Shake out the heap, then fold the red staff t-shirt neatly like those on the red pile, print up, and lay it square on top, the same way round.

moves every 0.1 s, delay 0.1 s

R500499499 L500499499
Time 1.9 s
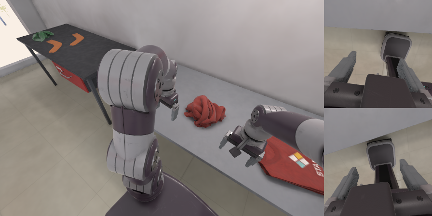C549 R567631309500600501574500433094e557540249 L501628357500600500574500433094e486536298 E543548

E491500
E469502
E437503
E404505
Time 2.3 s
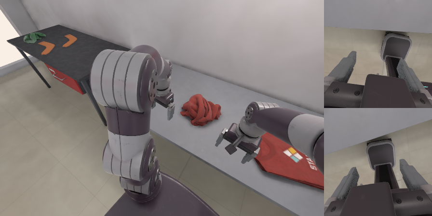C549 R559631316500600501581500441094e555540255 L488627356500600500581499441094e479536296 E536549

E376506
E360507
E356507
E365507
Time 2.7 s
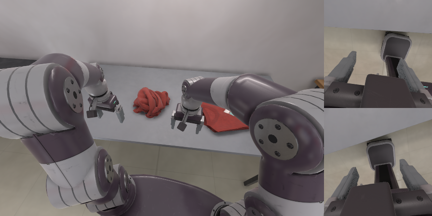C550 R514630335500600501599500485094e539539279 L432627338501600500599499485094e452536281 E509550

E386506
E419504
hold
hold
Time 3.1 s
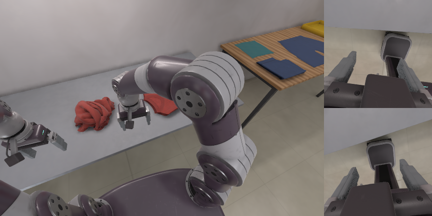C552 R465630331500600501594500533094e512539293 L391627296500600500594499533094e435535254 E481552

hold
hold
hold
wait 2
B501501500
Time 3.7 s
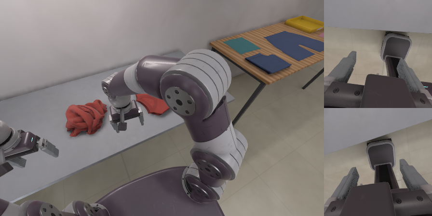C552 R463630330500600501594500535094e511539294 L389627293500600500594499535094e435535253 E480552

B503508502
B506518504
B510528506
B513537508
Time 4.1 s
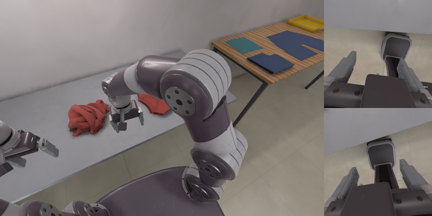C552 R462630330499600501594501535094e510539294 L389626293500600500594500535094e434535253 E480552

B516546510
B518553512
B520559513
B521562514
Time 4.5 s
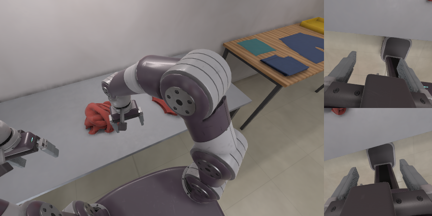C552 R462630330499600501594500535094e514539294 L389626293500600500594500535094e437535253 E480552

B522564514
B522563514
B522562514
B520558513
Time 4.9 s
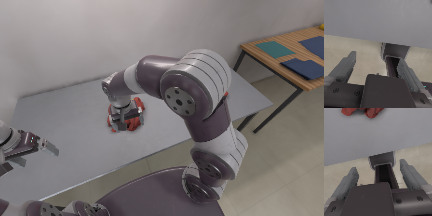C552 R463630330500600501594500535094e511539294 L390627293501600500594499535094e436535253 E480552

B519554512
B516547510
B513538508
B510530506
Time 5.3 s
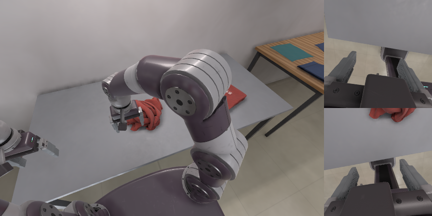C552 R463630330500600501594500535094e515539294 L390627293501600500594499535094e439535253 E480552

B507519504
B503509502
hold
hold
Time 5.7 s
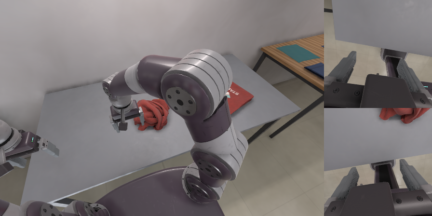C552 R463630330500600501594500535094e512539294 L390627293501600500594499535094e436535252 E480552

hold
hold
R505505506501500500500
R514511514502500501493
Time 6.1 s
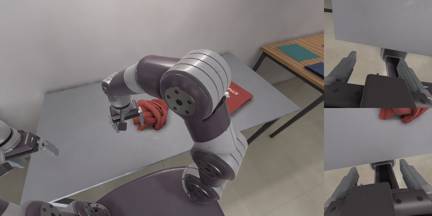C552 R464631331500600501594500535094e511539294 L389627293501600500594499535094e435535253 E480552

R523519523502500501500
R530525530503500501495
R532528534504500501500
R533528535504500501495
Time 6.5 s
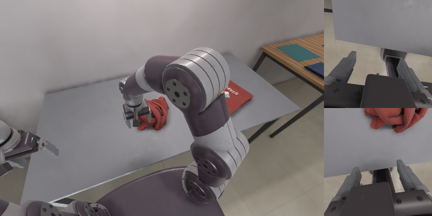C552 R474641343498600505594501535082e512541300 L389627293500600500594499535094e435535253 E480552

R533528535505500501500
R533528535505500501495
R533529534505500501500
R532527533505500501500
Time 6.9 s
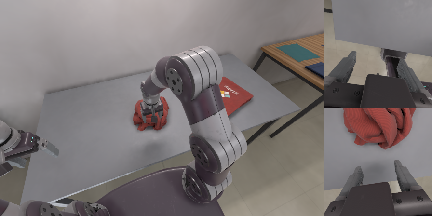C552 R486652356496599509594500535072e513545308 L389627293501600500594499535094e435535253 E480552

R526522527504500501500
R518515518
R510507509502500500500
R504501502502500500497
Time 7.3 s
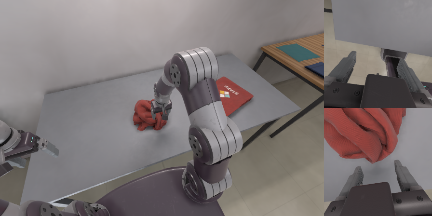C552 R495660367494599513593500536072e515550318 L389627293500600500594500535094e435535252 E480552

hold
R500499499
hold
hold
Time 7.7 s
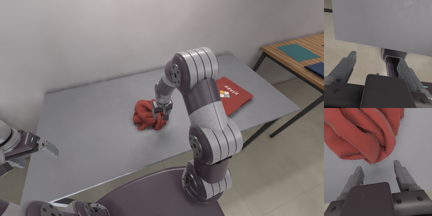C552 R496660367495599514593500536069e515550318 L389627293500600500594500535094e435535252 E480552

hold
L501499499
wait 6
R501505498500500500503
R501512498500500500507
R500521498
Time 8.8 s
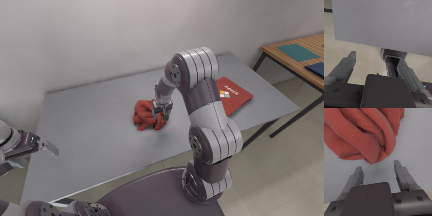C552 R496662367495599514593500535076e515551320 L389627293500600500594500535094e435535253 E480552

R500527498500500500503
R500530498
R500531498500500500504
R500531498
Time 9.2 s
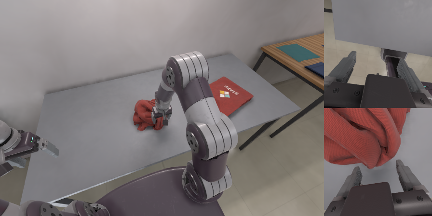C552 R495674366495599514593500536083e512559327 L389627293500600500594500535094e435535252 E480552

R500530498
R500523498
R500515498
R500507499
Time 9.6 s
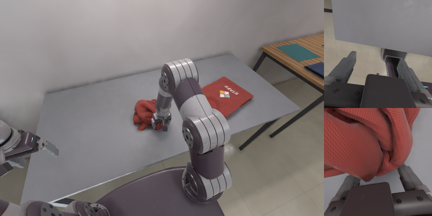C552 R495685366495599513593500536083e509566331 L389627293500600500594500535094e435535252 E480552

R501502499500500500503
R501500499500501500503
hold
R500499499500500500497
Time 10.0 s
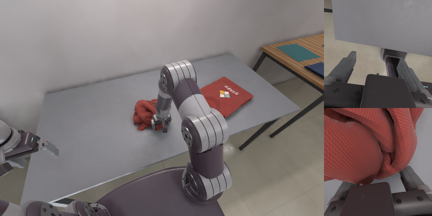C552 R495687366495599514594500535086e509567332 L389627293500600500594500535094e435535252 E480552

hold
hold
hold
R501499499500500500490
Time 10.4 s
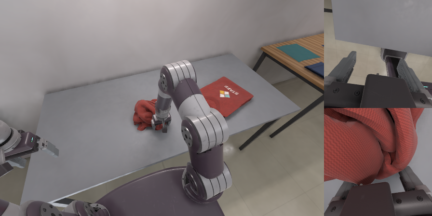C552 R495687366495599513594500535083e509567332 L389627293500600500594500535094e435535252 E480552

R501499500500500500490
R501499500500500500490
R500500499501500500490
R500500499501500500490
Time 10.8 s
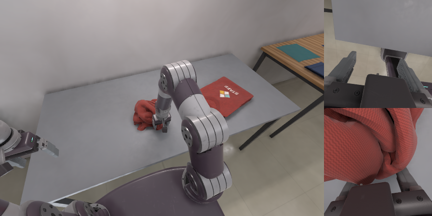C552 R495687366495599513594500535063e509567332 L389627293500600500594500535094e435535252 E480552

R501499499500500500490
R501499499500500500490
R501499499500500500490
R500499500500500500490
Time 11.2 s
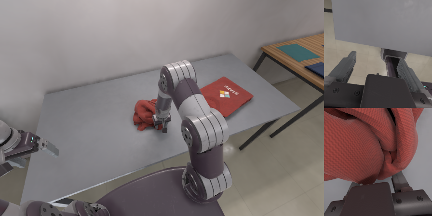C552 R495687366495599514594500535043e509567332 L389627293500600500594500535094e435535252 E480552

R500499500500500500490
R500499499500500500490
R501499499500500500490
R501499499500500501490
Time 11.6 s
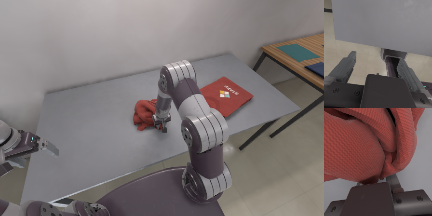C552 R495687366495599514594500535024e509567332 L389627293500600500594500535094e435535252 E480552

R501500499500500501490
R501500499500500500490
R500500499500500500492
R500499499500500500493
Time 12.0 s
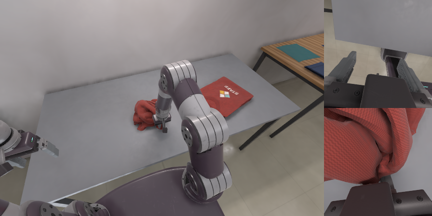C552 R495687366495599514594500535012e509567332 L389627293500600500594500535094e435535252 E480552

R501499499500500500494
R501500500500500500494
R501500500500500500494
hold
hold
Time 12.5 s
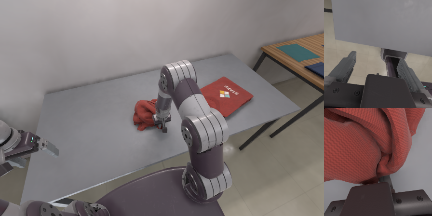C552 R495687366495599514594500535011e509567332 L389627293500600500594500535094e435535252 E480552

R500500499
hold
hold
R500498499
R499492500501500501500
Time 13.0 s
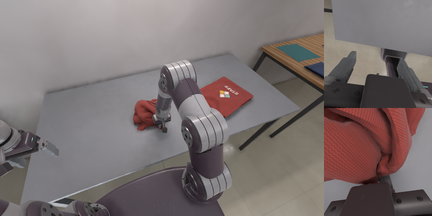C552 R495687366495599514594500535011e509567332 L389627293500600500594500535094e435535252 E480552

R498484501503499501500
R496473502505499502500
R494463504506498503500
R493455505507498503500
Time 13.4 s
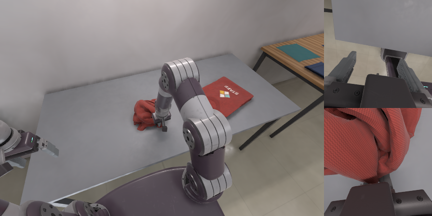C552 R494681366493598518593500536011e510562328 L389627293500600500594500535094e435535252 E480552

R492449505508498503500
R491447504509498503500
R490447505509498504500
R489448505510498505500
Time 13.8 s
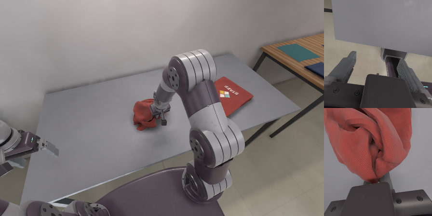C552 R491660369488595529592500538011e515549315 L389627293500600500594500535094e435535252 E480552

R488447505511497506500
R488446505512497506500
R487447505512497507500
R486446505513497507500
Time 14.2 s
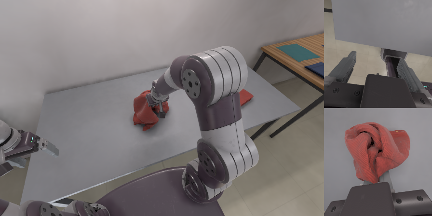C552 R486637371480588543591500541011e521540300 L389627293500600500594500535094e435535253 E480552

R486446505513497507500
R486446505513496508500
R486446505513496508500
R485446504513497507500e510492481 Le500501500
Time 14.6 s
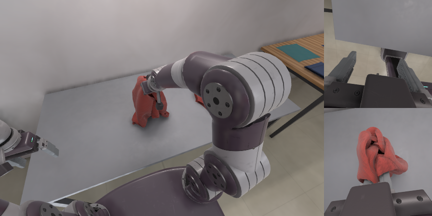C552 R480614373469575558589502546011e527536287 L389627293500600500594499535094e435535253 E480552

R484445504513497507500e509493482
R483446504513497508500e508496484
R483446503513497508500e508498486
R483446502513496507500e507498489
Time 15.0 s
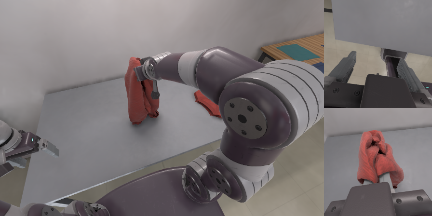C552 R474591375459560569587502549011e531534279 L389627293500600500594500535094e435536253 E480552

R482446502514496507500e505499492
R482445502514497508500e504500494
R482446502513497508500e503500497
R483450501512497507500e501500499
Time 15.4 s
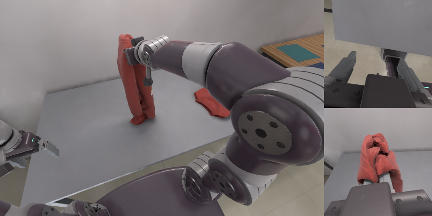C552 R467569376451541577584501553011e533534276 L389627293500600500594500535094e435536253 E480552

R485458500510497506500e500500501
R489468500508497505500e500500501
R492477500506498503500e499500501
R496488500504499502500e499500501
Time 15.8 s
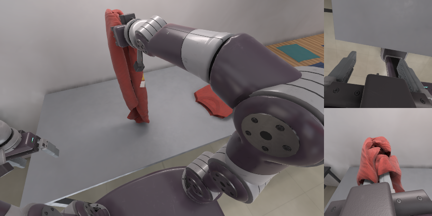C552 R460549377445524580582500557011e533533276 L389627293500600500594500535094e435536252 E480552

R499496499e500500500
Re500500500
hold
hold
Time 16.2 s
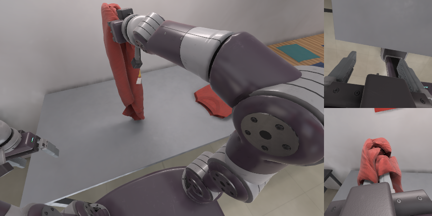C552 R459547377444522580582500557011e533533276 L389627293500600500594500535094e435536252 E480552

hold
R500500499
hold
hold
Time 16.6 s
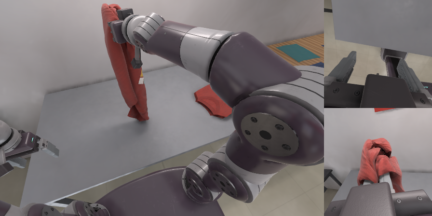C552 R459547377444522580582500557011e533533276 L389627293500600500594500535094e435536252 E480552

hold
hold
R500498499 L501497499
R500494499e500494500 L501493499e500494500
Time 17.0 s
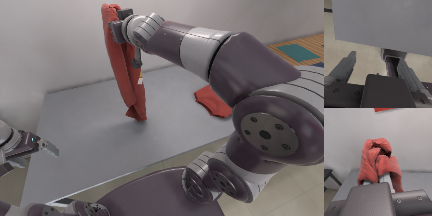C552 R459547377444522580582500557011e533533276 L389627293500600500594500535094e435536252 E480552

R501488498e500487500 L500488500e499487501
R501482498500499500500e500481500 L500483500e499482501
R501478499e500479500 L501478499e500479500
R500474499e500478500 L501473499e502478498
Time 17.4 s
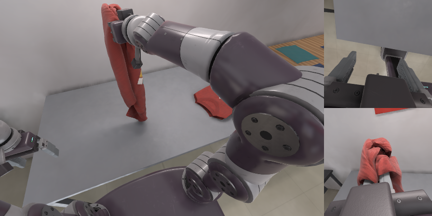C552 R459547377444522580582500558011e533532276 L389627293500600500594499535094e435534252 E480552

R500472499e500478500 L501472499e501477499
R500475499e500478500 L501475499e500477500
R500476499e500478500 L501478500e499478501
R500478499e500478500 L500478500e500478500
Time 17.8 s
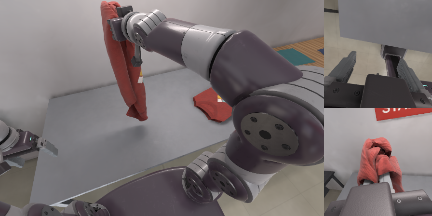C552 R459546377444522580582500558011e533532276 L389625293500600500594499535094e435534252 E480552

R500478499e500478500 L500478500e500478500
R501477499e500478500 L501477499e500478500
R501477498e500478500 L501477499e500478500
R500478498e500478500 L501478499e500479500
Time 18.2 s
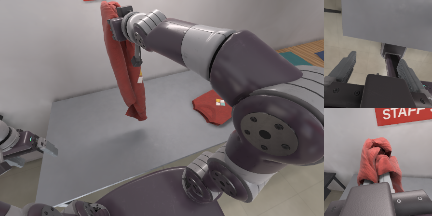C552 R460546377444522580582500558011e533532276 L389625293500600500594500535094e435534252 E480552

R500478499e500478500 L501478500e500479500
R500477499e500478500 L500477500e500477500
R500478499e500478500 L500478500e500478500
R500478498e500478500 L501479499e500479500
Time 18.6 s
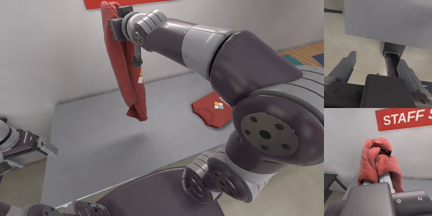C552 R459546377444522580582500558011e533533276 L389625293500600500594500535094e435535252 E480552

R500477498e500478500 L501478499e500478500
R500477498e500478500 L501477499e500478500
R500478499e500478500 L501478499e500479500
R500482499e500478500 L501481500e499479501
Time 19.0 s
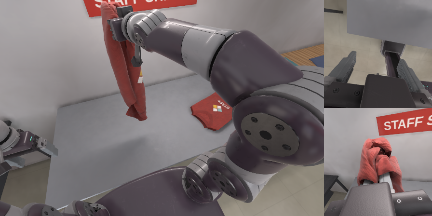C552 R459546377444522580582500558011e533533276 L389625293500600500594499535094e435535252 E480552

R501486499e500481500 L501486500e498482502
R501492499e500489500 L501492499e498489501
R500497499
hold
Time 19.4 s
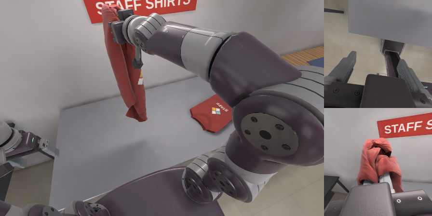C552 R460548377444522580582500558011e533533276 L390627293501600500594499535094e435536253 E480552

hold
hold
R490463495
R479427492
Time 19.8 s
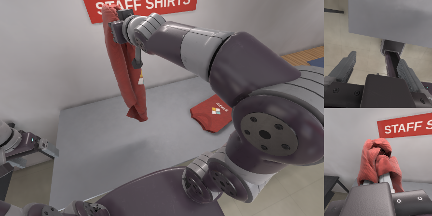C552 R459548377444522580582500558011e533533276 L390627293500600500594499535094e435536252 E480552

R483441492
R504515500
R518557505
R505502499
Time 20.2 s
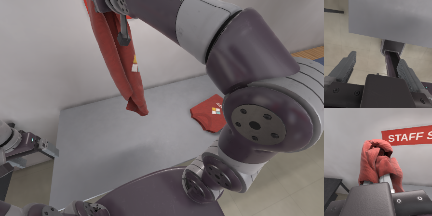C552 R456538376444522580582500558011e534533277 L390627293501600500594499535094e436536253 E480552

R487443493 L502498500
R494480495
R511549503501500500500
hold
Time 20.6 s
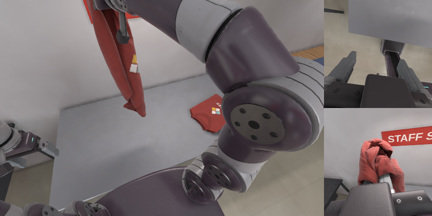C552 R455530375444522580582500557011e531533279 L389627293500600500594500535094e435536252 E480552

R496474497
R485439493
R496489496
R513553504
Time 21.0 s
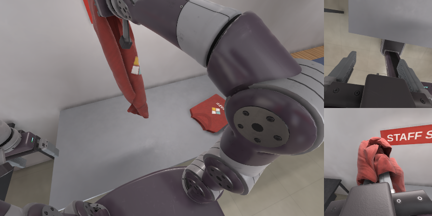C552 R454527375444522580582500557011e531533279 L389627293500600500594500535094e435536252 E480552

R520565505
R514535501
hold
hold
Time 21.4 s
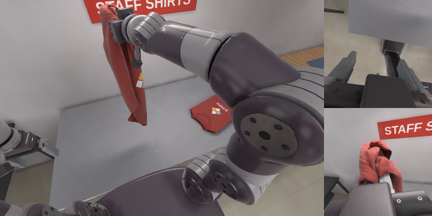C552 R460548377444521580582500557011e533534276 L389627293500600500594500535094e435536252 E480552

hold
hold
hold
E502499
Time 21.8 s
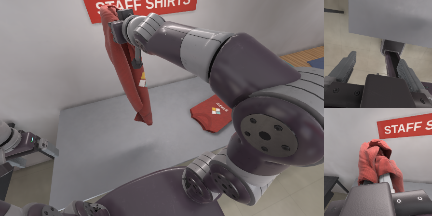C552 R460548377444522580582500557011e534534276 L389627293500600500594499535094e435536253 E480552

E519493
E547481
E576470
E590464
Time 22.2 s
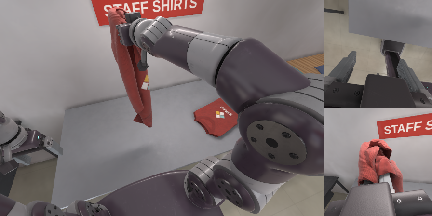C550 R469548379450522584586500551011e536534273 L394627300500600500596500529094e436536256 E484550

E583467
E556478
hold
hold
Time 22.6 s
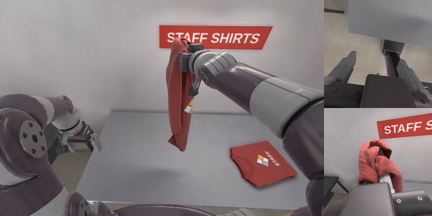C542 R520550378481522596598500520011e547537256 L422630330501600500600499495094e448539274 E504542

hold
hold
hold
hold
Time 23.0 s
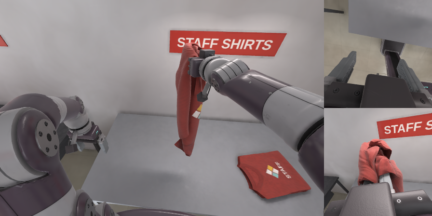C542 R526551377485522596599500516011e548537254 L426630333500600500600500491094e449539276 E506541

hold
hold
hold
hold
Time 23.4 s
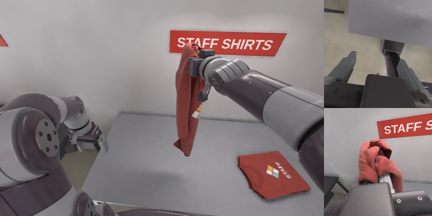C542 R526551377485522596599500516011e548537254 L426630333501600500600500491094e449539276 E506541

hold
hold
hold
hold
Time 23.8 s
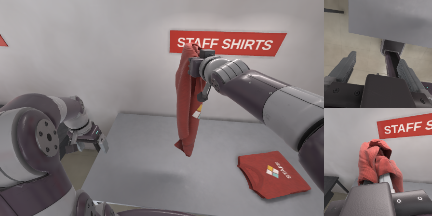C542 R526551377485522596599500516011e548537254 L426630333501600500600500491094e449539276 E506541

hold
hold
hold
hold
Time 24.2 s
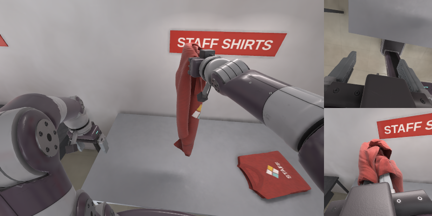C542 R526551377485522596599500516011e548537254 L426630333501600500600500491094e449539276 E506541

hold
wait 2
R500499500501499500500 L497503503502501502500
R499498502503499501500 L492508508504502505500
R500496506505498501500 L488513515506502507500
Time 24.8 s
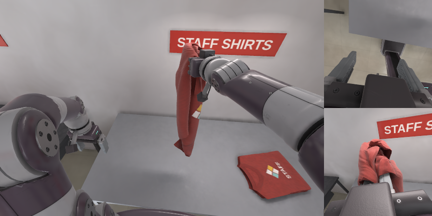C542 R526551378484521597599500516011e548537255 L425631334498600502599502490094e449539277 E506541

R500495507506498501500 L485516521508503509500
R498496508507498502500 L484519527510506511500
R500494509509498502500 L486520530513507511500
R502493509510499502500e499508508 L492519532515509510500e496503518
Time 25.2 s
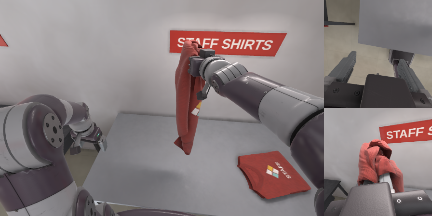C542 R525549381481512597598500519011e548538258 L419639343485598514597517485094e447541283 E506541

R502493507510499502500e499506508 L500518532515510508500e497504518
R501494505509498502500 L506516532515511505500e497507517
R501494503508498502500e500499504 L510515531515512503500e498511514
R500494502506495501500 L517513528515513501500
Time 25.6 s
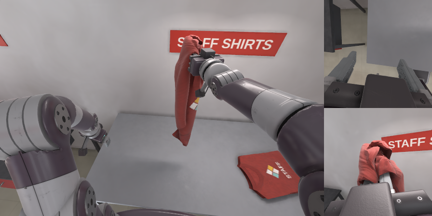C542 R526546385479498598598500521011e547539260 L419646357480591536592530476094e446544291 E506541

R499496501503492500500 L524512525515514498500
R498497500500490500500 L530511521514514496500
R498498499499490500500 L534511518513514494500
R498498499500491500500 L537510513512514493500
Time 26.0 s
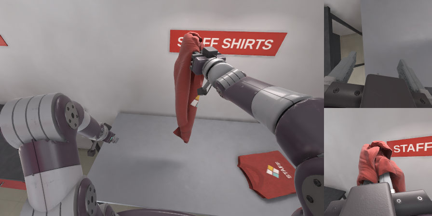C542 R526545386470495595596500530011e547538263 L427651367489583555588534466094e445547296 E506541

R498497499500491500500 L539509509511514491500
R498496499500490500500 L542507504510514489500
R498497499500490500500 L543505500509514488500
R498498499500490500500 L543503496508513487500
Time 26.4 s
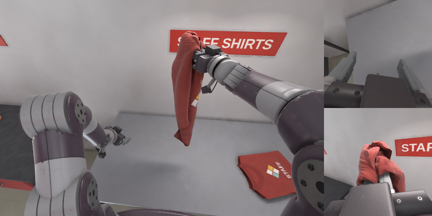C542 R525544386456496590590500544011e548538266 L445656372514572568583529453094e445551304 E506541

R498497498500490501500 L542502492506513486500
R499497498500491501500 L542500489506513486500
R498498497500491500500 L542499486505513485500
R498497497501490500500 L540497484504512485500
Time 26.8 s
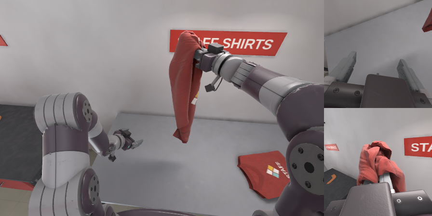C542 R524543386445497583583500555011e549538270 L463657369539560570578518440094e445556309 E506541

R499498498500490500500 L538496482503511484500
R499498498500491500500 L533495482502510485500
R499498497500493500500 L528494483502509487500
R499498497500495500500 L521494485501507490500
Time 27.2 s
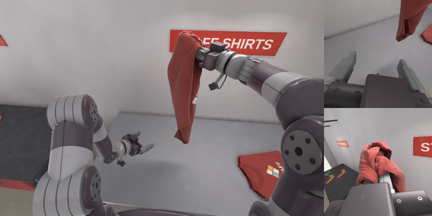C542 R523543386435497576576500565011e550539274 L477655363558549565572507431094e445559312 E506541

R499499497500496500500 L514495488501505493500
L507497493501503496500
hold
hold
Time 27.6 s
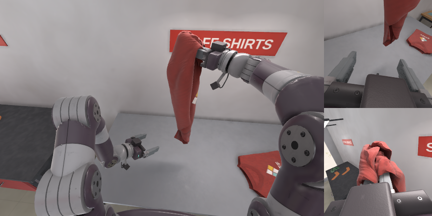C542 R523543385431498573573500569011e551539276 L483654359567541561567500426094e445561314 E506541

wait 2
R500498498 L500499498
hold
R500498498 L500499498
R500498498
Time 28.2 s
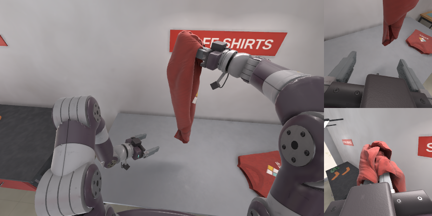C542 R523543385431498573573500569011e551539276 L483654359568541561567500426094e445561314 E506541

hold
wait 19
L507504501
L515509504
L525516509501500499500
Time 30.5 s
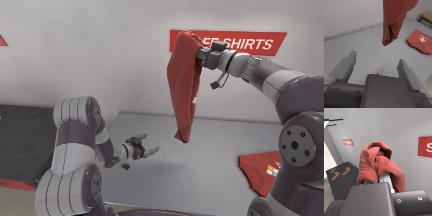C542 R523543385431498573573500569011e551539276 L484654359568541561567500426094e446562315 E506541

R501499499500499501500 L533522512
L536525513501500499500
R500499498 L536524513501500499500
L536524512501500499500
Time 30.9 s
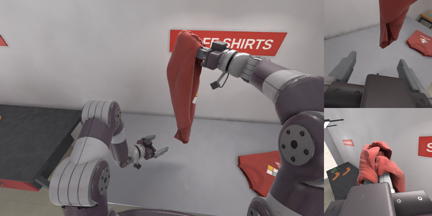C542 R523543385431497572572501569011e551539276 L499665365569539561567500425094e460574325 E506541

L535524512501500499500
L535525512501500499500
L534524512
L528519510500500499500
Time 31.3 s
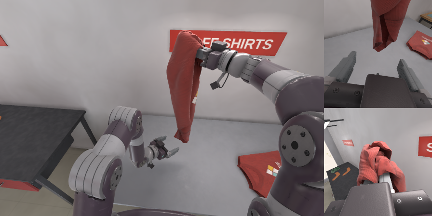C542 R523543385431497572572501569011e551539276 L512674371569537562566500425094e470584328 E506541

L519512506
L509506502
L502501499501500500500
hold
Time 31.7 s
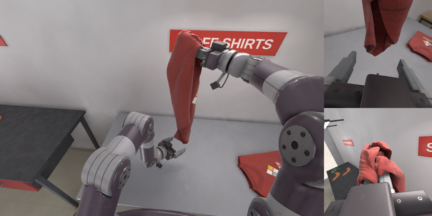C542 R523543385431497572572501569011e551539275 L521681374570537561566499425094e477591329 E506541

hold
hold
hold
hold
hold
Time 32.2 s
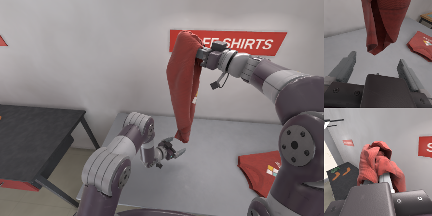C542 R523543385431497572572501569011e551539276 L521681374570536562566500425094e477591329 E506541

hold
hold
hold
hold
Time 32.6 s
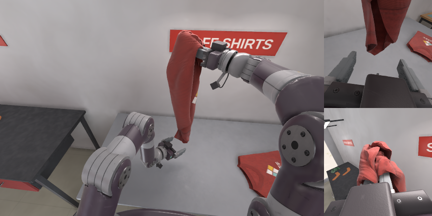C542 R523543385431497572572501569011e551539276 L521681374570536562566500425094e477591330 E506541

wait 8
L504501504
L510503509
L518506515
L523508520500499500500
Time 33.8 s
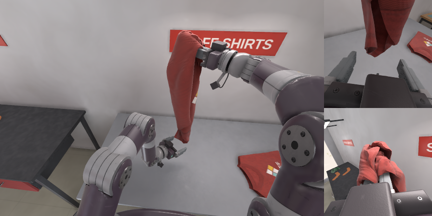C542 R523543385431497572572501569011e551539276 L524682377570536562566500425094e480593330 E506541

L526510523
L525510522
L519507517
L513504511
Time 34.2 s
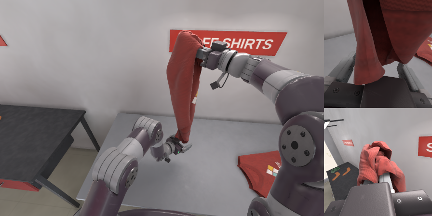C542 R523543385431497572572501569011e551539275 L535686387570536562567500425094e485600331 E506541

L506501505
hold
hold
hold
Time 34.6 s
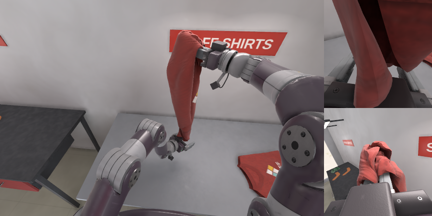C542 R523543385431497572572501569011e551539275 L537687389569536562567500426094e486601331 E506541

hold
hold
hold
L498499498
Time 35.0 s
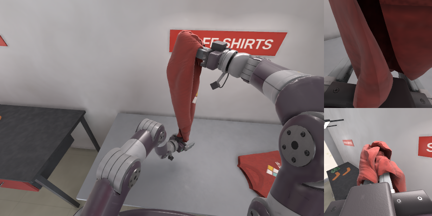C542 R523543385431497572572501569011e551539275 L537687389569536562567500426094e486601331 E506541

hold
L499499499
hold
hold
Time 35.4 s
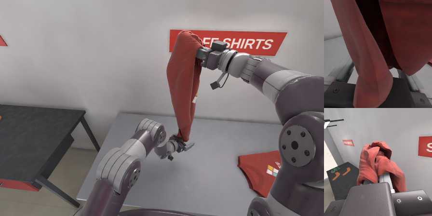C542 R523543385431497572572501569011e551539275 L537687389569536562567500426094e486601331 E506541

hold
L499498499500500500460
L499498499500500500460
L499499499500500500460
L500499499500500500460
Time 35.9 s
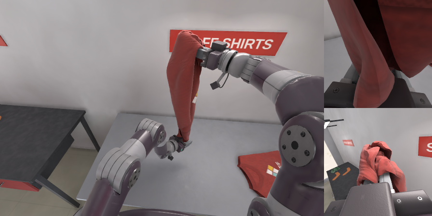C542 R523543385431497572572501569011e551539275 L537687389569536562567500426049e486601331 E506541

L500499499500500500490
L499499499500500500490
L499499499500500500490
L499499499500500500490
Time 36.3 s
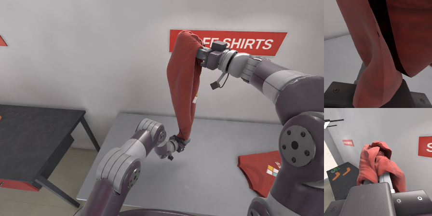C542 R523543385431497572572501569011e551539275 L537687389569537562567500426019e486601331 E506541

L500499499500500500490
L500499499500500500491
L499499498501500500495
hold
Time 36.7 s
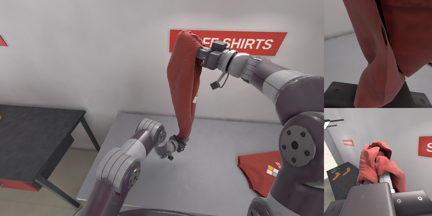C542 R523543385431497572572501569011e551539275 L537687389569537562567500426008e486601331 E506541

L499499499
hold
hold
hold
R502500498 L492496499
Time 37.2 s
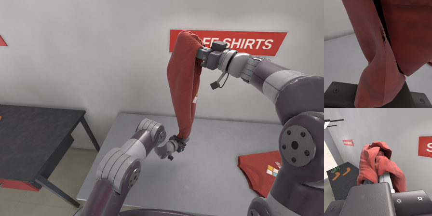C542 R523543385431497572572501569011e551539275 L537687389569536562567500426008e486601331 E506541

R505502498 L483494500
R508504497500501499500 L472490501500499499500
R510505497 L464487502501499498500
R513507497500502499500 L457483502
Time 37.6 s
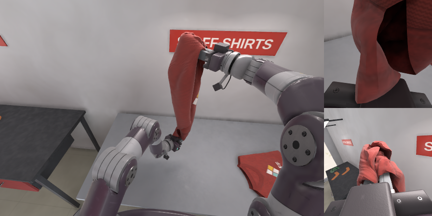C542 R526545385432498573573500568011e551539275 L528684389569536563568500426008e482598332 E506541

R516509497 L453480502501499498500
R517510497499502499500 L453478503502499498500
R517511497499502499500 L454476503502499498500
R517511497500502500500 L456475503
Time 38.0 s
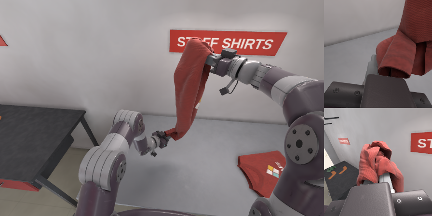C542 R534550384434500575575500566011e553539275 L507675391569532565569500427008e464589334 E506541

R517511497500502500500 L458473502501499499500
R518512497499502499500 L460472502502499498500
R517513497499502499500 L462471502502499498500
R517513497 L464470502
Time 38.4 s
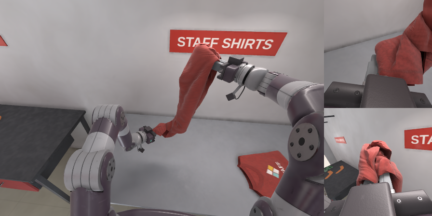C542 R542555384437501577577500563011e555540276 L490664392569529567570500428008e451581331 E506541

R517513497500502499500 L467469501501499498500
R518514498499502499500 L470467501502499498500
R518514497499502499500 L472466500502499498500
R518514497499502499500 L474465501502499498500
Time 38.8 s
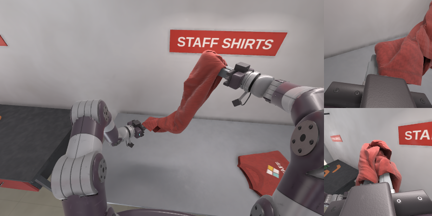C542 R549562383439502579579500561011e558541277 L477650392568527568571499429008e442571324 E506541

R518516497499502499500 L475463501503499498500
R518517497498502499500 L476461500503499498500
R517517497498502499500 L476459500502499498500
R518518497498502498500 L477457500502499497500
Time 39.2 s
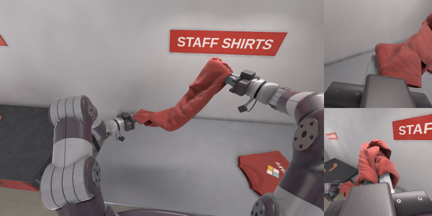C542 R556568383441505581581500559011e560542279 L467636393568523570572500430008e438565319 E506541

R518518497499502498500 L479455500502499497500
R518518497499502499500 L480453500503499498500
R518519497498502499500 L482452500503499498500
R518520497498503499500 L483451499502499498500
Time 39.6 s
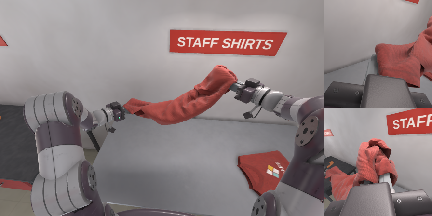C542 R565578382444508582583500556011e564544282 L457614393567518572573500431008e436554307 E506541

R517520497498503499500 L485450499502499498500
R516519497499502499500 L488453499503499498500
R514516498499502499500 L490458499502499498500
R511513498 L493468499501500498500
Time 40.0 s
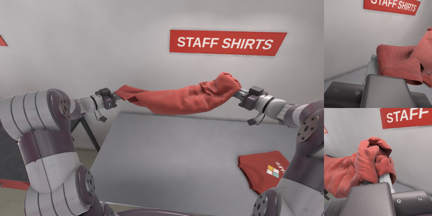C542 R571585382446511584584500554011e567546284 L452597393567514573574500432008e437548301 E506541

R507508498499501499500 L496478499501500498500
L497487499
R501500499
hold
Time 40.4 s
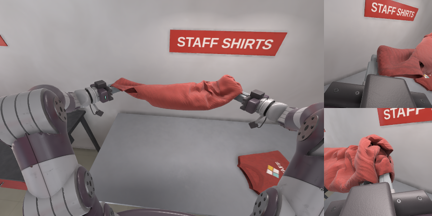C542 R573589382447512584585500553011e569547285 L451589393567513573574499432008e438546297 E506541

R501499498
hold
hold
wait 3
R498500499500501499500 L503494498501500500500
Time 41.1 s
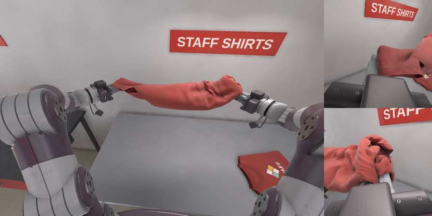C542 R574589382447512584585500553011e569547285 L451589393567513573574499432008e438546297 E506541

R496503499499501499500 L508487497
R493506499497501499500 L513479496501500499500
R490508499497502498500 L518473496501500498500
R488509499496502497500 L522466496502500498500
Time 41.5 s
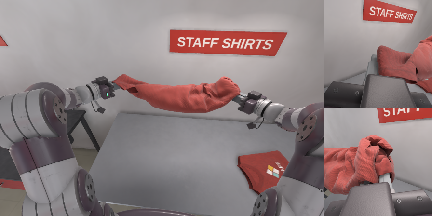C542 R571591382449515585586500552011e568546285 L456581393567511573574499433008e441543293 E506541

R487511499495502497500 L525462495
R485512500495502498500 L527459495502500499500
R485512500496502498500 L526459495502500498500
R486511500496502497500 L526459495502500498500
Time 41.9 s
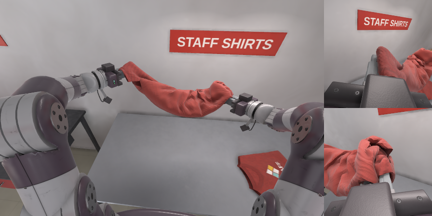C542 R565597383452522585587500549011e564546284 L467564392567508574574500433008e447540285 E506541

R486511499495503497500 L526460495502500498500
R485512499495503498500 L526459495502500498500
R485513499495502498500 L525459494502500498500
R485512500495502497500 L525458494503500498500
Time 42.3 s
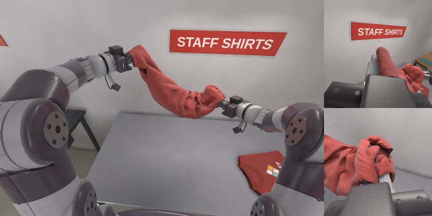C542 R559602383456529585589501546011e561545284 L477549391567505574574500433008e450538281 E506541

R486511500495502497500 L525459495
R486511499496502498500 L525460495502500498500
R486512500496502498500 L526459495502500498500
R485512500495502497500 L526459495502500498500
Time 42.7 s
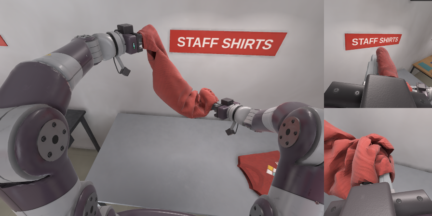C542 R553607384459536584590500544011e558545284 L489533389567502574574500433008e453537277 E506541

R486512499495502497500 L525459495502500498500
R487511499496502498500 L522463496502500498500
R489509499496502498500 L519467496503500498500
R491506499497502498500 L514475496
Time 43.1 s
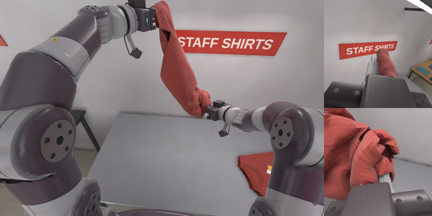C542 R547612384463543583591500541011e555545284 L499517388567499574574500433008e454537278 E506541

R494504499 L510482496
R497503498499501499500 L505490497
L501495498
hold
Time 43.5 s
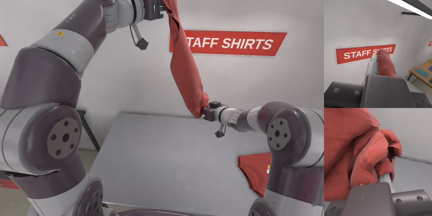C542 R545614384465545582592500539011e554545284 L503511388567497574574501433008e456537280 E506541

hold
R500499499
L499498498
hold
hold
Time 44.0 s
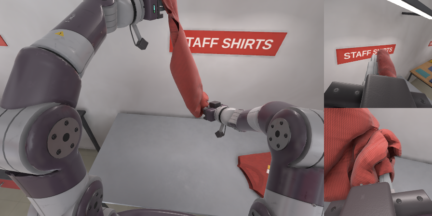C542 R545614384465545582592500539011e554545284 L503511388567497574574501433008e455537280 E506541

hold
R500500499500500500540
R500500499500500500540
R500500499500500500540
R500499498500500500540
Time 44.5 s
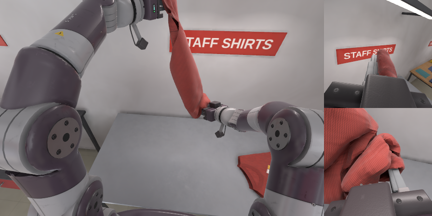C542 R545614384464545582592500540054e554545284 L503511388567497574574501433008e455537280 E506541

R500499498500500499540
hold
hold
hold
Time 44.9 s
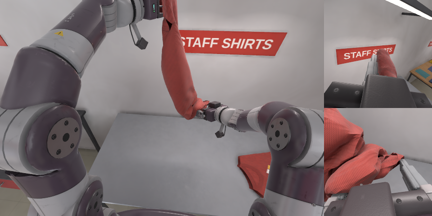C542 R545614384465545582592500540094e554545284 L503511388567497574574500433008e456537280 E506541

hold
hold
hold
R506501493
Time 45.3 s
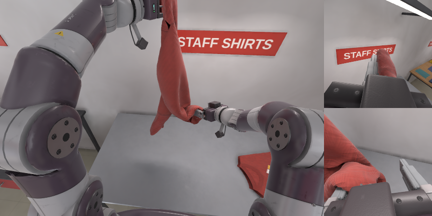C542 R545614384465545582592500540094e554545284 L503511388567497574574500433008e455537280 E506541

R515504486500499500500
R525507476
R531509469500498501500
R534510466
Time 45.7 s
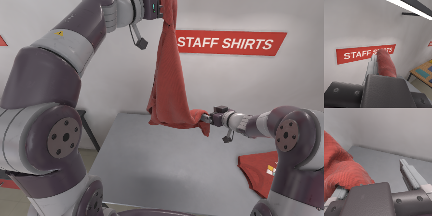C542 R555617375463545581591500541094e558544281 L503511388568497574574500432008e456537280 E506541

R535511466500498500500
R535512466
R533511467500498500500
R526509473
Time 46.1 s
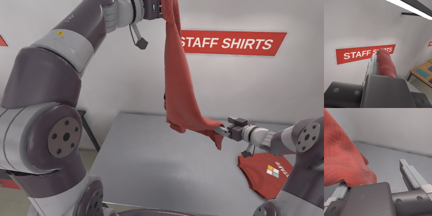C542 R570622361461545580590500544094e565545278 L503511388568497574574500432008e455537281 E506541

R517506481
R508503490
R502500496
hold
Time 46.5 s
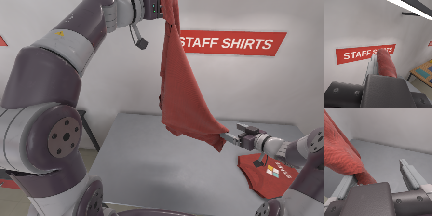C542 R575624357461545580590500544094e567546278 L503511388567497574574500433008e455537281 E506541

hold
hold
hold
hold
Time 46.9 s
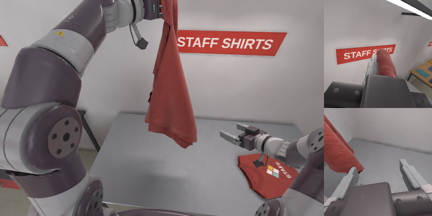C542 R575624357461545580590500544094e568546277 L503511388567497574574500433008e455537281 E506541

hold
hold
hold
hold
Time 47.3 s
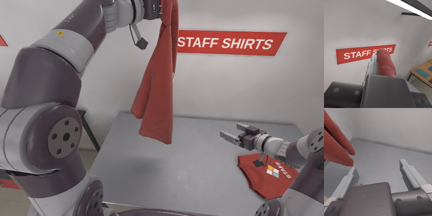C542 R575624357461545580590500544094e567546277 L503511388567497574574500433008e455537281 E506541

hold
hold
hold
hold
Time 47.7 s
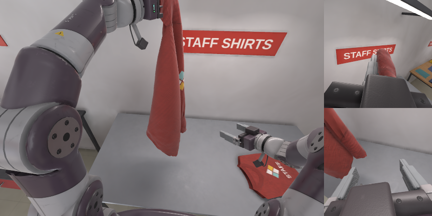C542 R575624357461545580590500544094e567546277 L503511388567497574574500433008e455537281 E506541

hold
hold
hold
hold
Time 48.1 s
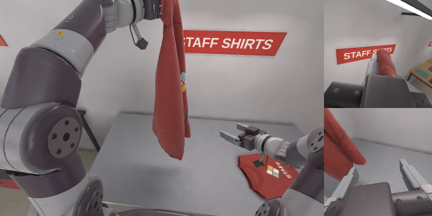C542 R575624357461545580590500544094e567546277 L503511388567497574574500433008e455537281 E506541

hold
hold
hold
hold
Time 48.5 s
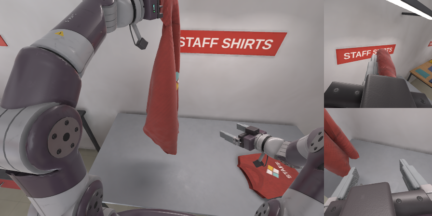C542 R575624357461545580590500544094e567546277 L503511388567497574574500433008e455537281 E506541

hold
hold
hold
hold
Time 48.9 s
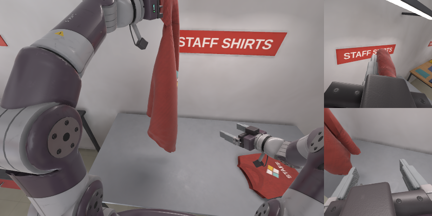C542 R575624357461545580590500544094e567546277 L503511388567497574574500433008e455537281 E506541

hold
hold
hold
hold
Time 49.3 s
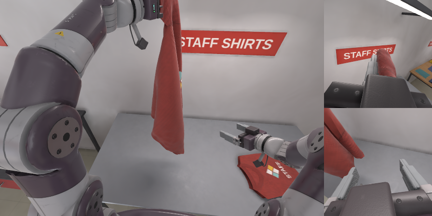C542 R575624357461545580590500544094e567546277 L503511388567497574574500433008e455537281 E506541

hold
hold
hold
hold
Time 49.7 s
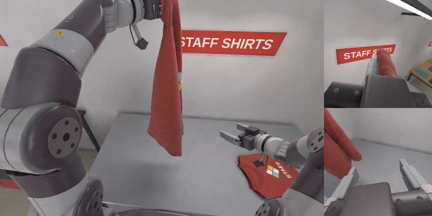C542 R575624357461545580590500544094e567546277 L503511388567497574574500433008e455537281 E506541

hold
hold
hold
hold
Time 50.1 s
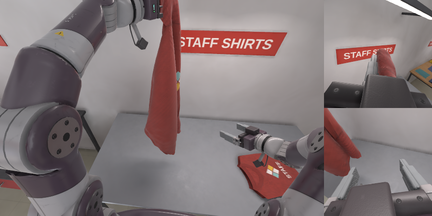C542 R575624357461545580590500544094e567546277 L503511388567497574574500433008e455537281 E506541

hold
hold
hold
hold
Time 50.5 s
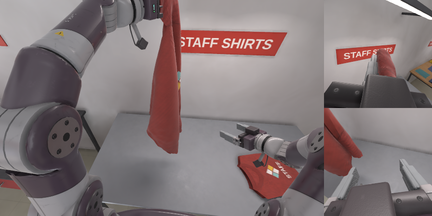C542 R575624357461545580590500544094e567546277 L503511388567497574574500433008e455537281 E506541

hold
hold
hold
hold
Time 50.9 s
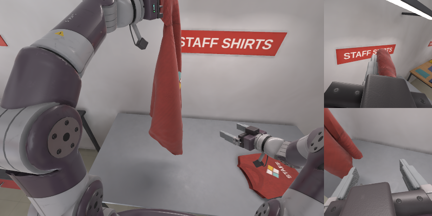C542 R575624357461545580590500544094e567546277 L503511388567497574574500433008e455537281 E506541

hold
hold
hold
hold
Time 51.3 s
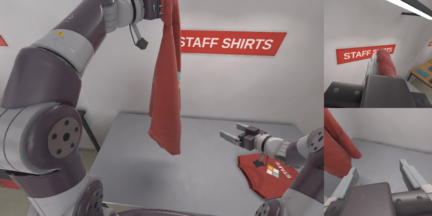C542 R575624357461545580590500544094e567546277 L503511388567497574574500433008e455537281 E506541

hold
hold
hold
hold
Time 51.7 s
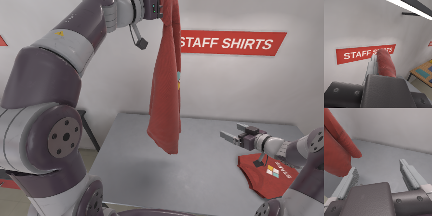C542 R575624357461545580590500544094e567546277 L503511388567497574574500433008e455537281 E506541

hold
hold
hold
hold
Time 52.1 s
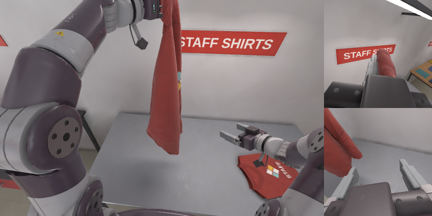C542 R575624357461545580590500544094e567546277 L503511388567497574574500433008e455537281 E506541

hold
hold
hold
hold
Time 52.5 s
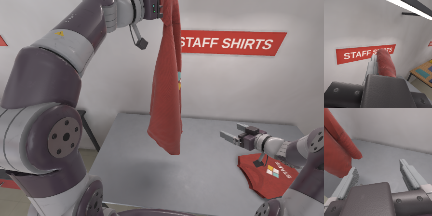C542 R575624357461545580590500544094e567546277 L503511388567497574574500433008e455537281 E506541

hold
hold
hold
hold
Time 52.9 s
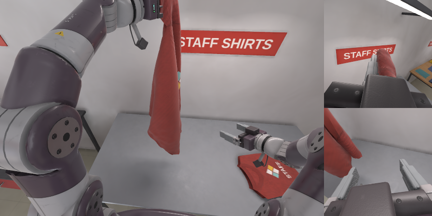C542 R575624357461545580590500544094e567546277 L503511388567497574574500433008e455537281 E506541

hold
hold
hold
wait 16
R499501498500499500500 L500499497500501499500
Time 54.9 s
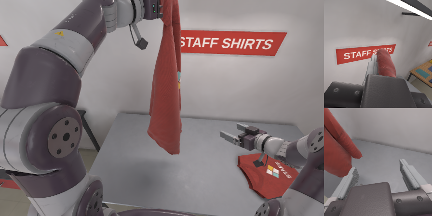C542 R575624357461545580590500544094e567546277 L503511388567497574574500433008e455537281 E506541

R498504498500498501500 L501500495500503500500
R497506497501496501500 L503501493500506500500
R496508496502495501500 L504501492500508500500
R495511496502495501500 L505501491500510500500
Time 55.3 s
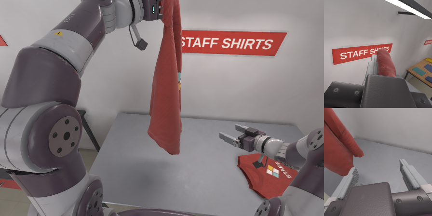C542 R574627356456544578587500549094e570547280 L504511386573497568568500427008e455537281 E506541

R495513496501494501500 L505501489500511500500
R494513495501493501500 L505502488500512499500
R494513495501494501500 L505502488500512499500
R494513495502494502500 L505502488500512500500
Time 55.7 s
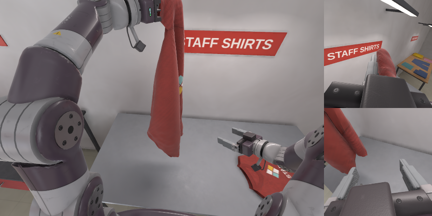C542 R572633354448542575582501557094e575552284 L507512382583497556556500417008e454538284 E506541

R494513495502493502500 L505502488500512500500
R495512495501493501500 L505502488500512500500
R494512494501494501500 L505502488500512500500
R494513494502494501500 L504502488500511500500
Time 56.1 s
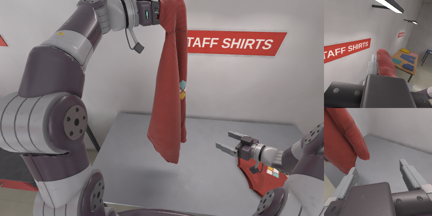C542 R570638353441540570577501564094e579555287 L509514378591497542542500409008e454539287 E506541

R494513495502494501500 L504502487500511500500
R495513495501494501500 L505502488500512500500
R495513495501493501500 L505502488500512500500
R494513495502493501500 L504502488500512500500
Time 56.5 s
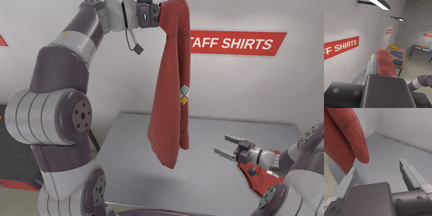C542 R568645351433537564570501572094e585562292 L512515373597497525525500403008e454541293 E506541

R494513495502494501500 L504502488500512500500
R495512495501494501500 L504502488500512499500
R495513494501493502500 L503502488500512499500
R494513495501493501500 L503502487500512500500
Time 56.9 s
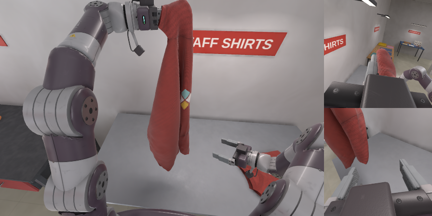C542 R566650350427535559563501577094e588567295 L514516369599496510510500401008e454543298 E506541

R494513495501494501500 L504502488500512500500
R495511495501495501500 L503502489500510500500
R496509495502495501500 L502501490499509500500
R496507496501496501500 L501500491500507500500
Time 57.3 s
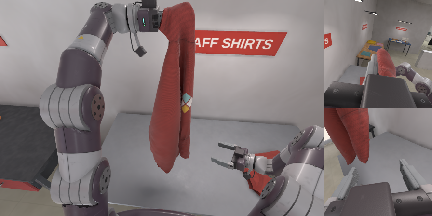C542 R564656348421532553556501583094e591573298 L516517365600497495495500400008e455545303 E506541

R497505497 L500500494500505500500
R498502498500499500500 L499500496
hold
L498499498500501500500
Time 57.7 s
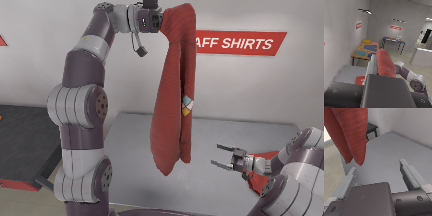C542 R563658347419531550553501585094e592576300 L516518363599497489489500401008e455547306 E506541

hold
hold
hold
hold
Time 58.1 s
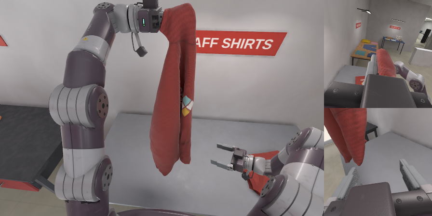C542 R563658347419531550553501585094e592576300 L516518363599497488488500401008e455548307 E506541

L498499497
R498499499
hold
hold
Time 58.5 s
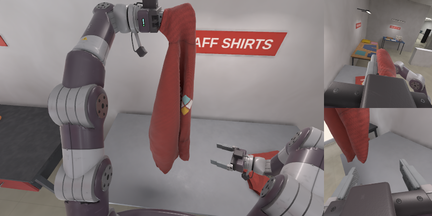C542 R563658347419531550553501585094e592576300 L516518363599497488488500401008e455547307 E506541

hold
hold
hold
hold
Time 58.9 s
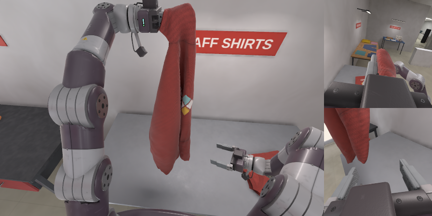C542 R563658347419531550553501585094e592576300 L516518363599497488488500401008e455547307 E506541

hold
hold
hold
hold
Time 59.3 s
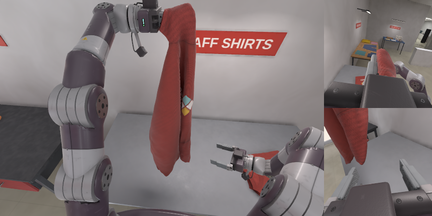C542 R563658347419531550553501585094e592576300 L516518363599497488488500401008e455547307 E506541

hold
hold
hold
hold
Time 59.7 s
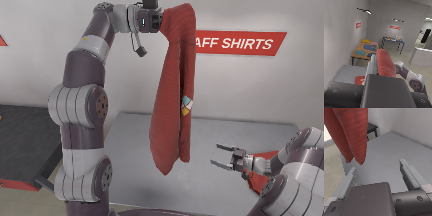C542 R563658347419531550553501585094e592576300 L516518363599497488488500401008e455547307 E506541

hold
hold
hold
hold
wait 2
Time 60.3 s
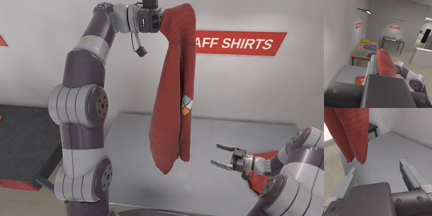C542 R563658347419531550553501585094e592576300 L516518363599497488488500401008e455547307 E506541

hold
hold
hold
hold
R498506497501499500500
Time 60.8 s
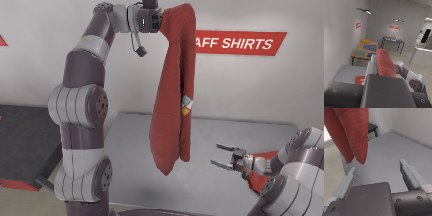C542 R563658347419531550553501585094e592576300 L516518363599497488488500401008e455547307 E506541

R497516494501499501500
R495526492502498503500 L499499498
R492533490502498503500
R487538488502497503500
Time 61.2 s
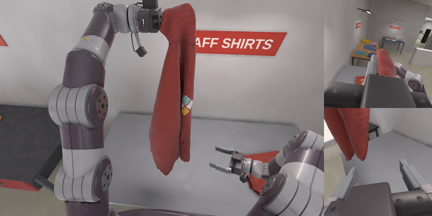C542 R562667345417528549551500586094e596587303 L516518363599497488488500401008e455547307 E506541

R483540487503497504500
R480537487503497504500
R477534488503497504500
R475528489502496504500
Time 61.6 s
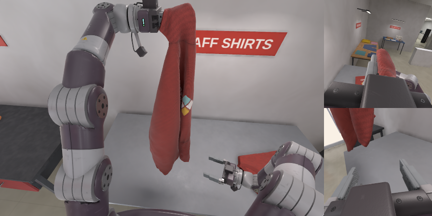C542 R556682341414521546547500588094e598602306 L516518363599497488488500401008e455547307 E506541

R472523489502495504500
R466519490502494504500
R460516491502493504500
R459513493501493504500
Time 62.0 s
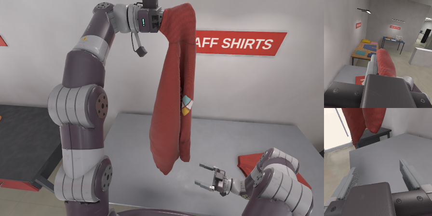C542 R541693336409513538539500592094e592619312 L516518363599497488488500401008e455547307 E506541

R462509495501494503500
R469505497501496502500
R478502498501497502500
R489500498
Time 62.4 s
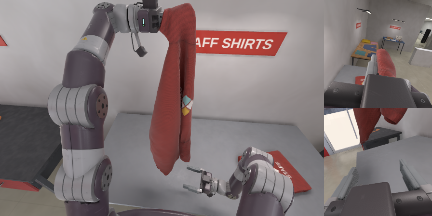C542 R528697335405508531532500595094e584624317 L516518363599497488488500401008e455547306 E506541

hold
hold
hold
R499499499
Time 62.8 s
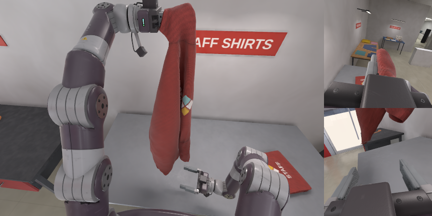C542 R525697334405507530530500595094e582625318 L516518363599497488488500401008e455547307 E506541

hold
hold
hold
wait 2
R492499499500499500494
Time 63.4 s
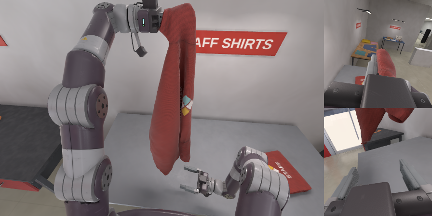C542 R525697334405507530530500595094e582625318 L516518363599497488488500401008e455547307 E506541

R484498498500499501481
R475498497501498503500
R469497496501497504488
R468496496501497504500
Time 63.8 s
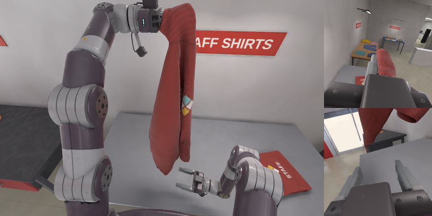C542 R515697334404503527527500596063e573627321 L516518363599497488488500401008e455547307 E506541

R471495496501497504487
R475495497501497504500
R479493498501497504494
R482491499501497504500
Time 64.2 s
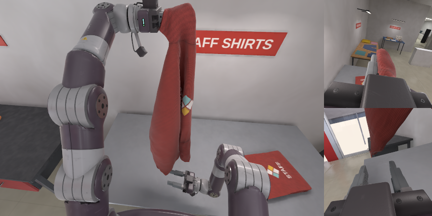C542 R504695333403497522522500597044e562629324 L516518363599497488488500401008e455547306 E506541

R486487500501497503500
R488479500501497502500
R491473500501497502500
R494475499501497502500
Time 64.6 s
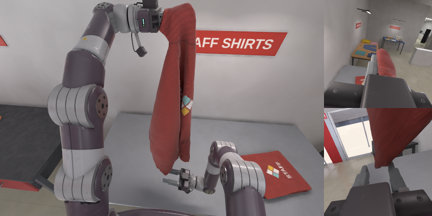C542 R499688333402494519519500598044e558625326 L516518363599497488488500401008e455547306 E506541

R497481499500498501497
R499489499500499501500
hold
hold
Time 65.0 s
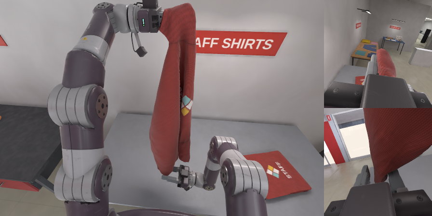C542 R498682333402492516516500599041e556618326 L516518363599497488488500401008e455547307 E506541

hold
hold
hold
hold
hold
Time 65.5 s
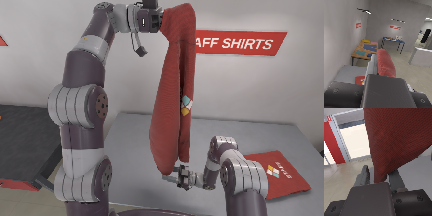C542 R498682333402492516516500599041e556618326 L516518363599497488488500401008e455547306 E506541

hold
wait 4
R493499500500500500494
R486498501
R489498500
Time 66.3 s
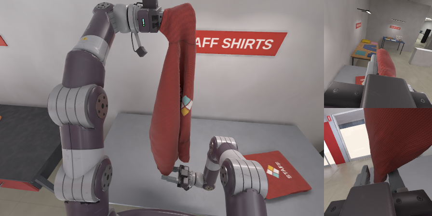C542 R497682333402492516516500599035e555618327 L516518363599497488488500401008e455547306 E506541

R496499499
hold
hold
hold
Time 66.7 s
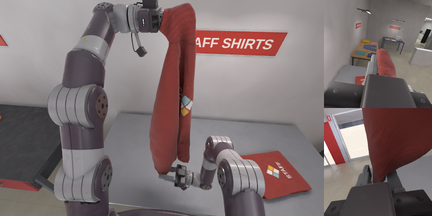C542 R494681334402492516516500599035e552618327 L516518363599497488488500401008e456547306 E506541

hold
hold
hold
R500499499501500500490
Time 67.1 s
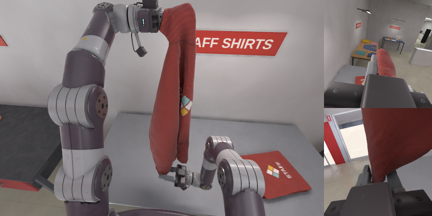C542 R494681334402492516516500599035e552618327 L516518363599497488488500401008e455547306 E506541

R500499499501500500490
R500499499500500500490
R500499499500500500490
R500499499500500500492
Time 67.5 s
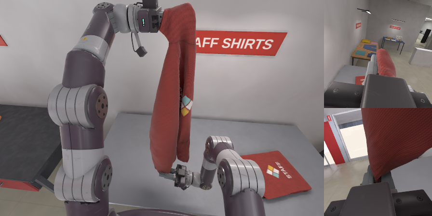C542 R494681334402492516516500599017e552618327 L516518363599497488488500401008e455547306 E506541

R500500498500500500493
hold
R500499499
hold
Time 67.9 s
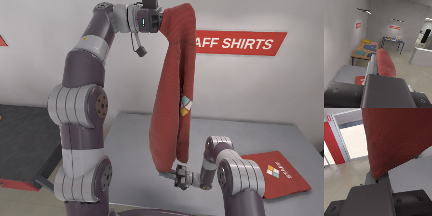C542 R494681333402492516516500599008e552618327 L516518363599497488488500401008e455547306 E506541

hold
hold
hold
hold
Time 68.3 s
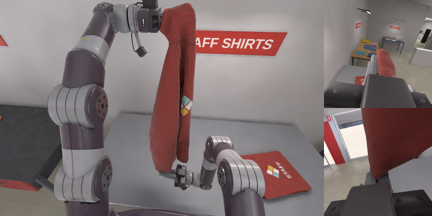C542 R494681334402492516516500599008e552618327 L516518363599497488488500401008e455547306 E506541

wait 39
R506496502500501500500 L494501500500499500500
R514493505500503499500 L487503502500497500500
R524488509500504499500 L480507505500496500500
R531484511499506499500 L474509507500494501500
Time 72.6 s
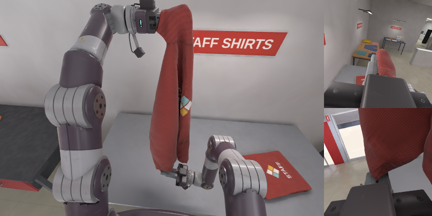C542 R498680335402493519519500598008e558615326 L512519364600497491491500400008e453546304 E506541

R537479515499507498500 L468513509500493502500
R540476517500508498500 L465515510500492502500
R541474518500509498500 L464517511500492501500
R540473517499509499500 L465518510500491501500
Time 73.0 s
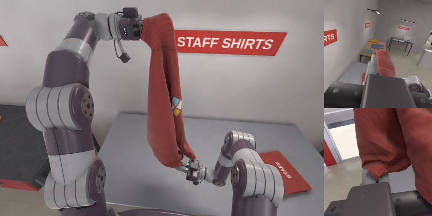C542 R515671342405496530530500595008e571603322 L498525369600498502502500400008e448545301 E506541

R539471517499509499500 L466519510499491502500
R537470517500508498500 L467520510500491502500
R535469516500508498500 L468521509500492501500
R533469516500509498500 L470522509500492501500
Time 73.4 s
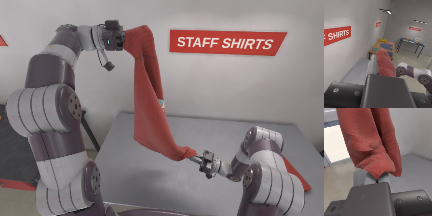C542 R531659350409500542542500591008e580590315 L483534374599500515515500401008e444544298 E506541

R532467516499509498500 L472523508499491502500
R530466515499509499500 L474524507499491502500
R528465514500509499500 L475524506500491501500
R526465514500509499500 L476525506500491501500
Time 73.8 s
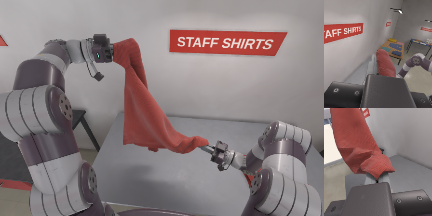C542 R545645357416503554554500584008e583577307 L471544377596502528528500404008e441544296 E506541

R526463514500508499500 L477527506499491502500
R525461513500508500500 L478529506499491502500
R524459513500509500500 L478531506499491501500
R523458513499509499500 L479531505499491501500
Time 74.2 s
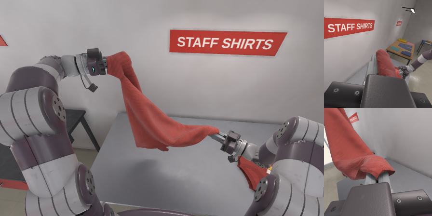C542 R554631362422504563563500578008e582568301 L463555380592503539539500408008e439544296 E506541

R522456512499509499500 L479533505499491502500
R521455511500509500500 L481534504500492502500
R520454511500509500500 L482536503500491501500
R518453511500508499500 L483537503499491501500
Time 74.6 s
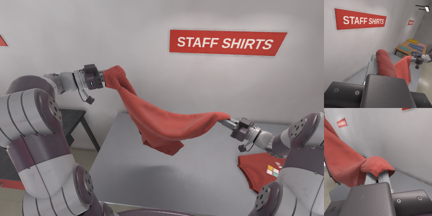C542 R565610369432506574574500568008e576554290 L453571383586505552552500414008e435546296 E506541

R515457510500508499500 L486534503499492501500
R513461508500507500500 L488529502499493501500
R509470506500505500500 L491522501499495501500
R506478503500504500500 L495516500499496501500
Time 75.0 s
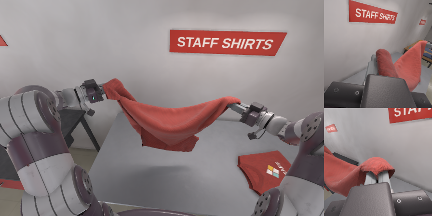C542 R571594373440507580580500560008e572548285 L448584384580506560560500420008e433548298 E506541

R503488501 L498508499
hold
hold
hold
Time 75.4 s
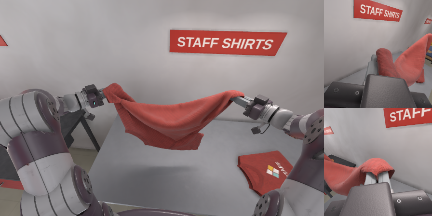C542 R572588374443507582582500557008e570546283 L446589385577507563563499422008e433548298 E506541

hold
L500499499
L501499499
hold
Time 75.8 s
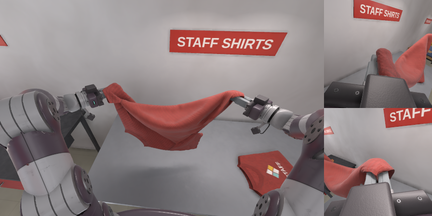C542 R572588374443507582582500557008e570546283 L446589385578507563563499422008e433549298 E506541

hold
hold
hold
hold
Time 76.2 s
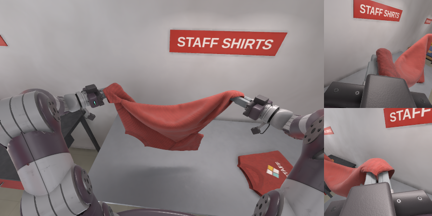C542 R572589374443507582582500557008e570546283 L446589385578507563563499422008e433548298 E506541

R496493499 L505505498
R491487500 L510512498
R485479501501500500500 L516520496499499501500
R480472502 L521528495499499502500
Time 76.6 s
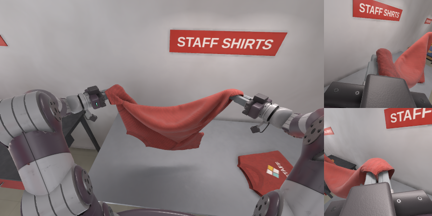C542 R570586374443507582582500557008e568545282 L449592385578507563563499422008e433549299 E506541

R476465502501500501500 L526534495498499503500
R473461502502500501500 L530539494498500503500
R471459503 L532540494498500503500
R471459503501500501500 L532541494498499503500
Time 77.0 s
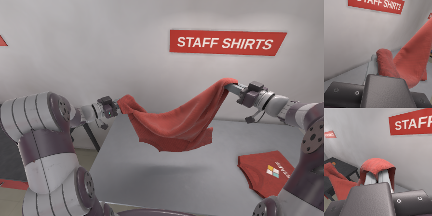C542 R560572376443505582582500557008e560541276 L460606383576511564564500423008e436551302 E506541

R471459503502500501500 L531541494498499503500
R471459503 L531540494498499503500
R471459503502500501500 L532540494497499502500
R471459502 L532541494497499502500
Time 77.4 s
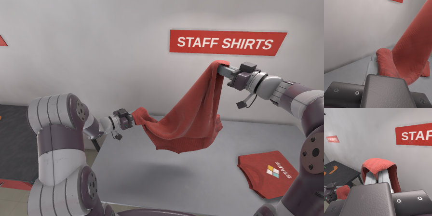C542 R548555378443503582582500557008e554538269 L473624382575516564565500424008e440556309 E506541

R471460502501500501500 L531540494498499503500
R471459503502500501500 L531540495498499503500
R472459503 L531540495498499503500
R472460503502500501500 L531540495498499502500
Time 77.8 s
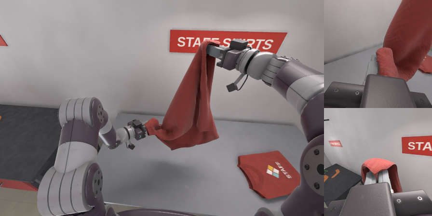C542 R533536380443500582582500557008e550537265 L489644380574522564566500425008e449568320 E506541

R474464503 L528536495498499502500
R477468502 L525531495499499502500
R483475501501500500500e499500505 L519523496499499502500e517517513
R488482500 L512516497
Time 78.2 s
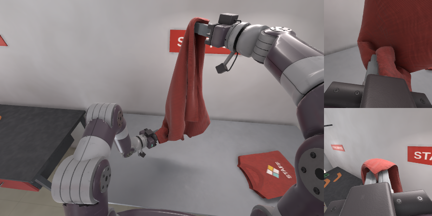C542 R524523381443499582582500557008e549537266 L499658378572525564566500425008e456576324 E506541

R494491499 L506507498
L502501499
R500498498501500501500
hold
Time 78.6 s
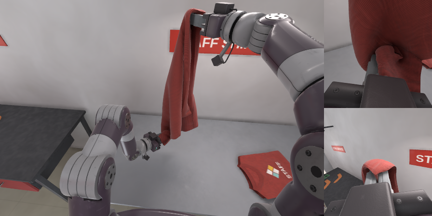C542 R521518381443498582582500557008e549537267 L503662378572526564567500426008e460579327 E506541

hold
hold
hold
L500499499500500500540
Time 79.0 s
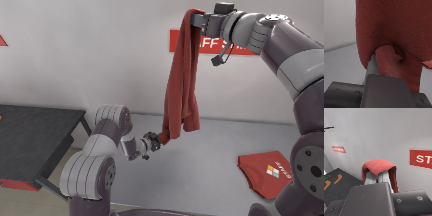C542 R521518381443497582582500557008e549537267 L503662378572526564567500426008e460579327 E506541

L500499499500500500540
L500499499500500500540
L500499498500500500540
L500499498500500500540
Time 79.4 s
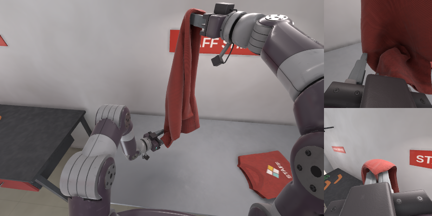C542 R521518381443497582582500557008e549537267 L503662378572526564567500426050e460579327 E506541

L500499499500500500515
hold
hold
hold
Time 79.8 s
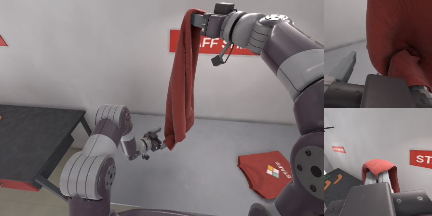C542 R521518381443497582582500557008e549537267 L503662378572526564567500425094e460579327 E506541

L493498494
L485497489
L475495482
L468494478
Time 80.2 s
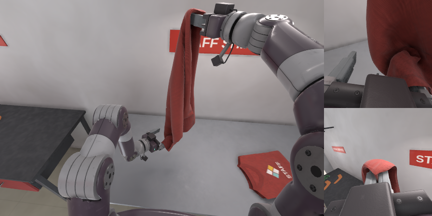C542 R521518381443497582582500557008e548537267 L498662375572527564567500426094e455577326 E506541

L464494475
L464494475
L465494476
L466494476
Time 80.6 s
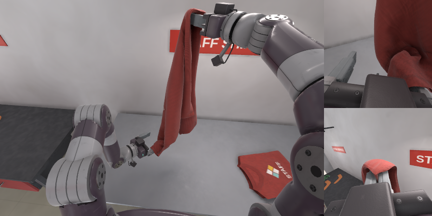C542 R521518381443497582582500557008e549537267 L485660366572527565567500426094e445575323 E506541

L473495481
L481496486
L490497493
hold
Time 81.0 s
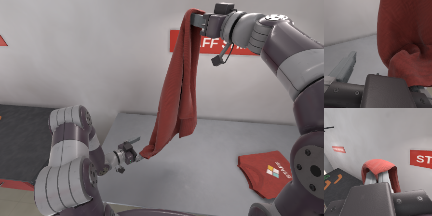C542 R521518382443497582582500557008e549537268 L473658358572526565567500426094e432573318 E506541

hold
hold
hold
hold
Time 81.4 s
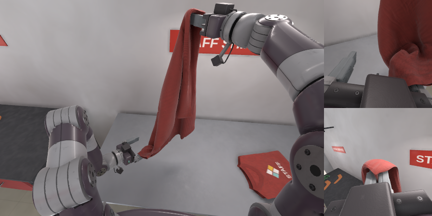C542 R521518382443497582582500557008e549537267 L473658358572526564567500426094e432573318 E506541

hold
hold
hold
hold
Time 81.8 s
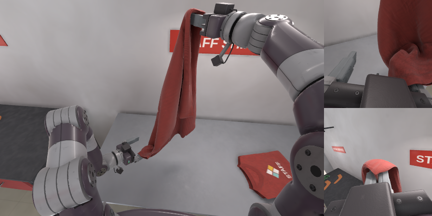C542 R521518381443497582582500557008e549537267 L473658358572526564567500426094e432573318 E506541

hold
hold
hold
hold
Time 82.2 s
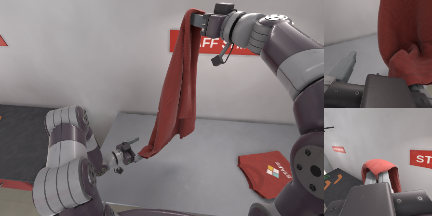C542 R521518381443497582582500557008e549537267 L473658358572526564567500426094e432573318 E506541

hold
hold
hold
hold
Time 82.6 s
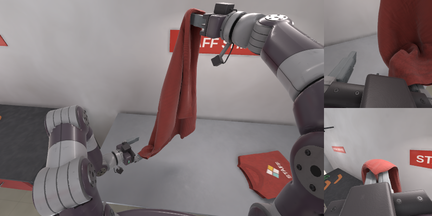C542 R521518382443497582582500557008e549537267 L473658358572526564567500426094e432573318 E506541

hold
hold
hold
hold
hold
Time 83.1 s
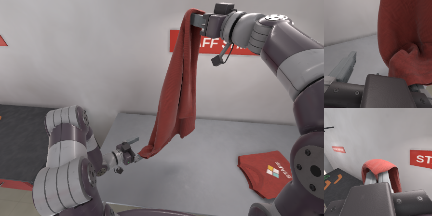C542 R521518382443497582582500557008e549537267 L473658358572526564567500426094e432573318 E506541

hold
hold
hold
hold
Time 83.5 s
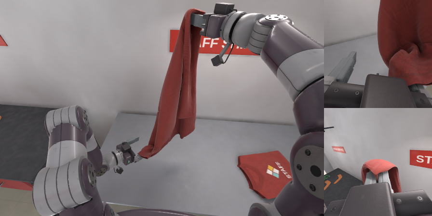C542 R521518382443497582582500557008e549537267 L473658358572526564567500426094e432573318 E506541

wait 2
L500504498498500503500
L499510498496499505496
L498517497493498507500
L496522496491498510497
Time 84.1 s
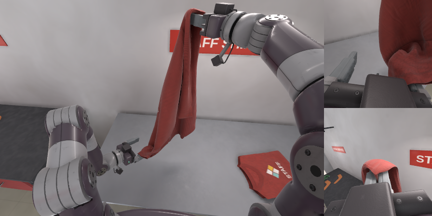C542 R521518382443497582582500557008e549537267 L473660358570531564567500426090e432573318 E506541

L494524496490498511500
L492524495490498511500
L490524493490497511500
L487523490491495510500
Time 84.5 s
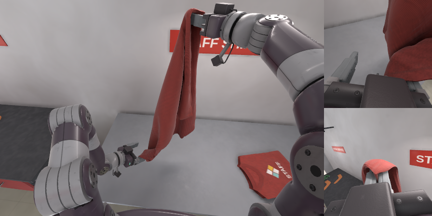C542 R521518382443497582582500557008e549537267 L470671356562551560570500428087e435572318 E506541

L480522485492492508500
L473520480493490507497
L473516479495491505497
L479511483497493503500
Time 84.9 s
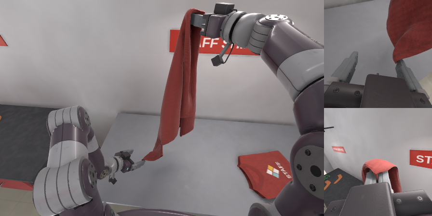C542 R521518381443497582582500557008e549537267 L462680350550563559576500436084e432574317 E506541

L489505490
hold
hold
hold
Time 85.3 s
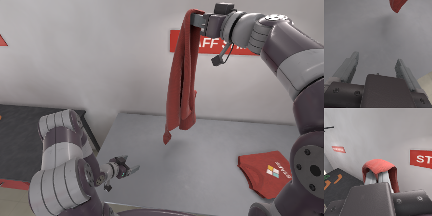C542 R521518382443497582582500557008e549537268 L456683346545566560580500440084e428576316 E506541

hold
hold
hold
hold
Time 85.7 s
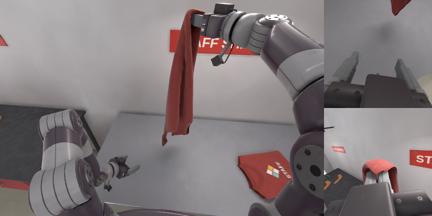C542 R521518382443497582582500557008e549537267 L456683346545566560580500440084e428575315 E506541

hold
hold
hold
hold
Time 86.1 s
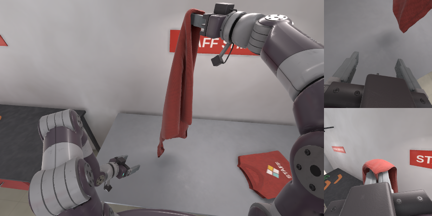C542 R521518382443497582582500557008e549537268 L456683346545566560580500440084e428575316 E506541

hold
hold
hold
hold
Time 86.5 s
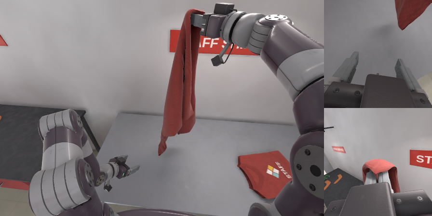C542 R521518382443497582582500557008e549537268 L456683346545566560580500440084e428575316 E506541

hold
hold
hold
hold
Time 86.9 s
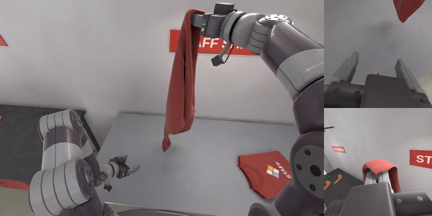C542 R521518382443497582582500557008e549537268 L456683346545566560580500440084e428575316 E506541

hold
hold
hold
hold
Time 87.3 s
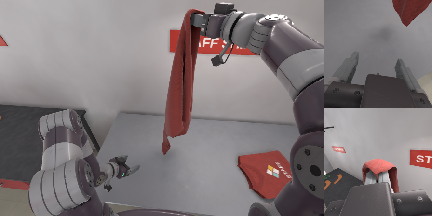C542 R521518382443497582582500557008e549537268 L456683346545566560580500440084e428575316 E506541

hold
hold
hold
hold
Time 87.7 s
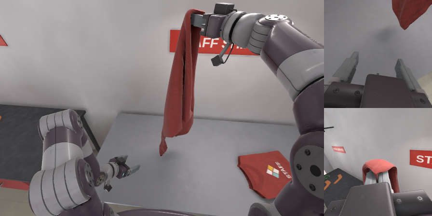C542 R521518382443497582582500557008e549537268 L456683346545566560580500440084e428575316 E506541

R501498498502500498500 L500498499
R501498498504500495500 L500496499501500500503
R501498498507500492500 L501494499501501499500
R502498498509500490500 L502492500502501498500
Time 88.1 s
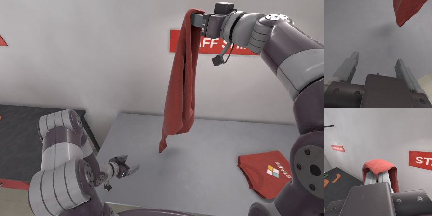C542 R521518382443497582582494557008e549537268 L456682346545566561580500440087e428575315 E506541

R502497498510500488500 L501491500502501498500
R502497498512500486500 L501490500503501498500
R501497498513499485500 L501489500503502498500
R501497498512499486500 L502489500503502498500
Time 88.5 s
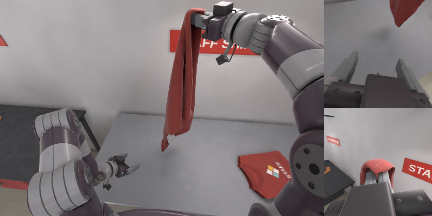C542 R521518382442495582579473555008e549537268 L457679347547563562579500439087e427573314 E506541

R502497498512500486500 L502490500503501498500
R502497498513500486500 L502490500503501498503
R502497498513500485500 L501489500502501498500
R502497498512500485500 L501489500502501498500
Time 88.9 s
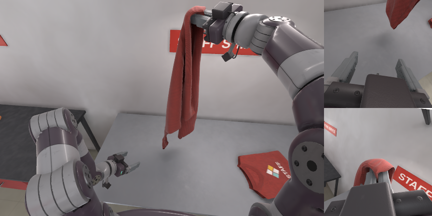C542 R522517382441493580570447548008e549537269 L457675347551559563578500437090e426571312 E506541

R502497498512500486500 L502489500503502497500
R502497498512500486500 L502490500503502497500
R501497498512500485500 L502490500503501498500
R501497499512500485500 L502489500503501498500
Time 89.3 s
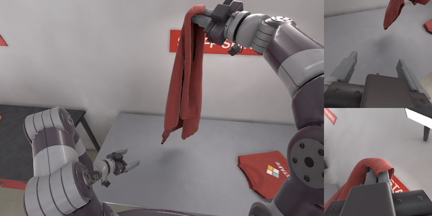C542 R522516382439492579556425536008e550537270 L458671348554555564577500436090e426570311 E506541

R502497498513499486500 L502489500503501498500
R502498498513499486500 L502489500502502498503
R502498498512500486500 L502489500502502498500
R501497498512500485500 L502490500503501497503
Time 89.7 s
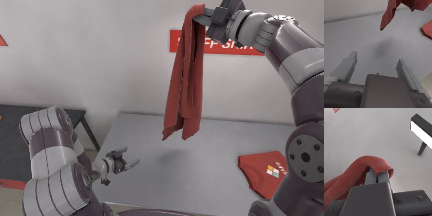C542 R523516382437492577538410521008e550538271 L458666348557551565575500434091e426567309 E506541

R501497498513500485500 L502490500503501497500
R501498499513500486500 L502489500503501498500
R502498499513500486500 L502489500503502498500
R502497498513501486500 L502489500502502498500
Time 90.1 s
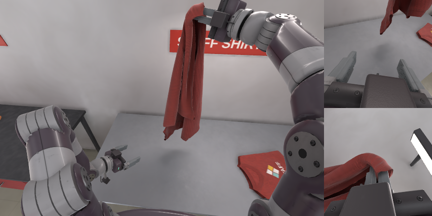C542 R523515382435492576516401503008e551538273 L459662349559546566574500433094e426566308 E506541

R502497498514501487500 L502489500502501498500
R501496498514501487500 L502489500502501498500
R502497498514501487500 L502490500502501498500
R502497498514501486500 L503490499502502498500
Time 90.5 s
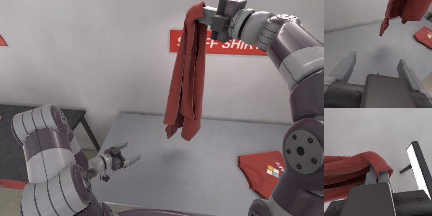C542 R523514382434490575496401484008e551538273 L460658349562543566573500432094e426564307 E506541

R502497498514500487500 L503489499502502498500
R501497498513500487500 L503489500502501498500
R502498498514501487500 L503489500502501498500
R502497498514501487500 L504489499502501498500
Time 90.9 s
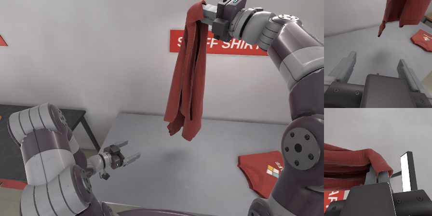C542 R524514382433489573477409465008e551539275 L461654350564539566571500430094e427562306 E506541

R501497498514501487500 L504489499502502498500
R501497498514501487500 L503490499502502498500
R501498498514501486500 L503490500502501498500
R501497498513501486500 L503489500503501498500
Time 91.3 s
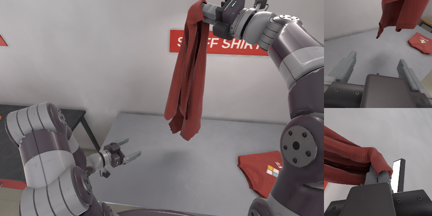C542 R524513382432487572457427446008e552539276 L462649350567535565570500428094e428560304 E506541

R501497498514501487500 L504489499503502498500
R502498498514500487500 L504489499502502498500
R502498498514500487500 L504489499502501498500
R502497499513501487500 L504489499502501498500
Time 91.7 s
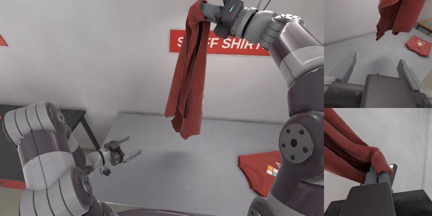C542 R525513382430487570444450434008e552540277 L464645351569531565568500427094e429558303 E506541

R501498499512501488500 L504490499502501498500
R501498498511501490500 L503492499
R501498497509500492500 L502494499501501499500
R500498497506500494500 L502495499501501499500
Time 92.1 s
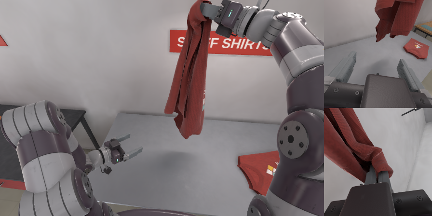C542 R525512382428487569436471428008e553540279 L465641351571528565567500426094e430557302 E506541

hold
R500498498
hold
hold
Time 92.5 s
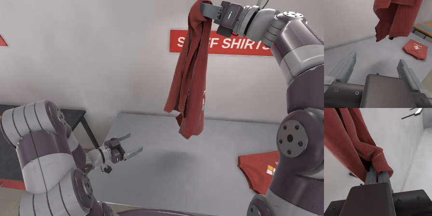C542 R525512382428487568435476427008e553540279 L465640351571527564567500426094e431557302 E506541

hold
hold
hold
R501498497
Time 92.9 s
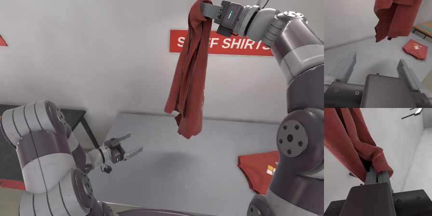C542 R525512382428487568435476427008e553540279 L465640351571527564567500426094e430557302 E506541

hold
hold
hold
hold
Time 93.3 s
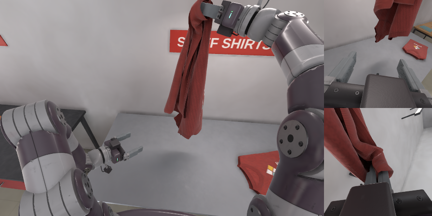C542 R525512382428487568435476427008e553540279 L465640351571527564567500426094e430557302 E506541

hold
hold
hold
hold
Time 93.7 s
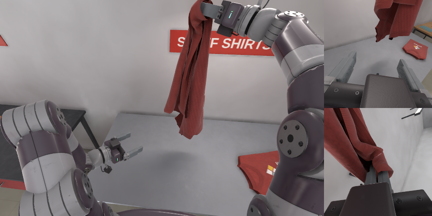C542 R525512382428487568435476427008e553540279 L465640351571527564567500426094e431557302 E506541

hold
hold
hold
hold
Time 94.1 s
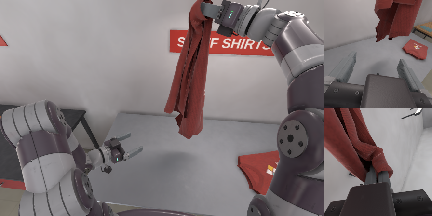C542 R525512382428487568435476427008e553540279 L465640351571527564567500426094e430557302 E506541

hold
hold
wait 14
L507495499501498499500
L516490500502495499493
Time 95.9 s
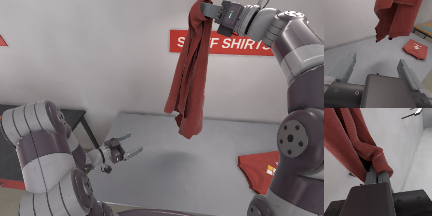C542 R525512382428487568435476427008e553540279 L465640351571527565567500426094e431556302 E506541

L526486501503492498500
R502499497501500500500 L534482501503490497493
Re500500499 L540479501504488497500e545490480
L543477502505486497493e550491474
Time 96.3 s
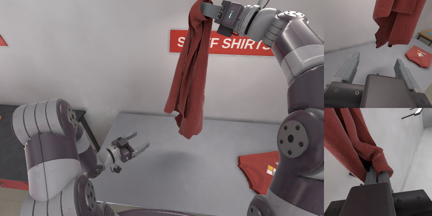C542 R525512382428487568435476427008e553540279 L475635352565523573575500433080e441553300 E506541

L542477501505485496500
L540479502505485496493
L537481503505485497500
L535482503504484497494
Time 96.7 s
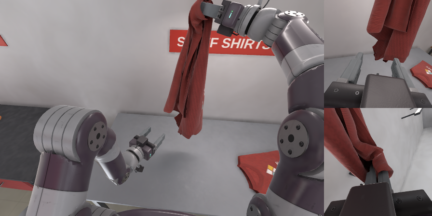C542 R525512382428487568435477427008e553540279 L493626354548515586587501451066e460550291 E506541

L534483503502483498500
L532485503502483499494
L531486502502483499500
L529487502501483499493
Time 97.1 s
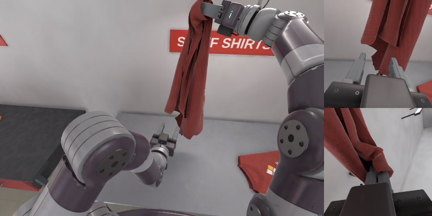C542 R525512382428487568435477427008e553540279 L509619356524510597597501476054e477549283 E506541

L527488502501482499500
L525490503501483500495
L521491502501484500500
L517493502501486500500
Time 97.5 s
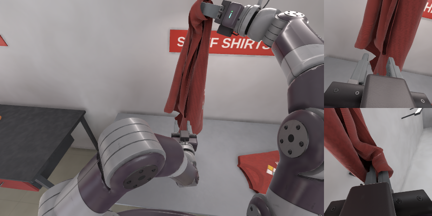C542 R525512382428487568435476427008e552540279 L520615358501508600600500499042e486551282 E506541

L512495501501490500500
L507496500501494499500
L502498499501497499500
L499498499501499500497
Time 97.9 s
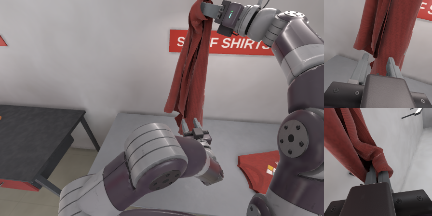C542 R525512382428487568435476427008e552540279 L526613359485507599599500515042e495555283 E506541

L498499499500500500497
hold
hold
hold
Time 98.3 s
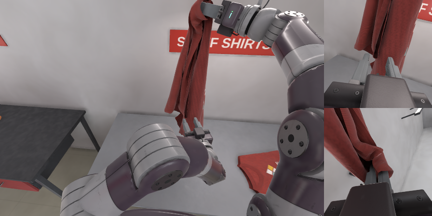C542 R525512382428487568435476427008e552540279 L526613359484507598599500516039e495555283 E506541

hold
hold
L497499498
hold
hold
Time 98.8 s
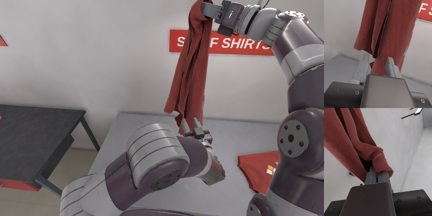C542 R525512382428487568435476427008e552540279 L526613359484507598599500516039e495555283 E506541

hold
L497499504501499500500
L496499511501498500497
L494499518500498500500
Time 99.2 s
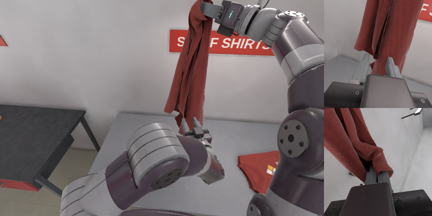C542 R525512382428487568435476427008e552540279 L525613360483506598599500517039e495555284 E506541

L492498524500497500496
L491498526500497500500
L491499525500497500500
L493498520500497500500
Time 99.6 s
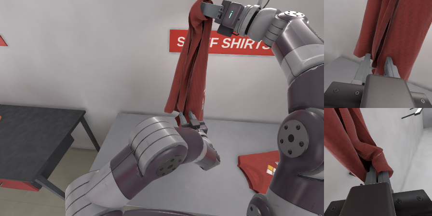C542 R525512382428487568435476427008e552540279 L522613372478507597598500522034e495557290 E506541

L495498513500498500500
L497498506
hold
hold
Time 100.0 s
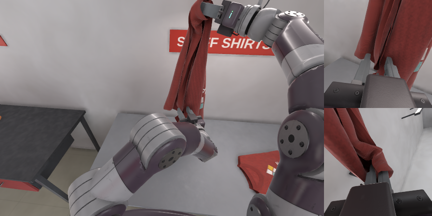C542 R525512382428487568435476427008e552540278 L521612376476507597597500524034e495558292 E506541

hold
hold
hold
hold
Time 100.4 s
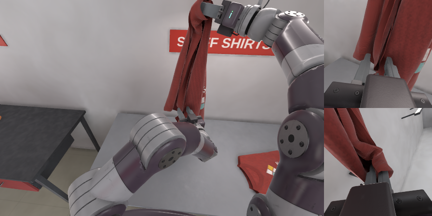C542 R525512382428487568435476427008e552540279 L521612376477507597597500524034e495558292 E506541

hold
hold
hold
hold
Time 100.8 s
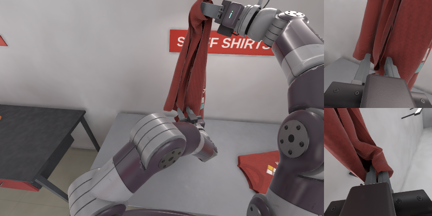C542 R525512382428487568435476427008e552540279 L521612376477507597597500524034e495558292 E506541

hold
hold
hold
hold
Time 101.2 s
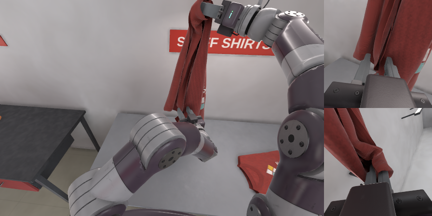C542 R525512382428487568435476427008e552540279 L521612376477507597597500524034e495558292 E506541

hold
hold
hold
hold
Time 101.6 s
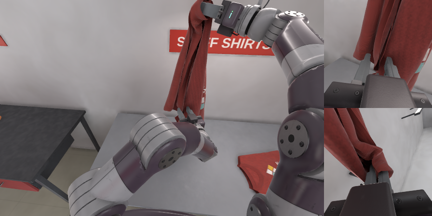C542 R525512382428487568435476427008e552540279 L521612376477507597597500524034e495558292 E506541

hold
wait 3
L495501501
L491503503
L488503504
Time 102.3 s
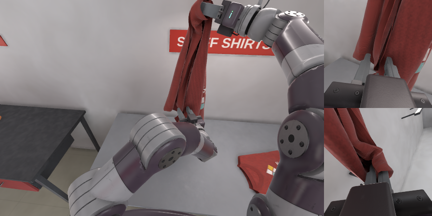C542 R525512382428487568435476427008e552540279 L520613377477507597597500524034e495558293 E506541

L489503504
L493501502
hold
hold
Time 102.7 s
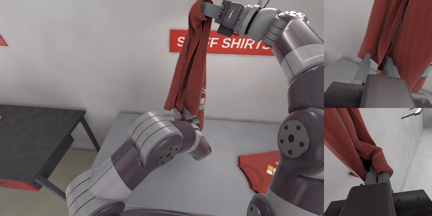C542 R525512382428487568435476427008e552540278 L517614378477507597597500524034e494558294 E506541

hold
L499499499
hold
hold
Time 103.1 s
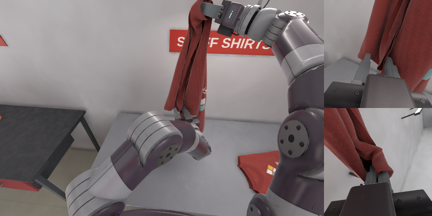C542 R525512382428487568435476427008e552540279 L517614378477507597597500524034e493558294 E506541

hold
hold
hold
hold
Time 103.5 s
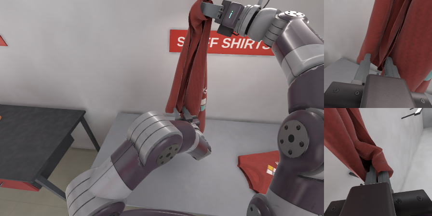C542 R525512382428487568435476427008e552540278 L517614379477507597597500524034e493558294 E506541

hold
hold
hold
hold
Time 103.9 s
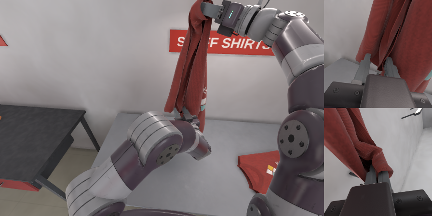C542 R525512382428487568435476427008e552540279 L517614379477507597597500524034e493558294 E506541

hold
hold
hold
hold
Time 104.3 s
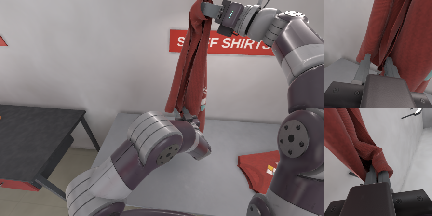C542 R525512382428487568435476427008e552540279 L517614379477507597597500524034e493558294 E506541

hold
hold
hold
hold
L498500501500500500492
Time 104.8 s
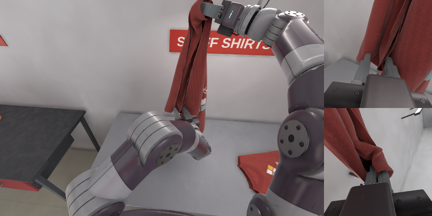C542 R525512382428487568435476427008e552540279 L517614379477507597597500524034e493558294 E506541

L497500503500500500486
L496500504
L496500504500500500495
L497500503
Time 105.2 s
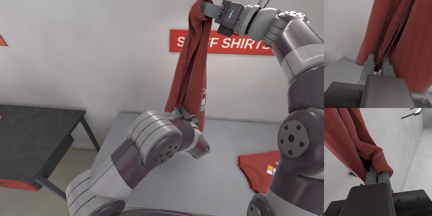C542 R525512382428487568435476427008e552540278 L516614380476507597597500524015e493558295 E506541

L498500502
hold
hold
L498499499
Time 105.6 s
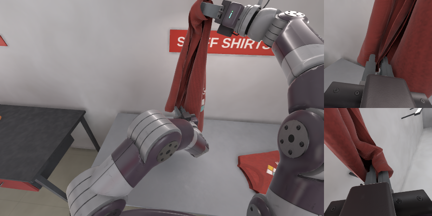C542 R525512382428487568435476427008e552540278 L515615381476507597597500524015e493559296 E506541

hold
L499499499
hold
hold
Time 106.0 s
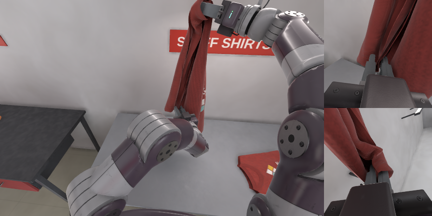C542 R525512382428487568435476427008e552540278 L515615382476507597597500524015e493559296 E506541

hold
hold
L498499499500500500493
L498499499500500500493
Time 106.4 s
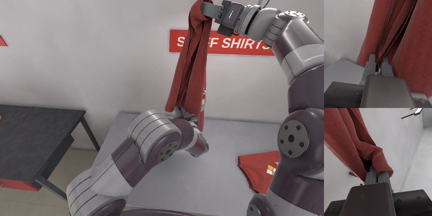C542 R525512382428487568435476427008e552540278 L515615382476507597597500524014e493559296 E506541

L499499499501500500495
hold
hold
hold
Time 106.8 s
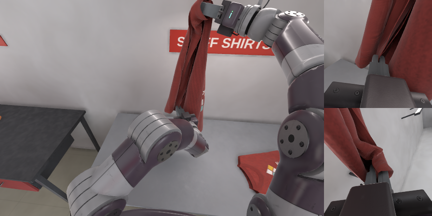C542 R525512382428487568435476427008e552540278 L515615382476506597597500524003e493559296 E506541

hold
hold
hold
hold
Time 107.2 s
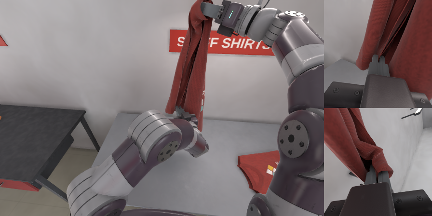C542 R525512382428487568435476427008e552540278 L515615382476506597597500524003e493559296 E506541

hold
hold
hold
hold
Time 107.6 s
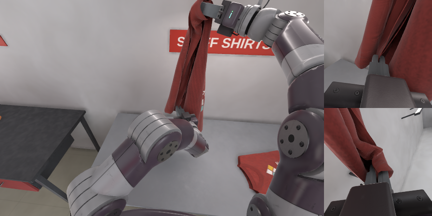C542 R525512382428487568435476427008e552540278 L515615382476506597597500524003e493559296 E506541

hold
hold
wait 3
R499499498498500502500 L497498497
R500500498496500504500 L496497496500500501500
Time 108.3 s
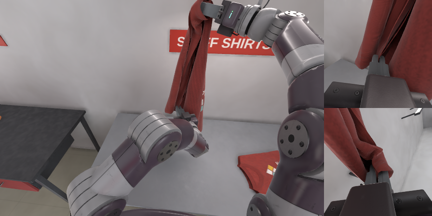C542 R525512382428487568436476427008e552540278 L515615382476506597597500524003e493559296 E506541

R501501497493500507500 L494495495500501502500
R503502497491499509500 L492494495500501503500
R504503497489499511500 L490493494500501503500
R505504498487499513500 L490492493501502504500
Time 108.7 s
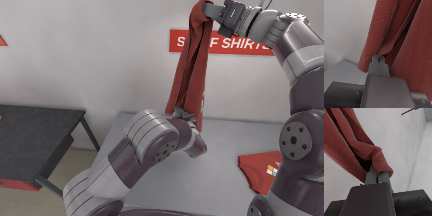C542 R527513382429487569440461430008e552540277 L513613380478506597597504522003e491557294 E506541

R505505498487500513500 L489491493501502504500
R504506497487500513500 L489491493501501504500
R504505497486499513500 L489490494501501504500
R505505497486499513500 L489490495501502504500
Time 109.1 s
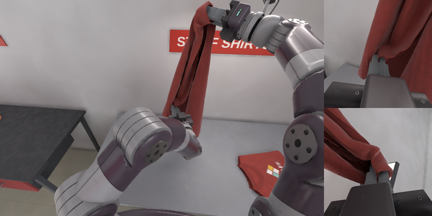C542 R529515381431487571449439439008e552539275 L510610378480504598598508520003e487554292 E506541

R506506497487499514500 L488489495500502504500
R506506497487499514500 L488489495500501504500
R505506497486499513500 L488488495501501504500
R505506497486500513500 L488488496501502504500
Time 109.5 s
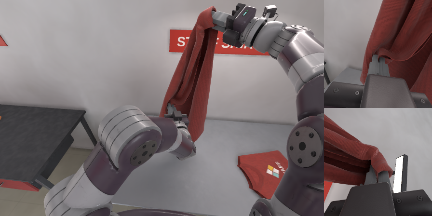C542 R532519381432488572467417455008e553539274 L505605376482502598597515517003e481550289 E506541

R505506497487500513500 L488488497501502504500
R505507497487499513500 L488488497501501504500
R506507497487499513500 L488488497501501504500
R506507497486499514500 L488487498501502505500
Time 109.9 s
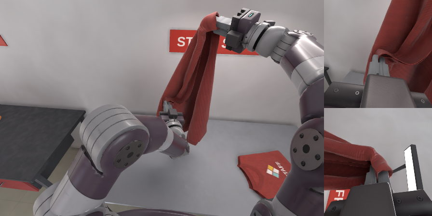C542 R535521380434489574482406470008e553539273 L501601375485500599597520515003e477548287 E506541

R506507497486499514500 L488487499501502505500
R506507497487499513500 L487487499501501504500
R506507497487500513500 L487486500501501504500
R506507496487500514500 L488486500501502504500
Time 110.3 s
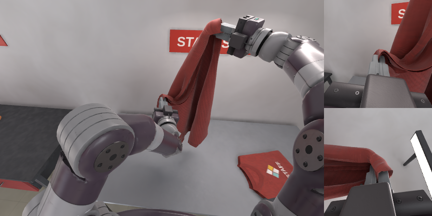C542 R538525380434491575503400490008e553538272 L496596375487498599596526513003e472545284 E506541

R506508496487501514500 L488485501501504506500
R506508497488501515500 L489485501502506507500
R506508497489502515500 L489485501503506508500
R507508497489502515500 L488484501503506508500
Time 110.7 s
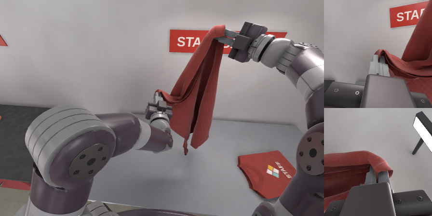C542 R541529379437492577524403509008e553538270 L491590376493495600594534508003e465542280 E506541

R507508497489502515500 L488483502503506507500e487493490
R508508498489503515500e499498497 L488483502503507507500e488491492
R508509498489503515500 L488482502503507508500e489492490
R508510497489502515500e499501498 L487482502503506508500e489494489
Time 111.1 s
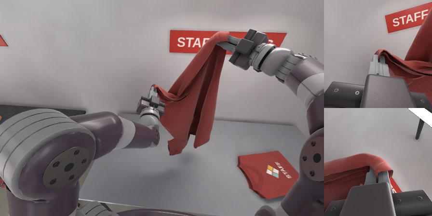C542 R545534379442491581548416525008e552538268 L486583378505491599589545500003e459540275 E506541

R507510497489502515500e499500496 L487481502503506507500
R507511497488502515500 L487481502502506507500
R508510497489502515500 L487481502502506508500
R508511497489503515500 L486480503503506508500
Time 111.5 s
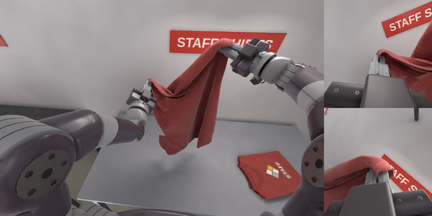C542 R549539378446493584566434536008e552538266 L480575379515488598583555493003e455538270 E506541

R508511497489503515500 L486479503503506508500
R508512497489502515500 L486480504503506508500
R509512497488502515500 L486479504503506508500
R509512498488502515500 L486479505503507507500
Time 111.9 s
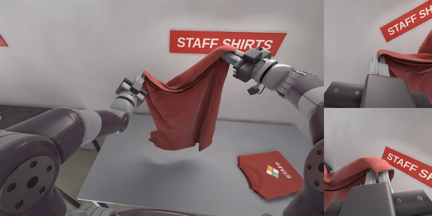C542 R553545377451495587580458543008e552538265 L474567381526487596575565489003e454538267 E506541

R508512498489502515500 L486479505503507507500
R508513497489502515500 L486479505503506508500
R507511497490502514500 L487479504503505507500
R506510497491502512500 L489482504502505506500
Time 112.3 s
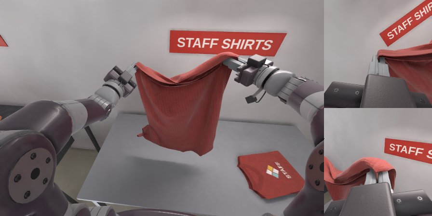C542 R556551376454500589588485545007e552538265 L468558384536487592566573484003e453537267 E506541

R505507498493502509500 L492486503502504505500
R504505498496501506500 L494491501501502503500
R502502498498500503500 L497495500501501501500
L499497499
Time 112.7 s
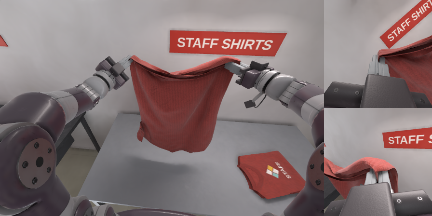C542 R558554376456502590590499544007e552538265 L465554385542487590561577482003e453537269 E506541

hold
hold
hold
hold
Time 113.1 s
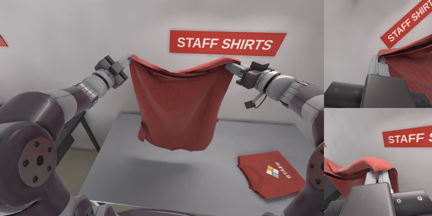C542 R558554376456503590590500544007e552538265 L465553385542487590561577483003e453537269 E506541

R499499499
R499499500 L501499499
hold
hold
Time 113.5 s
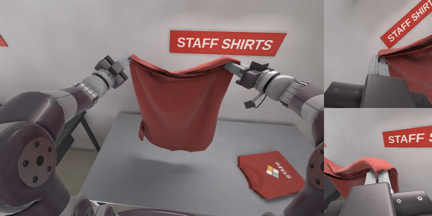C542 R558554376456503590590500544007e552538265 L465553385542487590561577483003e453537269 E506541

hold
hold
hold
hold
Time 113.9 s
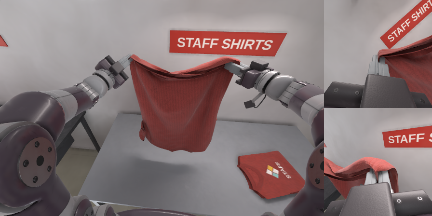C542 R558554376456503590590500544007e552538265 L465553385542487590561577483003e453537269 E506541

hold
hold
hold
hold
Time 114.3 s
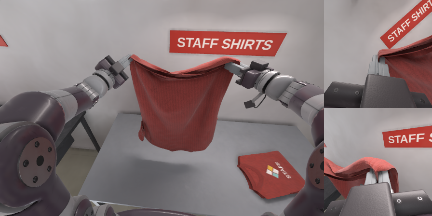C542 R558554376456503590590500544007e552538265 L465553385542487590561577483003e453537269 E506541

hold
hold
hold
hold
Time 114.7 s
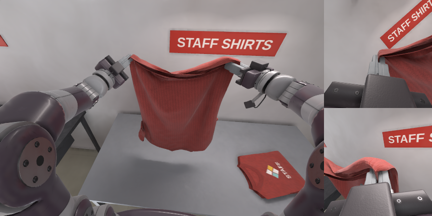C542 R558554376456503590590500544007e552538265 L465553385542487590561577483003e453537269 E506541

hold
hold
hold
hold
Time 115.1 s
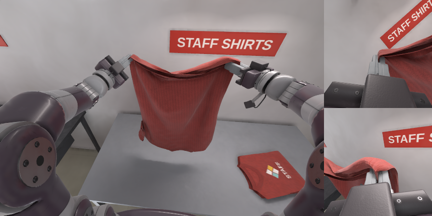C542 R558554376456503590590500544007e552538265 L465553385542487590561577483003e453537269 E506541

R500499498499500501500 L499498498500500501500
R501498499498501503500 L499498498500500502500
R502497499497501504500 L498497499501500502500
R503497499495501505500 L498497499501500502500
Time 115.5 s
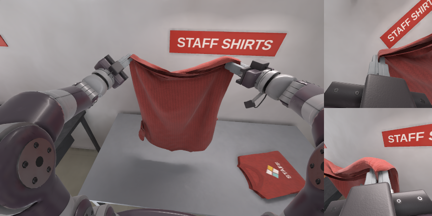C542 R559553376456504590590504544007e552538265 L465553385542487590560578483003e453537269 E506541

R504497499494501506500 L497497499502500503500
R504497499493501506500 L497496499502499504500
R504496499493501506500 L497495499502499503500
R505496499493501507500 L497495498502499503500
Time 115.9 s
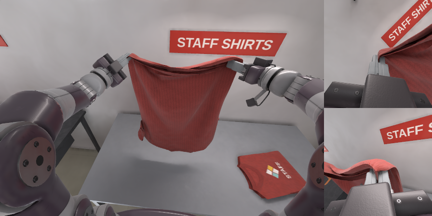C542 R560552377457509590590516541007e553538265 L464551386542487590556581485003e453537269 E506541

R505496498493501507500 L496496499502500504500
R504495499493501507500 L496495499502500504500
R504496499493501507500 L497495499502499503500
R504496499493501507500 L497496499502499503500
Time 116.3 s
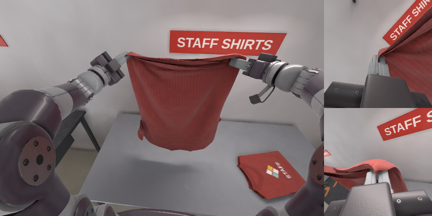C542 R562551377457513589588528538007e553537266 L463550386542487590552584487003e453537269 E506541

R505496499493502507500 L497496499502500504500
R504497499493502506500 L497496499501500504500
R504496498494501506500 L496496499501499503500
R503496498494501505500 L496496498502499502500
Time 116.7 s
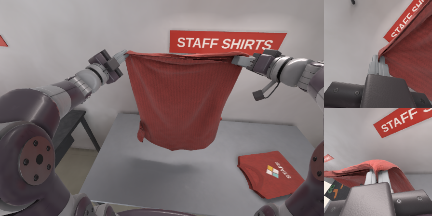C542 R564550377457519589585540533007e554537266 L461549386542488590548587489003e453537269 E506541

R502497499496501504500 L498497498502500502500
R501498499497500503500 L499498499
L499498499
hold
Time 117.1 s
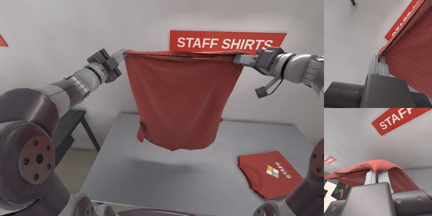C542 R565549377457522587583547530007e554537268 L461548386543487590546588491003e453537269 E506541

hold
hold
hold
R503466522 L502467522
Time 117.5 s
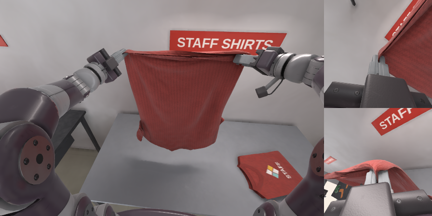C542 R565549377457522587583547530007e555537268 L461548386543487590546588491003e453537269 E506541

R505441540 L503441540
R502480517 L501478516
R498536477 L497536477
R497520476 L497521477
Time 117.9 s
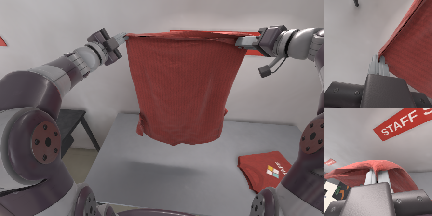C542 R566541383456523587583547529007e558539274 L461539392543488590546588490003e451537272 E506541

R500465509 L500465509
R502468521 L501467520
R500522496 L499521496
R497550471 L497550471
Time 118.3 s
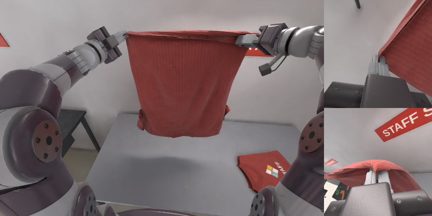C542 R566542383456522587583547530007e557538272 L461540392543488590546588490003e452537271 E506541

R497529471 L497530470
R498506483 L498508482
R499500496
hold
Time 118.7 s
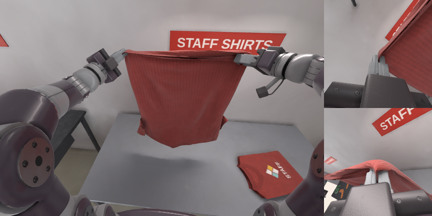C541 R565549377457521588583547530007e555537269 L461547386542487590546588491003e453537270 E506541

hold
R501500501
hold
hold
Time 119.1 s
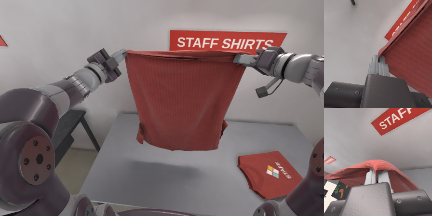C542 R565550377457522587583547530007e554537267 L461548386543487590546588491003e453537268 E506541

R500497495 L499498495
R500498496 L499498497
L499499498
R500499499
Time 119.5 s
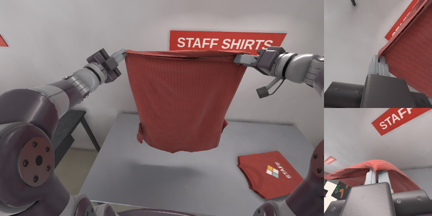C542 R565549376457522587583547530007e554537267 L461548385543487590546588491003e453537268 E506541

hold
hold
hold
hold
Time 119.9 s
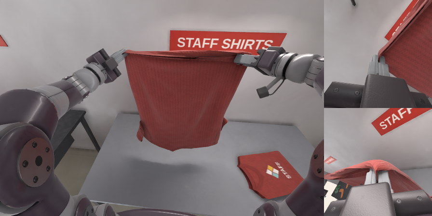C542 R565549376457522587583547530007e554537267 L461548385543487590546588491003e453537268 E506541

hold
hold
hold
hold
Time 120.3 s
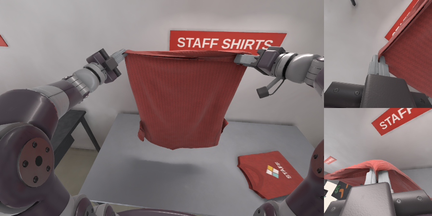C542 R565549376457522587583547530007e554537267 L461548385543487590546588491003e453537268 E506541

hold
hold
hold
hold
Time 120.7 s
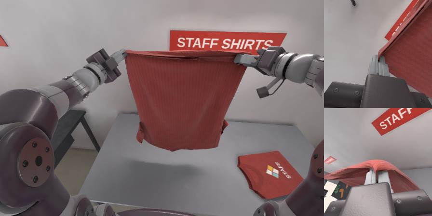C542 R565549376457522587583547530007e554537267 L461548385543487590546588491003e453537268 E506541

hold
hold
hold
hold
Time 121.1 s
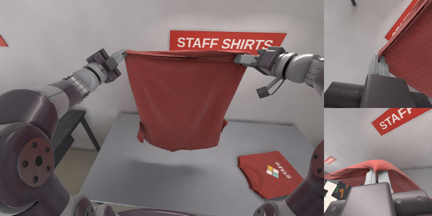C542 R565549376457522587583547530007e554537267 L461548385543487590546588491003e453537268 E506541

hold
hold
hold
hold
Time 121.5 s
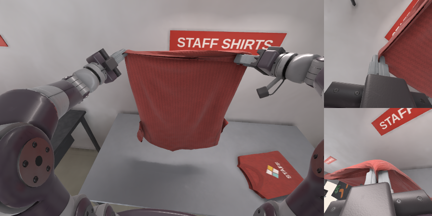C542 R565549376457522587583547530007e554537267 L461548385543487590546588491003e453537268 E506541

hold
hold
B499498503
B497493511
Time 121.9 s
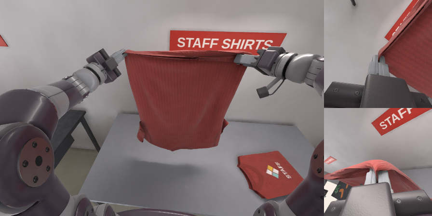C542 R565549376457522587583547530007e555537267 L461548385542487590546588491003e453537268 E506541

B493486522
B490478533
B487471543
B485465551
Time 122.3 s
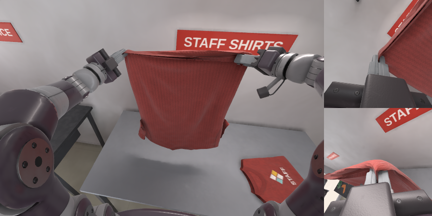C542 R565549376457522587583547530007e555537266 L461548385543487590546588491003e453537268 E506541

L503498498 B483459560
B481454567
B480450574
B479449576
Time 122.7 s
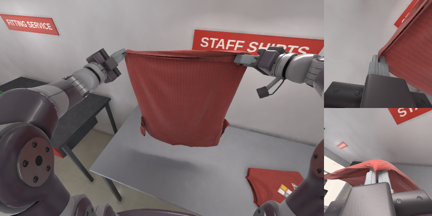C542 R565549376457522587583547530007e553537267 L461548385543487590546588491003e452537271 E506541

B479447579
B478446580
L501499500500499500500 B479446580
B479447578
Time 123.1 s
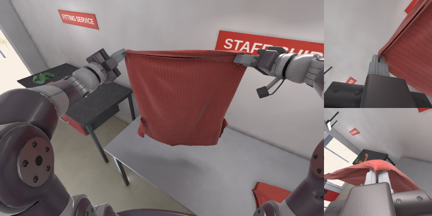C542 R565549376457522587583547530007e553537268 L460548385543487590546588491003e451537272 E506541

B480450574
B481454568
B482458562
B484463555
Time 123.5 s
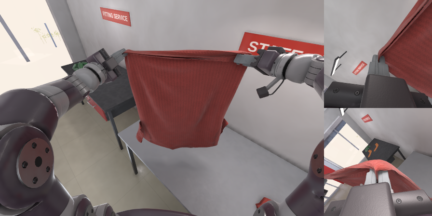C542 R565549376457522587583547530007e552537268 L460547385542487590546589491003e451537271 E506541

B487470545
B490477535
B493483525
B496491514
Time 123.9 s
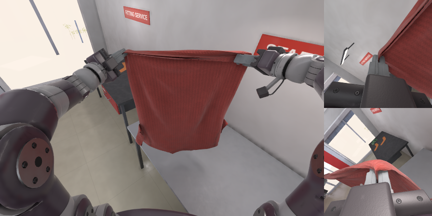C542 R565549376457522587583547530007e553537268 L460547385542487590546589491003e451537269 E506541

hold
hold
hold
hold
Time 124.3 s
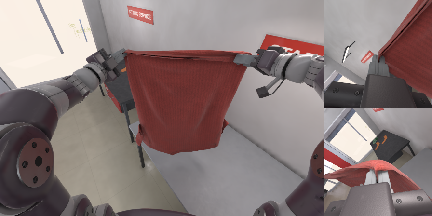C542 R565549376457522587583547530007e555537267 L461548385542488590546588491003e453537268 E506541

hold
hold
hold
hold
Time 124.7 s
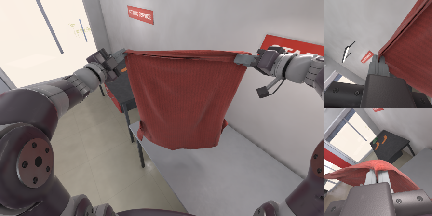C542 R565549376457522587583547530007e554537267 L461548385542488590546588491003e453537268 E506541

hold
hold
hold
hold
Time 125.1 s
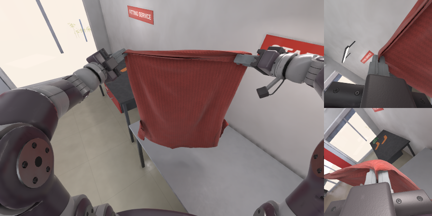C542 R565549376457522587583547530007e554537267 L461548385542488590546588491003e453537268 E506541

hold
hold
hold
hold
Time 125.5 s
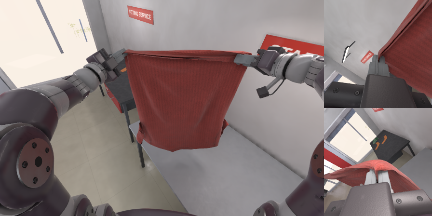C542 R565549376457522587583547530007e554537267 L461548385542488590546588491003e453537268 E506541

hold
hold
hold
hold
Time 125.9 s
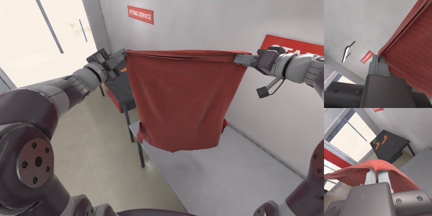C542 R565549376457522587583547530007e554537267 L461548385542488590546588491003e453537268 E506541

hold
hold
hold
hold
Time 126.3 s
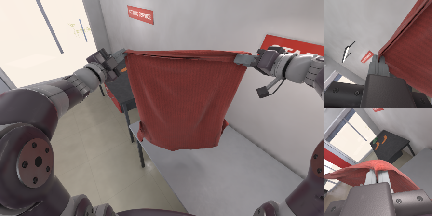C542 R565549376457522587583547530007e554537267 L461548385542488590546588491003e453537268 E506541

hold
hold
hold
hold
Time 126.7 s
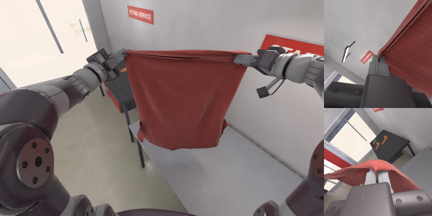C542 R565549376457522587583547530007e554537267 L461548385542488590546588491003e453537268 E506541

hold
hold
hold
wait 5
R506499500501501500500 L506500496499501498500
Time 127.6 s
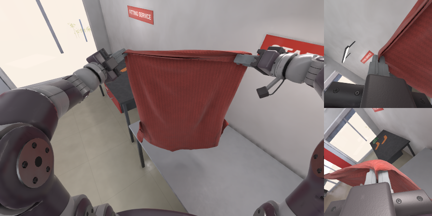C542 R565549376457522587583547530007e554537267 L461548385542488590546588491003e453537268 E506541

R514499503501503500500 L514500493498503497500
R524500505501504500500 L523500490496505496500
R532501507502505500500 L531501488495506494500
R538501509502507499500 L538502484494507492500
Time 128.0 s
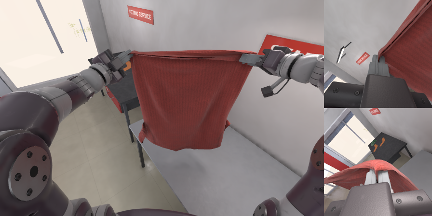C542 R573549378460521589584546527007e556538269 L468548383546489588550586485003e454537266 E506541

R542501509502508499500 L542502482493509491500
R543501508503508500500 L543502480492510491500
R542501508503508500500 L543502479492510491500
R540501507503509499500 L543502479492510491500
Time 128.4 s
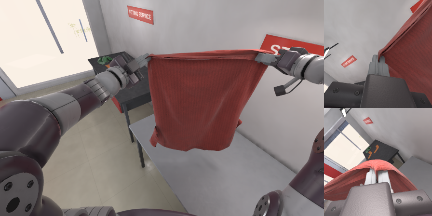C542 R590550382470518594587545519007e563540275 L486549376555492583557576470003e453537260 E506541

R539500506503509499500 L543502478492510490500
R537500505503508500500 L542502477492510490500
R537501504503508500500 L540502477492510491500e496497498
R535501503503509499500 L540502476492510491500e496497500
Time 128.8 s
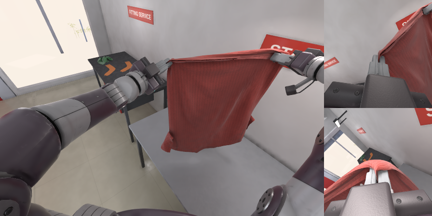C542 R607551386480515597589544511007e570543280 L505551367564493576562563454003e452537258 E506541

R534501502503509499500 L540501475492510491500e496499501
R532502501502508499500 L540502475491510492500e497500503
R531501500502508499500 L539503475491510494500
R530501500502508499500 L539503474490510496500
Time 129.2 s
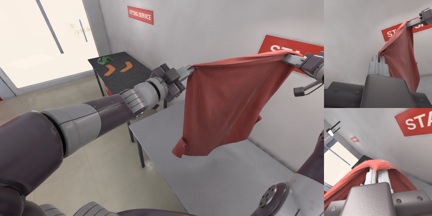C542 R621553387492512599590543503007e575546282 L522552358573494568562549439003e450537258 E506541

R530502499501508499500 L538503473490510496500
R530502498501507499500 L538502472490509496500
R529501497501507499500 L538502471490509495500
R528501496501507499500 L538502470490510495500
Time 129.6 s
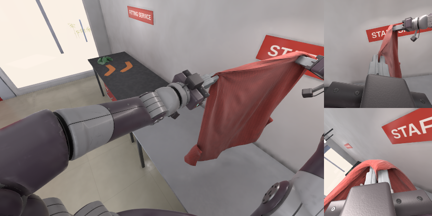C542 R635554387502510599591542494007e580549285 L539554348581499559556536425003e449537261 E506541

R527501496501508499500 L537503470490510496500
R526502495501508499500 L537502470490510496500
R525502494501507499500 L536502469490510495500
R525502493501507499500 L536502468490510495500
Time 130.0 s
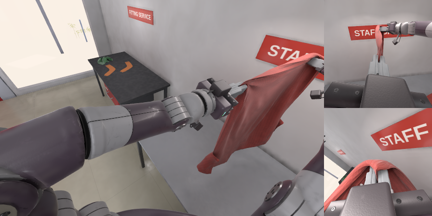C542 R648556385513509599590540485007e586553286 L558556335588502547545518413003e454537266 E506541

R524502493501507499500 L535502468491510496500
R521502493501507499500 L531502470492509496500
R517501493501506499500 L526501473492508496500
R512500494501505499500 L519500479494506497500
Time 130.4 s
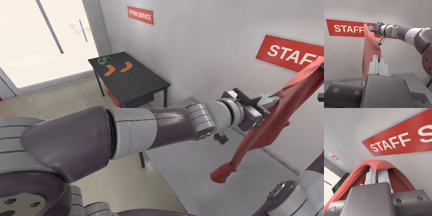C542 R657557383521508598589539478007e588554286 L571557324593503537536506407003e458537269 E506541

R507500496 L512499485496504498500
R502499498500502500500 L505499491
L500499495
hold
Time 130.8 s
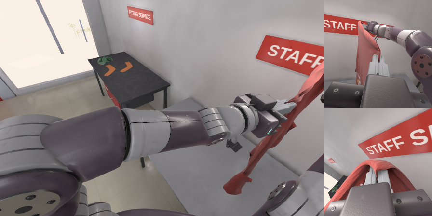C542 R660557381524507597589539475007e589555286 L577558320595503533533500405003e461537270 E506541

hold
R499499499 L497498498
R499499499 E490502
E465509
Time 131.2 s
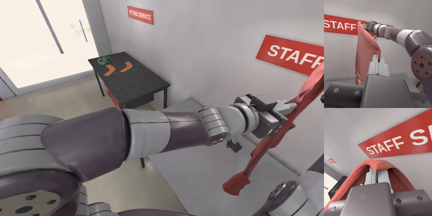C542 R660557381524507597589539475007e589555286 L577558320595503533533500405003e462537270 E506541

E431517
L497498498501501499500 E400525
E382529
E383529
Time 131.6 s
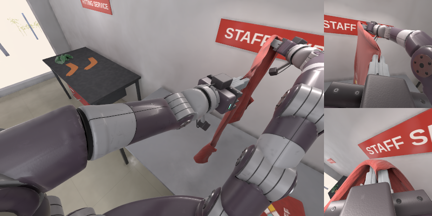C546 R609556422495507600592539502007e569554311 L548556340581502558558500419003e452536259 E489546

E401525
E435516
hold
hold
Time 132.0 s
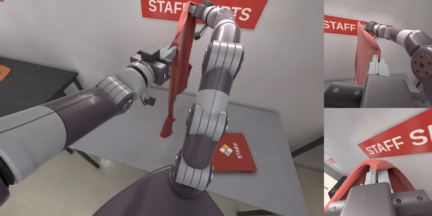C552 R524554452456507589584539538007e532552334 L501555352552502586586500448003e445534239 E465551

hold
hold
hold
hold
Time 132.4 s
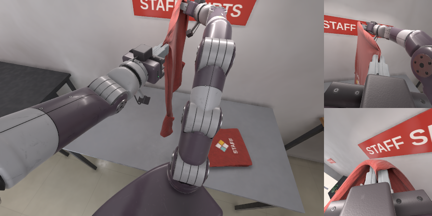C552 R521554453455507589583539539007e531552334 L499554352550502586586500450003e445534239 E465552

hold
hold
hold
hold
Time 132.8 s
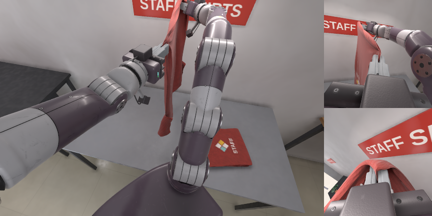C552 R521554453455507589583539539007e531552334 L499554352550502586586500450003e445534239 E465552

hold
hold
hold
hold
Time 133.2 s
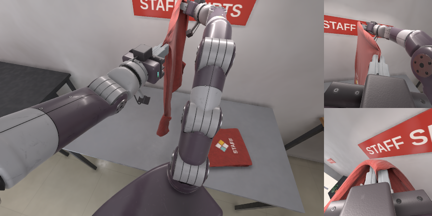C552 R521554453455507589583539539007e531552334 L499554352550502586586500450003e445534239 E465552

hold
hold
hold
hold
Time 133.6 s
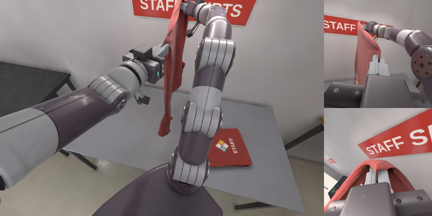C552 R521554453455507589583539539007e531552334 L499554352550502586586500450003e445534239 E465552

hold
hold
hold
hold
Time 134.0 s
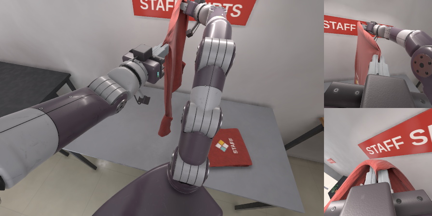C552 R521554453455507589583539539007e531552334 L499554352550502586586500450003e445534239 E465552

hold
hold
hold
hold
hold
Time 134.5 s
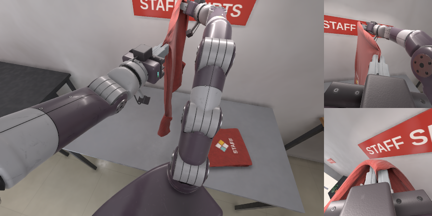C552 R521554453455507589583539539007e531552334 L499554352550502586586500450003e445534239 E465552

R497501496 L498502493
R496505492 L496505490500500500500
R494509487 L495509485
R493512484 L493512481499501500500
R492515481 L492516478499501501500
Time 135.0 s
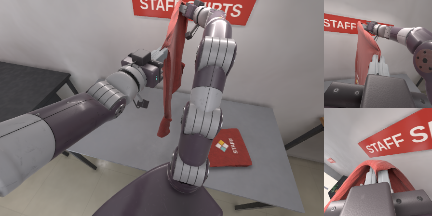C552 R520557450455507589583539539007e530550331 L498557349550503587587500450003e444534236 E465552

R491518481499501499500 L492519478499501501500
R491520483 L493520480498501501500
R492521486 L493520483498500501500e497498492
R492521490498500500500 L494521487498500502500e499497496
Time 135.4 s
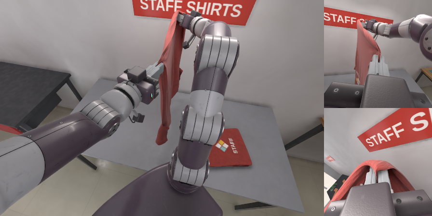C552 R517565443455508589584538539007e528546326 L495565342551505586586500449003e443534232 E465552

R493521493 L495522490497501502500e500499500
R492522495497500499500 L494522492497501502500e501500501
R491522495496500499500 L493522493497500502500e501501502
R490521496496499500500 L492522494496500502500e501501502
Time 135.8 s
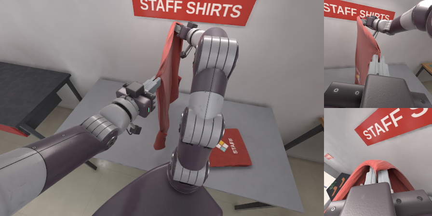C552 R514576440455512589584539537007e527547325 L493576338550511586586500449003e442534232 E465552

R490521496497499500500 L491522494496500502500e501501503
R488521497497500499500 L489522495496501502500e501500505
R487522498497500499500 L488523496497501503500e502500506
R486522499496500500500 L487524497497500503500e502501507
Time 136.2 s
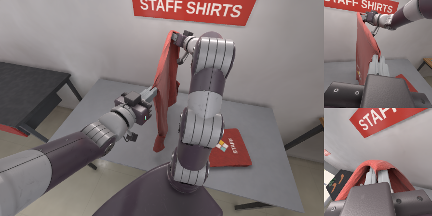C552 R510586439455516588584540536007e526548327 L489586337550518585586500449003e443534234 E465552

R486523499496500500500 L486523497496500502500e501502508
R484522499497500499500 L485523498496500502500e501502509
R484521500497500499500 L484523499496500502500e501502511
R483522501496500500500 L483523499496500503500e500502512
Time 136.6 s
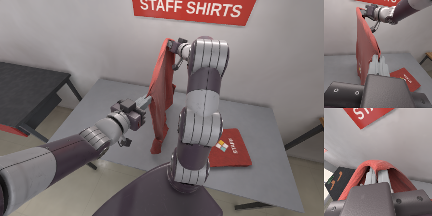C552 R506595439454520587584541535007e524550329 L484594337549524584586500449003e443535237 E465552

R482522502496500500500 L482523500496500503500e500502514
R481522502497500499500 L482524501496500502500e499503516
R480523503497500499500 L481524501497500502500e498504518
R479523503497500500500 L479524502497500502500e497505519
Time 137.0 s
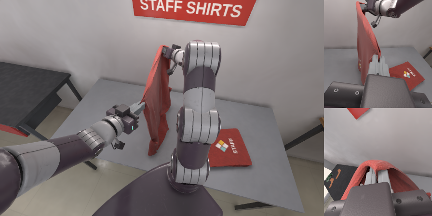C552 R498606441454526585585542533007e521554334 L476606338548531582586500449003e443536245 E465552

R479522504497500500500 L478524503496500503500e495505520
R478523504497500499500 L478525503496500503500
R477523504497500499500 L478524503496500502500
R477523505497500500500 L477524504496500502500
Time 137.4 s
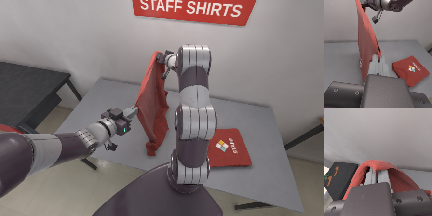C552 R489617443454530584585543531007e517560339 L468616340547537580586500449003e441539254 E465552

R477523506497500500500 L476524504496500502500
R478520506497500500500 L477523504497500502500
R481517505497500499500 L480520504497500502500
R485512503 L485515502497500502500
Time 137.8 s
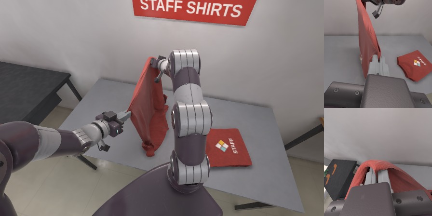C552 R481626446454534582585544529007e513564343 L459625343546542578586500449003e438542260 E465552

R490508502499500500500 L489510500
R495503500 L494505498
hold
L499499497
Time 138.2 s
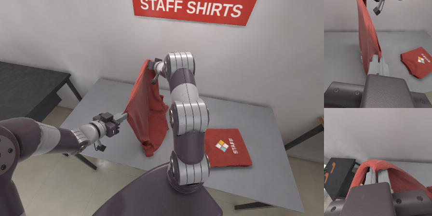C552 R477630447454536581585544529007e511568345 L455630344545545577586500449003e435544264 E465552

hold
hold
hold
B501501500
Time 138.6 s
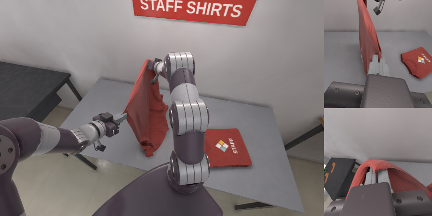C552 R476630447454536581585544529007e511568345 L454630344545545577586500450003e435544264 E465552

B505504500
B513511500
B522519499
B531526499
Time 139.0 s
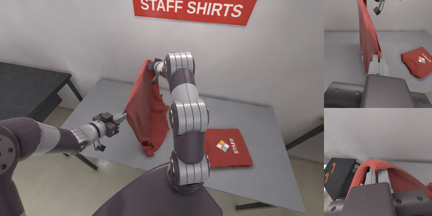C552 R475630447453536581585545529007e506568346 L453630344545545577586500450003e430544265 E465552

B538532499
B544537499
B548541499
B551543499
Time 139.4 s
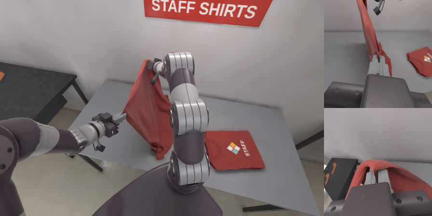C552 R476630447454536581585544529007e506568346 L454630344545545577586500450003e431544265 E465552

B549542499
B547540499
B544538499
B539533499
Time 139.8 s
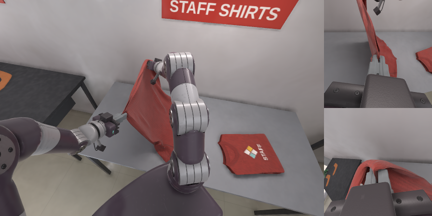C552 R477630447454536581585544529007e509568346 L455630344545545577586500450003e433544265 E465552

B532527499
B524520499
B515512500
hold
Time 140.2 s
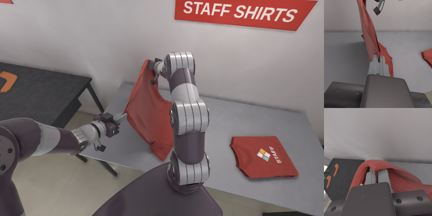C552 R477630446454536581585544529007e512567345 L455630344545545577586500449003e437544264 E465552

hold
R504498498 L504499499 B500500500
R501499499
hold
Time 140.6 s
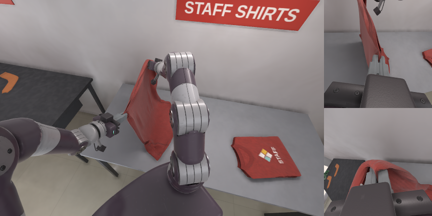C552 R477630446454536581585545529007e510567345 L455630344545545577586500450003e435544264 E465552

hold
R498500499 L498502497
R501504498e500507500 L501505496e500507499
R502510498e500514500 L502511496e500513499
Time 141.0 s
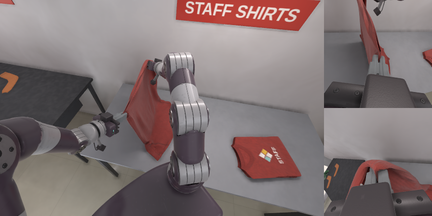C552 R476631447454536581585544529007e511569345 L455631344545545577586500450003e436545265 E465551

R501515499e500519500 L501517497e500519499
R499519500e500522501 L499521498e499522501
R499524499e500525502 L498525498e499524503
R499525499e500525502 L498526498e499525504
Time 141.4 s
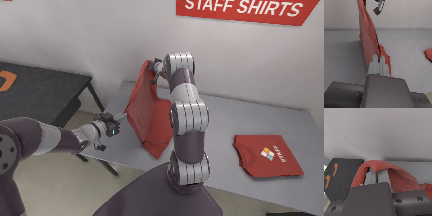C552 R476631447454536581585544529007e510570346 L454631345545545577586500450003e435546265 E465552

R500523499e500524502 L500524497e499523503
R500519499e500522500 L500520496e500521500
R501517498e500521500 L500519496e500520499
R500518498e500521500 L500520497500500500500e500521500
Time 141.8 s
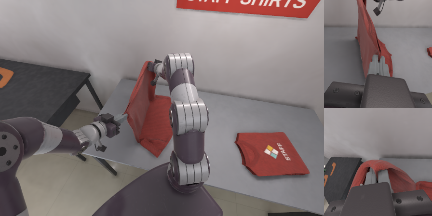C552 R476632447454536581585544529007e511569346 L455632344545545577586500450003e435545266 E465552

R500519499e500522501 L500521498e499522501
R500520500e500522501 L499521498e499522501
R500519499e500521500 L499520497e499521500
R500518499e500521500 L500520497e499521500
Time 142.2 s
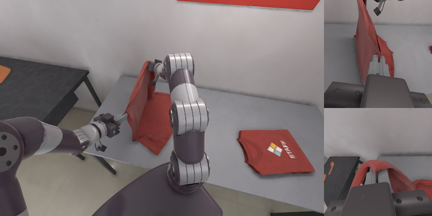C552 R476632447454536581585544529007e511569346 L454632345545545577586500450003e435545266 E465552

R500518499e500521500 L500520497e499521500
R500519499e500522500 L500520497e499522501
R500518499e500521500 L499520497e499521500
R500518499e500521500 L499520497e499521500
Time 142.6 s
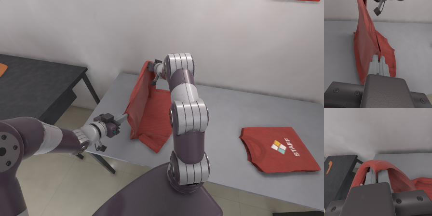C552 R476632447454536581585544529007e511570346 L455632345545545577586500450003e435546266 E465552

R500519499e500521500 L499520497e499521500
R500518499e500521500 L500520497e499521500
R500519499e500521501 L500520498e499521500
R500517499e500520500 L500518498e500520499
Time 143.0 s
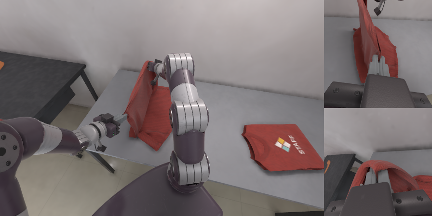C552 R476632447454536581585544529007e511570346 L454632344545545577587500450003e435546266 E465552

R500513499e500518499 L500514497e500518496
R499508499e500513498 L500510497e500513496
hold
L499500497
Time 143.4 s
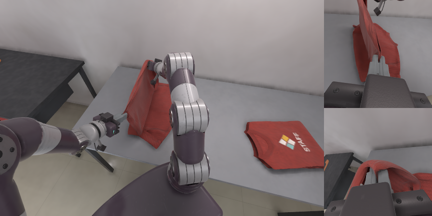C552 R476631447454536581585544529007e511568345 L455630344545545577587500450003e435544264 E465552

hold
hold
hold
hold
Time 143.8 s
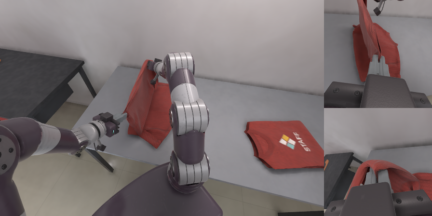C552 R476631447454536581585544529007e510568345 L454630344545545577586500450003e435544264 E465552

B502502500
B510509500
B520519501
R496499500 B530528501
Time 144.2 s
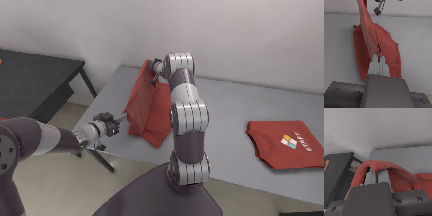C552 R475630447453536581585545529007e509568346 L453630345544545577587501450003e434544265 E465552

B538534501
B544539501
B544541502
B543540502
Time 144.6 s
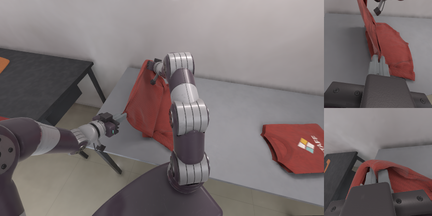C552 R476631447454536581585544529007e511568345 L454630344545545577586500450003e435544264 E465552

B540537501
B534531501
B525523501
B515514501
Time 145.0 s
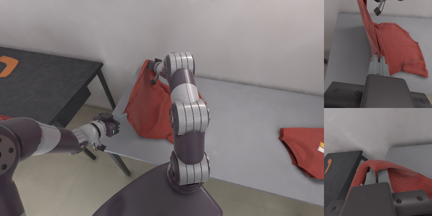C552 R477631447454536581585544529007e514568345 L455630344545545577586500450003e439544264 E465552

hold
hold
hold
hold
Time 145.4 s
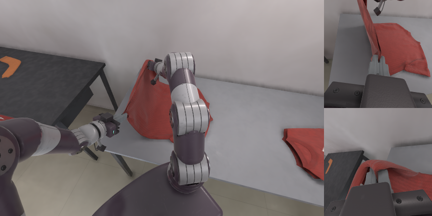C552 R477630447454536581585544529007e510568345 L455630344545545577586500450003e435544264 E465552

hold
hold
hold
hold
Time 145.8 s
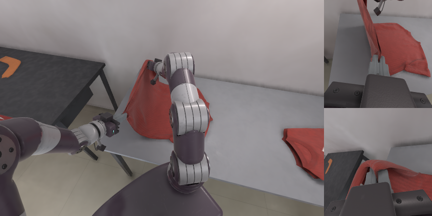C552 R476631447454536581585544529007e511568345 L455630344545545577586500450003e435544264 E465552

hold
hold
R499498499 L499499499
hold
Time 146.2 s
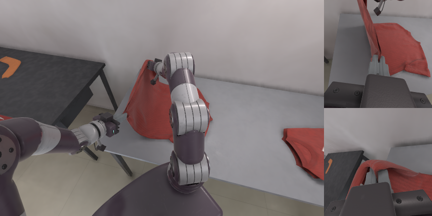C552 R476631447454536581585544529007e511568345 L454630345545545577586500450003e435544265 E465552

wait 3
R500498499
hold
hold
R499501497500500500500 L495502497500499500500
R498504496499499500500 L490506497499499501500
R496508495498499499500 L484510497497499502500
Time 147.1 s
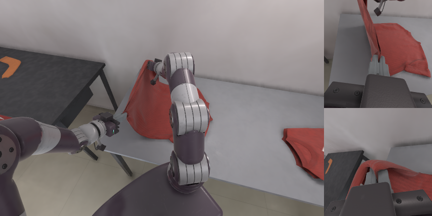C552 R476632446453536581585544529007e510568346 L453631345544545577587500451003e434545265 E465552

R494512494498499499500 L479514498496499502500
R493516493497499499500 L476518497496498502500
R492519492496499499500 L473521497495497503500
R491520492496498499500 L473522497494497503500
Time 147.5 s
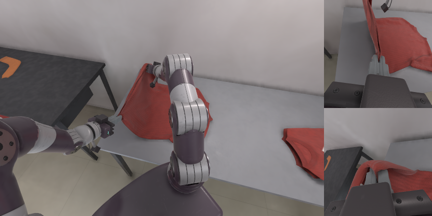C552 R474638444453540578585544529007e509570347 L445638344541551576588500452003e430547269 E465552

R490521492497498500500 L474523497494498503500
R490521493497498500500 L476524498495498503500
R490522494496499499500 L478524498495497503500
R491523495496499499500 L479525497494497503500
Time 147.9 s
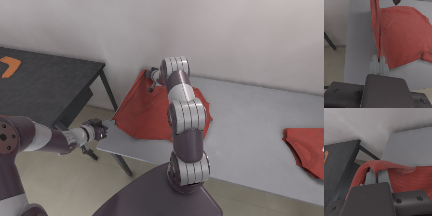C552 R470648442451545575585545529007e507575349 L434648344537559572589500455003e424552273 E465552

R490523495496498499500 L480526497494497503500
R490525495496498498500 L481526498494497503500
R490526496495499498500 L483527498493498504500
R490527497494499498500 L484528497492498504500
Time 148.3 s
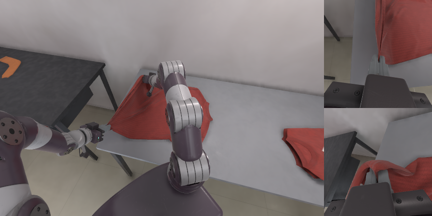C552 R466659440450551570585545528007e504581352 L427659344531566568591500458003e420558279 E465552

R490527497494499497500 L485528497492498504500
R489528497493500497500 L486529497492498504500
R489529497493500497500 L488530497492497504500
R489527498494499497500 L490528498492497504500
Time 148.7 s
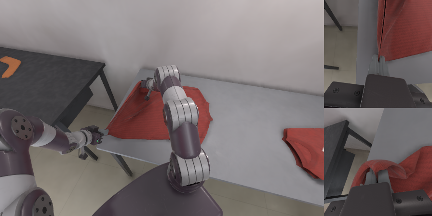C552 R461671440452559564586544524007e501589355 L421672343526575560592500461003e417564284 E465552

R491524499495499497500 L492525498493498503500
R494518499496500498500 L494518498495499502500
R495511499498500499500 L496512497497499502500
R497504498499500499500 L498506498
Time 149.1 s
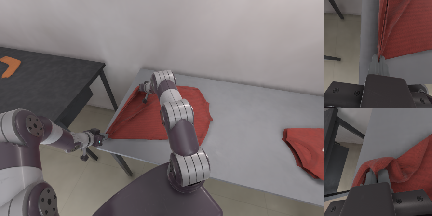C552 R458681440453565560588543522007e498595357 L418681343522582554593500463003e416570288 E465552

R499500498
hold
hold
L500499498
R500500499500500500528
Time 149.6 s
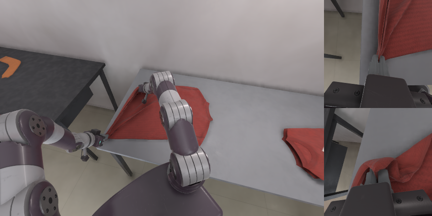C552 R457682440454566559588542522007e498595358 L417683343521582553593501463003e416570288 E465552

hold
hold
hold
hold
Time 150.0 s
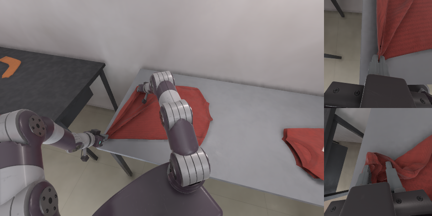C552 R457682440453566559588542522035e498595358 L417683343521582553593500463003e416570288 E465552

L500499499499500500500
hold
hold
hold
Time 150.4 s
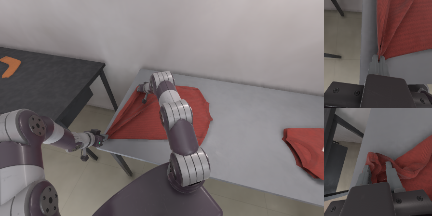C552 R457682440453566559588542522035e498595358 L417683343521583552593500463003e416570288 E465552

R504496493
R508490488
R512480483
R515473480
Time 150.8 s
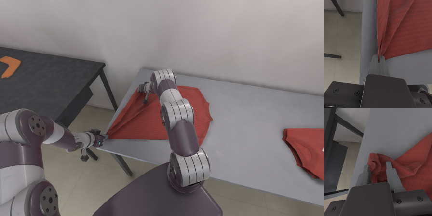C552 R460678436454566559588542522035e500589355 L417683342521583552593500463003e416570288 E465552

R516469478500500498500
R516468479501500495504
R515468480501500494500
R514469482500500494500
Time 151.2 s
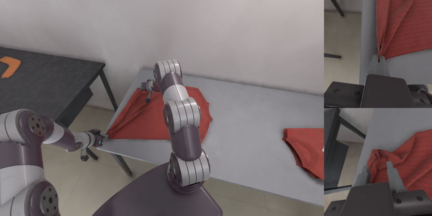C552 R466667429457567560590538522039e502578350 L417683343521583552593500463003e416570288 E465552

R511474485500500494500
R507480490
R503489494500499498500
hold
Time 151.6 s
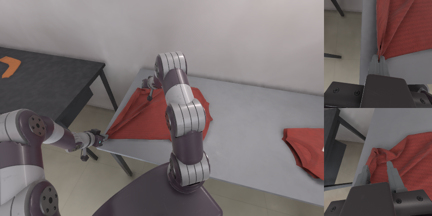C552 R470657424461570560592532523039e504566343 L417683343521583552593500463003e416570288 E465552

hold
hold
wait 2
R499499499
R497499500
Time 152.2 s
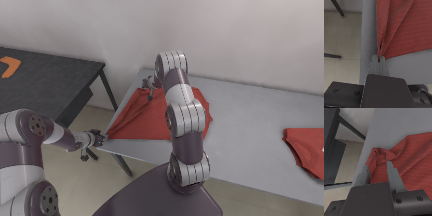C552 R470657424461570560592532523039e504566343 L417683343521583552593500463003e416570288 E465552

R497499500
hold
hold
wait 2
B500500499
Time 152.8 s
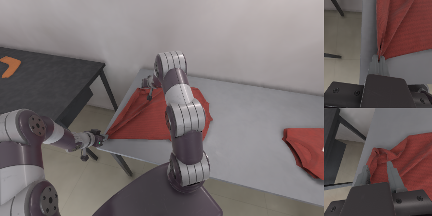C552 R470657424461570560592532523039e504566343 L417683343521583552593500463003e416570288 E465552

L499499498 B500501497
L498499498500499500500 B500501496
L497499497 B500501495
L497500496500499500500 B500501495
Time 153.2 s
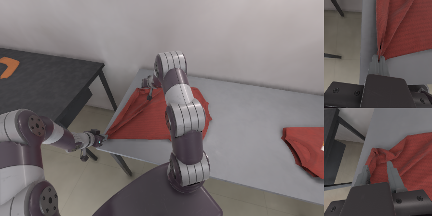C552 R470657424461570560592532523039e504566343 L417682342520583552593500464003e416570288 E465552

L497500496500498500500 B500502493
L496499496 B500502492
L495499496500498500500 B499502491
L495499495500498500500 B499502490
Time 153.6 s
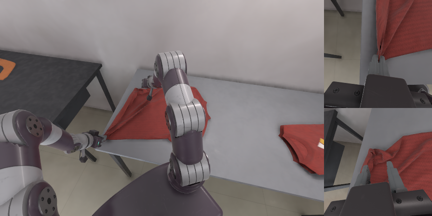C552 R470657424461570560592532523039e504566343 L415683341519583553594500466003e415569287 E465552

L495499494501498500500 B500502489
L494499495501497500500 B500502488
L493500495500497499500 B500503487
L493499494500497500500 B500503486
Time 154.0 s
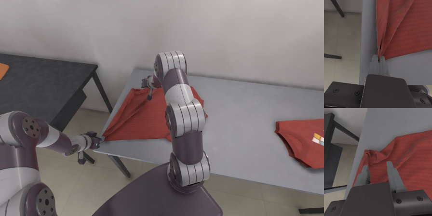C552 R469657424461570560592532523039e504566343 L412683339517582554595500470003e413569286 E465552

L493499493500497500500 B500503485
L493499492500497500500 B499504484
L493499492500497500500 B499504484
L492499492500496500500 B499504483
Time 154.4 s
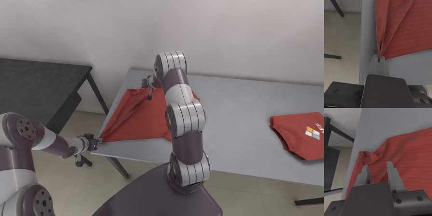C552 R470657424461570560592532523039e504566343 L409682337515582555596500474003e412569284 E465552

L492500492500496500500 B500504482
L491500491500496500500 B500504481
L491499491500496500500 B500504480
L491499491500496500500 B499505479
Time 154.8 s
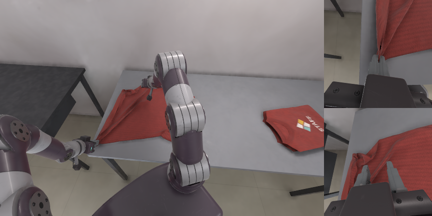C552 R470657424461570560592532523039e504566343 L405683333512582556598500479003e410568282 E465552

L491499490500496500500 B499505479
L491499489500496500500 B499505478
L491499489500495500500 B500505478
L491500489500495500500 B500505477
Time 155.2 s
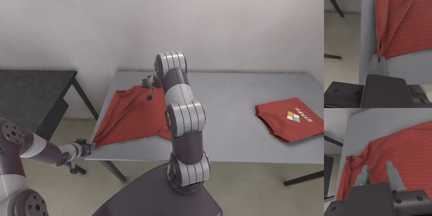C552 R469657424461570560592532523039e504566344 L401682329508582556599500486003e408568280 E465552

L490500489500495500500 B499505477
L491499488500495500500 B499505476
L491499487500495500500 B500505476
L491499488500495500500 B500506476
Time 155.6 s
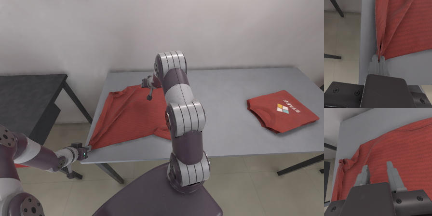C552 R469657424461570560592532523039e504566344 L397682325504582557600500493003e406567277 E465552

L491500488499495500500 B499506476
L491499487500495500500 B499505475
L491499486500495500500 B499505474
L492499487500495500500 B499506475
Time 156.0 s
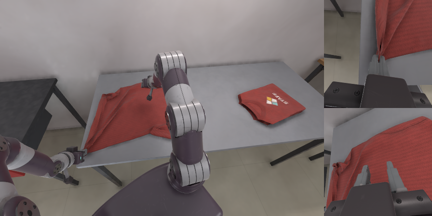C552 R470657424461570560592532523039e503566344 L394682320500582557600500499003e405567274 E465552

L492500487500495500500 B500506475
L491500486500495500500 B500506475
L492500486500495500500 B499506474
L493499486500495500500 B499505474
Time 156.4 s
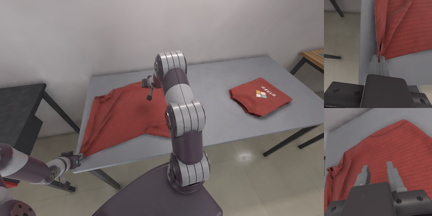C552 R470657424461570560592532523039e503566344 L390683314496582556600500506003e403566271 E465552

L493498485500495500500 B500505474
L493499486500495500500 B500506475
L493500487500495500500 B499506476
L493500486500495500500 B499505475
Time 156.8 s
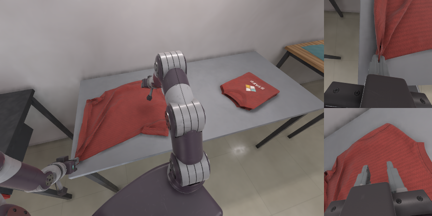C552 R470657424461570560592532523039e504566343 L387683308492582556599500515003e400566267 E465552

L494499485500495500500 B499505476
L495499486500495500500 B500506476
L495500486500495500500 B500506476
L494500486500495500500 B499505476
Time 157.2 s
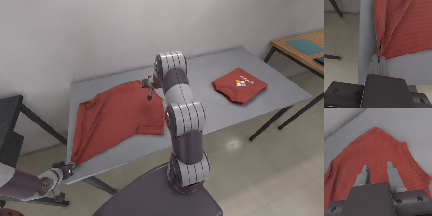C552 R469657424461570560592532523039e503566344 L384682303488582556598500521003e399566264 E465552

L495499486500496500500 B499505477
L497499486500496500500 B499505478
L496499487500495500500 B500505479
L496500488500495500500 B500504479
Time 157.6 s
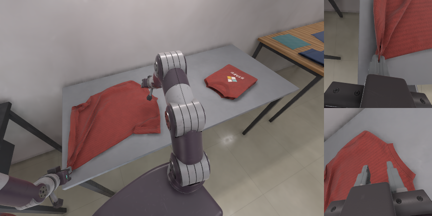C552 R470657424461570560592532523039e503566344 L383683297484582555596500527003e397565261 E465552

L496500488500496500500 B500504479
L497499488500497500500 B499504480
L498499488500496500500 B499505481
L498499488500496500500 B499504481
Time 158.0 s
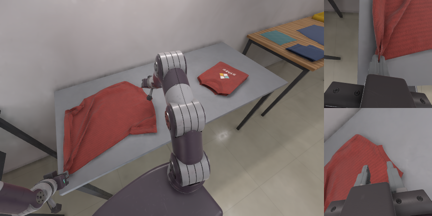C552 R470657424461570560592532523039e503566344 L381683292481582554595500533003e396565258 E465552

L497499489500496500500 B500504482
L497499490500497500500 B500504483
L498500491500497500500 B500504484
L499500490500497500500 B499503485
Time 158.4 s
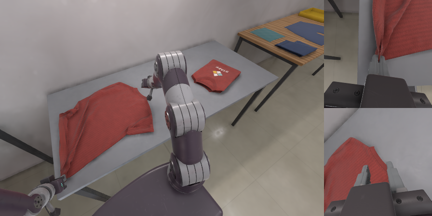C552 R469657424461570560592532523039e503566344 L380682288478582553593500538003e395565255 E465552

L499499490500497500500 B499503486
L499499491500497500500 B500503487
L499499492500497500500 B500503488
L499500493 B500503488
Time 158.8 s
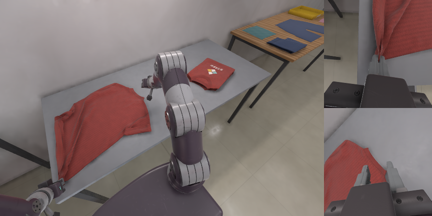C552 R469657424461570560592532523039e503566344 L379682284476582552591500542003e394565254 E465552

L499500494500498500500 B500502489
L499499494 B500502491
L500499494500498500500 B499502492
L500499495 B499502493
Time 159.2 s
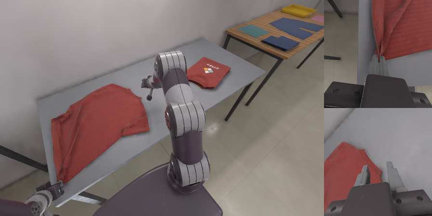C552 R469657424461570560592532523039e504566344 L379682282475582551590500544003e394565252 E465552

L500499495 B500501494
L500499496500499500500 B500501495
B500501496
L501500498500499500500 B500501497
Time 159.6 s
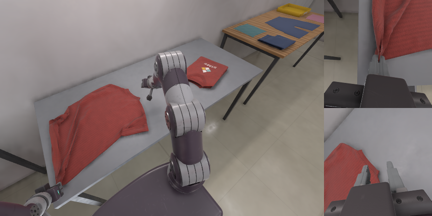C552 R469657424461570560592532523039e504566344 L379682280474582550589501545003e394565251 E465552

hold
hold
L500499499
hold
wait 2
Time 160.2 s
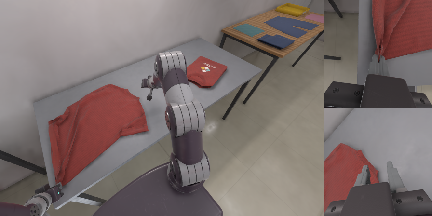C552 R469657424461570560592532523039e504566344 L379683280474582550589501546003e394565251 E465552

E510502
E535506
E569512
E598516
E610518
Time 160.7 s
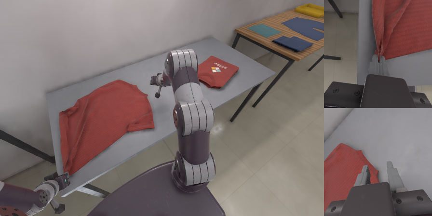C553 R492657426468570564594532512039e517566342 L385682294480582553594501535003e396565263 E471553

E603516
E576512
hold
hold
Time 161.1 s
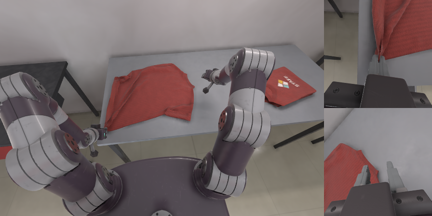C557 R574655412498570571590532471039e561565325 L421681337504582557600501492003e418564304 E496557

hold
hold
hold
hold
hold
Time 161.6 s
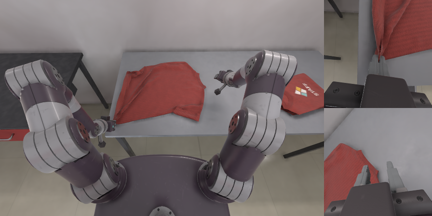C558 R585655407503570571588532465039e567564321 L428681342508582556599501486003e423564309 E500557

R498502496498501499500
R495505493496501498503
R492509488493502496500
R489512484490502495500
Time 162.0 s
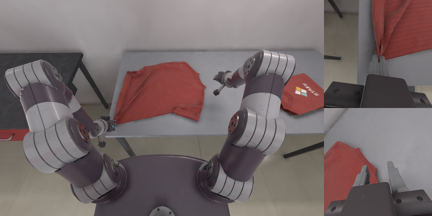C558 R584657405505573568589528463042e566564321 L427681342508582556599501486003e423564309 E500557

R484514479488502496500
R481516474486502496500
R479516470484501497500
R477516469484500498504
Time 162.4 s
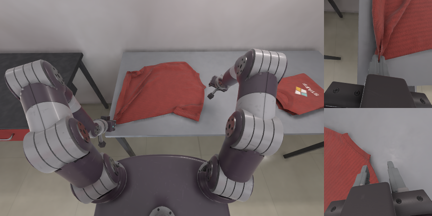C558 R576664394513585551589513456042e559562322 L428681342508582556599501486003e423564309 E500557

R475516467484499499500
R474514466484498501503
R472512464484497502500
R470511463484497503500
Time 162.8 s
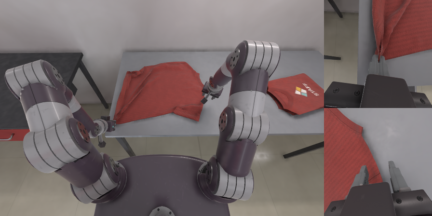C558 R567670382512594533589504456047e554559324 L428681342508582556599501486003e423564309 E500557

R469508463484496504500
R468506464485496505503
R468504464485496506500
R470504465486496506500
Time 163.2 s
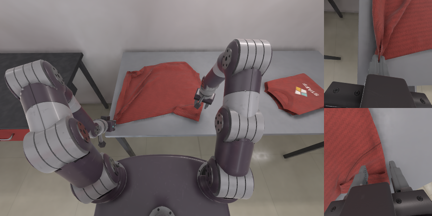C558 R553673367506599512592499460050e549558324 L428681342508582556599501486003e423564309 E500557

R477510474491497505500
R486518485496499503500
R494521492498500501500
R498519496
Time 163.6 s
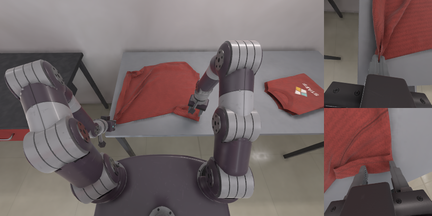C558 R545679358500600500593500463050e545559326 L428681342508582556599500486003e423564309 E500557

R500511498
R500504499
hold
hold
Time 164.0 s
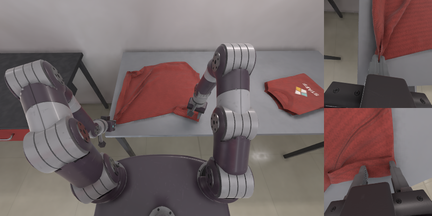C558 R544684357500600500593500463050e545563328 L428681342508582556599500486003e423564309 E500557

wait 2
R501499500
R502499500
hold
R501500499
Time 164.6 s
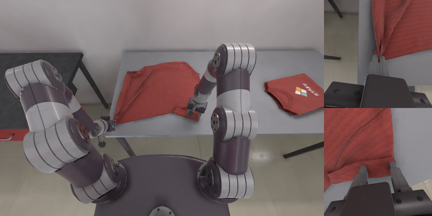C558 R545684358500600500593500463050e545563328 L428681342508582556599500486003e423564309 E500557

hold
hold
R495502503
R491504505
R494503504
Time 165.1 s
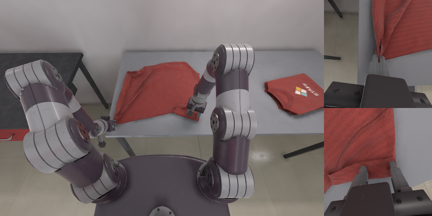C558 R543685359500600500593500463050e544564329 L428681342508582556599501486003e423564309 E500557

R498501501
hold
hold
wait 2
R501501499
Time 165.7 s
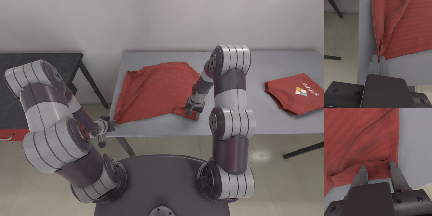C558 R542685359500600500593500463050e543565330 L428681342508582556599500486003e423564309 E500557

hold
R500502499
R500502499
R500502499
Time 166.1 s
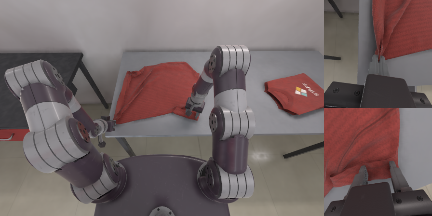C558 R542686359500600500593500463050e543566330 L428681342508582556599500486003e423564309 E500557

R500502499500500500490
R500502499500500500490
hold
hold
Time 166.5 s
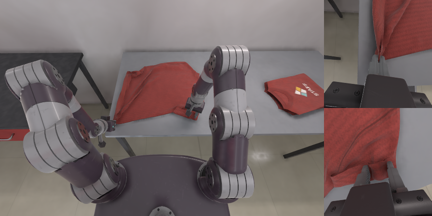C558 R542686359500600500593500463040e543566330 L428681342508582556599500486003e423564310 E500557

R501502499500500500494
hold
hold
hold
R501501499500500500492
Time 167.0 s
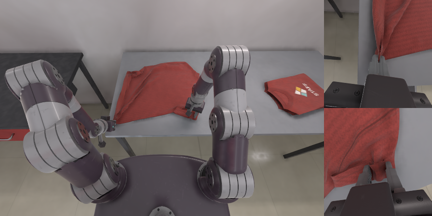C558 R542686360500600500593500463035e543566330 L428681342508582556599500486003e423564310 E500557

hold
R501502499
hold
R500502499500500500493
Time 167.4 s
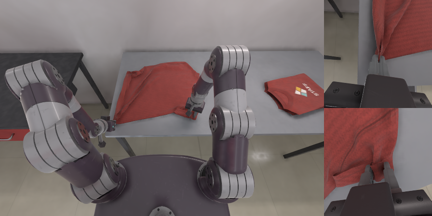C558 R543686359500600500593500463027e543566330 L428681342508582556599500486003e423564309 E500557

hold
hold
hold
R501502499500500500492
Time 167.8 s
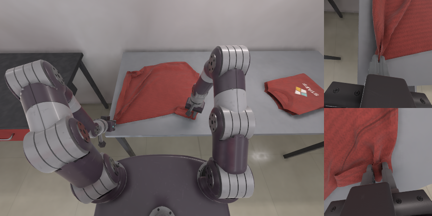C558 R542686360500600500593500463020e543566330 L428681342508582556599500486003e423564310 E500557

hold
hold
hold
R500501499500499500494
hold
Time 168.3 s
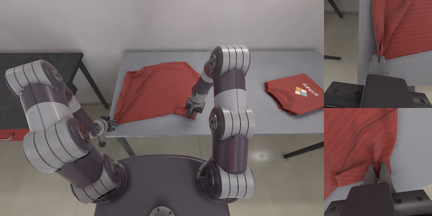C558 R543686360500600500593500463013e543566330 L428681342508582556599500486003e423564310 E500557

R501502499
hold
R500499499
hold
R500500499500500500504
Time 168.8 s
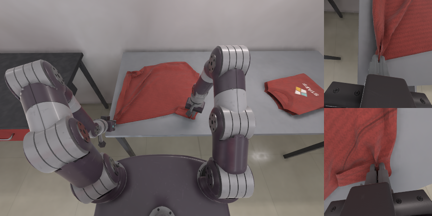C558 R542686360500600500593500464007e543566330 L428681342508582556599500486003e423564309 E500557

hold
hold
R501500499500500500497
R501500499500500500494
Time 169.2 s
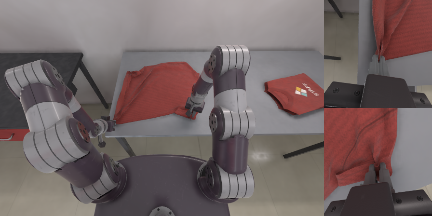C558 R542686359500600500593500464011e543566330 L428681342508582556599500486003e423564309 E500557

hold
hold
hold
R501499496500501500500 L501500498
R502498492500502500500 L502500497499499500500
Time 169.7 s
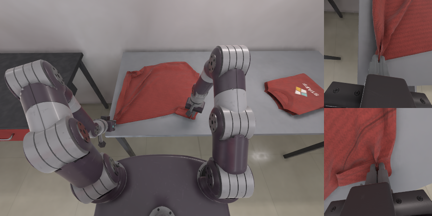C558 R542686359500600500593500464006e543566330 L428681342508582556599500486003e423564309 E500557

R503496487500504500500 L503500495498499500500
R503494484500505500500 L504500494497499500500
R504495480500506501500 L504500493497499500500
R505496477500506501500 L505500492497499500500
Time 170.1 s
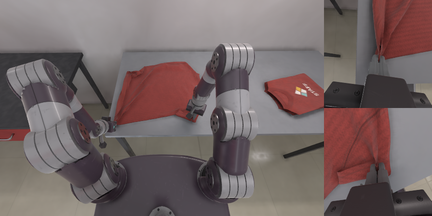C558 R544684353500600500590500457006e544562327 L429682340507584553599500487003e425563309 E500557

R505497476 L505501491497499500500
R505497476 L504501491497500501500
R504497475 L504500491497500501500
R504498475 L504499491497500500500
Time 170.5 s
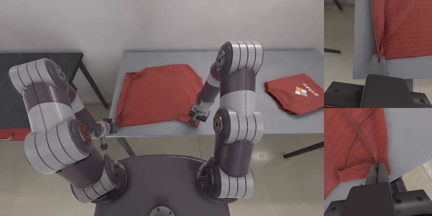C558 R546683343499600500589501454006e546559324 L431682336506587549599500488003e427562309 E500557

R505498475 L504500490498500500500
R505498475 L504500491498500500500
R505498475 L504500491498500500500
R505499476 L503500490497500500500
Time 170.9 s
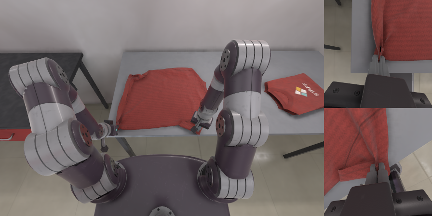C558 R548683333500600500589500455006e547557322 L432682333506588546599500488003e427561309 E500557

R504500477 L503500490
R503500480 L503499492498500500500
R502500484499500500500 L502499494
R502500490 L501499496499500500500
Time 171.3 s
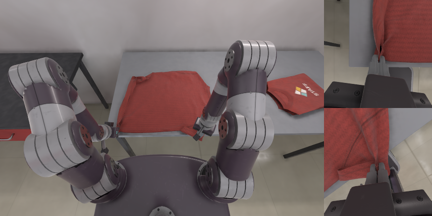C558 R549683325500600500589500455006e549556321 L433682330506590544599500488003e428561308 E500557

R501499494 L500500497
Re498501479
Re498501479
Re498501479
Re498502480
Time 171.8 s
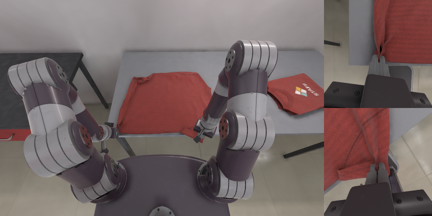C558 R549683323500600500589500455006e549556320 L433682329506590543599500487003e428561308 E500557

Re498502480
Re498502480 L501499500
Re498502480 L501500501
Re498502480 L501500501
Re498502480
Re498502480 L500499500
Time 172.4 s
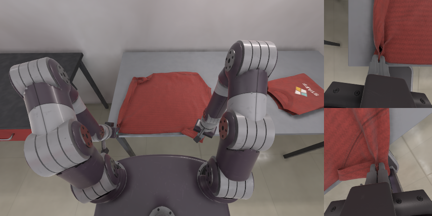C558 R549683323500600500589500455006e549556320 L434683330506590543599500488003e428561309 E500557

Re498502480
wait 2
R500496499501500500500 L500497499500499502500
R500491500 L500494499499499504500
R501486501501498500500 L500490500498498506500
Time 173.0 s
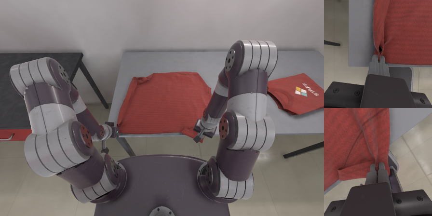C558 R549682323500600500589500455006e549556320 L434682330505590543599501488003e429561308 E500557

R501482503e499485481 L500487502498498508500
R500478507500498500500e498482477 L500485504497498508500
R499476511500497500500e497483475 L500483507497498507500e513490494
R499475517500496500500 L500482512497498504500e514483493
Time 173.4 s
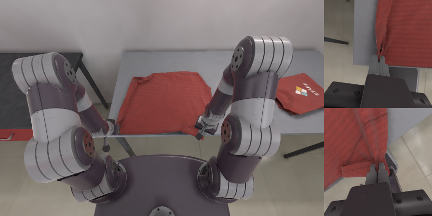C558 R549673326500600501591500457006e548547310 L433676332493592539599512491003e439552305 E500557

R499475522500496500500 L500482516496499501500e510484489
R499476526501497500500 L499483519497499499500e505488490
R499480528501497500500 L499486520497499499500
R499483531501497500500 L499488522497500499500
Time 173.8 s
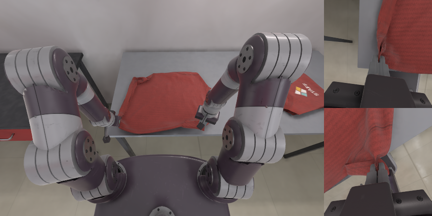C558 R549663336500600502593501462006e547543305 L433670339491593535599512492003e442548301 E500557

R499486532500497500500 L499490523498500499500
R499489533500497500500 L498492524498500499500
R499492533501497500500e500504506 L499493524498499499500e498497517
R499494531501497500500e500510510 L500495523498499499500e497496522
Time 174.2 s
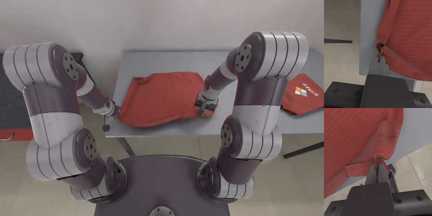C558 R548658348500600502594500466006e546544307 L432666348493595531599511491003e442547303 E500557

R499495529501497500500e500506505 L500498516499500499500e498498518
R499496521 L500498509
R500498508
hold
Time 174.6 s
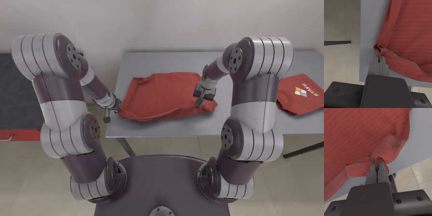C558 R548657360500600503595501470006e546549311 L432666355494596529599509491003e442547309 E500557

hold
hold
hold
hold
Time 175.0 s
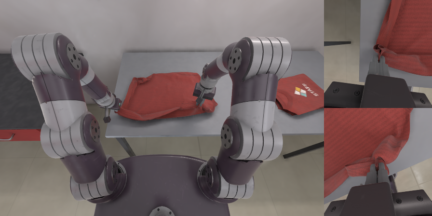C558 R548657360500600503595501470006e546549311 L432666355494595529599509491003e442547310 E500557

L499499499
hold
hold
L500500499
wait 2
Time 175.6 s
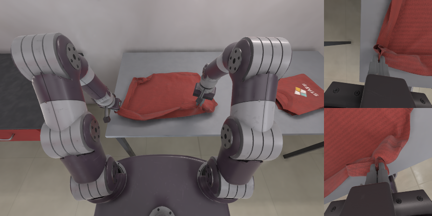C558 R548657360500600503595501470006e546549311 L432666355494595529599509491003e442547310 E500557

hold
R500499503500499500500 L499498502499500499500
R501500509 L497498505498499499500
R502500515501498500500 L496499510497499500500
R502501520501497500500 L495499514496499500500
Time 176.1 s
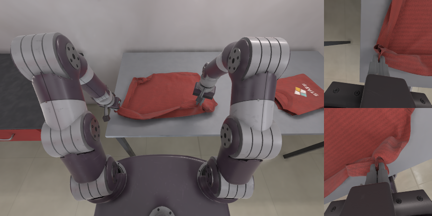C558 R548657362500600503596501470006e546550313 L431665356495596528599508492003e441547310 E500557

R502502524501497500500 L494498517495498500500
R502504526501497500500 L495498519495498499500
R502505527501497500500 L496500519495499499500
R501506527501497500500 L496502520496499499500
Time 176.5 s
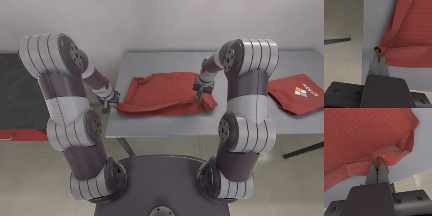C558 R549658372500600504597501474006e547555319 L429665363495598521600506493003e440550314 E500557

R500508527501497500500 L497505520497499499500
R500511526501496500500 L497508519498500499500
R499514525501496500500 L498511519498500499500
R499515524501497500500 L498511518498500500500
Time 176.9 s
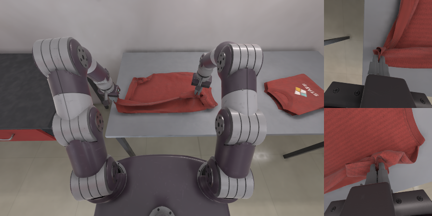C558 R549663385500600504598501480006e547565328 L428669373497599515600504493003e438558322 E500557

R499517522501497500500 L499512517498500500500
R499518520502497500500 L499513515
R499520517501497500500 L500514513499500499500
R499521514501497500500 L500515512
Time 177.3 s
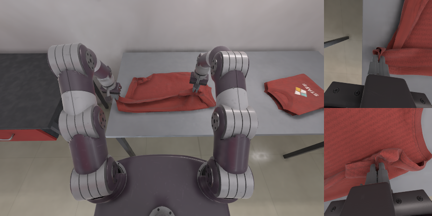C558 R548670395500600504599501484006e547576335 L427675380498599512600503493003e438566328 E500557

R499522512501497500500 L500515511499500500500
R499520510 L500514509
R499516507501499500500 L500510506
R499510504501499500500 L500507503500500500500
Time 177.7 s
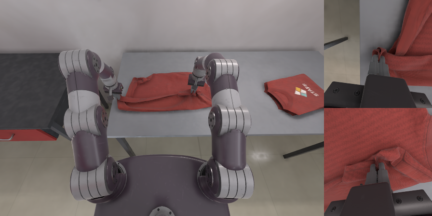C558 R548680400499600504599501487006e547586339 L427681385498599510600503493003e437572332 E500557

R500504501
hold
hold
hold
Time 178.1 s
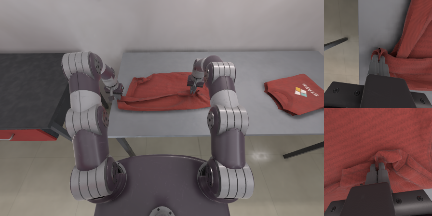C558 R547682401499600505599501488006e547587340 L427683386498600510600503493003e437574333 E500557

hold
R500496497 L501497498
R500493495 L501495496
R501488492500499499500 L501491493499499499500
R501484489 L501489492
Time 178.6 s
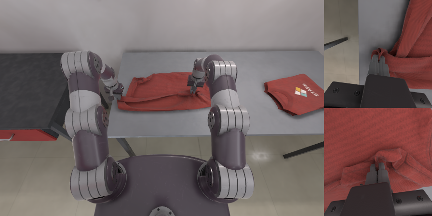C558 R548679399500600505599501488006e546584338 L427681384498600509600502493003e437572332 E500557

R501482486 L501487490
R501482484 L501487488
R502482482 L502487487499500500500
R502483481 L502488487
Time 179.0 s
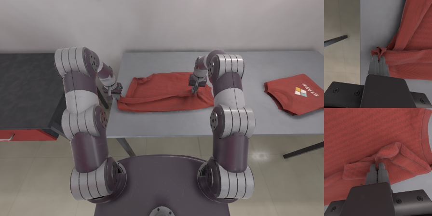C558 R548672393500600506599500488006e547574334 L428676380499600509600502493003e438566329 E500557

R502486481 L502490487
R501489481 L501491486499500500500
R502491480 L501493485
R503493477 L502494484499500500500
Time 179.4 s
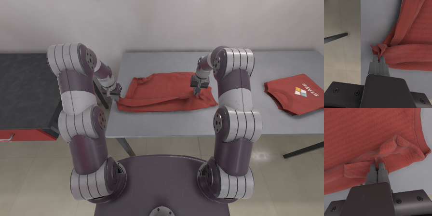C558 R549668386500600506599500488006e547568330 L428672375499600508600502493003e438562326 E500557

R503494474 L502494481
R503494471 L503495479498500499500
R504495471 L502495479
R504496474 L502496481
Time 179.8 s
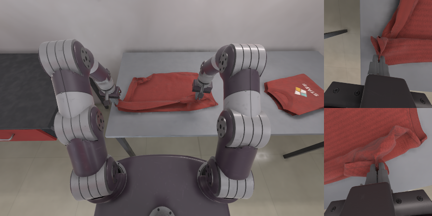C558 R550665375500600506599500488006e547561324 L429670368499600506600501493003e439558322 E500557

R503497481 L502497485499500500500
R502498487 L501499490498500500500
R501501494 L501501496
R500505499 L501503499
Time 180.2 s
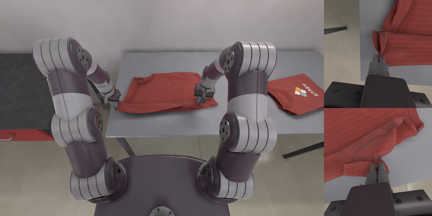C558 R551665369500600505599500488006e548556319 L430670363499600505600501493003e439555320 E500557

R500510503 L500506501
R501514506 L500510503
R501518510 L501514505
R500521513 L501515507
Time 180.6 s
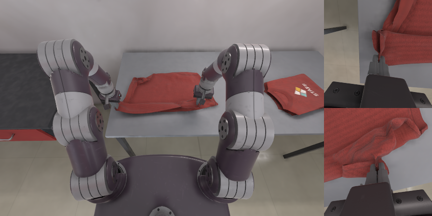C558 R551671371500600505599500488006e549561324 L430674364499600504600501493003e439559323 E500557

R500522515 L501516508
R500520515 L501514509
R501515513 L501511508
R501511510 L500508505
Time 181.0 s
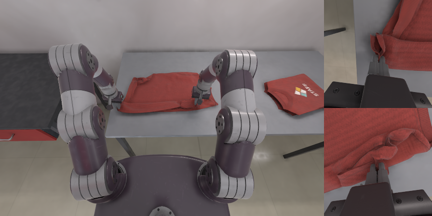C558 R551679377500600504599500488006e549568329 L430680367499600504600501493003e438563326 E500557

R500505505 L500504502
hold
hold
hold
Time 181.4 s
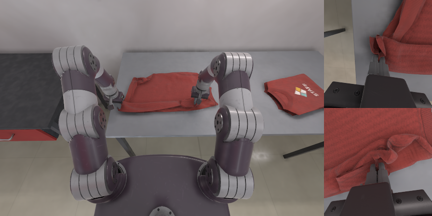C558 R551681379500600505599500488006e549572331 L430682368499600504600501493003e438566328 E500557

hold
hold
R501493497 L500495498
R501485494500501499500 L500490496
R500477489 L500485493
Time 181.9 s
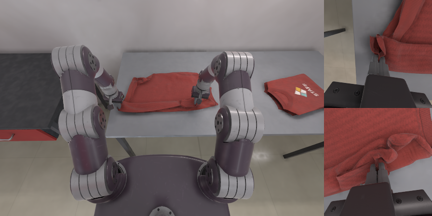C558 R552680378500600505599500488006e549571330 L430681368499600504600501493003e438565327 E500557

R500472485499501500500 L501482491
R501469481499502500500 L501480488
R501470478499503500500 L501480486
R501475475499502500500 L501484484
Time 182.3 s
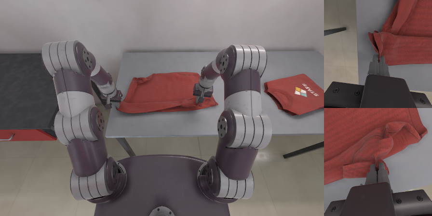C558 R552667371501600505599500485006e548558321 L430672364499600505600501493003e439557321 E500557

R501483473499502500500 L501489482500500500500
R501492471498503500500 L501494480
R500498468498503501500 L501498478
R500502466498504501500 L502501475
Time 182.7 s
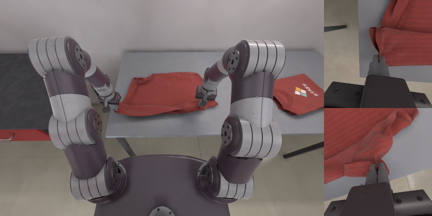C558 R552662361501600503598500481006e548553315 L431670357499600505600501493003e439553318 E500557

R501505463498504500500 L502502472
R501507461499504500500 L502503470
R500508462499504500500 L502504471
R500509465499504500500 L502505474
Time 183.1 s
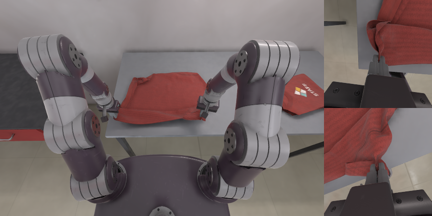C558 R552666343501600501597500475006e549549308 L432671344499600505600501493003e439550313 E500557

R500511468499504500500 L502506477
R500516470499505500500 L501509479
R500520472499505500500 L501512481
R500521475499504500500 L501514484
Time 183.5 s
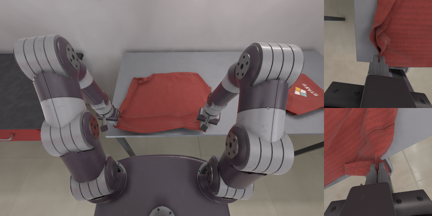C558 R552673331500600500595500468006e549550307 L432675335499600505600501493003e438550313 E500557

R500520480500504500500 L501513488
R500516485500503500500 L501510491
R500511490500502500500 L501508493
R500506494
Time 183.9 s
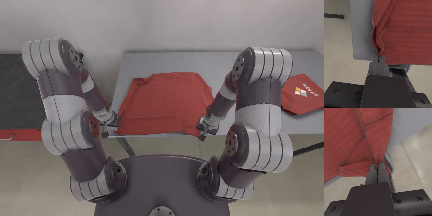C558 R552680325500600500593500464006e550554310 L433680331499600505600502493003e437553316 E500557

L500500498
hold
hold
hold
R500499499500501500500
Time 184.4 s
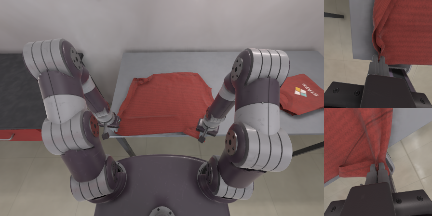C558 R552681324500600500593500464006e550555311 L433681331499600505600502493003e437554316 E500557

hold
Re500500501 L501499500e502501496
hold
L501499499
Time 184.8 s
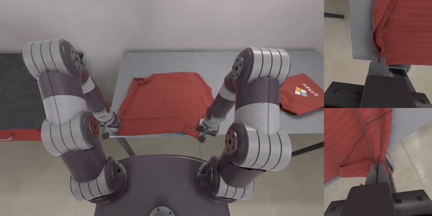C558 R552680324500600500593500463006e550554311 L433680331499600505600501493003e437553315 E500557

hold
hold
R501498500 L500498500500497500500
R501496501 L500497500500494499500
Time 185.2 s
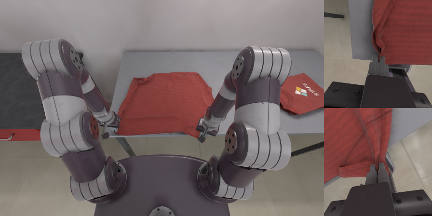C558 R552680324500600500593500463006e550554311 L433679331499600505600501494003e437553315 E500557

R500494502500499500500 L500495500499490499500
R500492503 L500494500499486499500
R500491505 L499493501499483500500
R500490506 L499492502499482500500
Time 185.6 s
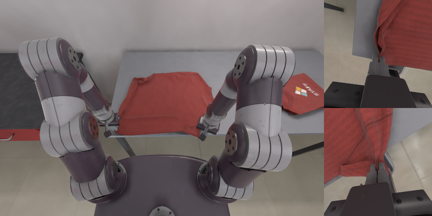C558 R552677325500600500593500464006e550553310 L433678331499600503599500510003e437552314 E500557

R500490507500499500500 L500492503499481499500
R500491508 L500492503499480499500
R500492509500499500500 L499493504498480499500
R500492509 L499494504498481499500
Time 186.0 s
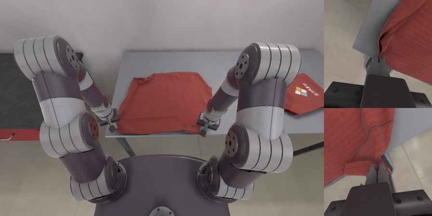C558 R552673329500600500594499465006e549550308 L432674333500600501591500541003e438550312 E500557

R500492510500499500500 L499494505499481500500
R500492511 L499494506500481500500
R500493511500499500500 L500494507501481500500
R500493513 L500494508501480500500
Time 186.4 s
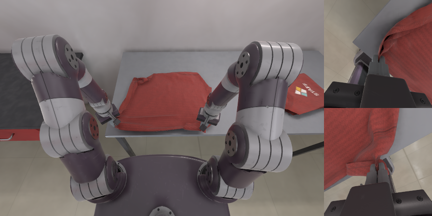C558 R552670333501600500594499466006e549549307 L432672335500600500578500563003e438549312 E500557

R500493514501499500500 L499494510500480500500
R499494514 L499495510500481500500
R499494516500498500500 L499495511500481500500
R499494516 L499495512500480500500
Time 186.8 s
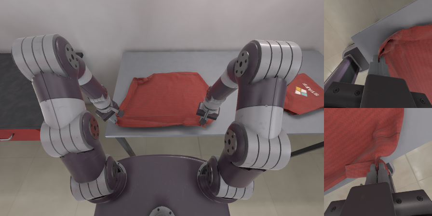C558 R552667341501600500595499468006e549549308 L432670341500600500554500584003e439549312 E500557

R500495515 L499496512500480500500
R500496515501499500500 L499497511501481500500
R500496515 L499497512501481500500
R500498514500499501500 L499498511500481500500
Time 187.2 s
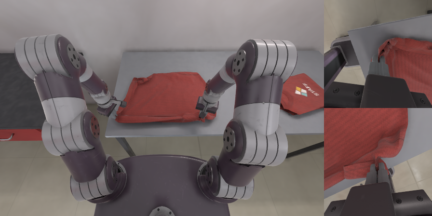C558 R551666347501600500595499470006e548549310 L431669345500600500530500595003e439549312 E500557

R500499514499499501500 L499499511500481500500
R499500514498499500500 L499500512501480500500
R499501514498499500500 L499501512501480500500
R500502513498499500500 L499501512500481500500
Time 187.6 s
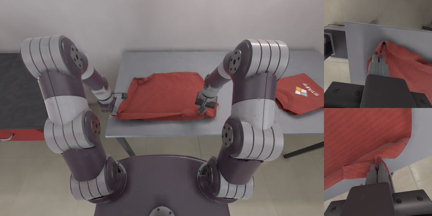C558 R551666353500600498596499471006e548552313 L431669351500600500502500600003e439551315 E500557

R500503513498499500500 L499502512500481500500
R500503513498499500500 L499502513500480500500
R500503513498500500500 L499503513501480500500
R500503513498500500500 L499503512501481500500
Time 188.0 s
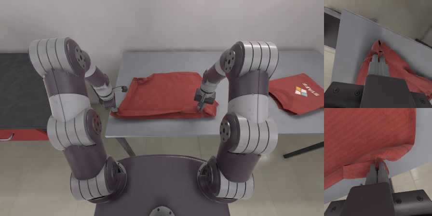C558 R551667359500600494596498472006e548556318 L430670357500600500472500596003e439554318 E500557

R499504512498499500500 L499503511500481500500
R499505511498499500500 L499503511500481500500
R500505510498499501500 L499504510501481500500
R500505510498499501500 L499504510501480501500
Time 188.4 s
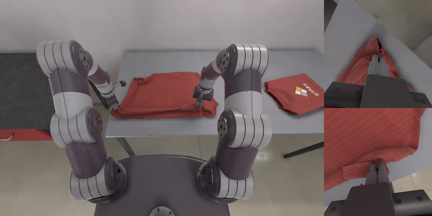C558 R551669365500600490596497473006e548560323 L430672362501600500446500584003e438557321 E500557

R500506509498499500500 L499505509500480501500
R500508509498500500500 L499506509500481500500
R500510508497500500500 L499508508501481500500
R500510508497499500500 L499508507501481500500
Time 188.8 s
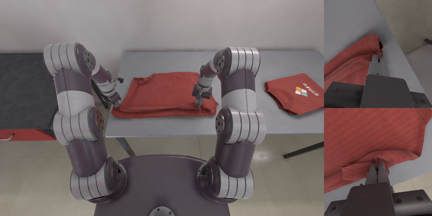C558 R551673369499599486597497474006e548567329 L429676366500600500422500563003e438562325 E500557

R500510507498499500500 L500508506500483500500
R500509505 L500506505500485500500
R500507503499500500500 L500505503501488500500
R500504502 L500503502501492500500
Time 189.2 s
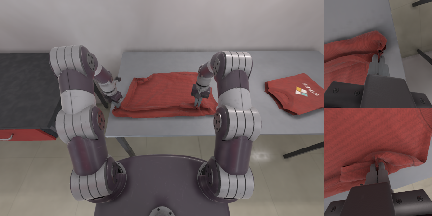C558 R550677372499599483597496475006e548572332 L429679369500600500411500545003e438564327 E500557

L500501501500496500500
hold
R500499499500499500500
hold
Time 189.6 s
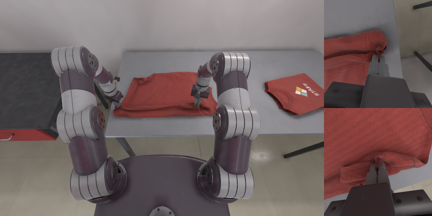C558 R550678372499598483597496475006e548573333 L429679369500600500408500540003e438566328 E500557

R501499500500500500500
R501499500
R500499499
hold
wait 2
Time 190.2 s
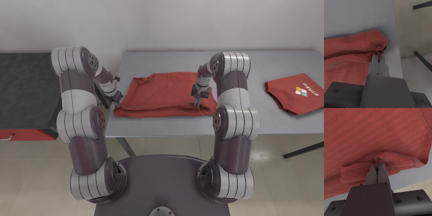C558 R550678372499598482597496475006e548573333 L429679369500600500409500540003e438566328 E500557

hold
R500502505 L499502502500499500500
R501505511501500500500 L499505505500498500500
R501507514502500500500 L499507506500497500500
R500507514 L499507507
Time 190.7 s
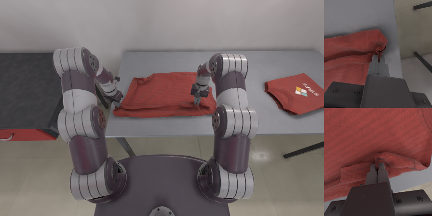C558 R551679376499599483597496475006e548576334 L429681371500600500408500539003e437567329 E500557

R500506513502500500500 L499506506500498500500
R500506512 L499505506501497500500
R500503508502500500500 L499503503
R500501502
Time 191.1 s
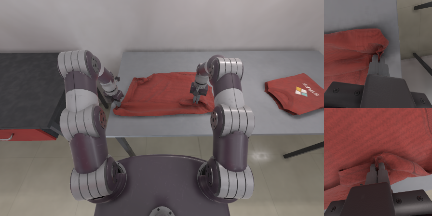C558 R550682382499599485597497475006e548581337 L428684374500600500406500535003e437571331 E500557

hold
hold
R501499499500500500529 L500500499500500500527
hold
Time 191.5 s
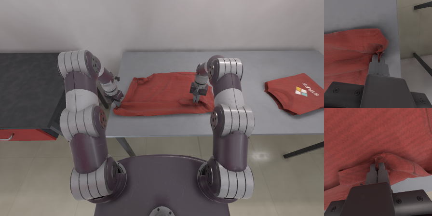C558 R550682382499599486597497475008e548581337 L428684374500600500406500535003e437571331 E500557

hold
hold
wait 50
R499491501502501500500 L500490501500501500500
R499481503505501500500 L500482503500503501500
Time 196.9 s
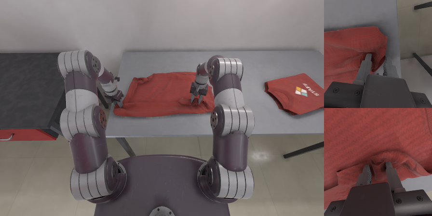C558 R551682382499599486597497475035e548581337 L428684374500600500406500535030e437571331 E500557

R500473505507500500500 L500475505500506501500
R500472506508500499500 L500473505499508500503
R501475507507500499500 L500476506499511500500
R501481506505500500503 L499481507500513500500
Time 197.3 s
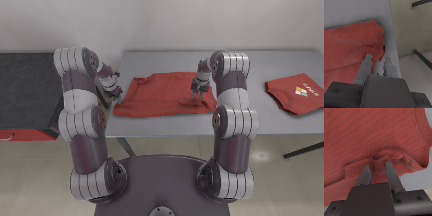C558 R550671384500600496597499474035e548571332 L428674376500600500410500544033e438566328 E500557

R501485506504500500500 L500485507500514500500
R501487506504500500500 L500487506500514500504
R502488505504500500500 L500488505500514500500
R503490505504500500500 L500490505500514500500
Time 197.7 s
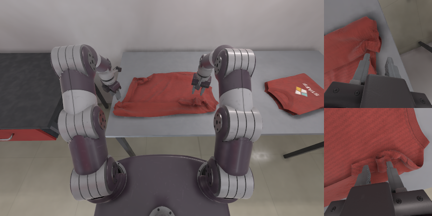C558 R551665387500600503597501474038e548567329 L428668379500600500421500562037e438564327 E500557

R503492506504500499500 L500493505500514500500
R503494506504500499503 L500495504500513500503
R503496504504500500500 L500497503500511500500
R502498502503500500500 L500498502500507500500
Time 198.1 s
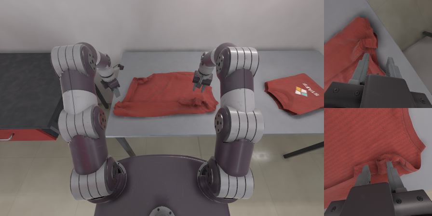C558 R552663390501600508597501474041e549566328 L428665382500600500435500576040e439564327 E500557

R501499500 L501498500500504500500
hold
hold
hold
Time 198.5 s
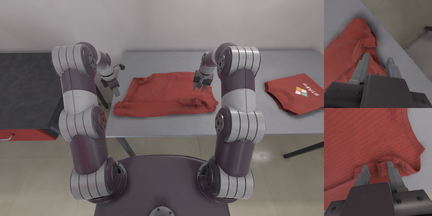C558 R552662390501599510597502474041e549565328 L428665382500600500440500580040e439565327 E500557

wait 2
R500506495500495500504
R500513490500491499509
R500517487500490499500
R499516488500490499505
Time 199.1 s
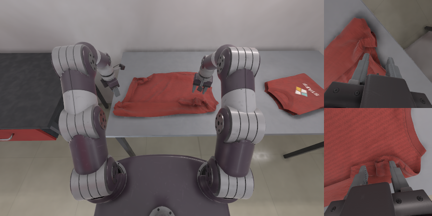C558 R552666388501599510599501483050e549566328 L428665382500600500439500580040e439565327 E500557

R499516488500490499500
R499515489500490499500
R500509493
R500502496500498500500
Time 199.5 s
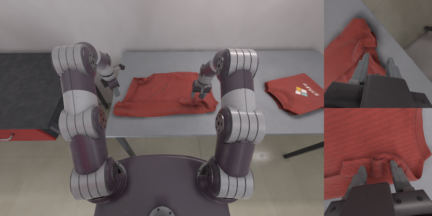C558 R552673384501599510600500497055e549567329 L428665382500600500439500580040e439565327 E500557

R500499498
hold
R500500500
R501506503
R501513505
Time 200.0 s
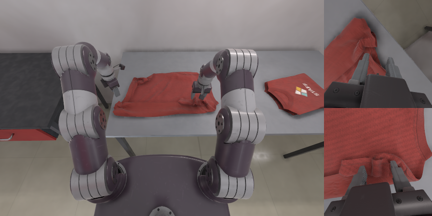C558 R552674384501599510600500498055e549568329 L428665382500600500439500580040e439565328 E500557

R500517506
R500517505
R500517503
R500516502
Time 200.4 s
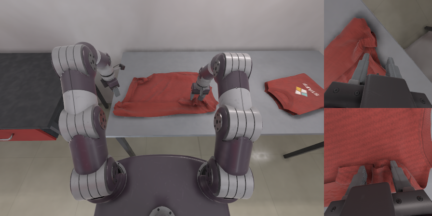C558 R552682386501600510600500498055e549575333 L428665382500600500439500580040e439565327 E500557

R500509501
hold
hold
hold
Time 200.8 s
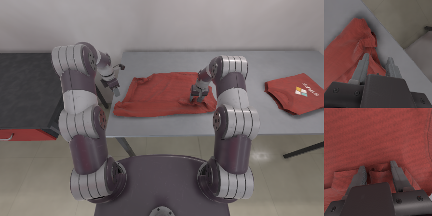C558 R552685387500600510600500498055e549577334 L428665382500600500439500580040e439565328 E500557

hold
R500500499500500500490
R500500499500500500490 L500499499
R501499499500500500490
R501499499501500500490
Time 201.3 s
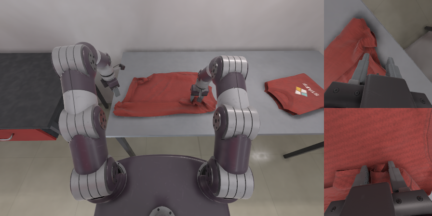C558 R552684387500600510600500498036e549577334 L428665382500600500439500580040e439565328 E500557

R501499498501500500495
hold
hold
R500500499500500499490
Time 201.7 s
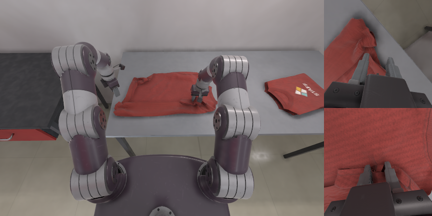C558 R552684387500599510600500498031e549576334 L428665382500600500439500580040e439565328 E500557

hold
R500500499500500500497
hold
hold
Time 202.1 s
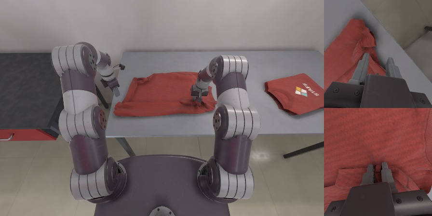C558 R552684387501599510600500498019e549576334 L428665382500600500439500580040e439565328 E500557

hold
R500500499500500500491
hold
R500500499500500500497
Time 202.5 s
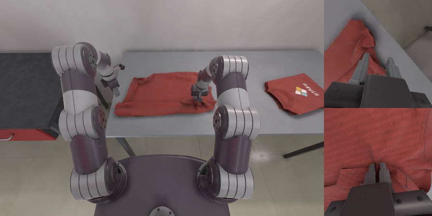C558 R552684387501599510600500498011e549576334 L428665382500600500439500580040e439565328 E500557

hold
R500500499500500500495
R500500499500500500495
hold
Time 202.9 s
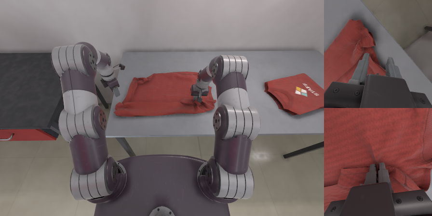C558 R552684387501599510600499498008e549576334 L428665382500600500439500580040e439565328 E500557

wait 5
R500495502
R500489505
R500487508
R500489510
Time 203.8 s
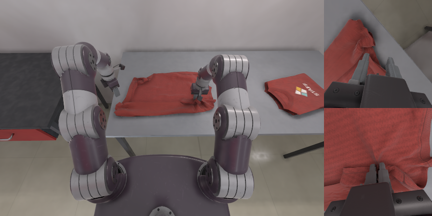C558 R552681388501599510600500498008e549576333 L428665382500600500439500580040e439565327 E500557

R500492513
R499494514
R499496509
hold
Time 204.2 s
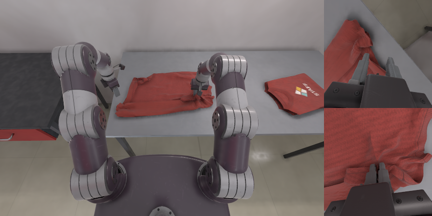C558 R552678394501600510600500498008e548577335 L428665382500600500439500580040e439564327 E500557

hold
hold
hold
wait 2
R501500496
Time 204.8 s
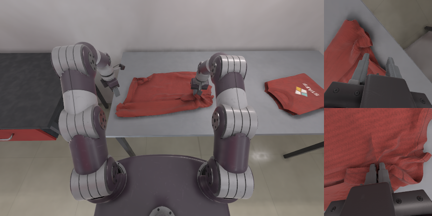C558 R552678394501599510600500498008e549577335 L428665382500600500439500580040e439564327 E500557

R501502491
R501504486
R501506483
R501507482
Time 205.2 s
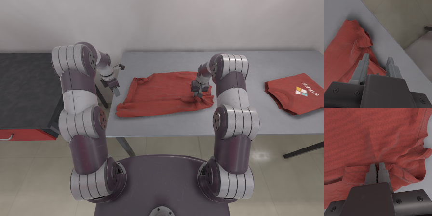C558 R552680390501599510600500498008e549576334 L428665382500600500439500580040e439564327 E500557

R501507482
R500506486
R500504490
R500502494
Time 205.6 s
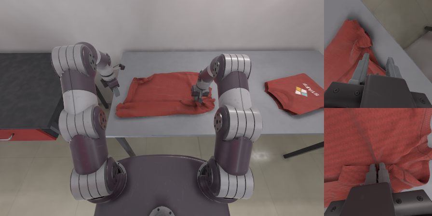C558 R552683384501599510600500498008e549574332 L428665382500600500439500580040e439565327 E500557

hold
hold
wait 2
R500502499
R500503499500500500510
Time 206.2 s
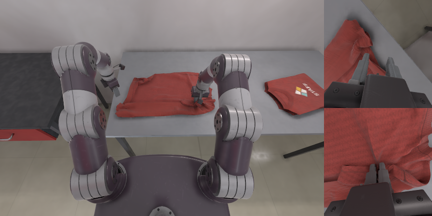C558 R552684384501599510600500498008e549574332 L428665382500600500439500580040e439565328 E500557

R500504499500500500506
R501503500500500500506
R501502500
hold
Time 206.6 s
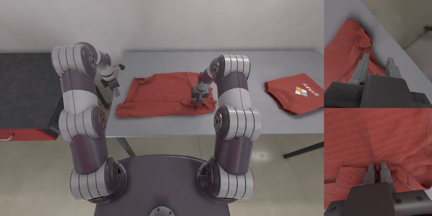C558 R552685384501600510600500498015e549575333 L428665382500600500439500580040e439565328 E500557

R500502499
hold
hold
hold
hold
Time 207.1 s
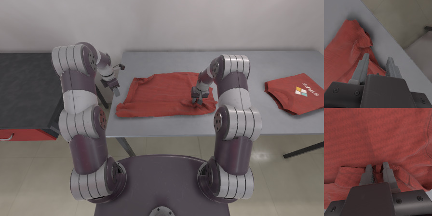C558 R552685384501600510600500498024e549575333 L428665382500600500439500580040e439565328 E500557

R500502499501500500510
hold
R501503499500500500510
hold
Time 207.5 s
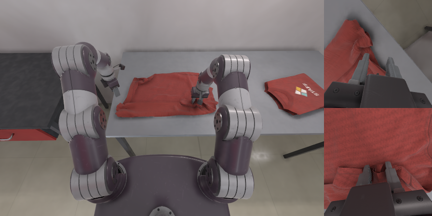C558 R552685384500599510600500498034e549575333 L428665382500600500439500580040e439565328 E500557

R500502499500500500511
hold
R500503499500500499509
hold
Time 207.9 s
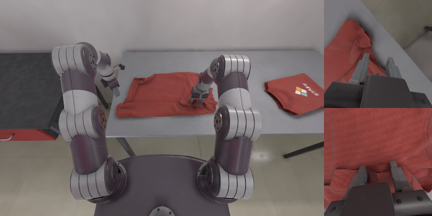C558 R552685384500599510600500498053e549575333 L428665382500600500439500580040e439565328 E500557

hold
hold
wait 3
R499499500
R499495501
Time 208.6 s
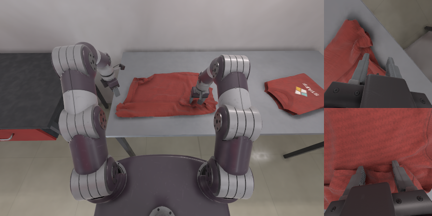C558 R552685384501600510600500498062e549575333 L428665382500600500439500580040e439565328 E500557

R499492502
R500490502
hold
R500497499
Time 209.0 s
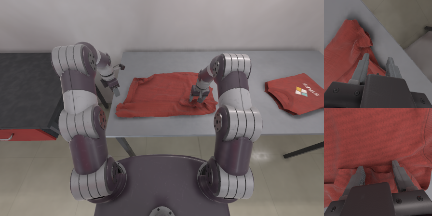C558 R552682385501599510600499498062e549573332 L428665382500600500439500580040e439564327 E500557

R500499499
hold
hold
R501500500500500500486
R502501500500500500472
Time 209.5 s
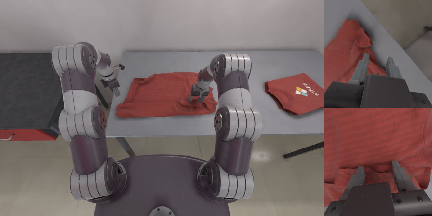C558 R552682385501599510600499498062e549573332 L428665382500600500439500580040e439565327 E500557

R503501500
R503501500
hold
hold
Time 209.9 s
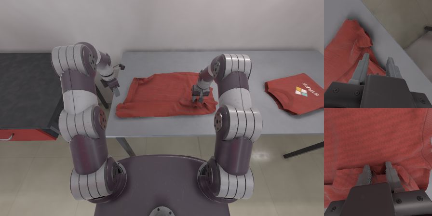C558 R553683385501600510600499498034e549574332 L428665382500600500439500580040e439565327 E500557

R500499499501500500490
R500499499500500500490
R500499499500500500494
hold
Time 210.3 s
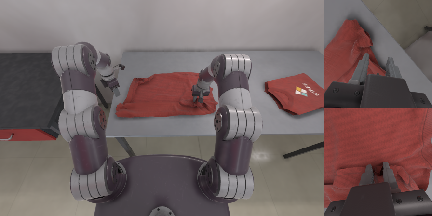C558 R553682385501599510600499498019e549574332 L428665382500600500439500580040e439565327 E500557

hold
hold
R501499499500500500491
R501499499500500500491
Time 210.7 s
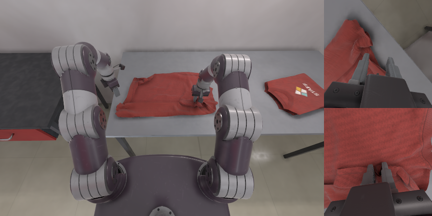C558 R553682385501599510600499498010e549574332 L428665382500600500439500580040e439565327 E500557

R500499499500500501497
hold
hold
hold
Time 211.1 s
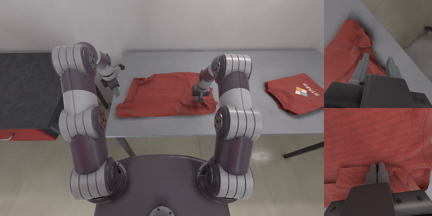C558 R553682385500600510600500498006e550574332 L428665382500600500439500580040e439565327 E500557

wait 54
R500495500
R500490500500500499500
R499488500
R499488499
R499488500
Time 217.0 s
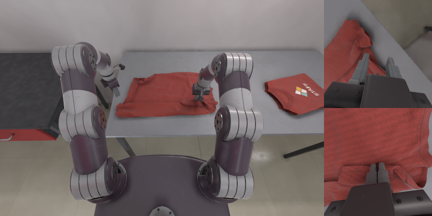C558 R553679385501599510600499498006e549572331 L428665382500600500439500580040e439565327 E500557

R499489500
R500493500
R500497499
hold
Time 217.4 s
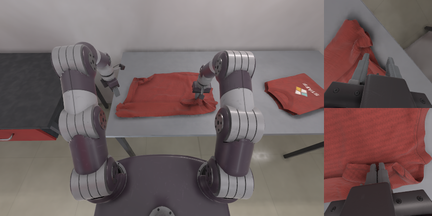C558 R553675385501600510600499498006e549570330 L428665382500600500439500580040e439565327 E500557

hold
hold
R500494499
R500489498
R499487498
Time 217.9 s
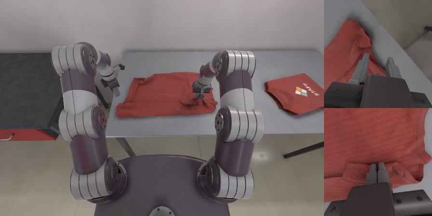C558 R553675385501600510600499498006e549569330 L428665382500600500439500580040e439565327 E500557

R499487498
R499488498
R499488498
R500493498
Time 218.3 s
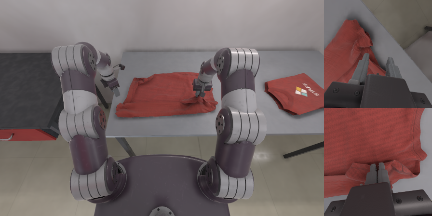C558 R552669385501599510600499498006e549566328 L428665382500600500439500580040e439565327 E500557

R500497498
hold
hold
hold
hold
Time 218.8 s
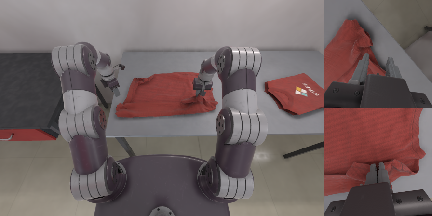C558 R552668385501600510600499498006e548565327 L428665382500600500439500580040e439565327 E500557

hold
R501502499
R501506498
R501511497
R501515497
R501517497
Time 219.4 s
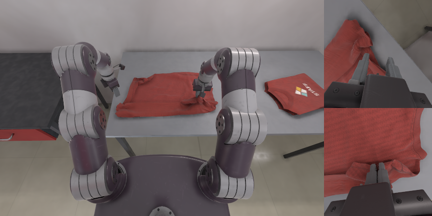C558 R552671384501600510600499498006e549566328 L428665382500600500439500580040e439565327 E500557

R501517498
R501517499
R501516500
R501513500
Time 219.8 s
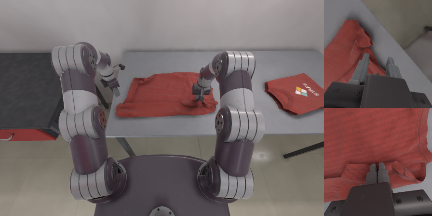C558 R553679384501600510600499498006e549571330 L428665382500600500439500580040e439565327 E500557

R501509500501500500510
R501505500
R500503499500500500524
R500502499
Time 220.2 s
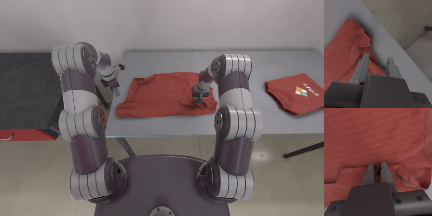C558 R553683384501599510600499498016e549574332 L428665382500600500439500580040e439564327 E500557

R500501499500500500514
R500501499
R500501499500500500514
hold
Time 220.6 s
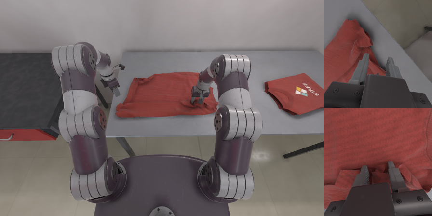C558 R553684384501599510600499498044e549575333 L428665382500600500439500580040e439565327 E500557

R500499499500500500510
hold
hold
hold
R500488500
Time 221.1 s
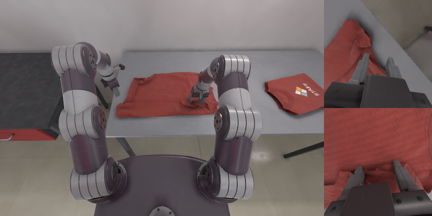C558 R553684384501600510600499498068e549575333 L428665382500600500439500580040e439565327 E500557

R500477500501500500495
R500472502
R500473504500500500497
R500473507
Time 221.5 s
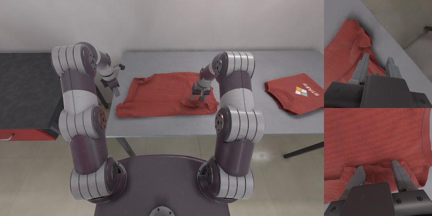C558 R553675385501599511600499498060e549569329 L428665382500600500439500580040e439565328 E500557

R500476509
R500484507
hold
hold
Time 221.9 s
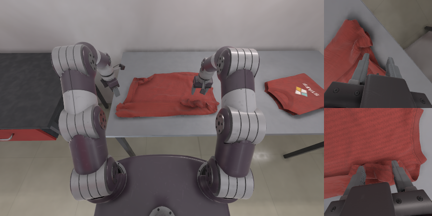C558 R553667388501599510600499498060e549567328 L428665382500600500439500580040e439565327 E500557

hold
R500497499 L500497499
R500491499e500491502 L500491499e500493501
R500482499e500482502 L500482499e500484502
R500476498e500477502 L500475499e500477501
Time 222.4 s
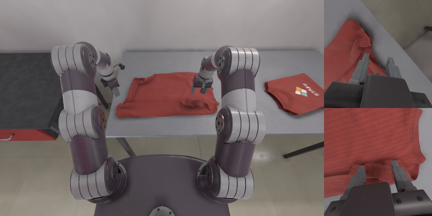C558 R553667388501599510600499498060e549565328 L428664382500600500439500580040e439563327 E500557

R501474498e500477500 L500474498e500477501
R501475499e500478501 L500475499e500478501
R500480499e500481503 L500480499e500481503
R500488499e500488503 L500488499e500489502
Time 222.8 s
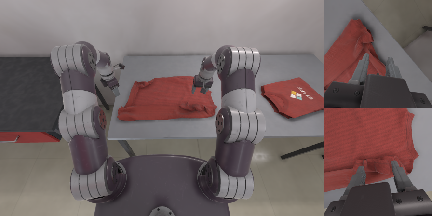C558 R553667388501599510600499498060e549565329 L428664382500600500439500580040e439563328 E500557

Le500497501
hold
R500499499
hold
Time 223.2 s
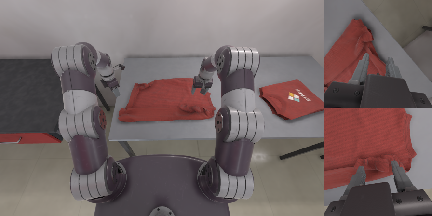C558 R553668388501599510600499498060e549566329 L428665382500600500439500580040e439565327 E500557

hold
B503499500
B511497501
B522494501
B534491502
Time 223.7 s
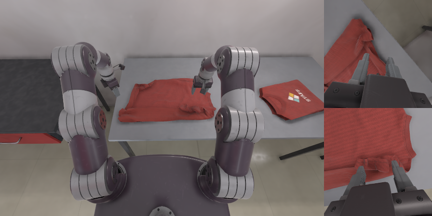C557 R553667389501599511600499498060e550566332 L428664383500600500439500580040e439565331 E500557

L502501503 B543489502
B551487502
B555486502
B558485503
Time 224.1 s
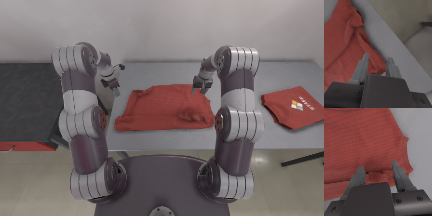C558 R553668388501599510600499498060e550566332 L428665382500600500439500580040e439565331 E500557

B556486503
B551487503
B546488502
B538490502
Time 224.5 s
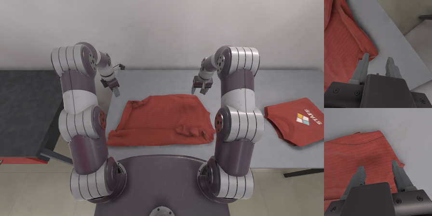C558 R553668387501599510600499498060e549566330 L428665382500600499439500580040e439564329 E500557

B527493501
B515496501
hold
hold
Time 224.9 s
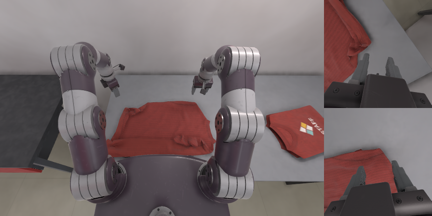C558 R553668387501600510600499498060e548566326 L428665381499600499439500580040e438564325 E500557

hold
hold
hold
hold
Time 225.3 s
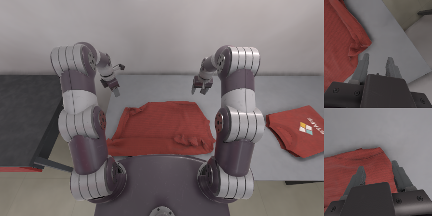C558 R553667388501599510600499498060e549566329 L428665382500600500439500580040e439565328 E500557

hold
hold
hold
hold
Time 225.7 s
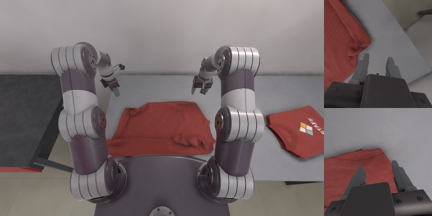C558 R553667388501599510600499498060e549566329 L428665382500600500439500580040e439564327 E500557

R500500500500497500500 L501501499500501500500
R499501500499494500497 L502502498500503500500
R499502500499491500500 L503504497500505500500
R499504500499489500500 L504505497500507500500
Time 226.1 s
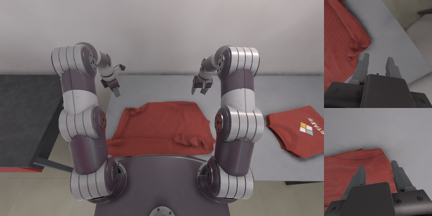C558 R553668388501600509600499504057e549567329 L428666382500600499442500581040e439565328 E500557

R499505501499486499500 L505507497500508500500
R498505501499483499496 L505508497500509500500
R498506501498482500500 L505509496500510500500
R498507501498483500500 L505509496501510500500
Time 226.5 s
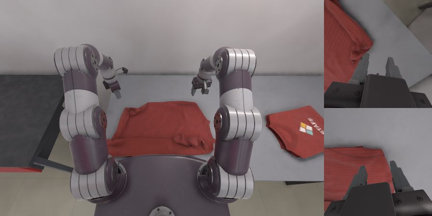C558 R552670389500600508597498523053e549569331 L430669381500600499451500587040e440566328 E500557

R498507501499483499500 L505508496501510500500
R498507500499483499496 L505508497500510500500
R499507500498483500500 L504509497500509499500
R499508501498483500500 L505509497500509499500
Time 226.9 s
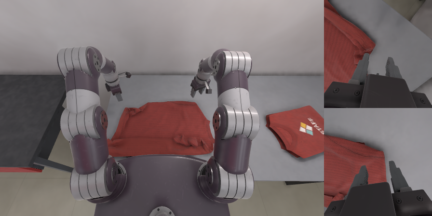C558 R551674390499600505588498547049e549573333 L432673380499600500464500593040e441567329 E500557

R499508501499483499500 L505509497500510500500
R498509500498482499496 L505509497500510500500
R499509500498482499500 L505509497500510500500
R499509501499483500500 L505509497500509500500
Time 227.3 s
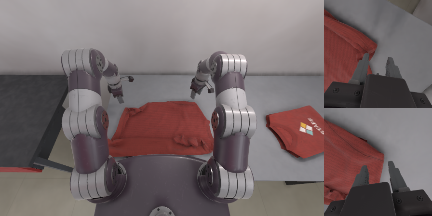C558 R550678390500600501573499568045e548577335 L434677379500600500478500598040e441569330 E500557

R499509501500483500500 L504510497500509500500
R499509500500483500496 L504510497500509500500
R499510501500483500500 L504509497501508500500
R499511501500483500500 L504509497501508500500
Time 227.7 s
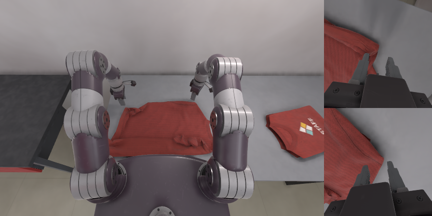C558 R550682391500600500550500587041e548582337 L436682378500600500494500600040e442572332 E500557

R499511501500483500500 L504510497500509500500
R499511501501483500497 L504510498500509500500
R499511501501482500500 L505510498500509500500
R498512500500483500500 L505509498500508500500
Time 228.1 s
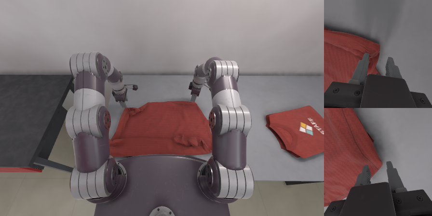C558 R550687392500600500529500596038e548585339 L438687377500600500505500600040e443574333 E500557

R499511500500485501500 L504509498500507500500
R499509500500487501500 L502508498500506500500
R500507500500490500500 L502505499500505500500
R500505500501493500497 L502503499500504500500
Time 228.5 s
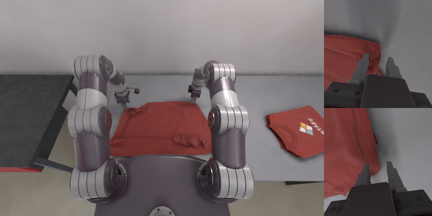C558 R549692392500600499506501600038e547590340 L439691377500600500516500599040e444577335 E500557

R500502499501496500500
L500500498
hold
hold
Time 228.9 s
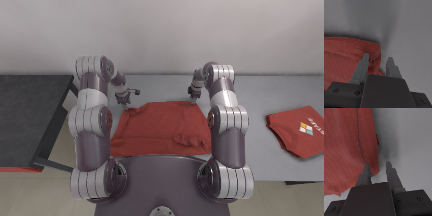C558 R549694392500600500499500600035e547591340 L440692377500600500519501598040e444578335 E500557

hold
hold
R500505497500499500500 L499507498501500499500
R499511496500497500500 L498515498
R499514495500497500500 L498519497
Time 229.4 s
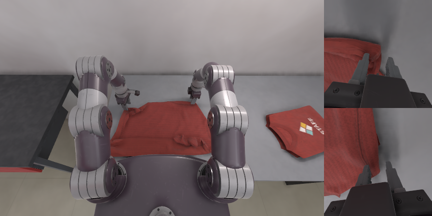C558 R549696392500600500497500600035e547592341 L439695376500600500519500598040e443580336 E500557

R500512495500497500500 L498517498
R500507496 L499511498
R500502498
hold
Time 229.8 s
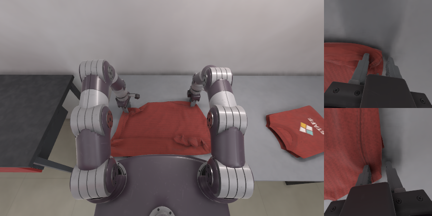C558 R549700391500600500495500600035e547594341 L439700376500600500519500598040e443584337 E500557

hold
R500499499
R500500499 L500500499
R500501499 L500501499
R500501499 L500502499
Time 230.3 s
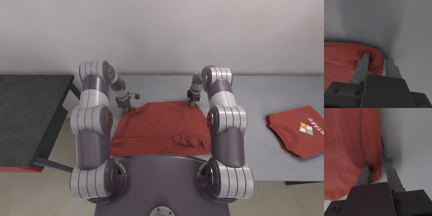C558 R549700391500600500495500600035e547595341 L439701376500600500519500598040e443584337 E500557

R500501499
R500502498
R500501498500500500495 L500500499500500500494
hold
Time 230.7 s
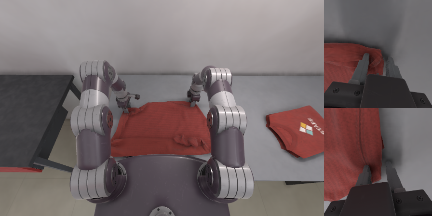C558 R549701391500600500495500600030e547595341 L439701376500600500519500598034e443585338 E500557

L500500500
L500500500
R500502499 L500501500
L500501499
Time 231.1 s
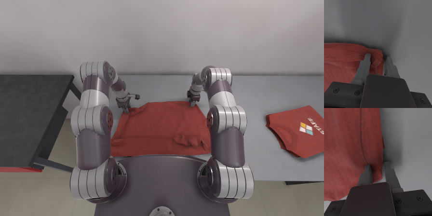C558 R549701391500600500495500600030e547595341 L439702376500600500519500598034e443585338 E500557

R500501499 L500501499
L500502500
L500502500
hold
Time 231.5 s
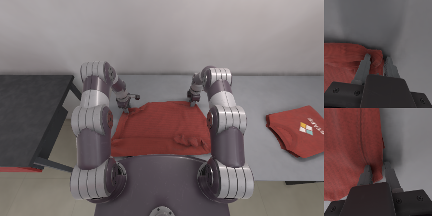C558 R549701391500600499495501600030e547595341 L439703376500600500519500598034e443586338 E500557

L500501499
hold
L500502499
R500502499
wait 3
R500501499
hold
L500501499
hold
R500502499
L500502499
R500501499
hold
hold
R500502499 L500501499
hold
hold
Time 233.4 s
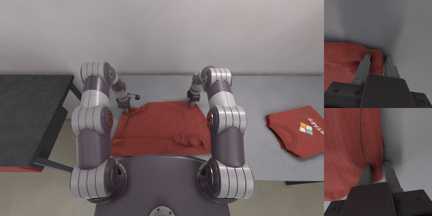C558 R549701391500600500495500600030e547595342 L439703376500600500519500598034e443586339 E500557

R500501499 L500502499
hold
hold
R500502499
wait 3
R500501499
hold
L500501499
R500502499
hold
L501502499
R500501499
hold
R500502499
L500501499
hold
L500502499
hold
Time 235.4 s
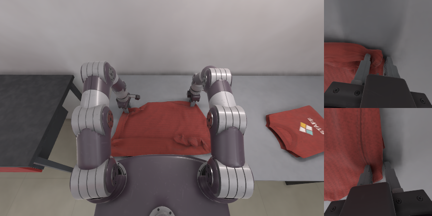C558 R549701391500600500495500600030e547595342 L439703376500600500519500598034e443586339 E500557

hold
R500501499501500500494 L500502499500500500490
L500501499500500500490
hold
L500502500501500500503
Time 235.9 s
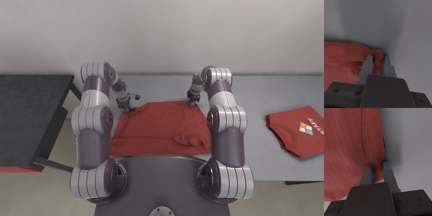C558 R549701391500600500495500600024e547595342 L439703376500600500519500598024e443586339 E500557

R500502500
L500502499500500500497
R500501500500500499497 L500502499500500500490
R500501500500500499490 L500502499500500500490
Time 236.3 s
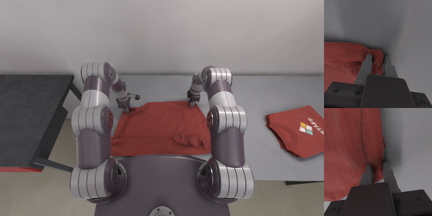C558 R549701391500600500495500600024e547595342 L439703377500600500519500598027e443586339 E500557

R500502499500500500490 L500502499500500500497
R500502499500500500509
L501502499501500500507
hold
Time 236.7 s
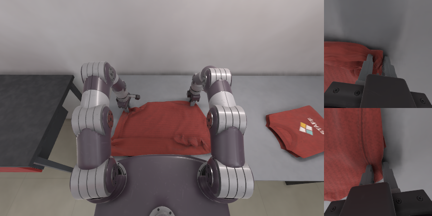C558 R549701391500600500495500600024e547595342 L439703377500600500519500598027e443586338 E500557

R500501498500500500494 L500501497500500500490
L500502498500500499490
hold
R500502499 L500502499500500500503
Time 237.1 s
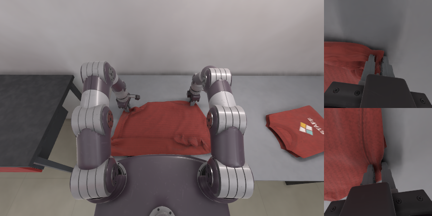C558 R549701391500600499494501600018e547595342 L439703376501600501519499598017e443586339 E500557

R500502499501500500492 L500502499500500500495
hold
R500502499500500500500
hold
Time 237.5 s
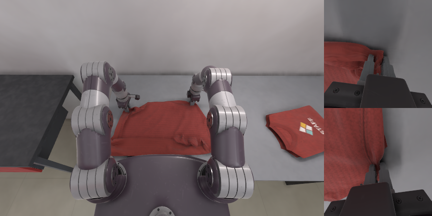C558 R549701391500600500494500600011e547595342 L439703376501600500519499598020e443586339 E500557

L500501499500500500490
L500502499
R500501499500500500497 L500502499500500500497
hold
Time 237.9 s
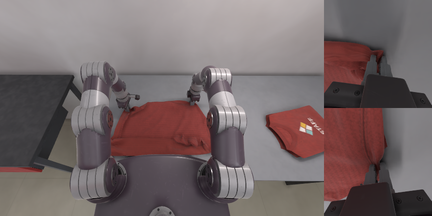C558 R549701391500600500494500600007e547595342 L439703376501600500519500598007e443586339 E500557

R500502500
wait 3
R500501499
hold
R500502499
hold
hold
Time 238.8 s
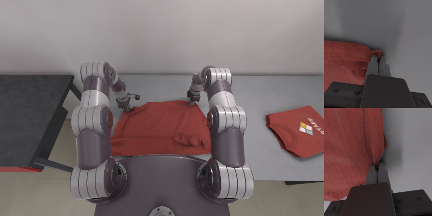C558 R549701391500600500494500600007e547595342 L439703376501600500519500598007e443586339 E500557

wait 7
R500501499
hold
R500502499
hold
hold
hold
hold
hold
R500501499
hold
R500502499
hold
hold
hold
hold
hold
R500501499
hold
R500502499
hold
hold
hold
R500501499
hold
R500502499
hold
hold
hold
hold
R500501499
hold
R500502499
hold
hold
hold
hold
R500501499
hold
R500502499
hold
hold
hold
hold
hold
hold
L500497500
L499493500500499501500
L497489500500499501495
L495485502500499500500
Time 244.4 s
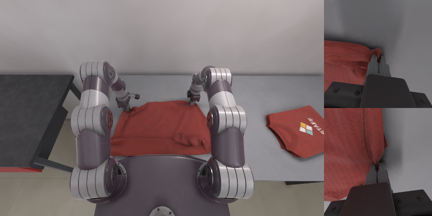C558 R549701391500600500494500600007e547595341 L438700376500600500519500598005e443584338 E500557

L491486504500498500500
L488489506500496501500
L484492509500495501500
L480493511500495500500
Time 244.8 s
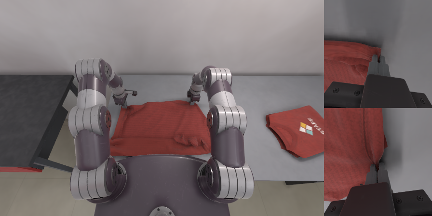C558 R549701391500600500494500600007e547595341 L433695379500600500514500599004e440582337 E500557

L478496511500496500500
L478497510500496500500
L479499510500495500500
L480501510500494500500
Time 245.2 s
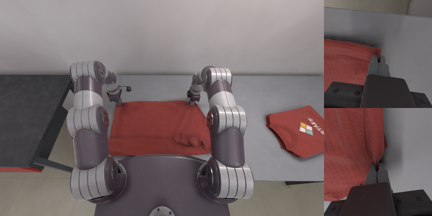C558 R549701391500600500494500600007e547595341 L424694384500600500507500600004e434586337 E500557

L482502509501494501500
L484502507501495501500
L488502504
L492502503500498500500
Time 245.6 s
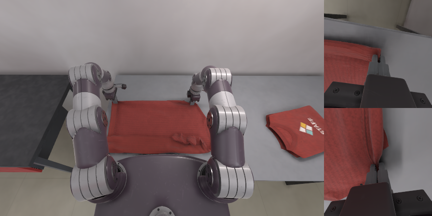C558 R549701391500600500494500600006e547595341 L417696387500600500501500600004e431590338 E500557

L496501502
hold
hold
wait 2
R500497499501500500500 L500498499501499501500
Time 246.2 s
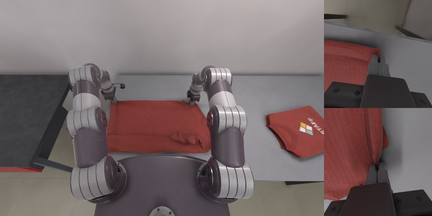C558 R549701391500600500494500600006e547595341 L416696388500600500500500600004e430591338 E500557

R500493498502501500500 L500498499502499501500
R500488497503501500495 L500496499503500501500
R501484495504501500500 L499495497503500501500
R501483493506501499500 L499493495505500501500
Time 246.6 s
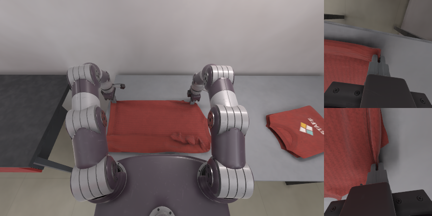C558 R549697390500600503495497600003e547591340 L416695387499600503499497600004e430589337 E500557

R500485492507501499500 L500491494506500502500
R500488490508500500500 L500489491507500502500
R501491489508500500500 L500490489507500502500
R501492489508500500500 L500491489507499502500
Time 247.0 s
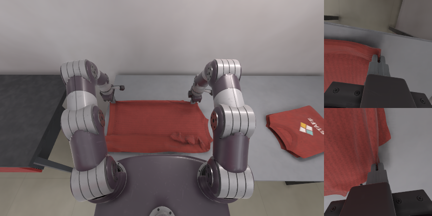C558 R549692387501599514496486599003e547582336 L416692385496599512500488599004e431582335 E500557

R500493489508500499500 L500493489507499502500
R500495489508500499500 L500494489507500502500
R500495489508500500500 L500495489507500502500
R500496489508500500500 L500497488507500503500
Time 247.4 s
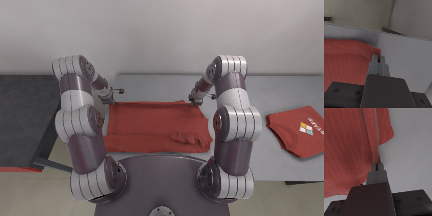C558 R549690383501597525496475597003e547575332 L416689381493597522500478598004e431575331 E500557

R501498488508500500500 L500498488507500502500
R501499488509500499500 L502499489507500501500
R501499488509500499500 L501499489508500502500
R501499489508500499500 L499499488508500503500
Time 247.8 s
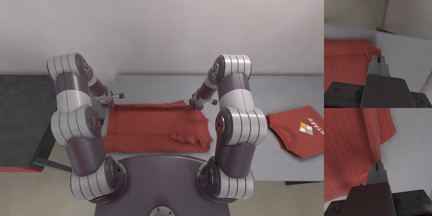C558 R549689378502593538496462593003e547572329 L416689376490594532501468595004e431571328 E500557

R501499489508500500500 L499499488507500503500
R501500488508500500500 L499500489507500503500
R500501489508500499500 L500501490507500503500
R500502491508501499500 L500502491506499502500
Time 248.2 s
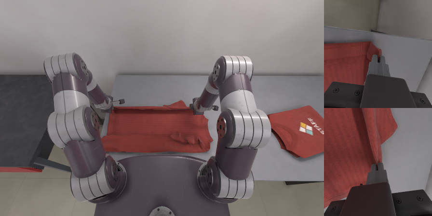C558 R549689373502587549495451587003e547572327 L415689371485589543503457590004e430570326 E500557

R501502492507500500500 L500502492506499502500
R501501494505500500500 L500502493505500502500
R500500495503500500500 L500501495503500501500
R500500497502500500500
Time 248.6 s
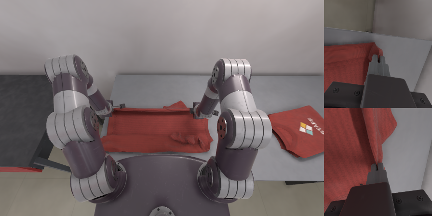C558 R549690371502583556496444583003e547574327 L415690368483586548503451587004e430572326 E500557

L500499499
hold
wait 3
R501499498502500500500 L500500498502500501500
R501500496504500500500 L500501496504500501500
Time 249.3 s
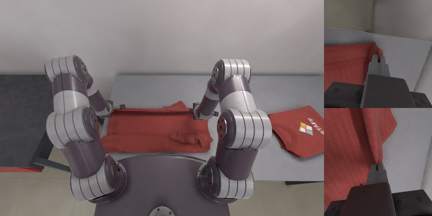C558 R549690370502583556496444583003e547574327 L415690368483586548503451587004e430572326 E500557

R501501493506500499500 L500503493506500502500
R501502492508500499500 L500505491507500502500
R500504491509500500500 L500506491508500503500
R500504491509500500500 L500506491508500503500
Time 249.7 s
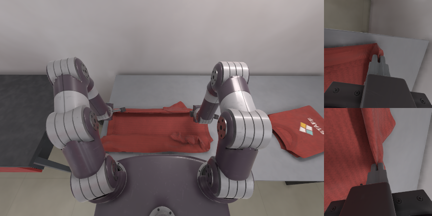C558 R549691368503577564495436577003e548579328 L415692366481581556505444583004e429576327 E500557

R501505491509501499500 L500506491507500503500
R501506490509501499500 L500506491507500503500
R500505492507500499500 L500505492506500502500
R500504494505500500500 L500503494505500502500
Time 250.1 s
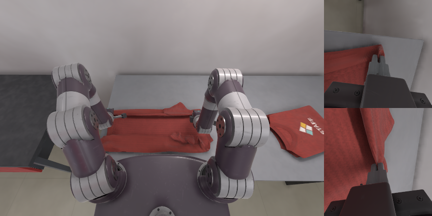C558 R549693365504569572495428569003e547585329 L415695362478575563507437578004e428582328 E500557

L500502496
R501500498501500500500
hold
hold
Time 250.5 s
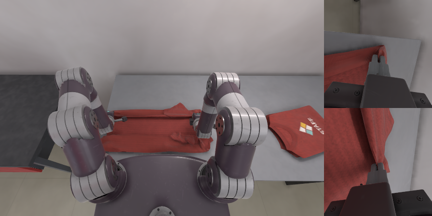C558 R549695363504566575495425566003e547589329 L415696361476572566509434575004e427585329 E500557

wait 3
R501500494 L500501496
R501502489499500500500 L499502493
R501502488497500500500 L499503491499499500500
R501502488497500500500 L499503490498499500500
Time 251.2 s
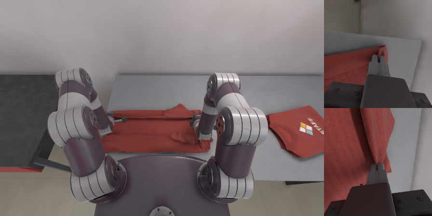C558 R549695361503567575495426567003e548589329 L415697360477572565509434575004e426586329 E500557

R501502488497500500500 L500502489497499500500
R500502489496500500500 L500501489497500500500
R500501493 L500500493
L500500497
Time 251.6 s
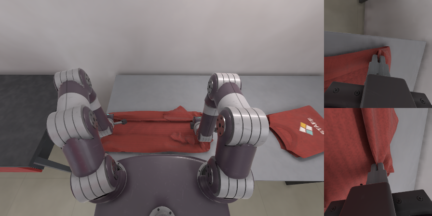C558 R549696357503570571495429570003e548589328 L415698356476574562508438578004e426586328 E500557

hold
hold
hold
R501499499500500500511 L500499499500500500510
hold
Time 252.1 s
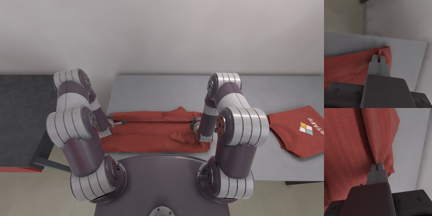C558 R549697356503571570495430571003e548588328 L415698355476575562508438578004e425586328 E500557

hold
hold
R500499499500500500508 L501499499500500500508
R500498499 L501498498
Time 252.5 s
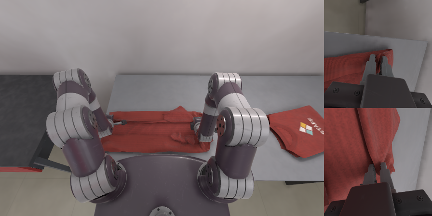C558 R549697356503571570495430571022e548588328 L415698355476575562508438578022e425586328 E500557

R500497497 L501497497
R500495495 L501495495
R500493493 L502493494
R500491491 L503490492
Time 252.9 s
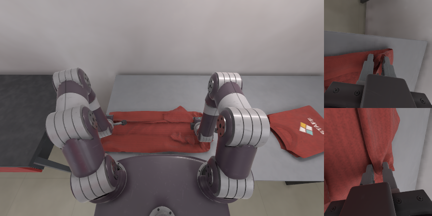C558 R549695355503571570495430571022e548587327 L415697354476575562508438578022e426584328 E500557

R500489489500500500503 L504488490500500500503
R500488487 L504487488
R499487488 L504487488500500500497
R499492492 L503491493
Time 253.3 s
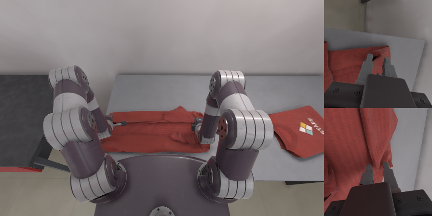C558 R549691350503571570495430571025e548582325 L417692350476575562508438578025e426579325 E500557

R500497496
L500499500
hold
hold
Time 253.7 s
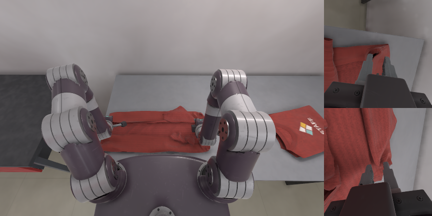C558 R549689349503571570495430571025e548582325 L417690349476575562508438578022e427579325 E500557

hold
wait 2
R499496503498500501500
R497492506495500501503 L501499499500500500503
R494487509492500502500
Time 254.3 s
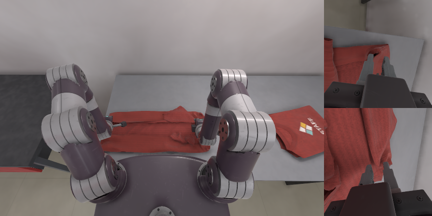C558 R549688350503573569495432573026e547578324 L417690349476575562508438578022e427579325 E500557

R492485513489501503503 L500499499
R489488517486501504500
R486493522484501503504
R484497526483500502500
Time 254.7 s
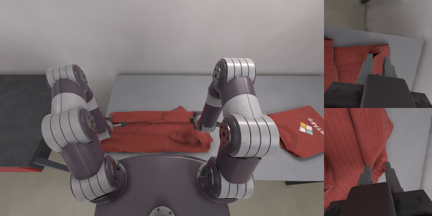C558 R545683357500584555499445584035e544565321 L418690349476575562508438578025e427579325 E500557

R483500525484500502504
R487500519488500501500
R492500511492499501500
R495500507495499501500
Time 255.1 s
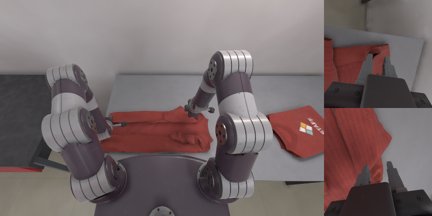C558 R539683365499593538500462593039e541564322 L418690349476575562508438578025e427579325 E500557

R496499507495500500500
R494498509495500500500
R493498510495500501500
R492502510494500501503
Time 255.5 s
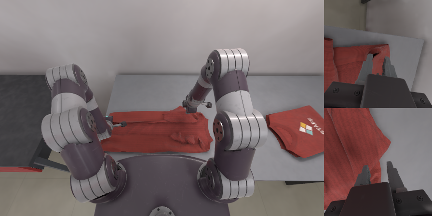C558 R536683369498595530499470595039e540565325 L417690349476575562508438578025e427579325 E500557

R490506515490500500500
R488510521486500498500
R489513521486500498500
R490515518488500499500
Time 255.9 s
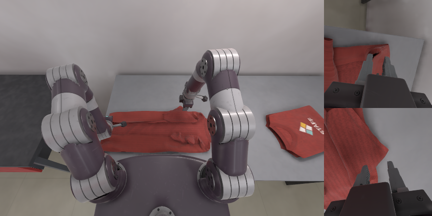C558 R532686376499599516499484599042e537570331 L417690349476575562508438578025e427579325 E500557

R493514513491500500500
R496510507494500500503
R498504502
hold
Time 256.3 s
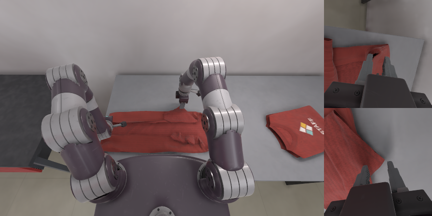C558 R529692382500600501499499600045e535581337 L418690348476575562508438578025e427579324 E500557

hold
R501499499500500500500
hold
hold
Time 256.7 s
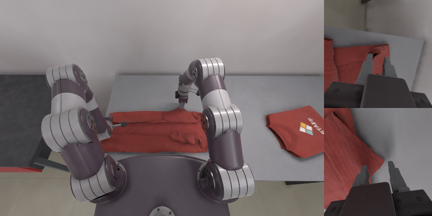C558 R528692382500600500499500600045e535582337 L418690348476575562508438578025e427579325 E500557

R502508500500500500497
R503517501500500500495
R503522502
R503520502
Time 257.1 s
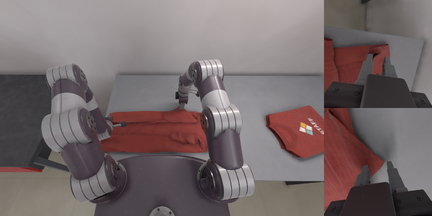C558 R529695383500600500499500600040e535585339 L418690348476575562508438578025e427579325 E500557

R502512501
hold
hold
hold
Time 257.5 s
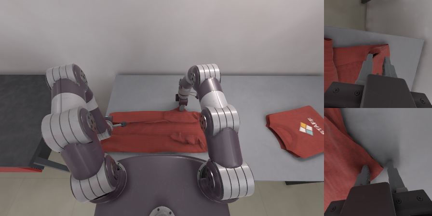C558 R530701384500600500499500600040e535590340 L418690348476575562508438578025e427579325 E500557

hold
R501501499
hold
R500501499500500500493
hold
R501501498500500500493
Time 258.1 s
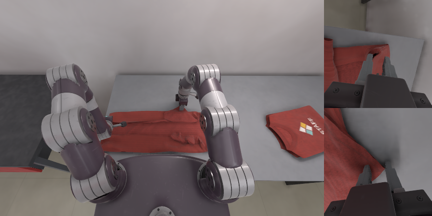C558 R530701384500600500499500600033e535590340 L418690348476575562508438578025e427579325 E500557

R501501497
R501501496501500500493
R501502496
R500502496500500500494
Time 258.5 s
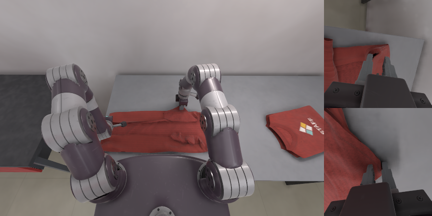C558 R530701383500600501499499600020e535590340 L418690349476575562508438578025e427579325 E500557

R500501496
R501502497500500500493
R501502496500500500493
R501501496500500500495
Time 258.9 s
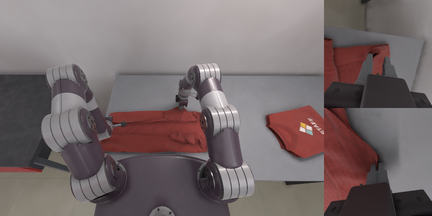C558 R530701382500600500499500600004e535589340 L418690349476575562508438578025e427579325 E500557

R501501495
hold
R500502496
hold
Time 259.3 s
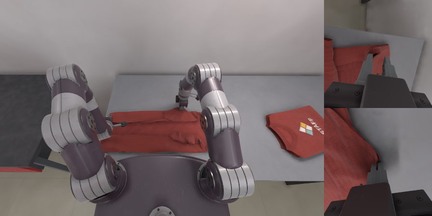C558 R530701381500600500499500600003e535588340 L418690348476575562508438578025e427579325 E500557

hold
R501501498
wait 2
R501496498
R501492496501500500500
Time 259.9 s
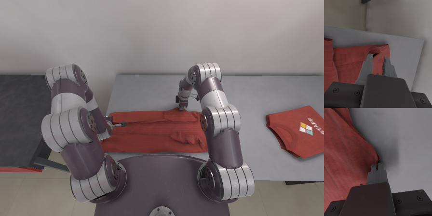C558 R530701381500600500499500600003e535588339 L418690348476575562508438578025e427579325 E500557

R500486494502500501500
R500480493503501501500
R500476490505501501500
R500474486506500500500
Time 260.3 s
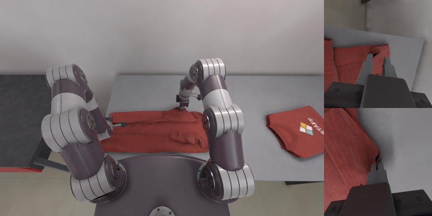C558 R530695378499600504500496600002e535582337 L418690348476575562508438578025e427579325 E500557

R501475483506500500500
R501478481506500501500
R501481478506500501500
R500484475506500501500
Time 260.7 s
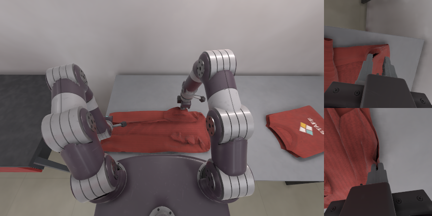C558 R530684370498599515500485599002e536566328 L418690348476575562508438578025e427579325 E500557

R500488473506500501500
R501491472505500501500
R501494472504500501500
R500496471503500501500
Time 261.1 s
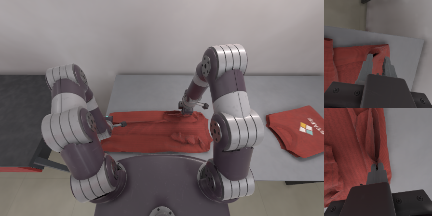C558 R530680360497597522500478597002e536560323 L418690349476575562508438578025e427579325 E500557

R500499470502500501500
R500501470502500501500
R500504470
R500506471
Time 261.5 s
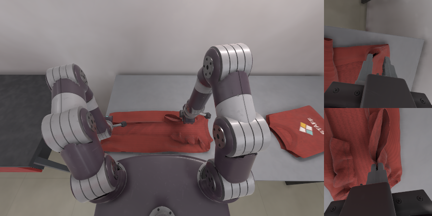C558 R530681346495596526501474597002e535557318 L418690349476575562508438578025e427579325 E500557

R501509472
R501512474
R500514477500500501500
R500514481
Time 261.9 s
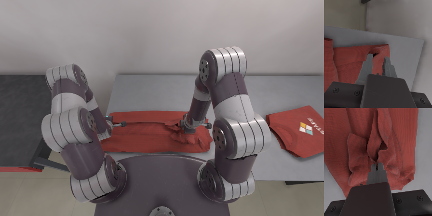C558 R530685336495597526501474597002e534560319 L418690349476575562508438578025e427579325 E500557

R501511486
R501508490
hold
R500501498
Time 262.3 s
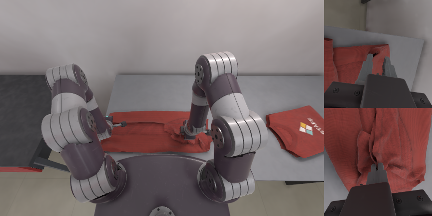C558 R530690331494597526501474597002e532565321 L418690349476575562508438578025e427579325 E500557

hold
hold
R500502494499499500500
R499505487
R499507484499499500500
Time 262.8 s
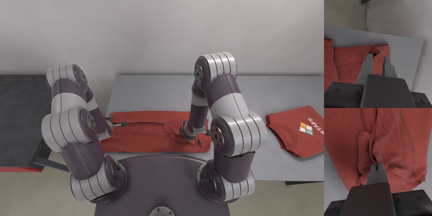C558 R530691330494597525500475597002e531567322 L418690349476575562508438578025e427579325 E500557

R499507485
R499504491499500501500
hold
R501499499500500500500
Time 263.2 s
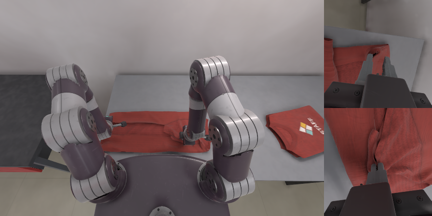C558 R529693325494597524500476597002e530570323 L418690349476575562508438578025e427579325 E500557

hold
hold
R500499499500500500521
hold
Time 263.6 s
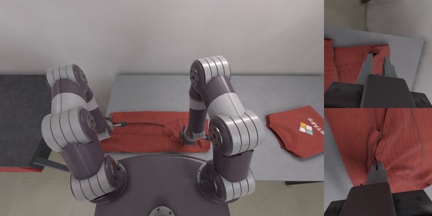C558 R529693325494597523499477597005e530569323 L418690349476575562508438578025e427579325 E500557

hold
hold
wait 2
R501495494499501500503
R501490488498501500505
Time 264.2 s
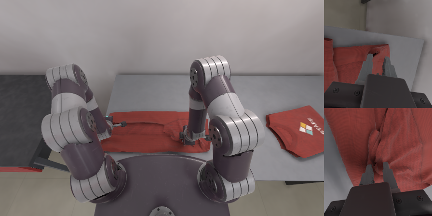C558 R529693325494597523500477597026e530568322 L418690349476575562508438578025e427579325 E500557

R501485490498500500500
R501482494497500499500e504479484
R502479497497500499500e506474478
R501477498497500499500e507474475
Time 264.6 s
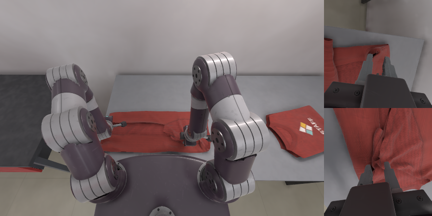C558 R529687321495598520500480598028e530563318 L418690349476575562508438578025e427579325 E500557

R501485498e505484483
Re502495494
hold
hold
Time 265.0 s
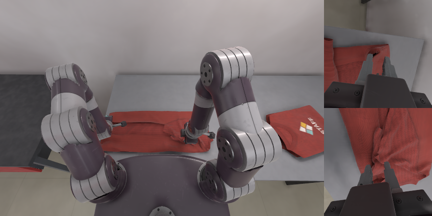C558 R530681321495598518500482598028e532555311 L417690349476575562508438578025e427578325 E500557

hold
B499500494
B498499484
R501499499 B496499472
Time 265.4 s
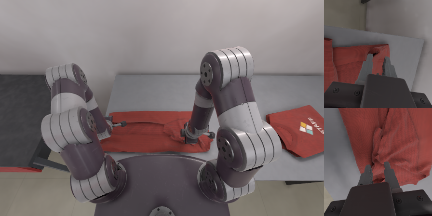C558 R530681321496598517500483598028e533555310 L418690349476575562508438578025e428578325 E500557

B494499460
R501499499 B492498449
B491498442
B490498434
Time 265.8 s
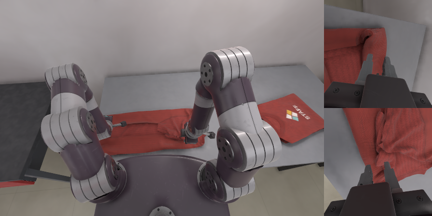C558 R530681321496598517500483598028e532555311 L418690349476575562508438578025e427578325 E500557

B489498428
B489498423
B489498422
B488498421
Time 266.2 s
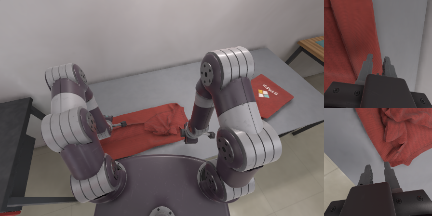C558 R530681321495598517500483598028e532555311 L418690349476575562508438578025e427578325 E500557

B488497422
B489497426
B490498432
B491499438
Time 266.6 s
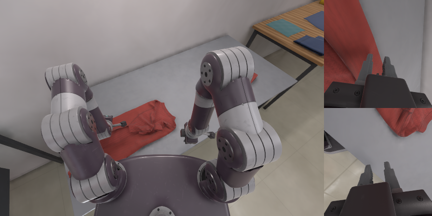C558 R529681321495598517500483598028e532555311 L417690349476575562508438578025e427578325 E500557

B492498446
B493498455
B495499466
B497500478
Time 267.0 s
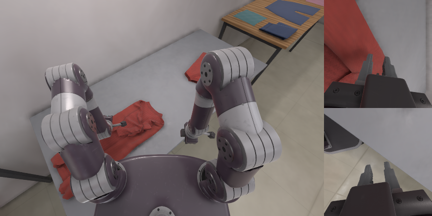C558 R530681321495598517500483598028e532555311 L418690349476575562508438578025e427578325 E500557

B498500490
hold
hold
hold
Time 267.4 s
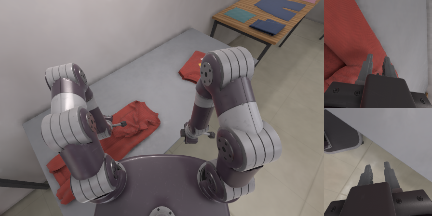C558 R530681321495598517500483598028e532555311 L418690349476575562508438578025e427578325 E500557

hold
R499499502500502500503 L502497504498502500500
R496499506499504501500 L503494509497503500500
R492499510498506501500 L504491515495505500500
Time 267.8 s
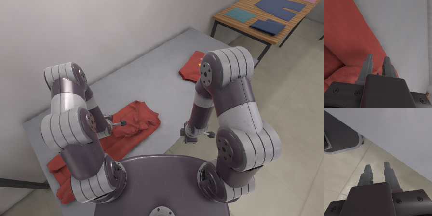C558 R529680322496598517502483599032e532555311 L418689350478576561509440579025e427577325 E500557

R490499514498507501500 L506488521492507501504
R487499517497509502500 L508486526490509501500
R485499519497511502504 L510485528489511500500
R484499520497512501500 L512487528489511500500
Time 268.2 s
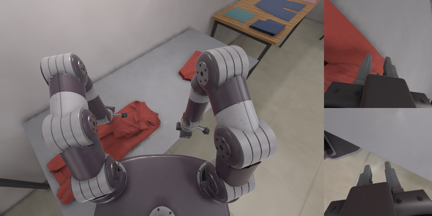C558 R523680330495599513516488598035e529555312 L421684362485584552520452585029e433566323 E500557

R483500519497512501500 L513489528489511501505
R482501518497511501500 L514492527489511501500
R481501517498511501503 L516494526489511500500
R481501517498512501500 L518496524489511500500
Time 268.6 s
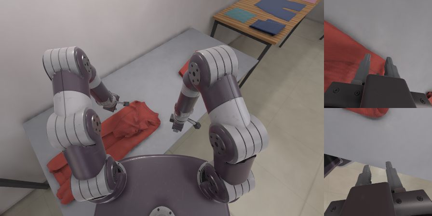C558 R516681337496599509531492595039e526556314 L426681373490591541533464587034e437563323 E500557

R481502516497512500500 L518498523489511500505
R480502515497511500500 L520499521490511501500
R480503514498511500504 L523500520490512500500
R481504513498512500500 L522502518490511500500
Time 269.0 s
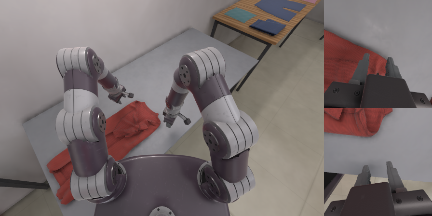C558 R507682345498600505549496587042e520561317 L435681384496597525550480584039e443567329 E500557

R480505513498512500500 L523505516490511500504
R479506512498511500500 L524507514490512500500
R480507511498511500503 L523508512490511500500
R482507509498510500500 L521508509491510500500
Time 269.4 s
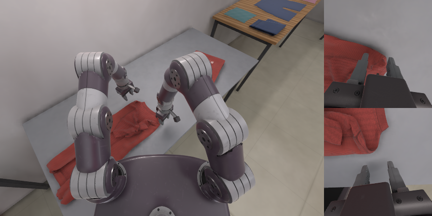C558 R499684349499600502561499579046e516565319 L443683390499599512562491578043e446574333 E500557

R484506507498509500500 L519508506492509500503
R488504505499507500500 L515507503494507500500
R492503503500505500500 L511505501496505500500
R496501500 L506502500
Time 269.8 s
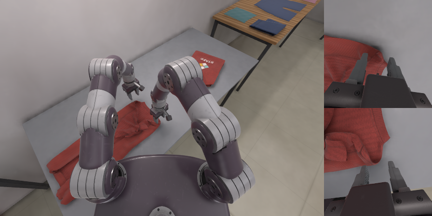C558 R492687352500600500571500570045e511571321 L451687392500600500571500570046e451584338 E500557

hold
hold
hold
R501507499 L501507497
R501515499 L502515496
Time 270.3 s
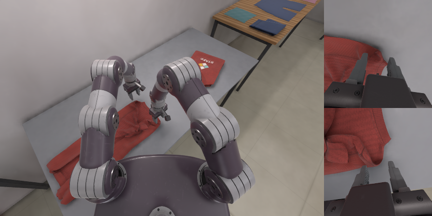C558 R492687353500600500572500570045e511571321 L452687393500600500572500570046e452585339 E500557

R502518498 L502518496
R502518498 L501518497
R501518499 L501518498
R500516499 L501517499
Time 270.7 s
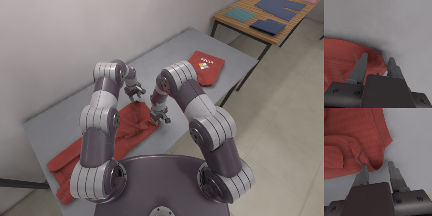C558 R492696352500600500572500570045e509578324 L452696391500600500572500570046e452591340 E500557

R501510499 L501510499
R501503499
hold
R500499498500500499500 L500499499
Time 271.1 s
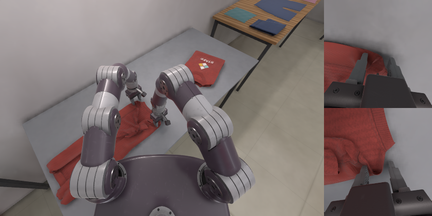C558 R492699352500600500572500570046e509580325 L452699391500600500572500570046e452593341 E500557

R500499499
R500499499500500500500
hold
R501499499
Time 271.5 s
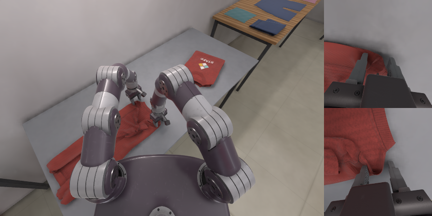C558 R492699352500600500571500570045e508580325 L452700391500600500572500570046e452593341 E500557

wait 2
R501500499
R501501499 L501501499
R501502499 L501502499
R500502499 L501503499
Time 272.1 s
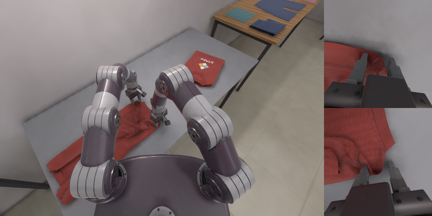C558 R492700352500600500571500570046e508580325 L452700391500600500572500570046e452594341 E500557

R500502499 L500502499
L500502499
R501500499500500500493 L500501499500500500493
hold
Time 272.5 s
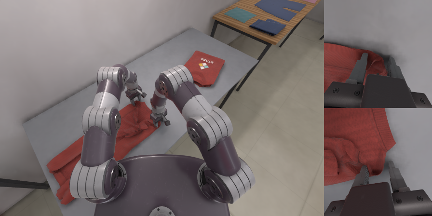C558 R492700352500600500571500570043e508581326 L452701391500600500572500570046e452595342 E500557

R501501500
L501500500
L501501500
R501501499 L501501499
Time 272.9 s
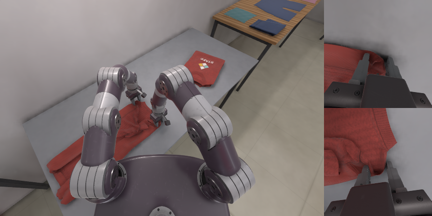C558 R492700353500600500572501570039e508581326 L452702392500600500571500570039e452595342 E500557

R501502499 L501501499
L501501499501500500497
L500501499501500500509
L500502499500500500500
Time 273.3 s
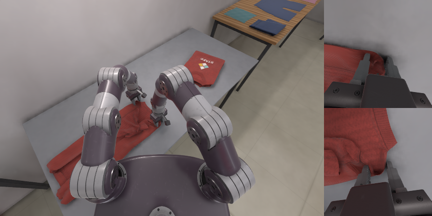C558 R492700353500600500572501570039e508581326 L452702392500600500571500570038e452595342 E500557

R501501499500500499494 L501502499500500500492
hold
L500502499
R501502500501500500497
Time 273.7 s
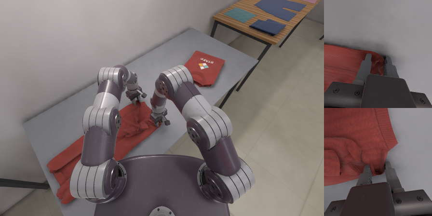C558 R492700353500600499572500570033e508581326 L452702392500600500571500570030e452595342 E500557

hold
hold
R501501499500500499494 L501502499500500500494
hold
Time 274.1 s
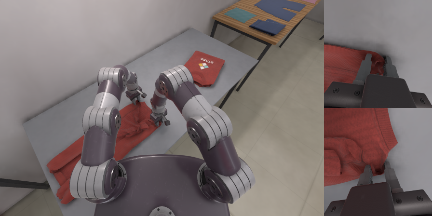C558 R492700353500600500572500570024e508581326 L452702392500600500571500570030e452595342 E500557

hold
R502502499
R501502499500500500493 L500503499500500500493
R501502499 L500502499
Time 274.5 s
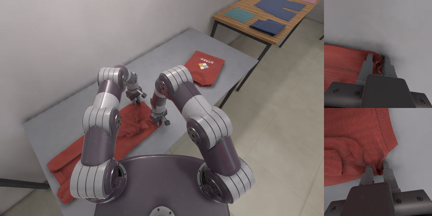C558 R492700353500600500572500570018e508581326 L452702392499600500571501570018e452596342 E500557

hold
hold
R501502499500499500492 L501502499501500500493
hold
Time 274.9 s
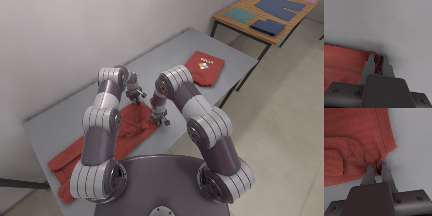C558 R492700353500600500571501570012e508581326 L452702392499600500571500570012e452595342 E500557

hold
hold
R501502499500500499495 L501502499500500499496
hold
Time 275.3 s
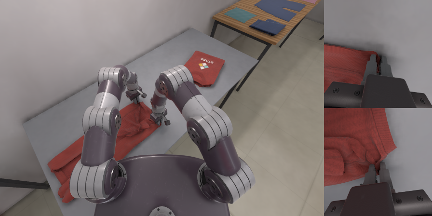C558 R492700353500600500571500570006e508581326 L452702392499600500571500570007e452595342 E500557

L500503499500500500500
hold
L501502499
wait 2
L500502499
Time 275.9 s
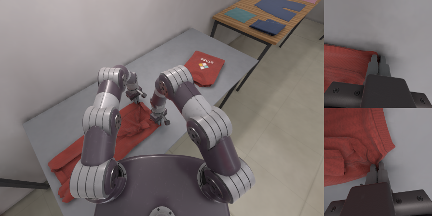C558 R492700353500600500571500570006e508581326 L452702392500600500571500570006e452595342 E500557

hold
hold
hold
hold
hold
hold
L500503499
hold
L500502499
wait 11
L500503499
hold
L500502499
hold
hold
hold
hold
hold
hold
hold
L501503499
hold
L500502499
hold
hold
hold
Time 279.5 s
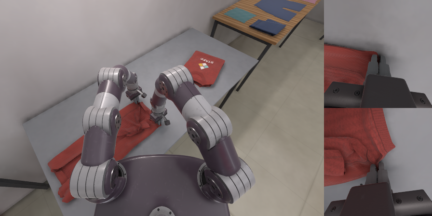C558 R492700353500600500571500570006e508581326 L452702392500600500571500570006e452595342 E500557

hold
hold
hold
hold
L500503499
hold
hold
L500502499
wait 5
L500503499
hold
hold
R502497499501500499500 L501498500501500500500
R503491499502500498500 L502492502502500499500
R504484501503500498500 L503484504504500498495
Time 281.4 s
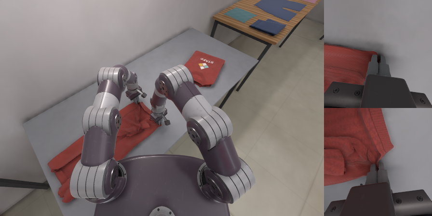C558 R492699352501600501571498570005e508579325 L452701392500600501571499570006e452594341 E500557

R506478503504500497500 L505477505506500497500
R509474506506500495495 L509474507508500495500
R511473509507500494500 L512473510509500494500
R513473512507500494500 L513472512510500493500
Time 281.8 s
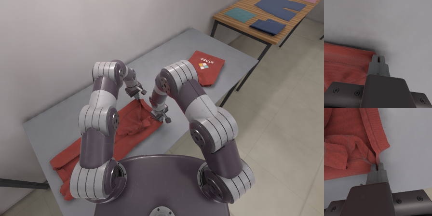C558 R495690355506599508571490570003e509573322 L455692395506599510571489570004e452587339 E500557

R515473514507500494500 L515472513509500493500
R515473514507500494500 L515472513509499492500
R514472513507500494500 L515471512510499492500
R514470512508499494500 L514470512510499493500
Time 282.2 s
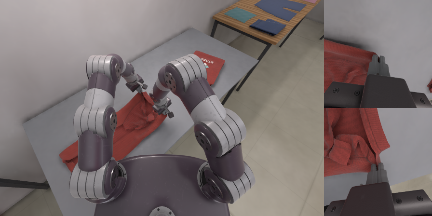C558 R502677361515597519570476568003e513564316 L461679401517595526568470567004e452576335 E500557

R514470512508499494500 L514469512510500493500
R514469512507500493500 L515468512510500493500
R514469513507500493500 L515468512510499493500
R514469513508500494500 L515468513510499493500
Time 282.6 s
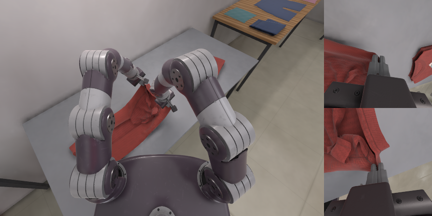C558 R507665366522593528567464565003e516559313 L466668406524589538564456563004e452571332 E500557

R514470512508499494500 L514469513510499493500
R514470512507499494500 L514469512509499493500
R514469513506500494500 L514468512509499494500
R513470513506500494500 L514469512508499494500
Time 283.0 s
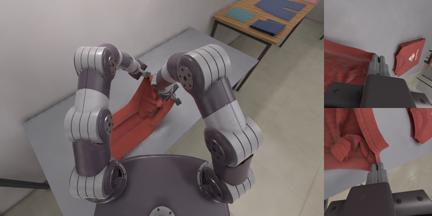C558 R514651373531587539562451561003e520552308 L473653413532580551558441556004e453565327 E500557

R513470513506500495500 L514469513508499494500
R513472511506500495500 L513471512507499494500
R511475509505499495500 L512476509506499495500
R508482507504499497500 L509481507505499496500
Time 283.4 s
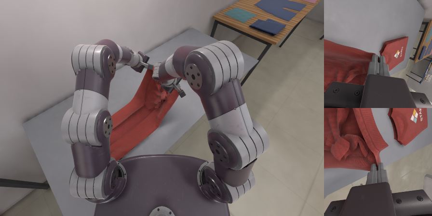C558 R518640377536582545559443557003e522549305 L477643418536572558552432552004e454563325 E500557

R506487505503500498500 L506486504504499498500
R503493502 L503492502
R501497500501500499500 L501497500501500499500
hold
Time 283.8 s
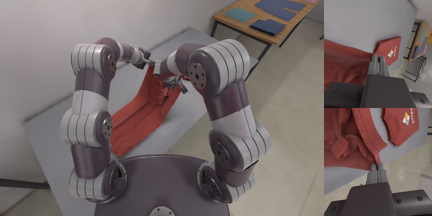C558 R520636380537580548557440556003e524547304 L480638420537569562550429549004e454561324 E500557

hold
hold
hold
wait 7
B504496500
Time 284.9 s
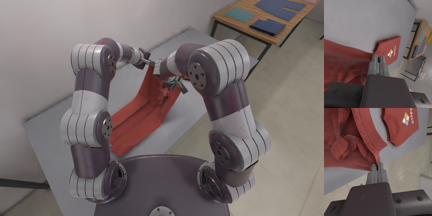C558 R520636379538579548557439555003e524547304 L480638420538569562550428549004e454562324 E500557

B511488500
R502500500 B520479500
B528471499
B535464499
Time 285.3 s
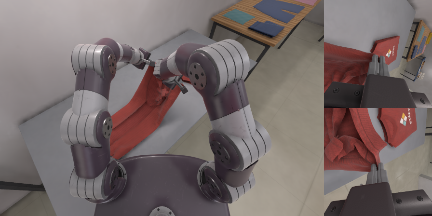C557 R521635380538579548557439555003e524548304 L480638420538568562550428549004e454562324 E500557

B541458500
B544455500
L500498499 B546453500
B545454499
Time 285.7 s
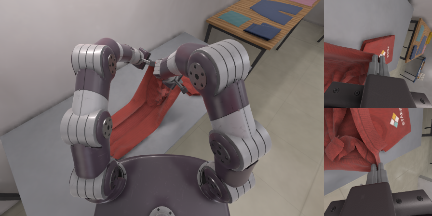C558 R520636380538579548557439556003e523548304 L480638420538569562550428549004e454562324 E500557

B543455499
B539460500
B534465500
B527472500
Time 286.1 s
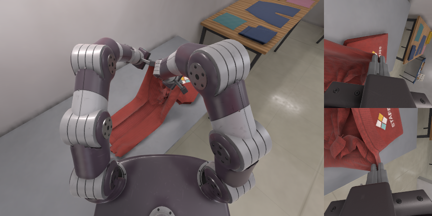C558 R520636379537579548557440556003e521547301 L479638419538569562550429549004e451561321 E500557

B520480500
B511488500
hold
hold
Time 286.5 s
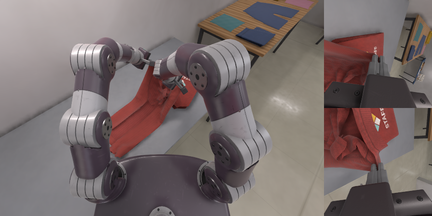C558 R520636379537579548557440556003e523547302 L479638419538569562550429549004e453561322 E500557

hold
hold
hold
hold
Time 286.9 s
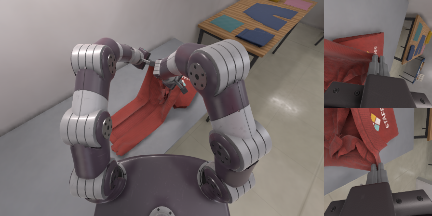C558 R520636379538579548557439555003e524548304 L480638420538569562550428549004e454562324 E500557

L501498499501500500500
hold
hold
L500499499
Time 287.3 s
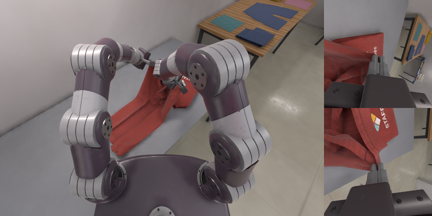C558 R520636379538579548557439555003e524547304 L480638420538568562550428548004e454561324 E500557

hold
hold
hold
hold
B497503500
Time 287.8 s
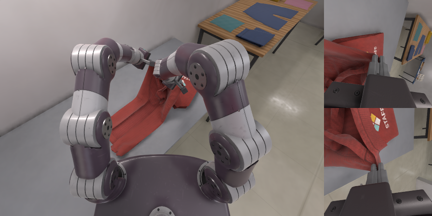C558 R520636379538579548557439555003e524547303 L480638420538568562550428549004e454561324 E500557

B490511500
B481520501
B472528501
B465535501
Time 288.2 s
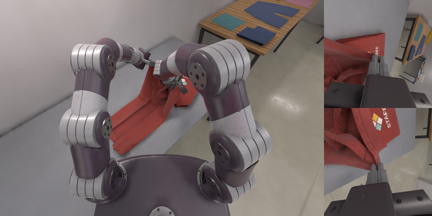C558 R520636378537580548557440556003e522547301 L479638419538569562550429549004e452561322 E500557

B459541501
B456545502
B455546502
B455546502
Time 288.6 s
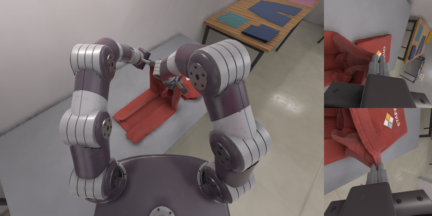C558 R520636379538579548557439555003e523547303 L480638419538568562550428548004e454561324 E500557

B457544502
B460541502
B465536501
B471530501
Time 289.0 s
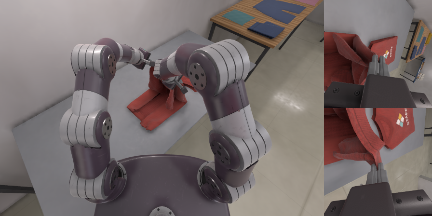C558 R520636380538579548557439555003e522548303 L480638420538568562550428548004e453562323 E500557

B480521501
B488512501
hold
hold
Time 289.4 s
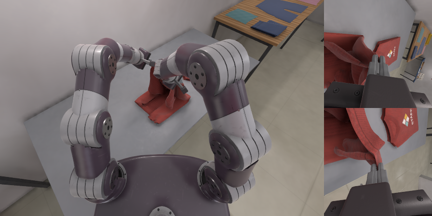C557 R521636380538579548557439555003e525548305 L480638420538568562550428548004e456562325 E500557

hold
hold
hold
hold
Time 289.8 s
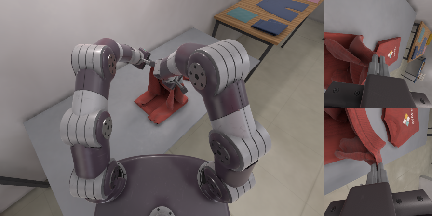C558 R520636379538579548557439555003e523547303 L479638420538568562550428549004e454561323 E500557

hold
hold
hold
hold
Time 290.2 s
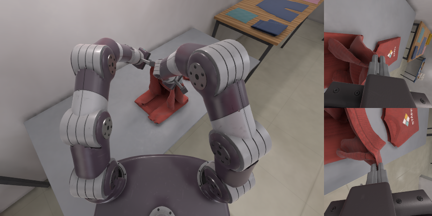C558 R520636379538579548557439555003e523548304 L480638420538568562550428549004e454562324 E500557

hold
hold
hold
hold
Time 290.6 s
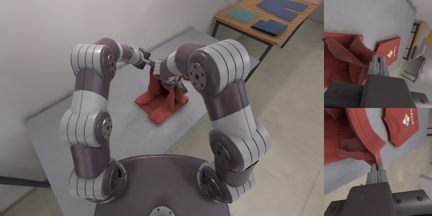C558 R520636379538579548557439555003e524547304 L480638420538568562550428548004e454561324 E500557

hold
hold
hold
hold
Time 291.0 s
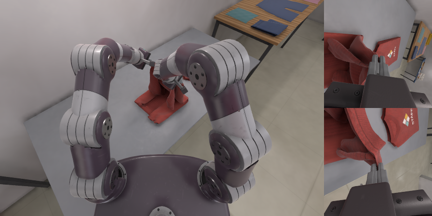C558 R520636379538579548557439555003e524547304 L480638420538568562550428548004e454561324 E500557

hold
hold
hold
hold
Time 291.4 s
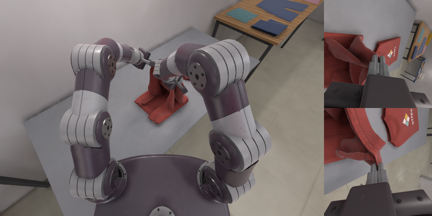C558 R520636379538579548557439555003e524547304 L480638420538568562550428548004e454561324 E500557

hold
hold
hold
hold
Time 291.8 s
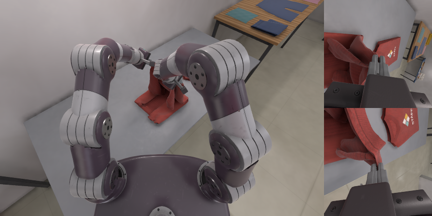C558 R520636379538579548557439555003e524547304 L480638420538568562550428548004e454561324 E500557

hold
hold
hold
hold
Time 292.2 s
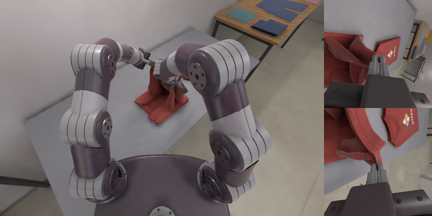C558 R520636379538579548557439555003e524547304 L480638420538568562550428548004e454561324 E500557

hold
R498500497 L498500497
R495502494 L495502494
R492504491501500499500 L492503492
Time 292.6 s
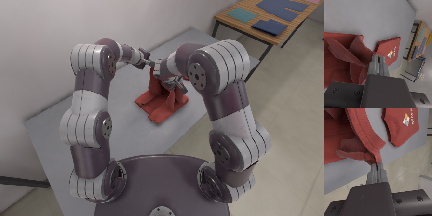C558 R519636379538579548557439555003e523548303 L479638419538568562550428549004e454561323 E500557

R490506489 L490505490500501500500
R488508487 L489507488
R487510487501501499500 L487510487499501499500
R487512487 L487511487499501499500
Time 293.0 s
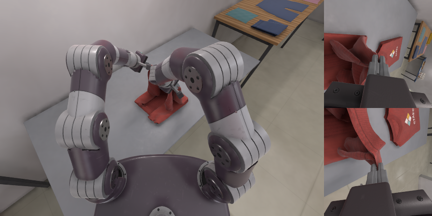C558 R516639375539578549556438555003e521548303 L475641416538568562550428548004e452561322 E500557

R487513487 L488512487
R488514487 L488514488500501500500
R489515487501500499500 L489515488
R490516488 L489516488
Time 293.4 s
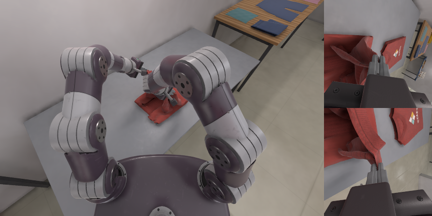C558 R509646369540578549556437554003e514552303 L469647410540569561551428548004e448563321 E500557

R489516488 L489516488499501499500
R489516488 L489516488
R490516489501500499500 L490517488
R491517489 L490517489499500500500
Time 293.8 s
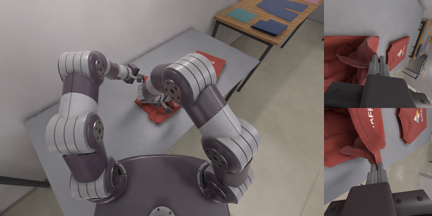C558 R505652365540577549556436553003e511555303 L465654406541569560550428548004e446565321 E500557

R491516489 L490516489
R491515490 L492515490
R493513491501499500500 L493513492500501500500
R495510493 L495510494
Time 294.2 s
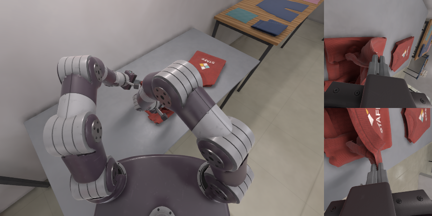C558 R501659361541576550555435553003e505560303 L461661402542569559550429549004e443568322 E500557

R497506495 L497506495
hold
R501500498 L500500498
hold
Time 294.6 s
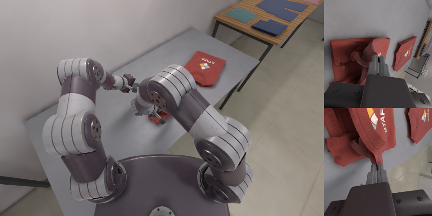C558 R499663359541576551555435553003e503562303 L459665400542569558551429548004e442570322 E500557

hold
hold
R501499499500501499500
hold
hold
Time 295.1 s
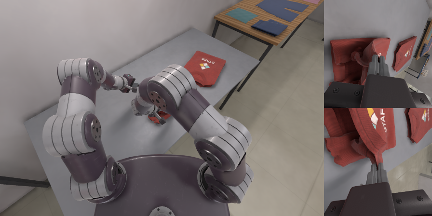C558 R499663359542576550555435552003e503562303 L459665400542569558551429548004e441570322 E500557

hold
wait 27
R499502498 L499502498
R497506496501500500500 L497505496499500500500
R495511494 L495510493
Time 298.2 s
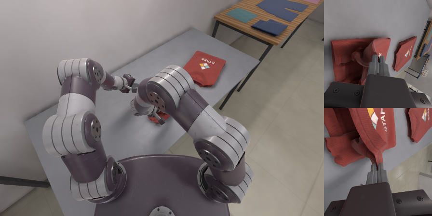C558 R498664359542576550555435552003e502563303 L458666399542570558551429548004e441571322 E500557

R494515492 L493514492
R493517491501500499500 L493517492500500501500
R493517492 L493517492499501501500
R494517492 L494517492
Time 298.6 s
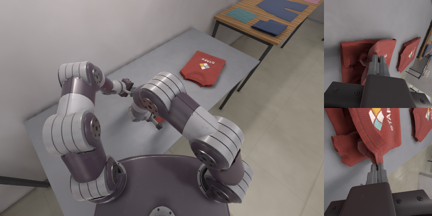C558 R495670356543574551554433551003e498568303 L455672397542571557551430549004e439574323 E500557

R495518493 L494517493
R495518493 L494518493
R495518493 L495519493499500500500
R496518494501500499500 L495518494
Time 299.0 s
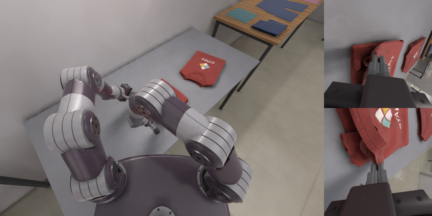C558 R492678353543574551554433551003e494574303 L452680394542571556552430550004e437579324 E500557

R496518495 L496517494499500501500
R497515495 L497514495
R498510496 L498510497
R500504498 L499504498500501500500
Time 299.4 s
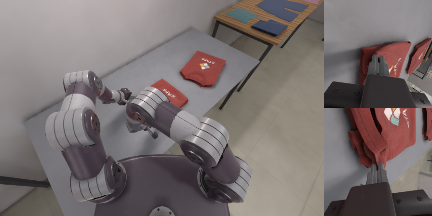C558 R490686351544574552554433551003e490582303 L450688392542572555552431550004e435586326 E500557

hold
L501499499500500500500
hold
R501499499
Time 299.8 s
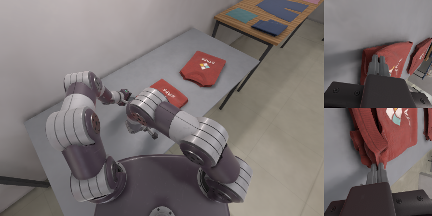C558 R490686351543574552554433551003e489582304 L450688392542572555553431550004e435586326 E500557

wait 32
R501500498
R498505496 L499504497500500499500
R496510494500500499500 L496510494500501499500
R495513493 L494513493500501499500
R495512493500500499500 L495513493499501499500
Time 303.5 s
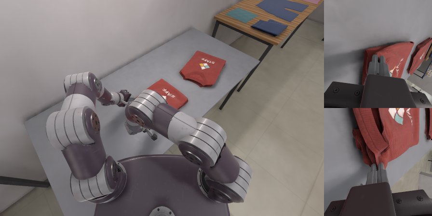C558 R489690350544573551553432551003e487586303 L449691390543572554552431550004e433589326 E500557

R497507495 L497507496
hold
hold
hold
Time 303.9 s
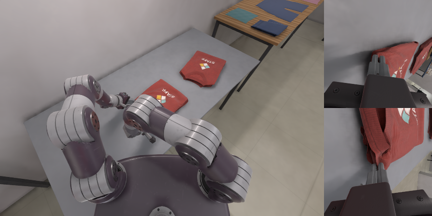C558 R488692348545573551553432551003e486588302 L448694389544572553552431550004e432591327 E500557

hold
L501499499
hold
R501499499500500500518 L501499499500500500519
hold
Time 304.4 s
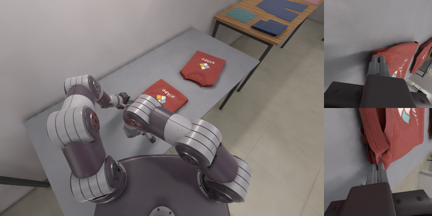C558 R488692348545573551553432551006e486588302 L448694389544572553552431550009e432591327 E500557

hold
hold
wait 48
R498499497500500500503 L498498496500500500503
R495498495500500500506 L495498493500500501506
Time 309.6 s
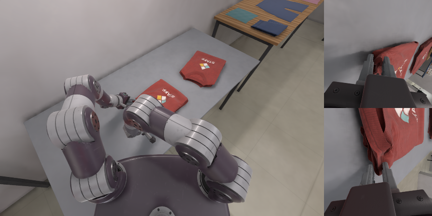C558 R488692348545573551553432551021e486588302 L448694389544572553552431550023e432591327 E500557

R491496492 L492496490
R489495489 L489494488
R489493488 L488492487
R490491488500501501500 L489491488499500501500
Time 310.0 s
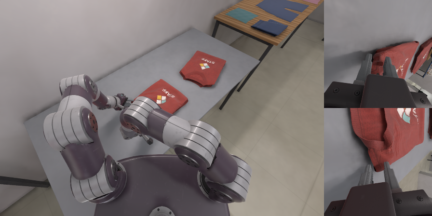C558 R484691345545573551553432551027e484587300 L444693385544573553553431550029e429589324 E500557

R492491490 L492491491
R495493494499500501500 L495493494
R498496497 L498496496
hold
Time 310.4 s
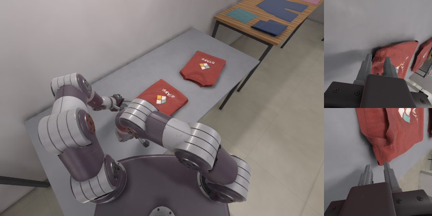C558 R480688341544574551554433551027e483584297 L440690382543573553553432551029e427585322 E500557

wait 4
L502498499
hold
L501499499500500501500
hold
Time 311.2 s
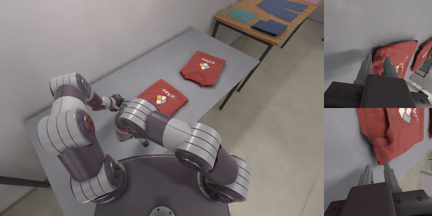C558 R480688341544574550554433551027e483584296 L440690381543574552553433551029e427585322 E500557

hold
hold
R500496500499500501503 L502496499499500501503
R500493502498500503509 L503493498497500502508
R501490503496500504500 L505490498496501504500
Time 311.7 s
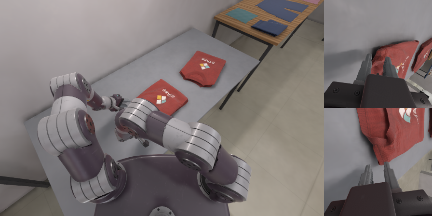C558 R480687341543575550554434552037e484583297 L440689381542575551554434552037e428583322 E500557

R502488504495500506508 L506488499494501506508
R502488506493500507500 L508488500492501507500
R504490507492501507507 L509490501491501507507
R506492508492501508500 L510493504491500508500
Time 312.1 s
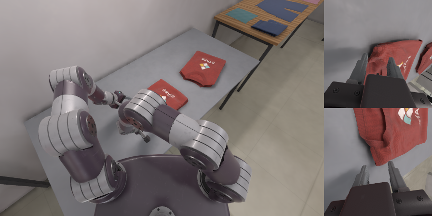C558 R480683344537582544559442557044e488577299 L442685381537581545559442556045e432577323 E500557

R508494509491501508508 L510495506491500508508
R511496510491501508500 L512496508491501508500
R513498510491501508506 L513497510491501508506
R514499510491501508500 L513498511491500508500
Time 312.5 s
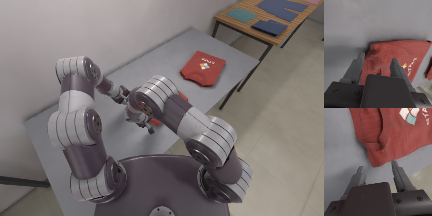C558 R484681348527591531566459563066e498570307 L447683385526591531566459563066e440572329 E500557

R513499510491500508500 L513499511491500508500
R512502509491500508500 L512503509490500508500
R511506508491501507504 L510506508491500508504
R509509507492501507500 L508508507492500507500
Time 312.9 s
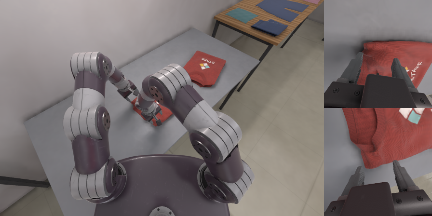C558 R489682353516597518570476567070e505568314 L452684390516597517570476567070e447575334 E500557

R508509506494500506500 L507509506493500506500
R506508504495500505500 L506508504495500505500
R504505503497500504500 L504506502497500504500
R502502501 L502502501498500502500
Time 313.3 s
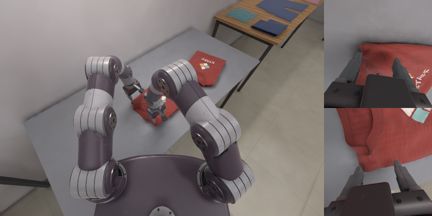C558 R492685355509599509572488568069e508570318 L454687392509599509572488569070e450581337 E500557

hold
hold
R501499499
R501500499499500500504 L500500499501500500504
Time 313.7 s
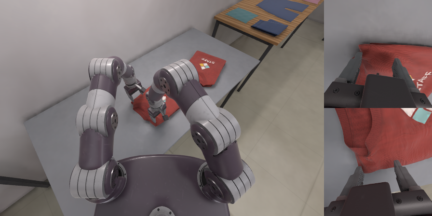C558 R492686356507599508572489569069e509571319 L455688393507600507572490569070e451582338 E500557

R500502497 L499502498
R499506495500500500507 L497505496500500500507
R498510493500500499500 L496509495
R498514494499500499500 L496513495500500499500
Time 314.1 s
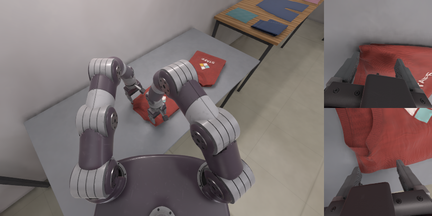C558 R492687355507600507572490569080e508572319 L454689392507600507572490569081e451583338 E500557

R498516496 L498516497
R500516498 L500517499
R501513499 L501513499
R501509498 L501508499
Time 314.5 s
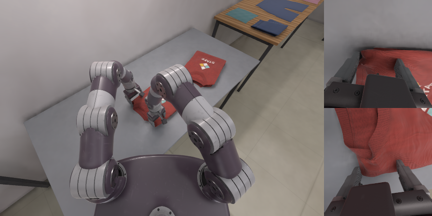C558 R491694354508599506572490569080e506577321 L453696391508599507572490569081e450587339 E500557

R501504498
L501500499
hold
hold
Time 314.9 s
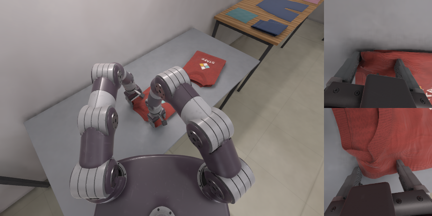C558 R491697353508599506572490569080e505579322 L453699391508599507572489569081e450589340 E500557

hold
L500499499
R500500499 L500500499
R501501499 L501501499
R501502499 L501502499500500500497
R501502499 L501503499500500500496
L501503500
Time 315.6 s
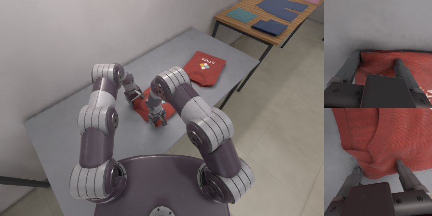C558 R491697353508599506572490569080e505580322 L453699391508599507572489569078e450590340 E500557

R501501499500500500490 L501502500500500500494
R501501499500500500490 L501502499
R501501499
R500501499 L500501499
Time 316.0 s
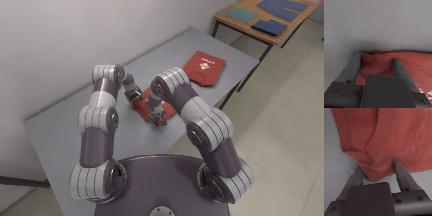C558 R491698354508599506572490569070e505580322 L453701391508599507572489569071e450591340 E500557

R500501499500500501492 L500501499500500501490
R501501499 L500501499500500501490
R501501499 L501502498500500500503
R501501499
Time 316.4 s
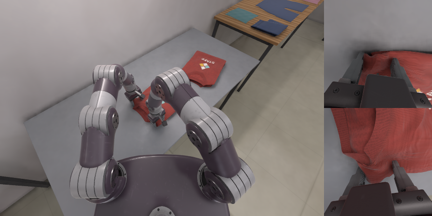C558 R491699354507600506572490569062e505581323 L453701392508599507572489569064e450592341 E500557

R500501499500500500492 L500501499500500501490
R501502499 L500502499500500501490
hold
hold
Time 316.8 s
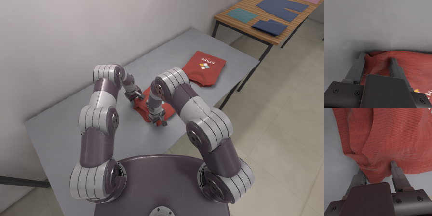C558 R491699354508599507572490569054e505581323 L453701392508599508572489569054e450591341 E500557

R500501499499500500491 L500502498499500500492
R500502499
R501502499500500500492 L500503498499500501490
L500503498499500501490
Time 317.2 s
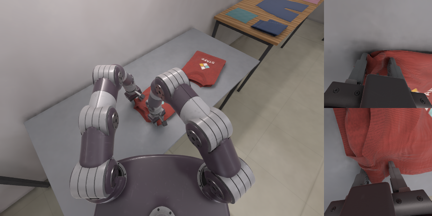C558 R491699354508599507572490569039e505581323 L453701392509599508572488569038e449592341 E500557

R500502498499500500490 L500503498499500501492
R500502499499500500490
R500502499499500500492 L500503497499500501490
L499503497499500501490
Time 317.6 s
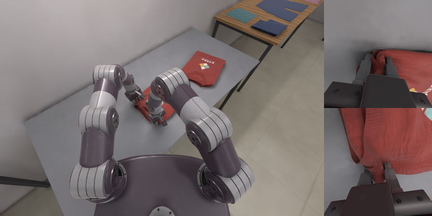C558 R491699354508599507572490569029e505581323 L453701392508599508572489569031e450592341 E500557

R500503498499500500490 L499504497499500500490
R500503498499500500490 L499503498499500500490
R501503498499500500492 L499504498499500501491
R501502499
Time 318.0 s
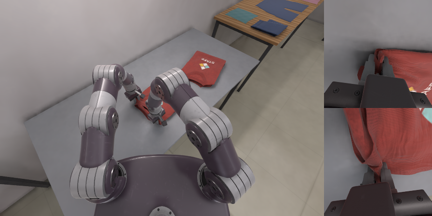C558 R491699355508599507572490569016e505581323 L453700392508599508572489569016e449591341 E500557

R501502499499500500494 L500504497499500501493
R501503499500500500494 L500504497499500500493
R501503499500500500494 L499504497499500500494
R501502499 L499504497499500501494
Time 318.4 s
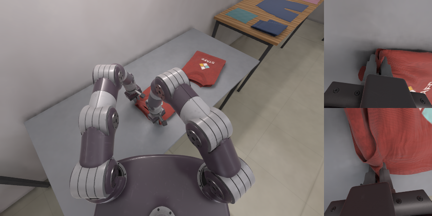C558 R491699355508599507572490569012e505581323 L453700393508599508572489569012e450591341 E500557

L500504497499500501494
L500504497
hold
hold
R501498498 L499500496500500500500
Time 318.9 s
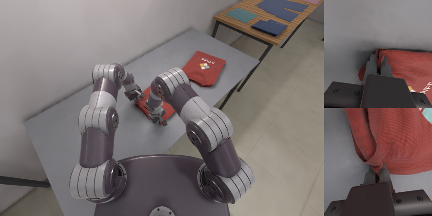C558 R491699354507599507572490569012e505581323 L453700392508599508572489569011e450591341 E500557

R501493498500500499500 L499495496
R501486498501500498500 L499489497501500500500
R500479499502500498500 L500483498502500499500
R501476500503500498500 L501478499504500498500
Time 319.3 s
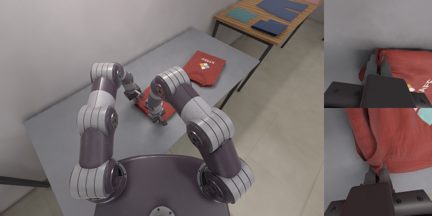C558 R491696353509599507572489569011e505578321 L453697391508599509572488569010e449588339 E500557

R502477501504500497500 L502477501505500498500
R504477502505500497500 L504477503506500498500
R505477504505500498500 L505476504506500497500
R506478504505500497500 L506476504506500497500
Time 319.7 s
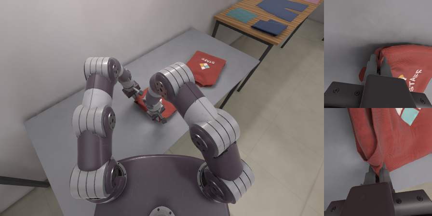C558 R492686354512598513571482568011e506571317 L454688392511598515571481568010e449579336 E500557

R506478504505500496500 L506477504506499496500
R506478505505499496500 L507478505506499496500
R507479506504499497500 L507479505506500496500
R506483505503500497500 L507483504505500497500
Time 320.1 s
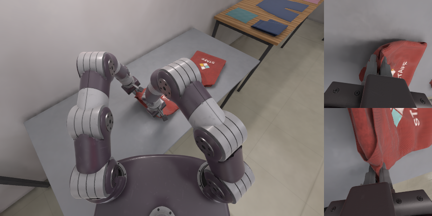C558 R494676357517596521569473567011e509563312 L456678395516595525569471566010e449571331 E500557

R505488504503500497500 L505487504504500497500
R503494502 L503493502
hold
hold
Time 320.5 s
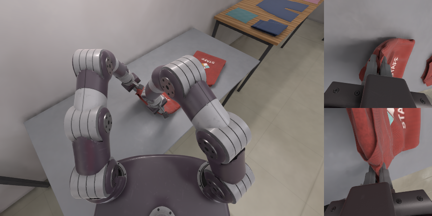C558 R496672359519595524569470566011e510562311 L458673396519594529568466565010e449569330 E500557

hold
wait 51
R502496500501500499500 L502496500502499499500
R503492501502500499500 L504492502503499498500
R505488503503500498500 L506487504503500498500
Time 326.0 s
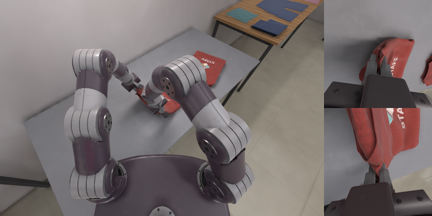C558 R496671359520595524568469566011e510562311 L458673396519593530568465565010e449569330 E500557

R507485504503500498500 L507483505504500497500
R508481506504500497500 L509480507505499496500
R509479507505500497500 L510478508506499496500
R510479508505500496500 L510477509506499496500
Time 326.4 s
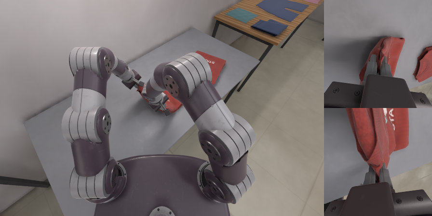C558 R499665361522593528568465565011e512558309 L461667399523591535566459563010e449566328 E500557

R511479508505500496500 L511477509506499495500
R510479509505499496500 L511478509506500495500
R511479509504499496500 L512478509506500496500
R511478510504500497500 L512478510506499496500
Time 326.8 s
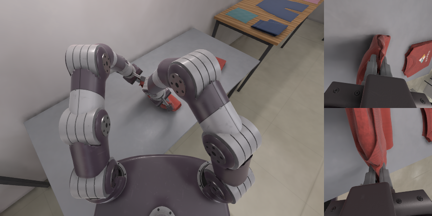C558 R503656365526590534565457562011e515554306 L465658403527586543562450560010e450562325 E500557

R512479510504500497500 L512478510505499496500
R512479510505500496500 L512478510505499496500
R512479510505500496500 L512478510505499496500
R511479510504499496500 L512479510506499496500
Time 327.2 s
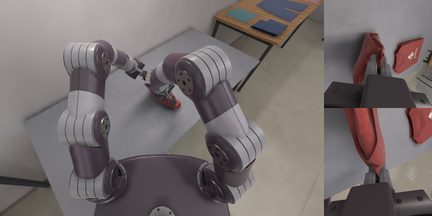C558 R507648369530587539563451560011e518551304 L469649408531581549559443557010e451560323 E500557

R512479510504499496500 L512479510506499496500
R512479510504500497500 L512478510505499496500
R511480510504500497500 L511478510505500497500
R511479510504500497500 L512479510505500497500
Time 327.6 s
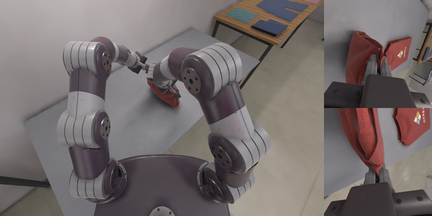C558 R512639374534583544560445558011e521548302 L474640413534576556555436554010e453558322 E500557

R512479510504500497500 L512478510505499496500
R512479509504500497500 L512479509505499496500
R511480509504499497500 L511479509505499496500
R510481509503499497500 L510480509505499496500
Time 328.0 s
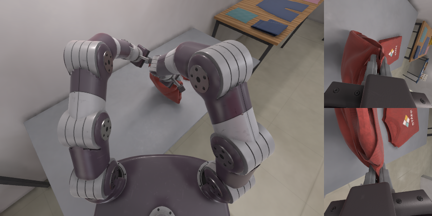C558 R517631378537580548558440555011e524546301 L479632417537570561551430550010e454557321 E500557

R509484508503500497500 L509483508504499497500
R507487505 L507487506503500498500
R505491503502500499500 L505491503503500498500
R503495501 L503494501
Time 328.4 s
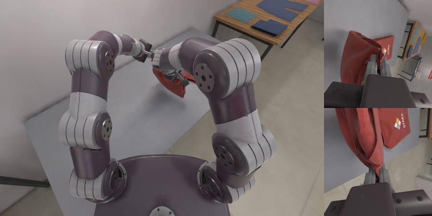C558 R521624382539576551556436553011e526545300 L483625421539565565548425546010e455557320 E500557

R501497500501500499500
R500498499
hold
hold
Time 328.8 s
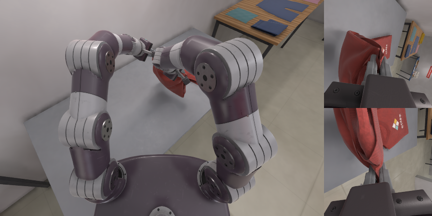C558 R521623383540576552555435552011e526545300 L483624421540564566547424545010e455557320 E500557

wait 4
L499498499
R500494499e500495502 L500493499e500494501
R500486499e500487501 L500486499e500487501
R500481499e500481501 L500480498e500482501
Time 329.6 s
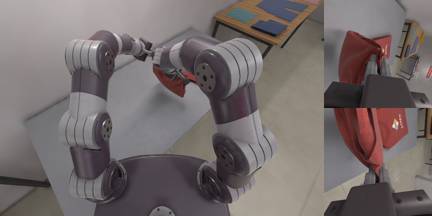C558 R521623383540576552555435552011e526546300 L483624421540564566547424545010e455558320 E500557

R501482498e500483502 L500481498e500484501
R501488498e500489501 L501488499e501491501
Le501499501
hold
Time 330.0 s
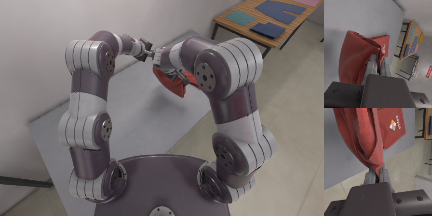C558 R521623383539576552555435552011e526545300 L483625421540564566547424545010e455557321 E500557

hold
R500498499
hold
hold
L500498499 B501498501
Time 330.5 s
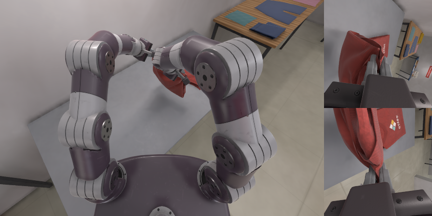C558 R521623383540576552555435552011e526544300 L483624421540564566547424545010e455557320 E500557

B504493502
B508487503
B511481505
B514475507
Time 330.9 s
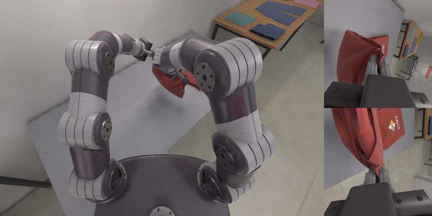C558 R522623383540576552555435552011e527545301 L484624422540564566547424545010e456557321 E500557

B517469508
B521464509
B524459510
B526455512
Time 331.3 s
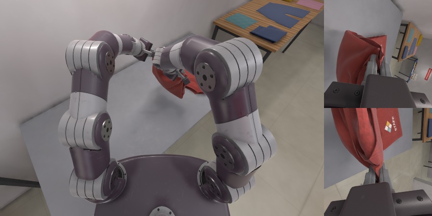C558 R522623383540576552555435552011e524545299 L484624422540564566547424545010e454557320 E500557

B528451513
B530447514
B532444514
B534441515
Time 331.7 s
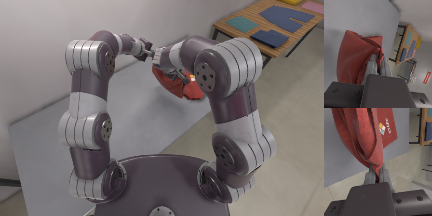C558 R522623383540576552555435552011e523545298 L483624422540564566547424545010e453557319 E500557

B536439516
B537438517
B537438517
B537436517
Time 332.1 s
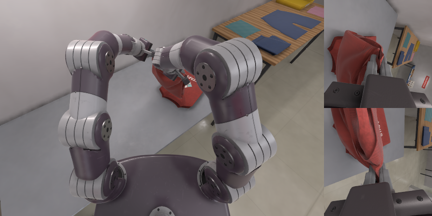C558 R521623383540576552556435552011e526545300 L483624422540564566547424545010e455557320 E500557

B536437516
B536437516
B536439516
B535440516
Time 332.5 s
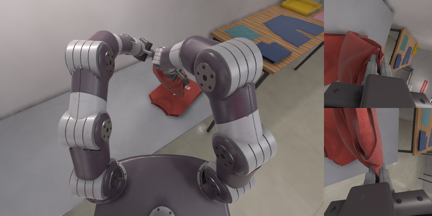C558 R521623383540576552556435552011e526544300 L483624421540564566547424545010e455557320 E500557

B533443515
B531446514
B530449513
B528452513
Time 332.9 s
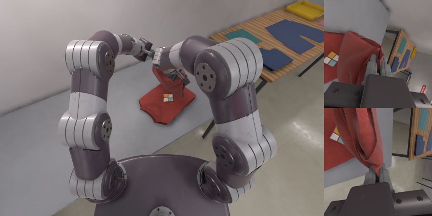C558 R521623383540576552556435552011e523544298 L483624421540564566547424545010e452557318 E500557

B525457512
B522462510
B519467508
R498498498500499499500 B516472507
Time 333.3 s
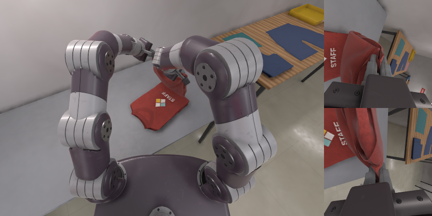C558 R521623383540576552556435552011e525544299 L483624421540564566547424545010e455557320 E500557

B512478506
B509483505
B506489503
hold
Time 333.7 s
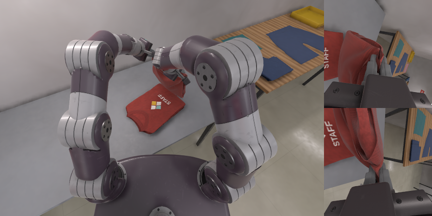C558 R521623383539576552555435553011e525544299 L483624421540564566547424545010e454557319 E500557

hold
hold
hold
hold
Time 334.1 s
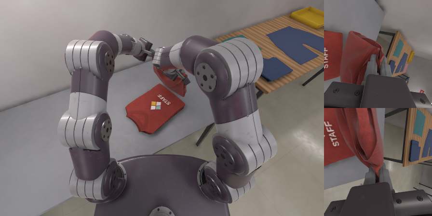C558 R522623383540576552555435553011e526544300 L483624421540564566547424545010e456557320 E500557

hold
L501499499
hold
hold
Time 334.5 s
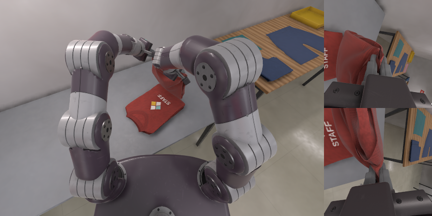C558 R521623383540576552555435553011e526545300 L483624421540564566547424545010e455557320 E500557

hold
hold
hold
hold
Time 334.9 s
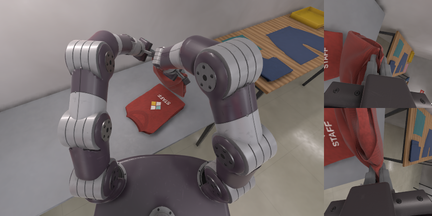C558 R521623383540576552555435553011e526545300 L483624421540564566547424545010e455557320 E500557

hold
hold
hold
hold
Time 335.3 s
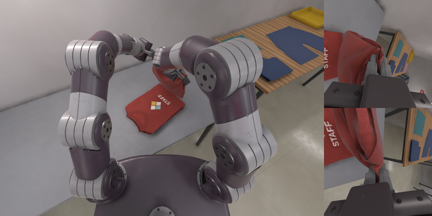C558 R521623383540576552555435553011e526544300 L483624421540564566547424545010e455557320 E500557

hold
hold
hold
hold
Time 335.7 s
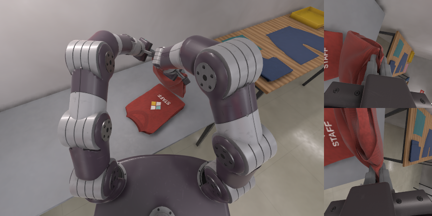C558 R521623383540576552555435553011e526544300 L483624421540564566547424545010e455557320 E500557

hold
hold
hold
hold
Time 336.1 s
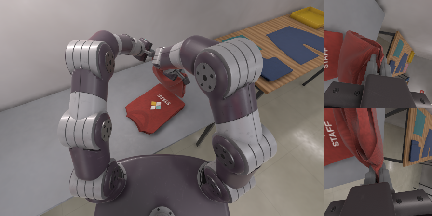C558 R521623383540576552555435553011e526544300 L483624421540564566547424545010e455557320 E500557

hold
hold
hold
hold
hold
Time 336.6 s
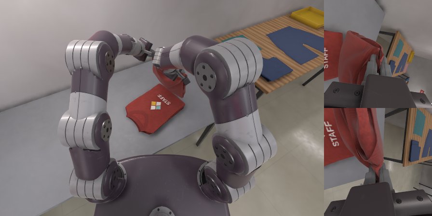C558 R521623383540576552555435553011e526544300 L483624421540564566547424545010e455557320 E500557

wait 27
R500502498 L500501499
R500505498 L500504499
R499508498 L500508498500500500500
R498511498 L499511498
R497513497 L498514498499500500500
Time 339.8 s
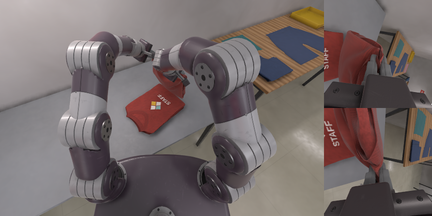C558 R521625383540576552555435553011e525545301 L483626421540564566547424545010e455558321 E500557

R497515496 L498515497
R496516496 L497516496499499501500
R496515495 L496516495
R495515494 L496516494499500501500
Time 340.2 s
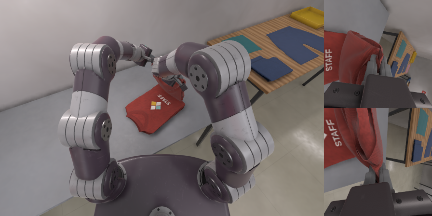C558 R519633382540576552555435553011e523548303 L482634420539566565548426546010e455561322 E500557

R495515493 L494514493
R494514492499500500500 L493513493499500501500
R493513491 L493513492498500501500
R492511491 L492512491
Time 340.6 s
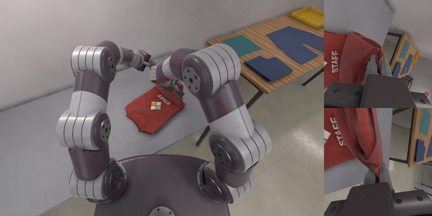C558 R517639379540576551555435553011e521550304 L480640418538567564549427547010e454562323 E500557

R492511491500499501500 L491511490499500501500
R492510490 L492510490499500501500
R493507491 L493508491
R495505493499500500500 L494505493499500500500
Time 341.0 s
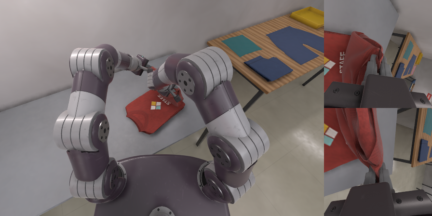C558 R514644376539577551556436553011e518552304 L476645415537569562551429548010e453563322 E500557

R496504494 L495503494
L498501497499500500500
hold
hold
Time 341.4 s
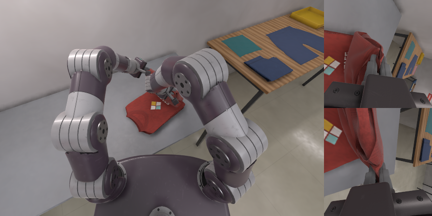C558 R512646374539577551556437554011e517553304 L474647413537570561551429549010e452564322 E500557

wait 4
R500499499
hold
R499500497 L499500497
R497502495 L497502495500500500500
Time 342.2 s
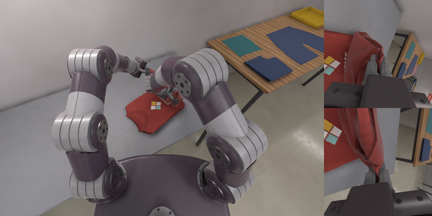C558 R511646374539577551556437554011e517553304 L474648413537570561551430549010e452564322 E500557

R495504493499500500500 L495504493499501500500
R492506491 L492507491
R490509489499500500500 L490510489498501501500
R489512488499501500500 L488512488497501501500
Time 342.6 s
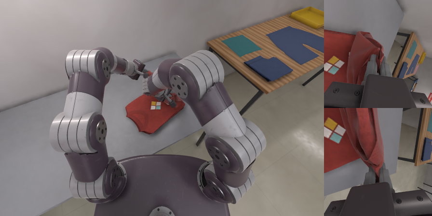C558 R508649371539578550556437554011e514554304 L471651409538571559552431550010e450564322 E500557

R488514487498501500500 L488514487497501501500
R488515487 L488515487497501500500
R489515487498500500500 L489515488497501501500
R490515488498500500500 L490516488497502501500
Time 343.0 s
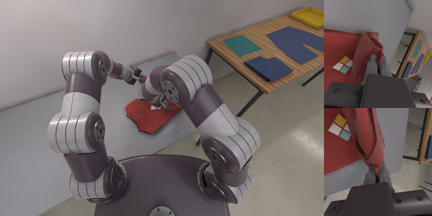C558 R503655366539579547557439555011e510557304 L466657405538574556554433551010e448565322 E500557

R491516489498500501500 L490516489496501501500
R491517489498500501500 L490517489496501502500
R491517490498501501500 L490517489496501502500
R492518489 L491518489497501501500
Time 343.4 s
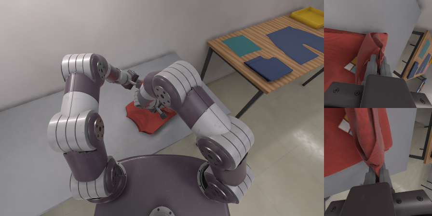C558 R499663362539580545558441556011e506561305 L462664401538577551556437553010e445568323 E500557

R492516490498500501500 L492517491497501501500
R493514491 L493515492497501502500
R496511494498500500500 L495511493
R498509495 L497508495498500501500
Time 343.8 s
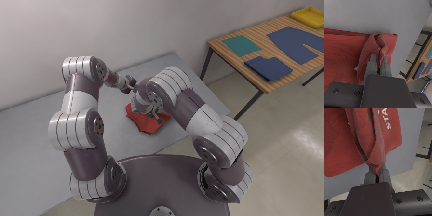C558 R495670358539582542559443557011e501567306 L458672397538580547558440555010e443572325 E500557

R499505497 L499505497
R500501498
hold
L501498498
hold
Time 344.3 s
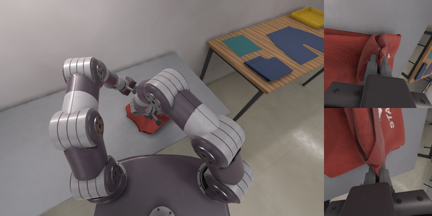C558 R495672358539582542559443557011e500568306 L457673396537581546558441556010e442572326 E500557

hold
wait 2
R502496500 L502496500
R503493501 L504493502501500500500
R505489503 L507489504502500499500
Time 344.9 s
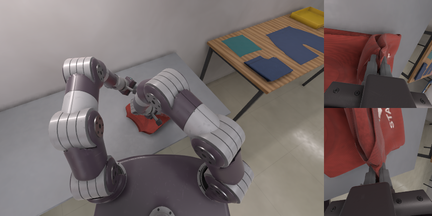C558 R495671358539582542559443557011e501567306 L457673396537581546558441556010e442572326 E500557

R507485504501499500500 L509486505502499499500
R508482506 L510483507502499499500
R509480507502500500500 L511481508502499499500
R509480507502500499500 L511481508503499499500
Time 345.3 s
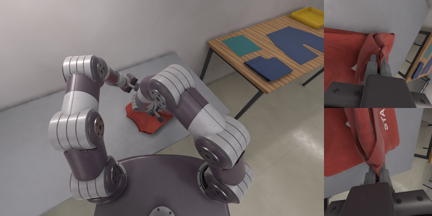C558 R497666360538582543559443557011e504563305 L460668399538579549557439555010e444570325 E500557

R509480507 L511481508503499498500
R510480508501499499500 L510481508503499498500
R510479508 L511482508503499499500
R510479508501499499500 L511482508503499499500
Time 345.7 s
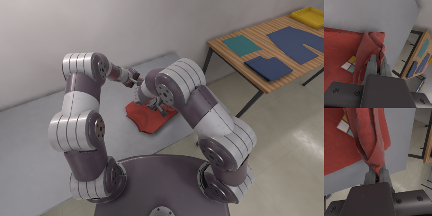C558 R501656364539581545558441556011e510557304 L465659404539576553555435552010e447566323 E500557

R510480508501500499500 L511482509503499499500
R510481508502500499500 L510482509503499498500
R510481508 L511483508502498498500
R510480508501499499500 L511484508502499499500
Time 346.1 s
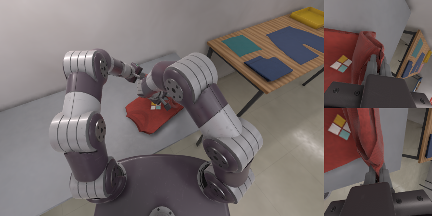C558 R505649368540580546558440555011e513554303 L469653408539573556554433551010e448564322 E500557

R511480508 L511483508503499499500
R511481509501499499500 L511483508503499499500
R510481509 L511483509502499499500
R511482509502500499500 L510484509502499499500
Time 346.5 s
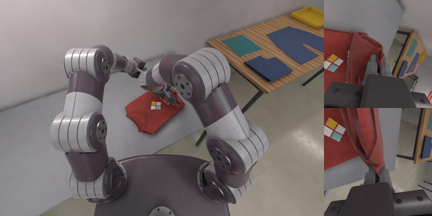C558 R509641372540579547557439555011e517551302 L473646411539571559552430549010e451563322 E500557

R511482509 L510484509503499499500
R511482510 L511483509503499498500
R511483510 L511483509502499498500
R511485509501499499500 L510485508502499499500
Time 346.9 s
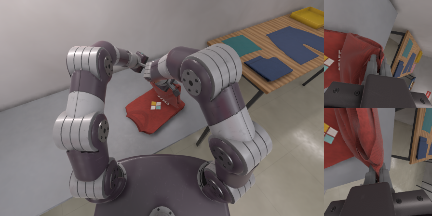C558 R514634376540578548557438554011e520548301 L478640416540568561550428548010e453561322 E500557

R510487508 L509487507502499499500
R508490506501500499500 L507490505
R505492503 L505492503501500499500
R503496501
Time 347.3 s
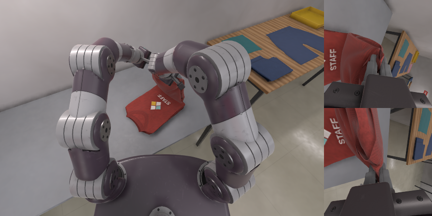C558 R518628380541577549556437554011e523547301 L481635419540567563549427547010e454561322 E500557

hold
R500499499
hold
hold
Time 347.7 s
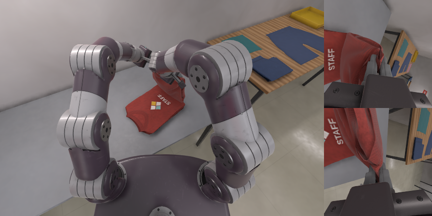C558 R518628381541577549556437553011e523547301 L482634420540566563549426546010e455561322 E500557

hold
hold
hold
hold
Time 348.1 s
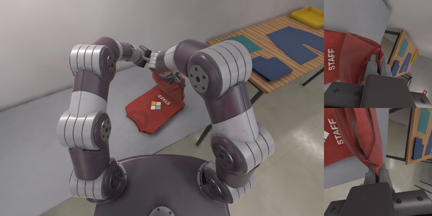C558 R518628381541577549556437553011e523547301 L482634420540566563549426547010e455561322 E500557

hold
hold
hold
hold
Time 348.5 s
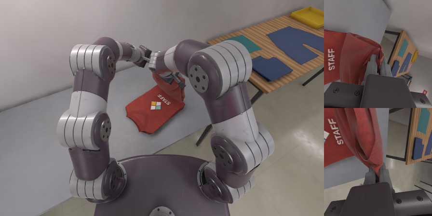C558 R518628381541577549556437553011e523547301 L482634420540566563549426547010e455561322 E500557

hold
R502501498 L502501499
R504504498 L504505499
R504508497 L505509498
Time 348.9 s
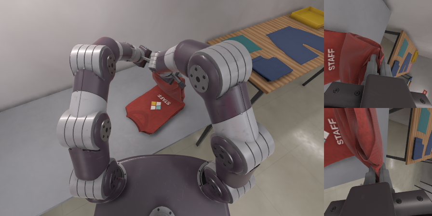C558 R519628380541577549556437553011e524547302 L482635420540566563549426547010e455561323 E500557

R504511496500499500500 L505512497
R501514494 L501514496500500500500
R497517492 L498516494499500500500
R493517491 L494516493499500500500
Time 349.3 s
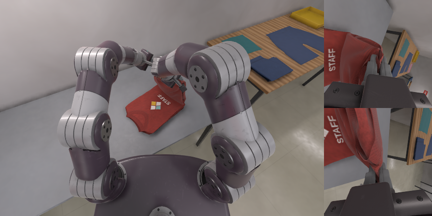C558 R520633379540577549556437554011e523548302 L483640419540567563549426547010e455563323 E500557

R491515490 L492514491499500501500
R490512488 L491512489498500501500
R489511487 L489511488498500501500
R487510486499500500500 L488510488499500501500
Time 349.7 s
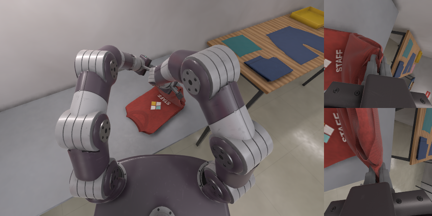C558 R516640376541577549556437554011e520550303 L480647416540569561550428548010e454565323 E500557

R487510486 L488510488499501501500
R487510487499500500500 L488510488498501501500
R488511488 L488510488
R488511488 L489511489498500500500
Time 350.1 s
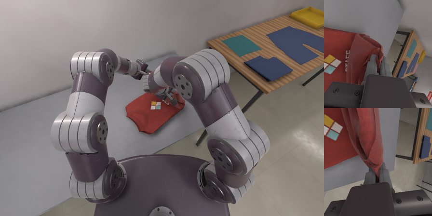C558 R510645370541578548556437554011e516552303 L475651411539570559552430549010e452566322 E500557

R488511487499500501500 L489510489498501500500
R488512487 L489511489498501501500
R488512488 L489511489498501501500
R489513489499499501500 L490512490498500501500
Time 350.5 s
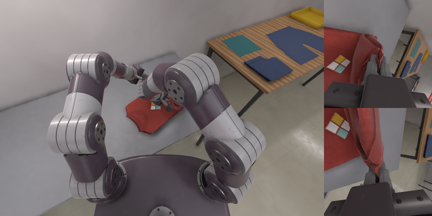C558 R505650365540579547557438555011e512555302 L470656407539572557553432550010e449567322 E500557

R490514488 L490512490497501501500
R491514489499500501500 L491513490497501501500
R490514489498500501500 L491514490497500501500
R490515490 L491514491497500502500
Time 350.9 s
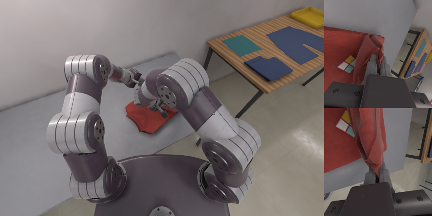C558 R500657361539580546558440555011e507559302 L465663402539575553554435553010e446569323 E500557

R491515490499500501500 L491514491497501502500
R492516490498500501500 L492514491497501502500
R492516491498500500500 L492514492497501501500
R492514492498500500500 L493513493497501501500
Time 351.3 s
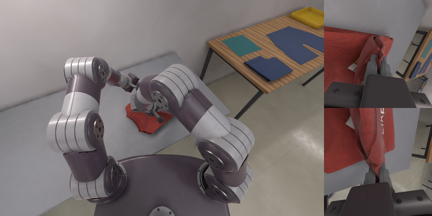C558 R496664357539581544558442557011e504562303 L462668399538578550557438554010e445571324 E500557

R494512493 L494512494498500501500
R496510495499500501500 L496509495498500501500
R497506496 L498505496
R499503497 L499502497
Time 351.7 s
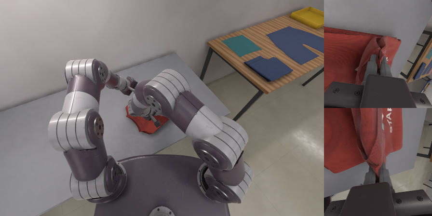C558 R493670355538582542559443557011e500566304 L459674397538580546558441556010e443574325 E500557

hold
L501499499
hold
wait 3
R500501498499500501500 L500501498499500501500
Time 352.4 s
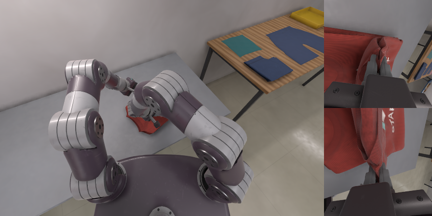C558 R492671354538582542559443557011e500567304 L459675396538580546558441556010e443574325 E500557

R499505497498500501500 L498504497498500502500
R497509496497500502500 L497508495497500503500
R495512495497500503500 L495511495496500504500
R495514494496500504500 L494513494495501504500
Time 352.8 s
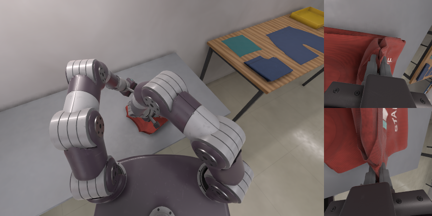C558 R491673354537584539560446559011e499568304 L458677396536582544559443557010e443575326 E500557

R494516493495500505500 L494514493495501505500
R495515494495500505500 L495514493494500505500
R496515494495501505500 L496513494494500505500
R496514495495500505500 L496513495494500505500
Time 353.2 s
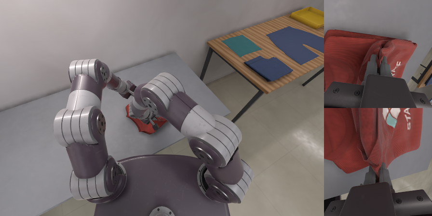C558 R488681351532589533564454562011e498572307 L455684393531588536564453561010e443577330 E500557

R496513495495500505500 L496513495494500505500
R496513495495500505500 L496512495494501505500
R496512496495500505500 L497511495494501505500
R497512496495500505500 L498510496494500506500
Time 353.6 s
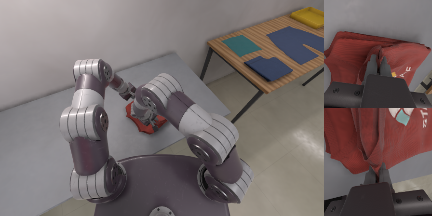C558 R487686350526593527567462564011e498574309 L453689392526592529567462564010e443580333 E500557

R498511496494500505500 L498509496494500506500
R499511495494500505500 L498509496494500505500
R499510496495500506500 L498509497494500505500
R499508497495500505500 L499508497495500505500
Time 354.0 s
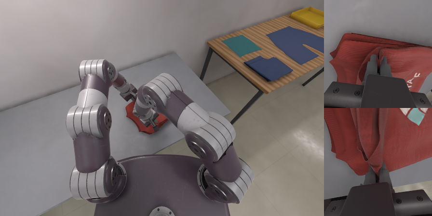C558 R485691348520596519569472567011e498577312 L452693390519596520569473567010e445582336 E500557

R500507497495500504500 L499507497496500505500
R500505498497500504500 L499505497496500503500
R500503498498500503500 L500504497497500502500
L500503498
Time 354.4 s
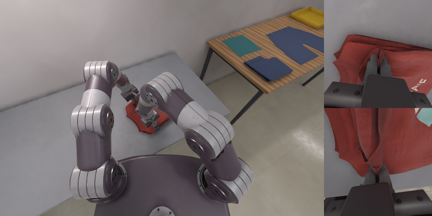C558 R484695348514598514571480568011e499578314 L451696390514598514571480568010e446585338 E500557

R501501499 L500503498499500501500
hold
hold
hold
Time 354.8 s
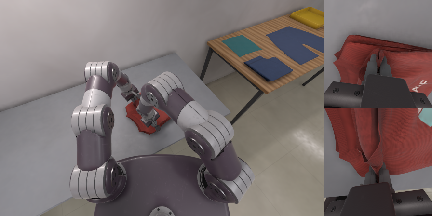C558 R484695348513598513571482568011e499578315 L451696390513598513571482568010e446586338 E500557

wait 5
R501499497499501500500 L501501496499500501500
R501499496498501501500 L502499494498500501500
R502498495 L502499493498500502500
R502498495498500501500 L502498493498500502500
hold
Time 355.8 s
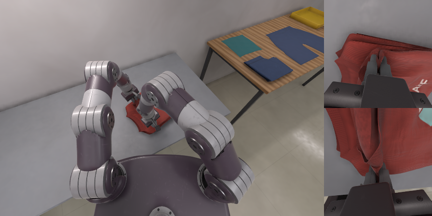C558 R484694346512599511571483568011e500577314 L451696389511599512571484568010e447584337 E500557

R501499497
hold
hold
hold
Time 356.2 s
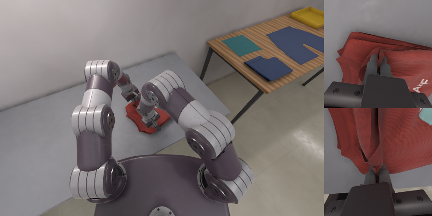C558 R484694346512599510571484568011e500577315 L451695388511599511571485568010e448584337 E500557

R500500498499500501508 L500500497498500500510
R500500498499500502510 L499500497498500501500
R499500497498500503507 L498499498498501502500
R498500496498500503510 L499498497498501502511
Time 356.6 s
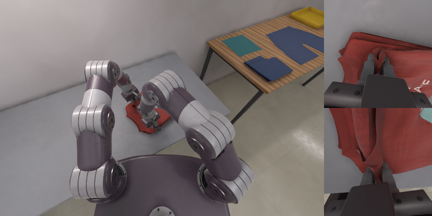C558 R484694346510599509572486568021e500577315 L451696388510599509571486569020e447584337 E500557

R498500496498500502500 L498499496498500502500
R497499495499500502515 L497499496498500502515
R496499494 L495499495499500501500
R495499493500500500514 L495499493500500500514
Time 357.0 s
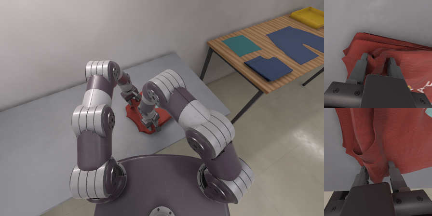C558 R483694344507600507572490569046e500576315 L449695386508600506572490569046e448584337 E500557

R494499493 L494499492
R494499493500500500515 L494499493500500500515
R494500493 L494499494
R495500494 L495499494
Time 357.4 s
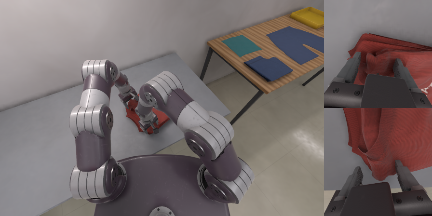C558 R480694341507599507572490569075e498576313 L446696383508599506572490569075e445583337 E500557

R497499496 L497499495
R500499498
hold
hold
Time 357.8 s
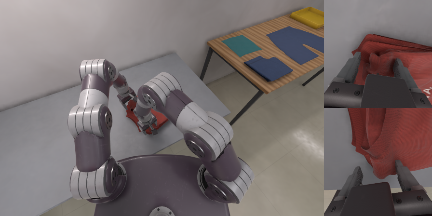C558 R479694340507599507572490569075e498576312 L445696382508600506572490569075e445582336 E500557

hold
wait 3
R499498498 L500497498501500500500
R498496497 L498496497
R496495495501500499500 L496495495502499500500
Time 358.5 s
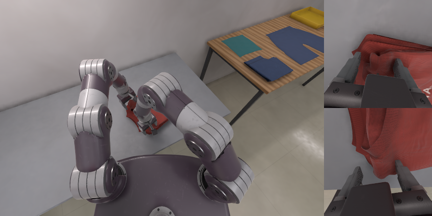C558 R478694340507599507572490569075e497576312 L445695382508599507572490569075e445582336 E500557

R494496493 L494495493502499499500
R493497492501500499500 L493496492
R493497492 L493498491
R494498493501500500500 L493498492501500500500
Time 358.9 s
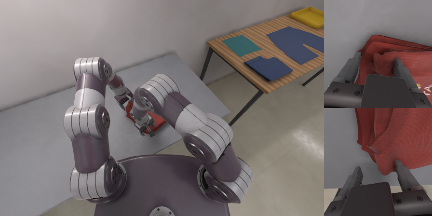C558 R475693337509599508572488569075e495575309 L442694379509599509571487569075e442579334 E500557

R494499493501500500500 L493498491501500499500
R495499493 L494498492
R497499495 L496498494
R499499497
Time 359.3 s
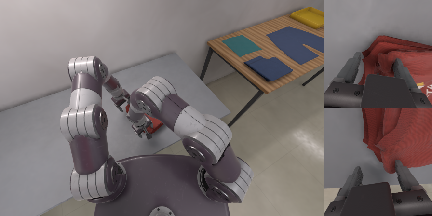C558 R473692335509599509572487568075e494575307 L439693376510599510571486569075e440577333 E500557

hold
hold
hold
R500494499502499498500 L500494498501500499500
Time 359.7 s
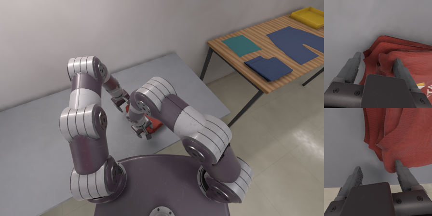C558 R472692334509599509572487568075e494575307 L439693376510599510571486569075e440577333 E500557

R500487498503499497494 L498487497503500498494
R500481497504500496500 L497481496504500496500
R499479497506500494494 L496478494505500495496
R499481497507500493500e498496492 L495479494506501494500e488483489
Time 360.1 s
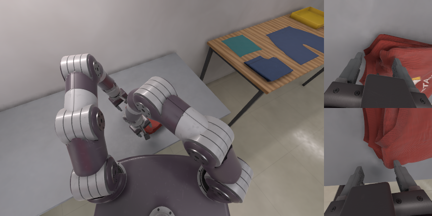C558 R472687334514598514571480568064e493572304 L438688375514598514570480568065e438573330 E500557

R498483497507500493496 L495482493506501493496
R498485497507500493500 L495485493507500493500
R498487497507500492496 L495487493507500493495
R498489497506500493500 L494488493507500493500
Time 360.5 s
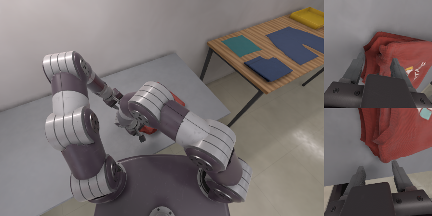C558 R471680333525593525567464565056e491570297 L435681373524594525568465565056e432567323 E500557

R498490496506500493496 L494489493507500492496
R498491496507500493500 L495490493506500492500
R498492496507500493500 L495491493506501493500
R499494497505500494500 L496494493505501495500
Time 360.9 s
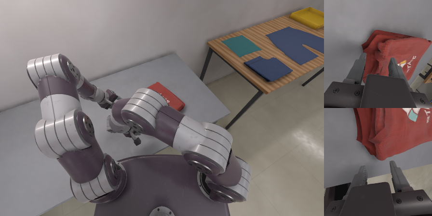C558 R470676332535587534563452561052e488572293 L432677370535588534563452560052e427566318 E500557

R499496498504500496500 L497496495504500496500
hold
R501499499501500500497
hold
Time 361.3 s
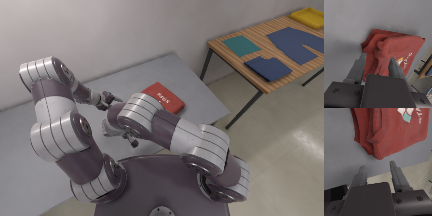C558 R469675331538585537561447559049e486573292 L431676369538585537561447559052e425566316 E500557

hold
hold
hold
R501500499500502501500 L500499500500502501500
R501501500500505502500 L500499501501505503497
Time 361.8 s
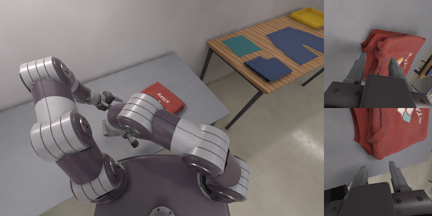C558 R469675331538585537561447559049e486573292 L431676369538585537562447559052e425566316 E500557

R501501501501508504500 L499499503502507504500
R501502502502510506500 L498499504502510505500
R501502502502513508500 L498499505502512506500
R501503503502515508497 L498499506503513507500
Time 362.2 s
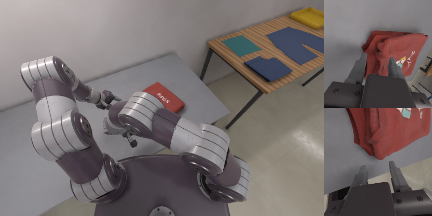C558 R469676332536587533572451549049e487573294 L430676371537587534572450549049e425567318 E500557

R501503503502516509500 L497498507503514508500
R501504503502515509500 L497499505503514508497
R501504504502515509500 L497499505503514508500
R500504504502515508500 L498499506503514508500
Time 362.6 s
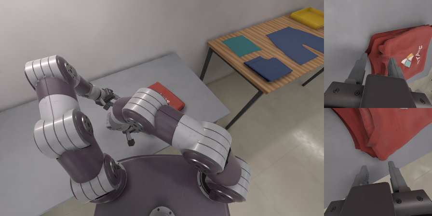C558 R469678334532591528587460530046e489573296 L428676373534589530585458531046e426567319 E500557

R500504504502516508500 L498499506503514507500
R500504503502516509500 L497499506503514507500
R499504504502515509500 L497499505503514507500
R500504504502515508497 L498499505503514507500
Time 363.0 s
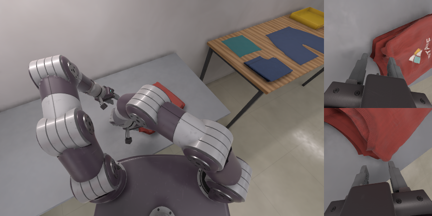C558 R469680336527593524595470510046e490573298 L427676376530591527593465513046e427568320 E500557

R500505504501516507497 L498499505503515507500
R500505504500517506500 L498499505502515506500
R500505504500517506500 L499500505502514506500
R500505504500517506500 L499499506502514506497
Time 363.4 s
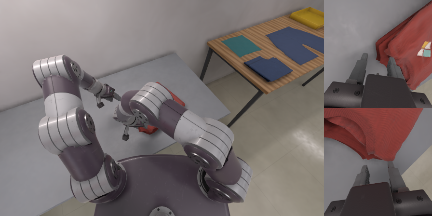C558 R468683338522596518597481483043e492575302 L425676379527593524596475488046e428570323 E500557

R499505504500517505500 L499499505502515506500
R499505504500516505500 L499500504502515506500
R500505504501516506500 L499500504502515506500
R499505505501517506500 L499500505501515506500
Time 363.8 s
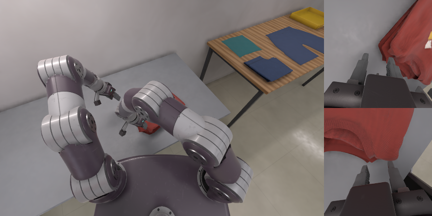C558 R468685340518597513591489460043e493577305 L425677381524595521593484466043e428571324 E500557

R499506505500517506500 L499500505501515506500
R499506505500517506500 L499500505502514506500
R499506505500515505500 L500500504502513505500
R499505504500513504500 L500499503502511504500
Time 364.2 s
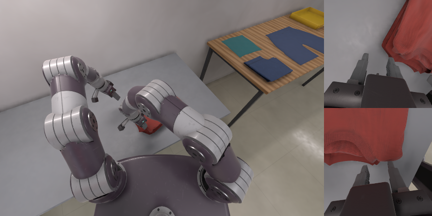C558 R467688342513599510580495440043e494579308 L424677384520596518585492448043e429573326 E500557

R499503503501510504500 L500499502501509503500
R500502501501506503500 L500499501501506503500
R500500500500503501500 L501499500
L501499499500501500500
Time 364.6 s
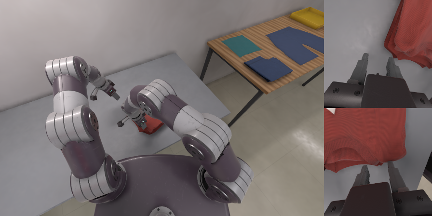C558 R466690344509599508570500429043e494580309 L423677385518597517578497437043e430573326 E500557

hold
hold
R501506500501500501492
R500513501501500501489
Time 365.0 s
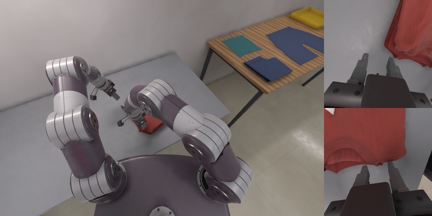C558 R466690344509599508569499428043e494580310 L423677385518597517577497436043e430574327 E500557

R500515501
R501515501
R501515501
R502514500
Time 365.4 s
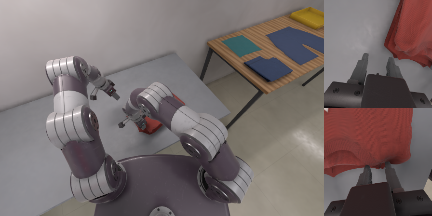C558 R466697345509599508569500428032e493587311 L423677385518597517577497436043e430574327 E500557

R502508500
hold
R502503499
hold
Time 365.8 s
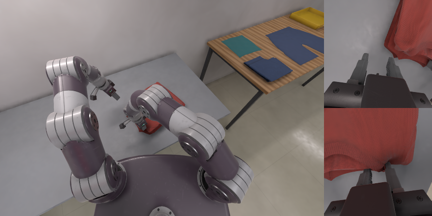C558 R466699346509599509569500428032e493588312 L423677385518597517577497436043e430574327 E500557

hold
R502502499500500501490
hold
R502503499500500500497
R502502499
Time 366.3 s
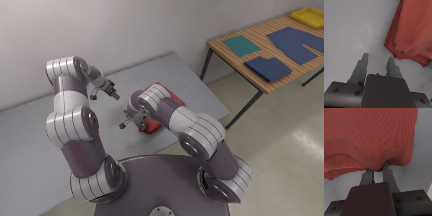C558 R466699346508599509569501428023e493588312 L423677385518597517577497436043e430574327 E500557

R502502499500500500490
hold
hold
hold
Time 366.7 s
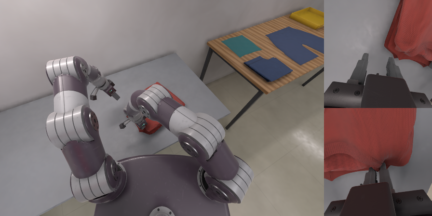C558 R466699346508599509569501428011e493588312 L423677385518597517577497436043e430574327 E500557

R502502499500500500494
R502502499500500500494
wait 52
R502501498
R502499497501500499500
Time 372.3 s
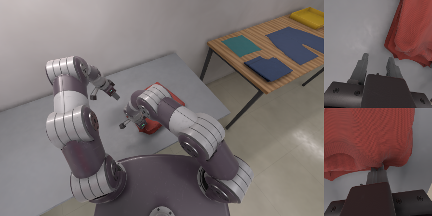C558 R466699346508599509569501428003e493588312 L423677385518597517577497436043e430574327 E500557

R501497496502500497500
R500495495503500496500
R498494494504500497500
R498496494504500497500
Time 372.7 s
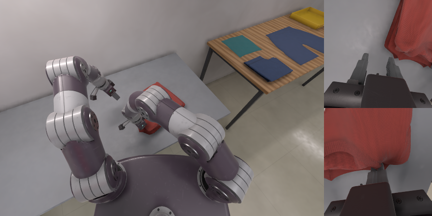C558 R466698344512599511569500428003e491587310 L423677385518597517577497436043e430574326 E500557

R497497493503500496500
R497498493503500496500
R496498492503500497500
R496498492503500497500
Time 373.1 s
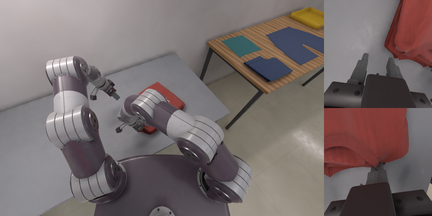C558 R464697342518597517569500428003e488587306 L423677385518597517577497436043e430574327 E500557

R496498492503499497500
R497499494502500498500
R499500497501500499500
hold
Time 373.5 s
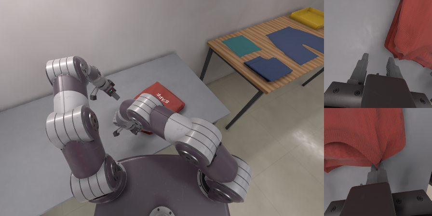C558 R462697339521596520569500428003e486588303 L423677385518597517577497436043e430574327 E500557

R501499499
hold
hold
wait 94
R501499499500500500525
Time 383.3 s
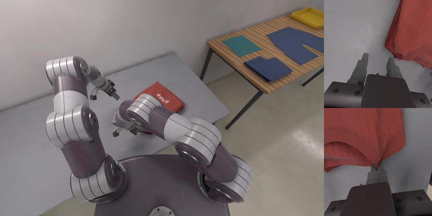C558 R462697339521596520569500428003e486588303 L423677385518597517577497436043e430574327 E500557

hold
hold
hold
hold
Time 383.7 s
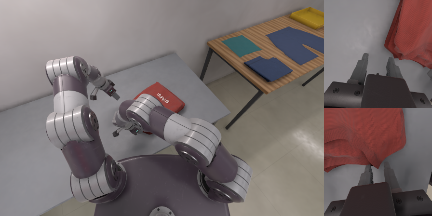C558 R462697339521596520569500428028e486588303 L423677385518597517577497436043e430574327 E500557

hold
R498495497
R496489495500500500503
R495481492
R497476490500500500504
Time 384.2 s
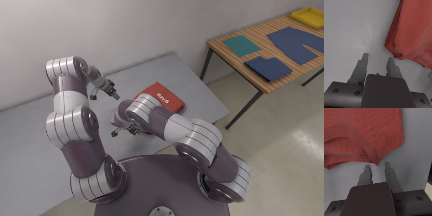C558 R460693337521596520569500428031e486585301 L423677385518597517577497436043e430574327 E500557

R500473489
R503472489500500500504
R505473487
R505474485
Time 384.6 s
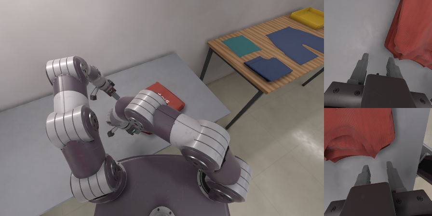C558 R461683334521596521569500428038e488578298 L423677385518597517577497436043e430574327 E500557

R504479487
R504485491
R503492495
hold
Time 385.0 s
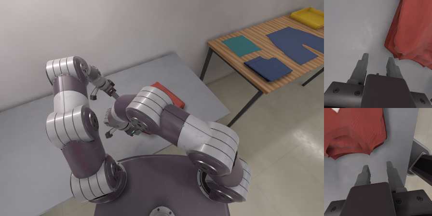C558 R462675329521596521569500428038e491570294 L423677385518597517577497436043e430574327 E500557

hold
hold
R508496500499499500503 L499496497
R516491502499497500506 L497494495500499500503
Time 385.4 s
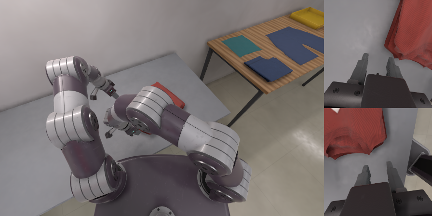C558 R462675329521596520570500428041e491570294 L423677385518597517577497436043e430574327 E500557

R525486504498494500500 L494491492500497500500
R533483505497492500505 L492488490500497500504
R539481507496490501500 L489486488499497500500
R544480509495489501504 L488485487499496500504
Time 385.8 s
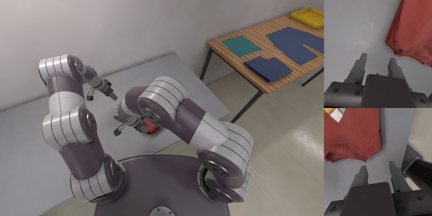C558 R476668332518597518578498437049e502560295 L419673381518597517580496440050e428569323 E500557

R547482510495489500500 L488486486499496500500
R548486510495489500503 L488487486499496499503
R548492511495488500500 L488488486499497499500
R547496512496488500500 L489489486499497500500
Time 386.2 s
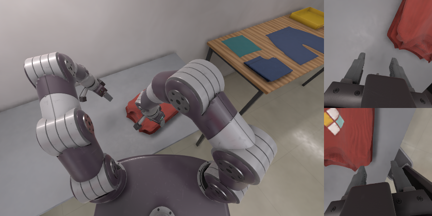C558 R493663336514598514586495450056e513553296 L414668377518597517583495444057e426565320 E500557

R548498513497487499500 L489490486500497500500
R549499513498487499505 L490490485500497500504
R549499513498486499500 L490490485499497500500
R549499513497486500500 L490490486499497499500
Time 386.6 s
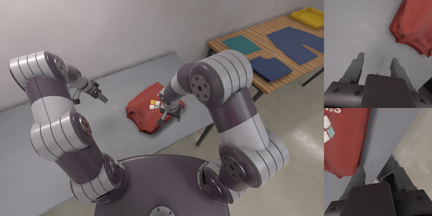C558 R514662342512599512594493467061e525550299 L409664371517597518585495448061e424562315 E500557

R549499514497487500500 L491492485499497499500
R549499515498487499504 L491492485499498500505
R550500515498486499500 L491492485499498500500
R550499516498486499500 L491492485500497500500
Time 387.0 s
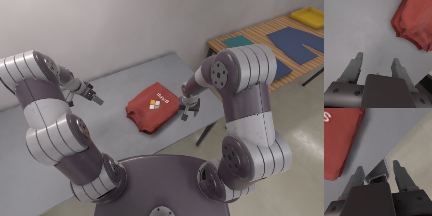C558 R537662349509599510599492490065e538549304 L404660364518597517587493452066e422558309 E500557

R550499516498486499500 L492493484499497500500
R550499516498487499504 L492494484499497500503
R546500515498488499500 L493496486499497499500
R540500513498490499500 L494496488
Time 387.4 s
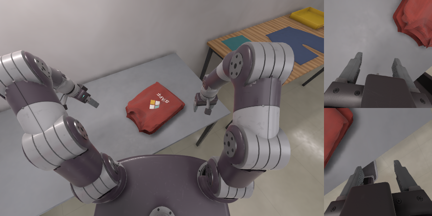C558 R555662356508599508599492508069e546550308 L401658358517597518589492455069e421556306 E500557

R531499511499492499500 L495497490500499500500
R521499507499494499500 L497498492500499500500
R512499504
hold
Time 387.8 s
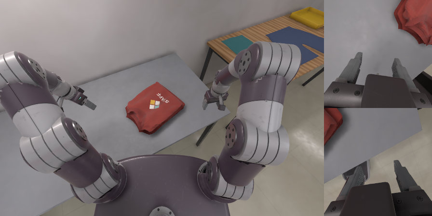C558 R566662360507600507598492519069e553552312 L399657355518597518590492457069e420554304 E500557

hold
R500500499
hold
hold
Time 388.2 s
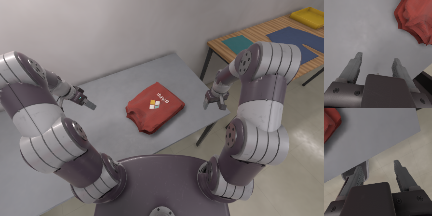C558 R567662360508599507598491519069e554552312 L399657355518597518590492457069e420554304 E500557

hold
hold
hold
hold
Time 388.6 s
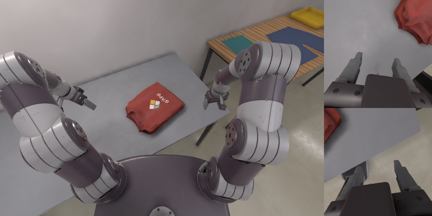C558 R567662360508599507598491519069e554552312 L399657355518597518590492457069e420554304 E500557

hold
hold
hold
hold
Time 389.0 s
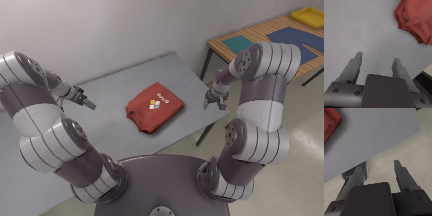C558 R567662360508599507598491519069e554552312 L399657355518597518590492457069e420554304 E500557

done
